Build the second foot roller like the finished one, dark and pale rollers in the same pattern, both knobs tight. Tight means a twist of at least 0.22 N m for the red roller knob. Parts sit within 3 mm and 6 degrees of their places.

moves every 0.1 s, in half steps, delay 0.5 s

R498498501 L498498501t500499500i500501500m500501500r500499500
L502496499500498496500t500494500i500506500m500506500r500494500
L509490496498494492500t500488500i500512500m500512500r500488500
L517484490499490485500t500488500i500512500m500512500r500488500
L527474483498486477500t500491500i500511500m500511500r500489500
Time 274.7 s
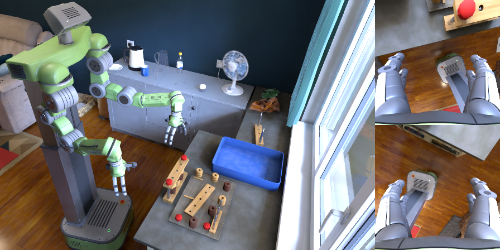C537 R437763472510599511507511401126t518426647i518574647m482574647r482426647e370728504 L499763562503599484442489419126t518574647i518426647m482426647r482574647e423713592

L534468477497482470500t500494500i500511500m500511500r500489500
L539464475495480467500t500495500i500511500m500511500r500489500
L542466476493480466500t500495500i500511500m500511500r500489500
R498500501 L542466476490480465500t500494500i500511500m500511500r500489500
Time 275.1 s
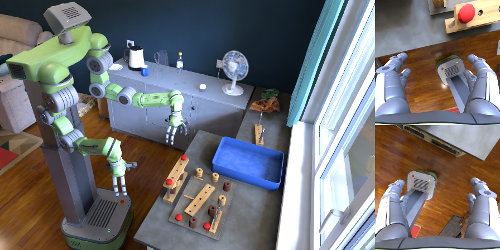C537 R437763472510599511507511401126t518426647i518574647m482574647r482426647e370728504 L501761562507598484444490418115t518565647i518435647m482435647r482565647e423713592

L542464476490482465500t500493500i500511500m500511500r500489500
L542466476490482465500t500492500i500511500m500511500r500489500
L542466476490482465500t500491500i500512500m500512500r500488500
L542466476487482464500t500491500i500512500m500512500r500488500
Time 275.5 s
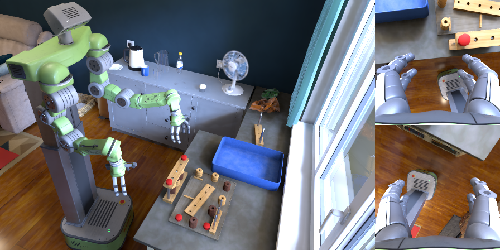C537 R437763472510599511507511401126t518426647i518574647m482574647r482426647e370728504 L509755557529594484454499411093t518557647i518448647m482448647r482552647e420716591

L538468478486484467500t500491500i500512500m500512500r500488500
L533472480488488470500t500490500i500512500m500512500r500488500
L524478486492490477500t500488500i500511500m500511500r500489500
L515486491493494486500t500488500i500506500m500506500r500494500
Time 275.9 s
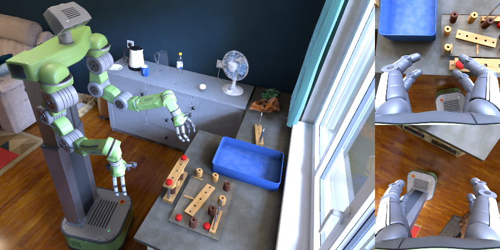C537 R437763472510599511507511401126t518426647i518574647m482574647r482426647e370728504 L519748552553583483466503406072t518548647i518460647m482460647r482540647e418720589

L507490497496496491500t500487500i500504500m500504500r500496500
Lt500496499i500506498m500506498r500494498
Lt500489496i500518493m500518493r500482493
L498500501t500496500i500501500m500501500r500499500
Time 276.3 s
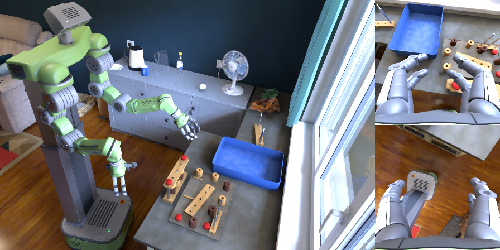C537 R437763472510599511507511401126t518426647i518574647m482574647r482426647e370728504 L528742547571568484477501403046t518537647i518474647m482474647r482526647e417724588

Lt500492498i500507498m500507498r500493498
Lt500502502i500491504m500491504r500509504
Re505512497 Lt500501501i500494502m500494502r500506502e502498499
hold
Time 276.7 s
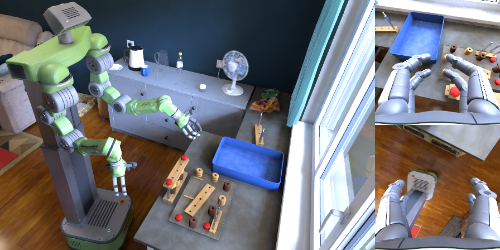C537 R437763472510599511507511401126t518426647i518574647m482574647r482426647e370728504 L529740546575564484479500402027t518524647i518481646m482481646r482519646e416725588

hold
hold
hold
hold
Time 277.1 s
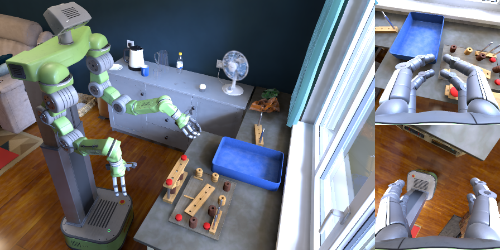C537 R437763472510599511507511401126t518426647i518574647m482574647r482426647e370728504 L529740546575564484479500402017t518519646i518485645m482485645r482515645e416725588

B501503497
B505509489
B510518478
B515526466
B520534457
B525541448
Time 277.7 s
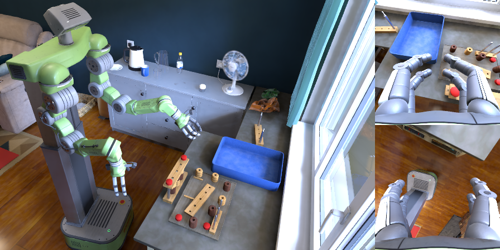C537 R437763472510599511507511401126t518426647i518574647m482574647r482426647e370730503 L529740546575564484479500402023t518520647i518481647m482481647r482519647e416725588

B529548440
B532552432
B535556427
B537559423
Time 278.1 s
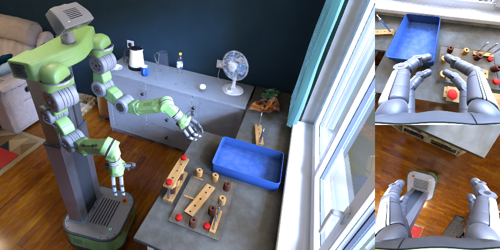C537 R436763472511599511501511401126t518426647i518574647m482574647r482426647e372730508 L532740541574564480474500403023t518520647i518481647m482481647r482519647e422725590

B539561420
B539562419
B539562420
B538560422
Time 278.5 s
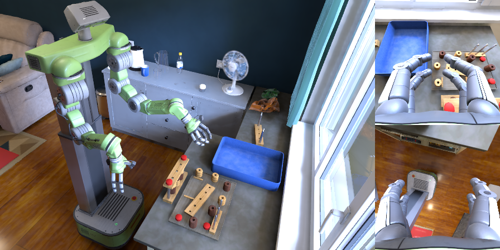C537 R437763477512599509485511402126t518426647i518574647m482574647r482426647e379730522 L543740529570564468458500409023t518520647i518481647m482481647r482519647e442725595

B537557425
B534554430
B530550436
B526543444
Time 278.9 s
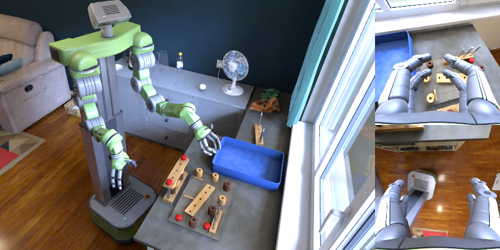C537 R438763482514599506463511408126t518426647i518574647m482574647r482426647e392730539 L553740509561564453439500421023t518520647i518481647m482481647r482519647e469724595

B522536453
B517529462
B512522472
B507513483
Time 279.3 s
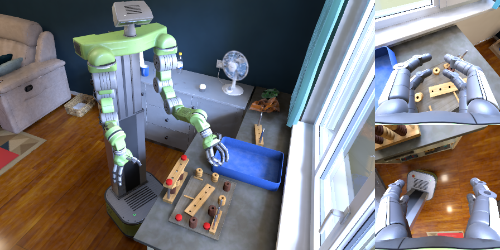C537 R440763487515599503444511418126t518426647i518574647m482574647r482426647e407730552 L559740489549564441423500436023t518520647i518481647m482481647r482519647e495724591

hold
hold
hold
hold
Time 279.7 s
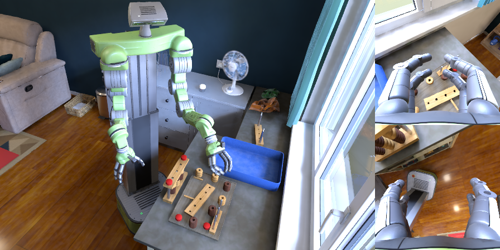C537 R442763490515599501433511426126t518426647i518574647m482574647r482426647e418730559 L560740474540564435415500447023t518520647i518481647m482481647r482519647e511725585

hold
hold
hold
hold
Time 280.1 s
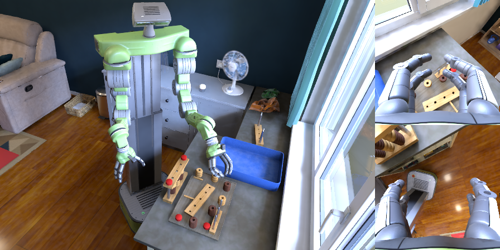C537 R442763490515599500431511428126t518426647i518574647m482574647r482426647e421730561 L560740471538564434414500450023t518520647i518481647m482481647r482519647e514725583

hold
hold
hold
hold
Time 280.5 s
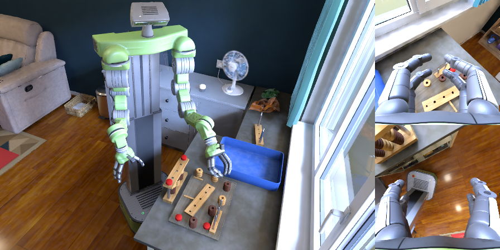C537 R442763490515599500431511428126t518426647i518574647m482574647r482426647e421730560 L559740471538564434414500450023t518520647i518481647m482481647r482519647e514725583

hold
hold
hold
hold
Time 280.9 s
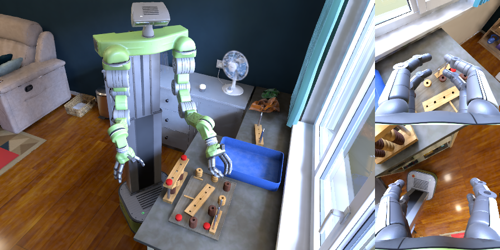C537 R442763490515599500431511428126t518426647i518574647m482574647r482426647e421730560 L559740471538564434414500450023t518520647i518481647m482481647r482519647e514725583

R499504503 L499502503
R499514503e499516498 L499514503e502516499
R499530503e499532498 L499530503e502532499
R501544502e500544500 L501544502e500544500
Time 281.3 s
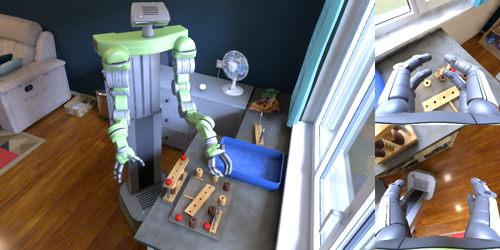C537 R442763490515599500431511428126t518426647i518574647m482574647r482426647e421730560 L559740471538564434414500450023t518520647i518481647m482481647r482519647e514725583

R501554502e500552500 L501554502e500546500
R501554502e500552500 L501554502e500548500
R499548503e500550500 L499548503e500548500
R499544503e499548498 L499544503e499548498
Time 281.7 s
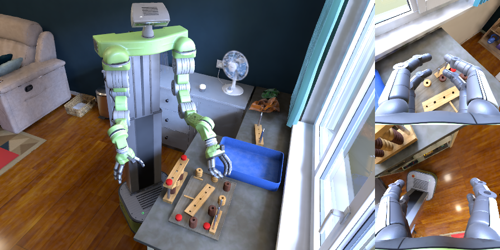C537 R442765490515599500431511428126t518426647i518574647m482574647r482426647e421731560 L559743471538564434414500450023t518520647i518481647m482481647r482519647e514726583

R499544503e499548498 L499544503e501548497
R501544502e501546497 L499544503e501546497
R501544502e499544498 L499542503e500544500
R501540502e500542500 L499540503e501542497
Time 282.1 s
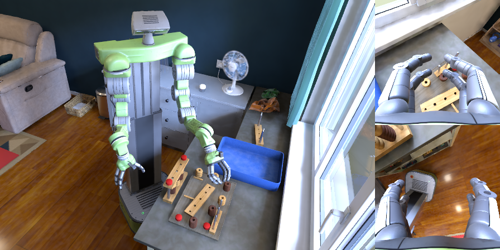C537 R442776490515599500431511428126t518426647i518574647m482574647r482426647e421741561 L559753471538564434414500450023t518520647i518481647m482481647r482519647e514735583

R499530503e501534497 L501530502e501540497
R499514503e501520497 L501514502e502524495
Re500508496
L499498503
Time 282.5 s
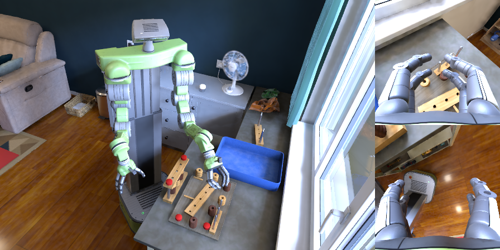C537 R442785490515599500431511428126t518426647i518574647m482574647r482426647e421751560 L559763471538564434414500450023t518520647i518481647m482481647r482519647e514745583

hold
hold
L501512493
L503526483500502500500
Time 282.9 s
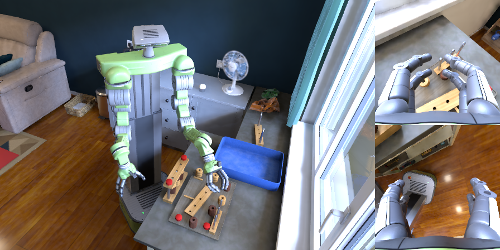C537 R442791490515599500431511428126t518426647i518574647m482574647r482426647e421758560 L559768471538564434413500450023t518520647i518481647m482481647r482519647e514752583

L504542476500504500500
L503548474500504500500
L501552484
L499548494
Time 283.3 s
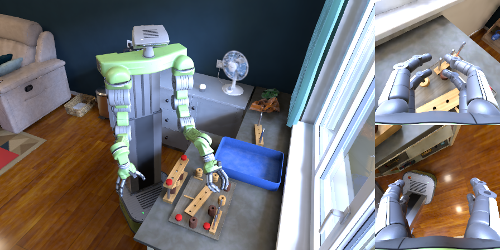C537 R442790490515599500431511428126t518426647i518574647m482574647r482426647e421758560 L559768471538564434414500450023t518520647i518481647m482481647r482519647e514753583

L499538503
L499526503
L499514503
hold
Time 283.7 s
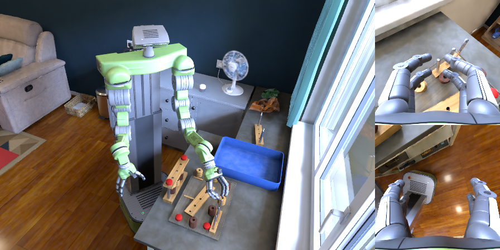C537 R442791490515599500431511428126t518426647i518574647m482574647r482426647e421758560 L560777466537565433413500452023t518520647i518481647m482481647r482519647e515754580

L501498502
hold
hold
hold
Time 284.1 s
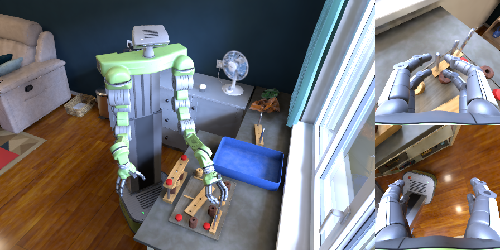C537 R442790490515599500431511428126t518426647i518574647m482574647r482426647e421758560 L560784465537564433412500452023t518520647i518481647m482481647r482519647e515756581

L500498504
hold
hold
L499498503
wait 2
Lt500495500i500505500m500505500r500495500
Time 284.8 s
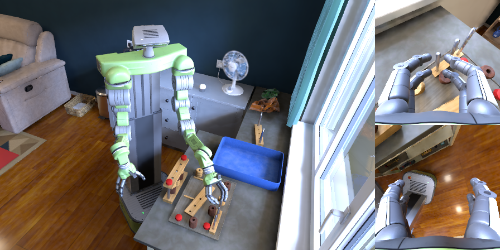C537 R442791490515599500431511428126t518426647i518574647m482574647r482426647e421758560 L560785466537564433412500452023t518520647i518481647m482481647r482519647e515756581

hold
Lt500495500i500505500m500505500r500495500
Lt500495500i500505500m500505500r500495500
Lt500495500i500505500m500505500r500495500
Lt500495500i500505500m500505500r500495500
Lt500495500i500505500m500505500r500495500
Lt500500499i500501500m500505500r500495500
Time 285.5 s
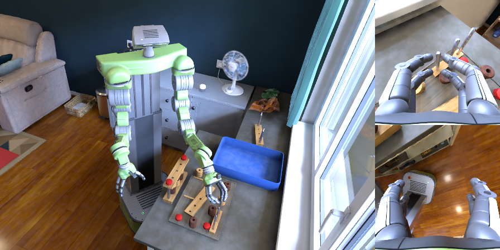C537 R442791490515599500431511428126t518426647i518574647m482574647r482426647e421758560 L560784466537564433412500452015t518516647i518484647m482484647r482516647e515756581

Lt500501499m500505500r500495500
Lt500495498i500508497m500505498r500495498
Lt500488496i500515493m500511494r500489494
Lt500483493i500522489m500518489r500482489
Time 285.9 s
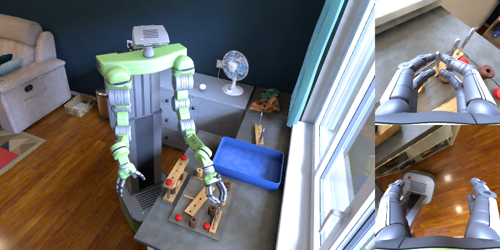C537 R442791490515599500431511428126t518426647i518574647m482574647r482426647e421758560 L560784466537564433412500452007t518511647i518488647m482489647r482511647e515756581

L501486502t500484492i500523488m500519489r500481489
L501464502
L503438507t500485493i500523488
L510416517501498502500
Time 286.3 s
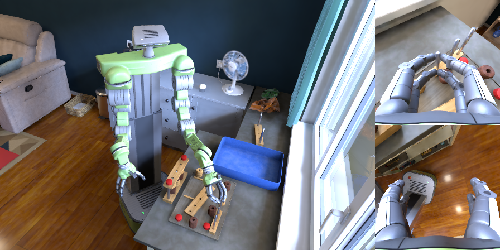C537 R442791490515599500431511428126t518426647i518574647m482574647r482426647e421758560 L560785466537564433412500452006t518511647i518489647m482493647r482507647e515756581

L526418536504492505500
L547442562505486506500
L563470581506482508500
L569484589506480508500
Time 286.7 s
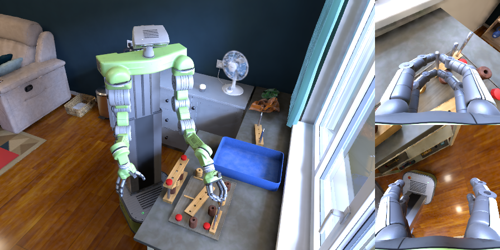C537 R442791490515599500431511428126t518426647i518574647m482574647r482426647e421758560 L560780466537564433412500452004t518509646i518489647m482495645r482505645e515755581

L570488591506478508500
L570492591508476507500
L570492591508476507500
L570492591507478506500
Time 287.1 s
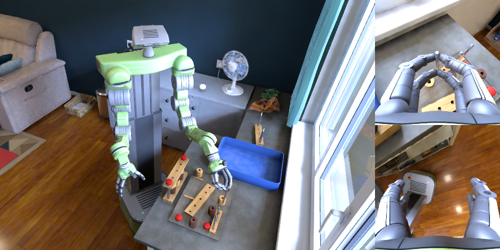C537 R442791490515599500431511428126t518426647i518574647m482574647r482426647e421758560 L567767475539567437416498446004t518509646i518489647m482495645r482505645e516751581

L570494591507478506500
L568492592507476506500
Re500502500 L566494593506476504500e510488522
L564494594506476504500
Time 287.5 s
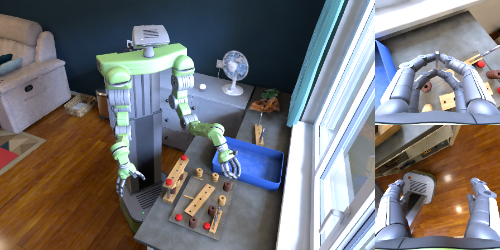C537 R442791490515599500431511428126t518426647i518574647m482574647r482426647e421758560 L581765493544572446425496434004t518509646i518489647m482495645r482505645e519751588

L560496595505476502500
R498500501 L557494597505476502500
L555496598505476502500
L553496599503476501500
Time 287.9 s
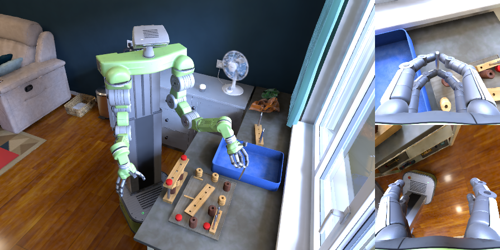C537 R442791490515599500431511428126t518426647i518574647m482574647r482426647e421758560 L595763512548576457436496423004t518509646i518489647m482495645r482505645e521750593

L550498600504476500500
L548498601504476498500
L548496601504474498500
L546498602504474498500
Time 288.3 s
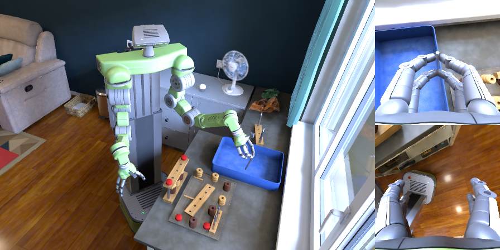C537 R442791490515599500431511428126t518426647i518574647m482574647r482426647e421758560 L608763532553579467450498413004t518509646i518489647m482495645r482505645e523748597

L544498603504476498500
L542500604503476496500
L541500605502476495500
L539500606504476494500
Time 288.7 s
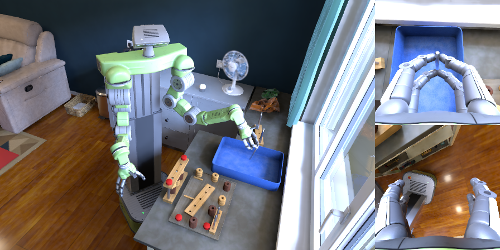C537 R442791490515599500431511428126t518426647i518574647m482574647r482426647e421758560 L619763553557579478465499406004t518509646i518489647m482495645r482505645e524748601

L539500606504476494500
L539500606502476495500
L537500606501476493500
L534502605501478493500
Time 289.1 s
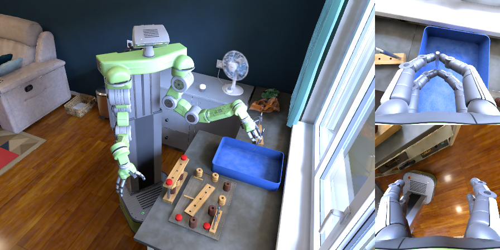C537 R442791490515599500431511428126t518426647i518574647m482574647r482426647e421758560 L628763574561579490482501402004t518509646i518489647m482495645r482505645e526749605

L532502606502478490500
L532502606502478490500
L531502607502478490500
L531502607500478491500
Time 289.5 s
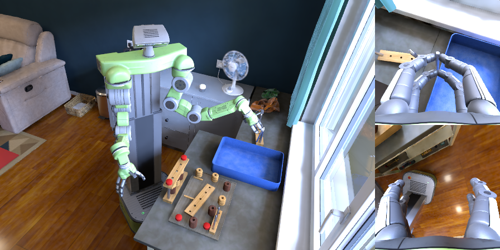C537 R442791490515599500431511428126t518426647i518574647m482574647r482426647e421758560 L637763596564577501498503400004t518509646i518489647m482495645r482505645e528749609

L531502607499478489500
L530500605501478488500
L525502594501482488500
L519502577500486491500
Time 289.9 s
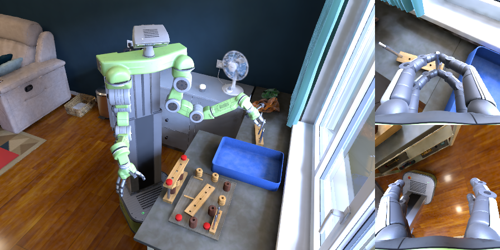C537 R442791490515599500431511428126t518426647i518574647m482574647r482426647e421758560 L644764618568573512514503401004t518509646i518489647m482495645r482505645e531751613

L513502556501488493500
L507498534502492495500
L501498517500496496500
hold
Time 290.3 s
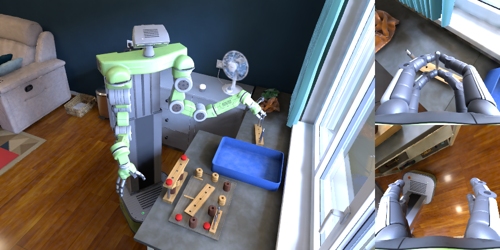C537 R442791490515599500431511428126t518426647i518574647m482574647r482426647e421758560 L651765640570568522529502404004t518509646i518489647m482495645r482505645e536751617

hold
hold
hold
hold
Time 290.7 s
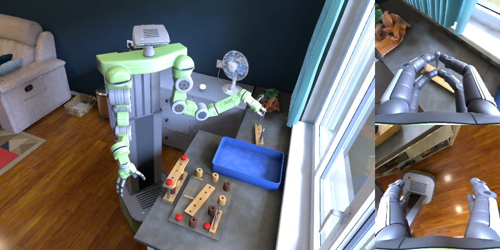C537 R442790490515599500431511428126t518426647i518574647m482574647r482426647e421758560 L654765651571565527535500406004t518509646i518489647m482495645r482505645e538752620

L495496498
hold
hold
hold
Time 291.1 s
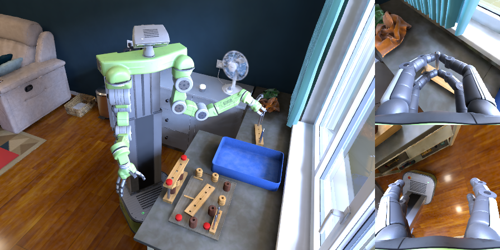C537 R442791490515599500431511428126t518426647i518574647m482574647r482426647e421758560 L654765651572564527536500407004t518509646i518489647m482495645r482505645e538752620

L496514502
L495534504503498501500
L494548505
L493548503
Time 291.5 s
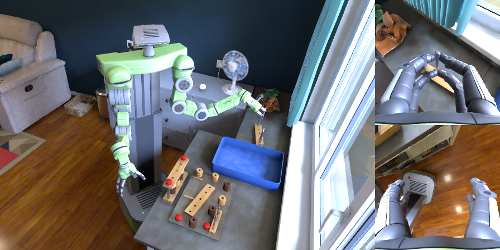C537 R442791490515599500431511428126t518426647i518574647m482574647r482426647e421758560 L654765651571564527535500407004t518509646i518489647m482495645r482505645e538752620

L495542503
L496532502
L496518502
hold
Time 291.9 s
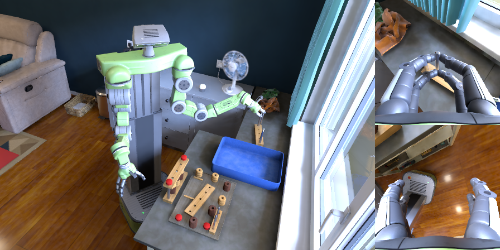C537 R442791490515599500431511428126t518426647i518574647m482574647r482426647e421758560 L653770651571565528536501407004t518509646i518489647m482495645r482505645e537753620

hold
hold
L498500501
L498504501499498498500
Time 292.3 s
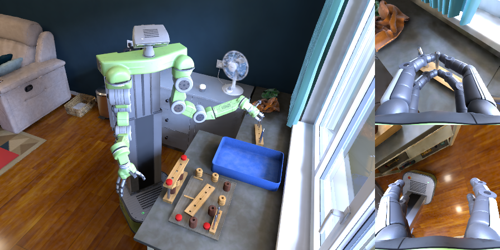C537 R442791490515599500431511428126t518426647i518574647m482574647r482426647e421758560 L653778652571565528536501407004t518509646i518489647m482495645r482505645e535756620

L496508502
L496508502499500498500
L496508502
L498508501
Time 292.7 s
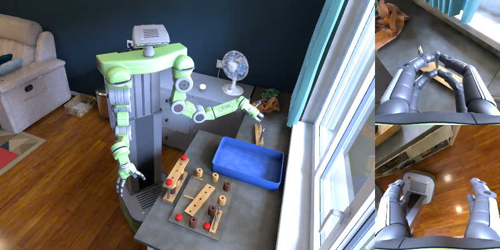C537 R442791490515599500431511428126t518426647i518574647m482574647r482426647e421758560 L653779652571565528536501407004t518509646i518489647m482495645r482505645e535756620

L497510499
L497508499
L498508501
L498508501
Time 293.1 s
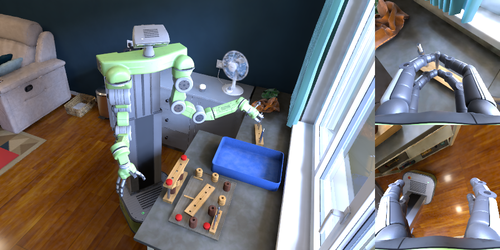C537 R442791490515599500431511428126t518426647i518574647m482574647r482426647e421758560 L653781652571564528537500407004t518509646i518489647m482495645r482505645e534757620

L496510502
L496510500
L496508502
L498508501
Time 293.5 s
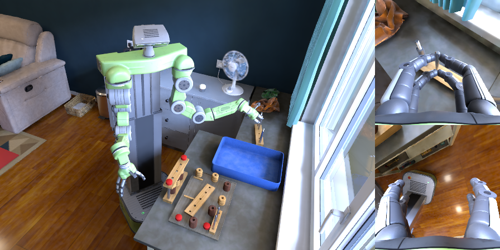C537 R442791490515599500431511428126t518426647i518574647m482574647r482426647e421758560 L653783652571564528537500407004t518509646i518489647m482495645r482505645e534758620

L498506501
hold
hold
hold
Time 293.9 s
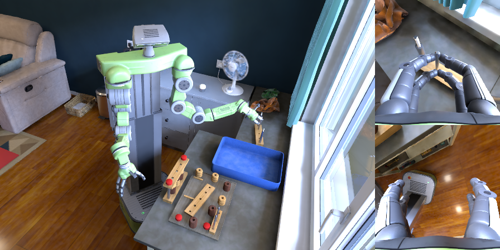C537 R442791490515599500431511428126t518426647i518574647m482574647r482426647e421758560 L653785652571564528537500407004t518509646i518489647m482495645r482505645e533758620

Lt500489495i500518492m500514493r500486493
Lt500496499i500506498m500505498r500495498
Lt500501500i500499500m500499500r500501500
Lt500501500i500499500m500499500r500501500
Lt500502500i500498500m500498500r500502500
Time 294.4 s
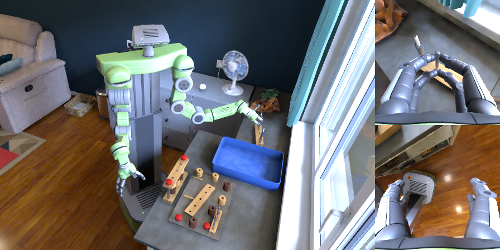C537 R442791490515599500431511428126t518426647i518574647m482574647r482426647e421758560 L653786652572564528537500407004t519509646i518489647m482495645r482505645e533759620

Lt500502500i500498500m500498500r500502500
Lt500506500i500495500m500493500r500507500
Lt500508499i500493499m500489500r500511500
Lt500507500m500490501r500510501
Lm500493501r500507501
hold
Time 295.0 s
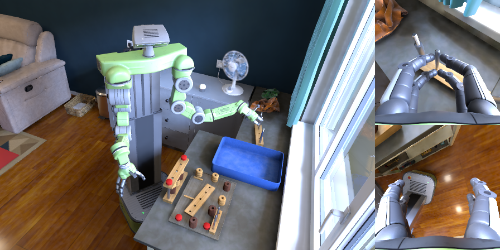C537 R442791490515599500431511428126t518426647i518574647m482574647r482426647e421758560 L653787652572564528537500407009t519512647i518487647m482492646r482508646e533759619

Lm500498500r500502500
L496494500
L488478497
L477458489
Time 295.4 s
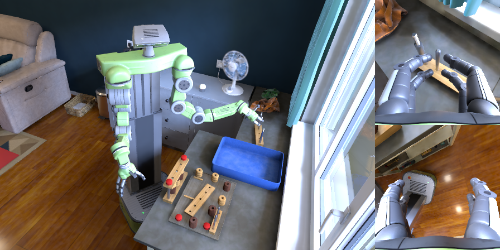C537 R442791490515599500431511428126t518426647i518574647m482574647r482426647e421758560 L653787652571564528537500407022t519519646i518481646m482483646r482517646e533759620

L465438472501504502500
L455430452500506504500
L456444426500512509500
L461468403501516511500
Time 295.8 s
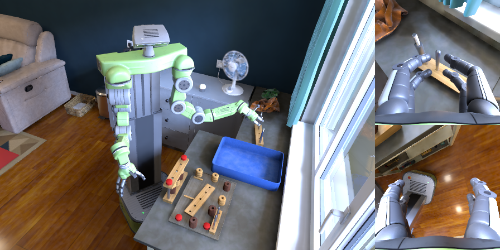C537 R442791490515599500431511428126t518426647i518574647m482574647r482426647e421758560 L653786652571564528537500407024t519520647i518480646m482480646r482520646e533759619

L467486392501520511500
L468492389499520512500
L469494388499522512500
L469492388498522510500
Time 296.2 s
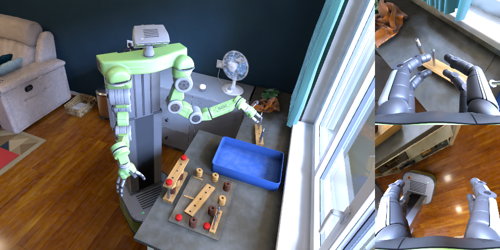C537 R442791490515599500431511428126t518426647i518574647m482574647r482426647e421758560 L645774645571565526534501406024t519520647i518480646m482480646r482520646e529757618

L468494389498522510500
L468492391500522509500
L468492391499522507500
L468494391497524508500
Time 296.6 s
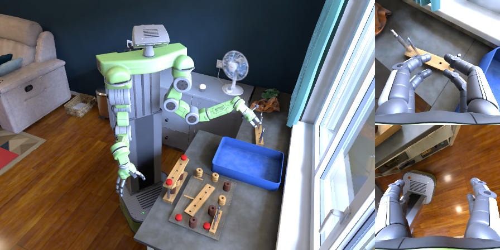C537 R442791490515599500431511428126t518426647i518574647m482574647r482426647e421758560 L639771623569570518521504402024t519520647i518480646m482480646r482520646e524756614

L464494391497524508500
L462494392499524507500
L459496393498524505500
L456496397495524504500
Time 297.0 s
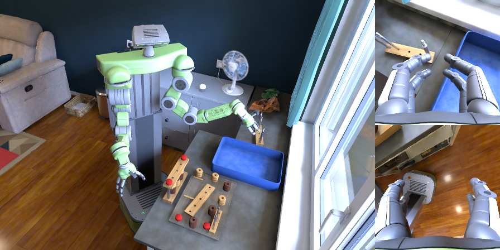C537 R442791490515599500431511428126t518426647i518574647m482574647r482426647e421758560 L633770600566575507506505400024t519520647i518480646m482480646r482520646e522754611

L452496399495524504500
L450498400495524504500
L450498400497524504500
L449500400496524502500
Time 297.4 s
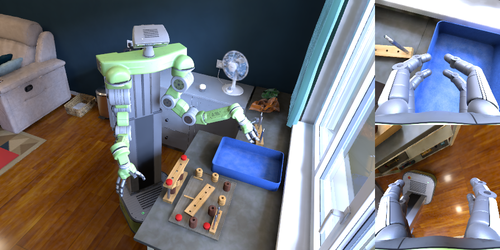C537 R442791490515599500431511428126t518426647i518574647m482574647r482426647e421758560 L625770577563578496489504401024t519520647i518480646m482480646r482520646e522753607

L447500401496524502500
L443500403496524500500
L441498404496526500500
L441502404494526501500
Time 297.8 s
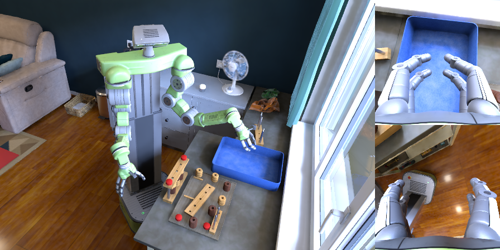C537 R442791490515599500431511428126t518426647i518574647m482574647r482426647e421758560 L616769555559579485473501404024t519520647i518480646m482480646r482520646e521753604

L441502404494524501500
L440502405495524498500
L436502406494524496500
L437502408494524496500
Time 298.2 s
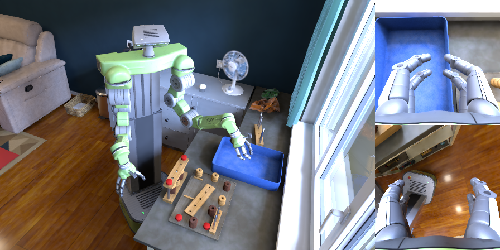C537 R442791490515599500431511428126t518426647i518574647m482574647r482426647e421758560 L605769534555579474457500410024t519520647i518480646m482480646r482520646e520752600

L437500408494524496500
L435502409493524494500
L433504410493524494500
L433504410493524494500
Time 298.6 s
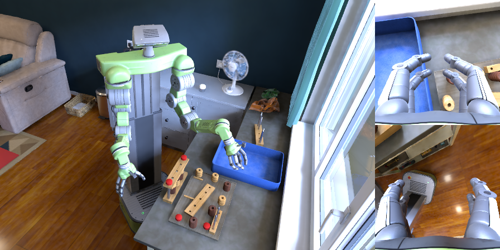C537 R442791490515599500431511428126t518426647i518574647m482574647r482426647e421758560 L592770514550578462443498418024t519520647i518480646m482480646r482520646e519753595

L433504410490522494500
L433504410490522494500
L431504411492522493500
L434504416491522491500
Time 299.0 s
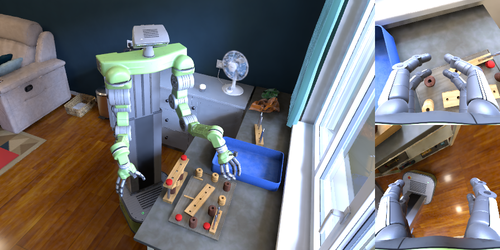C537 R442791490515599500431511428126t518426647i518574647m482574647r482426647e421758560 L579771494546575452430497429024t519520647i518480646m482480646r482520646e518753589

L444504429492518493500
L457502445493514494500
L473500466496510495500
L483500484496506497500
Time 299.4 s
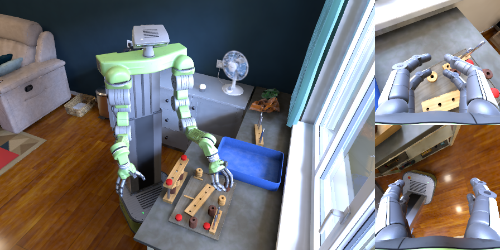C537 R442791490515599500431511428126t518426647i518574647m482574647r482426647e421758560 L565772474541570441420497441024t519520647i518480646m482480646r482520646e516753582

L495498494
hold
L501498502
hold
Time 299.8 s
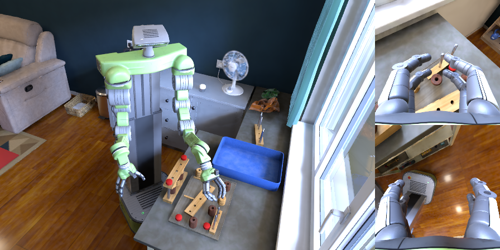C537 R442791490515599500431511428126t518426647i518574647m482574647r482426647e421758560 L554773460537566434413499450024t519520647i518480646m482480646r482520646e514752575

hold
hold
L502498504
L503498505
hold
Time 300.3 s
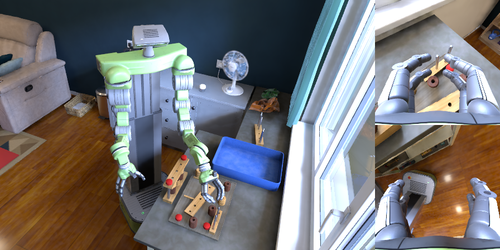C537 R442791490515599500431511428126t518426647i518574647m482574647r482426647e421758560 L553773458536564433412499452024t519520647i518480646m482480646r482520646e514752573

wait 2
L507510488
L514522473
L515538475499500498500
L509548487
L503546496
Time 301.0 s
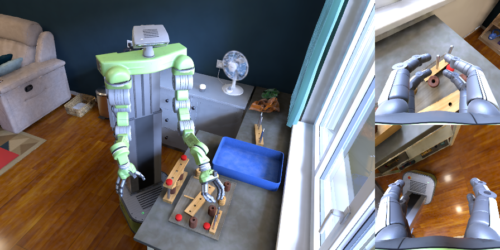C537 R442791490515599500431511428126t518426647i518574647m482574647r482426647e421758560 L553772459536564433412499452024t519520647i518480646m482480646r482520646e514752574

L499534503
L497516504
hold
hold
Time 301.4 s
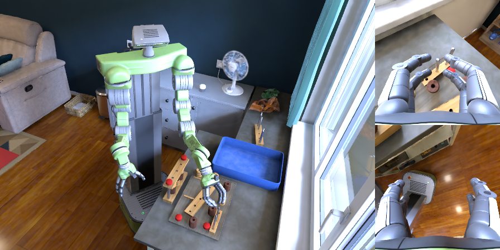C537 R442791490515599500431511428126t518426647i518574647m482574647r482426647e421758560 L555777454537564433412500452024t519520647i518480646m482480646r482520646e515752570

hold
Lt500494500i500504500m500505500r500495500
hold
Lt500494500i500504500
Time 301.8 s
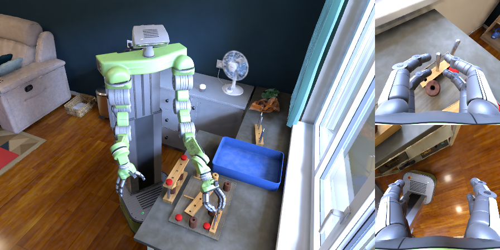C537 R442791490515599500431511428126t518426647i518574647m482574647r482426647e421758560 L556785454537564433412500452024t519520647i518480646m482480646r482520646e515754571

Lt500494500i500504500m500505500r500495500
Lt500494500i500504500m500505500r500495500
Lt500494500i500504500r500495500
Lt500494500i500504500m500505500r500495500
Lt500499499i500499500m500505500r500495500
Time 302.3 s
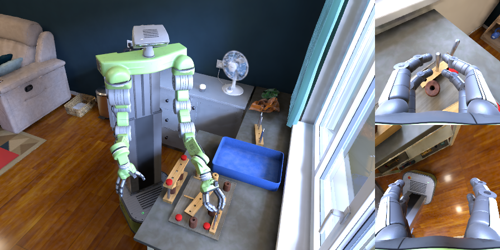C537 R442791490515599500431511428126t518426647i518574647m482574647r482426647e421758560 L556784454537564433412500452016t519515647i518483646m482484646r482516646e515754571

Lm500505500r500495500
Lt500501499i500500499m500505500r500495500
Lt500495498i500507498m500504498r500496498
Lt500489496i500515495m500511494r500489494
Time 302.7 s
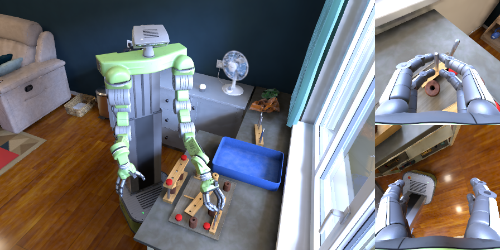C537 R442791490515599500431511428126t518426647i518574647m482574647r482426647e421758560 L556784454537564433412500452008t519509647i518486647m482489646r482511647e515754571

Lt500484493i500522491m500518489r500482489
Lt500484492i500522489m500519489r500481489
L501488502t500485493i500522490m500518490r500482490
L501468502
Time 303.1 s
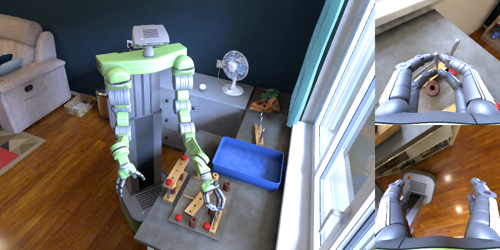C537 R442791490515599500431511428126t518426647i518574647m482574647r482426647e421758560 L556784454537564433412500452009t519509647i518485647m482493647r482507647e515754571

L501438502
L499412503
L499394503
L501386502
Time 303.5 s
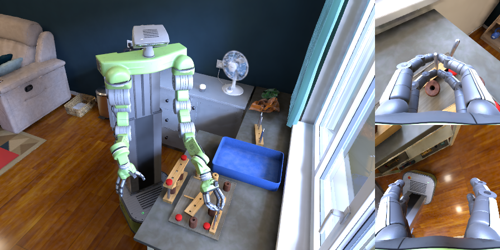C537 R442791490515599500431511428126t518426647i518574647m482574647r482426647e421758560 L555784454537564433412500452004t519507646i518487646m482495645r482505645e515754571

L510390513503498501500
L526402532504494503500
L543430557505488506500
L558460576506482508500
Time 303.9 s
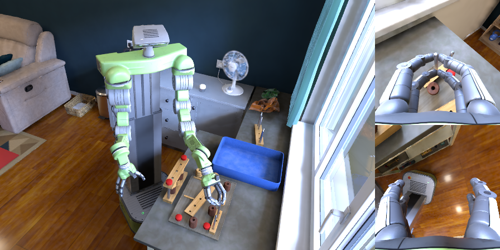C537 R442791490515599500431511428126t518426647i518574647m482574647r482426647e421758560 L556771454537564432412500452004t519507646i518487646m482495645r482505645e515751570

L569484589507478510500
L572492592509478509500
L572494592508476507500
L571494590508476507500
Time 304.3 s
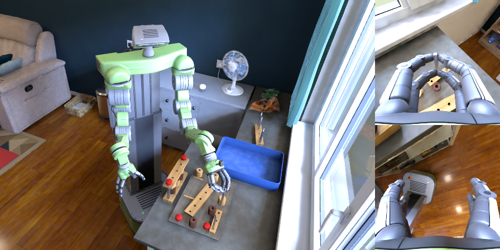C537 R442791490515599500431511428126t518426647i518574647m482574647r482426647e421758560 L559750458538565434414499450004t519507646i518487646m482495645r482505645e517743566

L571494590507476506500
L571494590507476506500
L570496593507476506500
L570494593507476506500
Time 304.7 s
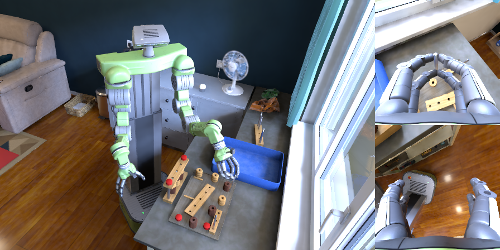C537 R442791490515599500431511428126t518426647i518574647m482574647r482426647e421758560 L573746475542571443422497438004t519507646i518487646m482495645r482505645e521742572

L569494594506476504500
L567494595505474502500
L563496596505474502500
L559496596505476502500
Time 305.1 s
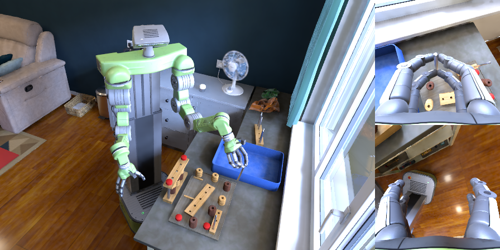C537 R442791490515599500431511428126t518426647i518574647m482574647r482426647e421758560 L587745494547575454433496426004t519507646i518487646m482495645r482505645e525741578

L557498597504476500500
L556496600504476500500
L554498601504474500500
L551496600504476498500
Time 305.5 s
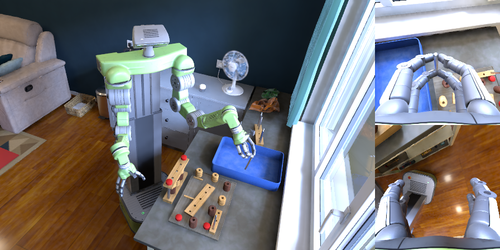C537 R442791490515599500431511428126t518426647i518574647m482574647r482426647e421758560 L601744513552578465447497415004t519507646i518487646m482495645r482505645e529741583

L550500600504476498500
L547498604503476496500
L545500605503476496500
L542502604503476496500
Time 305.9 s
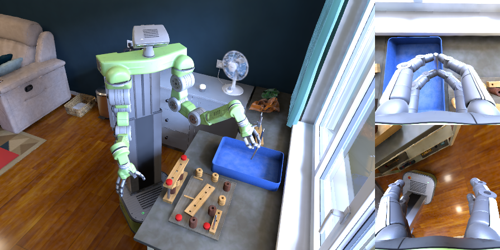C537 R442791490515599500431511428126t518426647i518574647m482574647r482426647e421758560 L613744533556579476462499408004t519507646i518487646m482495645r482505645e531740589

L541500605504476494500
L539500606503476492500
L535502607501476493500
L533504608501476493500
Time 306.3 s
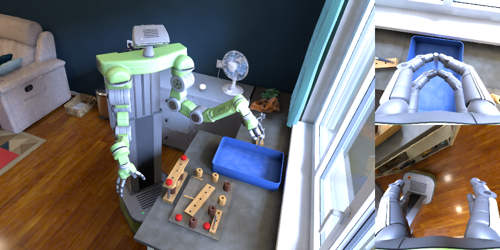C537 R442791490515599500431511428126t518426647i518574647m482574647r482426647e421758560 L624744554560579487478501403004t519507646i518487646m482495645r482505645e534741595

L533504608501478493500
L533504608503478492500
L532502609503478492500
L531502607502478490500
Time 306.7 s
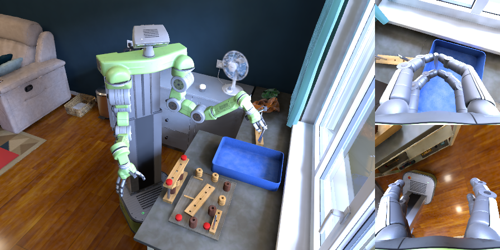C537 R442791490515599500431511428126t518426647i518574647m482574647r482426647e421758560 L633745576564577498494503400004t519507646i518487646m482495645r482505645e535742600

L531504607499478489500
L531504607499478489500
L531512607501478488500
L531524603501480488500
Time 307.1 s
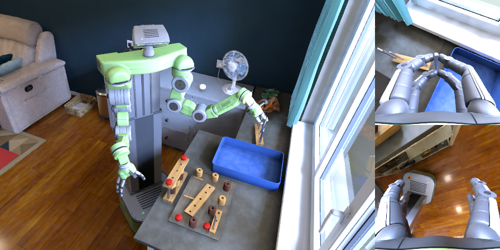C537 R442791490515599500431511428126t518426647i518574647m482574647r482426647e421758560 L640746599567573509510503401004t519507646i518487646m482495645r482505645e536745606

L523546586499484489500
L516568561500488491500
L506576532
L502564513
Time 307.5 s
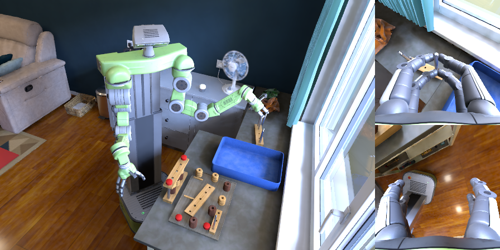C537 R442791490515599500431511428126t518426647i518574647m482574647r482426647e421758560 L647747621570569520525502403004t519507646i518487646m482495645r482505645e539747612

L496538502
hold
L497500499
hold
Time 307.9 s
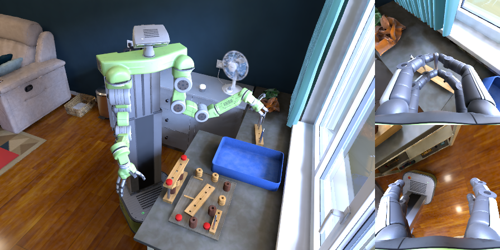C537 R442790490515599500431511428126t518426647i518574647m482574647r482426647e421758560 L652758637571565527535500406004t519507646i518487646m482495645r482505645e539751616

hold
hold
hold
L493496499
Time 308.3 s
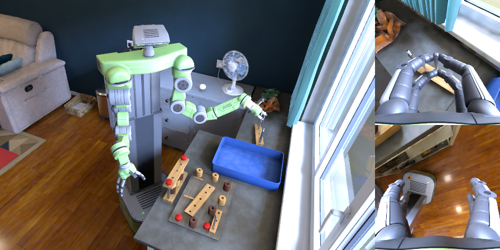C537 R442791490515599500431511428126t518426647i518574647m482574647r482426647e421758560 L652765638572564527535500406004t519507646i518487646m482495645r482505645e536755616

hold
hold
hold
L496514502
L496532502
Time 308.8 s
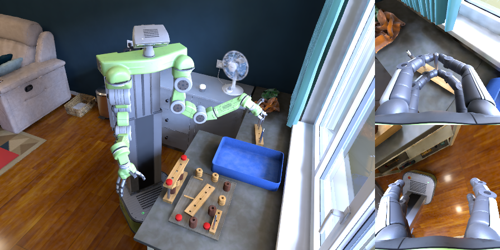C537 R442791490515599500431511428126t518426647i518574647m482574647r482426647e421758560 L652765638572564527535500406004t519507646i518487646m482495645r482505645e536755616

L495548503498498501500
L496548502
L496542502499500498500
L496530502
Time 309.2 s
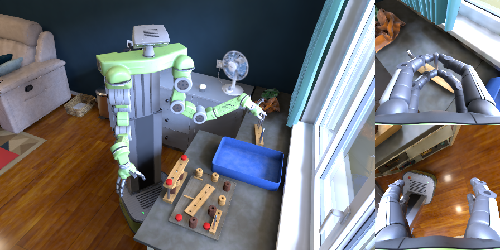C537 R442791490515599500431511428126t518426647i518574647m482574647r482426647e421758560 L652765638572564527535500406004t519507646i518487646m482495645r482505645e536755616

L496516502
hold
L498498501
hold
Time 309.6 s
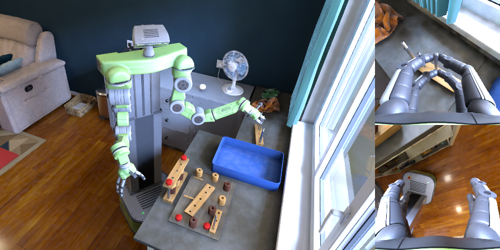C537 R442791490515599500431511428126t518426647i518574647m482574647r482426647e421758560 L652775638571565527536500407004t519507646i518487646m482495645r482505645e534758616

hold
L498502501498500501500
L496504502496502500500
L496508502
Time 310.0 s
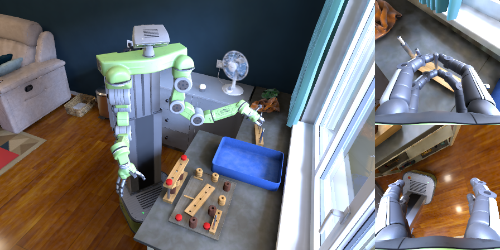C537 R442791490515599500431511428126t518426647i518574647m482574647r482426647e421758560 L651778638572564527536499407004t519507646i518487646m482495645r482505645e532759616

L496508502
L497510499
L497508499
L497508499
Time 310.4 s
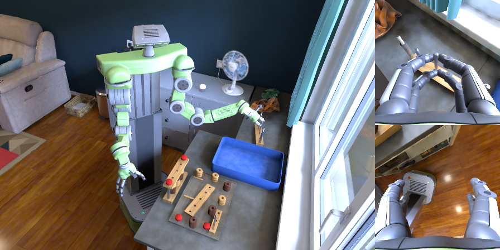C537 R442791490515599500431511428126t518426647i518574647m482574647r482426647e421758560 L652779638571565526536499407004t519507646i518487646m482495645r482505645e533759616

L498508501
L498510501
L498508501
L496508502
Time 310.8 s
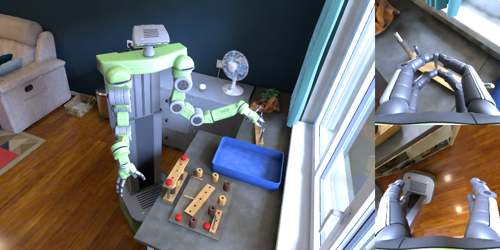C537 R442791490515599500431511428126t518426647i518574647m482574647r482426647e421758560 L651781638572565525535498406004t519507646i518487646m482495645r482505645e532760616

L496508502
L498510501
L497508499
L497504499
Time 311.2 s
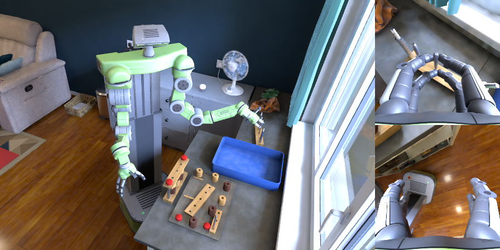C537 R442791490515599500431511428126t518426647i518574647m482574647r482426647e421758560 L652783638572565525535498406004t519507646i518487646m482495645r482505645e532760616

hold
hold
Lt500492497i500511496m500509496r500491496
Lt499500500i500501500m500501500r500499500
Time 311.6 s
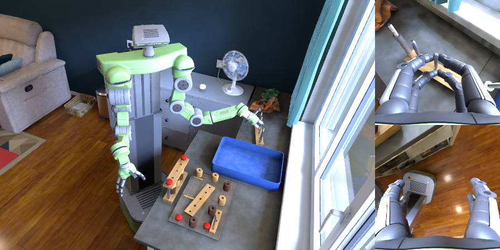C537 R442791490515599500431511428126t518426647i518574647m482574647r482426647e421758560 L652786638572565525535498406004t519507646i518487646m482495645r482505645e531761616

Lt500501500i500499500m500499500r500501500
Lt500501500i500498500m500499500r500501500
Lt500502499m500498499r500502499
Lt500503499i500498499m500498499r500502499
Lt500510499i500492499m500491500r500509500
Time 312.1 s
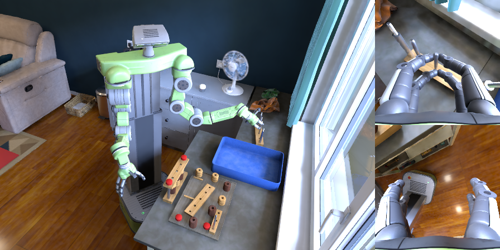C537 R442791490515599500431511428126t518426647i518574647m482574647r482426647e421758560 L651786638572565525535498406005t519507647i518486646m482494645r482505645e531761616

Lt500510500i500491500m500489501r500511501
Li500494500r500510501
Li500499501m500494501r500506501
L493488499i500503501
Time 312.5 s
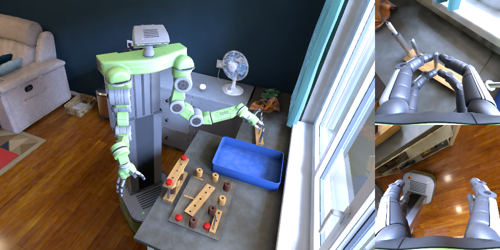C537 R442791490515599500431511428126t518426647i518574647m482574647r482426647e421758560 L651786638572565525535498406009t518509647i518484647m482492645r482508645e531761616

L483468497
L470446483499502503500i500503500r500501500
L457432465499504503500
L452436441500508504500
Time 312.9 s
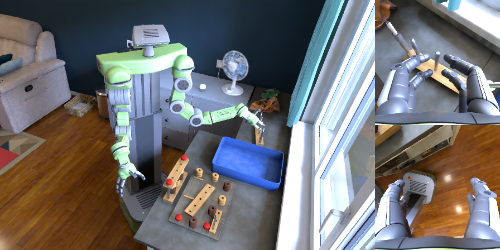C537 R442791490515599500431511428126t518426647i518574647m482574647r482426647e421758560 L651786638572565525535498406027t518519646i518477646m482482646r482518646e531761616

L454458418502514508500
L459478400501518511500
L465490393501520511500
L466494390501520511500
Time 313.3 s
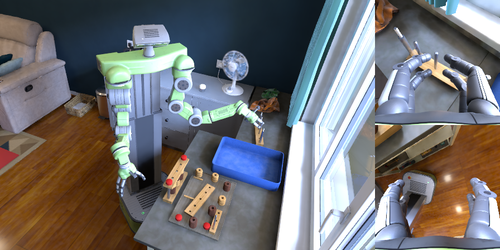C537 R442791490515599500431511428126t518426647i518574647m482574647r482426647e421758560 L648779636572565524534498406024t518520646i518479647m482481646r482519646e529760616

L466494390501522511500
L464492391500522509500
L465492393500522509500
L465492393499522507500
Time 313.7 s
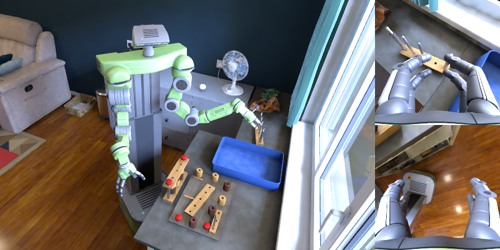C537 R442791490515599500431511428126t518426647i518574647m482574647r482426647e421758560 L639771618570569518525500403024t518520646i518480647m482481646r482520646e524759613

L465494393497522508500
L463494394497522508500
L461494394498522505500
L459496395498524505500
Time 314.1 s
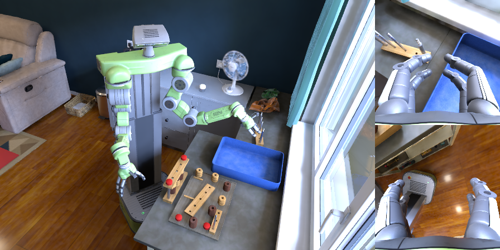C537 R442791490515599500431511428126t518426647i518574647m482574647r482426647e421758560 L632770595568573508510502401024t518520646i518480647m482481646r482520646e522757609

L456496397498524505500
L452496399497524504500
L450498400497524504500
L449498400497524504500
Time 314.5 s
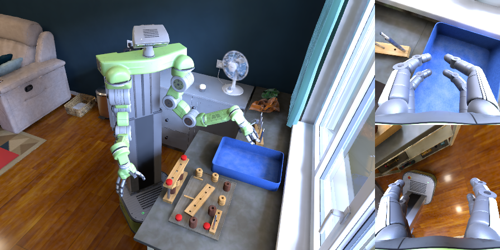C537 R442791490515599500431511428126t518426647i518574647m482574647r482426647e421758560 L625769572564577498495502400024t518520646i518480647m482481646r482520646e523756605

L449498400496524502500
L447498401496524502500
L445498402496524502500
L441500404496524500500
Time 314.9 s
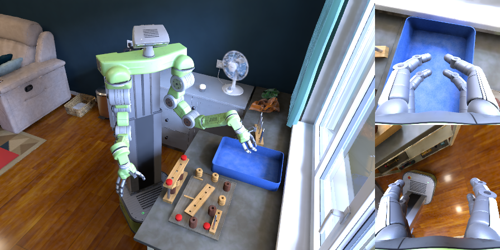C537 R442791490515599500431511428126t518426647i518574647m482574647r482426647e421758560 L616769551561578487479501402024t518520646i518480647m482481646r482520646e523754601

L440502405496524500500
L440500407495524498500
L439502407495524498500
L437502408495524498500
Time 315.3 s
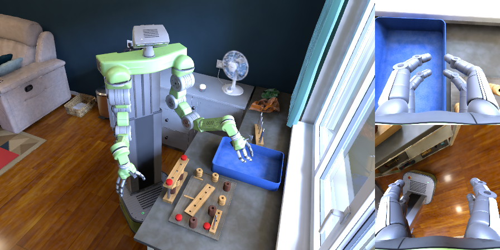C537 R442791490515599500431511428126t518426647i518574647m482574647r482426647e421758560 L605769529557579477463499407024t518520646i518480647m482481646r482520646e522754596

L437502408495524498500
L437502408494524496500
L435504409493524494500
L435502409493524494500
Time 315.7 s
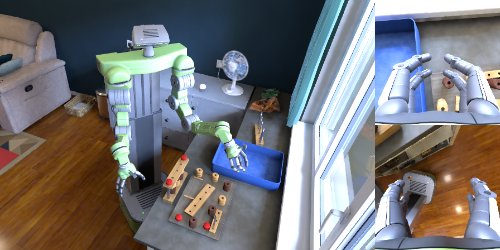C537 R442791490515599500431511428126t518426647i518574647m482574647r482426647e421758560 L593769509553578466448497414024t518520646i518480647m482481646r482520646e521753590

L433502410493524494500
L433502410492524493500
L432504413492522493500
L432506413492522493500
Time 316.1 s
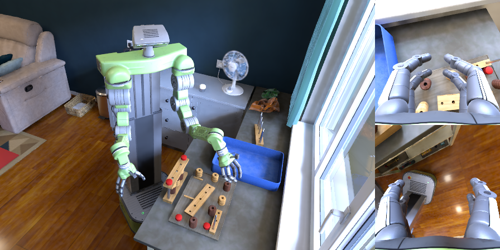C537 R442791490515599500431511428126t518426647i518574647m482574647r482426647e421758560 L580770489548576455435496424024t518520646i518480647m482481646r482520646e520753583

L433504414492522493500
L437504423492520493500
L449502438494516492500
L463502455495512494500
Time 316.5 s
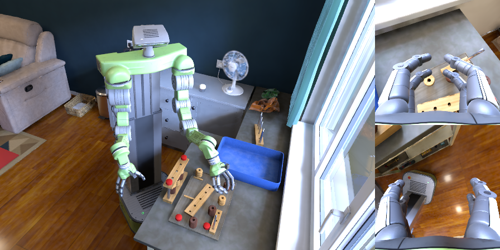C537 R442791490515599500431511428126t518426647i518574647m482574647r482426647e421758560 L566771470543571445423497436024t518520646i518480647m482481646r482520646e518752575

L479500474496508497500
L490500489497504499500
hold
L501498502
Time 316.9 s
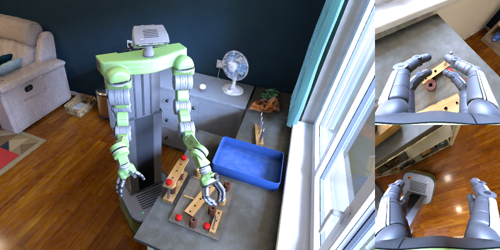C537 R442791490515599500431511428126t518426647i518574647m482574647r482426647e421758560 L552772452538567436415499448024t518520646i518480647m482481646r482520646e514750567

hold
hold
hold
hold
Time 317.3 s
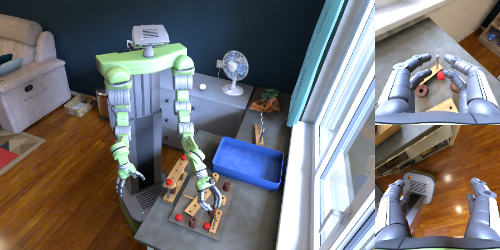C537 R442791490515599500431511428126t518426647i518574647m482574647r482426647e421758560 L548772447537565433412500452024t518520646i518480647m482481646r482520646e513749563

L504498505
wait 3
L506510488
L512522474500502500500
L512540474
L507550486
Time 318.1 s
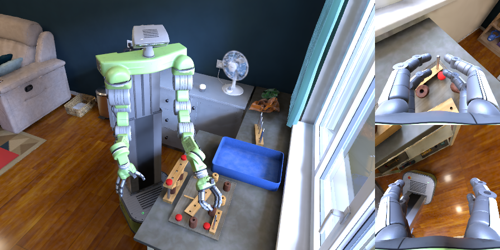C537 R442791490515599500431511428126t518426647i518574647m482574647r482426647e421758560 L549772447537564433412500452024t518520646i518480647m482481646r482520646e513749564

L501548497
L501532502
L500514504
L500504504
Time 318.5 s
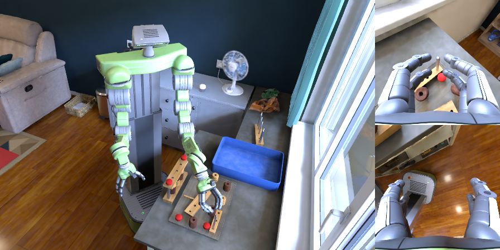C537 R442791490515599500431511428126t518426647i518574647m482574647r482426647e421758560 L550774444537564433412500452024t518520646i518480647m482481646r482520646e514748561

hold
hold
Lt500496500i500505500m500505500r500495500
hold
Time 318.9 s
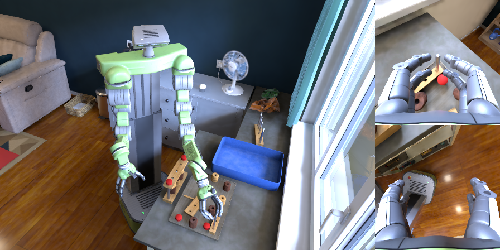C537 R442791490515599500431511428126t518426647i518574647m482574647r482426647e421758560 L551784442536565433412500452024t518520646i518480647m482481646r482520646e514749560

Lt500496500i500505500
Lt500496500i500506500m500505500r500495500
Lt500496500i500506500m500505500r500495500
Lt500496500i500506500m500505500
Lt500496500i500506500m500505500r500495500
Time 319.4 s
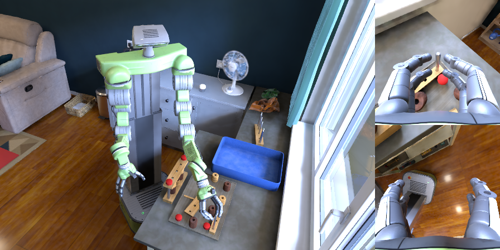C537 R442791490515599500431511428126t518426647i518574647m482574647r482426647e421758560 L551784442536564433412500452020t518518646i518482647m482482647r482518646e514749561

Lt500501500i500501499m500505500r500495500
Lt500501500m500505500r500495500
Lm500505500r500495500
Lt500495498i500507498m500504498r500496498
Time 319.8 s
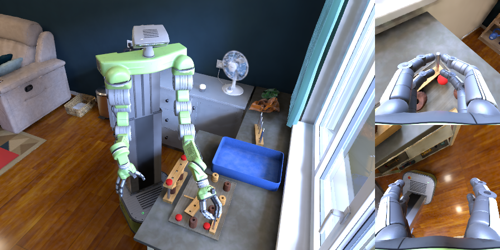C537 R442791490515599500431511428126t518426647i518574647m482574647r482426647e421758560 L551784442536564433412500452009t518513646i518488647m482488647r482512647e514749561

Lt500490496i500515494m500511494r500489494
Lt500485493i500522490m500518489r500482489
Lt500485493i500522489m500519489r500481489
L501486502
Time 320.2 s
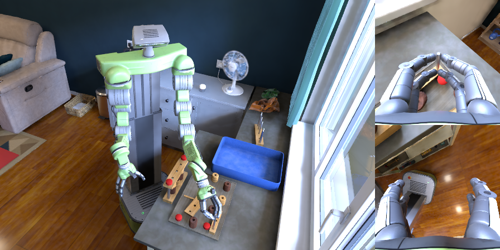C537 R442791490515599500431511428126t518426647i518574647m482574647r482426647e421758560 L551784442536564433412500452009t518514647i518489647m482493647r482508647e514749561

L501468502
L501438502
L499412503
L499390503
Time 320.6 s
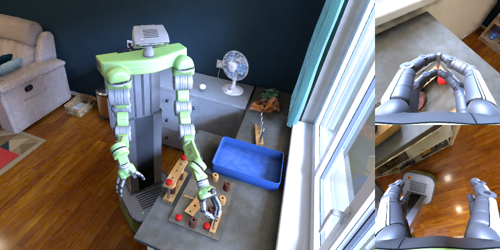C537 R442791490515599500431511428126t518426647i518574647m482574647r482426647e421758560 L551785442536565433412500452004t518512646i518492646m482495645r482506645e514749561

L499384503
L504384509501498502500
L516388519503494505500
L532412540505486511500
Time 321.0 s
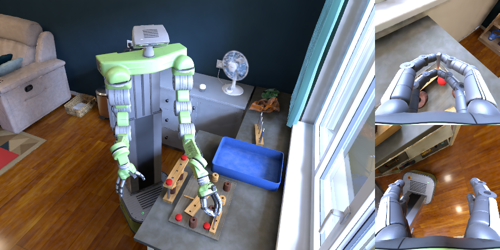C537 R442791490515599500431511428126t518426647i518574647m482574647r482426647e421758560 L551776442536564433412500452004t518512646i518492646m482495645r482505645e515748560

L552444564509478518500
L564474580511472524500
L571486584511470524500
L569492585511468524500
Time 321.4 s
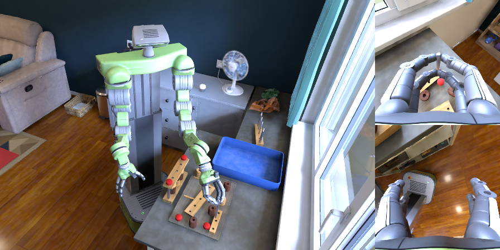C537 R442791490515599500431511428126t518426647i518574647m482574647r482426647e421758560 L551753443536565433412499452004t518512646i518492646m482495645r482505645e515740557

L569494585510468522500
L569494585511466519500
L569496585513466518500
L569494585513464518500
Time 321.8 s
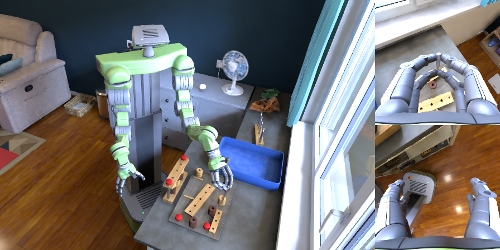C537 R442791490515599500431511428126t518426647i518574647m482574647r482426647e421758560 L562743456537573443422491439004t518512646i518492646m482495645r482505645e520734557

L571494584512464516500
L570494587513464514500
L568496587512464512500
L564496589514462511500
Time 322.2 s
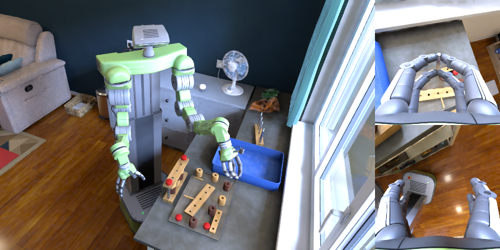C537 R442791490515599500431511428126t518426647i518574647m482574647r482426647e421758560 L576742473537582456439486422004t518512646i518492646m482495645r482505645e526731561

L562496590513462509500
L560496589512462507500
L558498590512462506500
L557498593513462505500
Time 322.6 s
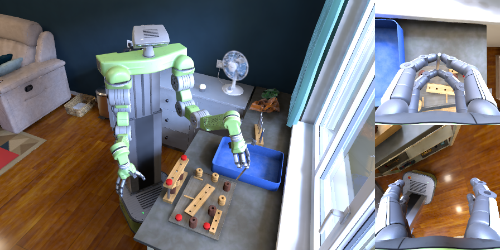C537 R442791490515599500431511428126t518426647i518574647m482574647r482426647e421758560 L590741490536589472462487409004t518512646i518492646m482495645r482505645e533727564

L555498593512462503500
L553498594513462500500
L550498596513462498500
L549498599513462498500
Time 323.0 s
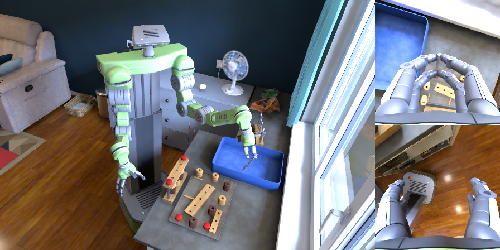C537 R442791490515599500431511428126t518426647i518574647m482574647r482426647e421758560 L602741509535593489488493401004t518512646i518492646m482495645r482505645e539722568

L549500599512462497500
L546502598514464496500
L542502599514464493500
L542502602514464491500
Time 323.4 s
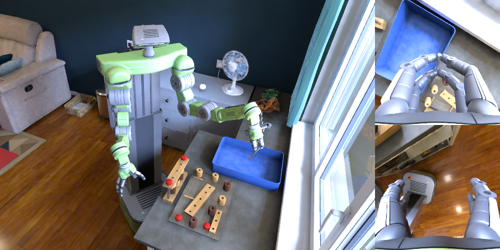C537 R442791490515599500431511428126t518426647i518574647m482574647r482426647e421758560 L614741528534594506515501401004t518512646i518492646m482495645r482505645e544718573

L540502603513464490500
L541502605515464489500
L539504606515464489500
L537504606514466487500
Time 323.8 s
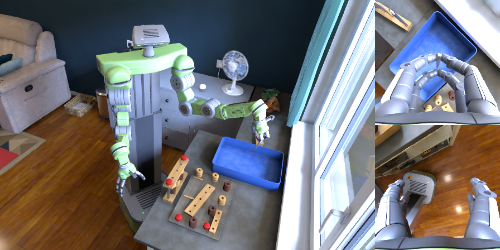C537 R442791490515599500431511428126t518426647i518574647m482574647r482426647e421758560 L624741549532592523540509409004t518512646i518492646m482495645r482505645e548716578

L536504605515466484500
L534506605516468482500
L534504605515468480500
L535506607515468480500
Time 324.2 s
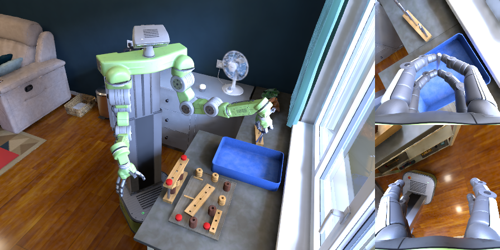C537 R442791490515599500431511428126t518426647i518574647m482574647r482426647e421758560 L633742571530587539563513423004t518512646i518492646m482495645r482505645e552717583

L537504606515470480500
L534520601515472480500
L532540591514476478500
L523568571512482483500
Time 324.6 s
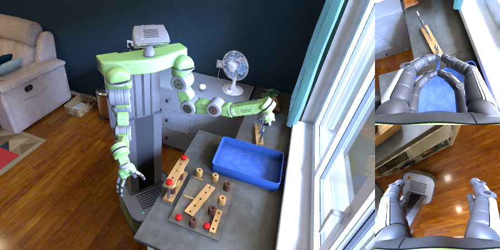C537 R442791490515599500431511428126t518426647i518574647m482574647r482426647e421758560 L641743593528579554580512442004t518512646i518492646m482495645r482505645e557720589

L513586542506490490500
L504584518502496495500
L498566505
L496538500
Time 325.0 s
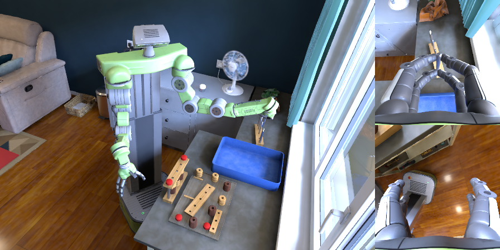C537 R442791490515599500431511428126t518426647i518574647m482574647r482426647e421758560 L648746614525569568592504461004t518512646i518492646m482495645r482505645e562725594

L496514497
hold
hold
L496498502
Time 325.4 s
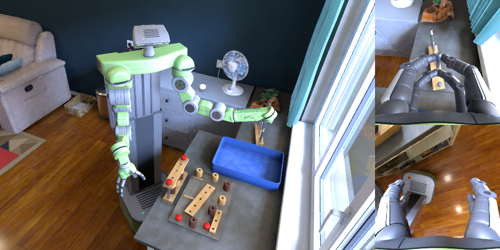C537 R442791490515599500431511428126t518426647i518574647m482574647r482426647e421758560 L651763623524565572595500468004t518512646i518492646m482495645r482505645e563735598

L496506502
L496522502
L496536500
L497544499
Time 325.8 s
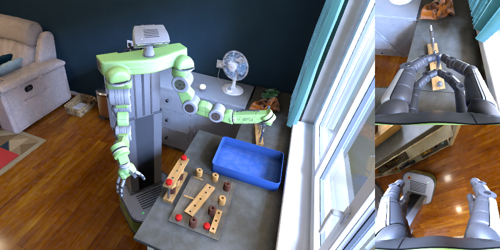C537 R442791490515599500431511428126t518426647i518574647m482574647r482426647e421758560 L651766622525565572595500468004t518512646i518492646m482495645r482505645e562737598

L497542499
L496534502
L496522502
L496510502
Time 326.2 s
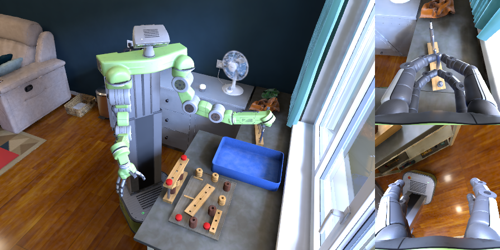C537 R442791490515599500431511428126t518426647i518574647m482574647r482426647e421758560 L651770623525565572595500468004t518512646i518492646m482495645r482505645e562738598

hold
hold
hold
L497498499
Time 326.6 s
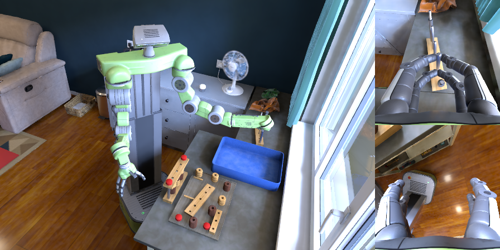C537 R442791490515599500431511428126t518426647i518574647m482574647r482426647e421758560 L651778623525565572595500468004t518512646i518492646m482495645r482505645e561741598

L495496498
hold
hold
hold
L496500500
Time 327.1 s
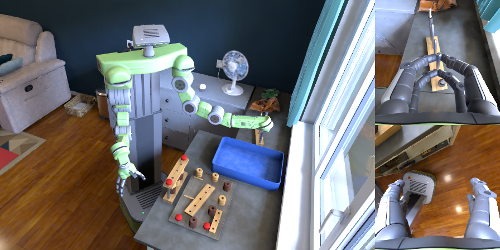C537 R442791490515599500431511428126t518426647i518574647m482574647r482426647e421758560 L651779623525565572595500468004t518512646i518492646m482495645r482505645e561742598

L496504500502500499500
L497506499
L498508501
L498508501
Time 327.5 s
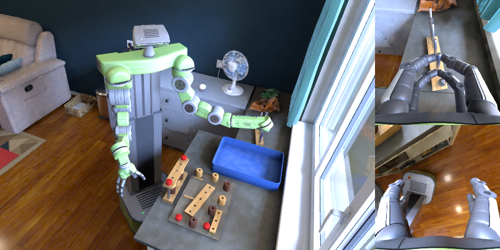C537 R442791490515599500431511428126t518426647i518574647m482574647r482426647e421758560 L651779622525565572595500468004t518512646i518492646m482495645r482506645e561742598

L496508502
L496506502
L496508502
L498508501
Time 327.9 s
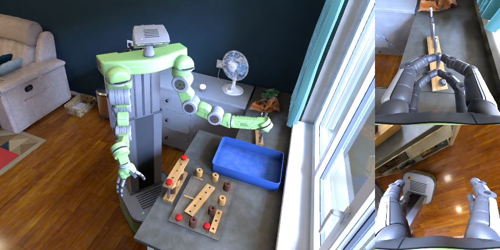C537 R442791490515599500431511428126t518426647i518574647m482574647r482426647e421758560 L651780622525564572595500468004t518512646i518492646m482495645r482506645e561742598

L497508499
L497508499
L496508500
L498508501t500486494i500522488
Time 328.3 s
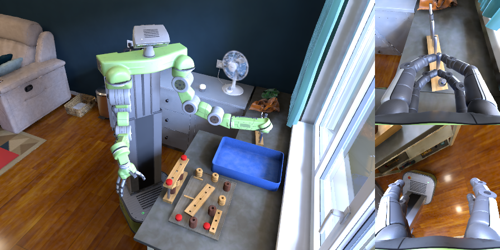C537 R442791490515599500431511428126t518426647i518574647m482574647r482426647e421758560 L651782622525564572595500468004t518512646i518492646m482495645r482505645e560743598

L498508501
L496506502
hold
hold
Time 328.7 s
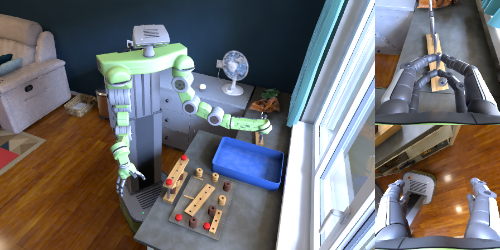C537 R442791490515599500431511428126t518426647i518574647m482574647r482426647e421758560 L651784622525564572595500468004t518512646i518492646m482495645r482505645e561744598

hold
Lt500488495i500517491m500515492r500485492
Lt500496498i500507497m500506497r500494497
Lt500501500i500499500m500499500r500501500
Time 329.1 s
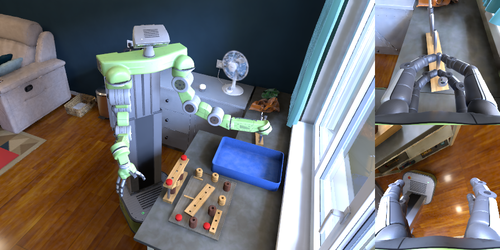C537 R442791490515599500431511428126t518426647i518574647m482574647r482426647e421758560 L651786622525564572595500468004t518512646i518492646m482495645r482505645e561744598

Lt500501500i500499500m500499500r500501500
Lt500502500i500498500m500498500r500502500
L498500501t500502500i500498500m500498500r500502500
Lt500505500i500494500m500494500r500506500
Lt500510500i500488500m500486500r500514500
Li500488500m500485501r500514501
Lt500505500
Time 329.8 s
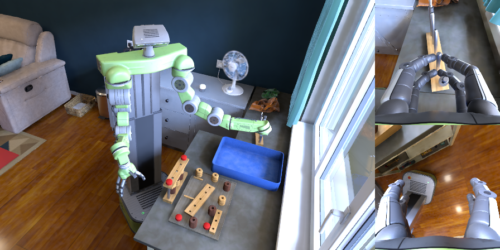C537 R442791490515599500431511428126t518426647i518574647m482574647r482426647e421758560 L651786622525564572595500468008t519514646i518490646m482493646r482507646e560744598

hold
hold
hold
Lr500501500
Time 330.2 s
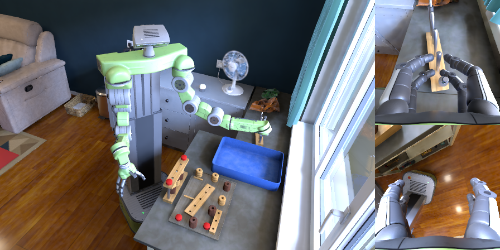C537 R442791490515599500431511428126t518426647i518574647m482574647r482426647e421758560 L651786622525564572595500468022t519521646i518483646m482485646r482516646e560744598

L497496499
L496480497
L495458494
L491430486
L489408481
L489392476499500498500
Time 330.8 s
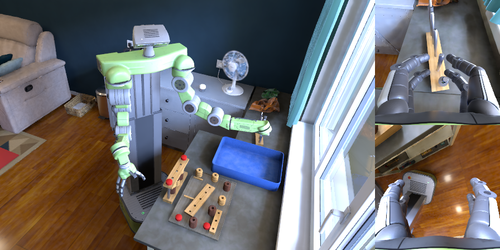C537 R442791490515599500431511428126t518426647i518574647m482574647r482426647e421758560 L651786622525564572595500468032t519524646i518476646m482477647r482523647e560744598

L487390473497500499500
L479404461490504494500
L470424446481506487500
L463452436474508482500
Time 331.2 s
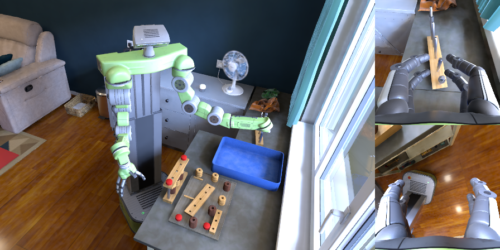C537 R442791490515599500431511428126t518426647i518574647m482574647r482426647e421758560 L650777620525564572595500467032t519524646i518476646m482477647r482524647e560742598

L462472434471510481500
L461488436471512481500
L464492437470510479500
L464494437470510479500
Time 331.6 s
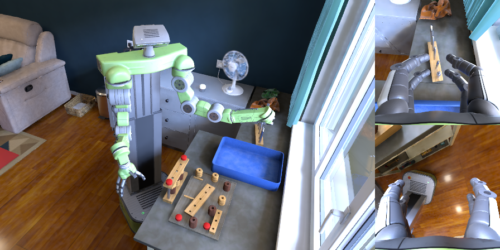C537 R442791490515599500431511428126t518426647i518574647m482574647r482426647e421758560 L647756613529567568594495465032t519524646i518476646m482477647r482524647e559735595

L464492437470510479500
L463494436470512479500
L462494434470512479500
L459494431469510481500
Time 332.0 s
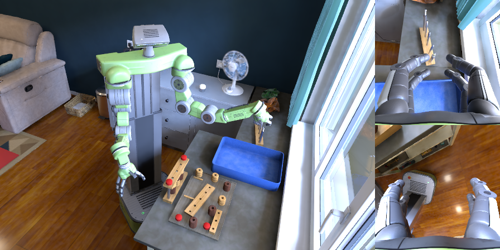C537 R442791490515599500431511428126t518426647i518574647m482574647r482426647e421758560 L640751599544574551589474461032t519524646i518476646m482477647r482524647e550738594

L454494427467510482500
L448496418466510485500
L443496412466512489500
L439496409469510495500
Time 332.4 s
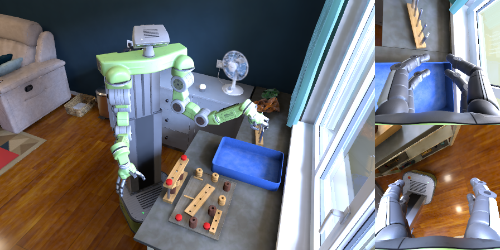C537 R442791490515599500431511428126t518426647i518574647m482574647r482426647e421758560 L633750585559574531580452463032t519524646i518476646m482477647r482524647e541745595

L438498410471508500500
L438502410473508508500
L436502411476508514500
L434500412479506521500
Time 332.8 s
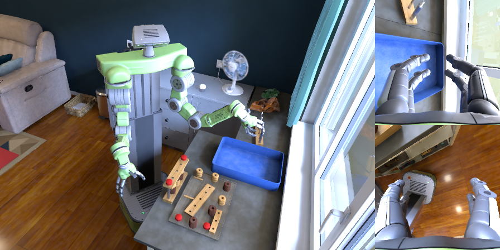C537 R442791490515599500431511428126t518426647i518574647m482574647r482426647e421758560 L624749568569571510570436470032t519524646i518476646m482477647r482524647e532752596

L433502414482504526500
L431502415484504532500
L430504418488506535500
L432504417489506538500
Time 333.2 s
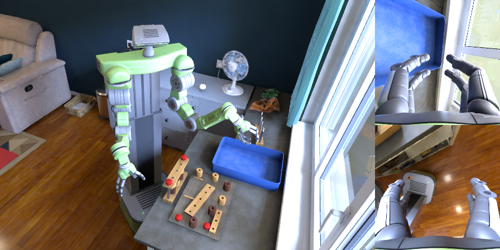C537 R442791490515599500431511428126t518426647i518574647m482574647r482426647e421758560 L611749548568572491570432479032t519524646i518476646m482477647r482524647e527755594

L433508419489506538500
L435522422488504536500
L440544429489504534500
L456572448492502526500
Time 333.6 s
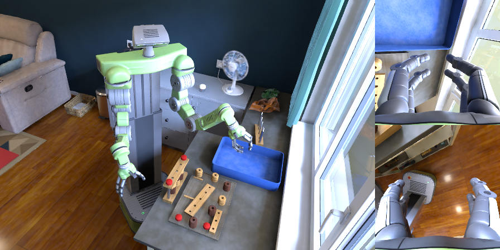C537 R442791490515599500431511428126t518426647i518574647m482574647r482426647e421758560 L597750530553582480581444485032t519524646i518476646m482477647r482524647e527751588

L475592470494502516500
L489602490
L497598499
L499578503
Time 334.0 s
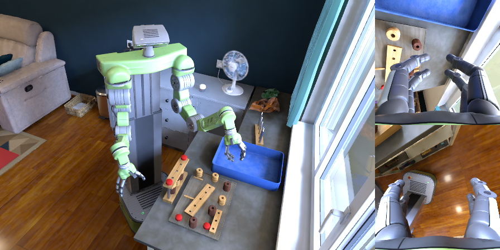C537 R442791490515599500431511428126t518426647i518574647m482574647r482426647e421758560 L583754513530591473593465486032t519524646i518476646m482477647r482524647e529746580

L499552503
L499526503
hold
hold
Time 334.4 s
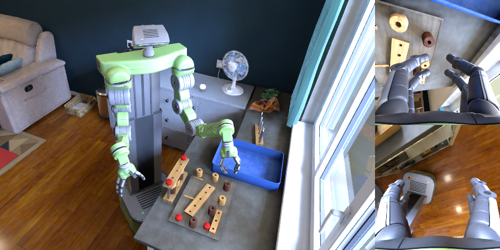C537 R442791490515599500431511428126t518426647i518574647m482574647r482426647e421758560 L578773507521593470595474486032t519524646i518476646m482477647r482524647e528754579

hold
hold
hold
L501498502
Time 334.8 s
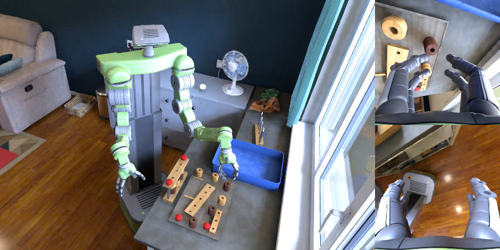C537 R442791490515599500431511428126t518426647i518574647m482574647r482426647e421758560 L578783507521593469595474486032t519524646i518476646m482477647r482524647e526759583

L501500502
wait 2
L499498503
Lt500502500i500497500m500497500r500503500
L501502502504500505500t500505500i500494500m500494500r500506500
L500508500511500508500
L502514499519500513500
L501520497526500518500
L503524496530500521500
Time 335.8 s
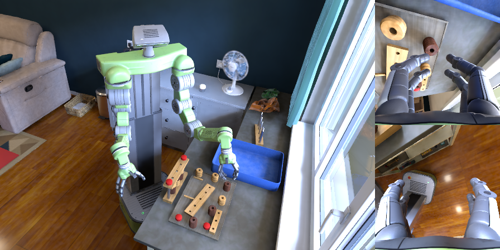C537 R442791490515599500431511428126t518426647i518574647m482574647r482426647e421758560 L578783507521593469595474486032t519524646i518476646m482477647r482524647e526760583

L501528497530500521500
L500540500526500517500
L498552501516500510500
L498552501
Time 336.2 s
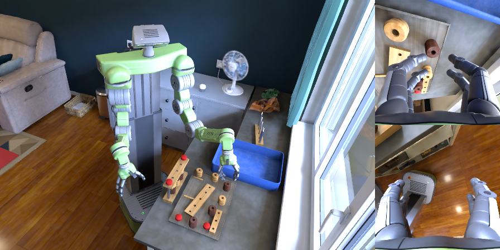C537 R442791490515599500431511428126t518426647i518574647m482574647r482426647e421758560 L578785507516596476597480484042t519529646i518471646m482471647r482529647e528757580

L499540503
L499522503500500500500
L499508503
hold
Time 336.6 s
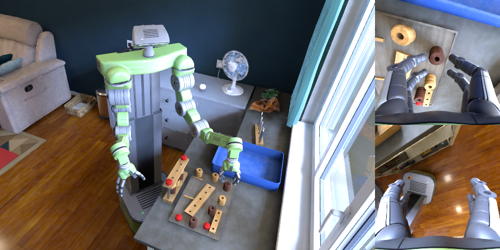C537 R442791490515599500431511428126t518426647i518574647m482574647r482426647e421758560 L578791507502600497598498482043t519529646i518470646m482471647r482530647e535749570

hold
Lt500498500i500502500m500503500r500498500
Lt500493500i500507500m500508500r500492500
Lt500492500i500508500
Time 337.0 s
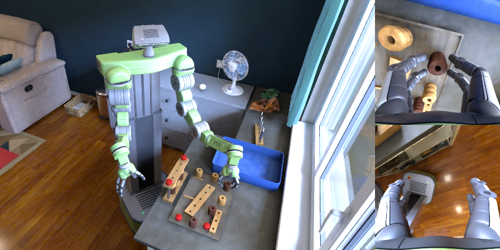C537 R442791490515599500431511428126t518426647i518574647m482574647r482426647e421758560 L578800507500600500598500482043t519529646i518470646m482471647r482530647e535751570

Lt500494499i500508498m500509498r500491498
Lt500499500i500501500m500502500r500499500
Lt500496500i500504500m500504500r500496500
Lt500497499m500504499r500496499
Lt500489496i500515495m500516494r500484494
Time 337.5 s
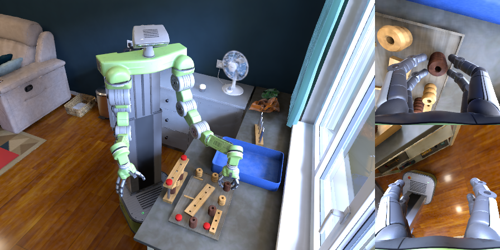C537 R442791490515599500431511428126t518426647i518574647m482574647r482426647e421758560 L578800507500600500598500482039t519527646i518472646m482473647r482528647e535751570

Lt500483493i500525489m500526488r500474489
Lt500482493i500527487m500526488r500473488
L498496501t499483493
L498478501t499485493i500524489m500522490r500477490
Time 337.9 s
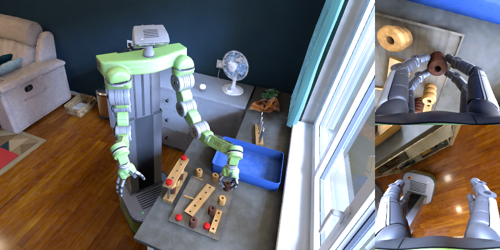C537 R442791490515599500431511428126t518426647i518574647m482574647r482426647e421758560 L578800507500600500598500482027t519521646i518478646m482479646r482522646e535751570

L501452502t499487494i500522491m500520491r500479491
L508424512t499487495i500521492m500519492r500481492
L516410524t499488495i500520492m500518492
L536420547
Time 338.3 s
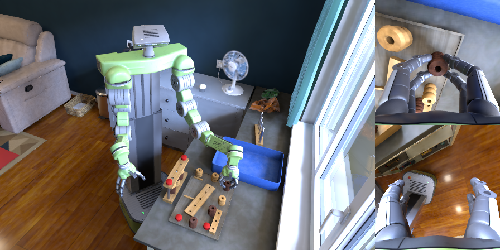C537 R442791490515599500431511428126t518426647i518574647m482574647r482426647e421758560 L578800507500600500598500482019t520517645i518482645m482484645r482517645e535751570

L557440568m500517493r500482493
L571460584
L573468589
L574472591
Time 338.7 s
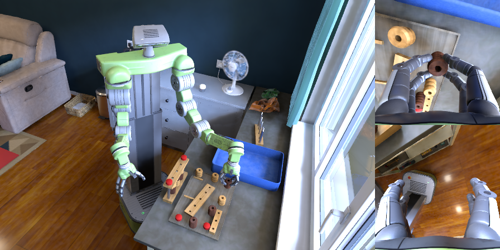C537 R442791490515599500431511428126t518426647i518574647m482574647r482426647e421758560 L579792507500600500598500482019t520517645i518482645m482484645r482517645e536748569

L573472589
L570472588
L568474592501498497500
L567476595
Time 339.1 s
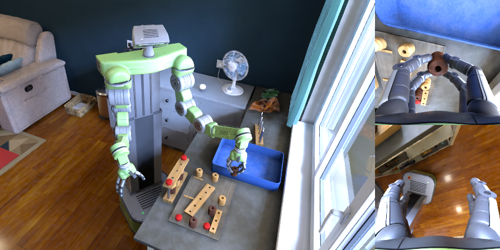C537 R442791490515599500431511428126t518426647i518574647m482574647r482426647e421758560 L589779519500600499598500482019t520517645i518482645m482484645r482517645e540741574

L565478595
L563478596500500500500t498489495i501519492m501516494r501483493
L561480597
L560480600
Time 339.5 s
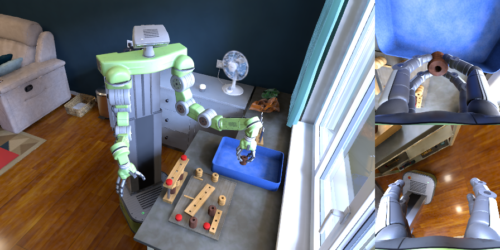C537 R442791490515599500431511428126t518426647i518574647m482574647r482426647e421758560 L604773538499600499598501482019t520517645i518482645m482484645r482517645e546736582

L559480601t499488495i501520492m501517493r501482493
L554482601t499487495i501521491m501518492r501481492
L555484602502498499500
L553484603
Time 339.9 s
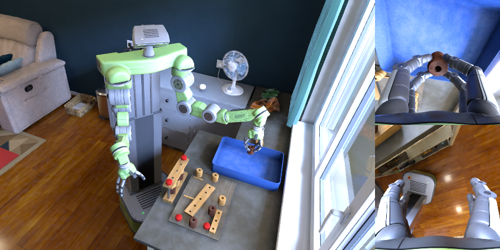C537 R442791490515599500431511428126t518426647i518574647m482574647r482426647e421758560 L618769557500600499598500482019t520517645i518482645m482484645r482517645e553732590

L553484603
L550486602
L550486602
L545486596
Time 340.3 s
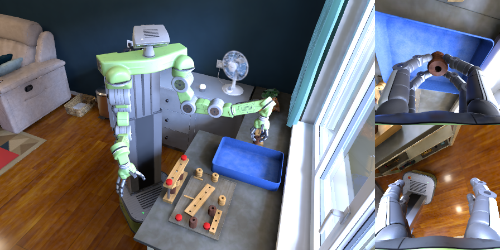C537 R442791490515599500431511428126t518426647i518574647m482574647r482426647e421758560 L630766578500600499598500482020t519517645i518482645m482484645r482517645e560727598

Re500502500 L538486586e527454538
L526490561i501521491m501518493r501481492e517462527
L515492537e510480517
L505498515e503500507
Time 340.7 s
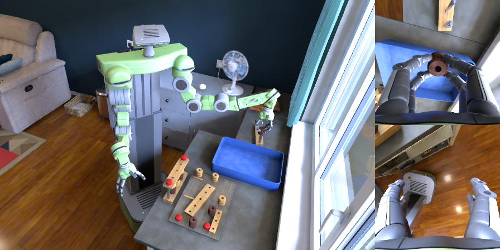C537 R442791490515599500431511428126t518426647i518574647m482574647r482426647e421758560 L642763599499600499599501483019t519517645i518482645m482484645r482517645e568722607

Li501521491m501518493r501481492e501500502
Li501521491m501517493r501481493
Li501521491m501517493r501482493
L496496502499500498500i501521491m501517493r501482493
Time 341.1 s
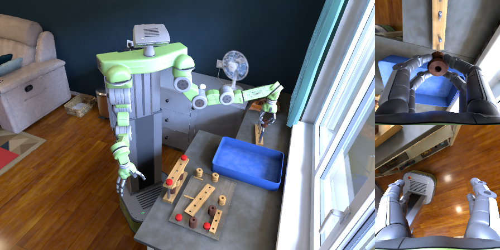C537 R442790490515599500431511428126t518426647i518574647m482574647r482426647e421758560 L650761616499600499599501483019t519517645i518482645m482484645r482517645e575714615

Li501520491m501517493r501482492
L498500510i501520491m501517493r501482492
L502510528t499488495i501520491m501517493r501482492
L505520538i501520491m501517493r501482492
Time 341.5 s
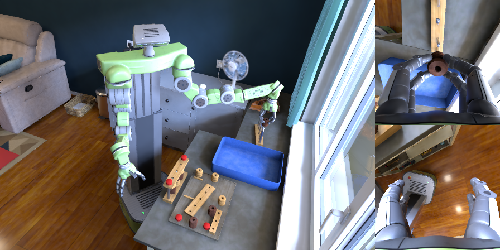C537 R442791490515599500431511428126t518426647i518574647m482574647r482426647e421758560 L652761618500600500599500483019t519517645i518482645m482484645r482517645e576713616

L504532531i501520491m501517493r501482492
L500536518502498499500t499487495i501520491m502517493r502482492
L496534506i502520491m502517493r502481492
L496526502i502520491m502517493r502481492
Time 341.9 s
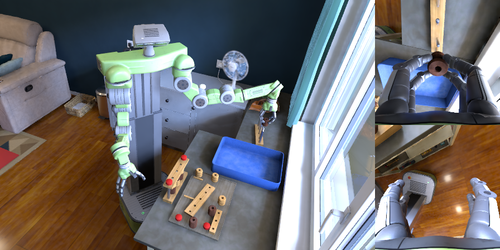C537 R442791490515599500431511428126t518426647i518574647m482574647r482426647e421758560 L652761619500600499599499483019t519517645i518482645m482484645r482517645e576714617

L496524500i502520491m502517493r502482492
L496524500i502520491m502517493r502482492
L498526501i502520491m502517493r502482492
L498526501i502520491m502517493r502482492
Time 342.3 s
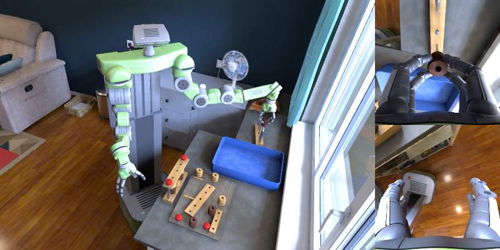C537 R442790490515599500431511428126t518426647i518574647m482574647r482426647e421758560 L653767625500600500599500484019t519517645i518482645m482484645r482517645e576717619

L496530502i502520491m502517493r502482492
L496542502i502520491m502516493r502482492
L495560504i502520491m502516493r502482492
L495572504i502520492m502516494r502482493
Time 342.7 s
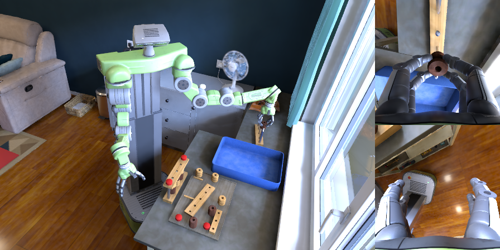C537 R442791490515599500431511428126t518426647i518574647m482574647r482426647e421758560 L653773625500600500599500484019t519517645i518482645m482484645r482517645e576720619

L495570504i502520491m502517493r502482492
L497556504i502520491m502517493r502482492
L496538502i502520491m502516493r502482492
L496520502i502520492m502516494r502482493
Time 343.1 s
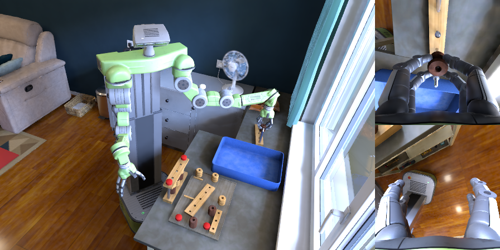C537 R442791490515599500431511428126t518426647i518574647m482574647r482426647e421758560 L653780625500600500599500484019t519517645i518482645m482484645r482517645e576724619

L496506500i502520492m502516494r502482493
Li502520491m502516493r502482492
Li502520491m502516493r502482492
L498500501t498488495i502520491m502516493r502482492
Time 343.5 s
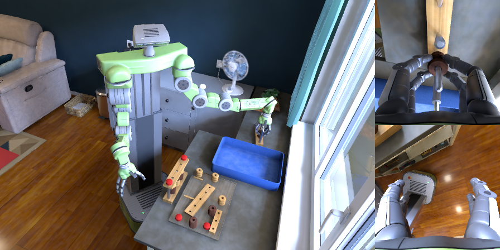C537 R442791490515599500431511428126t518426647i518574647m482574647r482426647e421758560 L652795626500600500599500484019t519517645i518482645m482484645r482517645e575730620

Li502520492m502516494r502482493
Lt499493498i501511496m501509497r501490497
Lt500499500i500501500m500501500r500499500
Lt500501500i500499500m500499500r500501500
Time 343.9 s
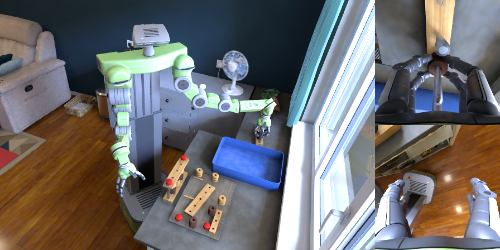C537 R442791490515599500431511428126t518426647i518574647m482574647r482426647e421758560 L652797626501600500599500484019t519517645i518482645m482484645r482517645e575731620

Lt500501500i500499500m500499500r500501500
Lt500502500i500499500m500498500r500502500
Lt500502500i500498500m500498500r500502500
Lt499509500i500492500m500490500r500509500
Lt499511501i500490501m500487501r500511501
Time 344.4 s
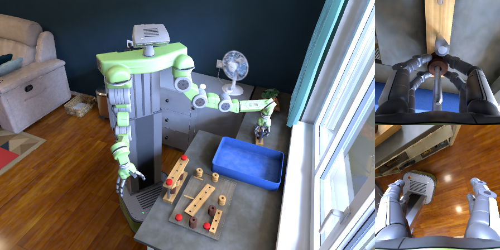C537 R442791490515599500431511428126t518426647i518574647m482574647r482426647e421758560 L652797626501600500599499484022t519518646i518481645m482483645r482518646e575731620

Li500492501m500489501r500511501
Lt500503501i500497501m500495501r500504501
L498486501
L498466501m500501500
L498440501t500499500
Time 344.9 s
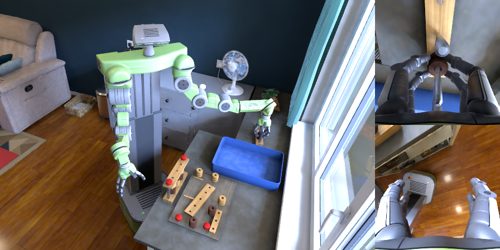C537 R442791490515599500431511428126t518426647i518574647m482574647r482426647e421758560 L652798626500600500599500484029t519522646i518477645m482480645r482522646e575731620

L496412500
L495392498
L493382494497500499500
L486396476495502494500
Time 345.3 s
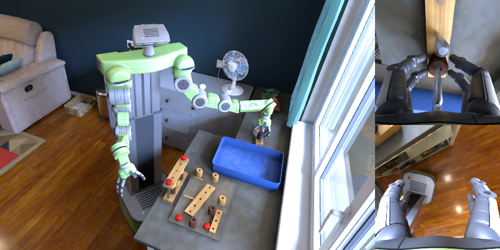C537 R442791490515599500431511428126t518426647i518574647m482574647r482426647e421758560 L652797626500600500599500484044t519530647i518470646m482470647r482530647e575731620

L473428442488502484500
L458464411482500475500e433550474
L450488398477500471500e421574473
L447500392476502472500e415578474
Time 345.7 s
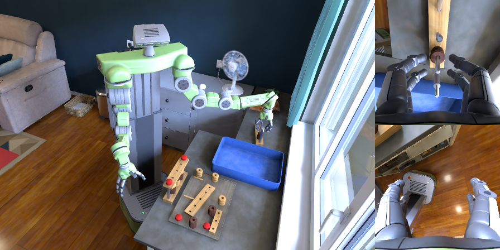C537 R442791490515599500431511428126t518426647i518574647m482574647r482426647e421758560 L652781626501600500599499484043t519530647i518471647m482470646r482530647e575726620

L449506391476502472500
L451506392475502470500
L449508391475500470500
L447508392476500474500
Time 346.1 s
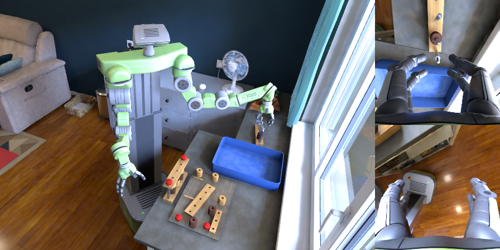C537 R442790490515599500431511428126t518426647i518574647m482574647r482426647e421758560 L648766615512599493598487484043t519530647i518471647m482471646r482530647e567727617

L446510395481502478500
L444510396483502484500
L441512398487502486500
L440510400489502490500
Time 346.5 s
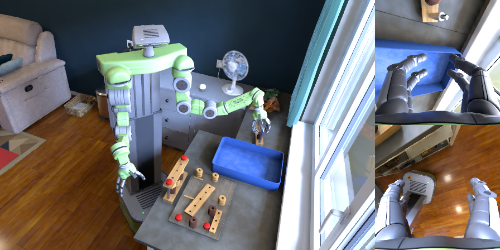C537 R442791490515599500431511429126t518426647i518574647m482574647r482426647e421759560 L639766592533592477592464487043t519530647i518471647m482471646r482530647e550743611

L439512403491502495500
L439512403493502499500
L437514404
L437514404497504504500
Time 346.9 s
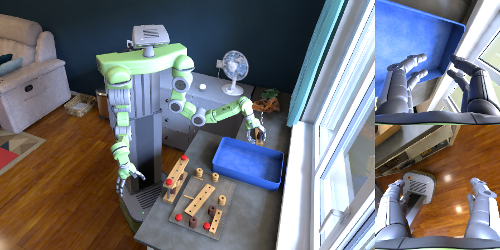C537 R442791490515599500431511428126t518426647i518574647m482574647r482426647e421759560 L629768570547581465585448493043t519530647i518471647m482471646r482530647e534755607

L435514405499504507500
L433512405500504509500
L431514406501502511500
L431514406502504514500
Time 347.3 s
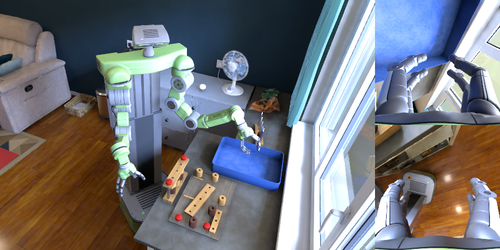C537 R442791490515599500431511428126t518426647i518574647m482574647r482426647e421759560 L617770549550577460582444496043t519530647i518471647m482471646r482530647e525760604

L430516409503504516500
L430516409504504518500
L430516409506504517500
L429514410507504519500
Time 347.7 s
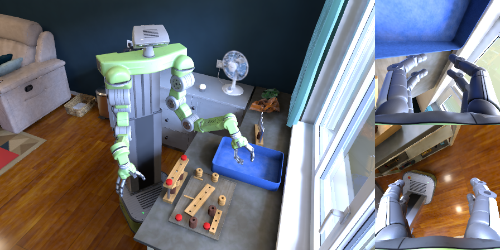C537 R442791490515599500431511428126t518426647i518574647m482574647r482426647e421759560 L604773529547578459584447494043t519530647i518471647m482471646r482530647e522760599

L427516411506504522500
L432516417506504522500
L442512428507504519500
L455508446505504515500
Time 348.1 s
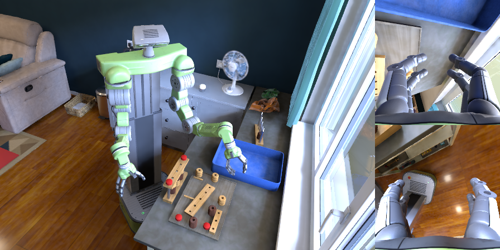C537 R442791490515599500431511428126t518426647i518574647m482574647r482426647e421759560 L589777510537584460589456491043t519530647i518471647m482471646r482530647e523758590

L470504465503502512500
L483502484
L494500496
hold
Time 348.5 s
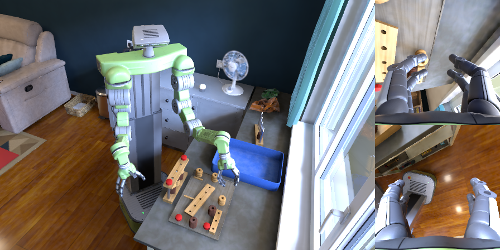C537 R442791490515599500431511428126t518426647i518574647m482574647r482426647e421759560 L575781491524590464594470487043t519530647i518471647m482471646r482530647e525753577

hold
L502504499506500504500
L504508498514500507500
L503516496523500511500
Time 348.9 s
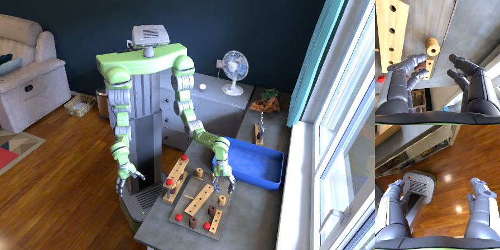C537 R442791490515599500431511428126t518426647i518574647m482574647r482426647e421759560 L567783482516593467596478485043t519530647i518471647m482471646r482530647e526749569

L503522496529500515500
L504524494532500516500
L503528496532500516500
L502542499526500512500
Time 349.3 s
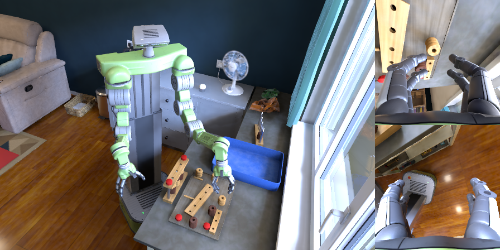C537 R442791490515599500431511428126t518426647i518574647m482574647r482426647e421759560 L567783482515594468597479485043t519530647i518471647m482471646r482530647e526748569

L500552500515500508500
L499552503506500504500
L499538503
L499520503
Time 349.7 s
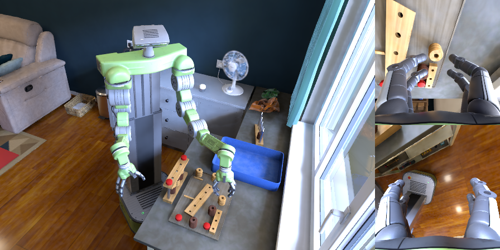C537 R442791490515599500431511428126t518426647i518574647m482574647r482426647e421759560 L568788481506599487598491482043t519530647i518471647m482471646r482530647e531739559

hold
hold
Lt500497500i500503500m500502500r500497500
Lt500491500i500508500m500508500r500491500
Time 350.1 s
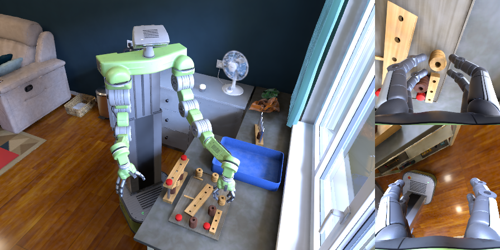C537 R442791490515599500431511428126t518426647i518574647m482574647r482426647e421759560 L568798481499600500598501481043t519530647i518471647m482471646r482530647e535733551

Lt500497500i500502500m500502500r500498500
Lt500493498i500510498m500510498r500489497
Lt500498500i500502500m500502500r500498500
Lt500495500i500504500m500504500r500495500
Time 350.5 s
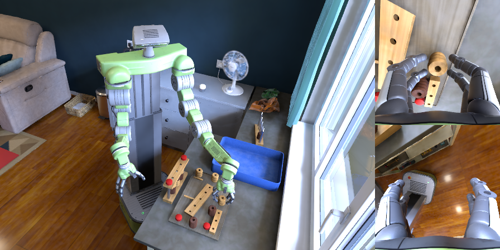C537 R442791490515599500431511428126t518426647i518574647m482574647r482426647e421759560 L568800481499600500598501481043t519529647i518471647m482471646r482530647e535734551

Li500503501m500503501r500498501
Lt500497500
Lt500494498i500508497m500508497r500492497
Lt500488495i500518493m500517493r500482493
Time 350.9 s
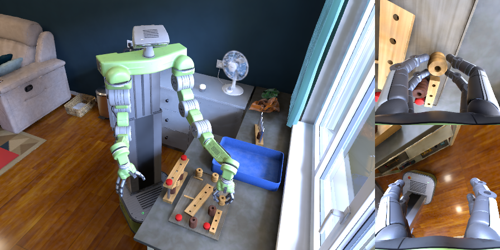C537 R442791490515599500431511428126t518426647i518574647m482574647r482426647e421759560 L568800481499600500598500481029t519522646i518478646m482477646r482522646e535734551

L499496503t500485494i500522491m500521491r500478491
L500476504t500487495i500518493m500518493r500481492
L504452509m500517494r500482493
L523438531i500516493m500516494r500483493
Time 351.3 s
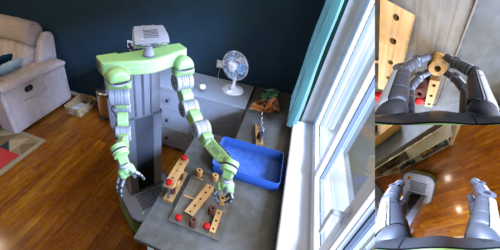C537 R442791490515599500431511428126t518426647i518574647m482574647r482426647e421759560 L568800481500600500598500481023t519519647i518480647m482480647r482520647e535734551

L544440556t499489496i500516494r500484494
L560452576m500515494
L570462587t499490496i500515494m500515495e525494548
L571470590
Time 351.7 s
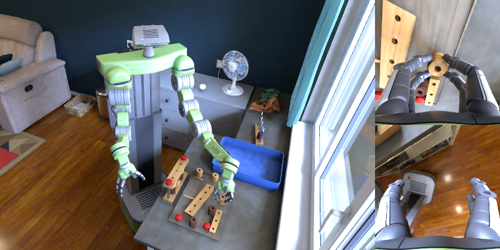C537 R442791490515599500431511428126t518426647i518574647m482574647r482426647e421759560 L568797481500600500598500481019t519517646i518482646m482482645r482518645e535734551

L573470589
L571474590
L571472590
L570472591502498499500
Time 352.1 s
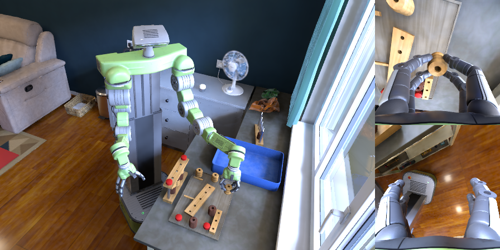C537 R442791490515599500431511428126t518426647i518574647m482574647r482426647e421759560 L577787493500600499598500481019t519518646i518482646m482482645r482518646e537734558

L568472592
L567474595r500485494
L563476596
L561478597
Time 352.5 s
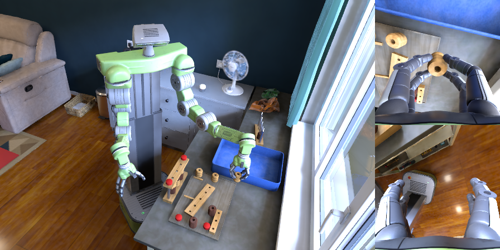C537 R442791490515599500431511428126t518426647i518574647m482574647r482426647e421758560 L592781511499600499598500481019t519518646i518482646m482481646r482518646e543733568

L558478599
L555478598
L554478601
L554478601
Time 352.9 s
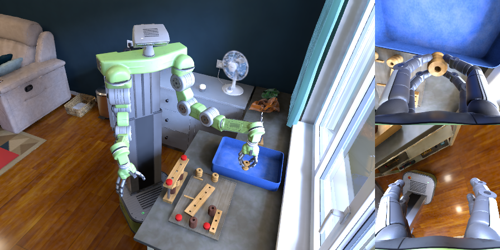C537 R442791490515599500431511428126t518426647i518574647m482574647r482426647e421758560 L607776530500600499598500482019t519518646i518482646m482482646r482518645e548731577

L553480603
L550480602
L549480603
L549480603
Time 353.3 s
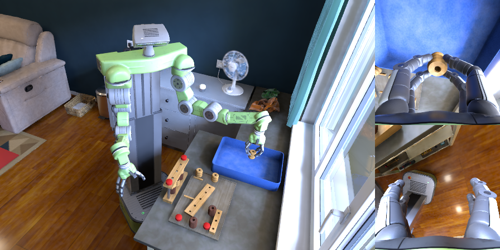C537 R442791490515599500431511428126t518426647i518574647m482574647r482426647e421758560 L619772550500600499598500482019t519518646i518482646m482482646r482518645e553728586

L547480604501498497500
L545482605
L545482605
L545482605
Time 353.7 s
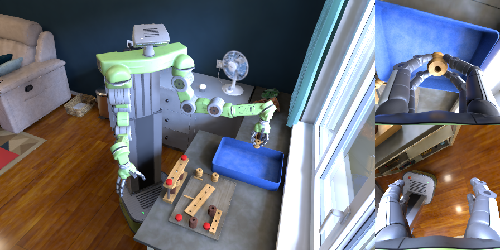C537 R442791490515599500431511428126t518426647i518574647m482574647r482426647e421758560 L630768571499600499598500482019t519518646i518482646m482482646r482518645e558724594

L542482604
L537486593
L530488579
L518490553
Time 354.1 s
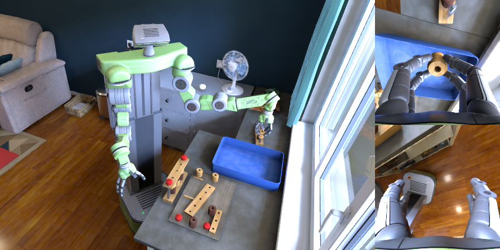C537 R442791490515599500431511428126t518426647i518574647m482574647r482426647e421758560 L640764592500600500599500483019t519518646i518482646m482482646r482518645e565720603

L510492531
L502494513
hold
hold
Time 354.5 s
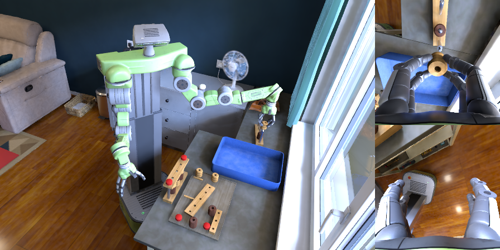C537 R442790490515599500431511428126t518426647i518574647m482574647r482426647e421758560 L649762612500600500599500483019t519518646i518482646m482482646r482518645e572714613

hold
hold
hold
L496498500
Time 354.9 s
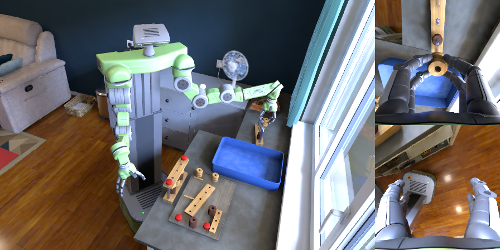C537 R442791490515599500431511428126t518426647i518574647m482574647r482426647e421758560 L651761618500600500599500483019t519518646i518482646m482482646r482518645e575711616

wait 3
L499504521
L503512539e509514518
L504524540e509524520
L501534530e507526514
L499532516500500500500e502522508
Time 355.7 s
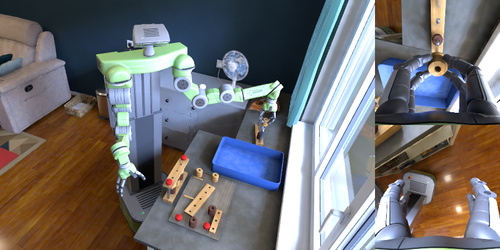C537 R442791490515599500431511428126t518426647i518574647m482574647r482426647e421758560 L651761618500600500599500483019t519518646i518482646m482482646r482518645e575712616

L496528506e501520502
L497524499
L497526499
L497530499
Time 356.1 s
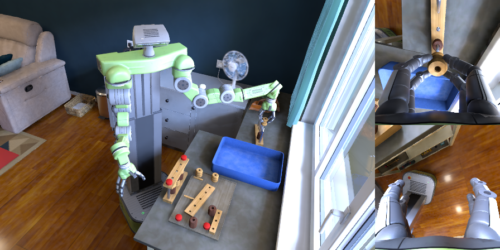C537 R442790490515599500431511428126t518426647i518574647m482574647r482426647e421759560 L652764624500600500599500483019t519518646i518482646m482482646r482518645e576714619

L496536502
L496544502
L496548500
L496540500
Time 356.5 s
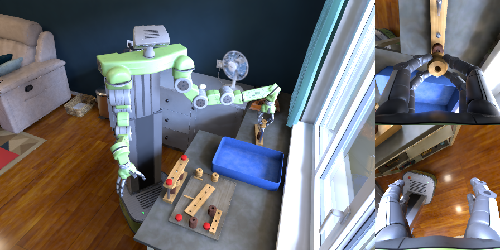C537 R442791490515599500431511428126t518426647i518574647m482574647r482426647e421759560 L652770626500600500599500483019t519518646i518482646m482482646r482518645e576718620

L497526499
L498512501
hold
hold
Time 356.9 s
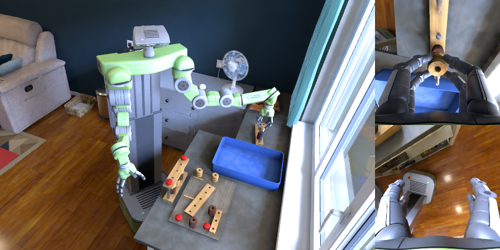C537 R442790490515599500431511428126t518426647i518574647m482574647r482426647e421759560 L652778626500600500599500483019t519518646i518482646m482482646r482518645e576723620

hold
hold
Lt500492497i500511496m500512496r500489496
Lt500497499i500504499m500504499r500496499
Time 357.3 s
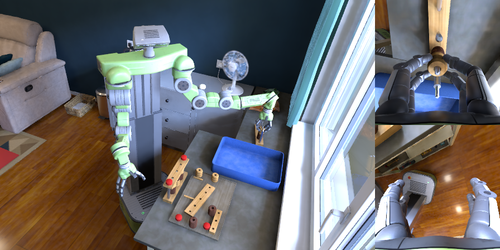C537 R442791490515599500431511428126t518426647i518574647m482574647r482426647e421759560 L652785626500600500599500483019t519518646i518482646m482482646r482518645e575726620

Lt500501500i500499500m500499500r500501500
Lt500501500i500499500r500501500
Lt500502500i500498500m500498500r500502500
Lt500502500i500498500m500498500r500502500
Lt500506500i500494500m500494500r500506500
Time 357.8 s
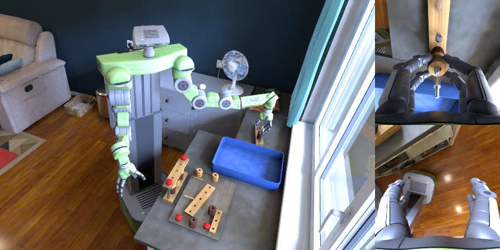C537 R442791490515599500431511428126t518426647i518574647m482574647r482426647e421759560 L652785626500600500599500483019t519518646i518482646m482481646r482518645e575726620

Lt500509500i500491500m500491500r500509500
Lm500493501
Lr500505501
L496494500i500498501
L496478502t499501501
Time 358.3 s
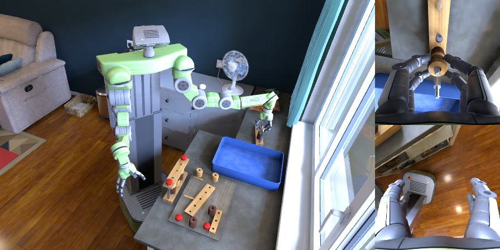C537 R442791490515599500431511428126t518426647i518574647m482574647r482426647e421759560 L652785626500600500599500483025t519520646i518479646m482479646r482520646e575726620

L498458501
L497432499
L494420492498500496500
L485434467498502487500
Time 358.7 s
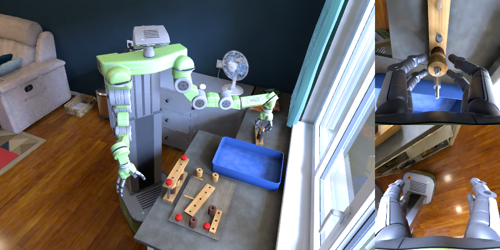C537 R442791490515599500431511428126t518426647i518574647m482574647r482426647e421759560 L652785626500600500599500483042t519529646i518471646m482471647r482529646e575726620

L473462442496504478500
L463496422495506471500
L461520417495506467500
L460534415495506467500
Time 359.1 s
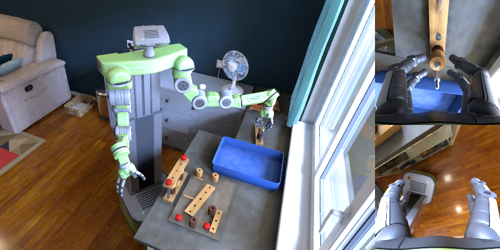C537 R442791490515599500431511428126t518426647i518574647m482574647r482426647e421759560 L652778626500600500599500483044t518530647i518470647m482471647r482529647e575723620

L461536417495508467500
L466532423494506469500
L471528434496504473500
L478520453498504481500
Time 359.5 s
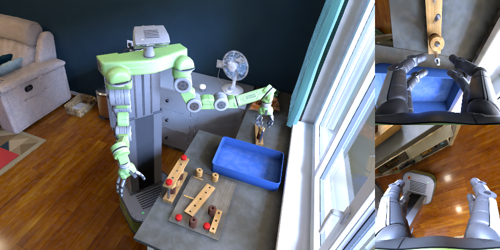C537 R442791490515599500431511428126t518426647i518574647m482574647r482426647e421759560 L649769615515599498597485481044t518530647i518470647m482471647r482529647e565729615

L484514470498504487500
L493506486
hold
hold
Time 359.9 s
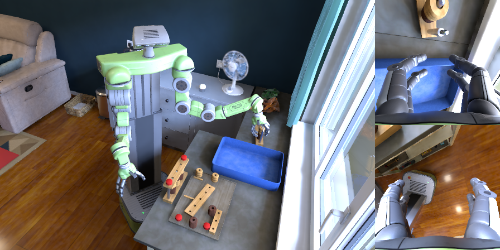C537 R442791490515599500431511428126t518426647i518574647m482574647r482426647e421759560 L642776598537593494590463477044t518530647i518470647m482471647r482529647e548747609

hold
hold
B501496494
B503489483
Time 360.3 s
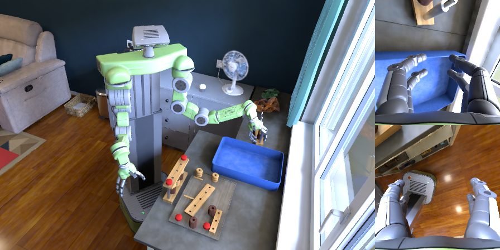C537 R442791490515599500431511428126t518426647i518574647m482574647r482426647e421759560 L639779591546588492585453476044t518530647i518470647m482471647r482529647e540753608

B504480469
B506473456
B507465445
B508459436
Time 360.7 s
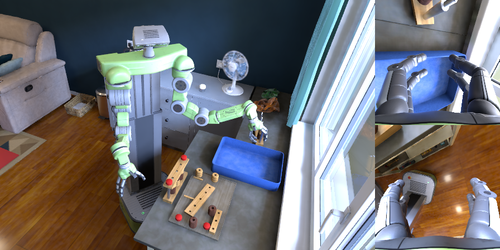C537 R442791490515599500431511428126t518426647i518574647m482574647r482426647e421759560 L639779591546588492585453476044t518530647i518470647m482471647r482529647e540753608

B508454429
B508451424
B509449420
B509448419
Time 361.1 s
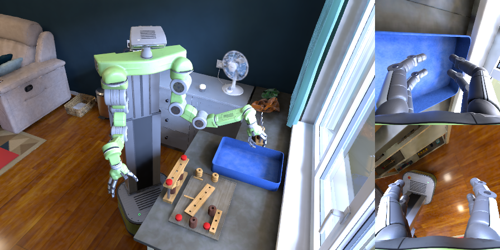C537 R429790487515599499426510434126t518426647i518574647m482574647r482426647e412759557 L633779572545589488583454469044t518530647i518470647m482471647r482529647e535753596

B509449419
B508451423
B508455428
B507460436
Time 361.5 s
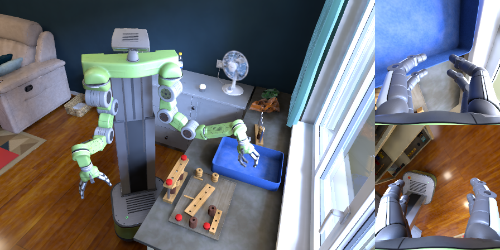C537 R391791481515599496414511450126t518426647i518574647m482574647r482426647e390759554 L608779524542588480575454454044t518530647i518470647m482471647r482529647e517753568

B506466445
B505472457
B504480469
B503488481
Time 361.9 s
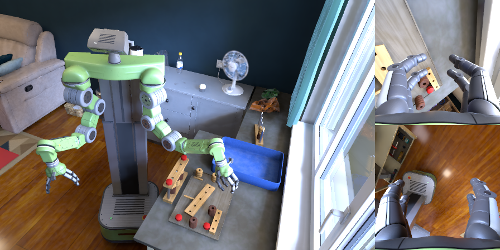C537 R348791485514599493405511471126t518426647i518574647m482574647r482426647e363759557 L569779477536588471563454438044t518530647i518470647m482471647r482529647e491753541

hold
hold
hold
hold
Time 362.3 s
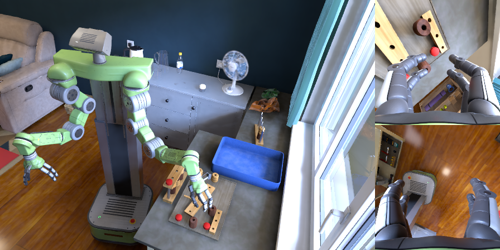C537 R318791494512599491402511486126t518426647i518574647m482574647r482426647e345759562 L535778451532588465552453428044t518530647i518470647m482471647r482529647e469753526

hold
hold
hold
hold
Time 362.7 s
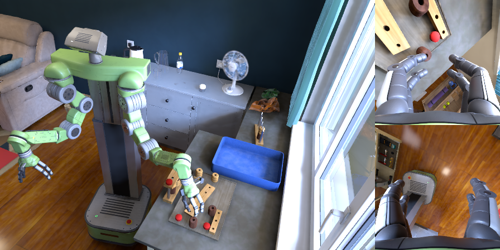C537 R313791496512599490401511490126t518426647i518574647m482574647r482426647e342759563 L528779446530588464549453427044t518530647i518470647m482471647r482529647e464753523

hold
hold
hold
L498502501504500505500
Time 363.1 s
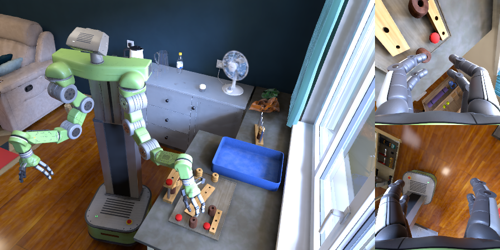C537 R313791496512599490401511490126t518426647i518574647m482574647r482426647e342759563 L529779446530588464550453427044t518530647i518470647m482471647r482529647e464753523

L498508501511500508500
L499516498518500514500
L501522497525500519500
L501526497529500524500
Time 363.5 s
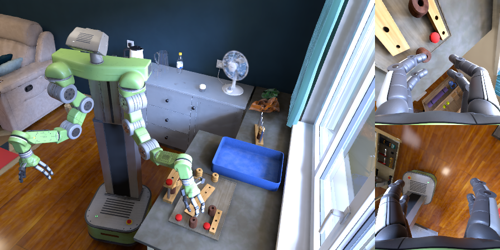C537 R313791496512599490401511490126t518426647i518574647m482574647r482426647e342759563 L529779446530588464550453427044t518530647i518470647m482471647r482529647e464753523

L498528496529500524500
L498528496529500524500
L499532498526500523500
L498544501518502516500
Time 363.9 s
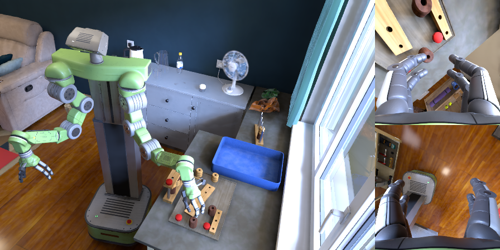C537 R313791496512599490401511490126t518426647i518574647m482574647r482426647e342759563 L528781446525592470552461424044t518530647i518470647m482471647r482529647e467751520

L498554501511500508500
L498550501
L498536501500500500500
L497520504
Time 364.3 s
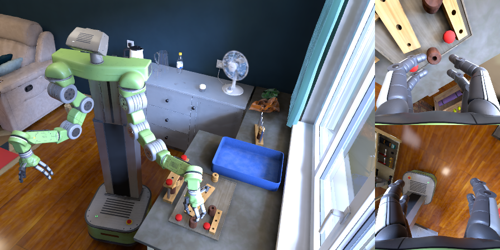C537 R313791496512599490401511490126t518426647i518574647m482574647r482426647e342759563 L528788445508599490556487418044t518530647i518470647m482471647r482529647e475742510

hold
hold
hold
hold
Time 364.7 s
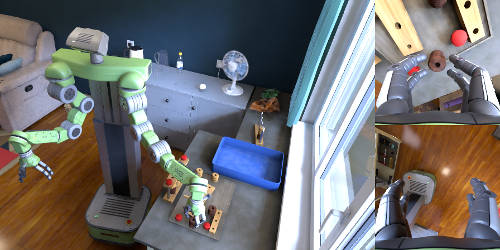C537 R313790496512599490401511490126t518426647i518574647m482574647r482426647e342759563 L528798445500600500557500418044t518530647i518470647m482471647r482529647e479740505

Lt500496500i500503500m500503500r500497500
Lt500491500i500509500m500509500r500491500
Lt500497499i500504499m500504499r500496499
Lt500490497i500515496m500515496r500485496
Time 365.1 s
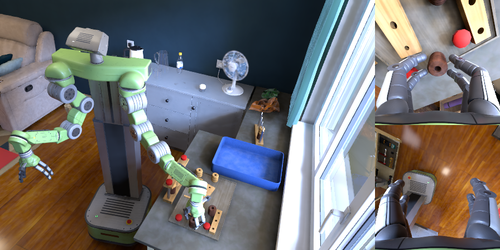C537 R313791496512599490401511490126t518426647i518574647m482574647r482426647e342759563 L528801445500600500557500418044t518530647i518470647m482471647r482529647e478741505

Lt500496500i500504500m500503500r500497500
Li500504501m500503501r500497501
Lt500498499i500504499m500504499r500496499
Lt500489496i500517493m500518493r500482493
L499496503t500482492i500527487m500528487r500472487
L501478502t500483493i500525489m500525488r500475488
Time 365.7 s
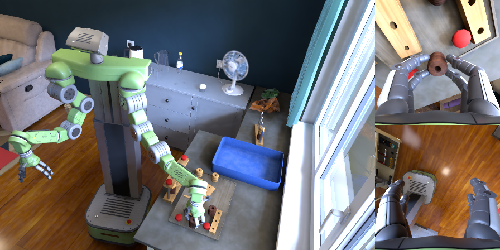C537 R313791496512599490401511490126t518426647i518574647m482574647r482426647e342759563 L528801445500600500557500418030t518523646i518477646m482478646r482522646e478741505

L502458504
L510432506500498500500i500522490m500523489r500476489
L519418513500496500500t500485493m500523490
L535410519500494500500t500485494m500522490r500477490
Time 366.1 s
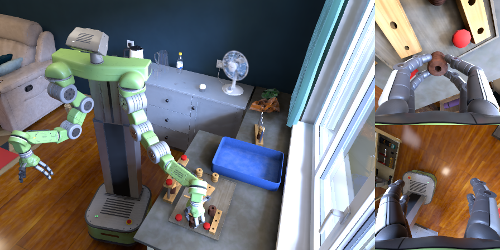C537 R313791496512599490401511490126t518426647i518574647m482574647r482426647e342759563 L528801445500600500557500418022t518520646i518482646m482481646r482519646e478741505

L547414524501494502500
L555416527501492502500
L553418528500492500500
L548424526500492500500
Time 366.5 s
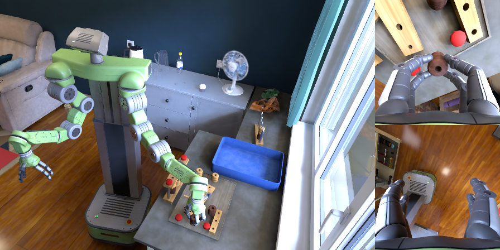C537 R313791496512599490401511490126t518426647i518574647m482574647r482426647e342759563 L529793446500600500557500418019t518519645i518483645m482483645r482518645e479738505

L542432522500494500500
L530448517500496500500
L519466513
L508484507502498499500
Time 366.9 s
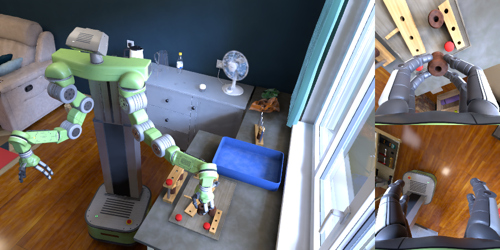C537 R313791496512599490401511490126t518426647i518574647m482574647r482426647e342759563 L538776450500600500561500420019t519518645i518483645m482483645r482518645e485727505

hold
hold
hold
B497505506
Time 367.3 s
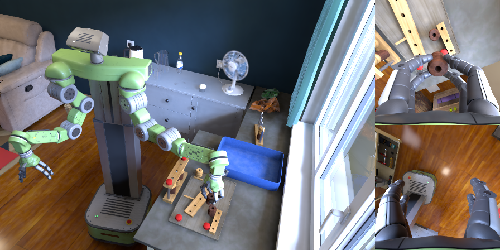C537 R313790496512599490401511490126t518426647i518574647m482574647r482426647e342759563 L547762454500600500564500423019t519518645i518483645m482483645r482518645e491717505

B492512516
B485522529
B478530540
B472538550
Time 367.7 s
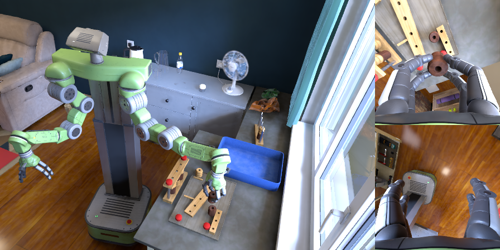C537 R313791496512599490401511490126t518426647i518574647m482574647r482426647e342759563 L548761455500600500565500424019t519518645i518483645m482483645r482518645e492715505

B467544559
L503500505498500501500 B463549567
B460553573
Li501522490m501522490r501476489 B458555576
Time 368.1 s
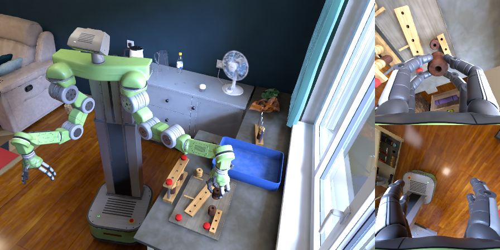C537 R320791495513599491402511486126t518426647i518574647m482574647r482426647e347759564 L556760463501600501568500426019t519518645i518483645m482483645r482518645e500716511

B457557578
B456557578
B457555576
B460552572
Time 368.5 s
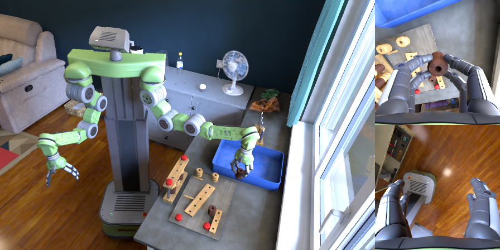C537 R354791495513599493405511470126t518426647i518574647m482574647r482426647e369759567 L593761502500600500579500438019t519518645i518483645m482483645r482518645e528716540

B464548567
B468543559
B473536550
B479529539
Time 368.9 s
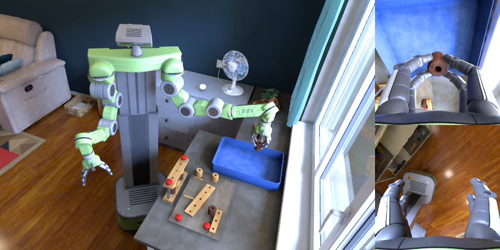C537 R399791503514599496414511450126t518426647i518574647m482574647r482426647e397759576 L630761562500600500590500457019t519518645i518483645m482483645r482518645e558716585

B485521528
Li501522490m501522490r501476489 B492512516
Li501522490m501522490r501476489
Li501522490m501522490r501476489
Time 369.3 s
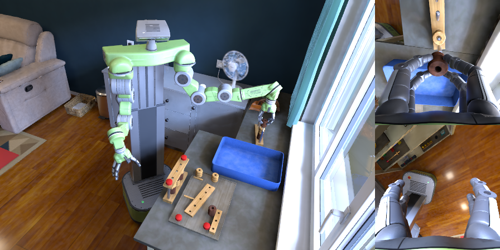C537 R435790519515599499425510434126t518426647i518574647m482574647r482426647e419759589 L650761621500600500597500475019t519518645i518483645m482483645r482518645e575716629

Li501522490m501522490r501476489
Li501522490m501522490r501476489
Li501522490m501522490r501476489
Li501522490m501522490r501476489
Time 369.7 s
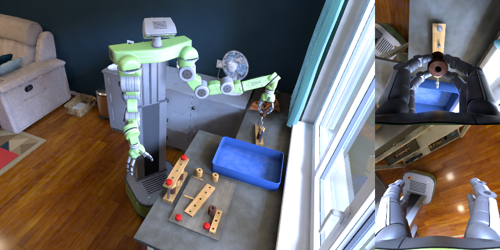C537 R450790528515599500431510428126t518426647i518574647m482574647r482426647e428759597 L655761649500600499599500484019t519518645i518483645m482483645r482518645e580716650

Li502522490m502522490r501476489
Li502522490m502522490r502476489
Li502522490m502522490r502476489
Li502522490m502522490r502476489
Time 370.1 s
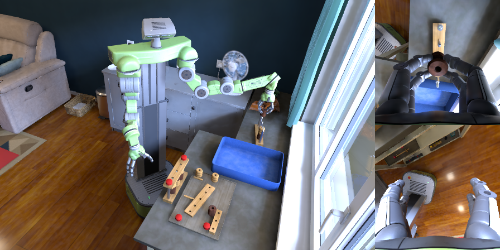C537 R449791526515599501431511428126t518426647i518574647m482574647r482426647e428759597 L655760647500600500599500484019t519518645i518483645m482483645r482518645e580716650

Lt499485494i502522490m502522490r502476489
Li502522490m502522490r502476489
Li502522490m502522490r502476489
Li502522491m502522490r502476489
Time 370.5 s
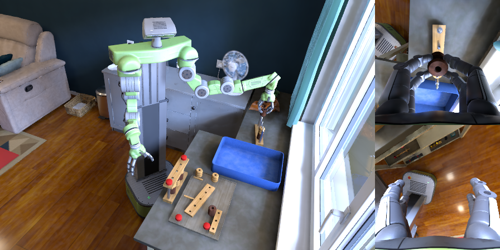C537 R450790527515599500431511428126t518426647i518574647m482574647r482426647e428759597 L655761649500600500599500484019t519518645i518483645m482483645r482518645e580716650

Li502522491m502522490r502476489
Li502522490m502522490r502476489
L500506513i502522490m502522490r502476489
L506516531500502500500i502522490m502522490r502476489
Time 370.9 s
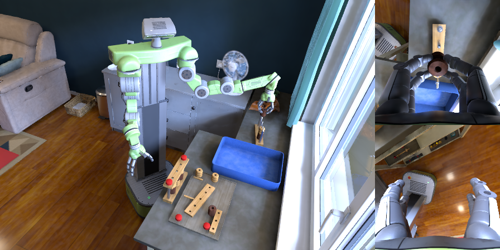C537 R450791527515599500431511428126t518426647i518574647m482574647r482426647e428759597 L655761648500600500599500484019t518519645i518483645m482483645r482518645e580716650

L508528531i502522490m502522490r502476489
L505536520i502522490m502522490r502476489
L499536507i502522490m502522490r502476489
L496530502i502522490m502522490r502476489
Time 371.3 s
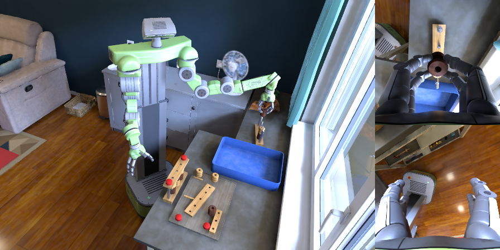C537 R450791527515599500431511428126t518426647i518574647m482574647r482426647e428759597 L655761648500600500599500484019t518519645i518483645m482483645r482518645e580716650

L496524500i502522490m502522490r502476489
L496524500i502522490m502522490r502476489
L496524502i502522490m502522490r502476489
L498524501i502522490m502522490r502476489
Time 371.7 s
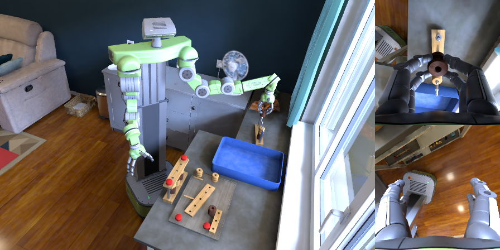C537 R450790527515599500431511428126t518426647i518574647m482574647r482426647e428759597 L657766653500600500599500483019t518519645i518483645m482483645r482518645e581718652

L498528501t499486494i502522490m502522490r502476489
L498534501i502522490m502522490r502476489
L496550500i502522490m502522490r502476489
L496566500i502522490m502522490r502476489
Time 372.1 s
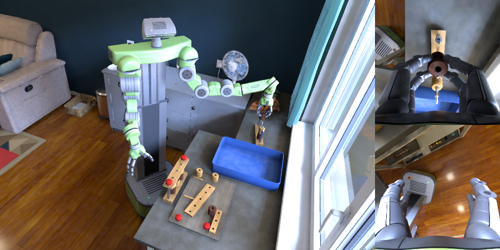C537 R450791527515599500431511428126t518426647i518574647m482574647r482426647e428759597 L657773653500600500599500483019t518519645i518483645m482483645r482518645e580722652

L496572502i502522490m502522490r502476489
L498566501i502522490m502522490r502476489
L498548501i502522490m502522490r502476489
L498530501t500485494i502522490m502522490r502476489
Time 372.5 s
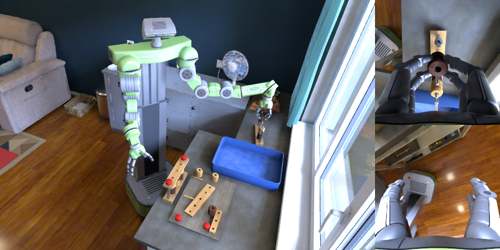C537 R450790527515599500431511428126t518426647i518574647m482574647r482426647e428759597 L657779653500600500599500483020t518519645i518483645m482483645r482518645e580726652

L496514502i502522490m502522490r502476489
Li502522490m502522490r502476489
Li502522490m502523490r502476489
Li502522490m502522490r502476489
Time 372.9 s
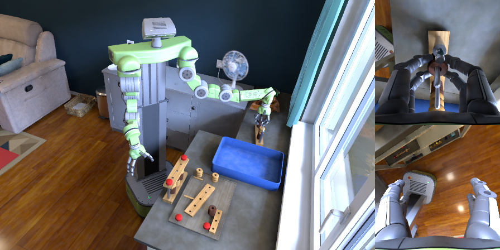C537 R450791527515599500431511428126t518426647i518574647m482574647r482426647e428759597 L657793653499600500599501483020t518519645i518483645m482483645r482518645e580732652

Li502522490m502522490r502476489
Li502522490m502522490r502476489
L498498501i502522490m502523490r502476489
Li502522490m502523490r502476489
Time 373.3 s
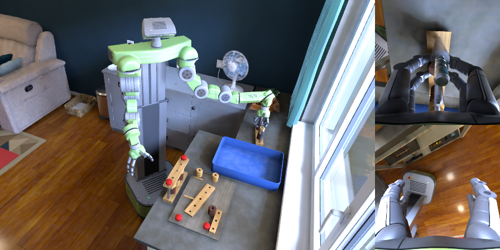C537 R449791527515599500431511428126t518426647i518574647m482574647r482426647e428759597 L657797653500600500599500483019t518519645i518483645m482483645r482517645e580734652

Lt499485494i502522490m502522490r502476489
Li502522490m502522490r502476489
Li502522490m502522490r502476489
Li502522490m502523490r502476489
Li502522490m502523490r502476489
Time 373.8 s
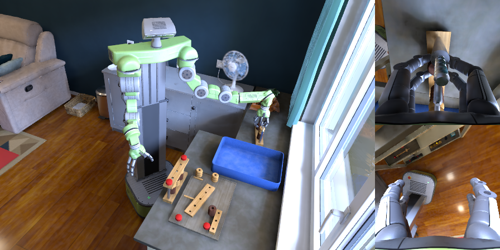C537 R450791527515599500431511428126t518426647i518574647m482574647r482426647e428759597 L657797653500600500599500483019t519519645i518483645m482483645r482517645e580734652

Li502522490m502523490r502476489
Li502522490m502523490r502476489
Lt500492497i501513495m501513495r501486495
Lt500499500i500501500m500501500r500499500
Lt500501500i500499500m500499500r500501500
Lt500502500i500499500m500499500r500501500
Lt500502500i500499500m500499500r500502500
Lt500502500i500498500m500498500r500502500
Lt500508500i500491500m500491500r500508500
Lt500508501i500489501m500491501r500510501
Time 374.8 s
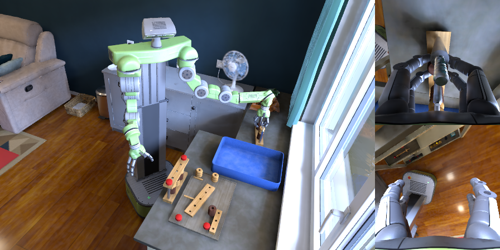C537 R450791527515599500431511428126t518426647i518574647m482574647r482426647e428759597 L657797653500600500599500483022t518519646i518482645m482481645r482518645e580734653

Lt500506501i500492501r500508501
Lr500504501
L498488501
L496470500m500499500
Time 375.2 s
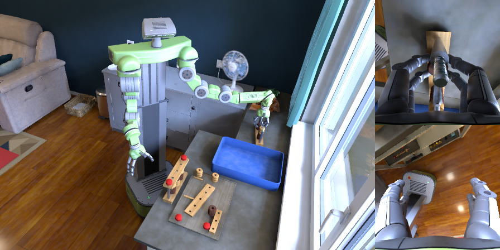C537 R450791527515599500431511428126t518426647i518574647m482574647r482426647e428759597 L657797654500600500599500483027t518522646i518479646m482479646r482521646e580734653

L496444502
L496416500
L497396499
L496386495499500498500
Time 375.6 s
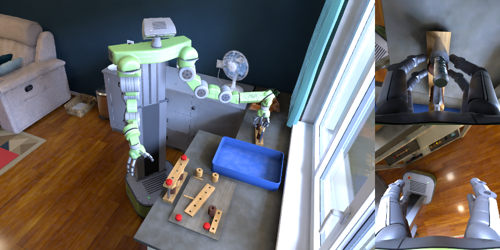C537 R450791527515599500431511428126t518426647i518574647m482574647r482426647e428759597 L657797653500600500599500483043t518529647i518471647m482471646r482529647e580734653

L485396478495500494500
L467424449487500486500
L453456423481500478500
L444484405476502474500
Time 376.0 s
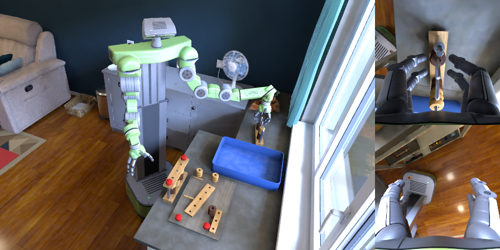C537 R450791527515599500431511428126t518426647i518574647m482574647r482426647e428759597 L657785654500600500599500483043t518529647i518471647m482471646r482530647e580731653

L441500399476502472500
L441508398473500471500
L441508399473500471500
L440508400474502473500
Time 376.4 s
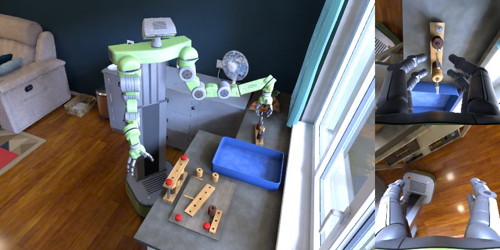C537 R450791527515599500431511428126t518426647i518574647m482574647r482426647e428759597 L653767647508600494598491484043t518529647i518471647m482471646r482530647e576725651

L438508401476502474500
L436510402479500479500
L437510404482500484500
L435510405485502487500
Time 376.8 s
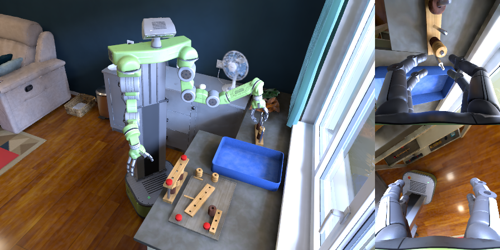C537 R450791527515599500431511428126t518426647i518574647m482574647r482426647e428759597 L643766626529593478594468487043t518529647i518471647m482471646r482530647e559741647

L432512408487502491500
L431512411491502495500
L431512411493502499500
L430514412496504502500
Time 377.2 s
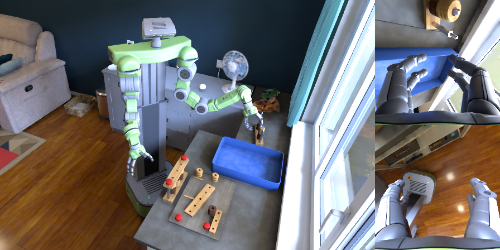C537 R450791527515599500431511428126t518426647i518574647m482574647r482426647e428759597 L631768605544583465587451493043t518529647i518471647m482471646r482530647e542756644

L428514412498504505500
L428514412499504507500
L426514413500502509500
L425514416501502511500
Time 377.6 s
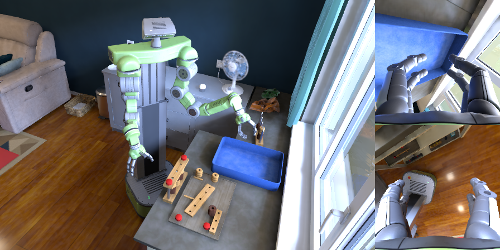C537 R450791527515599500431511428126t518426647i518574647m482574647r482426647e428759597 L618770585548577458584445496043t518529647i518471647m482471646r482530647e530762642

L425514416502504514500
L425516416503504516500
L424516419506504517500
L422516420507504519500
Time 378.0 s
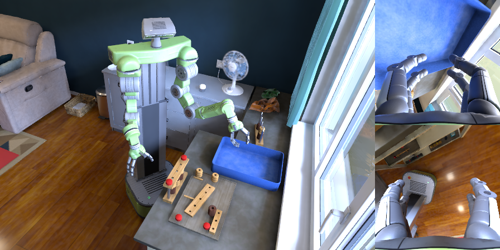C537 R449791527515599500431511428126t518426647i518574647m482574647r482426647e428759597 L603773567545578457585448495043t518529647i518471647m482471646r482530647e526763639

L422514420507504519500
L422516420508504521500
L427514426508504521500
L436512435507504519500
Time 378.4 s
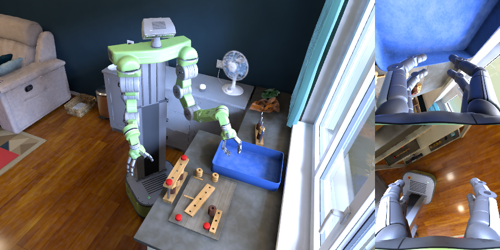C537 R449791527515599500431511428126t518426647i518574647m482574647r482426647e428759597 L587777549536583458590457492043t518529647i518471647m482471646r482530647e526762632

L451510452505504515500
L468506469503502512500
L484502485
L494498496
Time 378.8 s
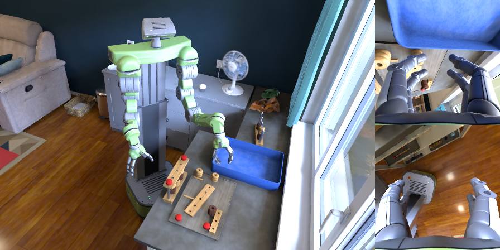C537 R449791527515599500431511428126t518426647i518574647m482574647r482426647e428759597 L571781532523590463595470488043t518529647i518471647m482471646r482530647e527758620

hold
hold
hold
hold
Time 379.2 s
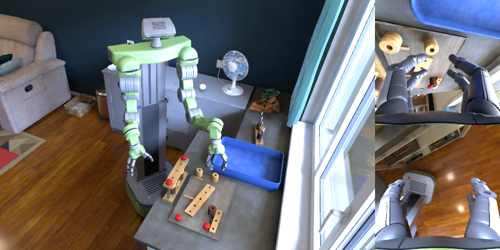C537 R449791527515599500431511428126t518426647i518574647m482574647r482426647e428759597 L562783523514593466597480485043t518529647i518471647m482471646r482530647e527754611

L501500502
L502500504
L502500504
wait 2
L500504500506500504500
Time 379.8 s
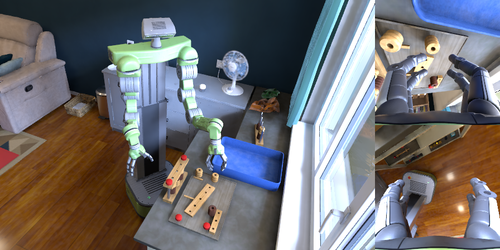C537 R449791527515599500431511428126t518426647i518574647m482574647r482426647e428759597 L562783523514593466597480485043t518529647i518471647m482471646r482530647e527754611

L500508500514500507500
L502514499524500509500
L501520497530500512500
L501524497535500514500
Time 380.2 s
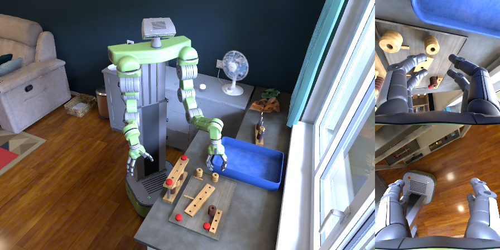C537 R449791527515599500431511428126t518426647i518574647m482574647r482426647e428759597 L562783523514593466597480485043t518529647i518471647m482471646r482530647e527754611

L500528500535500514500
L498542501527500510500
L498554501516500506500
L499552503
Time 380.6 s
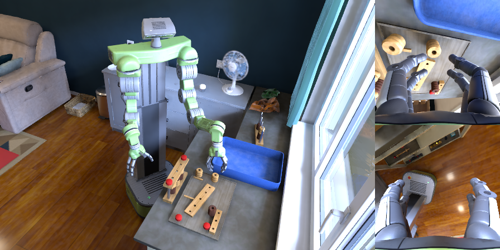C537 R449791527515599500431511428126t518426647i518574647m482574647r482426647e428759597 L562786523509597477598487483043t518529647i518471647m482471646r482530647e529751606

L500538504
L500520504
hold
hold
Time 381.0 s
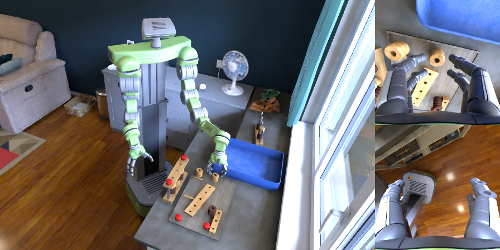C537 R449791527515599500431511428126t518426647i518574647m482574647r482426647e428759597 L562794523500600499598499482043t518529647i518471647m482471646r482530647e533742595

hold
Lt500494500i500505500m500505500r500494500
Lt500489500i500511500m500511500r500489500
Lt500497499i500505499m500505499r500494499
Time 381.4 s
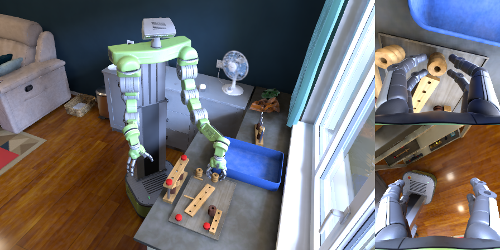C537 R449791527515599500431511428126t518426647i518574647m482574647r482426647e428759597 L562800523500600500598500482043t518529647i518471647m482471646r482530647e534744594

Lt500490497i500516495m500516495r500484495
Lt500497500i500503500m500503500r500497500
Lt500496500i500505499m500505499r500494499
Lt500490497i500516495m500515495r500482494
Lt500484493i500526488m500525489r500474488
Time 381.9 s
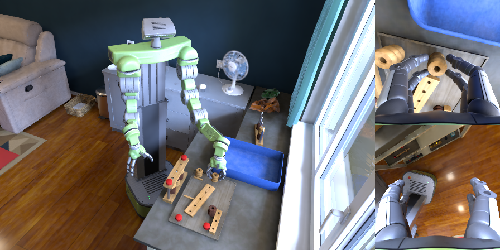C537 R449791527515599500431511428126t518426647i518574647m482574647r482426647e428759597 L562800523500600500598500482030t518522647i518476647m482476647r482523647e534744595

L499488503t500489495i500519492m500518493r500481492
L499464503t499491497i500517494m500513495r500484494
L502434504t499492497i500515495m500512496r500485495
L505408506t499493497i500514495m500511496r500486495
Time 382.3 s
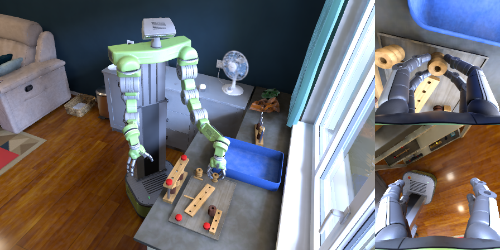C537 R449791527515599500431511428126t518426647i518574647m482574647r482426647e428759597 L562800523500600500598500482023t518519646i518480646m482481646r482520646e534744595

L521404521t499492496i500515494m500512495r500485494
L546418542t499490496i500517493m500514494r500483493
L570442564t499489496i500519492m500516493r500481492
L582462576t499487495i500522491m500519492r500478490
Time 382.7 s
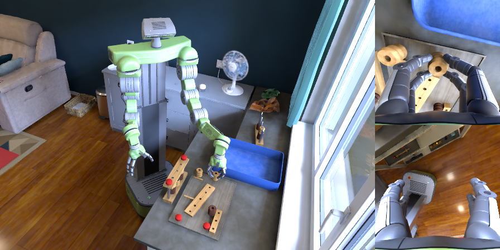C537 R449791527515599500431511428126t518426647i518574647m482574647r482426647e428759597 L562796523500600500598500482020t519518645i518482645m482484645r482518645e534743595

L587474581r500477490
L587478581
L587476581
L585476582
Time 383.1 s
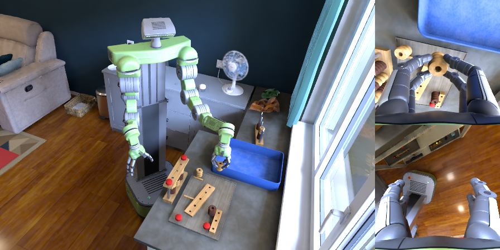C537 R449791527515599500431511428126t518426647i518574647m482574647r482426647e428759597 L568779528500600500598500482020t519518645i518482645m482484645r482518645e536736596

Re501502497 L584478584t499489496i500518493m500516494r500481492e533470537
L580480586t499491497i500516494m500513495r500484494
L579482587t499493497i501513495m501510496r501486495
L575484588
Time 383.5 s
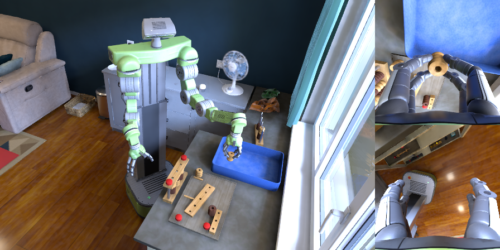C537 R450791527515599500431511428126t518426647i518574647m482574647r482426647e428759597 L586773544500600500598500482019t519517645i518482645m482484645r482518645e543733604

L574484591
L572484592i501514495m501511496
L570486593t499492497i501515494m501512495r501485494
L569486594i501515494m501512495r501484494
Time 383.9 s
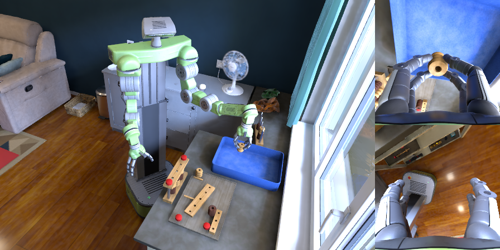C537 R449791527515599500431511428126t518426647i518574647m482574647r482426647e428759597 L603769561500600500598500482019t519518645i518482645m482484645r482518645e549728612

L569486596500498500500i501515494m501512495r501484494
L568488596i501515494m501512495r501484494
L568488596t499490497i501517494m501514495r501483493
L563490596t499491497i501515494m501512495r501484494
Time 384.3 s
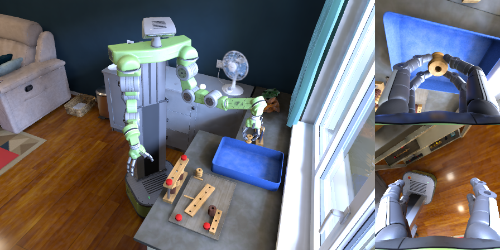C537 R450791527515599500431511428126t518426647i518574647m482574647r482426647e428759597 L618766580499600500598500482020t519518645i518482645m482484645r482518645e556725620

L564488598i501517494m501514495r501483493
L562490599t499492497i501515495m501512496r501485494
L557490593t499490496i501517493m501514495r501483493
L551492584t499489496i501519492m501516494r501481492
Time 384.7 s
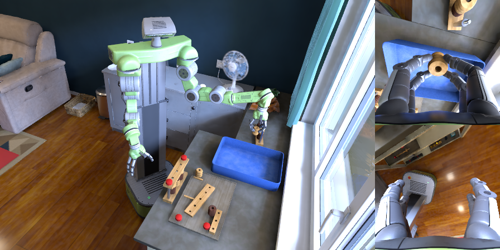C537 R450791527515599500431511428126t518426647i518574647m482574647r482426647e428759597 L633764599499600500598501483020t519518645i518482645m482484645r482518645e564722628

L540492565t499488495i501521491m501518492r501479491
L525494544i501520491m501517492r501479491
L510494522i501520492m501517493r501480491
L502496508t499493498i501513496m501509497r501487495
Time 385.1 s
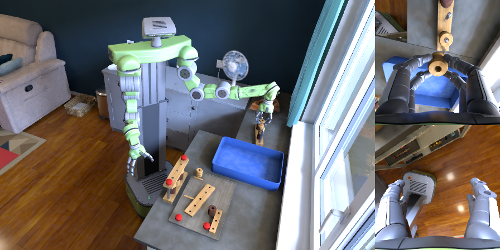C537 R450791527515599500431511428126t518426647i518574647m482574647r482426647e428759597 L646762619499600500598501483020t519518645i518482645m482484645r482518645e573717636

Li501512496m501509497r501487495
Li501513495m501510496r501487495
Lt499493497i501513495m501510496r501487495
Li501513495m501510496r501487495
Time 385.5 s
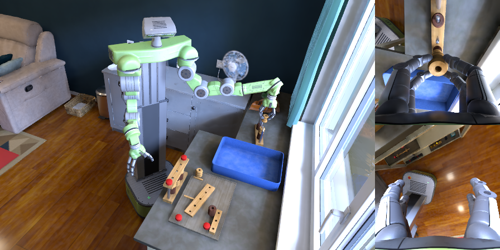C537 R450790527515599500431511428126t518426647i518574647m482574647r482426647e428759597 L654762631499600500598501483019t519518645i518482645m482484645r482518645e579714642

Lt499494497i501512495m501509496r501488495
L496496500i501512496m501509497r501488496
L493496499t499493497i501513495m501510496r501486495
Lt499491497i501515494m501512496r501484494
Li501516494m501513495r501483494
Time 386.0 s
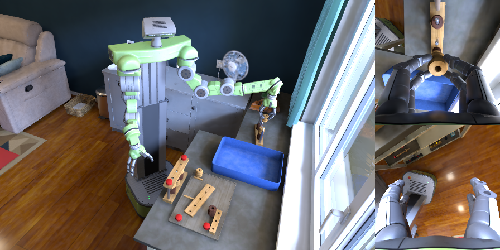C537 R450791527515599500431511428126t518426647i518574647m482574647r482426647e428759597 L654761632499600500598501483020t519518646i518482645m482484645r482518645e580714642

Lt499490497i501517493m501514495r501483493
L498498505t499491497i501516494m501513495r501483494
L499504522499500498500i501516494m501513496r501484494
L501510539t499492497i501515494m501512496r501484494
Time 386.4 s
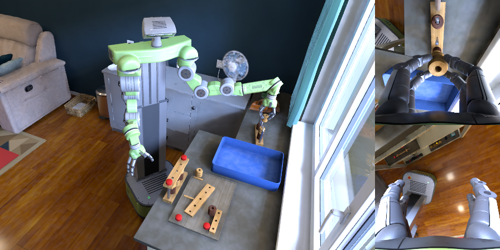C537 R450791527515599500431511428126t518426647i518574647m482574647r482426647e428759597 L654761631499600500598501483020t519518645i518482645m482484645r482518645e579714642

L500524542i501515494m501511496r501485494
L500532533i501514494m501511495r501486494
L498534519t499493497i501514495m501511496r501486495
L496530506i501514495m502511496r502486495
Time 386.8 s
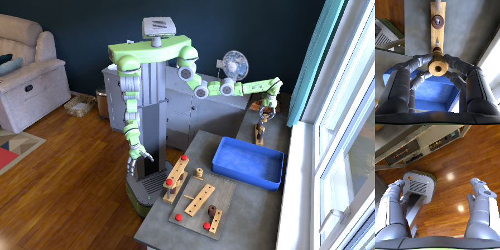C537 R450791527515599500431511428126t518426647i518574647m482574647r482426647e428759597 L654761632499600500598501483020t519518645i518482645m482484645r482518645e579714642

L497526499i502514495m502510496r502486495
L497524499t499492497i502514494m502511496r502485494
L496524502i502515494m502512496r502485494
L497524504i502515494m502512496r502484494
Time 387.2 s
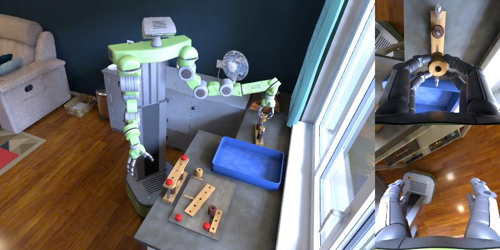C537 R450790527515599500431511428126t518426647i518574647m482574647r482426647e428759597 L655767639500600499598500483020t519518645i518482645m482484645r482518645e579717646

L496530502i502515494m502512495r502484494
L497536499i502515494m502512495r502484494
L497552499i502515494m502512495r502484494
L497566499i502515494m502512496r502484494
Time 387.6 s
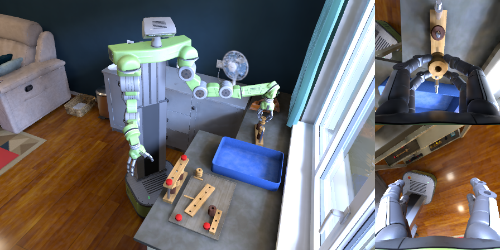C537 R450791527515599500431511428126t518426647i518574647m482574647r482426647e428759597 L655773640500600500598500483020t519518645i518482645m482484645r482518645e579721646

L496574502i502515494m502512496r502484494
L498566501t499490496i502518493m502514495r502482493
L498546501t499488495i502520491m502517493r502479491
L498526501501498497500t499486495i502523490m502519492r502477490
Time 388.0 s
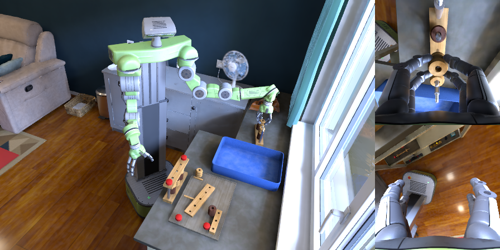C537 R450790527515599500431511428126t518426647i518574647m482574647r482426647e428759597 L655780640500600500598500483020t519518645i518482645m482484645r482518645e578725646

L496510502t499489496i502519492m502516494r502481492
L496502500t499492497i502515494m502511495r502485494
Li502514494m502511495r502485494
Li502514495m502511496r502486495
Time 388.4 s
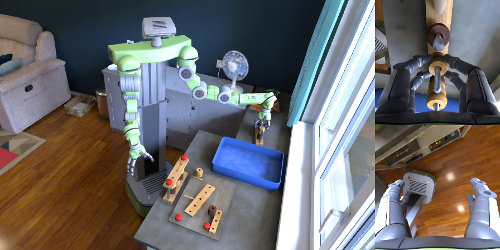C537 R450791527515599500431511428126t518426647i518574647m482574647r482426647e428759597 L655795640499600500598501483020t519518645i518482645m482484645r482518645e578732646

Lt499493497i502515494m502511496r502486494
Lt499494498i501512496m501509497r501489496
Lt500498499i501504499m501503499r501496499
Lt500501500i500499500m500499500r500501500
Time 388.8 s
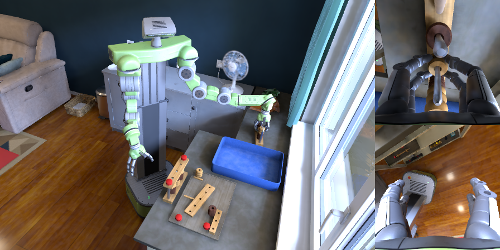C537 R450791527515599500431511428126t518426647i518574647m482574647r482426647e428759597 L655797640500600500599500484019t519518645i518482645m482484645r482518645e577734646

Lt500501500i500499500m500499500r500501500
Lt500502500i500498500m500498500r500502500
Lt500502500i500498500m500498500r500502500
Lt500506500i500494500m500493500r500507500
Lt499510501i500491501m500489501r500510501
Lt499509501r500510501
Lt499505501i500495501m500494501r500505501
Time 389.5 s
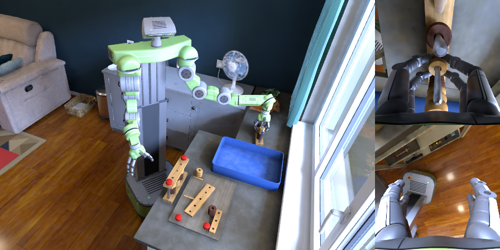C537 R450791527515599500431511428126t518426647i518574647m482574647r482426647e428759597 L655797640500600500599500483023t519519645i518480645m482482645r482519646e577734646

L498494501r500501500
L498476501
L498454501
L496424502
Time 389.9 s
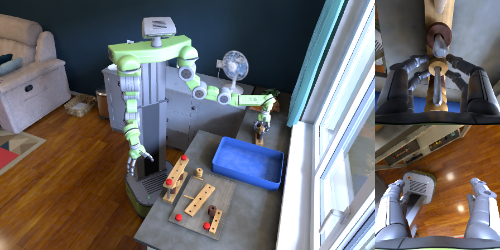C537 R450791527515599500431511428126t518426647i518574647m482574647r482426647e428759597 L655797640500600500599500484034t519525645i518475646m482476645r482525646e577734646

L496402500
L496386497497500499500
L490388489496502497500
L473414462489502490500
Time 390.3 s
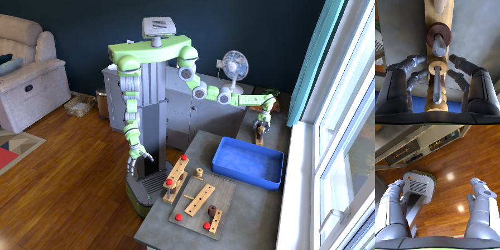C537 R450791527515599500431511428126t518426647i518574647m482574647r482426647e428759597 L655796640500600500599500483043t518530646i518470647m482471646r482530646e577733646

L456446430481500483500
L442476410474500477500
L439494403472500473500
L435506400472500473500
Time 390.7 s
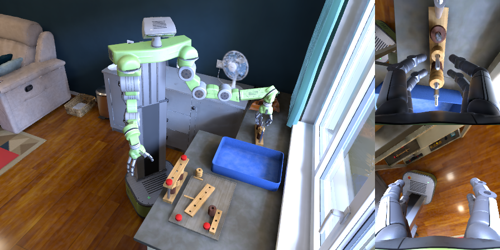C537 R450791527515599500431511428126t518426647i518574647m482574647r482426647e428759597 L655778639501600499599499484043t518530646i518470647m482470646r482530646e578726646

L438506401470502474500
L436506402470502474500
L435508405473502475500e416566495
L430510407475500481500e417556497
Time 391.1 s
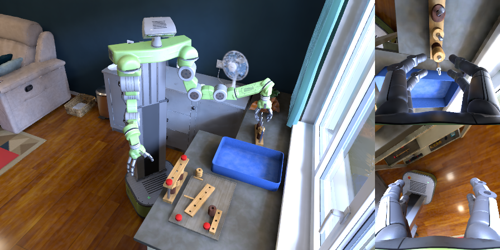C537 R450790527515599500431511428126t518426647i518574647m482574647r482426647e428759597 L648765627513598488598485484043t518530646i518470647m482470646r482530646e568729644

L427508411479500483500e422544499
L422510415483502488500
L417512418486504493500
L415514423489502496500
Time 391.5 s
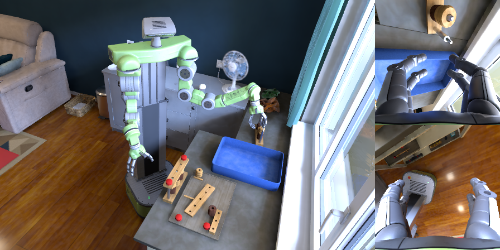C537 R450791527515599500431511428126t518426647i518574647m482574647r482426647e428759597 L636766606531590469593464488043t518530646i518470647m482470646r482530646e550746642

L414512426493502499500
L411514429495502503500
L408514431496504506500
L407514433500504509500
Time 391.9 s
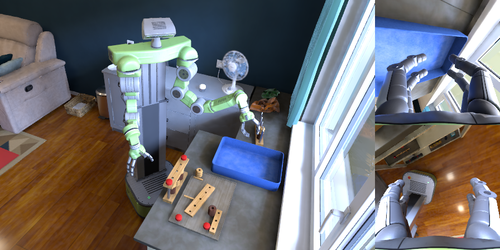C537 R449791527515599500431511428126t518426647i518574647m482574647r482426647e428759597 L622768587542580457587451494043t518530646i518470647m482470646r482530646e534756641

L406514436502504510500
L405516439503504512500
L404516441504504514500
L402514442505504515500
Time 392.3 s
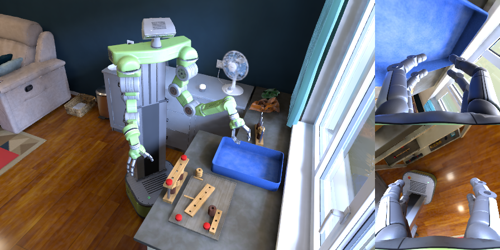C537 R449791527515599500431511428126t518426647i518574647m482574647r482426647e428759597 L604771571543577452586450496043t518530646i518470647m482470646r482530646e524760642

L403514444506504517500
L401514445509504518500
L400516448509504518500
L400516448509504520500
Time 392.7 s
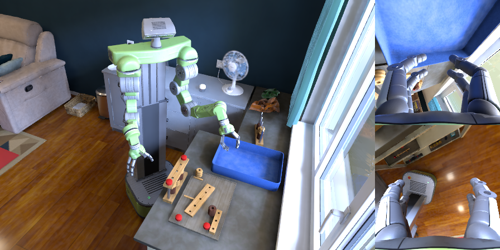C537 R449791527515599500431511428126t518426647i518574647m482574647r482426647e428759597 L585774557537580452589455494043t518530646i518470647m482470646r482530646e520761640

L404516450509504520500
L413512457509504520500
L428510465508504516500
L452506478503504512500
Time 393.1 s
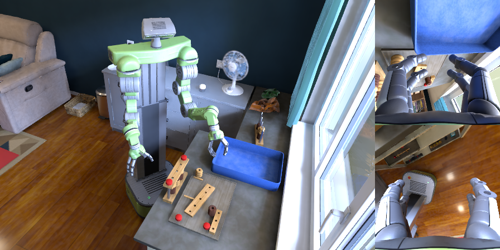C537 R449791527515599500431511428126t518426647i518574647m482574647r482426647e428759597 L565778545526586456594466490043t518530646i518470647m482470646r482530646e519760635

L471504489502502508500
hold
hold
L501498502
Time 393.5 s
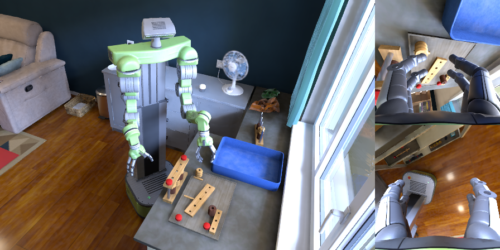C537 R449791527515599500431511428126t518426647i518574647m482574647r482426647e428759597 L545781535514591462597479486043t518530646i518470647m482470646r482530646e518757626

hold
hold
hold
L501500502
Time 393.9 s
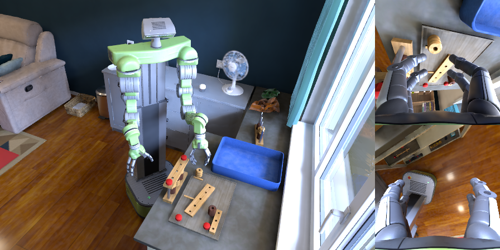C537 R449791527515599500431511428126t518426647i518574647m482574647r482426647e428759597 L537782532508593464598486484043t518530646i518470647m482470646r482530646e517756623

L502500504
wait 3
L500504500507500501500
L502510499517500503500
L503516496524500504500
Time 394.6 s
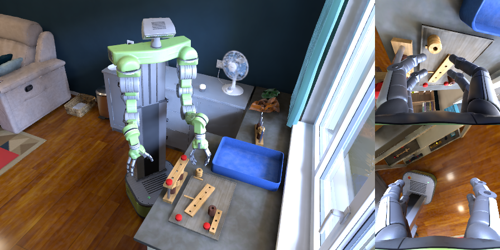C537 R449791527515599500431511428126t518426647i518574647m482574647r482426647e428759597 L538783532508593464598486484043t518530646i518470647m482470646r482530646e518756623

L503520496532500507500
L502526495537500507500
L503530496537500507500
L500542500527500505500
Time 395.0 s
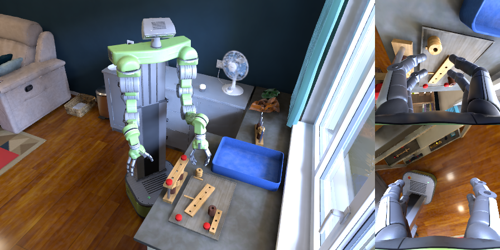C537 R449791527515599500431511428126t518426647i518574647m482574647r482426647e428759597 L538783532507594467598487484043t518530646i518470647m482470646r482530646e518756622

L501554502517500503500e506494475
L499552503
L501538502
L499522503
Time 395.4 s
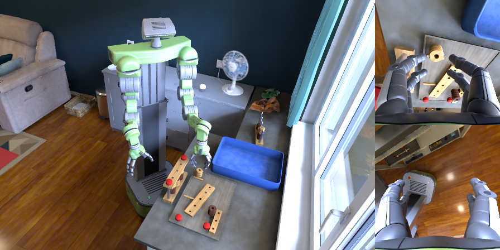C537 R449791527515599500431511428126t518426647i518574647m482574647r482426647e428759597 L538788531503599489598495482043t518530646i518470647m482470646r482530646e520749612

hold
hold
hold
Lt500495500i500505500m500505500r500495500
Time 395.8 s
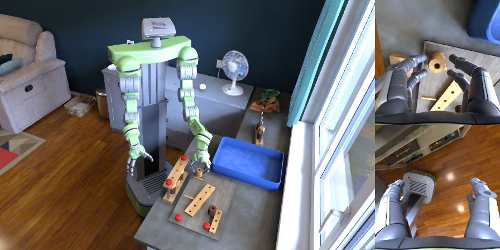C537 R449791527515599500431511428126t518426647i518574647m482574647r482426647e428759597 L538799531500600501598500482043t518530646i518470647m482470646r482530646e521747606

Lt500489500i500511500m500510500r500489500
Lt500494500i500505500m500505500r500495500
Lt500494499i500510498m500509498r500491498
Lt500499500i500502500m500501500r500499500
Lt500496500i500504500m500503500r500496500
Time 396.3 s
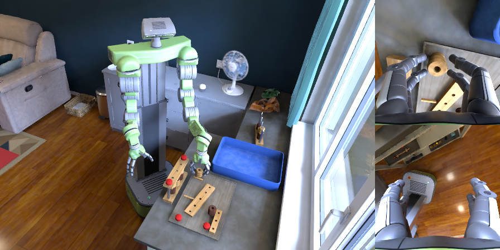C537 R449791527515599500431511428126t518426647i518574647m482574647r482426647e428759597 L538801531501600500598499482043t518530646i518470647m482471646r482530646e521749606

Li500498501m500502501r500502501
Lt500494498i500510497m500509498r500490497
Lt500487494i500522491m500520492r500479491
Lt500489495i500520492m500517493r500481492
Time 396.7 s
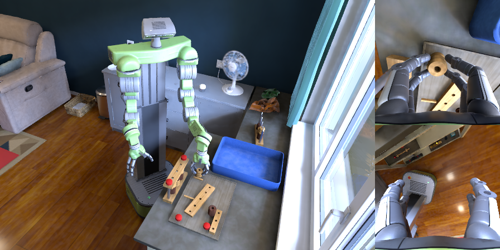C537 R449791527515599500431511428126t518426647i518574647m482574647r482426647e428759597 L538801531501600500598499481026t518521646i518479646m482479645r482521646e521749606

L501486502t500491496i500516494m500514494r500484494
L501464502t500493497i500515494m500513495r500485495
L505438506r500486495
L515416513
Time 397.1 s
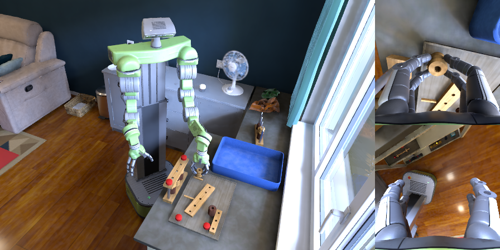C537 R449791527515599500431511428126t518426647i518574647m482574647r482426647e428759597 L538800531501600500598499481021t518518646i518481646m482481646r482520646e521749606

L535414528t500491497m500514495r500484494
L563432545t500489496i500518493m500517493r500481493
L584458560t500487495i500521491m500520492r500478491
L593472567i500522491m500521491r500477491
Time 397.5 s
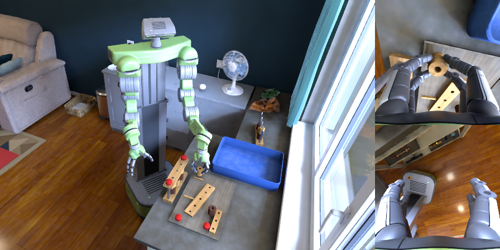C537 R449791527515599500431511428126t518426647i518574647m482574647r482426647e428759597 L538796531501600500598499481019t519517645i518482646m482482645r482519645e521747606

L594476568i500521491m500520491r500478491
L594478568t499489496m500519492r500479492
L593478567i500519492m500518493r500480492
L593478567
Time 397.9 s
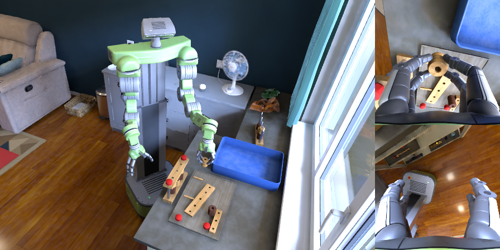C537 R449791527515599500431511428126t518426647i518574647m482574647r482426647e428759597 L547781538501600499598499481019t519517645i518482645m482482645r482519645e524740608

L592478567
L589478571
L588480574500498500500t499490496i500518493m500517493r500481493e531474523
L585482577
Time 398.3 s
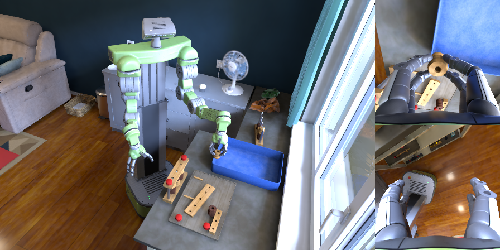C537 R449791527515599500431511428126t518426647i518574647m482574647r482426647e428759597 L566777551500600499598500481018t519517645i518483645m482483645r482519645e530737615

L583482578m501516493
L581482579i501517493
L580482581502500499500
L579484582
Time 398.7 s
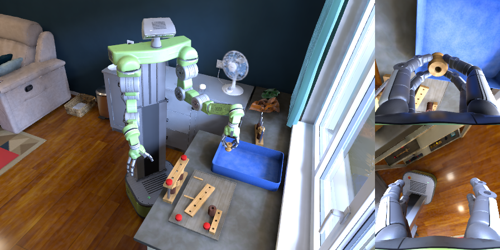C537 R449791527515599500431511428126t518426647i518574647m482574647r482426647e428759597 L585772565500600500598500482018t519517645i518483645m482483645r482519645e536733621

L577486583
L575486584
L574486587
L573486589
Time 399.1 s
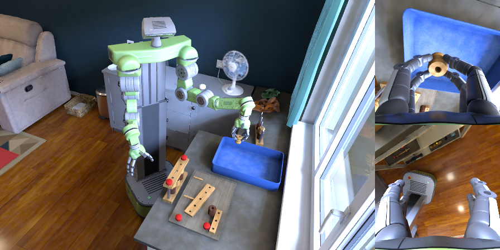C537 R450791527515599500431511428126t518426647i518574647m482574647r482426647e428759597 L603769581499600499598500482018t519517645i518483645m482482645r482519646e543729626

L571486590
L570486588
L569488589
L570488591
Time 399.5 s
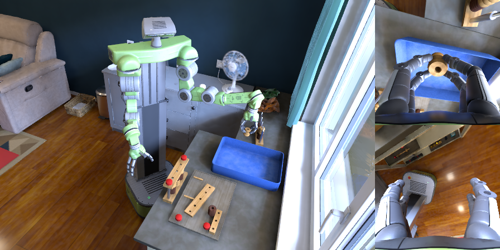C537 R450791527515599500431511428126t518426647i518574647m482574647r482426647e428759597 L619766598499600500598501482018t519517645i518483645m482482645r482519646e551725630

L568488592501498497500
L568486592
L560488585
L553490575e550492532
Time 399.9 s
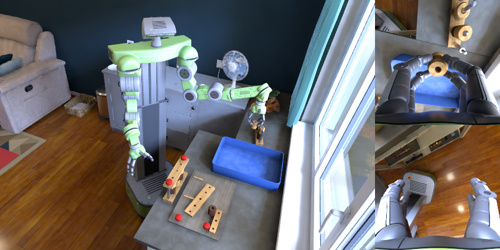C537 R450791527515599500431511428126t518426647i518574647m482574647r482426647e428759597 L634764616499600500598501482018t519517645i518483645m482482645r482519646e561721636

L537492555i501518493m501517493r501480492e538500524
L523494535e526498517
L510494517e512496507
L502496508e506500504
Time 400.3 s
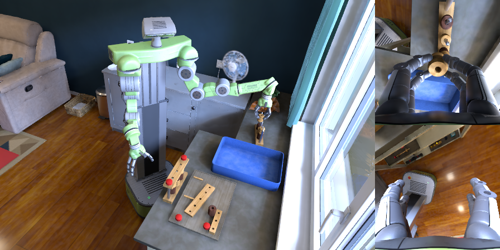C537 R450791527515599500431511428126t518426647i518574647m482574647r482426647e428759597 L648762635499600500599501483018t519517645i518483645m482482645r482519646e572716643

Le503502501
hold
L497498499
hold
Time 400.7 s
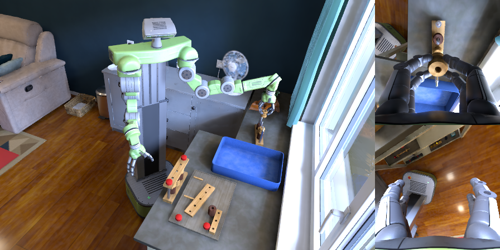C537 R450791527515599500431511428126t518426647i518574647m482574647r482426647e428759597 L656761645499600500599501483018t519517645i518483645m482482645r482519645e580714648

hold
L495498498
hold
L495496498
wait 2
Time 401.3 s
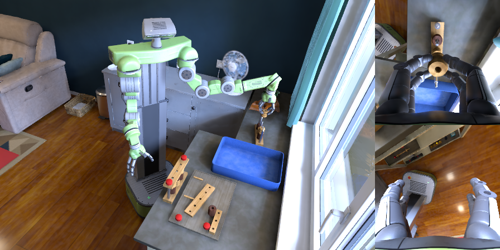C537 R450791527515599500431511428126t518426647i518574647m482574647r482426647e428759597 L656761646500600500599500483018t519517645i518483645m482482645r482519645e581714649

L499506521498500501500
L501512539
L501524544
L500534533
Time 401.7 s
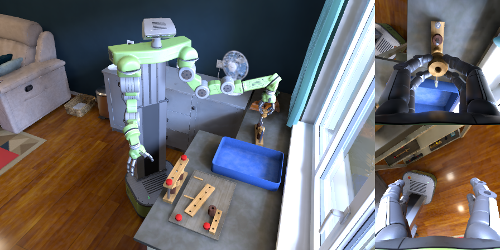C537 R450791527515599500431511428126t518426647i518574647m482574647r482426647e428759597 L656761645500600500599500483018t519517645i518483645m482482645r482519645e580714649

L499538516
L498530505
L496524502
L496524500
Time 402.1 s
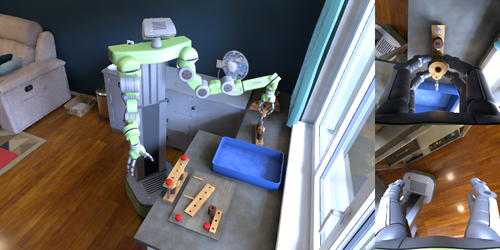C537 R450791527515599500431511428126t518426647i518574647m482574647r482426647e428759597 L657763650500600500599500483018t519517645i518483645m482482645r482519645e581715651

L496530502i501517493m501517493r501480492
L496536502
L498544501i501517493m501517493r501480492
L497548499i501518493m501517493r501480492
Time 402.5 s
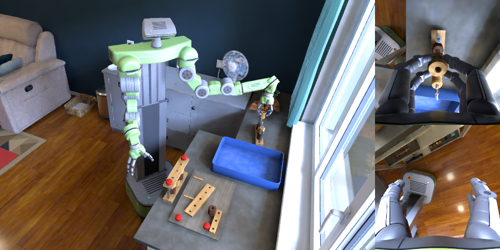C537 R450791527515599500431511428126t518426647i518574647m482574647r482426647e428759597 L657770653499600500599501483018t519517645i518483645m482482645r482519645e581719653

L497542499i501518493m501517493r501480492
L496526502i501518493m501517493r501480492
L496510502i501517493m501517493r501480492
L496502500i501517493m501517493r501481492
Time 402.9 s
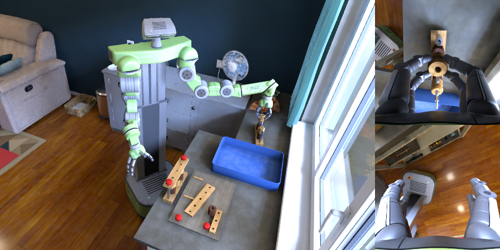C537 R450791527515599500431511428126t518426647i518574647m482574647r482426647e428759597 L657777653499600500599501483018t519517645i518483645m482482645r482519645e580723653

Li501518493m501517493r501481492
Li501518493m501518493r501480492
Lt500492497i501514495m501514495r501485495
Lt500497500i500505499m500505499r500495499
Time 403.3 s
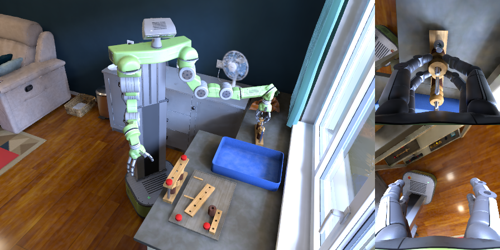C537 R450791527515599500431511428126t518426647i518574647m482574647r482426647e428759597 L657785653500600500599500483018t518517645i518483645m482482645r482519645e580727653

Lt500501500i500499500m500499500r500501500
Lt500501500i500499500m500499500r500501500
Lt500502500i500498500m500498500r500501500
Lt500502500i500498500m500498500r500502500
Lt500506500i500494500m500494500r500506500
L496498502t500510500i500491500m500491500r500510500
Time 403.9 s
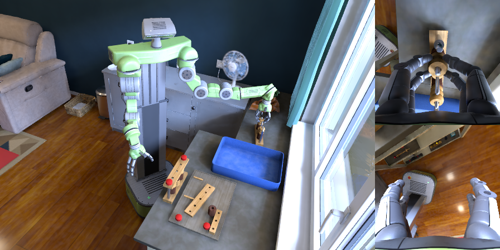C537 R450791527515599500431511428126t518426647i518574647m482574647r482426647e428759597 L657785653500600500599500483020t519518646i518482646m482482646r482520646e580728652

Lm500492501r500507501
Lt500505501r500503501
L498494501
L498476501
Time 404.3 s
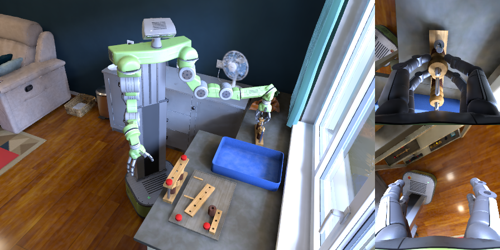C537 R450791527515599500431511428126t518426647i518574647m482574647r482426647e428759597 L657785653500600500599500483025t519520646i518479646m482479646r482522646e580728652

L497454499i500500501
L495426498500500496500
L491412495499500489500
L488424488499502478500
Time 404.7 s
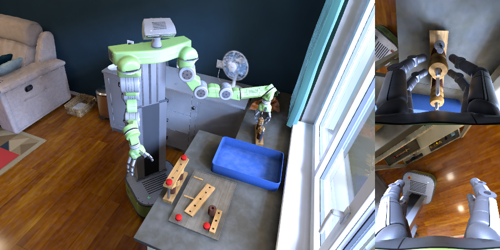C537 R450791527515599500431511428126t518426647i518574647m482574647r482426647e428759597 L657785653500600500599500483042t519530646i518471646m482471646r482530647e580728653

L483452482497504470500
L479474479496504464500
L479484479497504461500
L479492479498504463500
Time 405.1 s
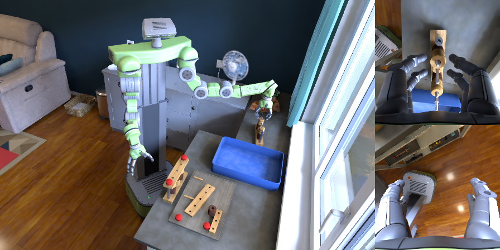C537 R450791527515599500431511428126t518426647i518574647m482574647r482426647e428759597 L657775653502600500599498483043t519530647i518471647m482471647r482529647e579725652

L481496478498504463500
L481498478498504463500
L479500479498504463500
L479500479498504463500
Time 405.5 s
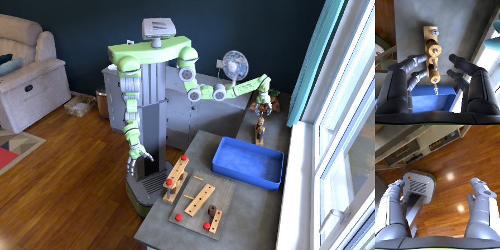C537 R450791527515599500431511428126t518426647i518574647m482574647r482426647e428759597 L654765649524597498595476481043t519530647i518471647m482471647r482529647e569731651

L481502478498502463500
L483502482500502467500
L486500484500502471500
L489498490499502478500
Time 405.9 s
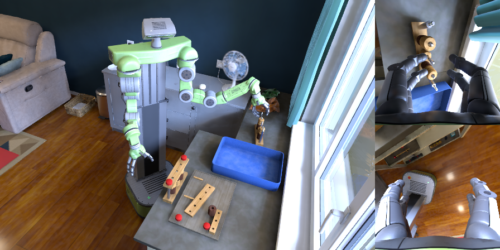C537 R450791527515599500431511428126t518426647i518574647m482574647r482426647e428759597 L651764645549587496585452479043t519530647i518471647m482471647r482529647e555744650

L493500494498502487500
hold
hold
hold
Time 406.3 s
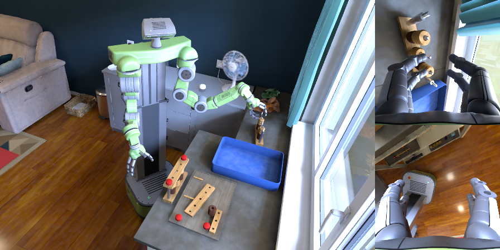C537 R450791527515599500431511428126t518426647i518574647m482574647r482426647e428759597 L649764640568573494570433478043t519530647i518471647m482471647r482529647e540756649

hold
hold
L497498504
hold
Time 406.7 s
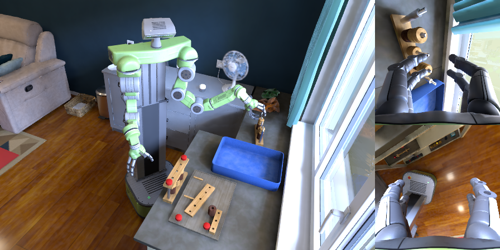C537 R450791527515599500431511428126t518426647i518574647m482574647r482426647e428759597 L648764639574567493565427477043t519530647i518471647m482471647r482529647e534759649

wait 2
B501498497
B505494489
L498498501 B510487477
B515479464
B519471451
B523465441
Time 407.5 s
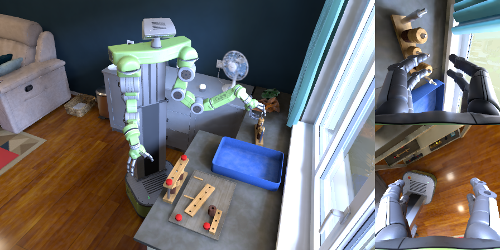C537 R450791527515599500431511428126t518426647i518574647m482574647r482426647e428759597 L648764639574567493565427477043t519530647i518471647m482471647r482529647e534759649

B526460433
B528456427
B530454421
B531452419
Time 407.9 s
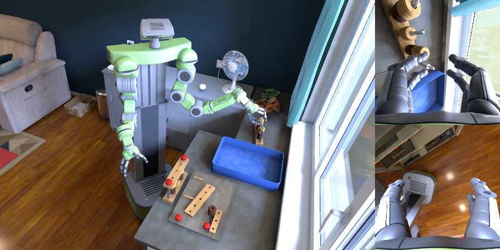C537 R438790522515599499426510433126t518426647i518574647m482574647r482426647e423759593 L645765619573568487563427473043t519530647i518471647m482471647r482529647e532759640

B531452418
B530452420
B528455424
B526459431
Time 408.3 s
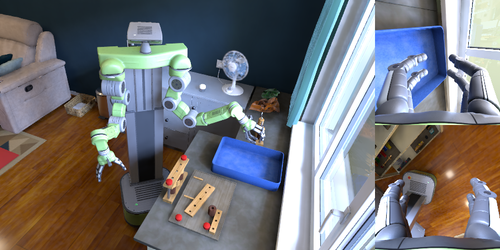C537 R406791510515599496415511449126t518426647i518574647m482574647r482426647e406759584 L627765565569568474556427461043t519530647i518471647m482471647r482529647e522759609

B524464439
B520470448
B516476459
B511484471
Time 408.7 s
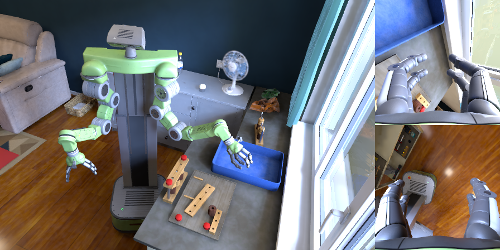C537 R366791505513599493405511470126t518426647i518574647m482574647r482426647e383759577 L594765507561568459546427449043t519530647i518471647m482471647r482529647e502759575

B507491484
hold
hold
hold
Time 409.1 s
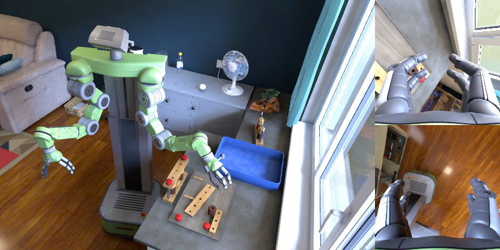C537 R336791507512599491402511486126t518426647i518574647m482574647r482426647e365759575 L561764472554567449536427442043t519530647i518471647m482471647r482529647e481759552

hold
hold
hold
hold
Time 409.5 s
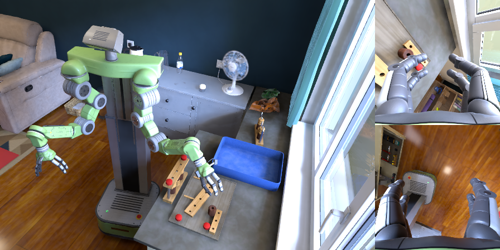C537 R329791509512599490401511490126t518426647i518574647m482574647r482426647e359759576 L553764464551567447534427440043t519530647i518471647m482471647r482529647e474759546

hold
hold
hold
hold
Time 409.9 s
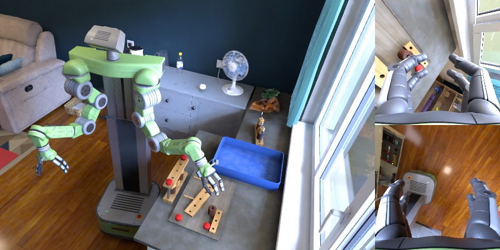C537 R330791509512599490401511490126t518426647i518574647m482574647r482426647e359759575 L554765464551567447534427441043t519530647i518471647m482471647r482529647e474759546

hold
hold
hold
L501504502504500505500
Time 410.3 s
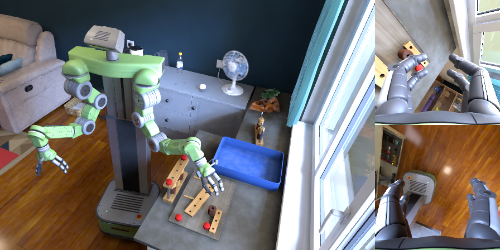C537 R330791509512599490401511490126t518426647i518574647m482574647r482426647e359759575 L553764464551567447534427441043t519530647i518471647m482471647r482529647e474759546

L501512502509500509500
L501522502516500515500
L500528500523500520500
L502532499525500526500
L502534499526500527500
L503538501528500527500
L500536500527500525500
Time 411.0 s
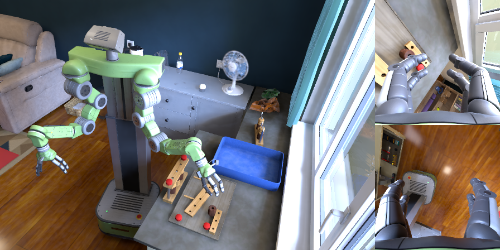C537 R330791509512599490401511490126t518426647i518574647m482574647r482426647e359759575 L553766464549571449536430438043t519530647i518471647m482471647r482529647e475758544

L500532500525500524500
L501528502521500521500
L501520502517500516500
L499512503511500510500
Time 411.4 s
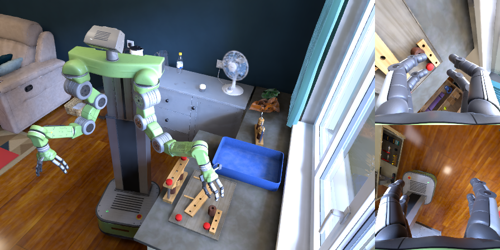C537 R330791508512599490401511490126t518426647i518574647m482574647r482426647e359759575 L553773464536585462546448428043t519530647i518471647m482471647r482529647e482753538

hold
hold
hold
hold
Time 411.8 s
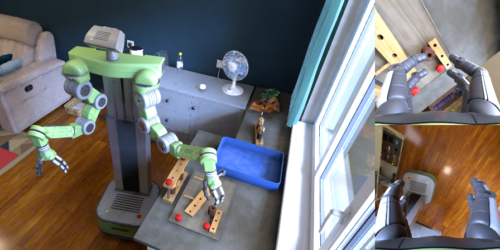C537 R330791508512599490401511490126t518426647i518574647m482574647r482426647e359759575 L553781464521595478553470421043t519530647i518471647m482471647r482529647e489746530

hold
L500508500504500505500
L500516500512500512500
L501528497519500517500
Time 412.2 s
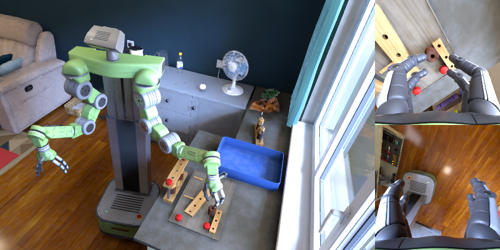C537 R330791508512599490401511490126t518426647i518574647m482574647r482426647e359759575 L553783464516597483554477419043t519530647i518471647m482471647r482529647e491744528

L501538497523500520500
L502552499517500518500
L501558502510500511500
L497554504504498505500
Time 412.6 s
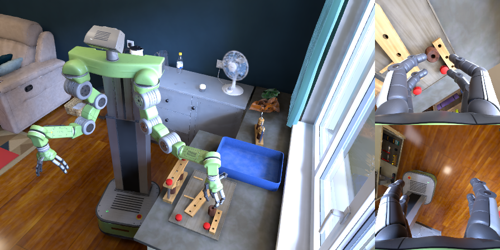C537 R330791509512599490401511490126t518426647i518574647m482574647r482426647e359759575 L553784464514598485555480419043t519530647i518471647m482471647r482529647e492743527

L497538504
L497518504499500498500
L499506503
hold
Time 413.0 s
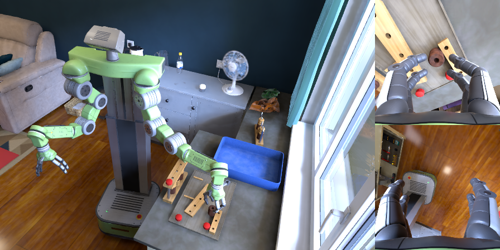C537 R330791508512599490401511490126t518426647i518574647m482574647r482426647e359759575 L554793464501600499556499417043t519530647i518471647m482471647r482529647e499737520

hold
hold
hold
hold
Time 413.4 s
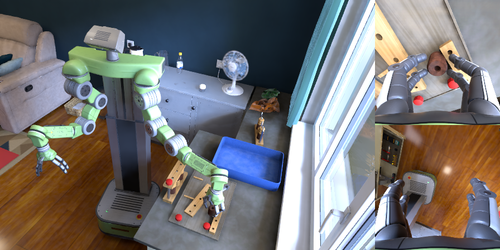C537 R330791509512599490401511490126t518426647i518574647m482574647r482426647e359759575 L553800464500600500557500418043t519530647i518471647m482471647r482529647e500740519

L496496502
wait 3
Lt500494500i500506500m500506500r500494500
Lt500489500i500511500m500511500r500489500
Lt500494499i500509498m500508498r500491498
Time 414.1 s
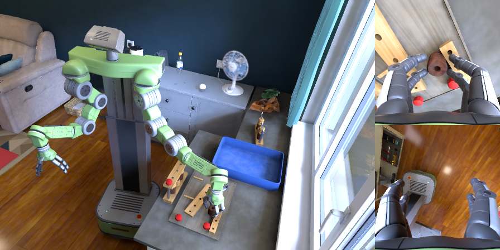C537 R330791509512599490401511490126t518426647i518574647m482574647r482426647e359759575 L553801464500600500557500418043t519530647i518471647m482471647r482529647e499740519

Lt500499500i500502500m500501500r500498500
Lt500497500i500503500m500503500r500497500
Lt500493498i500509497m500508498r500491497
Lt500484495i500522492m500521493r500478492
Lt500479490i500530485m500529486r500470485
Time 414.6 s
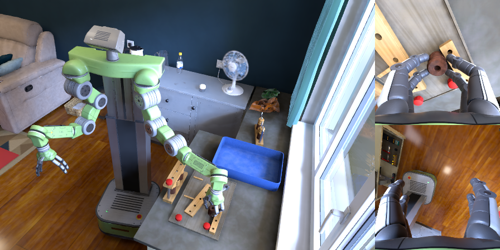C537 R330791508512599490401511490126t518426647i518574647m482574647r482426647e359759575 L553800464500600500557500418029t519522647i518477647m482477647r482523647e499740519

L499486503t499483493i500526488m500525489r500475489
L499470503t499487495i500520492m500519492r500480492
L504448505t499492497i500514495m500512495r500487495
L512426507500498500500t499493498i500513496m500511496r500488496
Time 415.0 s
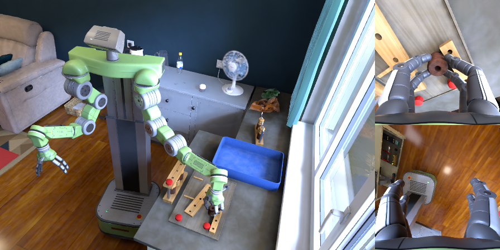C537 R330791508512599490401511490126t518426647i518574647m482574647r482426647e359759575 L553801464500600500557500418022t519519646i518481646m482481646r482519646e499740519

L526414512500496500500i500512496r500489496
L537412518500494500500i500513495r500488496
L545414521500492500500t500493497i500511496m500510497r500489496
L548414522501492502500
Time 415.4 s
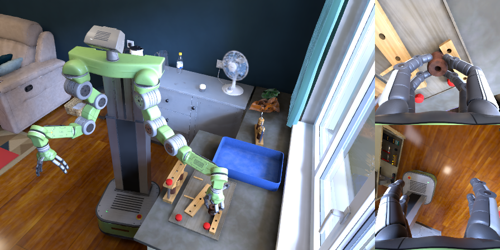C537 R330791508512599490401511490126t518426647i518574647m482574647r482426647e359759575 L553797464500600500557500418019t519518646i518482646m482482645r482517645e499739520

L545418521501492502500m500509497r500490496
L541426521500494500500
L532440516499496498500m500510496r500489496
L521456512500496500500
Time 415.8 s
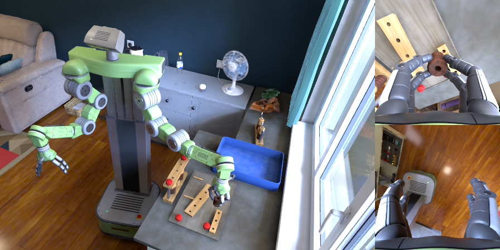C537 R330791509512599490401511490126t518426647i518574647m482574647r482426647e359759575 L559780466500600500559499419020t519519646i518482646m482482645r482518646e503731519

L512474507t499492497i500513495m500511496r500488496
hold
L499496503m500512496
Lr500487496
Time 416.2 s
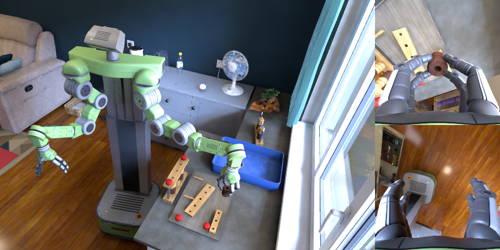C537 R330791508512599490401511490126t518426647i518574647m482574647r482426647e359759575 L569765470500600500563500423020t519518646i518482646m482482646r482518646e510719519

hold
B499501503
B497506511
B495512524
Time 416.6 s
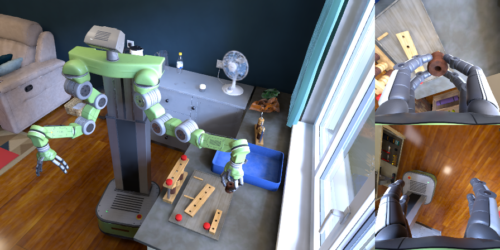C537 R330791508512599490401511490126t518426647i518574647m482574647r482426647e359759575 L571761471499600500564500423020t519518646i518482646m482482645r482518646e513714519

B492519537
B488524549
B485530560
B483533568
B482536575
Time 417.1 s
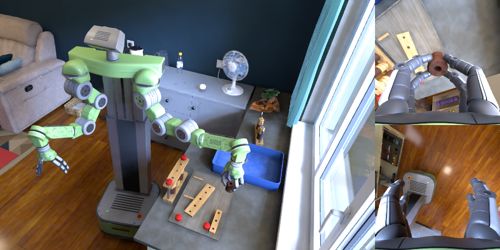C537 R331791508512599491401511489126t518426647i518574647m482574647r482426647e360759575 L573760473500600500565500424020t519518646i518482646m482482645r482518646e514714520

B480538579
B480539582
B480539581
B480538579
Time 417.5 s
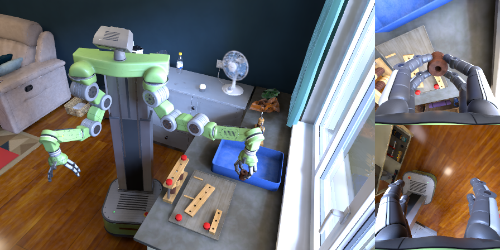C537 R352791501513599492403511476126t518426647i518574647m482574647r482426647e372759572 L596760498500600500575500433020t519518646i518482646m482482645r482518646e532714537

B481536574
B483533567
B486529559
B489523549
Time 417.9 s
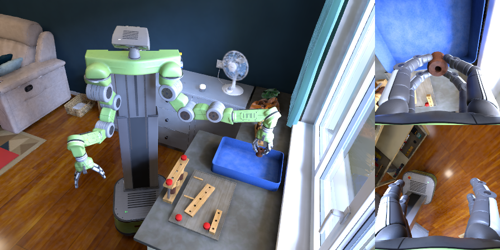C537 R390791496514599495411511456126t518426647i518574647m482574647r482426647e393759569 L629761547499600500587500451020t519518646i518482646m482482645r482518646e557714571

B492517537
B495512524
B497506511
L495496498502500499500
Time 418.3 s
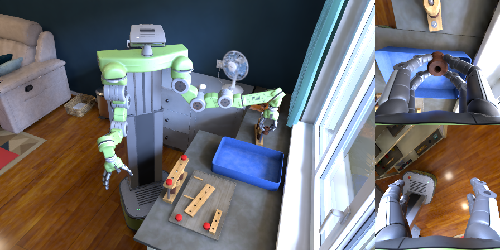C537 R426790500515599498422510438126t518426647i518574647m482574647r482426647e413759572 L649761601499600499596500471020t519518646i518482646m482482645r482518646e573714608

Lt500492497i500512496m500511496
L496496500
hold
hold
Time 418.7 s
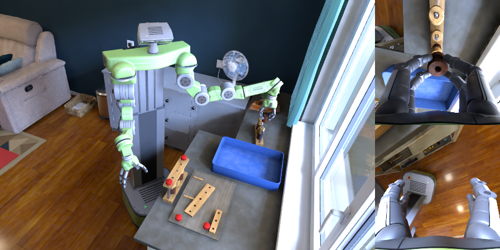C537 R444790505515599500430510429126t518426647i518574647m482574647r482426647e424759574 L654761630500600499598500482020t519518646i518482646m482482645r482518646e578714629

hold
hold
hold
hold
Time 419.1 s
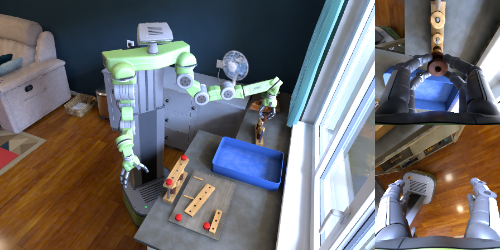C537 R445791505515599500430511429126t518426647i518574647m482574647r482426647e424759575 L654760631500600500598500483020t519518646i518482646m482482645r482518646e578714630

hold
L499504521
L500512542
L500526547
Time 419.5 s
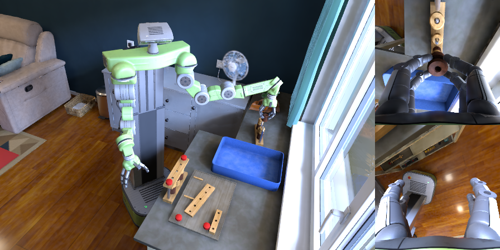C537 R445790505515599500430511429126t518426647i518574647m482574647r482426647e424759575 L654761631500600500598500483020t519518646i518482646m482482645r482518646e578714630

L501534535
L498536519
L498530505
L497526499
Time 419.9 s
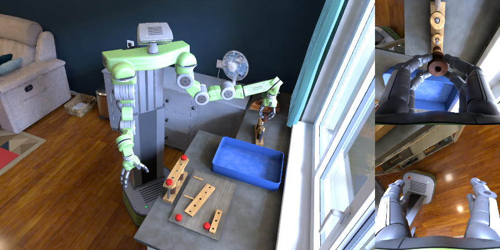C537 R445791505515599500430511429126t518426647i518574647m482574647r482426647e424759575 L654761632500600500598500483020t519518646i518482646m482482645r482518646e578714630

L496526500
L496530500
L496536502
L498546501
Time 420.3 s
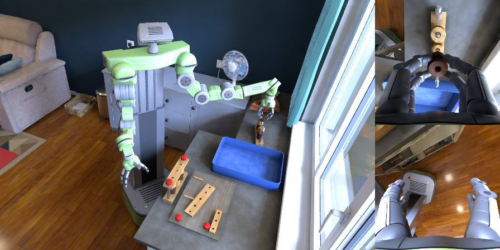C537 R445790505515599500430511429126t518426647i518574647m482574647r482426647e424759575 L655768640499600500598500483020t519518646i518482646m482482645r482518646e579718634

L498550501
L496542500
L496526500
L497510499
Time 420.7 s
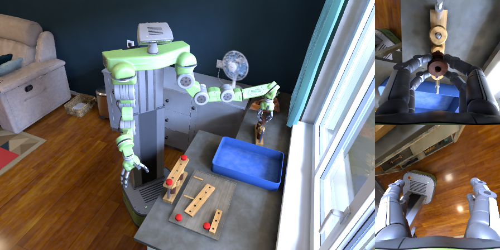C537 R445791505515599500430511429126t518426647i518574647m482574647r482426647e424759575 L654774639500600500598500483020t519518646i518482646m482482645r482518646e578722634

L498502501
Lt500491497i500514495m500513495r500486494
Lt500489496i500516494m500515494r500484493
Lt500492497i500513495m500512496r500487495
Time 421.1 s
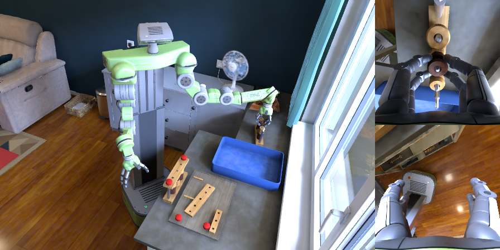C537 R445791505515599500430511429126t518426647i518574647m482574647r482426647e424759575 L655783639499600500598501483020t519518646i518482646m482482645r482518646e578727634

Lt500497499i500505499m500504499r500496499
Lt500501500i500499500m500499500r500501500
Lt500502500i500499500m500498500r500501500
Lt500502500i500498500m500498500r500502500
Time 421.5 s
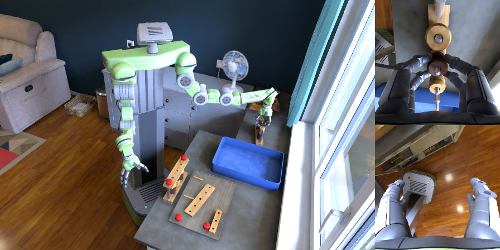C537 R445791505515599500430511429126t518426647i518574647m482574647r482426647e424759575 L655785639500600500598500483020t519518646i518482646m482482645r482518646e578728634

Lt500503500i500498500m500498500r500502500
Lt499506500i500494500m500494500r500507500
Lt499508500i500491500m500492500r500510500
Lt499506501m500493501r500508501
Lt500504501m500495501
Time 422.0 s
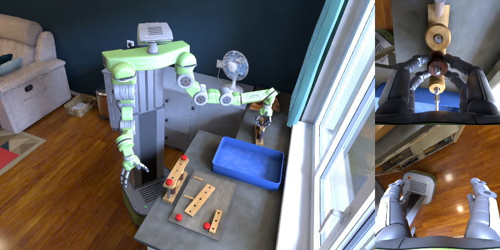C537 R445791505515599500430511429126t518426647i518574647m482574647r482426647e424759575 L655785639500600500598500483023t519520646i518480646m482481646r482519646e578728634

L496494500
L496474502
L497450499
L496420495499500498500
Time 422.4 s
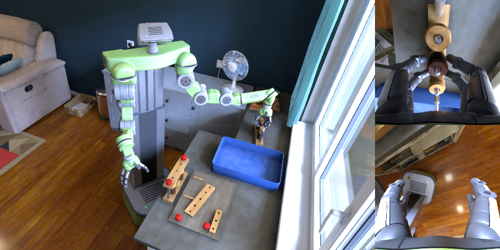C537 R445791505515599500430511429126t518426647i518574647m482574647r482426647e424759575 L655785639500600500598500483034t519525646i518475646m482476646r482525646e578728634

L488406484496500495500
L472424454490504487500
L454458422483506482500
L443488403479508479500
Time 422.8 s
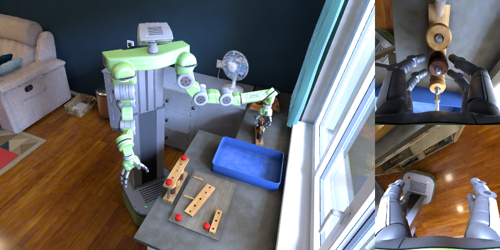C537 R445791505515599500430511429126t518426647i518574647m482574647r482426647e424759575 L654784639500600500598500483043t519529647i518470646m482471646r482530647e578727634

L441500398478508477500
L440508396477508475500
L442510395477508475500
L442510397477508475500
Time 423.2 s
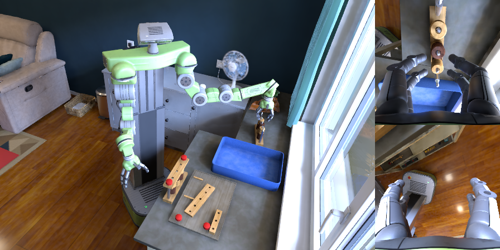C537 R445790505515599500430511429126t518426647i518574647m482574647r482426647e424759575 L653768635505600497598495482043t519529647i518470646m482471647r482530647e574723632

L441512398477508475500
L439512398478508477500
L439510398482508480500
L437512399485506483500
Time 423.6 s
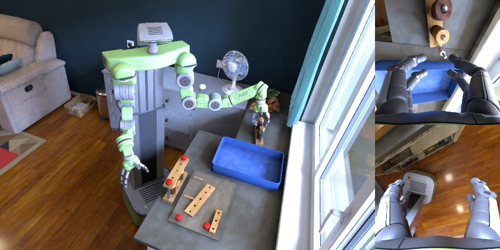C537 R445791505515599500430511429126t518426647i518574647m482574647r482426647e424759575 L642766614521596482595476479043t519529647i518470646m482471647r482530647e558737627

L434512403486506484500
L431514406490508487500e438526494
L430514407491508491500e445516497
L428514408495508494500
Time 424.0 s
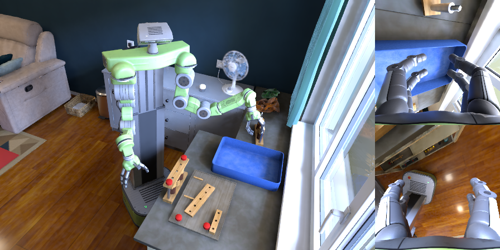C537 R445791505515599500430511429126t518426647i518574647m482574647r482426647e424759575 L631769593536587467587456479043t519529647i518470646m482471647r482530647e542752623

L429514410496508497500
L427516411499508498500
L425518412500508500500
L424516414501508502500
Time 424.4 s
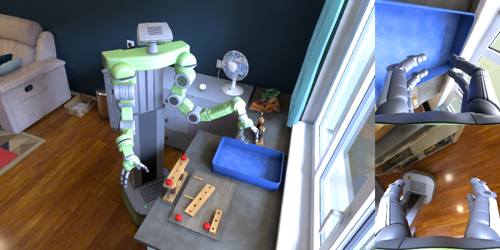C537 R445791505515599500430511429126t518426647i518574647m482574647r482426647e424759575 L618771572544580458581445479043t519529647i518470646m482471647r482530647e528760621

L422514415503510505500
L422516415503510507500
L422516415503510507500
L421516418506508508500
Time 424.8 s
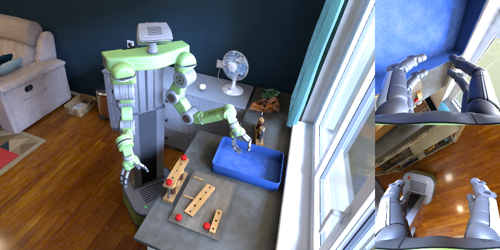C537 R445791505515599500430511429126t518426647i518574647m482574647r482426647e424759575 L604774552544577454578442476043t519529647i518470646m482471647r482530647e520762620

L420516419507508510500
L418518419508510512500
L418518419507510514500
L419516421507510514500
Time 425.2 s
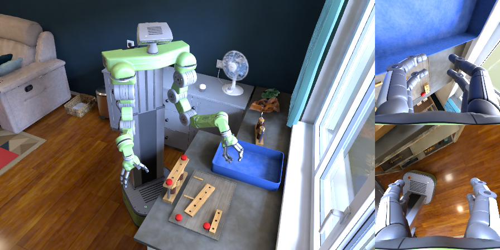C537 R445791505515599500430511429126t518426647i518574647m482574647r482426647e424759575 L588778534539579454578444471043t519529647i518470646m482471647r482530647e519763616

L419516421509510514500
L417518422509510515500
L419518423510510517500
L429516434508510516500
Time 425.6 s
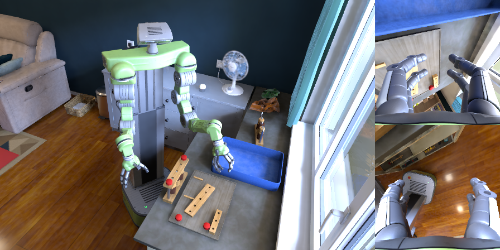C537 R445791505515599500430511429126t518426647i518574647m482574647r482426647e424759575 L571782517531584456579451463043t519529647i518470646m482471647r482530647e519761607

L442512448506508513500
L462508467504506509500
L479502483
L491500495499502503500
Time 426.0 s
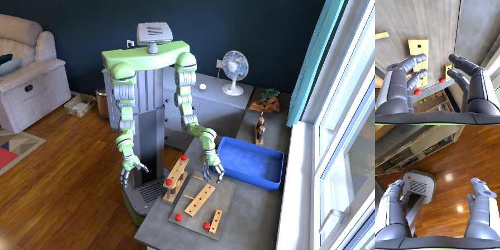C537 R445791505515599500430511429126t518426647i518574647m482574647r482426647e424759575 L554786500520589460581462455043t519529647i518470646m482471647r482530647e519757594

L498498501
hold
hold
hold
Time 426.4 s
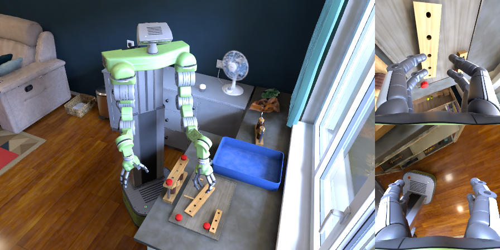C537 R445791505515599500430511429126t518426647i518574647m482574647r482426647e424759575 L542789488510593465581472449043t519529647i518470646m482471647r482530647e519752583

hold
L502500504
hold
L502500504
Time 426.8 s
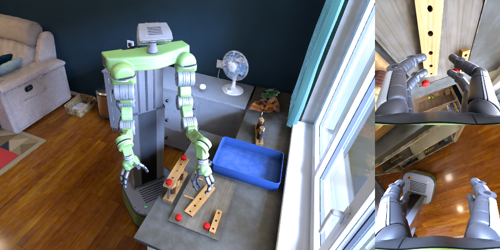C537 R445791505515599500430511429126t518426647i518574647m482574647r482426647e424759575 L540789488509593464581472448043t519529647i518470646m482471647r482530647e519752583

hold
hold
L501498502
L501500502503500501500t500506500i500495500m500494500r500505500
L501504502507500501500t500511500i500489500m500489500r500511500
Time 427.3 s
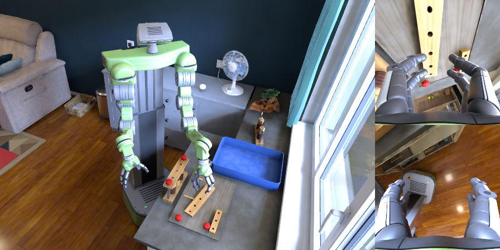C537 R445791505515599500430511429126t518426647i518574647m482574647r482426647e424759575 L541789488509593464581472448043t519529647i518470646m482471647r482530647e519752583

L500510500512500503500t500511500m500489500r500511500
L500514500518500505500
L500518500520500506500
L500520500523500507500
L500522500525500506500
L499522498527500505500
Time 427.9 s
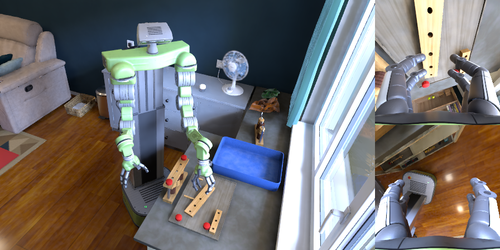C537 R445791505515599500430511429126t518426647i518574647m482574647r482426647e424759575 L541790488508594466581474448051t519534647i518467646m482467647r482533647e519752582

L500530500525500506500
L500544500520500506500
L501548502512500503500
L499542503505500502500
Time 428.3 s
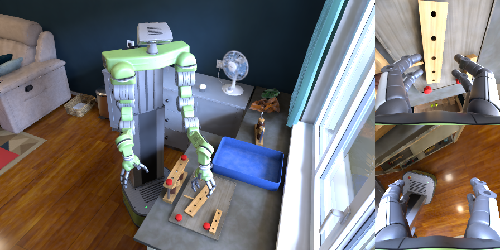C537 R445791505515599500430511429126t518426647i518574647m482574647r482426647e424759575 L541794488505598480582485445065t519541647i518460646m482460647r482541647e521746575

L500526504
L500512504
hold
hold
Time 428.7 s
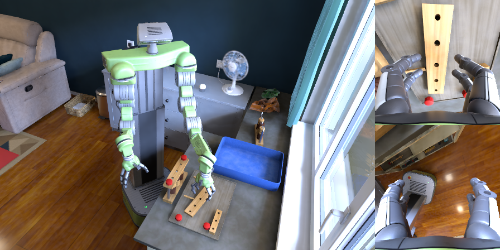C537 R445791505515599500430511429126t518426647i518574647m482574647r482426647e424759575 L541801488500600498582498443065t519541647i518460646m482460646r482541647e523739565

L501500502
Lt500494500i500506500m500506500r500494500
Lt500489500i500510500m500510500r500490500
Lt500494499i500509499m500508499r500491499
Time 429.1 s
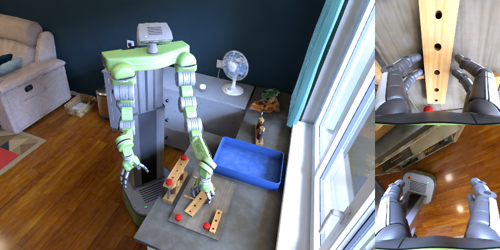C537 R445791505515599500430511429126t518426647i518574647m482574647r482426647e424759575 L541807488499600500582501443065t519541647i518460646m482460646r482540647e524739563

Lt500487497i500520496m500520496r500479496
Lt500480494i500529491m500530491r500471491
Lt500477493i500531490m500531490r500469490
L499486503
L499466503t500479494i500529491m500529491r500470491
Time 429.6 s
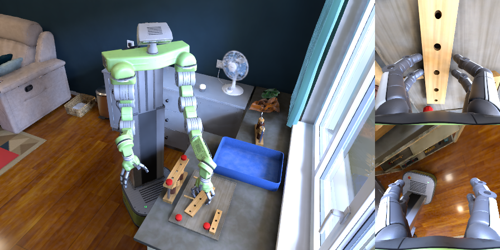C537 R445791505515599500430511429126t518426647i518574647m482574647r482426647e424759575 L541807488500600500582500443056t519536647i518464646m482464647r482538647e524739563

L501436502t500480494i500528491m500528491r500471491
L502408504t500481495r500472492
L510396513i500527492m500527492
L530400530500498500500
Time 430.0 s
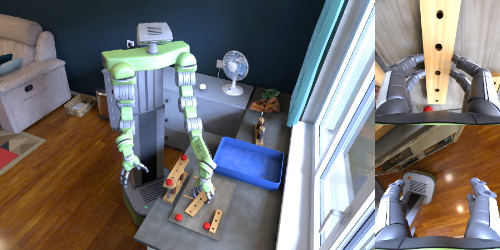C537 R445791505515599500430511429126t518426647i518574647m482574647r482426647e424759575 L541807488500600500582500443048t519533646i518469646m482469646r482532646e524739563

L553424550502494499500
L572452568500492500500r500473492
L583474578500494500500i500526492m500526492
L588482582503494501500
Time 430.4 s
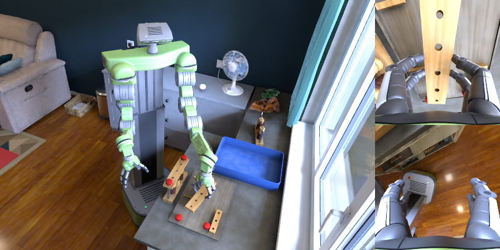C537 R445791505515599500430511429126t518426647i518574647m482574647r482426647e424759575 L541794488500600500582500443048t519532646i518469646m482468646r482532646e524736564

L588482582503492501500t500482495
L586484583502492499500
L586484583502492499500
L586484583502492499500
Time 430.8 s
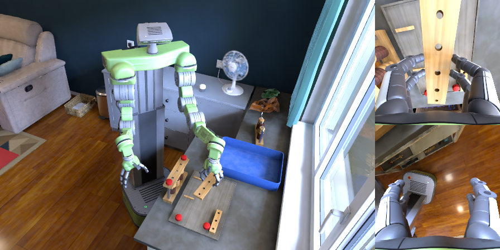C537 R445791505515599500430511429126t518426647i518574647m482574647r482426647e424759575 L552780498500600499585500447048t519532646i518469646m482468646r482532646e527733570

L584484584500492500500
L582486585500494500500
L579486589502494499500
L578486589502492499500
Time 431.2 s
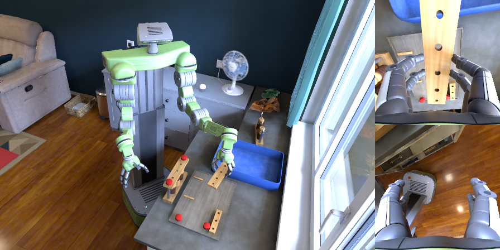C537 R445791505515599500430511429126t518426647i518574647m482574647r482426647e424759575 L570777515500600499587500451048t519533646i518469646m482468646r482532646e533734580

L573486589502492499500
L570486591500492500500
L567490595500492500500
L568490596502492499500
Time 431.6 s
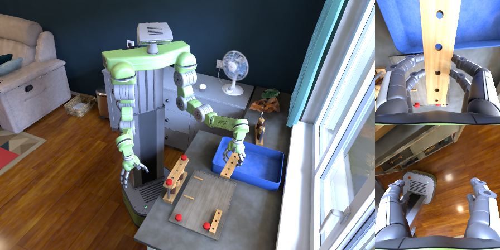C537 R445791505515599500430511429126t518426647i518574647m482574647r482426647e424759575 L587774532500600499589500455048t519533646i518469646m482468646r482532646e539733589

L566488597502492499500
L563490596502492499500
Re499502498 L561490597499494498500e524476537
L560490598499494498500
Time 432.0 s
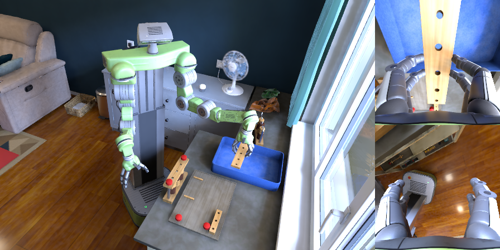C537 R445791505515599500430511429126t518426647i518574647m482574647r482426647e424759575 L602772550499600499592500460048t519533646i518469646m482468646r482532646e544731597

L558490599500492500500
L557494601502492499500
L557492601502492499500
L554492601501492497500
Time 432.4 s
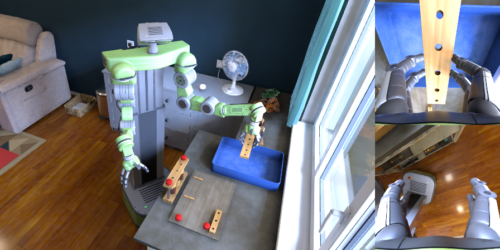C537 R445791505515599500430511429126t518426647i518574647m482574647r482426647e424759575 L616771570499600500594501466048t519533646i518469646m482468646r482532646e550729605

L552492601501492497500
L552492601502494499500
L551490604500494500500
L551492604499492498500
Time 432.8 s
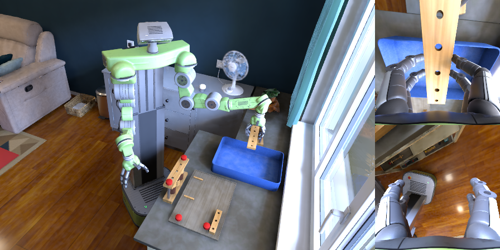C537 R445791505515599500430511429126t518426647i518574647m482574647r482426647e424759575 L628769591499600499595501470048t519533646i518469646m482468646r482532646e556725612

L549494603501492497500e545494543
L549494603502492499500
L543492595502494499500
L537492582501494497500
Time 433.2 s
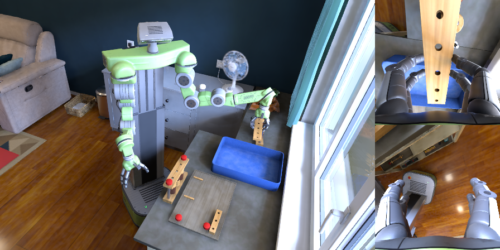C537 R445791505515599500430511429126t518426647i518574647m482574647r482426647e424759575 L639768611499600500597501475048t519533646i518469646m482468646r482532646e564722620

L526496559
L514494535499496498500
L506494517
hold
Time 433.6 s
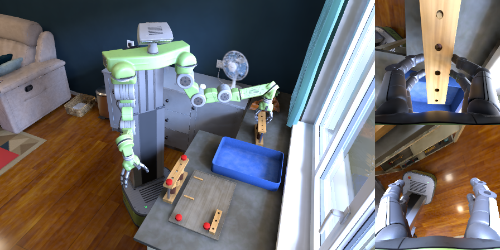C537 R445791505515599500430511429126t518426647i518574647m482574647r482426647e424759575 L650768633499600500598501481048t519533646i518469646m482468646r482532646e573719629

hold
hold
L496498500
hold
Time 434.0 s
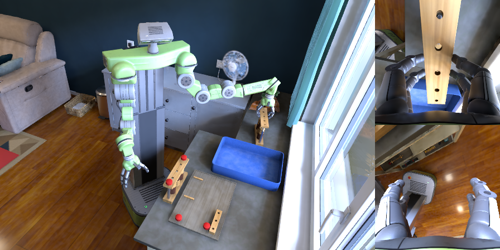C537 R445790505515599500430511429126t518426647i518574647m482574647r482426647e424759575 L655767644499600499599501483048t519533646i518469646m482468646r482532646e579715636

L495506498
L496512497
L496516497500502500500
L496514500
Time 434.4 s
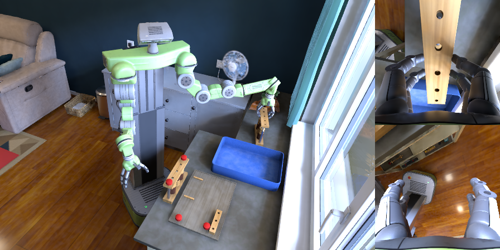C537 R445791505515599500430511429126t518426647i518574647m482574647r482426647e424759575 L656767644499600499599500484048t519533646i518469646m482468646r482532646e580715636

L496508500
hold
hold
hold
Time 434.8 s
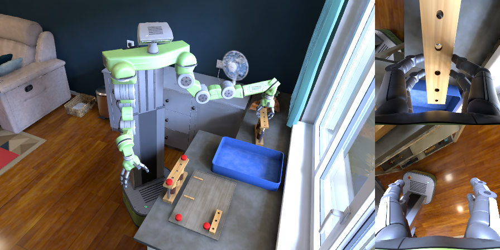C537 R445791505515599500430511429126t518426647i518574647m482574647r482426647e424759575 L655769644499600499599500483048t519533646i518469646m482468646r482532646e579716636

hold
hold
L494496501
hold
hold
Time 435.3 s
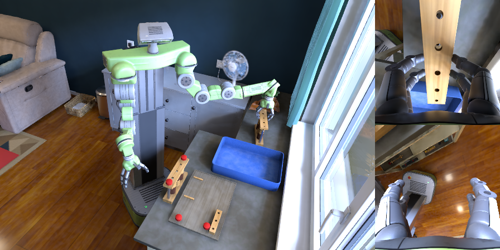C537 R445791505515599500430511429126t518426647i518574647m482574647r482426647e424759575 L655771643499600500598501483048t519533646i518469646m482468646r482532646e579718636

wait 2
L498500501
L500504500500498500500
L498506501
L498506501
L496508502
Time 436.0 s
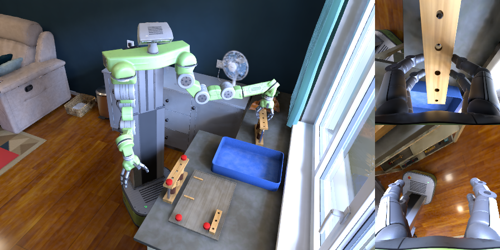C537 R445791505515599500430511429126t518426647i518574647m482574647r482426647e424759575 L655771643499600500598501483048t519533646i518469646m482468646r482532646e579718636

L496508502
L496508500
L497508499
L497506499
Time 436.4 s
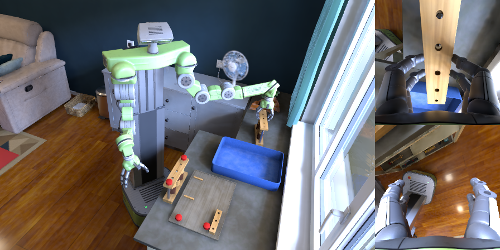C537 R445791505515599500430511429126t518426647i518574647m482574647r482426647e424759575 L655772643499600500599501484048t519533646i518469646m482468646r482532646e579718636

L498506501
L496506502
L496508502
L496508502
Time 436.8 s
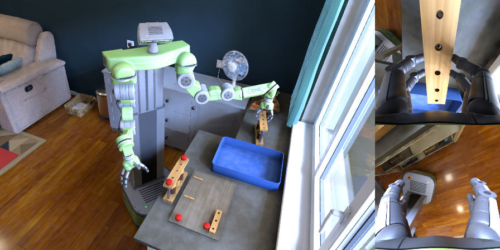C537 R445791505515599500430511429126t518426647i518574647m482574647r482426647e424759575 L655775643499600500599501484048t519533646i518469646m482468646r482532646e579720636

L496508500
hold
L497500499
hold
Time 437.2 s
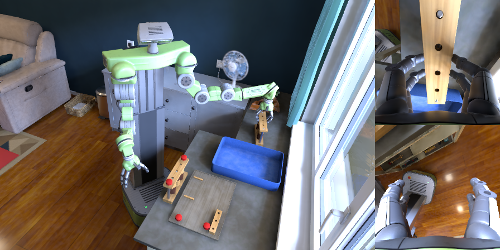C537 R445791505515599500430511429126t518426647i518574647m482574647r482426647e424759575 L655777643499600500599501483048t519533646i518469646m482468646r482532646e579721636

hold
Lt500485497i500522494m500522494r500478494
Lt500494499i500509498m500509498r500491498
Lt500501500i500499500m500499500r500501500
Lt500501500r500501500
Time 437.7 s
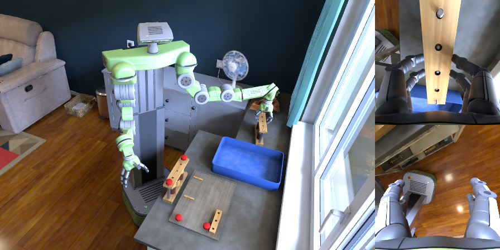C537 R445791505515599500430511429126t518426647i518574647m482574647r482426647e424759575 L655778643499600500599501484048t519533646i518469646m482468646r482532646e579722636

Lt500502500i500498500m500498500r500501500
Lt500502500i500498500m500498500r500502500
Lt500505500i500495500m500494500r500505500
Lt500505500i500494500r500505500
Li500495501r500504501
hold
L496494502
L496478502
L497456499m500499501
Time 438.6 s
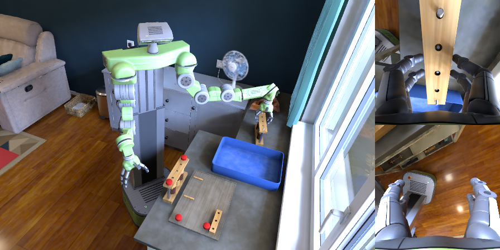C537 R445791505515599500430511429126t518426647i518574647m482574647r482426647e424759575 L655779643499600500599501484055t519536646i518465646m482465646r482536646e579722636

L498438492498488496500
L500434482499476494500
L500448476498468492500
L501468473497464493500
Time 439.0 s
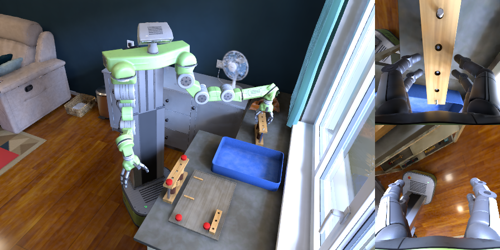C537 R445791505515599500430511429126t518426647i518574647m482574647r482426647e424759575 L655778643499600500599501484064t519540646i518460647m482461646r482540647e579722636

L501484473497462493500
L503488474496462491500
L502492472494462492500
L501494473494462492500
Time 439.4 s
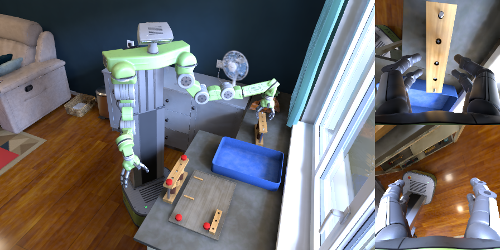C537 R445791505515599500430511429126t518426647i518574647m482574647r482426647e424759575 L656768642502600499600498491064t519540646i518460647m482459647r482540647e578718635

L498498472494464492500
L498498472492464493500
L496498473492462493500
L493498475492462493500
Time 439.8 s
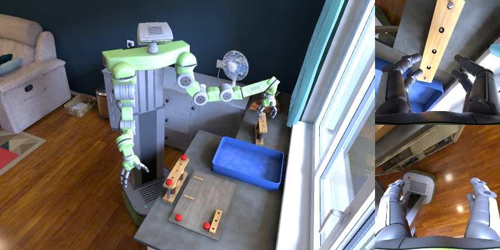C537 R445791505515599500430511429126t518426647i518574647m482574647r482426647e424759575 L657763636508600498598492518064t519540646i518460647m482459647r482540647e577720633

L488500475491464491500
L487500473489464492500
L485500474490464494500
L483500473490464494500
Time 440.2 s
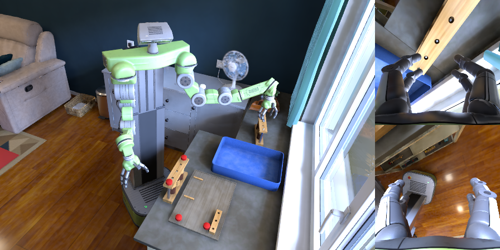C537 R445791505515599500430511429126t518426647i518574647m482574647r482426647e424759575 L657763630514599497589488543064t519540646i518460647m482460647r482540647e575725630

L481500474488464493500
L481500474488464493500
L479500474488464493500
L478502473487464495500
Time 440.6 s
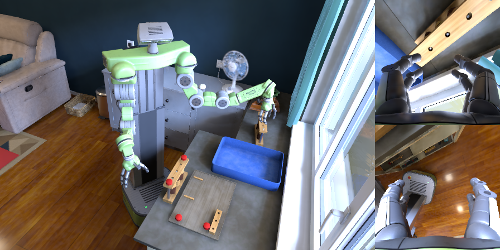C537 R445791505515599500430511429126t518426647i518574647m482574647r482426647e424759575 L656763625521598495574487566064t519540646i518460647m482460647r482540647e571732628

L476502474487464495500
L475502476486464493500
L475504474486466493500
L475504474484466494500
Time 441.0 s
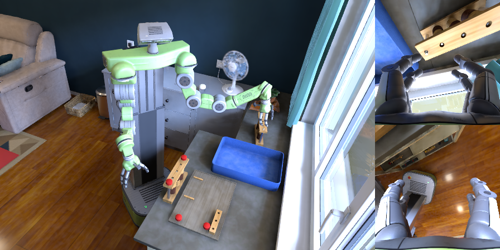C537 R445791505515599500430511429126t518426647i518574647m482574647r482426647e424759575 L653764619528596494554490584064t519540646i518460647m482460647r482540647e567738626

L473502475484466494500
L472502473484466494500
L470502474482466495500
L470504474482466495500
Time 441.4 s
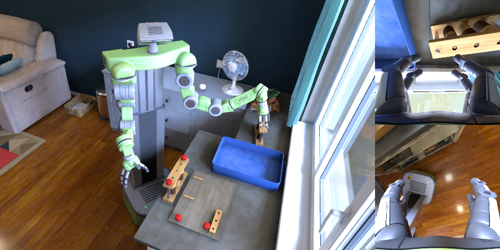C537 R445791505515599500430511429126t518426647i518574647m482574647r482426647e424759575 L649764613534594493530496595064t519540646i518460647m482460647r482540647e562744624

L474502477484470494500
L478502482487476495500
L483500488490484498500
L488500494495490498500
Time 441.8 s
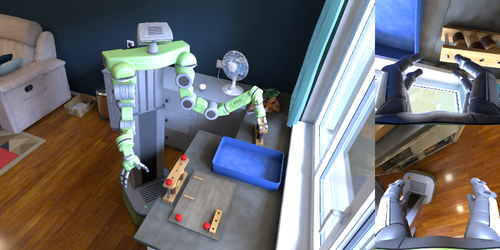C537 R445791505515599500430511429126t518426647i518574647m482574647r482426647e424759575 L644765608540591492506506600064t519540646i518460647m482460647r482540647e556750622

L495498498
hold
hold
B501499498
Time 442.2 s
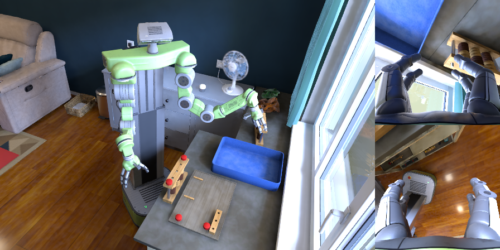C537 R445791505515599500430511429126t518426647i518574647m482574647r482426647e424759575 L640766603545589491485518597064t519540646i518460647m482460647r482540647e550755620

L498498501 B504495490
B508489477
L496498497500500500500 B513482464
B518475452
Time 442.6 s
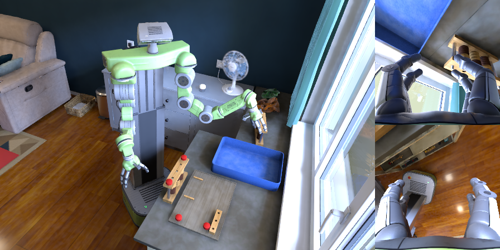C537 R445791505515599500430511429126t518426647i518574647m482574647r482426647e424759575 L638766602546588491481520596064t519540646i518460647m482460647r482540647e549757620

B522470442
B524465432
B526462426
B527460421
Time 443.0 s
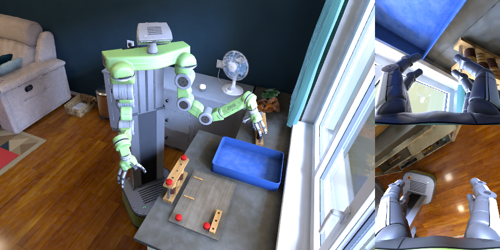C537 R439790503515599499427510432126t518426647i518574647m482574647r482426647e422759573 L637766592545588488485521597064t519540646i518460647m482460647r482540647e548757615

B528459419
B528458419
B528459421
B526462425
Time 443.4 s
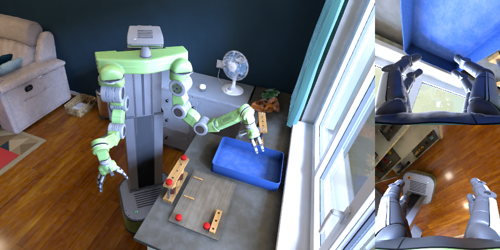C537 R412791493515599497417511445126t518426647i518574647m482574647r482426647e409759566 L622766546543588481502520598064t519540646i518460647m482460647r482540647e540757588

B524465431
B521470441
L501498506 B518475451
B513481462
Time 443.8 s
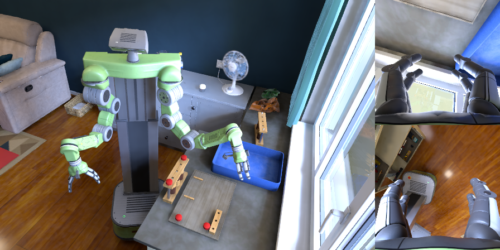C537 R375791488514599494407511466126t518426647i518574647m482574647r482426647e389759560 L592766492537588472524520595064t519540646i518460647m482460647r482540647e521757551

B509488474
B504494488
hold
hold
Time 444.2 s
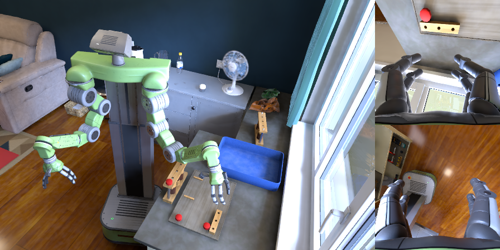C537 R344791490513599491402511484126t518426647i518574647m482574647r482426647e371759559 L557766454532588465541520589064t519540646i518460647m482460647r482540647e499757524

hold
hold
hold
hold
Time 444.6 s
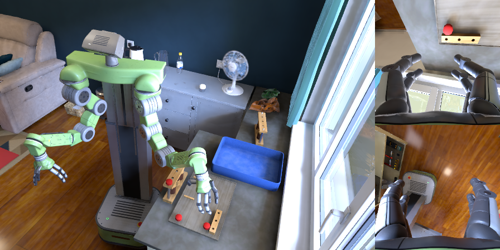C537 R334791493512599490401511490126t518426647i518574647m482574647r482426647e364759560 L544766443530588463547520586064t519540646i518460647m482460647r482540647e488757514

hold
hold
hold
hold
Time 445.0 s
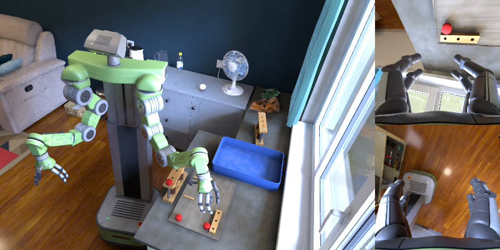C537 R335790493512599490401511490126t518426647i518574647m482574647r482426647e363759560 L546766443529588463547520586064t519540646i518460647m482460647r482540647e488757515

hold
hold
hold
hold
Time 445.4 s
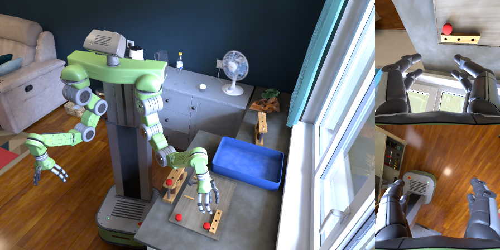C537 R334791493512599490401511490126t518426647i518574647m482574647r482426647e363759560 L545766443529588463547520586064t519540646i518460647m482460647r482540647e488757515

hold
L499512503504500505500t500496501i500504500m500504500r500496500
L496530502511498510500t500490501i500510500m500509500r500490500
L496552502518496516500t500488501i500512500m500512500r500488500
L496566500523496520500t500494499i500509499m500509499r500491499
L496572500526494523500t500498500i500501500m500502500r500499500
L496568500524494522500t500498500i500501500m500502500r500499500
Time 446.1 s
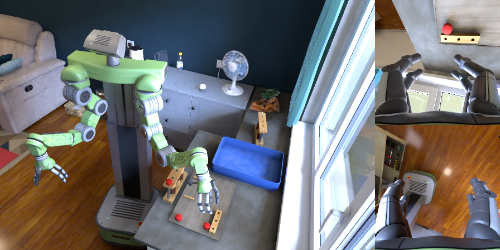C537 R334791493512599490401511490126t518426647i518574647m482574647r482426647e363759559 L545766443529588463547520586064t519540646i518460647m482460647r482540647e488757515

L496552502518496516500t500490498i500512497m500512497r500488497
L497532504511498510500t500498500i500502500m500502500r500498500
L497514504507500506500
hold
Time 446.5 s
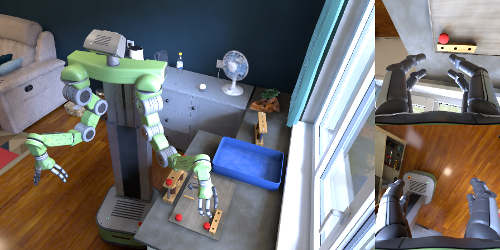C537 R334791493512599490401511490126t518426647i518574647m482574647r482426647e363759559 L544776443521594474543515589043t519530647i518470647m482470647r482530647e490755512

hold
hold
hold
hold
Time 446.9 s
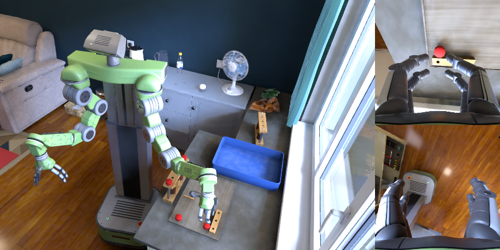C537 R335791492512599490401511490126t518426647i518574647m482574647r482426647e363759560 L544788443509599489539507592031t519524646i518477645m482477645r482523645e493753508

hold
L500500500
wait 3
L497508504504498503500
L497522504508498507500
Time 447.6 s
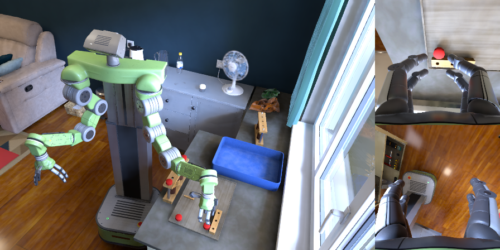C537 R335791492512599490401511490126t518426647i518574647m482574647r482426647e363759560 L544788444508599490539506592039t519527647i518472646m482472647r482527646e493752507

L496540502512496512500
L496550502512496512500
L496554502511498508500
L496552502
L496540502
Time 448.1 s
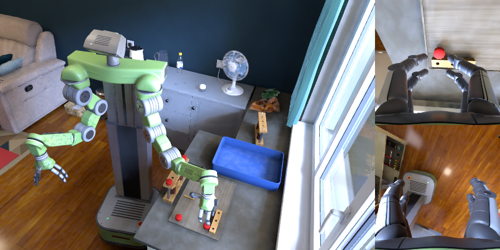C537 R335791493512599490401511490126t518426647i518574647m482574647r482426647e363759559 L544789443508599491539506592039t519527647i518472646m482472647r482527646e494752507

L499528503
L499512503
L499504503
hold
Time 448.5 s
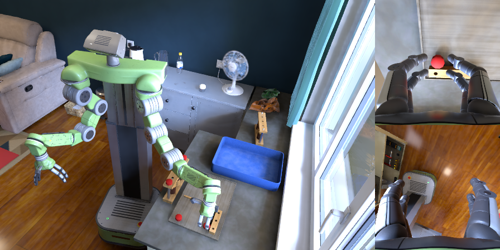C537 R335791492512599490401511490126t518426647i518574647m482574647r482426647e363759560 L543799444500600499536501593039t519527647i518472646m482472647r482528646e496751504

hold
Lt500497500i500502500m500503500r500497500
Lt500495500i500505500m500505500r500495500
Lm500505500
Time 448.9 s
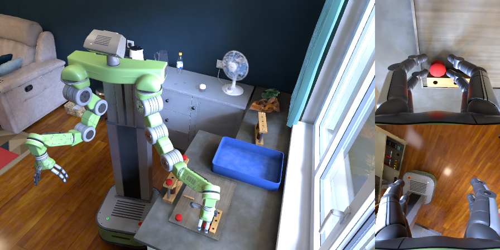C537 R335791493512599490401511490126t518426647i518574647m482574647r482426647e363759560 L543806444500600500536500593039t519527647i518472646m482472647r482528646e496753504

Li500504500m500504500
Lt500496499i500505499m500506499r500495499
Lt500493498i500509497m500510497r500490497
Lt499500500i500501500m500501500r500499500
L491498504t500502501i500498501r500499500
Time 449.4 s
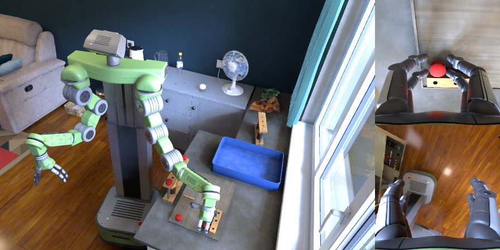C537 R335791492512599490401511490126t518426647i518574647m482574647r482426647e363759560 L543806444500600500536500593035t519525647i518474646m482474647r482526646e496754504

L484498508
L482498509r500499500
L484496508
L489498505
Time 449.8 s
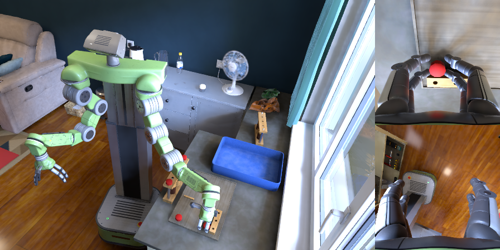C537 R335791492512599490401511490126t518426647i518574647m482574647r482426647e363759560 L543806444500600500536500593024t519520646i518480645m482478646r482522646e496754504

L495498504
Lr500498500
Lm500502499
hold
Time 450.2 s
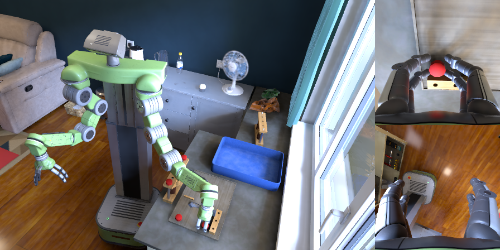C537 R335791492512599490401511490126t518426647i518574647m482574647r482426647e363759560 L541806444500600500537500593027t519521647i518479646m482477647r482523647e494755505

hold
hold
Lt500503500i500497501m500499500r500500499
Lt500505500i500496500m500497500r500502499
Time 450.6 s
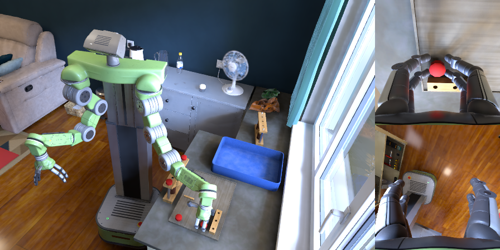C537 R335791492512599490401511490126t518426647i518574647m482574647r482426647e363759560 L539806445500600500536500593027t519522647i518478646m482477647r482523647e493755506

Lt500504500i500496500m500496500r500503499
Lr500503500
hold
L506498499
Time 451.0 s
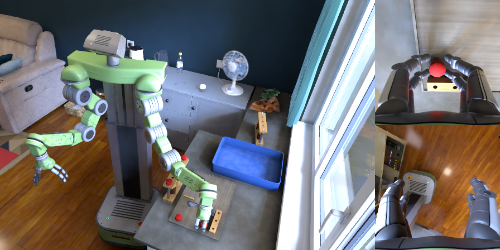C537 R335791493512599490401511490126t518426647i518574647m482574647r482426647e363759560 L539806445500600500536500593027t519522647i518478646m482478646r482523647e493755506

L512498497
L510498498
hold
hold
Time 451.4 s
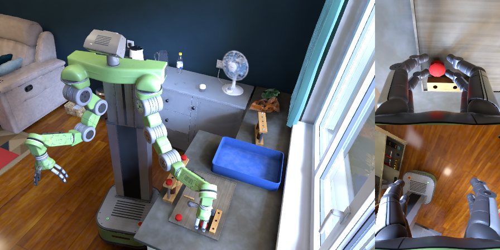C537 R335791492512599490401511490126t518426647i518574647m482574647r482426647e363759560 L539806445500600500536500593035t519526647i518475647m482474646r482525646e493755506

hold
hold
Lt500497500i500503500m500502500r500498500
Lt500491500i500508500m500508500r500492500
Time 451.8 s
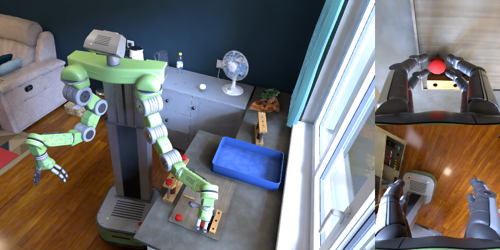C537 R335791492512599490401511490126t518426647i518574647m482574647r482426647e363759560 L541806444500600500536500593036t519526647i518474647m482474646r482526646e494754505

Lt500488500i500512500m500512500r500489500
Lt500497499i500504499m500504499r500497499
Lt500490496i500515495m500514495r500486495
Lt500498500i500503500m500501500r500497500
Lt500494498i500507498m500507498r500493498
Lt500490496i500515494m500515494r500485494
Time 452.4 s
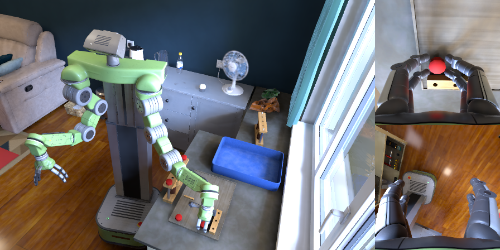C537 R335791493512599490401511490126t518426647i518574647m482574647r482426647e363759560 L541806444500600500536500593026t519521647i518478647m482477647r482522646e494754505

L501494502t500483492i500525487m500526488r500475488
L500476500i500523489m500523489r500477489
L502452499500496500500i500522490m500522490r500477490
L511430495500486500500m500520491
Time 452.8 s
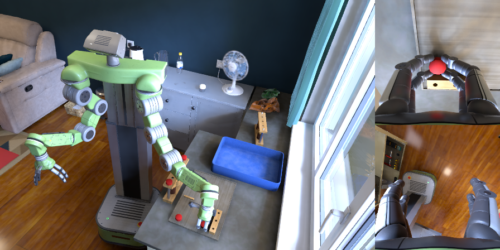C537 R335791492512599490401511490126t518426647i518574647m482574647r482426647e363759560 L541806444500600500536500593014t519515646i518485646m482483646r482517646e494754505

L524416491500476500500t499487495i500520491m500519492r500479491
L533420486500468500500t499488495i500519491m500518492r500480491
L536430483500462500500i500519492r500481492
L538438482501460502500t499489496i500517493m500516493r500482493
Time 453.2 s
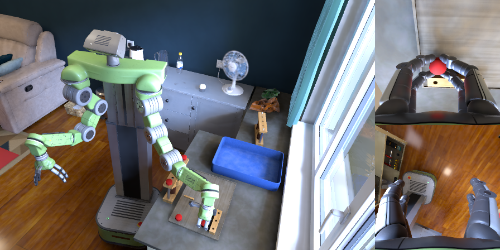C537 R335791492512599490401511490126t518426647i518574647m482574647r482426647e363759560 L542803444500600500536500593006t520511644i518488644m482488644r482513645e495754505

L539438484500462500500t499490496i500516494m500514494r500484494
L539438484500462500500t499491496i500514494m500513495r500485494
L537440485499462498500t499492497i500513495m500512496r500487495
L533444486499466498500t499493498i500511496m500510497r500489496
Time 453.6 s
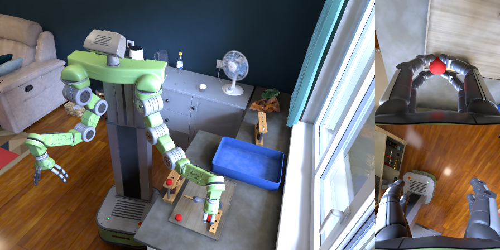C537 R335791493512599490401511490126t518426647i518574647m482574647r482426647e363759560 L547788442500600500519500598006t520511645i518488645m482488645r482513645e499746501

L528452489500470500500t499495498i500510497m500509497r500490497
L520464491500478500500i500509497m500508497r500491497
L513474494499486498500t499496499i500507498m500506498r500493498
Lt499497499i500505498m500504499r500495498
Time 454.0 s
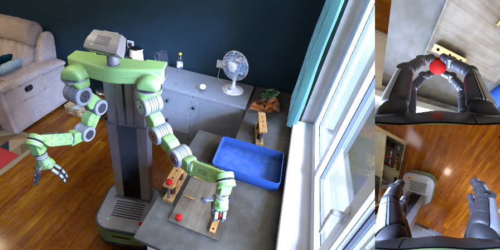C537 R335791492512599490401511490126t518426647i518574647m482574647r482426647e363759560 L555776438499600500491500600007t520511645i518488645m482488645r482514645e506736495

Lt499498499i500504499m500503499r500496499
Li500503499m500502499r500497499
Lt499499499i500502499m500501499r500497499
hold
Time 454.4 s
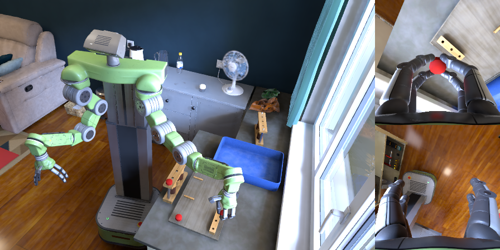C537 R335791492512599490401511490126t518426647i518574647m482574647r482426647e363759560 L561768435500600500472500596009t520512646i518487646m482487646r482514646e511727491

Lt499498500i500504499m500503499r500496499
Lt499496499i500507498m500506498r500493498
L497496504t499494498i500509497m500508497r500491497
Lt499495498i500508497m500507498r500492497
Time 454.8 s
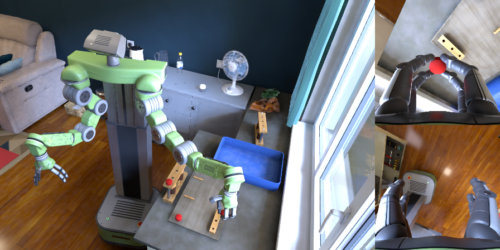C537 R335791493512599490401511490126t518426647i518574647m482574647r482426647e363759560 L561767435500600500471500596011t520513646i518486646m482486646r482515646e512726491

Lt499496499i500506498m500505499r500494498
Lt499498499i500504498m500504499r500496498
Li500504499m500503499r500497499
Lt499499499i500502499m500502499r500498499 B499501502
Lt499499500 B494506510
Lt499498499i500504499m500503499r500496499 B487512521
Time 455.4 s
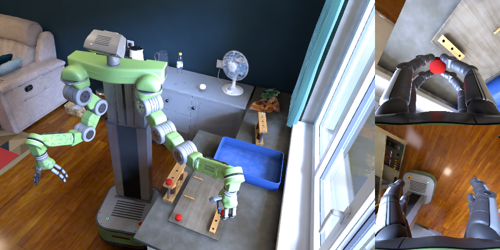C537 R335791492512599490401511490126t518426647i518574647m482574647r482426647e363759560 L561767435500600500471500596009t519512646i518487646m482486646r482514646e512726491

Lt499496499i500506498m500505498r500494498 B480519533
L507500510499498503500 B474524544
B467530554
Lt499497499 B461534562
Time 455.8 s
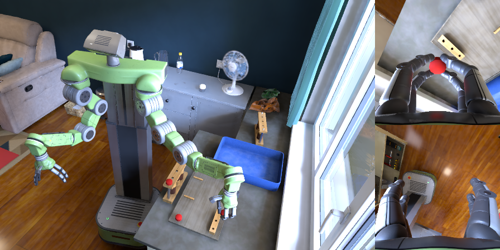C537 R335791492512599490401511490126t518426647i518574647m482574647r482426647e364759560 L561767435500600500471500596010t519513646i518486646m482486646r482515646e512726491

Li500505499m500504499r500496499 B457538569
Lt499498499i500504499m500503499 B454540575
Lr500497499 B451542580
Li500503499m500502499 B449543583
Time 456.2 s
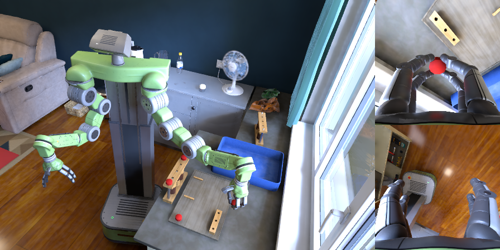C537 R349791492513599491402511482126t518426647i518574647m482574647r482426647e373759562 L579766454501600500462500593010t519512646i518486646m482486646r482515646e526726506

Lt499499499r500498499 B448544584
Lr500497499 B448544583
Lt499498499m500503499 B450543581
Lt499496499i500506498m500506498r500494498 B452541577
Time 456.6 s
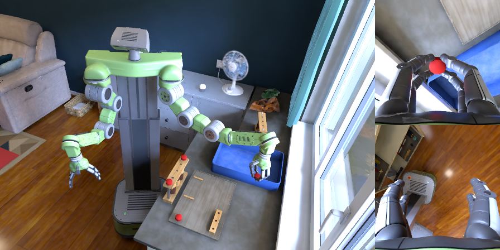C537 R384791496514599494408511463126t518426647i518574647m482574647r482426647e393759569 L617767503500600500445500583010t519512646i518486646m482486646r482515646e555726543

Lt499494498i500508497m500508498r500492497 B456538571
Li500509497r500491497 B461534564
Li500508497r500492497 B467530556
Lt499496499i500506498m500506498r500494498 B472525546
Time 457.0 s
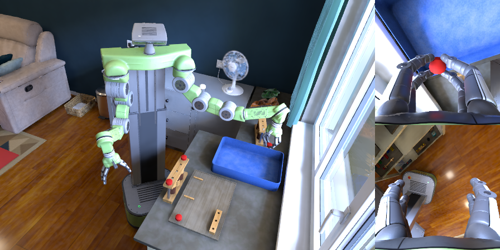C537 R423790509515599497419511443126t518426647i518574647m482574647r482426647e415759582 L648767571499600500427500568011t519513646i518486646m482486646r482515646e578726595

Lt499497499i500505498m500504498r500495498 B478520535
Li500504498 B485513524
Lt499498499i500503499m500503499r500496499 B493507513
Lm500502499r500497499
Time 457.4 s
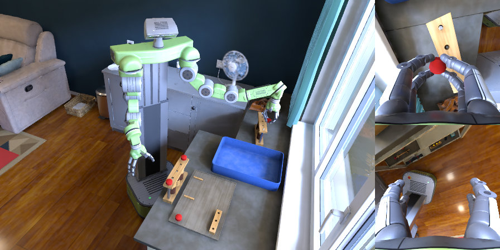C537 R454790529515599500432510427126t518426647i518574647m482574647r482426647e431759598 L662767636500600499414500552009t519512646i518487646m482486646r482515646e588726644

Lm500503499
Li500505499m500504499r500496499
Lt499497499i500505498r500495498
Li500506498m500505498
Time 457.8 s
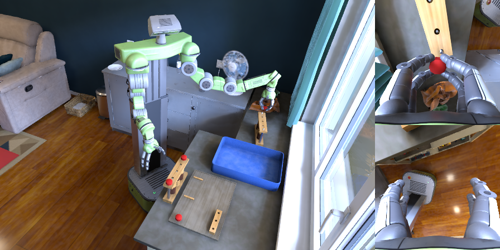C537 R468790542515599502441510420126t518426647i518574647m482574647r482426647e438759607 L663767670500600499409500542010t519512646i518486646m482486646r482515646e589726671

Li500505498
hold
hold
hold
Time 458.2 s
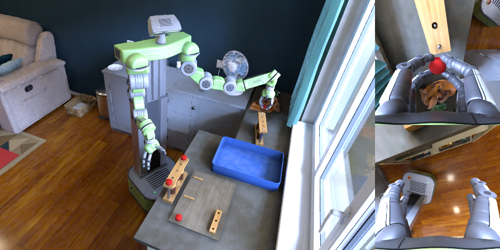C537 R469791541515599503441511420126t518426647i518574647m482574647r482426647e438759608 L663767671500600500409500541010t519513646i518486646m482486646r482515646e589726672

R497500499
hold
L497498504
hold
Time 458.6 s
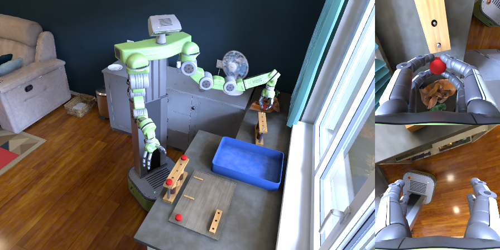C537 R469790542515599502441511420126t518426647i518574647m482574647r482426647e438759608 L663767672500600500409500541010t519513646i518486646m482486646r482515646e589726673

hold
L488502484
L479508470
L475512465
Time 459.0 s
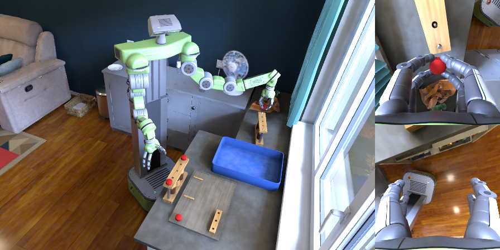C537 R469791542515599502441511420126t518426647i518574647m482574647r482426647e438759608 L663767672500600500409500541010t519513646i518487646m482486646r482515646e589726673

L479512470
L487508482
hold
hold
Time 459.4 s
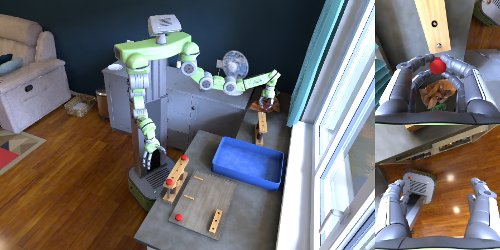C537 R469790542515599502441511420126t518426647i518574647m482574647r482426647e438759608 L663767671500600500409500541010t519513646i518487646m482486646r482515646e588726672

L496498502
hold
L496500502
L498504501500502500500
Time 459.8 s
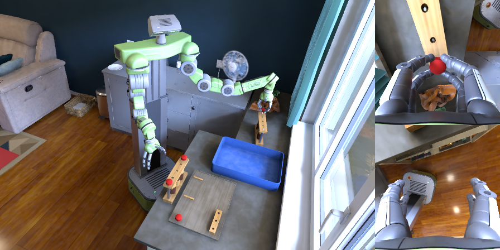C537 R469791542515599502441511420126t518426647i518574647m482574647r482426647e438759608 L659770665500600500409500541010t519513646i518487646m482486646r482515646e586730669

L496506502500516500500
L496504502499530498500
L496502500499538498500
L496502500500540500500t499496499
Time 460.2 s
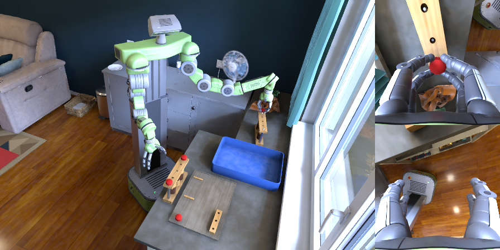C537 R469790542515599502441511420126t518426647i518574647m482574647r482426647e438759608 L659770665500600500409500541010t519513646i518487646m482486646r482515646e585730669

L495502498502540499500i500506498r500494498
L496502497500540500500
L499504498500540500500
L500502500500540500500
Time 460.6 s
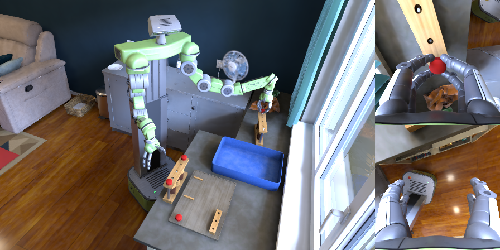C537 R469790542515599502441511420126t518426647i518574647m482574647r482426647e438759608 L659771665500600499415501553010t519513646i518487646m482486646r482515646e585731669

L499498503500538500500t499497499i500504499m500504499r500496499
L495496503500536500500t499498499m500503499
L495500503500524500500
L496502502i500503499m500503499r500497499
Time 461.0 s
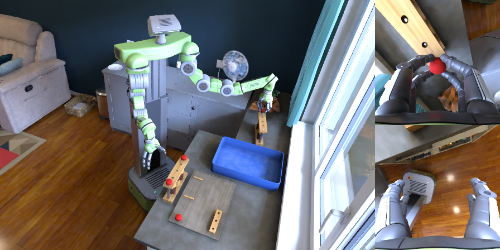C537 R469791542515599502441511420126t518426647i518574647m482574647r482426647e438759608 L659772665500600500434500575010t519512646i518487646m482486646r482515646e585731669

L498504501
L498502501
L496504502
Li500504498r500496499
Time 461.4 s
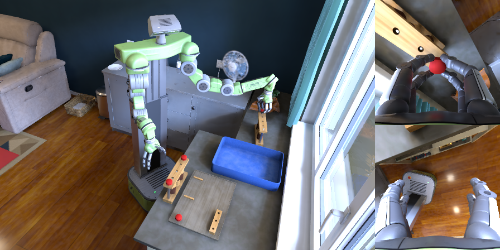C537 R469791542515599502441511420126t518426647i518574647m482574647r482426647e438759608 L659772665500600500456500590010t519513646i518486646m482486646r482515646e585730669

Li500505498m500504499
Lt499497499m500505499
L496502502500506500500i500506498m500506498r500495498
L496502502500542500500
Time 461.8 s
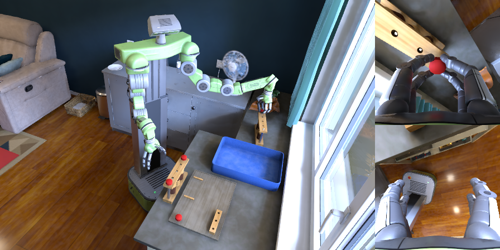C537 R469791542515599502441511420126t518426647i518574647m482574647r482426647e438759608 L659773665500600500457500590010t519512646i518486646m482486646r482515646e585730669

L498502501500582500500
L498502501502606499500m500505499
L496502502502610499500
L496502502500610500500
L498502501500610500500
L498502501500612500500
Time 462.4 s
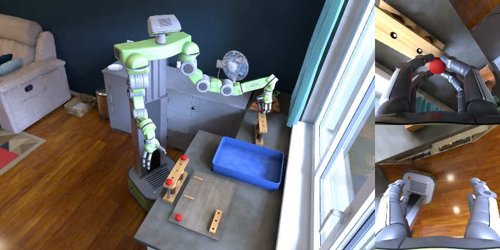C537 R469791542515599502441511420126t518426647i518574647m482574647r482426647e438759608 L659773665500600500467500594010t519512646i518486646m482486646r482514646e584730669

L498502501500612500500
Re500502500 L498502501500610500500e496476500
L498502501500610500500
L498502501502610499500
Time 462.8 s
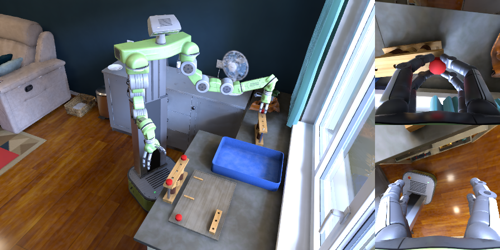C537 R469791542515599502441511420126t518426647i518574647m482574647r482426647e438759608 L659773665500600500540500591010t519512646i518486646m482486646r482514646e584727669

L496502502502610499500
L496502502500610500500i500505499m500504499r500496499e497496499
L498502501500610500500
L498500501500610500500e500504500
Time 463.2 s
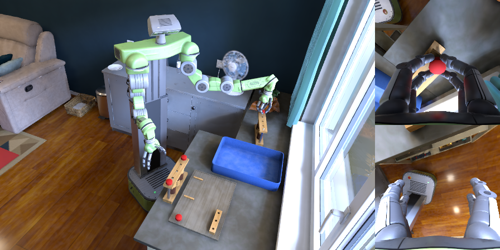C537 R469791542515599502441511420126t518426647i518574647m482574647r482426647e438759608 L659773665500600500593500537010t519512646i518486646m482486646r482514646e583723669

L498500501500610500500
L498502501500610500500t499498499e500502500
L498502501499610498500i500504499m500503499r500496499e500506500
L498500501499610498500
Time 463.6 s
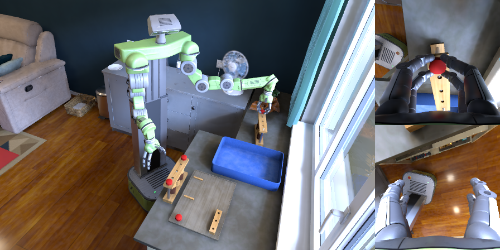C537 R469791542515599502441511420126t518426647i518574647m482574647r482426647e438759608 L659773665500600500592500461010t519512646i518486646m482486646r482515646e582719669

L498500501500604500500e500496500
L498502501500568500500t499497499m500504499r500495499
Li500505499
hold
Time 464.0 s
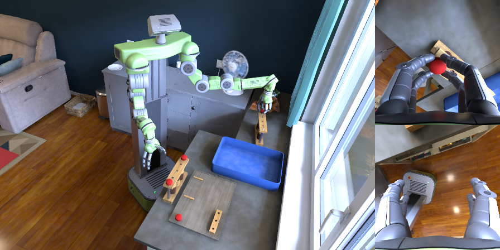C537 R469790542515599502441511420126t518426647i518574647m482574647r482426647e438759608 L659773665500600500538500408010t519512646i518486646m482486646r482515646e583719669

hold
Lt499498499i500503498m500502499r500496498
Lt499502500i500499500m500498500r500500499
Lt499507500i500493500m500494500r500505500
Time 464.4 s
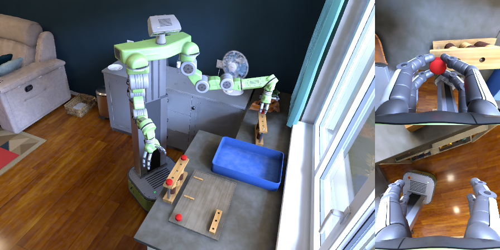C537 R469791542515599502441511420126t518426647i518574647m482574647r482426647e438759608 L659773665500600500472500404010t519513646i518487646m482486646r482515646e582719669

Lt499508501i500492501m500492501r500506501
Lt499508501i500491501m500491501r500506501
L497498499500500500500t500506500r500506501
Lt500502500i500498500m500498500r500502500
L496496500t500499500
L496498500500476500500i500501500m500501500r500499500
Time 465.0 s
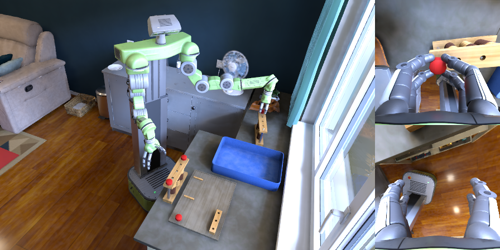C537 R469791542515599502441511420126t518426647i518574647m482574647r482426647e438759608 L659773665500600500471500404013t519515646i518486646m482486645r482516646e582719669

L496498500500434500500t500499500
L498496501500402500500
L498496501500390500500
L498498501500388500500
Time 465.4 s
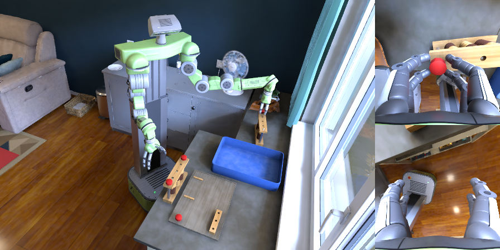C537 R469790542515599502441511420126t518426647i518574647m482574647r482426647e438759608 L659773665500600500470500404029t518523647i518478647m482477646r482522647e582719669

L496498500500388500500
L496496500500388500500
L496496502500388500500
L498498501500388500500
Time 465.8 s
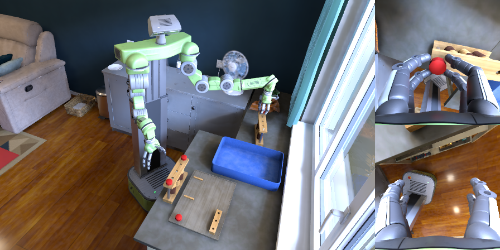C537 R469790542515599502441511420126t518426647i518574647m482574647r482426647e438759608 L659773665500600500509500400027t518521647i518478647m482478646r482522647e582721669

L498498501500390500500
L497496499500390500500
L496496500500388500500
L496498500500388500500
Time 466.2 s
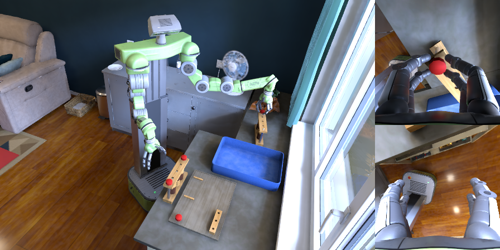C537 R469790542515599502441511420126t518426647i518574647m482574647r482426647e438759608 L659773665500600500577500437027t518522647i518478647m482478646r482522647e583725669

L497498499500388500500
L498496501500390500500
L498496501500390500500
L496498502500388500500
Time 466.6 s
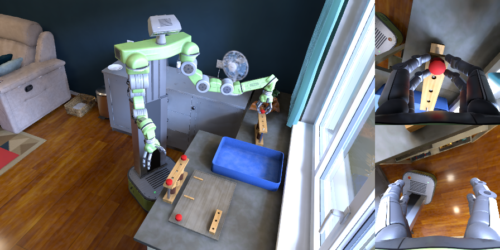C537 R469790542515599502441511420126t518426647i518574647m482574647r482426647e438759608 L659773665500600500599500510027t518522647i518478647m482478646r482522647e584728669

L496498500500388500500
L496498500500388500500
L498496501500388500500
L497496499498390501500
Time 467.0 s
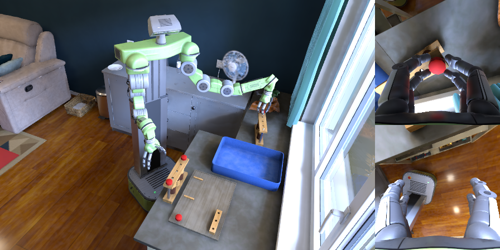C537 R469790542515599502441511420126t518426647i518574647m482574647r482426647e438759608 L659773665500600500563500578027t518522647i518478647m482478646r482522647e585732669

L496498502500390500500
L496496502500388500500
L497496499500388500500
L497496499500388500500
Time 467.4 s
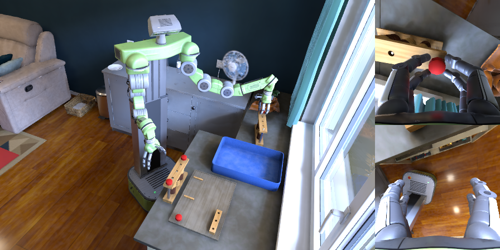C537 R469790542515599502441511420126t518426647i518574647m482574647r482426647e438759608 L659773665500600500489500599027t518522647i518478647m482478646r482522647e585734669

L496498500500390500500
L496498502500390500500
L496496502500388500500
L498496501499412498500
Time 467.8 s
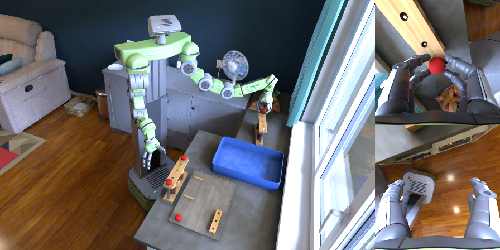C537 R469790542515599502441511420126t518426647i518574647m482574647r482426647e438759608 L659773665500600500421500562027t518522647i518478647m482478646r482522647e586736669

L496498500499454498500
hold
hold
L497496499500500500500
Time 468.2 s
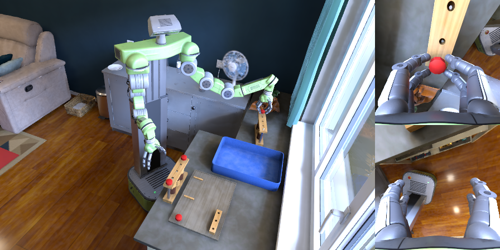C537 R469791542515599502441511420126t518426647i518574647m482574647r482426647e438759608 L659773665500600500401500488027t518522647i518478647m482478646r482522647e587737669

hold
hold
Lt500495500i500506500m500505500r500495500
hold
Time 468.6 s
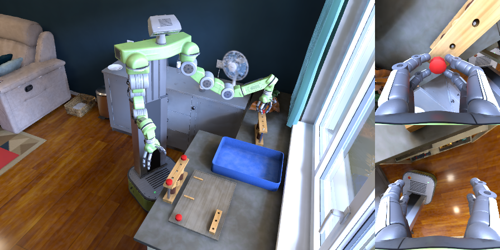C537 R469790542515599502441511420126t518426647i518574647m482574647r482426647e438759608 L659773665500600500413500450027t518522647i518478647m482478646r482522647e587737669

Lt500495500r500495500
Lt500498500i500501500r500498500
Lt500495498i500507497m500506498r500493497
Lt500493497i500512495m500510496r500489496
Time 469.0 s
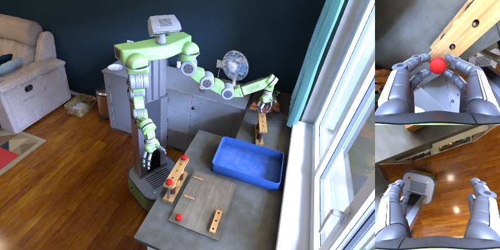C537 R469790542515599502441511420126t518426647i518574647m482574647r482426647e438759608 L659773665500600500413500450027t518522647i518479647m482478646r482522647e587737669

L496498502500526500500t500494498i500509497m500508497r500491497
L496496502500568500500t500494498i500510497m500508497r500490497
L496496502500602500500t500494497i500510496m500509497r500489496
L496496502500614500500t500492497i500513495m500510496r500488495
L496496502499616498500t500491496i500514494m500512495r500486494
L496496502499616498500t499491496i500516493m500513494r500485493
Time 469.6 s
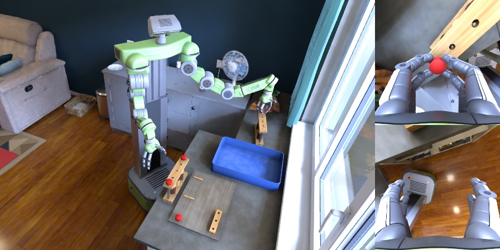C537 R469791542515599502441511420126t518426647i518574647m482574647r482426647e438759608 L659773665500600500413500450015t518515646i518485646m482485646r482516646e587737669

L496496502502618499500t499490496i500517492m500514494r500485493
L496496502502618499500t499489496i500518492m500515494r500484493
L496496500500616500500
L496494502500616500500
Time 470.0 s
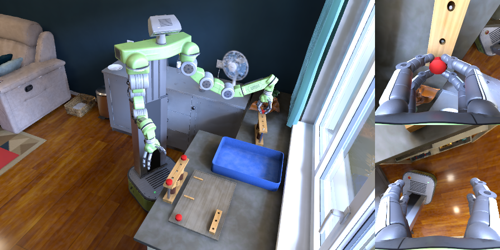C537 R469791542515599502441511420126t518426647i518574647m482574647r482426647e438759608 L659773665500600500400500509012t519514645i518486646m482487645r482514646e587736669

L496494502500616500500
L496496502499616498500i500517493r500485494
L496496500499616498500t499491497i500516494m500513495r500486495
L496496502501616497500i500515494r500487495
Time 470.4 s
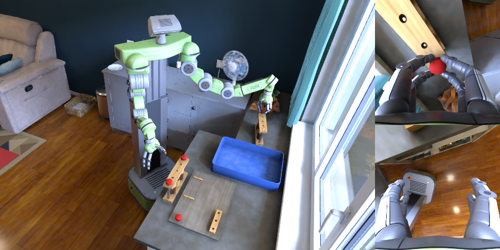C537 R469790542515599502441511420126t518426647i518574647m482574647r482426647e438759608 L659773665500600500439500579010t519513645i518487645m482487645r482513645e586735669

L498496501502616499500t499492497m500512496
L498496501500616500500i500514495m500511496r500489496
L496496502500616500500t499494498i500512496m500510497r500491497
L496496500499616498500t499495498i501511496m501508497r501492497
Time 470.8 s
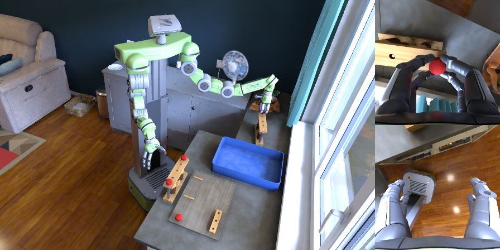C537 R469791542515599502441511420126t518426647i518574647m482574647r482426647e438759608 L659773665500600500516500599009t519512645i518487645m482487645r482513645e585733669

L496498500499616498500i501510497m501507498r501493498
L496498502500618500500t499496498i501508497m501506498r501494498
L498498501502618499500t499496499i501507498m501505499r501495499
L498498501500616500500t499497499i501506498m501504499
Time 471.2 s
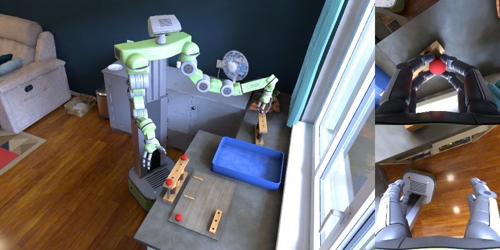C537 R469791542515599502441511420126t518426647i518574647m482574647r482426647e438759608 L659773665500600500583500555010t519512646i518487646m482487645r482513645e585730669

L498498501500616500500i501506498m501504499r501496499
L498498501499616498500i501506498m501504499r501496499
L496500500499616498500t499498499i501505499m501503499r501497499
L496500502500616500500i501504499m501502499r501498499
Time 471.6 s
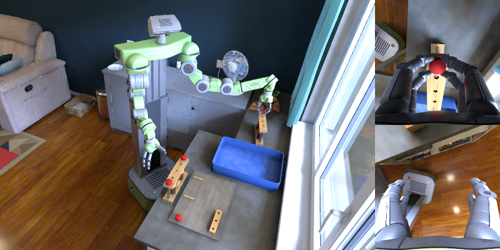C537 R469790542515599502441511420126t518426647i518574647m482574647r482426647e438759608 L659773665500600500597500476011t519513646i518486646m482487646r482514646e584727669

L497500499500616500500i501504499m501501500r501498499
L497500499500616500500t500498500i501503499m501501500r501498499
L497500499500592500500t500497499i501505498m501503499r501496498
L497500499500548500500i501506498m501504499r501495499
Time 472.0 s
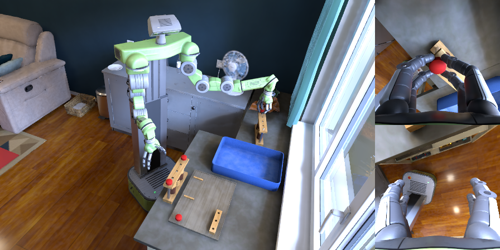C537 R469791542515599502441511420126t518426647i518574647m482574647r482426647e438759608 L659773665500600500549500413012t519514646i518486646m482486646r482514647e583723669

Li501505498m501503499r501496499
Li501505498m501503499r501497499
Li501505498m501503499r501497499
Lt500499500i500503500m500501500r500498500
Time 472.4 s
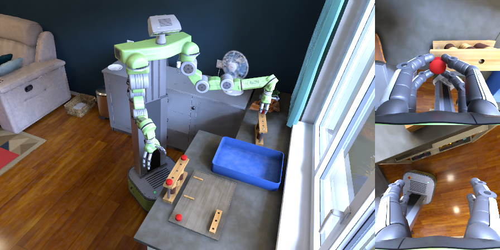C537 R469791542515599502441511420126t518426647i518574647m482574647r482426647e438759608 L659773665500600500469500405012t519514646i518486647m482486646r482514646e582719669

Lt500501500i500500501m500500501r500500501
Li500499500m500499500r500501500
Lt500502500i500498500m500498500r500502500
L498500501t500503500m500497500r500503500
Lt500504500i500497500m500496500r500504500
Lt499507500i500493500m500493500r500507500
Lt499506500i500492500m500492500r500508500
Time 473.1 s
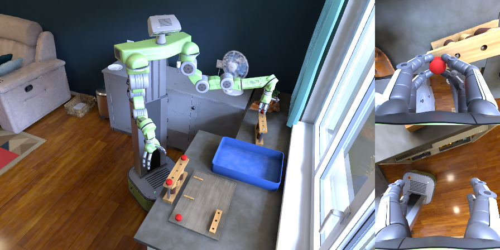C537 R469790542515599502441511420126t518426647i518574647m482574647r482426647e438759608 L659773665500600500450500414014t519515646i518485647m482485647r482515647e582718669

Lt499503500m500495500r500505500
Li500498500m500499500r500501500
L496496500500476500500i500501500
L496496500500432500500
L497498499500398500500
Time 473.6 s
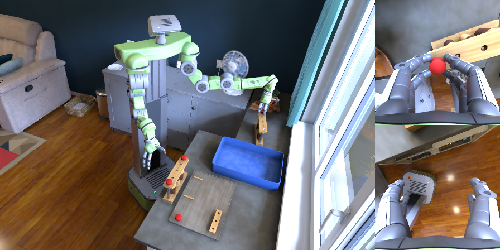C537 R469791542515599502441511420126t518426647i518574647m482574647r482426647e438759608 L659773665500600500450500413023t519520646i518481647m482481646r482519647e582718669

L498498501500386500500
L498498501500384500500
L496496502500384500500
L496496500500384500500
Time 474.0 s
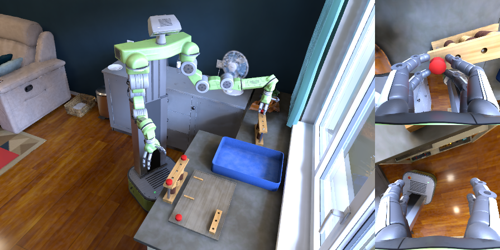C537 R469790542515599502441511420126t518426647i518574647m482574647r482426647e438759608 L659773665500600500460500408028t518522646i518478647m482478646r482522647e582718669

L496496500502384499500
L497498499500384500500
L497498499500384500500
L498498501500384500500
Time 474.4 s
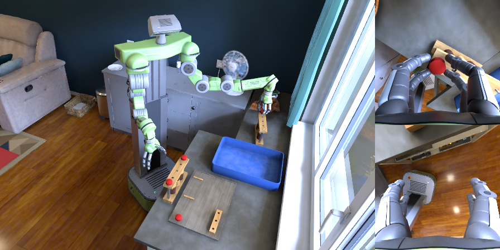C537 R469790542515599502441511420126t518426647i518574647m482574647r482426647e438759608 L659773665500600500538500408027t518522646i518478647m482478646r482522647e583722669

L496498502500384500500
L496498502500384500500
L496498500500384500500
L497498499500384500500
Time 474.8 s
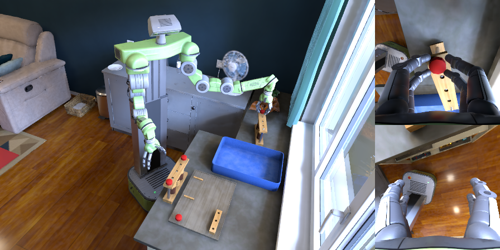C537 R469790542515599502441511420126t518426647i518574647m482574647r482426647e438759608 L659773665500600500594500465027t518522646i518478647m482478646r482522647e583727669

L497498499500384500500
L498496501500384500500
L496496500500384500500
L496498502500384500500
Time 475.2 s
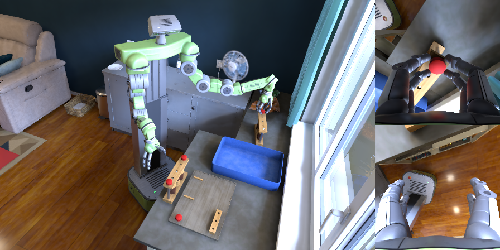C537 R469790542515599502441511420126t518426647i518574647m482574647r482426647e438759608 L659773665500600500589500545027t518522646i518478647m482478646r482522647e584730669

L498498501500384500500
L497496499500384500500
L496496500500384500500
L496498500500384500500
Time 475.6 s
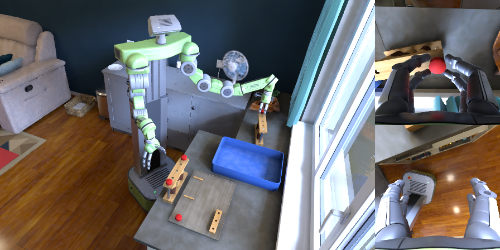C537 R469790542515599502441511420126t518426647i518574647m482574647r482426647e438759608 L659773665500600500528500596027t518522646i518478647m482478646r482522647e585733669

L496498502500384500500
L498496501499384498500
L498496501499384498500
L496498500500384500500
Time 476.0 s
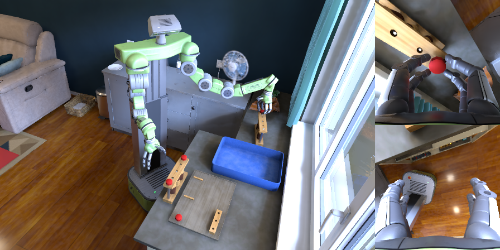C537 R469790542515599502441511420126t518426647i518574647m482574647r482426647e438759608 L659773665500600500448500586027t518522646i518478647m482478646r482522647e586735669

L496498500500384500500
L496496500500408500500
L498496501499452498500
hold
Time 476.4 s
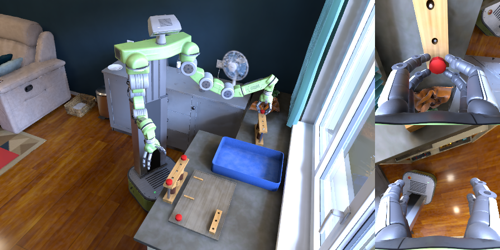C537 R469790542515599502441511420126t518426647i518574647m482574647r482426647e438759608 L659773665500600500402500520027t518522646i518478647m482478646r482522647e586736669

L496498500
hold
hold
Lt500496500i500505500m500504500r500495500
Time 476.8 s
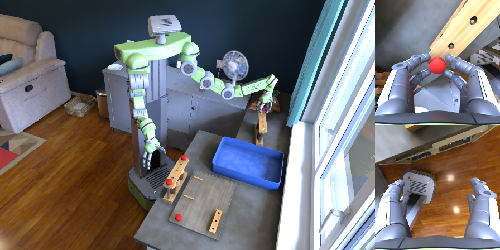C537 R469790542515599502441511420126t518426647i518574647m482574647r482426647e438759608 L659773665500600500412500452027t518522646i518478647m482478646r482522647e587737669

hold
Lt500496500i500505500m500504500r500495500
Lt500496500i500504500m500504500r500495500
Lt501500500i500501500m500501500r500499500
Lt500497499i500507498m500506498r500494498
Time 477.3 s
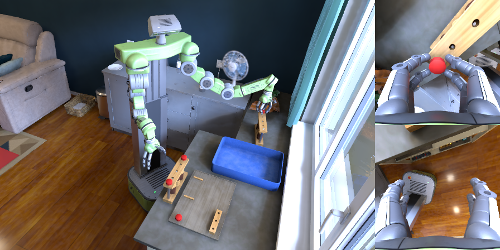C537 R469790542515599502441511420126t518426647i518574647m482574647r482426647e438759608 L659773665500600500413500450027t518522646i518478647m482478646r482522647e586738669

Lt500492497i500514495m500512496r500487495
Lt500489495i500518492m500517493r500482492
Lm500515494
L496494500500500500500t500492497
L496494500500524500500
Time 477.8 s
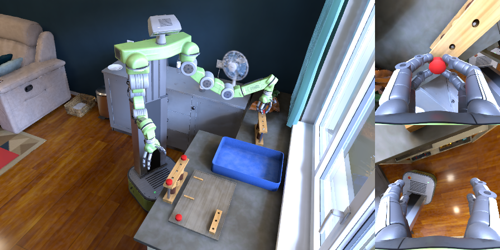C537 R469790542515599502441511420126t518426647i518574647m482574647r482426647e438759608 L659773665500600500413500450017t519517646i518484647m482483646r482516647e586738669

L496494500500568500500t499495498i500511495m500509496r500488495
L496494500500602500500
L496496502500614500500i500512495m500510496r500487495
L496496502500616500500t500493497i500514494m500512495r500485494
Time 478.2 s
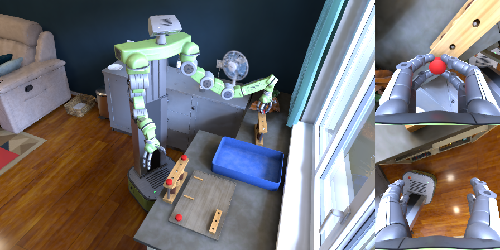C537 R469790542515599502441511420126t518426647i518574647m482574647r482426647e438759608 L659773665500600500413500450010t519513645i518487646m482487645r482514646e586738669

L496494502500616500500t500491496i500516493m500514494r500484493
L498496501500616500500i500517492m500515493r500483492
L498496501500616500500
L496494500499618498500i500517493
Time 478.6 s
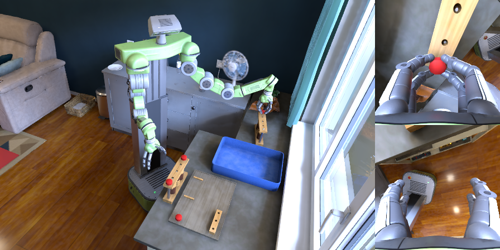C537 R469790542515599502441511420126t518426647i518574647m482574647r482426647e438759608 L659773665500600500400500498011t518514645i518486646m482486645r482514646e586737669

L496494500499616498500m500514494r500483493
L496494500500616500500
L496494500502616499500
L496496500500616500500
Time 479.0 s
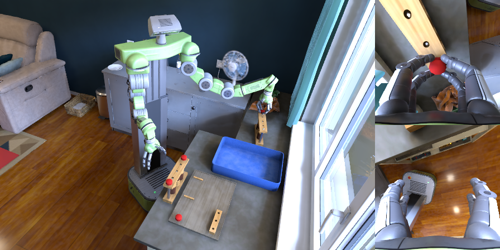C537 R469791542515599502441511420126t518426647i518574647m482574647r482426647e438759608 L659773665500600500431500572010t519513645i518487645m482487645r482514645e586736669

L496496502500616500500
L496496502500616500500
L496496502499616498500
L496496500499616498500
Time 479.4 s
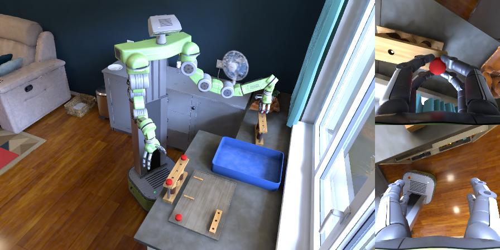C537 R469790542515599502441511420126t518426647i518574647m482574647r482426647e438759608 L659773665500600500506500600010t519513645i518487645m482487645r482514645e585734669

L496496500500616500500
L497496499500618500500
L497496499500618500500
L496496500499616498500
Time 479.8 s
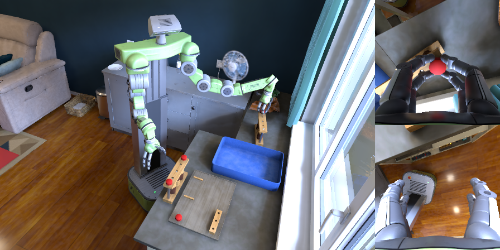C537 R469791542515599502441511420126t518426647i518574647m482574647r482426647e438759608 L659773665500600500577500564010t519513645i518487645m482487645r482514645e585732669

L496496500499616498500
L496496500500616500500
L496496500500616500500
L497496499500616500500
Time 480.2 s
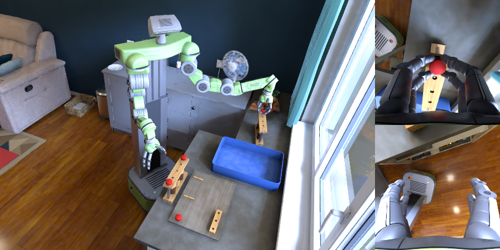C537 R469790542515599502441511420126t518426647i518574647m482574647r482426647e438759608 L659774665500600500599500487010t519513645i518487645m482487645r482514645e584728669

L496496500499616498500
L496496500499616498500
L496496500500616500500
L497496499500592500500
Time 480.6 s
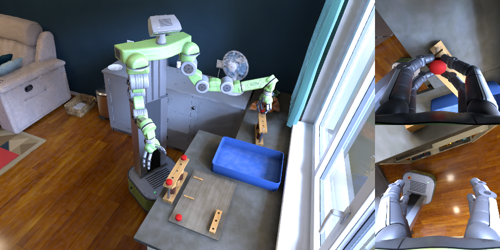C537 R469790542515599502441511420126t518426647i518574647m482574647r482426647e438759608 L659774665500600500558500418010t519513645i518487645m482487645r482514645e583725669

L497496499500548500500
L497496499500514500500
hold
hold
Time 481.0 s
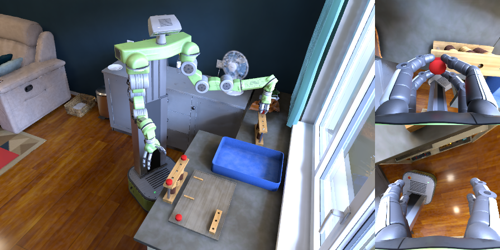C537 R469790542515599502441511420126t518426647i518574647m482574647r482426647e438759608 L659774665500600500480500402010t519513645i518487645m482487645r482514645e582721669

Lt500496499i500508497m500507497r500491497
Lt500501500i500501500m500501500r500499500
Li500499500m500499500r500501500
Lt500502500i500499500m500499500r500502500
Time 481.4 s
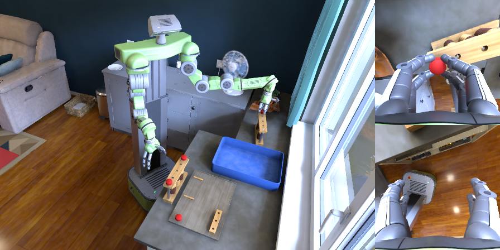C537 R469790542515599502441511420126t518426647i518574647m482574647r482426647e438759608 L659774665500600500450500413011t519514645i518486646m482486645r482514646e582719669

Lt500502500i500498500m500499500r500502500
Lt500503500i500498500m500498500r500503500
Lt500506500i500492500m500493500r500507500
Lt500506501i500491500m500491500r500507500
L496498502i500493500m500491500
L496498502t500503501m500496501
L496498502500476500500m500500501
L496498502500432500500
L496498500500398500500m500501500
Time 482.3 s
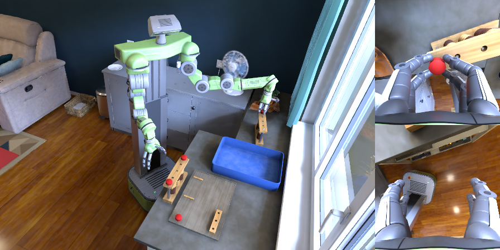C537 R469790542515599502441511420126t518426647i518574647m482574647r482426647e438759608 L659773665500600500450500413019t519518645i518483646m482483646r482518646e582719669

L497496499500386500500
L497498499500384500500
L498498501500384500500
L496498502500384500500
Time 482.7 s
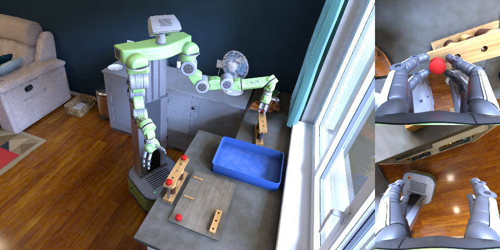C537 R469790542515599502441511420126t518426647i518574647m482574647r482426647e438759608 L659773665500600500455500411031t519523646i518476646m482475646r482524646e582719669

L496496502500384500500
L497496499500384500500
L497496499502384499500
L497498499500384500500
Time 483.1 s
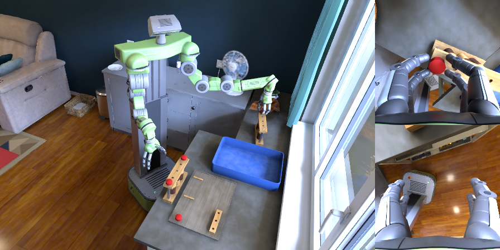C537 R469790542515599502441511420126t518426647i518574647m482574647r482426647e438759608 L659773665500600500529500404032t519523646i518476646m482476646r482524646e583723669

L496498502500384500500
L496498502500384500500
L498496501500384500500
L497496499500384500500
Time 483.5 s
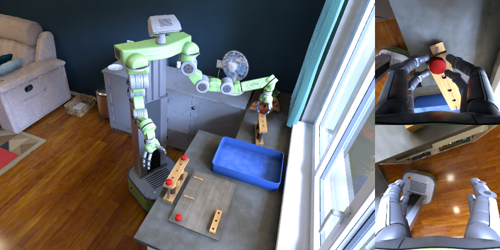C537 R469790542515599502441511420126t518426647i518574647m482574647r482426647e438759608 L659773665500600500590500456032t519523646i518476646m482476646r482524646e584727669

L497496499500384500500
L496498500500384500500
L496498502500384500500
L496498502500384500500
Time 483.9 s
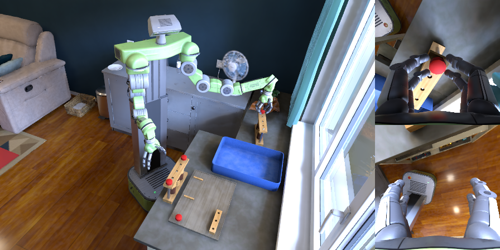C537 R469790542515599502441511420126t518426647i518574647m482574647r482426647e438759608 L659773665500600500593500536032t519523646i518476646m482476646r482524646e584731669

L498496501500384500500
L497496499498384501500
L497496499500384500500
L496498500500384500500
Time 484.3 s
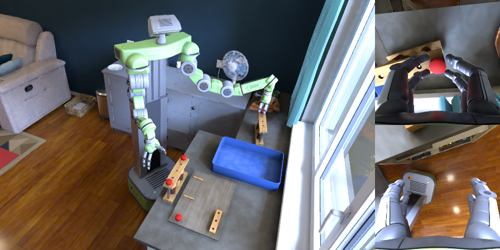C537 R469790542515599502441511420126t518426647i518574647m482574647r482426647e438759608 L659773665500600500537500593032t519523646i518476646m482476646r482524646e585733669

L496498500500384500500
L496498502500384500500
L498496501500384500500
L498496501500384500500
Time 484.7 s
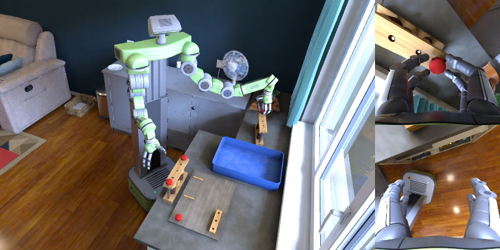C537 R469790542515599502441511420126t518426647i518574647m482574647r482426647e438759608 L659773665500600500457500590032t519523646i518476646m482476646r482524646e586735669

L496496500499384498500
L496498500499408498500
L496498502500452500500
hold
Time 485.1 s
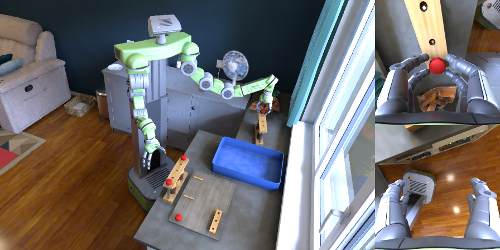C537 R469790542515599502441511420126t518426647i518574647m482574647r482426647e438759608 L659773665500600500405500530032t519523646i518476646m482476646r482524646e586736669

hold
hold
Lt500496500i500504500m500505500r500496500
Li500510500r500491500
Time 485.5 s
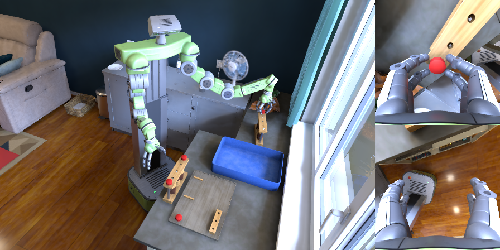C537 R469790542515599502441511420126t518426647i518574647m482574647r482426647e438759608 L659773665500600500411500455032t519523646i518476646m482476646r482524646e586738669

Lt500496500
Lt500496500i500504500m500505500r500496500
Lt500496500i500503500m500505500r500497500
Lt500496500
Lt500499499i500503499m500502499r500497499
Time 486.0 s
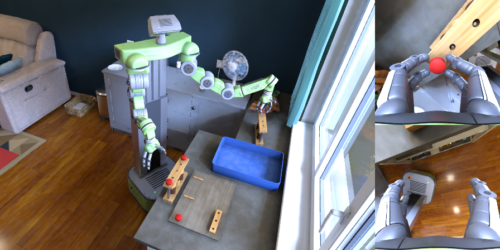C537 R469790542515599502441511420126t518426647i518574647m482574647r482426647e438759608 L659773665500600500413500450031t519523646i518476646m482477646r482523646e587737669

Lt500495497i500510496m500509496r500490496
Lt500490496i500517493m500516493r500483493
Lt500489495i500518492m500517492r500482492
L496494500499524498500m500515493
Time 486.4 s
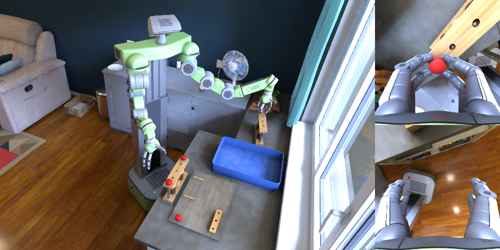C537 R469790542515599502441511420126t518426647i518574647m482574647r482426647e438759608 L659773665500600500413500450018t519517646i518484646m482483646r482517646e587737669

L496494500499568498500i500515493r500484493
L497494499500602500500t499491497m500514494
L497494499502614499500
L496494500500616500500
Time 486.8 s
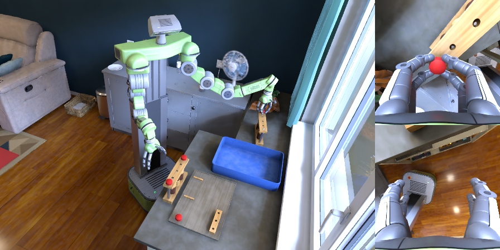C537 R469790542515599502441511420126t518426647i518574647m482574647r482426647e438759608 L659774665500600500413500450011t519514645i518487645m482487645r482513645e587737669

L496494500500616500500
L496494500500616500500
L496494500499618498500
L496494500499618498500
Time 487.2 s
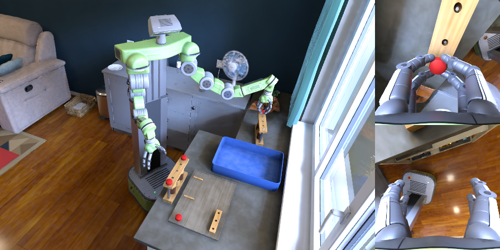C537 R469790542515599502441511420126t518426647i518574647m482574647r482426647e438759608 L659774665500600500400500498010t519514645i518487645m482487645r482513645e586737669

L496494500499616498500
L498494501502616499500
L498494501502616499500
L496494500500616500500
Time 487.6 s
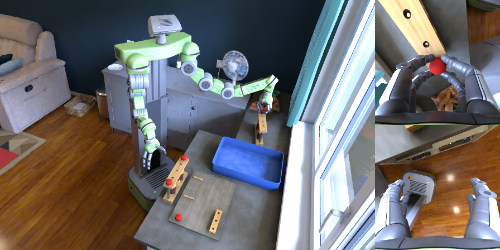C537 R469790542515599502441511420126t518426647i518574647m482574647r482426647e438759608 L659774665500600500431500572010t519514645i518487645m482487645r482513645e586736669

L496494500500616500500
L496496500499616498500
L496496500499616498500
L496494500500616500500
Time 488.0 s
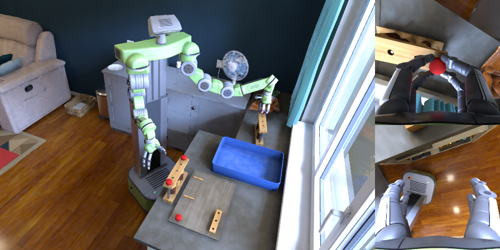C537 R469790542515599502441511420126t518426647i518574647m482574647r482426647e438759608 L659774665500600500506500600010t519514645i518487645m482487645r482513645e585734669

L496496500500616500500
L496496502500616500500
L496496502499616498500
L497496499499616498500
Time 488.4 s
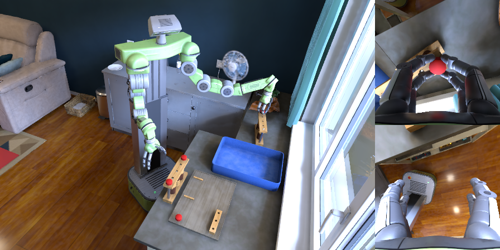C537 R469790542515599502441511420126t518426647i518574647m482574647r482426647e438759608 L659774665500600500577500564010t519514645i518487645m482487645r482513645e585732669

L497496499500616500500
L497496499500616500500
L497496499500616500500
L496496500500616500500
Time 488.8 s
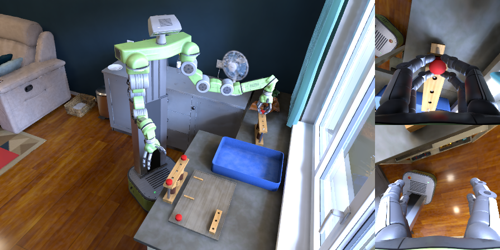C537 R469790542515599502441511420126t518426647i518574647m482574647r482426647e438759608 L659774665500600500599500487010t519514645i518487645m482487645r482513645e584729669

L496496500500616500500
L496496500500616500500
L496496500500618500500
L496496500500592500500
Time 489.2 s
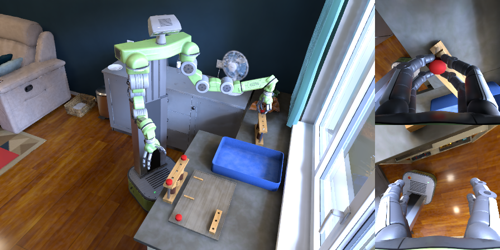C537 R469790542515599502441511420126t518426647i518574647m482574647r482426647e438759608 L659774665500600500558500419010t519513645i518487645m482487645r482513645e583725669

L496496500500548500500
hold
hold
hold
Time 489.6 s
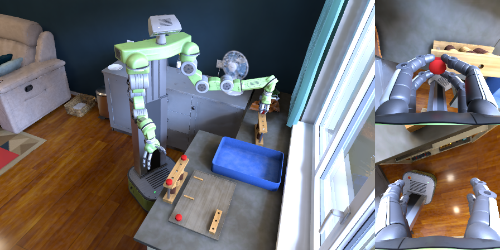C537 R469790542515599502441511420126t518426647i518574647m482574647r482426647e438759608 L659774665500600500480501402010t519513645i518487645m482487645r482512645e582721669

Lt500496498i500508497m500507498r500492497
Lt500499500i500501500m500501500r500499500
Lt500501500i500499500m500499500r500501500
Lt500502500i500499500m500499500r500501500
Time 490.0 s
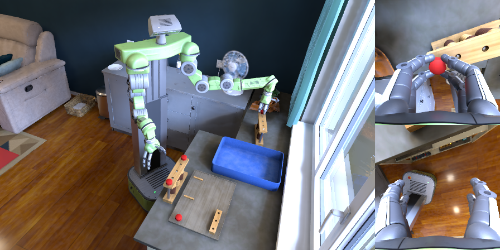C537 R469790542515599502441511420126t518426647i518574647m482574647r482426647e438759608 L659774665500600500450500413010t519513645i518487645m482487645r482512645e582719669

Lt500502499i500499499m500498499r500502499
Lt500503500i500498500r500503500
Lt499508501i500492500m500493500r500509500
Li500490501m500491501r500509501
Lm500491502r500507501
Li500497501m500496501
L498498501500476500500
L498498501500432500500i500501500m500501500
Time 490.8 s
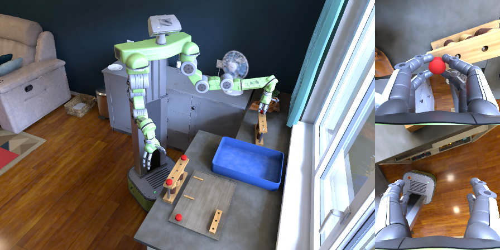C537 R469790542515599502441511420126t518426647i518574647m482574647r482426647e438759608 L659774665500600500450500413016t519516645i518484646m482484645r482515645e582719669

L498496501499398498500
L498496501499386498500
L496498500500384500500
L496498500500384500500
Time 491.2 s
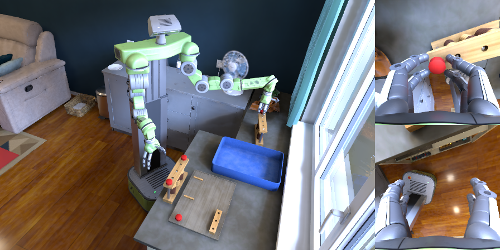C537 R469791542515599502441511420126t518426647i518574647m482574647r482426647e438759608 L659774665500600500450500413032t518523646i518475646m482475646r482524646e582719669

L497498499500384500500
L498498501500384500500
L498496501500384500500
L496496500500384500500
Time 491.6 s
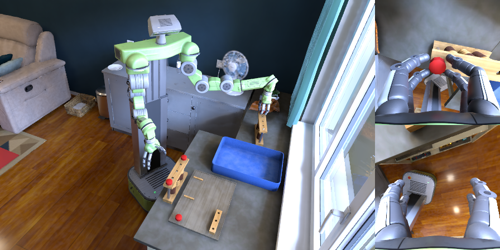C537 R469791542515599502441511420126t518426647i518574647m482574647r482426647e438759608 L659774665501600500509500400031t518524646i518476647m482476646r482524646e582723669

L496498500500386500500
L496498500500386500500
L498496501500384500500
L498496501500384500500
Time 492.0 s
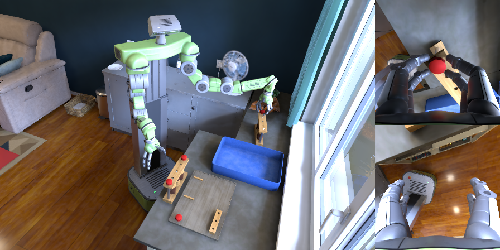C537 R469791542515599502441511420126t518426647i518574647m482574647r482426647e438759608 L659774665500600500579500439031t518524646i518476647m482476646r482524646e583726669

L498498501500384500500
L496498500500384500500
L496496500500384500500
L497498499500384500500
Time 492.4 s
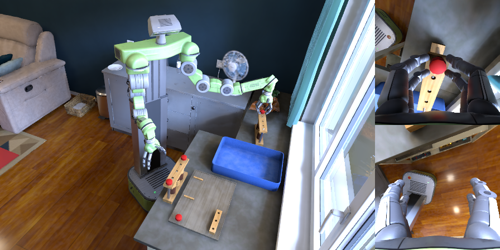C537 R469790542515599502441511420126t518426647i518574647m482574647r482426647e438759608 L659774665500600500599500515031t518524646i518476647m482476646r482524646e584730669

L497498499500384500500
L498496501500384500500
L496498502500386500500
L496496502500386500500
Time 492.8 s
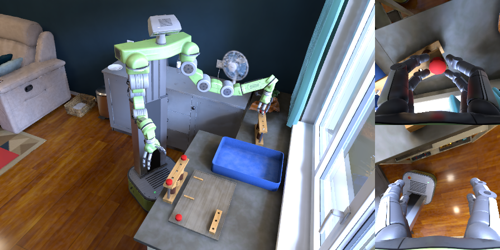C537 R469790542515599502441511420126t518426647i518574647m482574647r482426647e438759608 L659774665500600500556500583031t518524646i518476647m482476646r482524646e585733669

L496498500500384500500
L497496499499384498500
L496498500500384500500
L496496502500384500500
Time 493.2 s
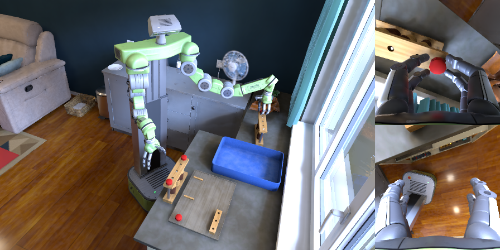C537 R469791542515599502441511420126t518426647i518574647m482574647r482426647e438759608 L659774665500600500477500597031t518524646i518476647m482476646r482524646e586735669

L496496502500384500500
L498496501499384498500
L497498499500408500500
L496498500500454500500
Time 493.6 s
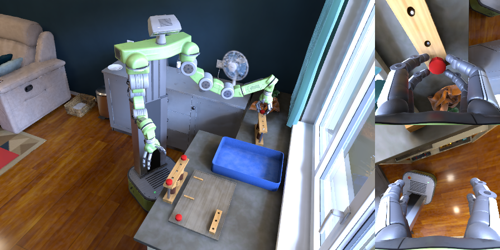C537 R469790542515599502441511420126t518426647i518574647m482574647r482426647e438759608 L659774665500600500413500550031t518524646i518476647m482476646r482524646e586737669

L496496500500488500500
hold
hold
hold
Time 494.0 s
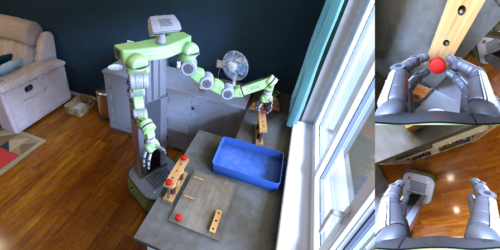C537 R469790542515599502441511420126t518426647i518574647m482574647r482426647e438759608 L659773665500600500404500470031t518524646i518476647m482476646r482524646e586737669

Lt500498500i500503500m500502500r500498500
Lt500493500i500505500m500508500r500492500
Lt500491500m500506500r500495500
Lt500496500i500505500r500495500
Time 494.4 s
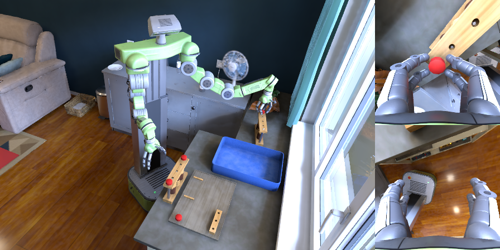C537 R469790542515599502441511420126t518426647i518574647m482574647r482426647e438759608 L659773665500600500413500451031t518524646i518476647m482476646r482524646e587737669

Lt500496500i500505500m500505500r500495500
Lt500501500i500505500
Lt500496499i500506498m500506498r500494498
Lt500491497i500512495m500513495r500488495
L496498500500506500500t500488495i500514493m500516493r500485493
L497498499500544500500r500487494
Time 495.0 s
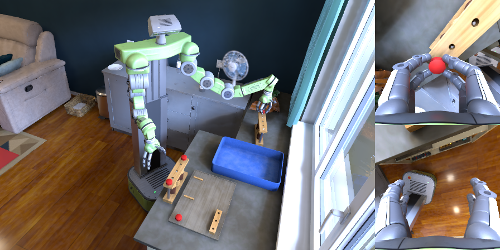C537 R469790542515599502441511420126t518426647i518574647m482574647r482426647e438759608 L659773665500600500412500452020t518517646i518481647m482482646r482518646e587737669

L497496499499586498500t500489495i500515494m500516493r500486494
L496496500499610498500t500489496r500485494
L496496500500616500500t500488496i500517493m500518493r500484493
L496496500500616500500r500484493
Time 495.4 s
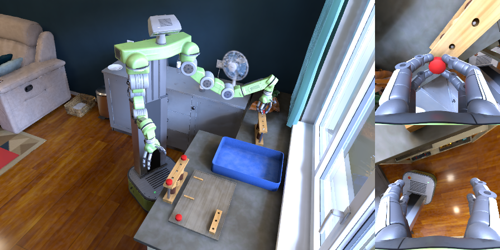C537 R469790542515599502441511420126t518426647i518574647m482574647r482426647e438759608 L659774665500600500412500452014t518515646i518485646m482484646r482514646e587737669

L496496500500616500500t499490496
L496496500500616500500t499491496i500515494m500516494r500486494
L496496500500616500500t499493497i500513495m500514495r500488495
L496496500500614500500i500511496m500512495r500489496
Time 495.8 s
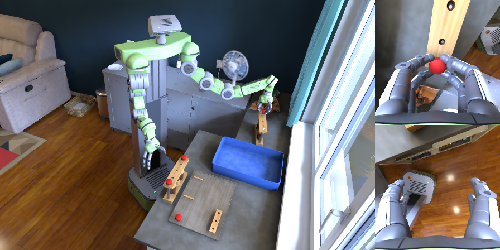C537 R469790542515599502441511420126t518426647i518574647m482574647r482426647e438759608 L659774665500600500400500509010t519512645i518486645m482486645r482513645e586737669

L497496499500614500500t499494497i500510496m500511495r500490496
L497496499500616500500m500511496
L496496500499616498500i500509496m500510496r500490496
L496496500499616498500i500510496r500489496
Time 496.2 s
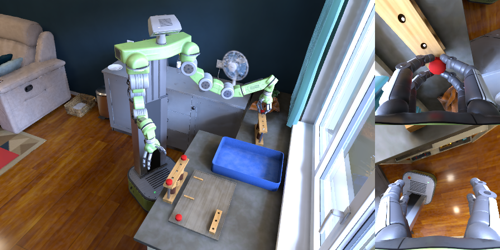C537 R469790542515599502441511420126t518426647i518574647m482574647r482426647e438759608 L659774665500600500439500579009t519512645i518487645m482486645r482513645e586736669

L497498499500616500500t499492497i500511495m500512495r500488495
L497498499502616499500i500512495r500487495
L496496500500614500500m500513495
L496496500500614500500
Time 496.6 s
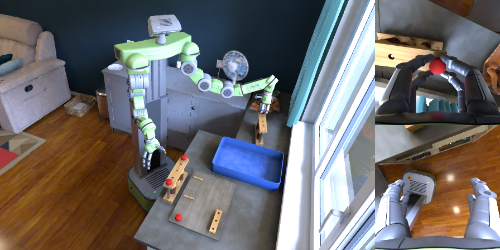C537 R469790542515599502441511420126t518426647i518574647m482574647r482426647e438759608 L659774665500600500516500599010t519513645i518487645m482486645r482514645e586734669

L498498501500616500500
L497498499499616498500
L496498500499608498500m500512495r500488495
L496498500500570500500i500511496
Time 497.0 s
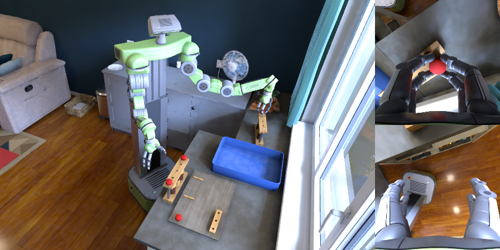C537 R469790542515599502441511420126t518426647i518574647m482574647r482426647e438759608 L659774665500600500583500556010t519513645i518487645m482487645r482513645e585732669

Lt499493497m501511496r501489495
hold
L498496501499500498500
hold
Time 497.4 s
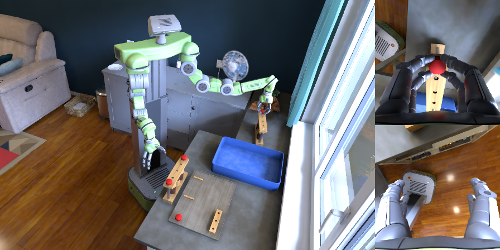C537 R469790542515599502441511420126t518426647i518574647m482574647r482426647e438759608 L659774665500600500598500479010t519513645i518487645m482487645r482513645e584729669

hold
hold
hold
hold
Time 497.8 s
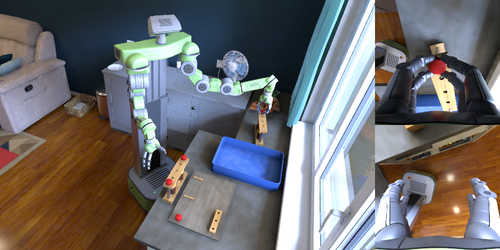C537 R469791542515599502441511420126t518426647i518574647m482574647r482426647e438759608 L659774665500600500591500458010t519512645i518487645m482486645r482513645e584728669

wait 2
Lt499487494i501519491m501519491r501481491
Lt499481490i501527485m501528485r501473485
L496496502500508500500i501528485m501528485r501472485
L496498502500522500500t499481491i501528485m501528485r501472485
L498500501500532500500i500527486
L496502502500536500500
L496506502502536499500
L496508502502536499500
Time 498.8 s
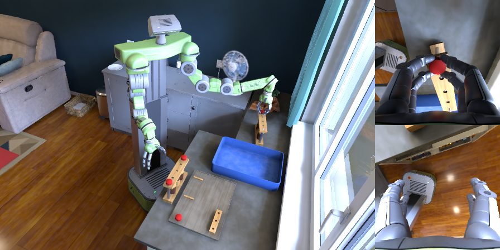C537 R469791542515599502441511420126t518426647i518574647m482574647r482426647e438759608 L659774665500600500591500458008t519511645i518488645m482487645r482512645e583728669

L496508502500536500500
L498508501498536501500
L498508501500536500500
L496508502500536500500
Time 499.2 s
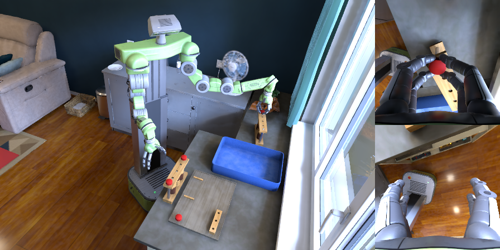C537 R469790542515599502441511420126t518426647i518574647m482574647r482426647e438759608 L659774665500600500581500442006t519510645i518488644m482488645r482511645e584727669

L496508502500538500500
L498508501500538500500
L496508502501536502500
L496508502501536502500
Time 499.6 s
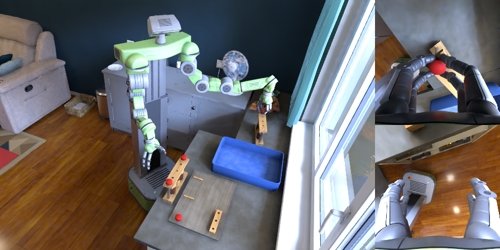C537 R469791542515599502441511420126t518426647i518574647m482574647r482426647e438759608 L659774665500600500564500423006t519510645i518488644m482489645r482511644e583726669

L498508501498530501500
hold
hold
hold
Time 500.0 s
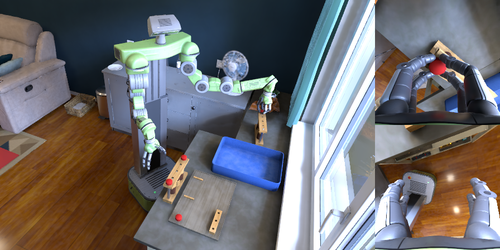C537 R469791542515599502441511420126t518426647i518574647m482574647r482426647e438759608 L659774665501600500542500409006t520510645i518488644m482489644r482511644e583725669

L497510499501510502500
L497510499501520502500
L497512499500526500500
L498512501500526500500
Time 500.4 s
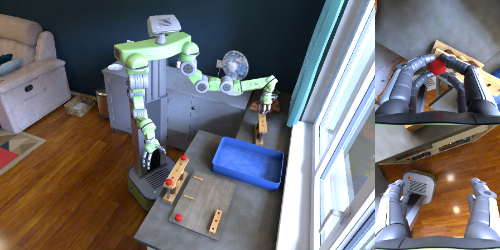C537 R469791542515599502441511420126t518426647i518574647m482574647r482426647e438759608 L659774665501600500525500403005t520510645i518488644m482490644r482511644e583724670

L496514502500526500500
L497514499499524503500
L497514499499516503500
hold
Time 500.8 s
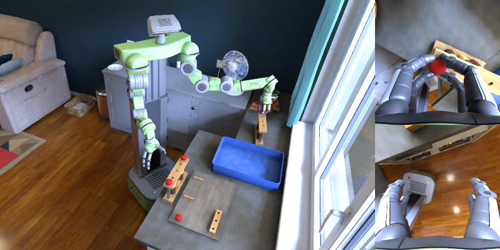C537 R469791542515599502441511420126t518426647i518574647m482574647r482426647e438759608 L659775665500600500519500402005t520510644i518488644m482490644r482511644e583724669

hold
L497514499501510502500
L497514499501518502500
L497514499498524501500
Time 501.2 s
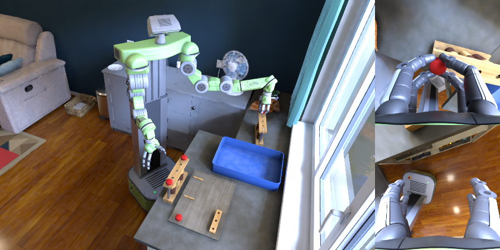C537 R469791542515599502441511420126t518426647i518574647m482574647r482426647e438759608 L659775665501600500502500400005t521509644i518488644m482491644r482511644e583723669

L497514499498522501500
L497514499499516503500
hold
hold
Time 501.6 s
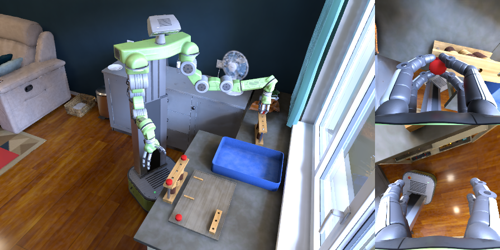C537 R469791542515599502441511420126t518426647i518574647m482574647r482426647e438759608 L659775665501600500498500400005t521509644i518488644m482491644r482511644e583723669

L497510499501500502500m500523487r500474486
L497504499500496500500t498491495i500518492m500515493r500483492
L497502499500494500500t498505500i500501499m500497500r500500499
L497498499t498515502i500488502m500485503r500513502
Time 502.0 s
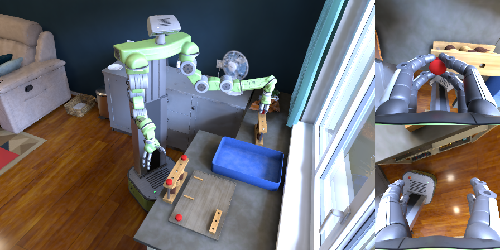C537 R469790542515599502441511420126t518426647i518574647m482574647r482426647e438759608 L659775665501600500485500401004t521509644i518488644m482491643r482511644e583722669

L497498499499498503500t498516502i500486502m500483503r500515502
Lt497517503i500485502m500482503r500516502
L496498500500498500500t498508501i500492501m500491501r500509501
L496494500t499501500i500498500m500498500r500502500
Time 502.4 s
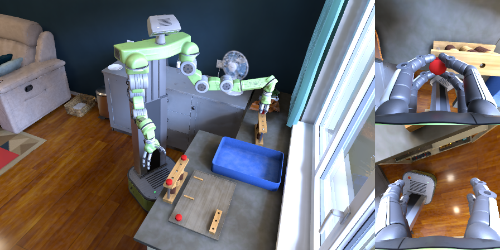C537 R469791542515599502441511420126t518426647i518574647m482574647r482426647e438759608 L659775665501600500486500401005t521509644i518488645m482491644r482511644e583722669

Li500502500m500502500
L496494500t500495499i500508498m500508498r500492498
L497480499500506500500t500499500i500501500m500501500r500499500
L497460499500510500500
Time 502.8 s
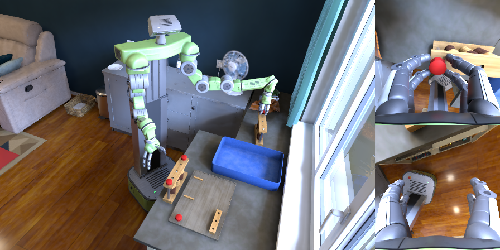C537 R469790542515599502441511420126t518426647i518574647m482574647r482426647e438759608 L659775665500600500489500401033t519525646i518476647m482476647r482524646e583722669

L490442489498500496500
L483440479498484492500
L477458471498472490500
L476478467496466491500
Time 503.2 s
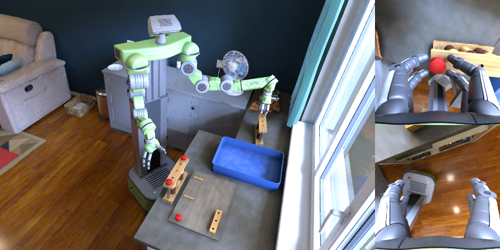C537 R469790542515599502441511420126t518426647i518574647m482574647r482426647e438759608 L659774665500600500489500401034t518526646i518475646m482475647r482526646e583722669

L475496465494466492500
L477502465493466490500
L475506465493466490500
L476506467493466490500
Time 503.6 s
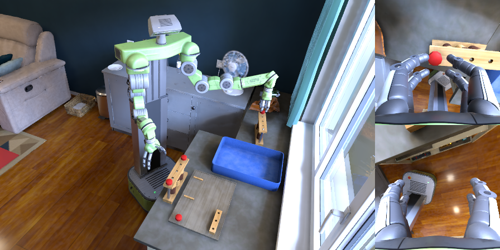C537 R469790542515599502441511420126t518426647i518574647m482574647r482426647e438759608 L658765663503600499490500400034t518525646i518475647m482475647r482525646e581718669

L475506465491466491500
L475506465491466491500
L475506465491468491500
L477506466491468491500
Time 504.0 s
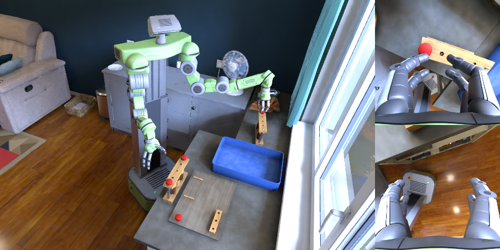C537 R469790542515599502441511420126t518426647i518574647m482574647r482426647e438759608 L654762656510599497514496401034t518525646i518475647m482475647r482526646e574725666

L479506470490472494500
L483504477491478495500
L487502486494484496500
L491500491496490497500
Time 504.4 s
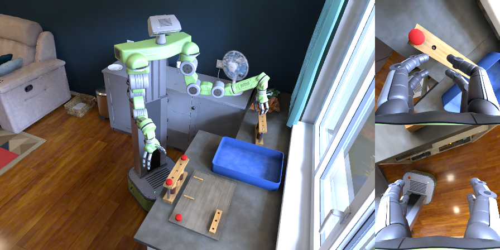C537 R469790542515599502441511420126t518426647i518574647m482574647r482426647e438759608 L650764649518598495537489408034t518525646i518475647m482475647r482526646e568733664

hold
hold
hold
hold
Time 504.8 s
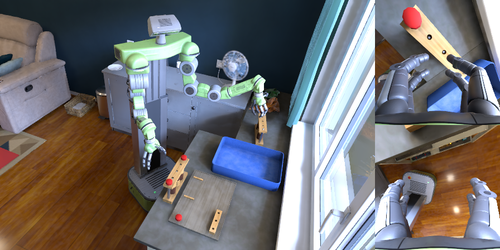C537 R469791542515599502441511420126t518426647i518574647m482574647r482426647e438759608 L646765643525597493554481418034t518525646i518475647m482475647r482526646e563739662

hold
L498500501
hold
hold
hold
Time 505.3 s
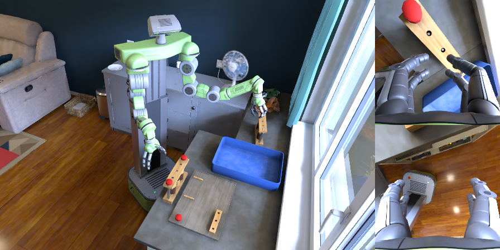C537 R469791542515599502441511420126t518426647i518574647m482574647r482426647e438759608 L645765641526596493557479421034t518525646i518475647m482475647r482526646e562740662

B501498498
B503493490
B507486479
B510478467
B513470456
B516463446
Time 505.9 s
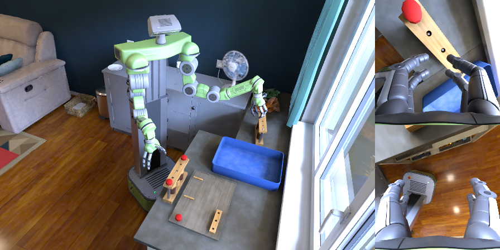C537 R469791542515599502441511420126t518426647i518574647m482574647r482426647e438759608 L645766641526596493557479421034t518525646i518475647m482475647r482526646e562741662

B518457437
B520452430
B521448424
B522445420
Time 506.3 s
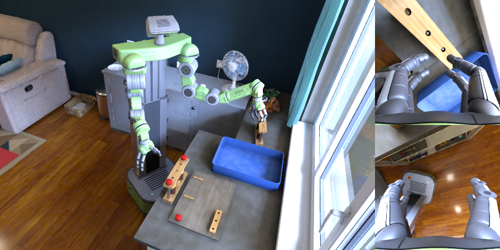C537 R459790536515599501436510424126t518426647i518574647m482574647r482426647e434759604 L641766623525596491552479417034t518525646i518475647m482475647r482526646e560741651

B522443417
B522442416
B522442417
B522444420
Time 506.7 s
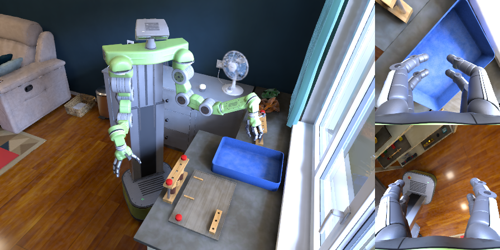C537 R426791521515599498423511437126t518426647i518574647m482574647r482426647e416759594 L622766573523596487536479409034t518525646i518475647m482475647r482526646e548741619

B521447424
B520452429
B518457436
B516463445
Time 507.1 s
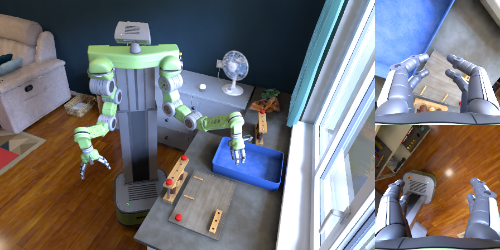C537 R382791512514599495411511457126t518426647i518574647m482574647r482426647e390759586 L585766517520596482513479403034t518525646i518475647m482475647r482526646e524741579

B513469455
B510477465
B507484476
B504492488
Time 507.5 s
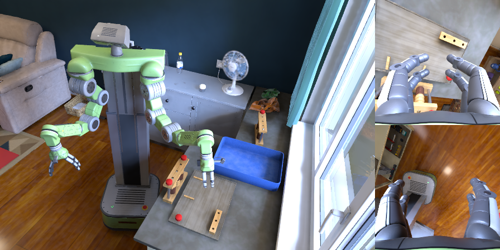C537 R341791513513599492403511477126t518426647i518574647m482574647r482426647e364759584 L540765475516596478492479403034t518525646i518475647m482475647r482526646e493741548

hold
hold
hold
hold
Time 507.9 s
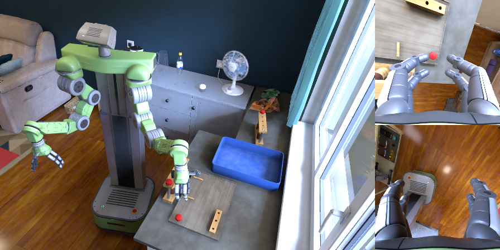C537 R318791518512599490401511489126t518426647i518574647m482574647r482426647e348759585 L511765456513596476480479404034t518525646i518475647m482475647r482526646e471741532

hold
hold
hold
hold
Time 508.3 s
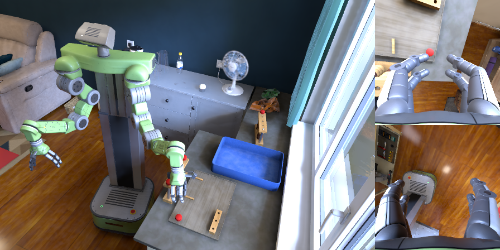C537 R317790519512599490401511490126t518426647i518574647m482574647r482426647e345759586 L509766454512596476479479404034t518525646i518475647m482475647r482526646e468741530

hold
hold
hold
hold
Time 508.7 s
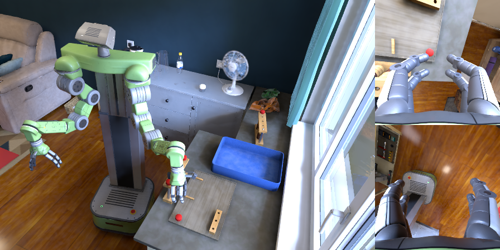C537 R316791518512599490401511490126t518426647i518574647m482574647r482426647e345759586 L508766454513596476479479404034t518525646i518475647m482475647r482526646e468741530

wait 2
L499506503501494502500i500501500m500501500r500499500
L499516503503488505500t500496499i500506498m500507498r500494498
L500530500504478509500t500499500i500501500m500501500r500499500
L500538500505470511500
L500544500508466512500
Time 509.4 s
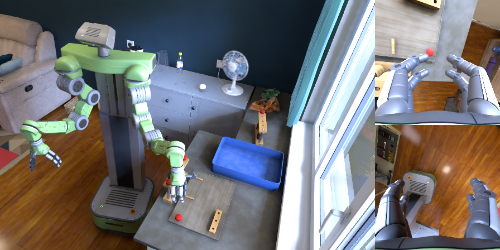C537 R317791518512599490401511490126t518426647i518574647m482574647r482426647e345759586 L508766454512596476479479404034t518525646i518475647m482475647r482526646e468741530

L500548500508464512500
L500548500508464512500i500499500
L500546500507464510500
L500544500508466507500
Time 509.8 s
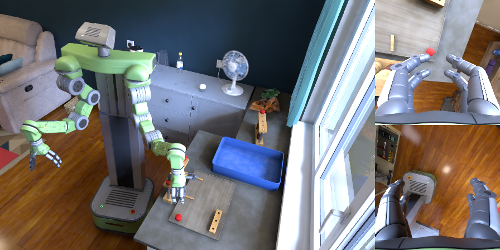C537 R317790518512599490401511490126t518426647i518574647m482574647r482426647e345759586 L508769454511597479488480403029t518523646i518478646m482478646r482522645e468741529

L500538500508470507500
L499528503505478506500
L499516503502486504500
L499506503
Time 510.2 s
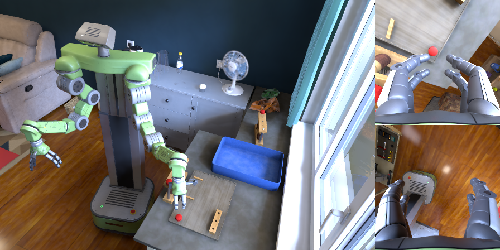C537 R317791518512599490401511490126t518426647i518574647m482574647r482426647e345759586 L509779454507599486514486402032t518524646i518476647m482476647r482524646e470743526

L499500503500498500500
hold
hold
L498502501500494500500
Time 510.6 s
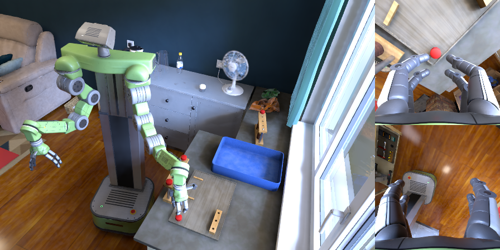C537 R317791518512599490401511490126t518426647i518574647m482574647r482426647e345759586 L509787454503600493535492407032t518524646i518476646m482476647r482524646e471744524

L500506500501488502500
L501510502504478503500
L501514502504470503500
L499518503504466503500
L498520501504466503500
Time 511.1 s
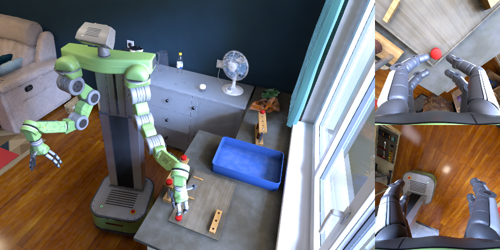C537 R317791518512599490401511490126t518426647i518574647m482574647r482426647e345759586 L509788454503600493538493408032t518524646i518476646m482476647r482524646e471745524

L500522500504464503500
L498528501504466503500
L499540503504474503500
L499548503503484501500
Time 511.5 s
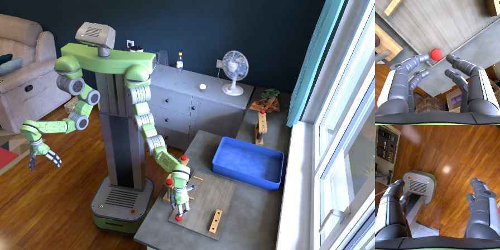C537 R317791518512599490401511490126t518426647i518574647m482574647r482426647e345759586 L509791454502600496551495414032t518524646i518476646m482476647r482524646e472745523

L499544503
L499534503
L499518503
hold
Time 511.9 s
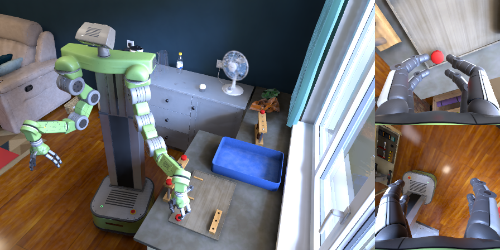C537 R317791518512599490401511490126t518426647i518574647m482574647r482426647e345759586 L509796453501600499571499429032t518524646i518476646m482476647r482524646e472746521

hold
hold
hold
L498498501500498500500
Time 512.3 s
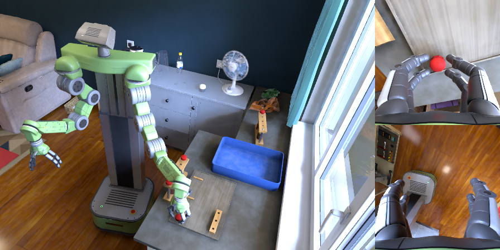C537 R317790518512599490401511490126t518426647i518574647m482574647r482426647e345759586 L509805454500600501576500434032t518524646i518476646m482476647r482524646e472749521

Lt500495500i500505500m500505500r500495500
Lt500490500i500510500r500490500
Lm500505500
Lt500495500i500505500m500505500r500495500
Lt500498500i500503500m500505500r500497500
Lm500502500
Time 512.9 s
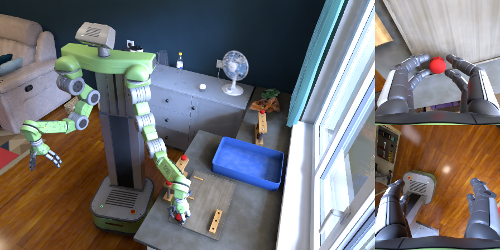C537 R317791518512599490401511490126t518426647i518574647m482574647r482426647e345759586 L509806454500600500576500435032t518524646i518476646m482476647r482524646e472749521

Lt500492497i500513495m500511496r500487495
Lt500485494i500522490m500520491r500478490
L499486503t500485493m500520490
L499468503t500489495i500516493m500516493r500484493
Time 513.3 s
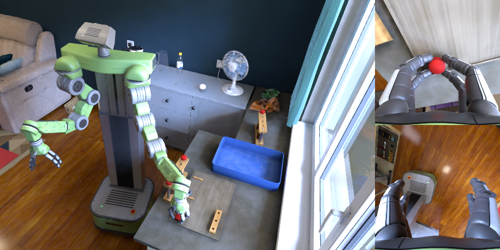C537 R317791518512599490401511490126t518426647i518574647m482574647r482426647e345759586 L509806453500600500576500435016t518515646i518483647m482481647r482516647e472749521

L504444498500494500500t500492496i500513494m500513495r500486494
L509424496500484500500t500493497i500512495m500511496r500488495
L517416490500474500500i500511495m500510496
L521422488500468500500
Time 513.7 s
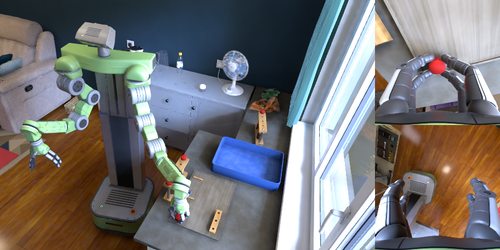C537 R317791518512599490401511490126t518426647i518574647m482574647r482426647e345759586 L509806453500600500576500435010t518513646i518487646m482484646r482513646e472749521

L522432485500466500500
L522438485500464500500i500512495m500511496
L522438485500464500500
L522438485500464500500
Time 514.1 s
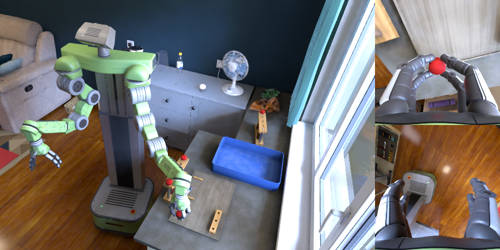C537 R317790518512599490401511490126t518426647i518574647m482574647r482426647e345759586 L510796453500600500579500439009t519513645i518487646m482485645r482513646e473745520

L520440486500466500500
L517446490500470500500
L514458493500478500500
L509470496500484500500
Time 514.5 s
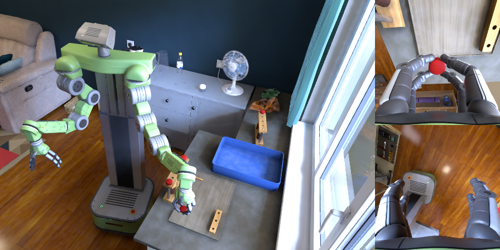C537 R317791518512599490401511490126t518426647i518574647m482574647r482426647e345759586 L514782450500600500591500459009t519513645i518487646m482485645r482513646e477737515

L504482498
L500492500499496498500
hold
hold
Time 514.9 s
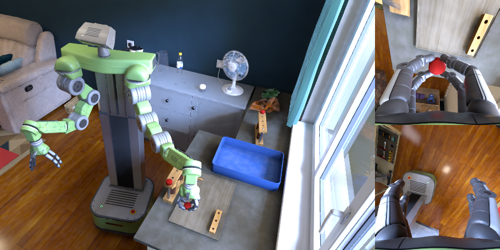C537 R317790518512599490401511490126t518426647i518574647m482574647r482426647e345759586 L519771446500600500598500482009t519513645i518487646m482485645r482513646e481728511

hold
Lt499492497i501513495m501512496r501487495
L497496504
hold
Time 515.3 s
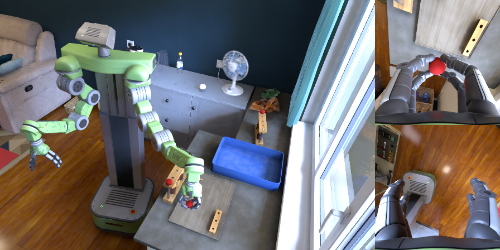C537 R317790518512599490401511490126t518426647i518574647m482574647r482426647e345759586 L521767445500600500599500490009t519513645i518487646m482485645r482513646e482724510

L495498504
hold
Li501512495m501511496r501488495
L498496501
hold
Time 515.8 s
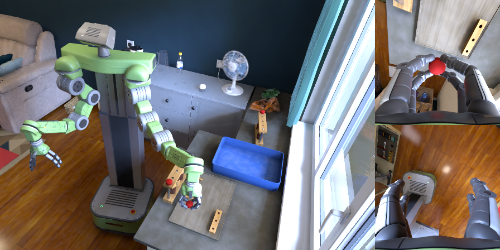C537 R317790518512599490401511490126t518426647i518574647m482574647r482426647e345759586 L521767445500600500600500490010t518513645i518487646m482485645r482513646e482725510

B498505506
B493513518
L503498505499500503500i501511496m501511496r501488495 B487523531
L511502508499500503500 B482532544
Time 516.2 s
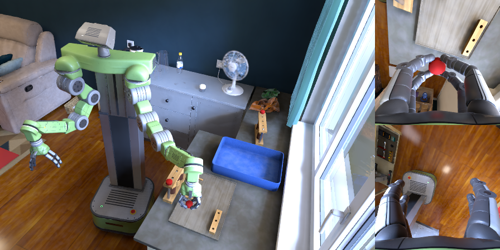C537 R317790518512599490401511490126t518426647i518574647m482574647r482426647e345759586 L520767446500600500600500490010t518513645i518487646m482485646r482513646e482725510

B477541555
B473547564
B470552571
Lt500493497i501511495m501510496r501488495 B467555577
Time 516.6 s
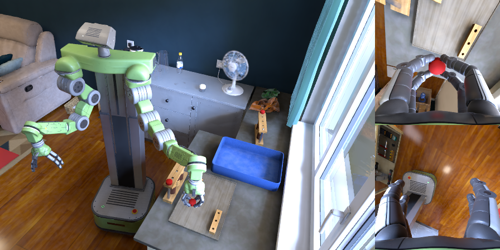C537 R321791517513599491402511487126t518426647i518574647m482574647r482426647e348759585 L527766450501600500600499493010t518513645i518487646m482485646r482513646e486725512

B465557580
B465558581
L495494504 B466557580
Lt499492496i501512495m501511496r501487494 B467555577
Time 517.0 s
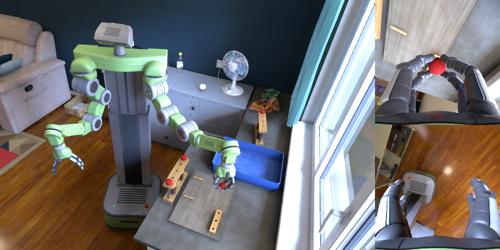C537 R355790514513599493405511471126t518426647i518574647m482574647r482426647e367759585 L569767481500600500600500509010t518513645i518487646m482485646r482513646e515725533

B470551571
Li501513495m501512496r501487494 B474546563
Lt500491496i501514494m501513495r501486494 B478538553
Lt500490496i501516493m501515494r501484493 B483530541
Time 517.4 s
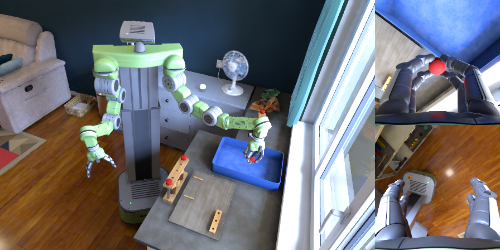C537 R401790517515599496414511450126t518426647i518574647m482574647r482426647e396759590 L616767534500600500595500532010t519513645i518487645m482485645r482513646e551725572

Lt500489496i501516493m501516494r501484493 B488521529
Li501516493m501516494r501484493 B494512516
Li501516493m501515494r501484493
Lt499490496i501515494m501514495r501485493
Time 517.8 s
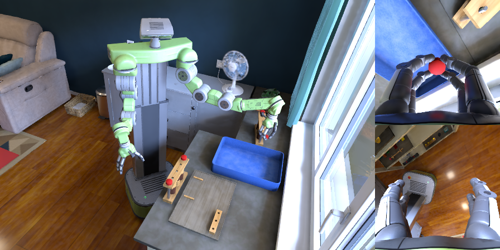C537 R439790529515599499425510434126t518426647i518574647m482574647r482426647e420759599 L647767588500600500587501550010t518512645i518487645m482484645r482512645e576725613

Lt499491496i501514494m501513495r501486494
Lt499492496i501513494m501513495r501487494
Lt499492497i501513495m501512496r501487495
Li501513495m501512496r501487495
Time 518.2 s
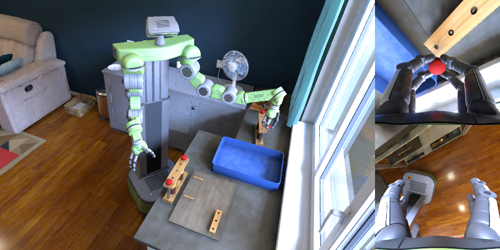C537 R452790536515599500430510429126t518426647i518574647m482574647r482426647e431759605 L655767609500600499583501556009t519512645i518487645m482485645r482512645e584725634

Li501513495m501512495r501487494
Li501513495m501512495r501487494
Li501512496m501512496r501487495
Lt500492497i501512496m501511497r501488495
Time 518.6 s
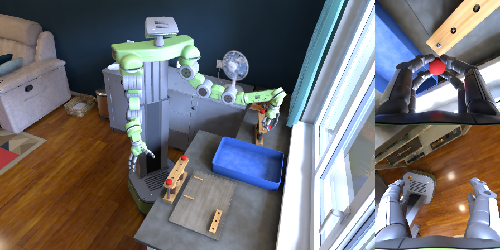C537 R451791535515599500430511429126t518426647i518574647m482574647r482426647e431759605 L654767608500600500583500556009t518512645i518487645m482485645r482512645e584724633

Li501512495m501511496r501488495
Lt500493497i501512495m501511496r501489495
Li501511496m501510497r501490496
Lt499494498i501510496m501509497r501490496
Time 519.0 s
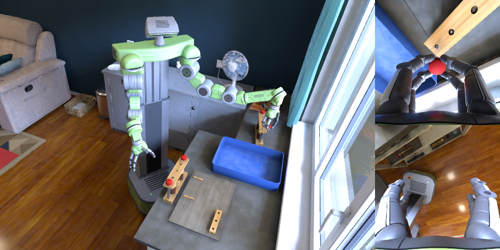C537 R451790535515599500430511429126t518426647i518574647m482574647r482426647e431759605 L655767609500600500583500556009t518512646i518487646m482484645r482512645e584725634

Li501510496m501509497r501490496
L496498502i501510496m501509497r501491496
L487502515i501509496m502509497r501491496
L478508528t500495498i502509497m502508498r501492497
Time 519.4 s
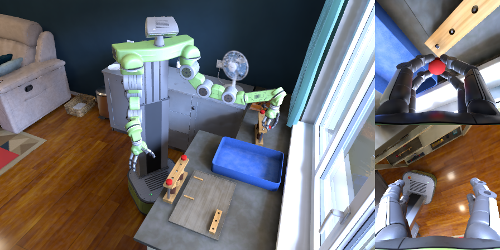C537 R451790535515599500430511429126t518426647i518574647m482574647r482426647e431759605 L655767609500600500583500556009t518512645i518487646m482484646r482512645e584725634

L476512533i502508497m502508498r501492497
L479514530i502508497m502507498r501492497
L485510520i502509497m502507498r502492497
Li502508497m502507497r502492497
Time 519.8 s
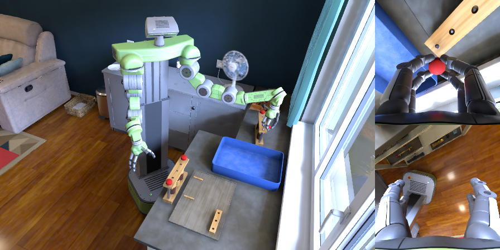C537 R451791535515599500430511429126t518426647i518574647m482574647r482426647e431759605 L655767609500600500583500556010t518513646i518487646m482484646r482513645e584725634

Li502508497m502507497r502492497
Li502508497m502507498r502493497
Li502508497m502507498r502492497
L498500501i502509497m502507498r502492497
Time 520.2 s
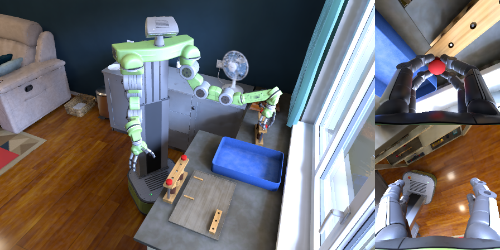C537 R451790535515599500430511429126t518426647i518574647m482574647r482426647e431759605 L651770615500600500583500556010t518513646i518486646m482484646r482513646e580730637

L498504501500502500500i502509497m502508498r502492497
L499504503500514500500i502509497m502508498r502492497
L497502504500528500500i502509497m502507498r502492497
L496500502500538500500i502508497m502507498r502492497
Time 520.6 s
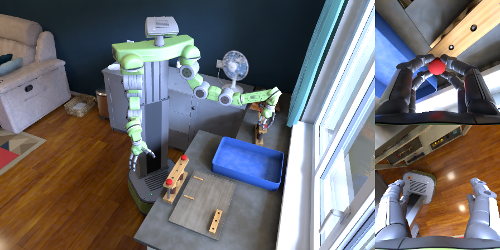C537 R451791535515599500430511429126t518426647i518574647m482574647r482426647e431759605 L650770615500600500583500556010t518513646i518486646m482484646r482513646e580730638

L496502500500540500500i502508497m502507498r502493498
L496500497499540498500i502508497m502506498r502493498
L496500497499538498500t499496498i502508497m502506498r502493497
L499498498500538500500i502507497m502506498r502493497
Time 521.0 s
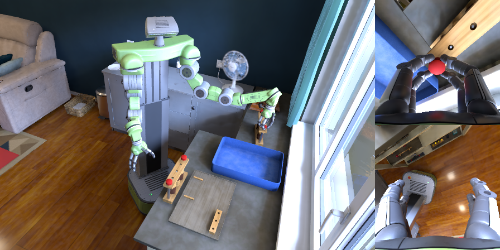C537 R451790535515599500430511429126t518426647i518574647m482574647r482426647e431759605 L651771615500600500586500550010t518513646i518486646m482484646r482513646e580731638

L500498500500538500500i502507497m502506498r502493497
L498498501500540500500t500495498i502508497m502507497r502492497
L496500502500538500500t500493497i502510496m502510496r502490496
L496500502500524500500i502512495m502511496r502489495
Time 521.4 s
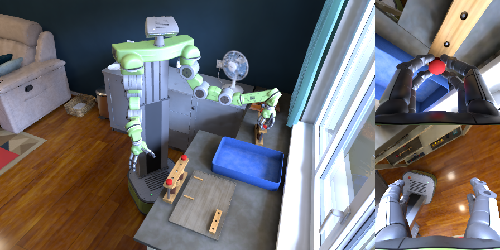C537 R451790535515599500430511429126t518426647i518574647m482574647r482426647e431759605 L651772615500600500597500524010t518513646i518486646m482484646r482513646e580730638

L496502502499510498500t500492497i502512495m502511496r502489495
L496502502i502513495m502511496r502488495
L496502502t499492497i502513495m502512496r502488495
L498502501i502513495m502512496r502488495
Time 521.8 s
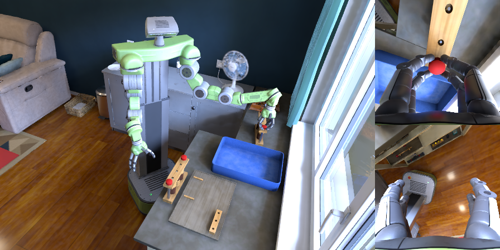C537 R451790535515599500430511429126t518426647i518574647m482574647r482426647e431759605 L651772615500600500600500497011t518513646i518486646m482484646r482513646e580729638

Li502513495m502512496r502488495
Li502512495m502511496r502488495
Li502512495m502511496r502488495
L497502499500504500500i502512495m502511496r502489495
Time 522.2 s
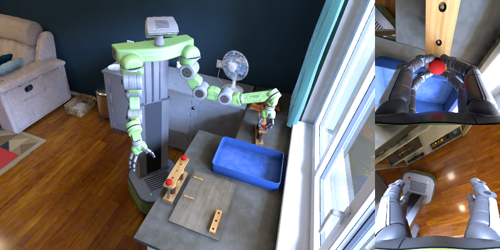C537 R451790535515599500430511429126t518426647i518574647m482574647r482426647e431759605 L651773615500600500599500489009t519512645i518487646m482484646r482512645e579729638

L497502499500540500500i502512495m502511496r502489495
L496502502500584500500i502512495m502511496r502489495
L498502501500610500500i502512495m502511496r502489495
L498502501500616500500i502512495m502511496r502488495
L496502502500616500500i502512495m502511496r502488495
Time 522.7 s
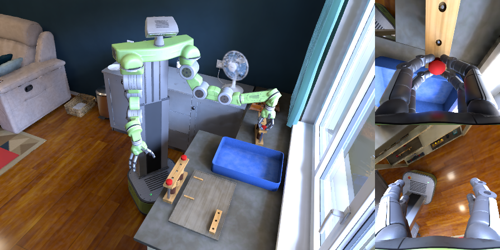C537 R451791535515599500430511429126t518426647i518574647m482574647r482426647e431759605 L651773615500600500599500489009t518512645i518487646m482484646r482512645e579729638

L496502502500616500500i502512495m502512496r502488495
L496502502500616500500i502512495m502511496r502488495
L497500504500616500500i502512495m502511496r502488495
L497500504500616500500i502512495m502511496r502488495e500488500
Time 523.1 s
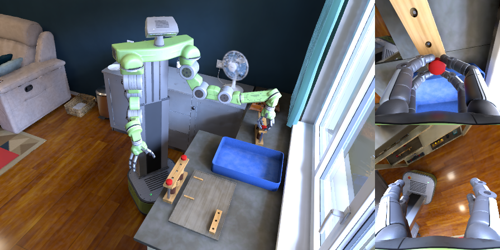C537 R451791535515599500430511429126t518426647i518574647m482574647r482426647e431759605 L651773615500600500577500436009t518512645i518487645m482485646r482512645e579727638

L499500503500612500500i502512495m502511496r502488495
L499500503500576500500i502512495m502511496r502488495
L499500503500532500500i502512495m502511496r502488495
Li502512495m502511496r502488495
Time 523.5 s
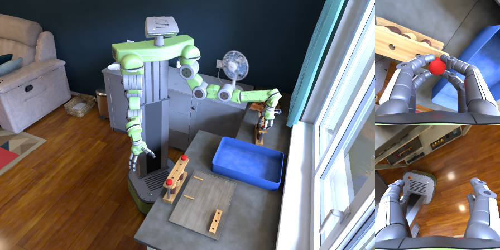C537 R451791535515599500430511429126t518426647i518574647m482574647r482426647e431759605 L650773615500600500506500400009t518512645i518487645m482485645r482512645e578723638

Li502512495m502511496r502488495
Lt500494497i502510496m502509497r502490496
Lt500498499i501504499m501503499r501496499
Lt500501500i500499500m500499500r500501500
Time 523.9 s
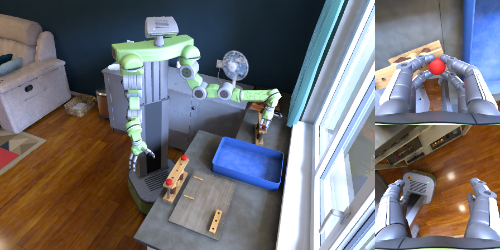C537 R451791535515599500430511429126t518426647i518574647m482574647r482426647e431759605 L650773615500600500445500416009t518512645i518487645m482485645r482513645e577720638

Lt500501500r500501500
Lt500501500i500498500m500498500r500501500
Lt500502500i500498500m500497500r500502500
Lt500506500i500494500m500494500r500505500
Lt500507500i500493500m500494500r500507500
Lt500507501i500494501m500496501r500508501
Lt500503501m500499501r500505501
L496498502500496500500r500501501
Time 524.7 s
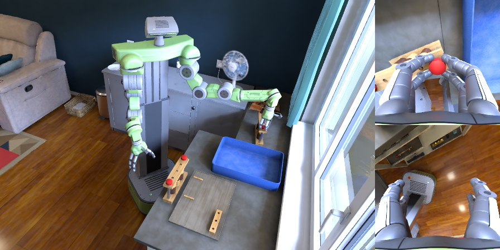C537 R451791535515599500430511429126t518426647i518574647m482574647r482426647e431759605 L650773615500600500445500416013t518515645i518486646m482483646r482515646e577720638

L496498502500460500500
L496498502500418500500r500499500
L497496499500394500500
L497496499500388500500
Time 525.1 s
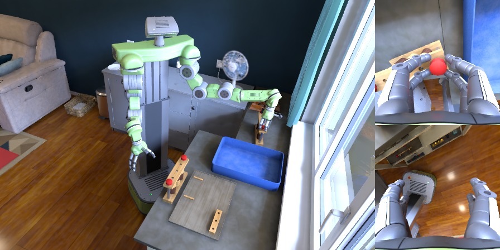C537 R451790535515599500430511429126t518426647i518574647m482574647r482426647e431759605 L651773615500600500445500416027t518522646i518479646m482477646r482522646e578720638

L498496501499388498500
L496498502502388499500
L496498502500386500500
L497496499500386500500
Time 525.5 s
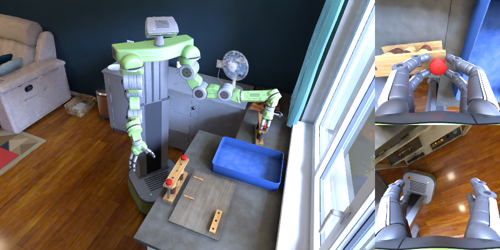C537 R451790535515599500430511429126t518426647i518574647m482574647r482426647e431759605 L651773615500600500479500402028t518522646i518478647m482478647r482522647e578721638

L497498499500388500500
L497496499500388500500
L496496502500388500500
L496496502500388500500
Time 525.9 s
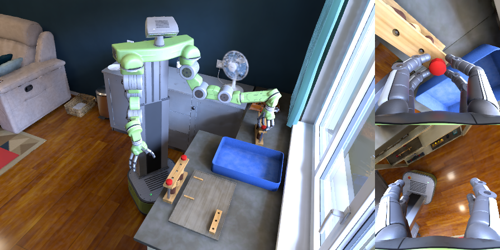C537 R451790535515599500430511429126t518426647i518574647m482574647r482426647e431759605 L651773615500600500555500417028t518522646i518478647m482478647r482522647e578726638

L496496502500388500500
L498498501500386500500
L498498501500386500500
L498496501500388500500
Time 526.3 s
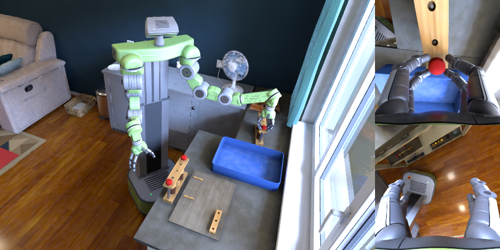C537 R451790535515599500430511429126t518426647i518574647m482574647r482426647e431759605 L651773615500600500598500482028t518522646i518478647m482478647r482522647e579730638

L496496502500388500500e503500496
L496496500500388500500e501494497
L496498500500388500500
L496498502500388500500
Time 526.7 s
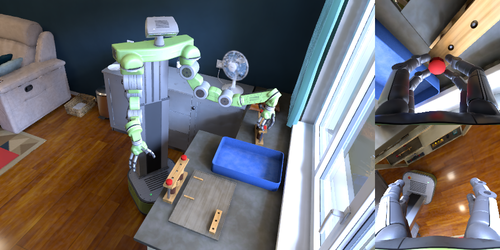C537 R451790535515599500430511429126t518426647i518574647m482574647r482426647e431759605 L651773615500600500581500558028t518522646i518478647m482478647r482522647e580733638

L498496501500386500500
L498496501500386500500
L498496501500388500500
L496498502500392500500
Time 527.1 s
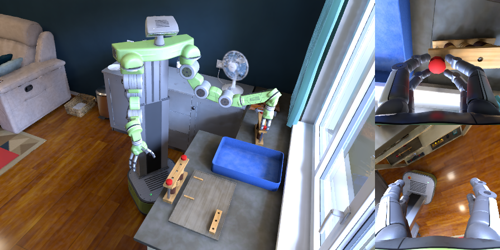C537 R451790535515599500430511429126t518426647i518574647m482574647r482426647e431759605 L651773615500600500516500599028t518522646i518478647m482478647r482522647e580734637

L496496502500428500500
L496498500500470500500
hold
hold
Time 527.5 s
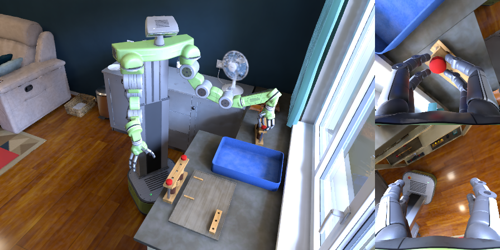C537 R451790535515599500430511429126t518426647i518574647m482574647r482426647e431759605 L651773615500600500440500580028t518522646i518478647m482478647r482522647e581736637

Lt500498500i500502500m500502500r500498500
Lt500495500i500505500m500505500r500495500
Lr500495500
Lt500495500i500505500m500505500r500495500
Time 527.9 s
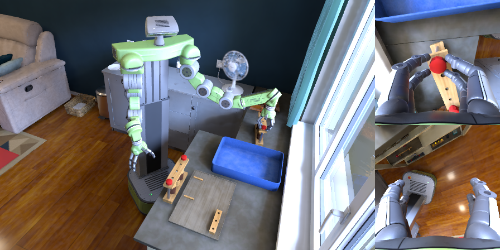C537 R451790535515599500430511429126t518426647i518574647m482574647r482426647e431759605 L651773615500600500412500548028t518522646i518478647m482478647r482522647e582737637

Lt500499500i500502500m500501500r500498500
Lt500495498i500507497m500507497r500493497
Lt500492496i500512495m500512495r500488495
Lt500495498i500507497m500507497r500492497
L498496501500504500500t500494498i500507497m500507497r500493497
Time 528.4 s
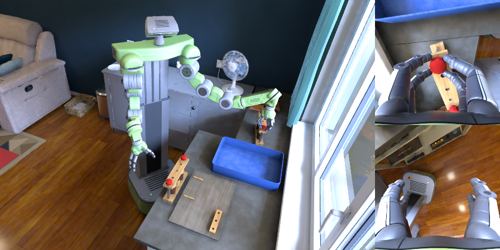C537 R451790535515599500430511429126t518426647i518574647m482574647r482426647e431759605 L651773615500600500412500548020t518518647i518482647m482482647r482518647e582737637

L496494502500540500500t500493498i500508497m500508497r500491497
L496494502499584498500t500492497i500509496m500509496r500490496
L498494501499608498500i500510496m500509497
L498494501500614500500t499492497i500512495m500511496r500488495
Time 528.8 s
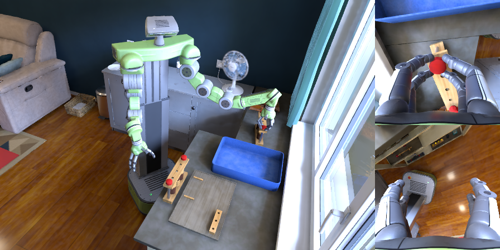C537 R451791535515599500430511429126t518426647i518574647m482574647r482426647e431759605 L651773615500600500412499548013t519516646i518486645m482486645r482514645e582737637

L496496502500616500500t499491496i500514494m500513495r500487494
L496496502500616500500t499490496i500516493m500514494r500485494
L496494502500614500500r500486494
L496494502500616500500
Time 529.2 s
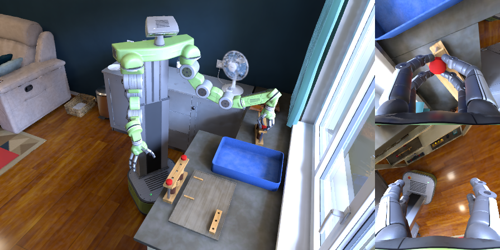C537 R451791535515599500430511429126t518426647i518574647m482574647r482426647e431759605 L651773615500600500437500578012t519515645i518486645m482487645r482514645e581737637

L496494502500616500500m500515494
L496494502500616500500
L496496502500614500500
L498496501499614498500
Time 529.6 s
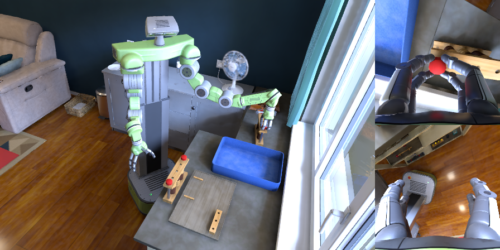C537 R451791535515599500430511429126t518426647i518574647m482574647r482426647e431759605 L651773615500600500513500599011t519514645i518487645m482487645r482513645e581734637

L496496502499616498500
L496494502500616500500
L496496502500616500500
L498496501500614500500
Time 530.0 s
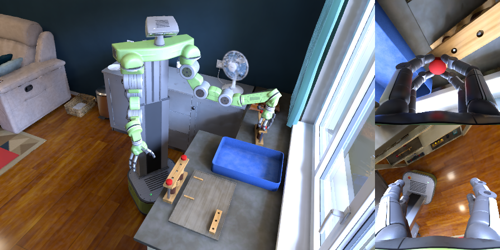C537 R451791535515599500430511429126t518426647i518574647m482574647r482426647e431759605 L651773615499600501581500558011t519514645i518487645m482487645r482512645e580731638

L496496502500614500500
L496496502500616500500
L496496502500616500500
Re501502497 L496496502498616501500e496470502
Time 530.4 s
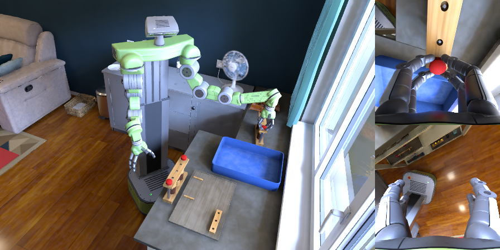C537 R451791535515599500430511429126t518426647i518574647m482574647r482426647e431759605 L651773615500600500598500481011t519514645i518487645m482487645r482513645e579728638

L498496501498616501500
L498496501499616498500e500494500
L496496502499614498500
L496496500500610500500
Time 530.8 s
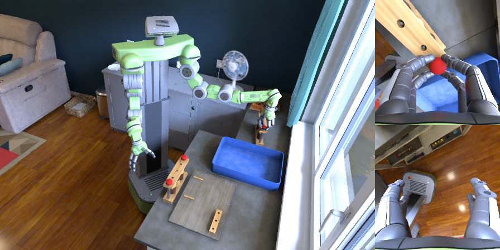C537 R451791535515599500430511429126t518426647i518574647m482574647r482426647e431759605 L651773615500600501553501415011t519514645i518487645m482488645r482513645e578724638

L497496499500574500500
L498496501500532500500
Lt499493497i500512495m500511495r500489496
Lt499494497i500510496m500509496r500491496
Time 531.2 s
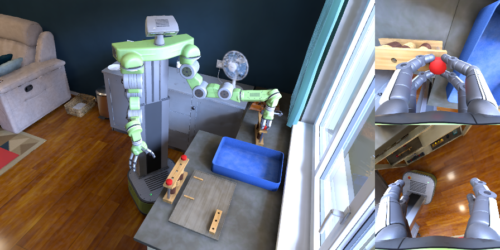C537 R451791535515599500430511429126t518426647i518574647m482574647r482426647e431759605 L651773615500600500475500403011t519514645i518487645m482488645r482513645e578720638

Lt499494498i500509497m500508497r500492497
hold
hold
hold
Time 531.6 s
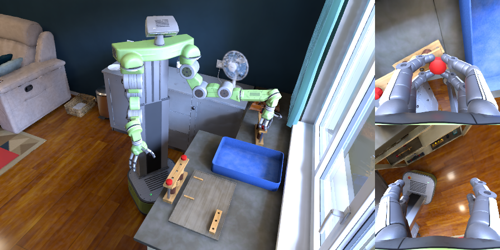C537 R451790535515599500430511429126t518426647i518574647m482574647r482426647e431759605 L651773615500600500436500423011t519514645i518487645m482488645r482513645e577718638

hold
Lt500497498i500505498m500505498r500495498
Lt500499500i500501500m500501500r500499500
Lt500501500i500499500m500499500r500501500
L497494499t500502500i500498500m500498500r500501500
Lt500502500i500498500m500498500r500502500
L498496501t500503500i500498500m500497500r500503500
Lt500506500i500493500m500493500r500507500
Lm500492500r500508500
Lt500504501i500494501m500494501r500508501
Lr500503501
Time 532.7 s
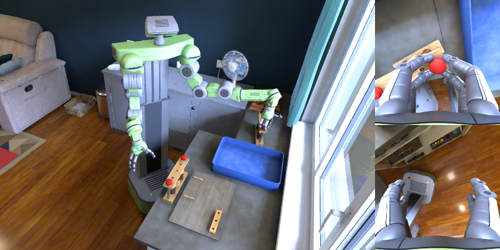C537 R451790535515599500430511429126t518426647i518574647m482574647r482426647e431759605 L651773615500600500437500423015t519516646i518485646m482486645r482515646e577718638

L496498500500480500500
L496498500500438500500
L496498502500402500500
L498498501500386500500
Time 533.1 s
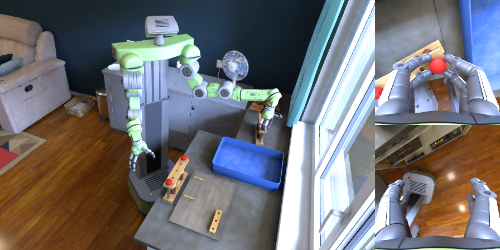C537 R451790535515599500430511429126t518426647i518574647m482574647r482426647e431759605 L651773615500600500437500423026t519522646i518480646m482480645r482521646e578718638

L498498501500384500500
L496498502500384500500
L496498502502386499500
L496498502502386499500
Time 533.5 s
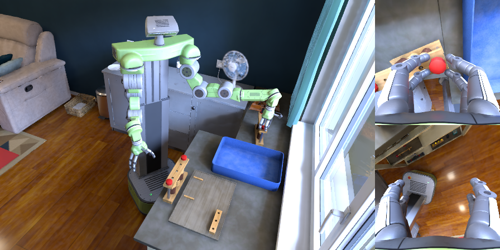C537 R451790535515599500430511429126t518426647i518574647m482574647r482426647e431759605 L651773615500600500452500412030t519523647i518477647m482477646r482524647e578719638

L497496499500384500500
L497496499500384500500
L498498501500384500500
L496498502500386500500
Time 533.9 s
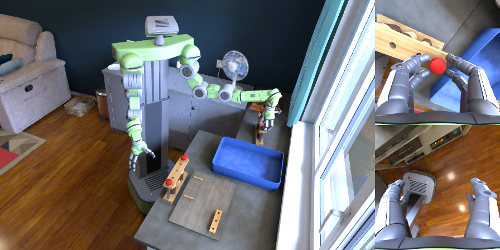C537 R451790535515599500430511429126t518426647i518574647m482574647r482426647e431759605 L651773615500600500530500405030t519523647i518477647m482477646r482524647e578723638

L496498502500386500500
L497496499502386499500
L497498499500384500500
L498496501500384500500
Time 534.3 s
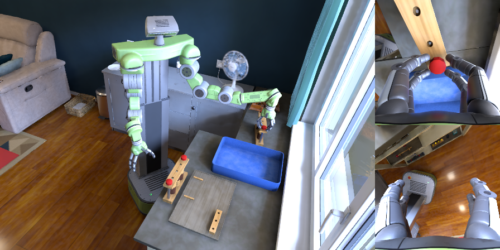C537 R451790535515599500430511429126t518426647i518574647m482574647r482426647e431759605 L651773615500600500590500457030t519523647i518477647m482477646r482524647e579727638

L496498502500384500500
L496496502500386500500
L496498502500386500500e504504498
L496498502500384500500
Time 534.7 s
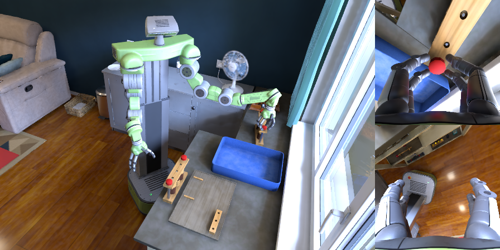C537 R451790535515599500430511429126t518426647i518574647m482574647r482426647e431759605 L651773615500600500593500536030t519523647i518477647m482477646r482524647e580731638

L496498500500384500500
L497496499500386500500
L498496501500386500500
L498498501500384500500
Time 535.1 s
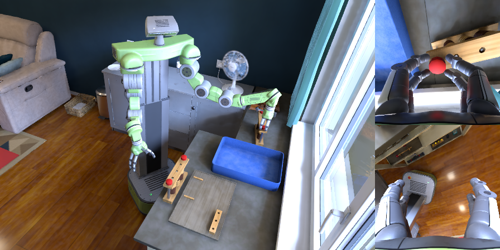C537 R451790535515599500430511429126t518426647i518574647m482574647r482426647e431759605 L651773615500600500538500593030t519523647i518477647m482477646r482524647e581734637

L496498502500404500500
L496496502500448500500
hold
hold
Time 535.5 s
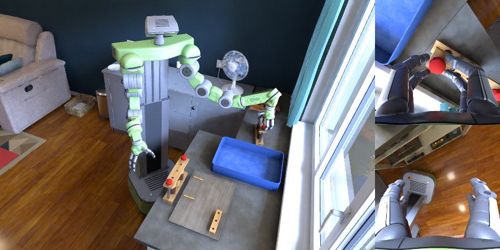C537 R451791535515599500430511429126t518426647i518574647m482574647r482426647e431759605 L651773615500600500458500591030t519523647i518477647m482477646r482524647e581736637

hold
hold
hold
Le490480502
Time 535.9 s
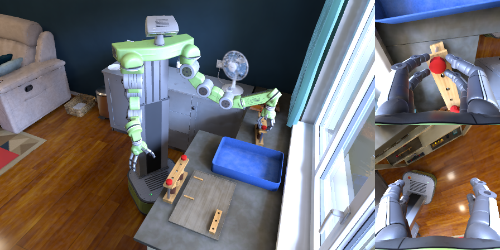C537 R451790535515599500430511429126t518426647i518574647m482574647r482426647e431759605 L651773615500600500412500548030t519523647i518477647m482477646r482524647e582737637

L496498500
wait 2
L496498502
Lt500498500i500502500m500502500r500497500
Lt500495500i500505500m500504500r500494500
Li500505500m500504500
Lt500495500i500505500m500504500r500494500
Lt500495500i500505500m500504500r500495500
Lm500504500
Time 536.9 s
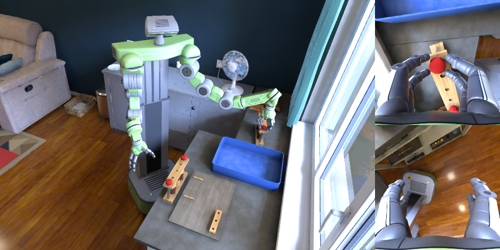C537 R451790535515599500430511429126t518426647i518574647m482574647r482426647e431759605 L651773615500600500412500548030t519523647i518477647m482477646r482524647e582737637

Lm500504500
Lt500496498i500506497m500505498r500494497
L498498501500504500500t500492496i500512495m500510496r500488495
L498498501500540500500t500493497i500511496m500508497r500490496
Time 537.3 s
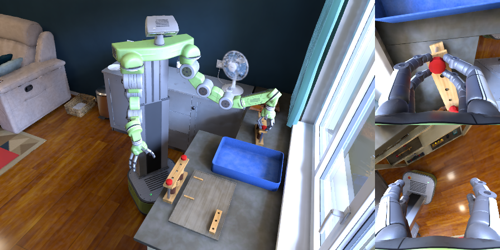C537 R451790535515599500430511429126t518426647i518574647m482574647r482426647e431759605 L651773615500600500412500548019t519518647i518482647m482481646r482517647e582737637

L496496502499584498500i500509497m500508497
L496496502499610498500t499493497i500510496m500508497r500490496
L496496502500614500500t499492497i500512495m500510496r500489495
L496496502500614500500t499492497i500513495m500512496r500488495
L498496501500614500500t499491496i500515494m500513494r500487494
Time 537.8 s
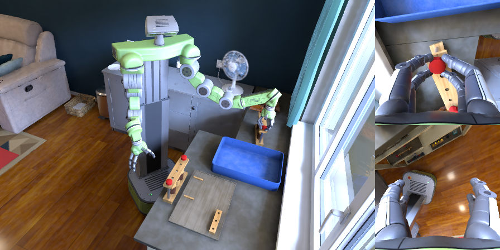C537 R451791535515599500430511429126t518426647i518574647m482574647r482426647e431759605 L651773615499600500413499549014t519515646i518485646m482484646r482514646e582737637

L498496501500616500500i500514494m500513495r500487495
L496496502500616500500
L496496502499616498500
L496496502499616498500
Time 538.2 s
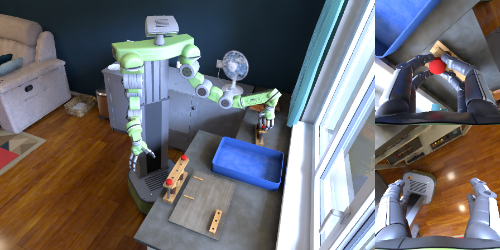C537 R451790535515599500430511429126t518426647i518574647m482574647r482426647e431759605 L651773615500600500463500593012t519514646i518486646m482485645r482513645e581736637

L496496502500616500500
L496496502500614500500
L496496502500614500500
L496496502500616500500
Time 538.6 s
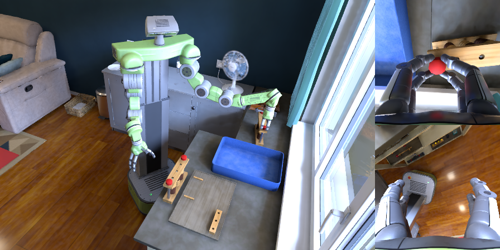C537 R451791535515599500430511429126t518426647i518574647m482574647r482426647e431759605 L651773615499600500542500591011t519513645i518487646m482485645r482512645e581733637

L496496502500616500500
L496496502499614498500
L498496501499614498500
L498496501500616500500
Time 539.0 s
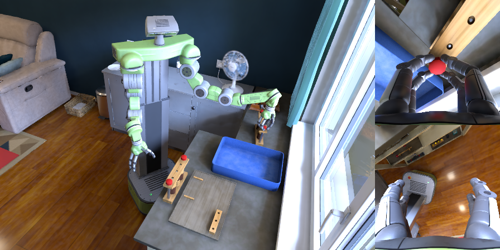C537 R451791535515599500430511429126t518426647i518574647m482574647r482426647e431759605 L651773615500600500595500532011t519513645i518487646m482485645r482512645e580730638

L498496501500616500500
L497496504500616500500
L497496504500616500500e496474502
L496496502500614500500
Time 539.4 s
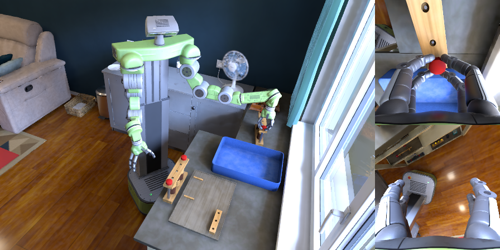C537 R451791535515599500430511429126t518426647i518574647m482574647r482426647e431759605 L651773615500600500588500453011t519513645i518487646m482485645r482512645e579727638

L496498502498614501500e500486500
L496498502498610501500e502502499
L496496502500574500500
L496496502500532500500
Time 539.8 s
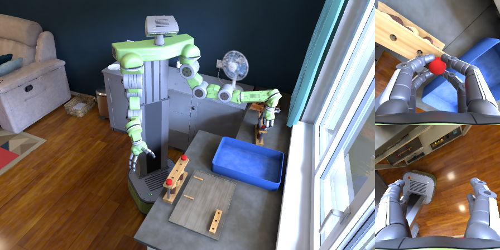C537 R451791535515599500430511429126t518426647i518574647m482574647r482426647e431759605 L651773615500600500526500403010t519513645i518487645m482486645r482512646e578723638

hold
Lt499495498i500507497m500508497r500493497
hold
Lt499494498
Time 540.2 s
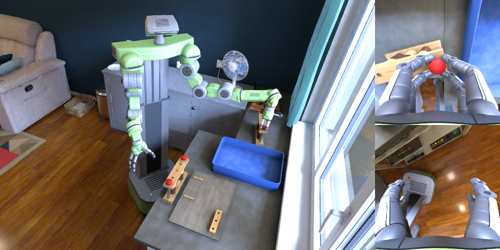C537 R451790535515599500430511429126t518426647i518574647m482574647r482426647e431759605 L651773615500600500449500414011t519514645i518487645m482486645r482512646e578720638

Li500509497m500509497r500491497
Lt499493497m500509496r500490496
hold
hold
Lt500496499i500505498m500505498r500495498
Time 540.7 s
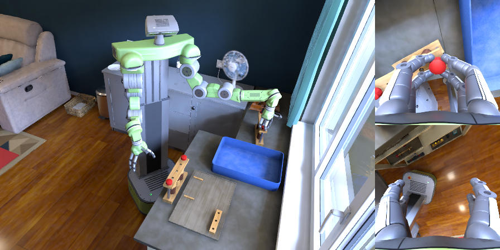C537 R451791535515599500430511429126t518426647i518574647m482574647r482426647e431759605 L651773615499600500437500422011t519514645i518487646m482485645r482512646e578720638

Lt500499500i500501500m500501500r500499500
Lt500501500i500499500m500499500r500501500
Lt500502500i500498500m500499500r500502500
Lt500502500i500498500m500498500r500502500
Lt500503500i500497500m500497500r500503500
Lt499506500i500493500m500494500r500508500
Lt499506500i500492500m500494500r500509500
Lt499504500m500497501
Li500497501m500499501r500503501
L498498501500480500500i500500501m500500501
L498496501500436500500r500499500
L498496501501400497500t500500501i500501500
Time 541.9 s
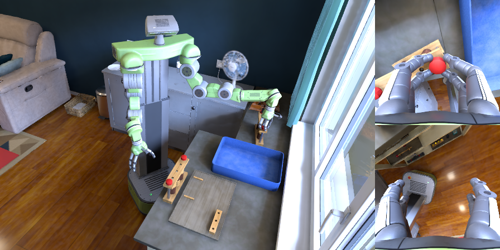C537 R451790535515599500430511429126t518426647i518574647m482574647r482426647e431759605 L651773615499600500437500422020t519519646i518483646m482481646r482517646e578720638

L496498502501386497500
L496498500500384500500
L496496502500384500500
L498496501500384500500
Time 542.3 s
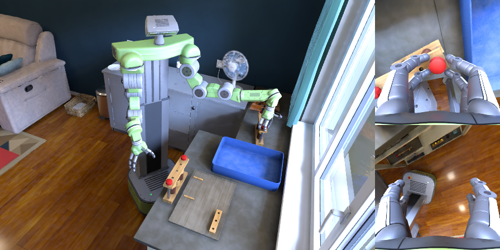C537 R451791535515599500430511429126t518426647i518574647m482574647r482426647e431759605 L651773615499600500441500419030t518523646i518477647m482478646r482524647e578720638

L498498501500384500500
L497498499500384500500
L496498502500382500500
L496498500500382500500
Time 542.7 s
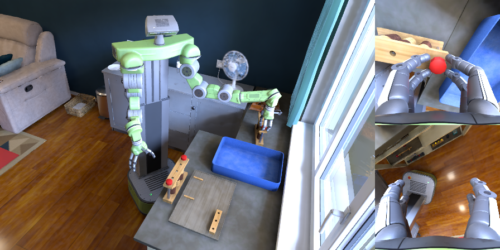C537 R451790535515599500430511429126t518426647i518574647m482574647r482426647e431759605 L651773615500600500512500401029t518523647i518478647m482478647r482523646e578724638

L496496502500384500500
L498498501500384500500
L498498501500384500500
L498498501500384500500
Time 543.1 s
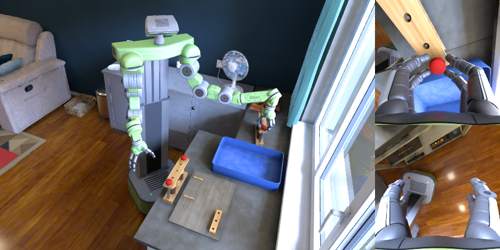C537 R451790535515599500430511429126t518426647i518574647m482574647r482426647e431759605 L651773615500600500581500441029t518523647i518478647m482478647r482523646e579728638

L496496500500384500500
L496498500500384500500
L497496499500384500500e505502497
L498498501500384500500
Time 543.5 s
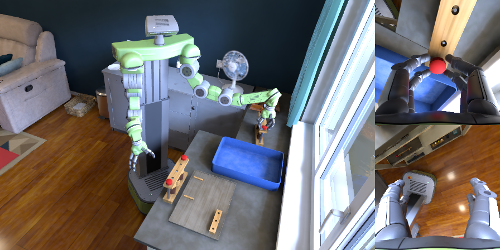C537 R451790535515599500430511429126t518426647i518574647m482574647r482426647e431759605 L651773615500600500598500520029t518523647i518478647m482478647r482523646e580732638

L496498502500382500500
L496498502500382500500
L496496502500384500500
L496496502500384500500
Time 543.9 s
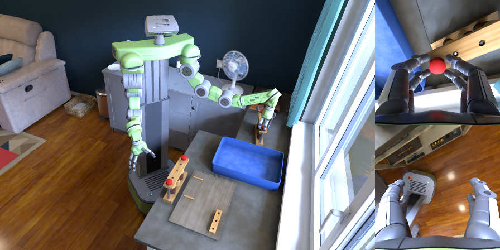C537 R451790535515599500430511429126t518426647i518574647m482574647r482426647e431759605 L651773615500600500552500585029t518523647i518478647m482478647r482523646e580735638

L496496502500384500500
L498498501500404500500
L498498501500448500500
L496496500500484500500
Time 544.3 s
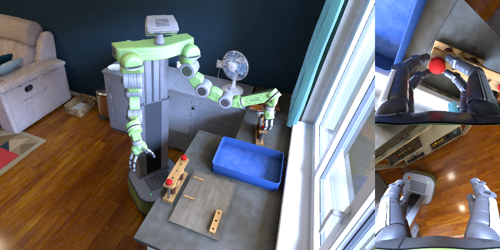C537 R451790535515599500430511429126t518426647i518574647m482574647r482426647e431759605 L651773615500600500472500596029t518523647i518478647m482478647r482523646e581736637

L496496500
hold
Lt500494500i500505500m500505500r500496500
hold
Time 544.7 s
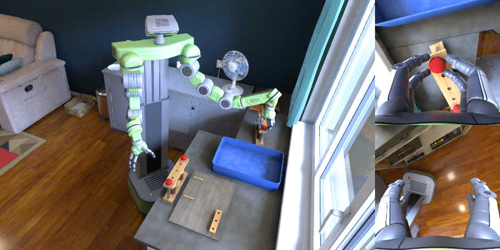C537 R451790535515599500430511429126t518426647i518574647m482574647r482426647e431759605 L651773615500600500413500549029t518523647i518478647m482478647r482523646e582737637

Lt500494500i500505500m500505500r500496500
Lt500496500i500505500m500505500r500496500
Lr500496500
Lt500497499i500502499m500502499r500499500
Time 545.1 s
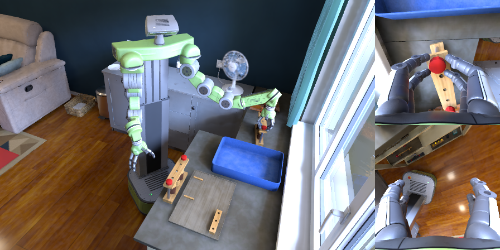C537 R451790535515599500430511429126t518426647i518574647m482574647r482426647e431759605 L651773615500600500410500543029t518523647i518478647m482478647r482523646e582737637

L496498502t500494497i500507497m500507497r500494498
Lt500491496i500511495m500511495r500490496
L496498502500520500500t500492497m500510496r500491496
L496496502500564500500t500492497i500512496m500511496r500491497
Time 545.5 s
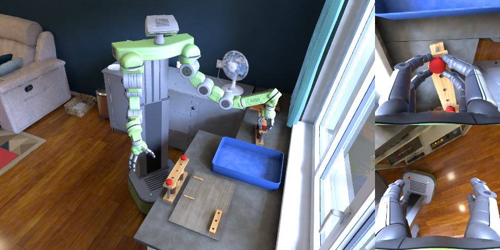C537 R451790535515599500430511429126t518426647i518574647m482574647r482426647e431759605 L651773615500600500410500543018t518517647i518483647m482483647r482518646e582737637

L496496502500600500500i500512496r500491497
L496496502499614498500t500492497i500513495m500511496r500490496
L496496502499616498500t500491496i500514494m500513495r500488495
L496496502500616500500t500490496i500515494m500514494r500487495
L496496502500616500500
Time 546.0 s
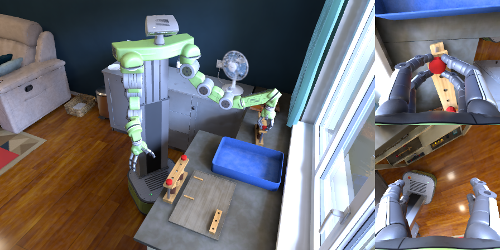C537 R451791535515599500430511429126t518426647i518574647m482574647r482426647e431759605 L651773615500600500412499547013t518514646i518484646m482486646r482515645e582738637

L498496501500616500500t499490496i500515494
L496496502500618500500m500513495
L496496502500618500500t499491497i500514495r500489496
L496496502500616500500t499492497m500512495
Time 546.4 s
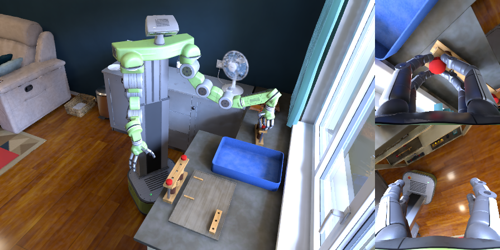C537 R451790535515599500430511429126t518426647i518574647m482574647r482426647e431759605 L651773615500600500467500594012t519513646i518485646m482486645r482514645e581736637

L498496501499616498500m500511496r500490497
L496496502499616498500t499493497i500512496r500491497
L496496502500616500500i500511497m500509497r500492498
L498496501500616500500t499494498i500510497m500509497r500493498
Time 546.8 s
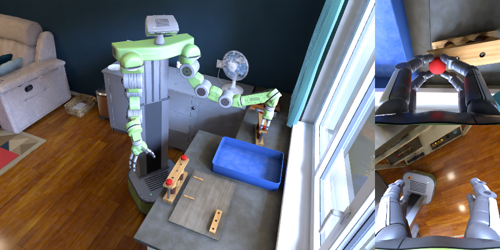C537 R451790535515599500430511429126t518426647i518574647m482574647r482426647e431759605 L651773615500600500547500588011t519512646i518485646m482487645r482513645e580734638

L498496501500618500500t499495498i500509497m500508497r500494498
L496498502500618500500i500508497m500507497r500495498
L496498502500616500500t499496499i500507498m500506498r500496499
L499498503498616501500i500506498m500505498r500497499
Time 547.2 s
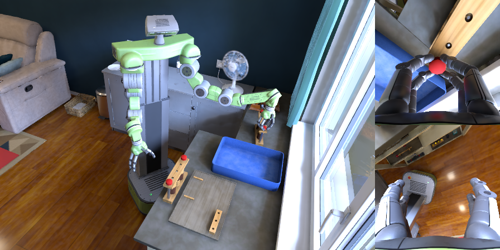C537 R451791535515599500430511429126t518426647i518574647m482574647r482426647e431759605 L651773615500600500597500525011t519512646i518485646m482487646r482514645e579731638

L499498503498616501500t499496499m500504499
L498498501499616498500t500497499i500505499m500503499r500498499
L496498502499618498500i500504499m500502499
L496498502500618500500t500498499i500503499r500499499
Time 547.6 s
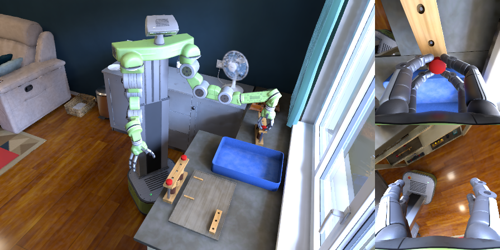C537 R451791535515599500430511429126t518426647i518574647m482574647r482426647e431759605 L651773615500600501584501446012t519513646i518485646m482486646r482514646e579727638

L498500501500616500500t499498499i500503499m500501500r500499500
L498500501500596500500r500499500
L498498501498552501500t499497499i500504499m500502500r500497500
L498498501500516500500t499496499i500505499m500504499r500496499
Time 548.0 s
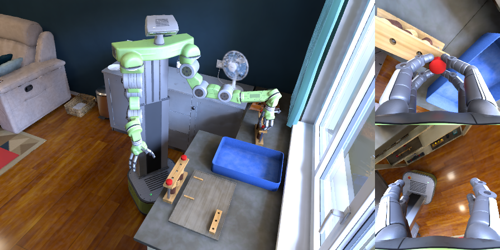C537 R451791535515599500430511429126t518426647i518574647m482574647r482426647e431759605 L651773615500600500518500402012t519513647i518485646m482486646r482515646e578723638

L498498501500502500500r500497499
Li500504499m500502499
Lt499497499i500503499r500499499
Li500502499m500501499r500499500
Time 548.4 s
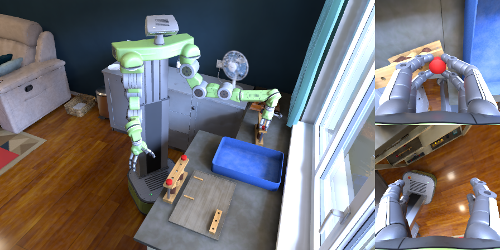C537 R451790535515599500430511429126t518426647i518574647m482574647r482426647e431759605 L650773615500600500443500418013t519514647i518485647m482486646r482515646e577720638

Lt500498500m500501500
Lt500499500i500501500r500499500
Lt500501500i500500501m500499500r500501500
L498500501i500499500
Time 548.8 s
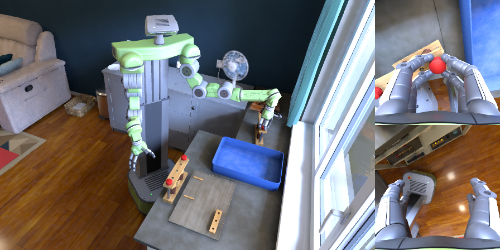C537 R451791535515599500430511429126t518426647i518574647m482574647r482426647e431759605 L650773615500600500437500422013t519514647i518485647m482486646r482515646e577719638

Lt500502500i500498500m500498500r500502500
Lt500503500i500497500m500497500r500503500
Lt500507500i500494500m500493500r500506500
Lt499508499i500494499m500492500r500508500
Li500497499m500493500
Lt499501500i500499500m500497500r500502500
L496496502500494500500m500500501r500499500
L496496502500458500500m500501500
L498496501500416500500
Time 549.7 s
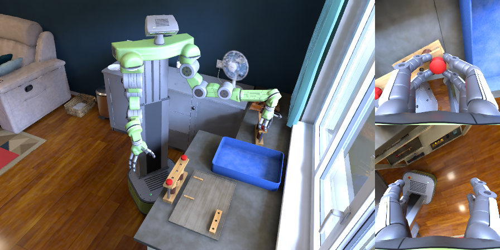C537 R451791535515599500430511429126t518426647i518574647m482574647r482426647e431759605 L651773615500600500437500422023t519519647i518480647m482482646r482519646e577719638

L498498501500390500500
L498498501500384500500
L496498502500382500500
L496498500502382499500
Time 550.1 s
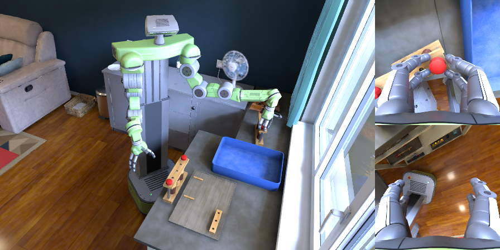C537 R451790535515599500430511429126t518426647i518574647m482574647r482426647e431759605 L651773615500600500440500420028t518522647i518478647m482478647r482523646e577719638

L496498500502384499500
L497498499500384500500
L498498501500384500500
L496498502500382500500
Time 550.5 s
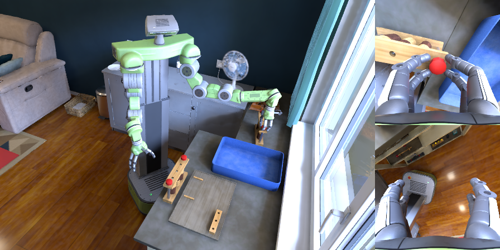C537 R451790535515599500430511429126t518426647i518574647m482574647r482426647e431759605 L651773615500600500512500401028t518522647i518478647m482478646r482522646e578723638

L496496502500382500500
L498496501500382500500
L498496501500384500500
L496498500500384500500
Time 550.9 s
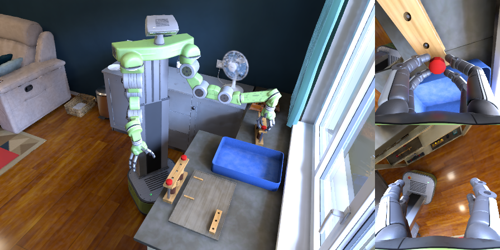C537 R451790535515599500430511429126t518426647i518574647m482574647r482426647e431759605 L651773615500600500581500442028t518522647i518478647m482478646r482522646e579727638

L496498502502384499500
L497498499500384500500
L498498501500382500500
L498496501500382500500
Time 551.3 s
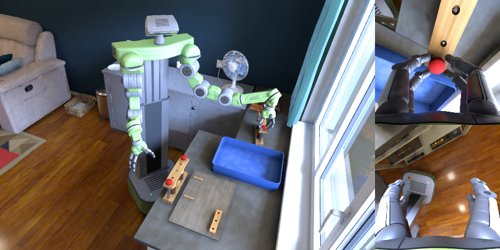C537 R451790535515599500430511429126t518426647i518574647m482574647r482426647e431759605 L651773615500600500598500521028t518522647i518478647m482478646r482522646e580730638

L496496502500384500500
L496498500500384500500e504502498
L496498502500382500500
L496498502500382500500
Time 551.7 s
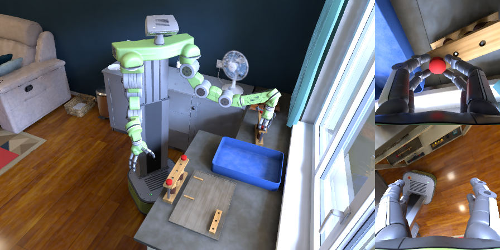C537 R451790535515599500430511429126t518426647i518574647m482574647r482426647e431759605 L651773615500600500551500586028t518522647i518478647m482478646r482522646e580734638

L496496502500384500500
L498496501500390500500
L498498501500424500500
hold
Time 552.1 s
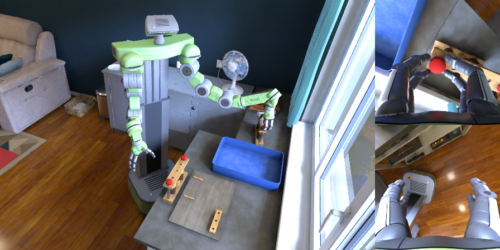C537 R451790535515599500430511429126t518426647i518574647m482574647r482426647e431759605 L651773615500600500471500596028t518522647i518478647m482478646r482522646e581736637

Le492486502
Le491484500
hold
L496496500
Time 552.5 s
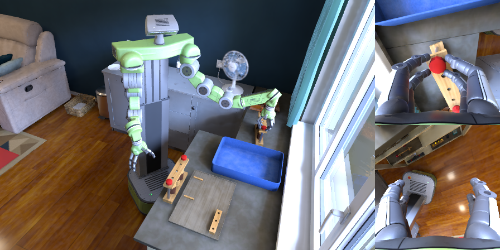C537 R451790535515599500430511429126t518426647i518574647m482574647r482426647e431759605 L651773615500600500412500547028t518522647i518478647m482478646r482522646e582737637

hold
Lt500497500i500502500m500502500r500499501
Lt500494500i500505500m500505500r500496501
Li500505500
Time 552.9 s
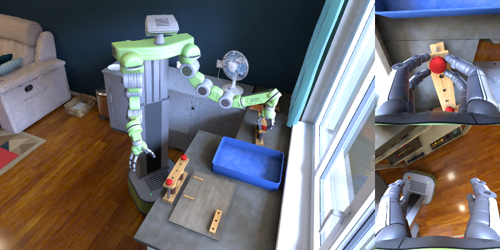C537 R451790535515599500430511429126t518426647i518574647m482574647r482426647e431759605 L651773615500600500409499541028t518522647i518478647m482478646r482522646e581736637

Lt500495500i500505500m500505500r500495500
Lt500498499i500502499m500501499r500498499
Lt500495498i500507498m500506498r500493498
Lt500493497i500510496m500509497r500490496
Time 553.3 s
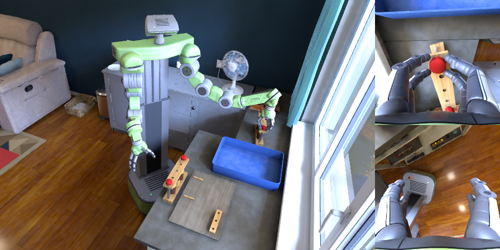C537 R451791535515599500430511429126t518426647i518574647m482574647r482426647e431759605 L651773615500600500409499541025t518520647i518479647m482479646r482522647e581736637

Lt500491497i500511496m500511496r500489496
L498496501499504498500t500491497i500511496m500510496r500489496
L496496502499538498500r500490496
L496496502500578500500t500493497
L496496502500604500500i500509496m500508497r500492497
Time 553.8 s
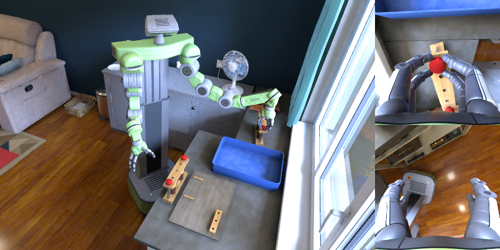C537 R451790535515599500430511429126t518426647i518574647m482574647r482426647e431759605 L651773615500600500409499541016t518516647i518484646m482484646r482517646e581736637

L498496501500610500500i500510496
L496496502500610500500t500493497i500511495m500509496r500490496
L496496502500610500500t500492496i500513494m500511495r500488495
L496496502500610500500t500491496i500514494m500512495r500487495
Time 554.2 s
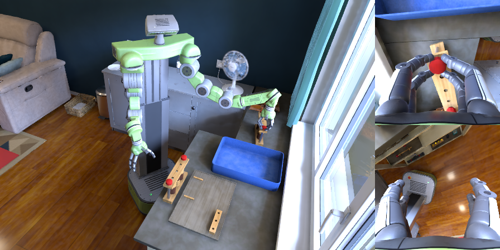C537 R451790535515599500430511429126t518426647i518574647m482574647r482426647e431759605 L651773615500600500413500550012t519514646i518485646m482486645r482514645e581736637

L498496501499610498500i500515494m500513495r500487495
L496494502499610498500t499490496i500516493m500514494r500486494
L496494502500610500500
L496496502500610500500i500517493
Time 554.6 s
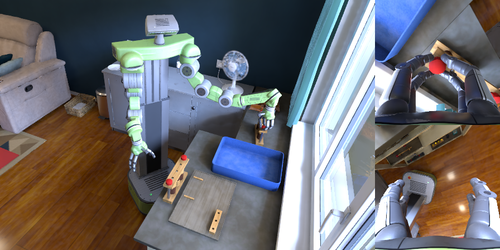C537 R451790535515599500430511429126t518426647i518574647m482574647r482426647e431758605 L651773615500600500470500595012t519514646i518485646m482486645r482514645e580733638

L498496501500610500500
L498494501500610500500
L496494502500608500500
L496496502499608498500
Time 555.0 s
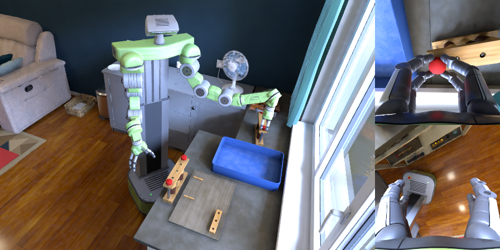C537 R451791535515599500430511429126t518426647i518574647m482574647r482426647e431758605 L651774615500600500546500589011t519513645i518486645m482487645r482514645e579731638

L496496502499610498500t500491496i500515493
L496496502500610500500
L496496502500610500500
L498496501500610500500
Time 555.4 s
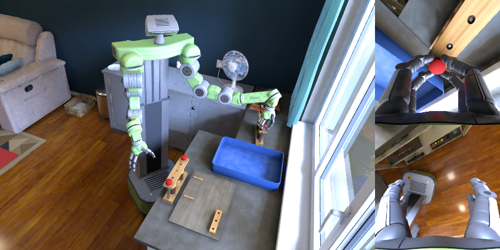C537 R451791535515599500430511429126t518426647i518574647m482574647r482426647e431758605 L651774615500600500595500531011t519513645i518486645m482487645r482513645e579728638

Re501502497 L498496501500610500500e498472501
L498496501500610500500e500482500
L496496502500610500500
L496496502500610500500e500500500
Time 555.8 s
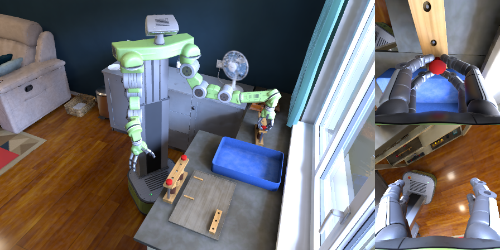C537 R451791535515599500430511429126t518426647i518574647m482574647r482426647e431758605 L651774615500600500590500456011t519513645i518486645m482487645r482513645e578725638

L496496502500610500500
L496496502498610501500e502496499
L496496502498606501500e502500499
L498496501500570500500
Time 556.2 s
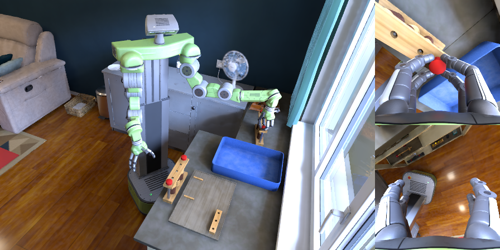C537 R451790535515599500430511429126t518426647i518574647m482574647r482426647e431759605 L651774615500600500533500405011t519513645i518486645m482487645r482513645e578720638

L498496501500530500500i501516494m501514494r501485494
Lt499493497i501513495m501511495r501488495
Lt499495498i501510497m501508497r501491497
Lt499496498i501508497m501506497r501493497
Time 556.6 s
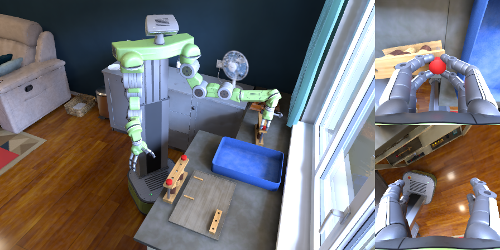C537 R451790535515599500430511429126t518426647i518574647m482574647r482426647e431759605 L651774615500600500457500410011t519513645i518486645m482487645r482513645e577720638

Lt500498499i500503499m500503499r500497499
Lt501500500i500500499m500501500r500499500
Li500499500m500499500r500501500
Lt500501500i500498500m500498500r500501500
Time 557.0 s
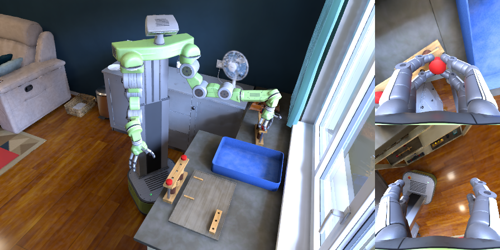C537 R451791535515599500430511429126t518426647i518574647m482574647r482426647e431759605 L651774615499600500431500428012t519514646i518486645m482487645r482514645e578720638

Lt500502500i500498500m500498500r500502500
Lt499505500i500495500m500495500r500505500
Lt499507500i500493500m500493500r500507500
Li500495501m500493501r500507501
Lm500496501r500503501
L496498502500496500500t500501501
L496498502500462500500
L496498502502420499500
L496498500502396499500
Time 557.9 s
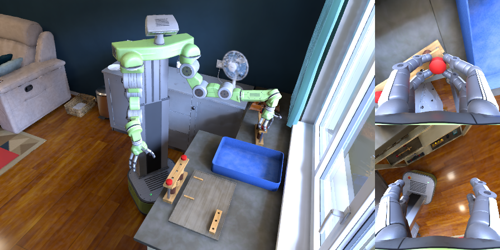C537 R451790535515599500430511429126t518426647i518574647m482574647r482426647e431759605 L651774615500600500431500428023t519519646i518480645m482481645r482519646e578720638

L496498500499390498500
L498496501499390498500
L498496501500390500500
L498496501500390500500
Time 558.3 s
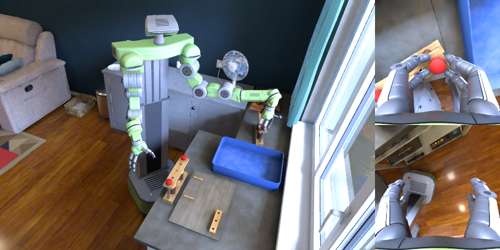C537 R451790535515599500430511429126t518426647i518574647m482574647r482426647e431759605 L651774615499600500438500421029t518523647i518477646m482477646r482523647e578720638

L496498500500390500500
L496498500500390500500
L496498500500390500500
L498498501500390500500
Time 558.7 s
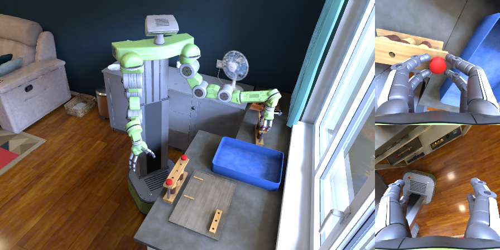C537 R451791535515599500430511429126t518426647i518574647m482574647r482426647e431759605 L651774615500600500509500400029t518523647i518477646m482477646r482522647e578724638

L498498501500390500500
L498496501500390500500
L496498502500390500500
L496498502500390500500
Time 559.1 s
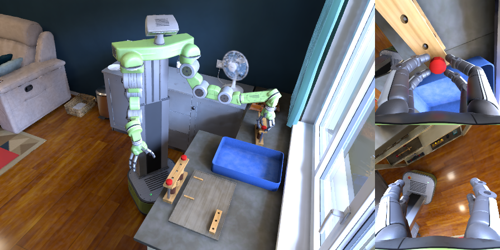C537 R451790535515599500430511429126t518426647i518574647m482574647r482426647e431759605 L651773615500600500576500435029t518523647i518477646m482477646r482522647e579728638

L496496502500390500500
L497496499500390500500
L497498499501390502500
L498498501501390502500
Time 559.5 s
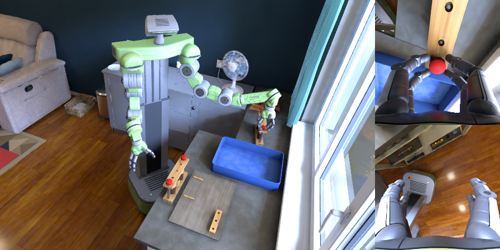C537 R451790535515599500430511429126t518426647i518574647m482574647r482426647e431759605 L651773615500600500600500508029t518523647i518477646m482477646r482522647e579731638

L496498502500390500500
L496496502500390500500
L496496502500390500500e500500500
L498496501500392500500
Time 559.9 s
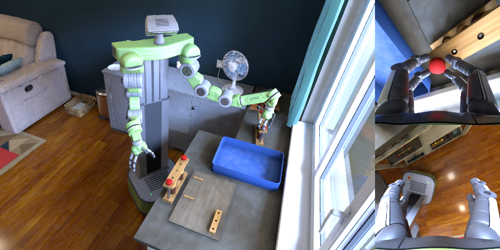C537 R451790535515599500430511429126t518426647i518574647m482574647r482426647e431759605 L651773615500600500565500576029t518523647i518477646m482477646r482522647e580734638

L496498502500392500500
L496498502502390499500
L497498499502394499500
L497496499500428500500
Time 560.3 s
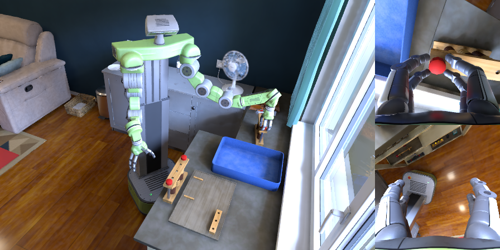C537 R451791535515599500430511429126t518426647i518574647m482574647r482426647e431759605 L651773615500600500493500600029t518523647i518477646m482477646r482522647e581736637

hold
hold
L496498502
Lt500497500i500502500m500502500r500498500
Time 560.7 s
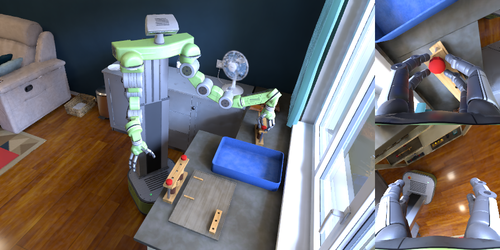C537 R451790535515599500430511429126t518426647i518574647m482574647r482426647e431759605 L651773615500600500425499566029t518523647i518477646m482477646r482522647e581737637

Lt500494500i500504500m500504500r500495500
Li500504500m500504500
Lt500494500i500504500m500504500r500495500
Li500504500m500504500r500495500
Li500504500m500504500
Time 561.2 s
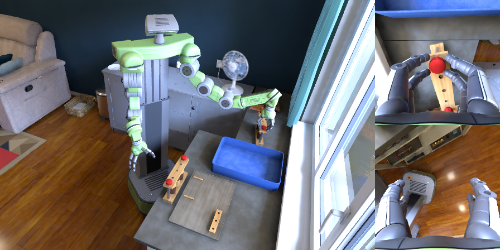C537 R451790535515599500430511429126t518426647i518574647m482574647r482426647e431759605 L651773615499600500408499540029t518523647i518477646m482477646r482522647e582737637

Lt500497499i500503499m500503499r500497499
Lt500493497i500507497m500507497r500492497
L498498501499504498500t500492496i500509496m500509496r500491496
L498496501499536498500t500493497i500507497m500508497r500492497
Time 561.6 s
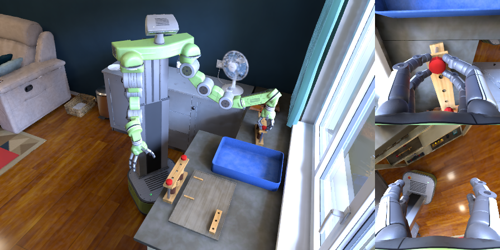C537 R451791535515599500430511429126t518426647i518574647m482574647r482426647e431759605 L651773615499600500408499540019t518517647i518481646m482481646r482518647e582737637

L496496502500576500500i500507497
L496496502500602500500t500493497i500510497m500509497r500491496
L496496500500608500500t500493497i500511496m500510496r500490496
L496494500500606500500t499492497i500512496m500511496r500489496
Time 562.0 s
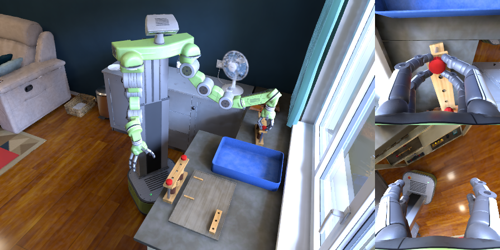C537 R451791535515599500430511429126t518426647i518574647m482574647r482426647e431759605 L651773615499600500408499540014t518514647i518484646m482484646r482515646e582737637

L496494500500606500500t499491496i500513495m500512495r500488495
L496494500499606498500i500512495
L498496501499608498500t499492497i500511496m500511496
L496496502500608500500m500510496r500489496
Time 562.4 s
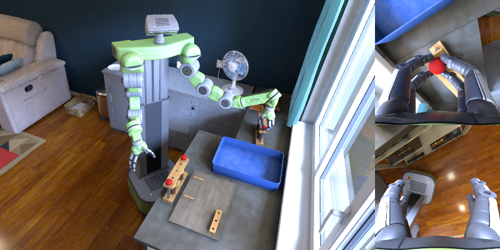C537 R451790535515599500430511429126t518426647i518574647m482574647r482426647e431759605 L651774615500600500442500581011t519513646i518485645m482485645r482513645e581736637

L496494502500606500500
L496496500500606500500
L498496501500606500500t499493497i500509496m500509497r500491496
L496496502500608500500t499494497m500508497r500492496
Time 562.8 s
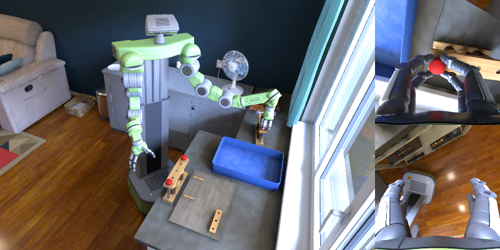C537 R451790535515599500430511429126t518426647i518574647m482574647r482426647e431759605 L651774615500600500513500599010t519512645i518486645m482486645r482513645e580735637

L496496502500608500500t499494498i500508497r500493497
L496496502500606500500
L496496502498606501500i500509496m500509496r500491496
L496496502498606501500
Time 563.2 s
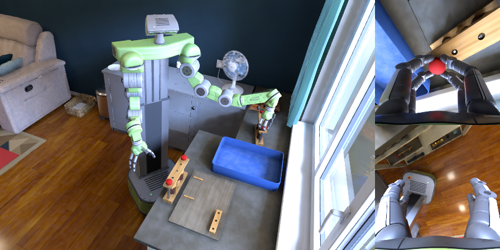C537 R451791535515599500430511429126t518426647i518574647m482574647r482426647e431759605 L651774615500600500578500563010t519512646i518486645m482486645r482512645e580733638

L496496502499602498500
L498496501499570498500i500508497m500508497r500492497
hold
Lt500496498i500506498m500506498r500494498
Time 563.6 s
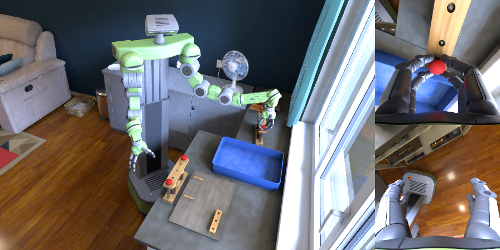C537 R451791535515599500430511429126t518426647i518574647m482574647r482426647e431759605 L651774615500600501600500493011t519512646i518486645m482486645r482513645e579730638

L496496502500500500500t500497499i500504499m500504499r500496499
Li500505498
Lt499495498i501507497m501506498r501494497
hold
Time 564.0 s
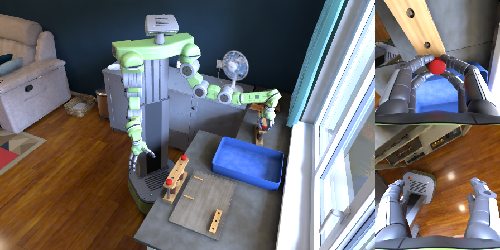C537 R451791535515599500430511429126t518426647i518574647m482574647r482426647e431759605 L651774615500600500579500438011t519512646i518486645m482486645r482513645e578727638

Lt499490496i501513494m501513495r501487494
L498496501500502500500t499487494i501518492m501518492r501481492
L496498502500512500500
L496500502500526500500i501518492m501518492
L496504502500534500500i501518492m501518492r501483492
L497506504500536500500m501518492r501483492
L496508502500536500500t499486493i501520490m501521490r501480490
L496510502500536500500t499484492i501523488m501524488r501477488
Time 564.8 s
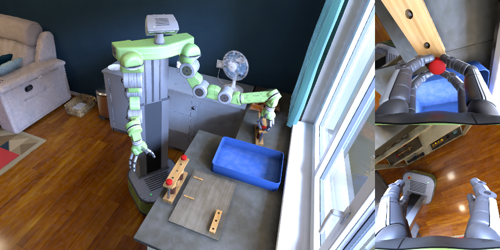C537 R451791535515599500430511429126t518426647i518574647m482574647r482426647e431759605 L651774615500600500578500437009t519512645i518486645m482486645r482512645e578727638

L498510501500536500500t499482491i501526486m501526486r501475486
L498510501501536502500i501525487m501526487
L496510502501538502500i501525487m501526487r501476487
L497508504501538502500i501525487m501525487r501476487
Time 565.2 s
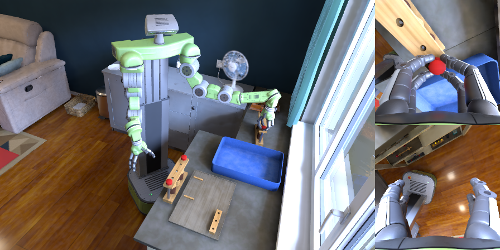C537 R451791535515599500430511429126t518426647i518574647m482574647r482426647e431759605 L651774615500600500561500421009t519512645i518487645m482487645r482512645e578726638

L499508503500536500500
L499508503500536500500
L496508502501536502500
L496508502501536502500
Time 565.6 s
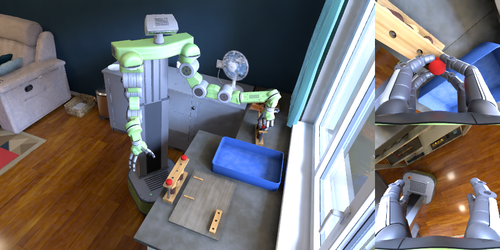C537 R451791535515599500430511429126t518426647i518574647m482574647r482426647e431759605 L651774615500600500539500408007t519511645i518487644m482487644r482511644e578725638

L498508501500524500500
hold
hold
L499510503501510502500
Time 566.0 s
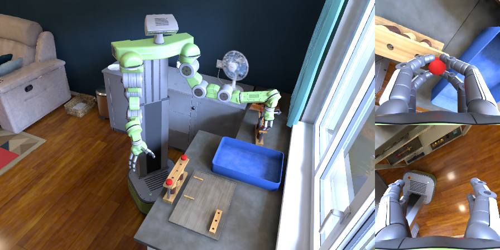C537 R451791535515599500430511429126t518426647i518574647m482574647r482426647e431759605 L651774615501600500514500401007t519511645i518487644m482487644r482511644e578724638

L499510503501518502500
L497512504501524502500
L498514501501524502500
L499514503501524502500
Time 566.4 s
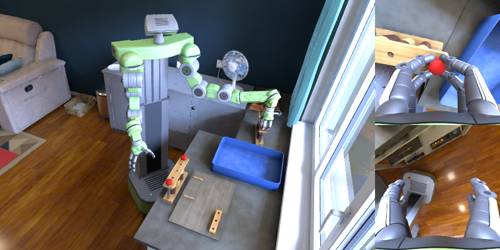C537 R451791535515599500430511429126t518426647i518574647m482574647r482426647e431759605 L651774615501600500501500400007t519511645i518487644m482487644r482511644e578724638

L499514503501522502500i501526487m501525488r501475487
L499514503500516500500i501526487m501525488r501475487
Li501526487m501525488r501475487
Li501526487m501525488r501475487
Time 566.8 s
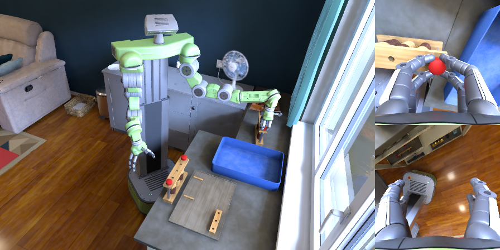C537 R451791535515599500430511429126t518426647i518574647m482574647r482426647e431759605 L650775615501600500488500401007t519511645i518487644m482487644r482511644e578723638

Li501526487m501525488r501475487
L499514503499502503500i501526487m501525488r501475487
L499514503499508503500i501526487m501525488r501475487
L498514501501516502500i502526487m502525488r502475487
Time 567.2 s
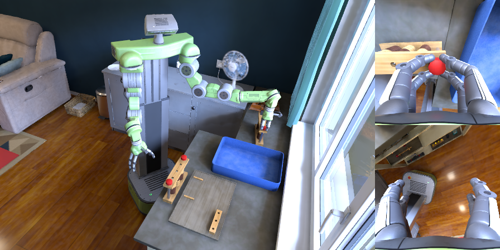C537 R451791535515599500430511429126t518426647i518574647m482574647r482426647e431759605 L651775615501600500476500403007t519510645i518487644m482487644r482511644e578722638

L498514501501522502500i502526487m502525488r502475487
L498514501501522502500i502526487m502525488r502475487
L499514503501514502500i502526486m502525488r502475487
Li502526486m502524488r502475487
Li502526486m502524488r502475487
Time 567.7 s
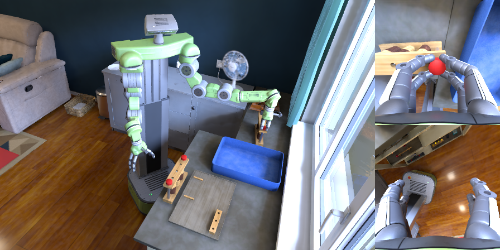C537 R451791535515599500430511429126t518426647i518574647m482574647r482426647e431759605 L651775615501600500474500403007t519510645i518487644m482488644r482511644e578722638

Li502526486m502524488r502475486
L498514501501504502500i502526486m502524488r502475486
L498514501501510502500i502526486m502524488r502475486
L498514501501518502500i502526486m502524488r502475486
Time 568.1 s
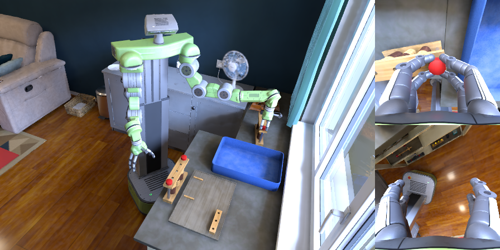C537 R451791535515599500430511429126t518426647i518574647m482574647r482426647e431759605 L650775615500600500462500407007t520510645i518487644m482488644r482511644e578722638

L498514501500522500500t498484492i502526486m502524488r502475486
L498514501500522500500i502526486m502524488r502475486
L498514501501514502500i502526486m502523488r502474486
Li502526486m502523488r502474486
Li502526486m502523488r502474486
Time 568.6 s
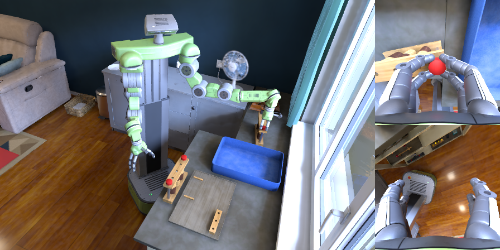C537 R451791535515599500430511429126t518426647i518574647m482574647r482426647e431759605 L650775615500600500460500408007t520510645i518487644m482488644r482511644e578721638

Li502526486m502523488r502474486
Lt498488494i502520490m502518492r502480490
L498510501501500502500t499496499i501507498m501506498r501493498
L498506501501496502500t500501500i500500501m500499500r500500501
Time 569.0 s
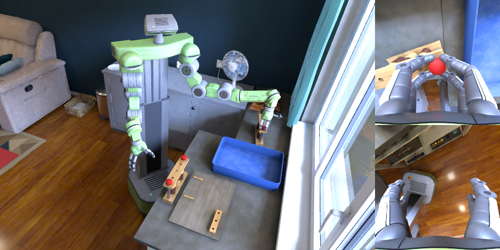C537 R451791535515599500430511429126t518426647i518574647m482574647r482426647e431759605 L650775615501600500449501414007t520510644i518487644m482489644r482512644e577721638

L498502501501494502500t500501500i500499500m500499500r500501500
L498500501500494500500t500502500i500499500m500499500r500501500
Lt500502500i500499499m500498500r500502499
Lt499508500i500494500m500494500r500506500
L498498501t499516501i500485501m500484501r500515501
L498496501500498500500t498522501i500479501m500477501r500522501
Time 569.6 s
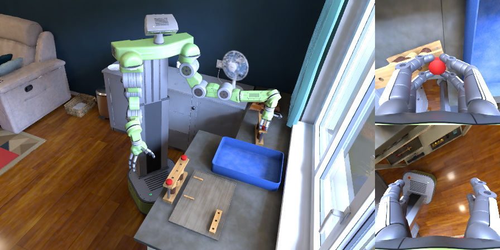C537 R451791535515599500430511429126t518426647i518574647m482574647r482426647e431759605 L650774615500600500450501413009t520511645i518486645m482487644r482513645e578721638

Lt499514501i500487501m500484501r500515501
L496494502500500500500i500494501m500493501r500507501
L496476502500506500500m500500501
L500456500499512498500
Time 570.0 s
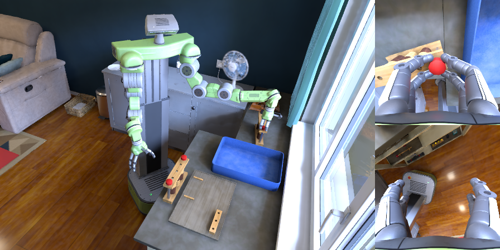C537 R451790535515599500430511429126t518426647i518574647m482574647r482426647e431759605 L651775615500600500453501412015t520514645i518484645m482485644r482515645e577721638

L509434496496510491500
L521428492493504481500
L531440490492500473500
L534460488489500468500
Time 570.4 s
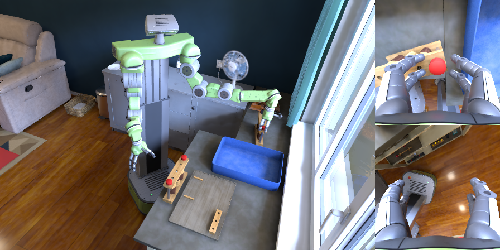C537 R451790535515599500430511429126t518426647i518574647m482574647r482426647e431759605 L651774615500600500453500412051t518533646i518467646m482466646r482533646e577721638

L523474492488500466500
L500476500488500466500
L456480514492500473500
L418478528493500481500
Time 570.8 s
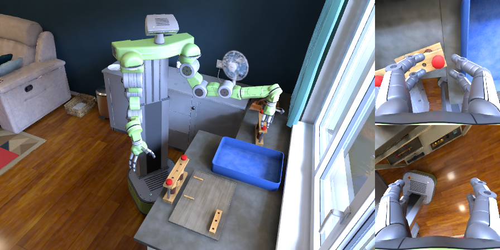C537 R451790535515599500430511429126t518426647i518574647m482574647r482426647e431759605 L653763614507600498448502414050t518533646i518467647m482467646r482533647e577716639

L396482533498500490500
L395486534498500496500
L404490532
L416494529502500504500e441516519
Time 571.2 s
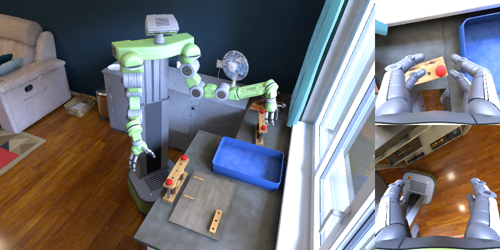C537 R451790535515599500430511429126t518426647i518574647m482574647r482426647e431759605 L659756612529595491449507414050t518533646i518467647m482467646r482533647e571724640

L437496521503500505500e461516512
Re500500500 L459500513e483516506
Re500498500 L481500507e496508502
L493502503
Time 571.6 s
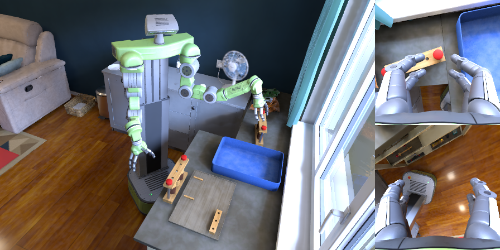C537 R451790535515599500430511429126t518426647i518574647m482574647r482426647e431759605 L641752618539591487450509414050t518533646i518467647m482467646r482533647e553734646

hold
hold
hold
hold
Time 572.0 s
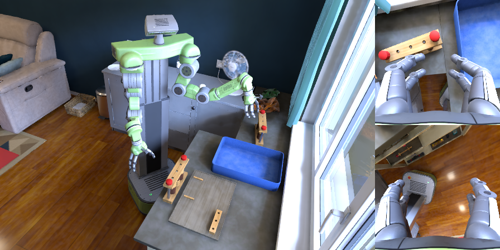C537 R451791535515599500430511429126t518426647i518574647m482574647r482426647e431759605 L628751623538592488450509414050t518533646i518467647m482467646r482533647e543738649

L498500501
L498502501
hold
hold
hold
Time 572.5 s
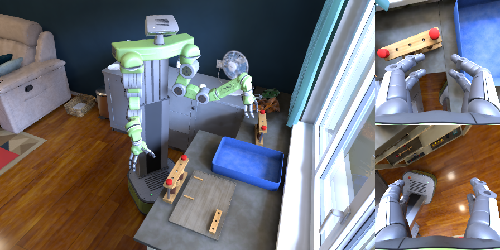C537 R451791535515599500430511429126t518426647i518574647m482574647r482426647e431759605 L627752623537592488450509414050t518533646i518467647m482467646r482533647e543738649

hold
hold
hold
hold
hold
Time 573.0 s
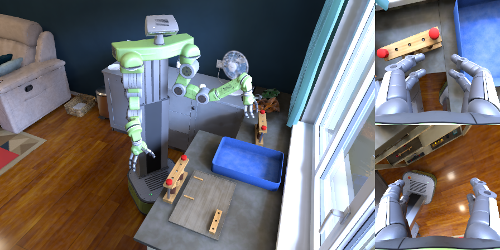C537 R451791535515599500430511429126t518426647i518574647m482574647r482426647e431759605 L627752623537592488450509414050t518533646i518467647m482467646r482533647e543738649

hold
hold
hold
hold
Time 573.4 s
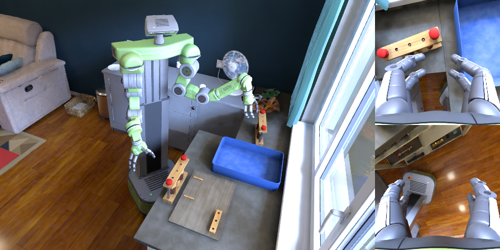C537 R451791535515599500430511429126t518426647i518574647m482574647r482426647e431759605 L627752623537592488450509414050t518533646i518467647m482467646r482533647e543738649

hold
hold
hold
hold
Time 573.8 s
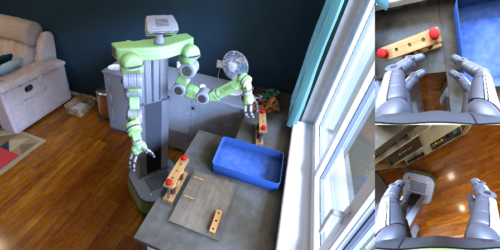C537 R451791535515599500430511429126t518426647i518574647m482574647r482426647e431759605 L627752623537592488450509414050t518533646i518467647m482467646r482533647e543738649

done
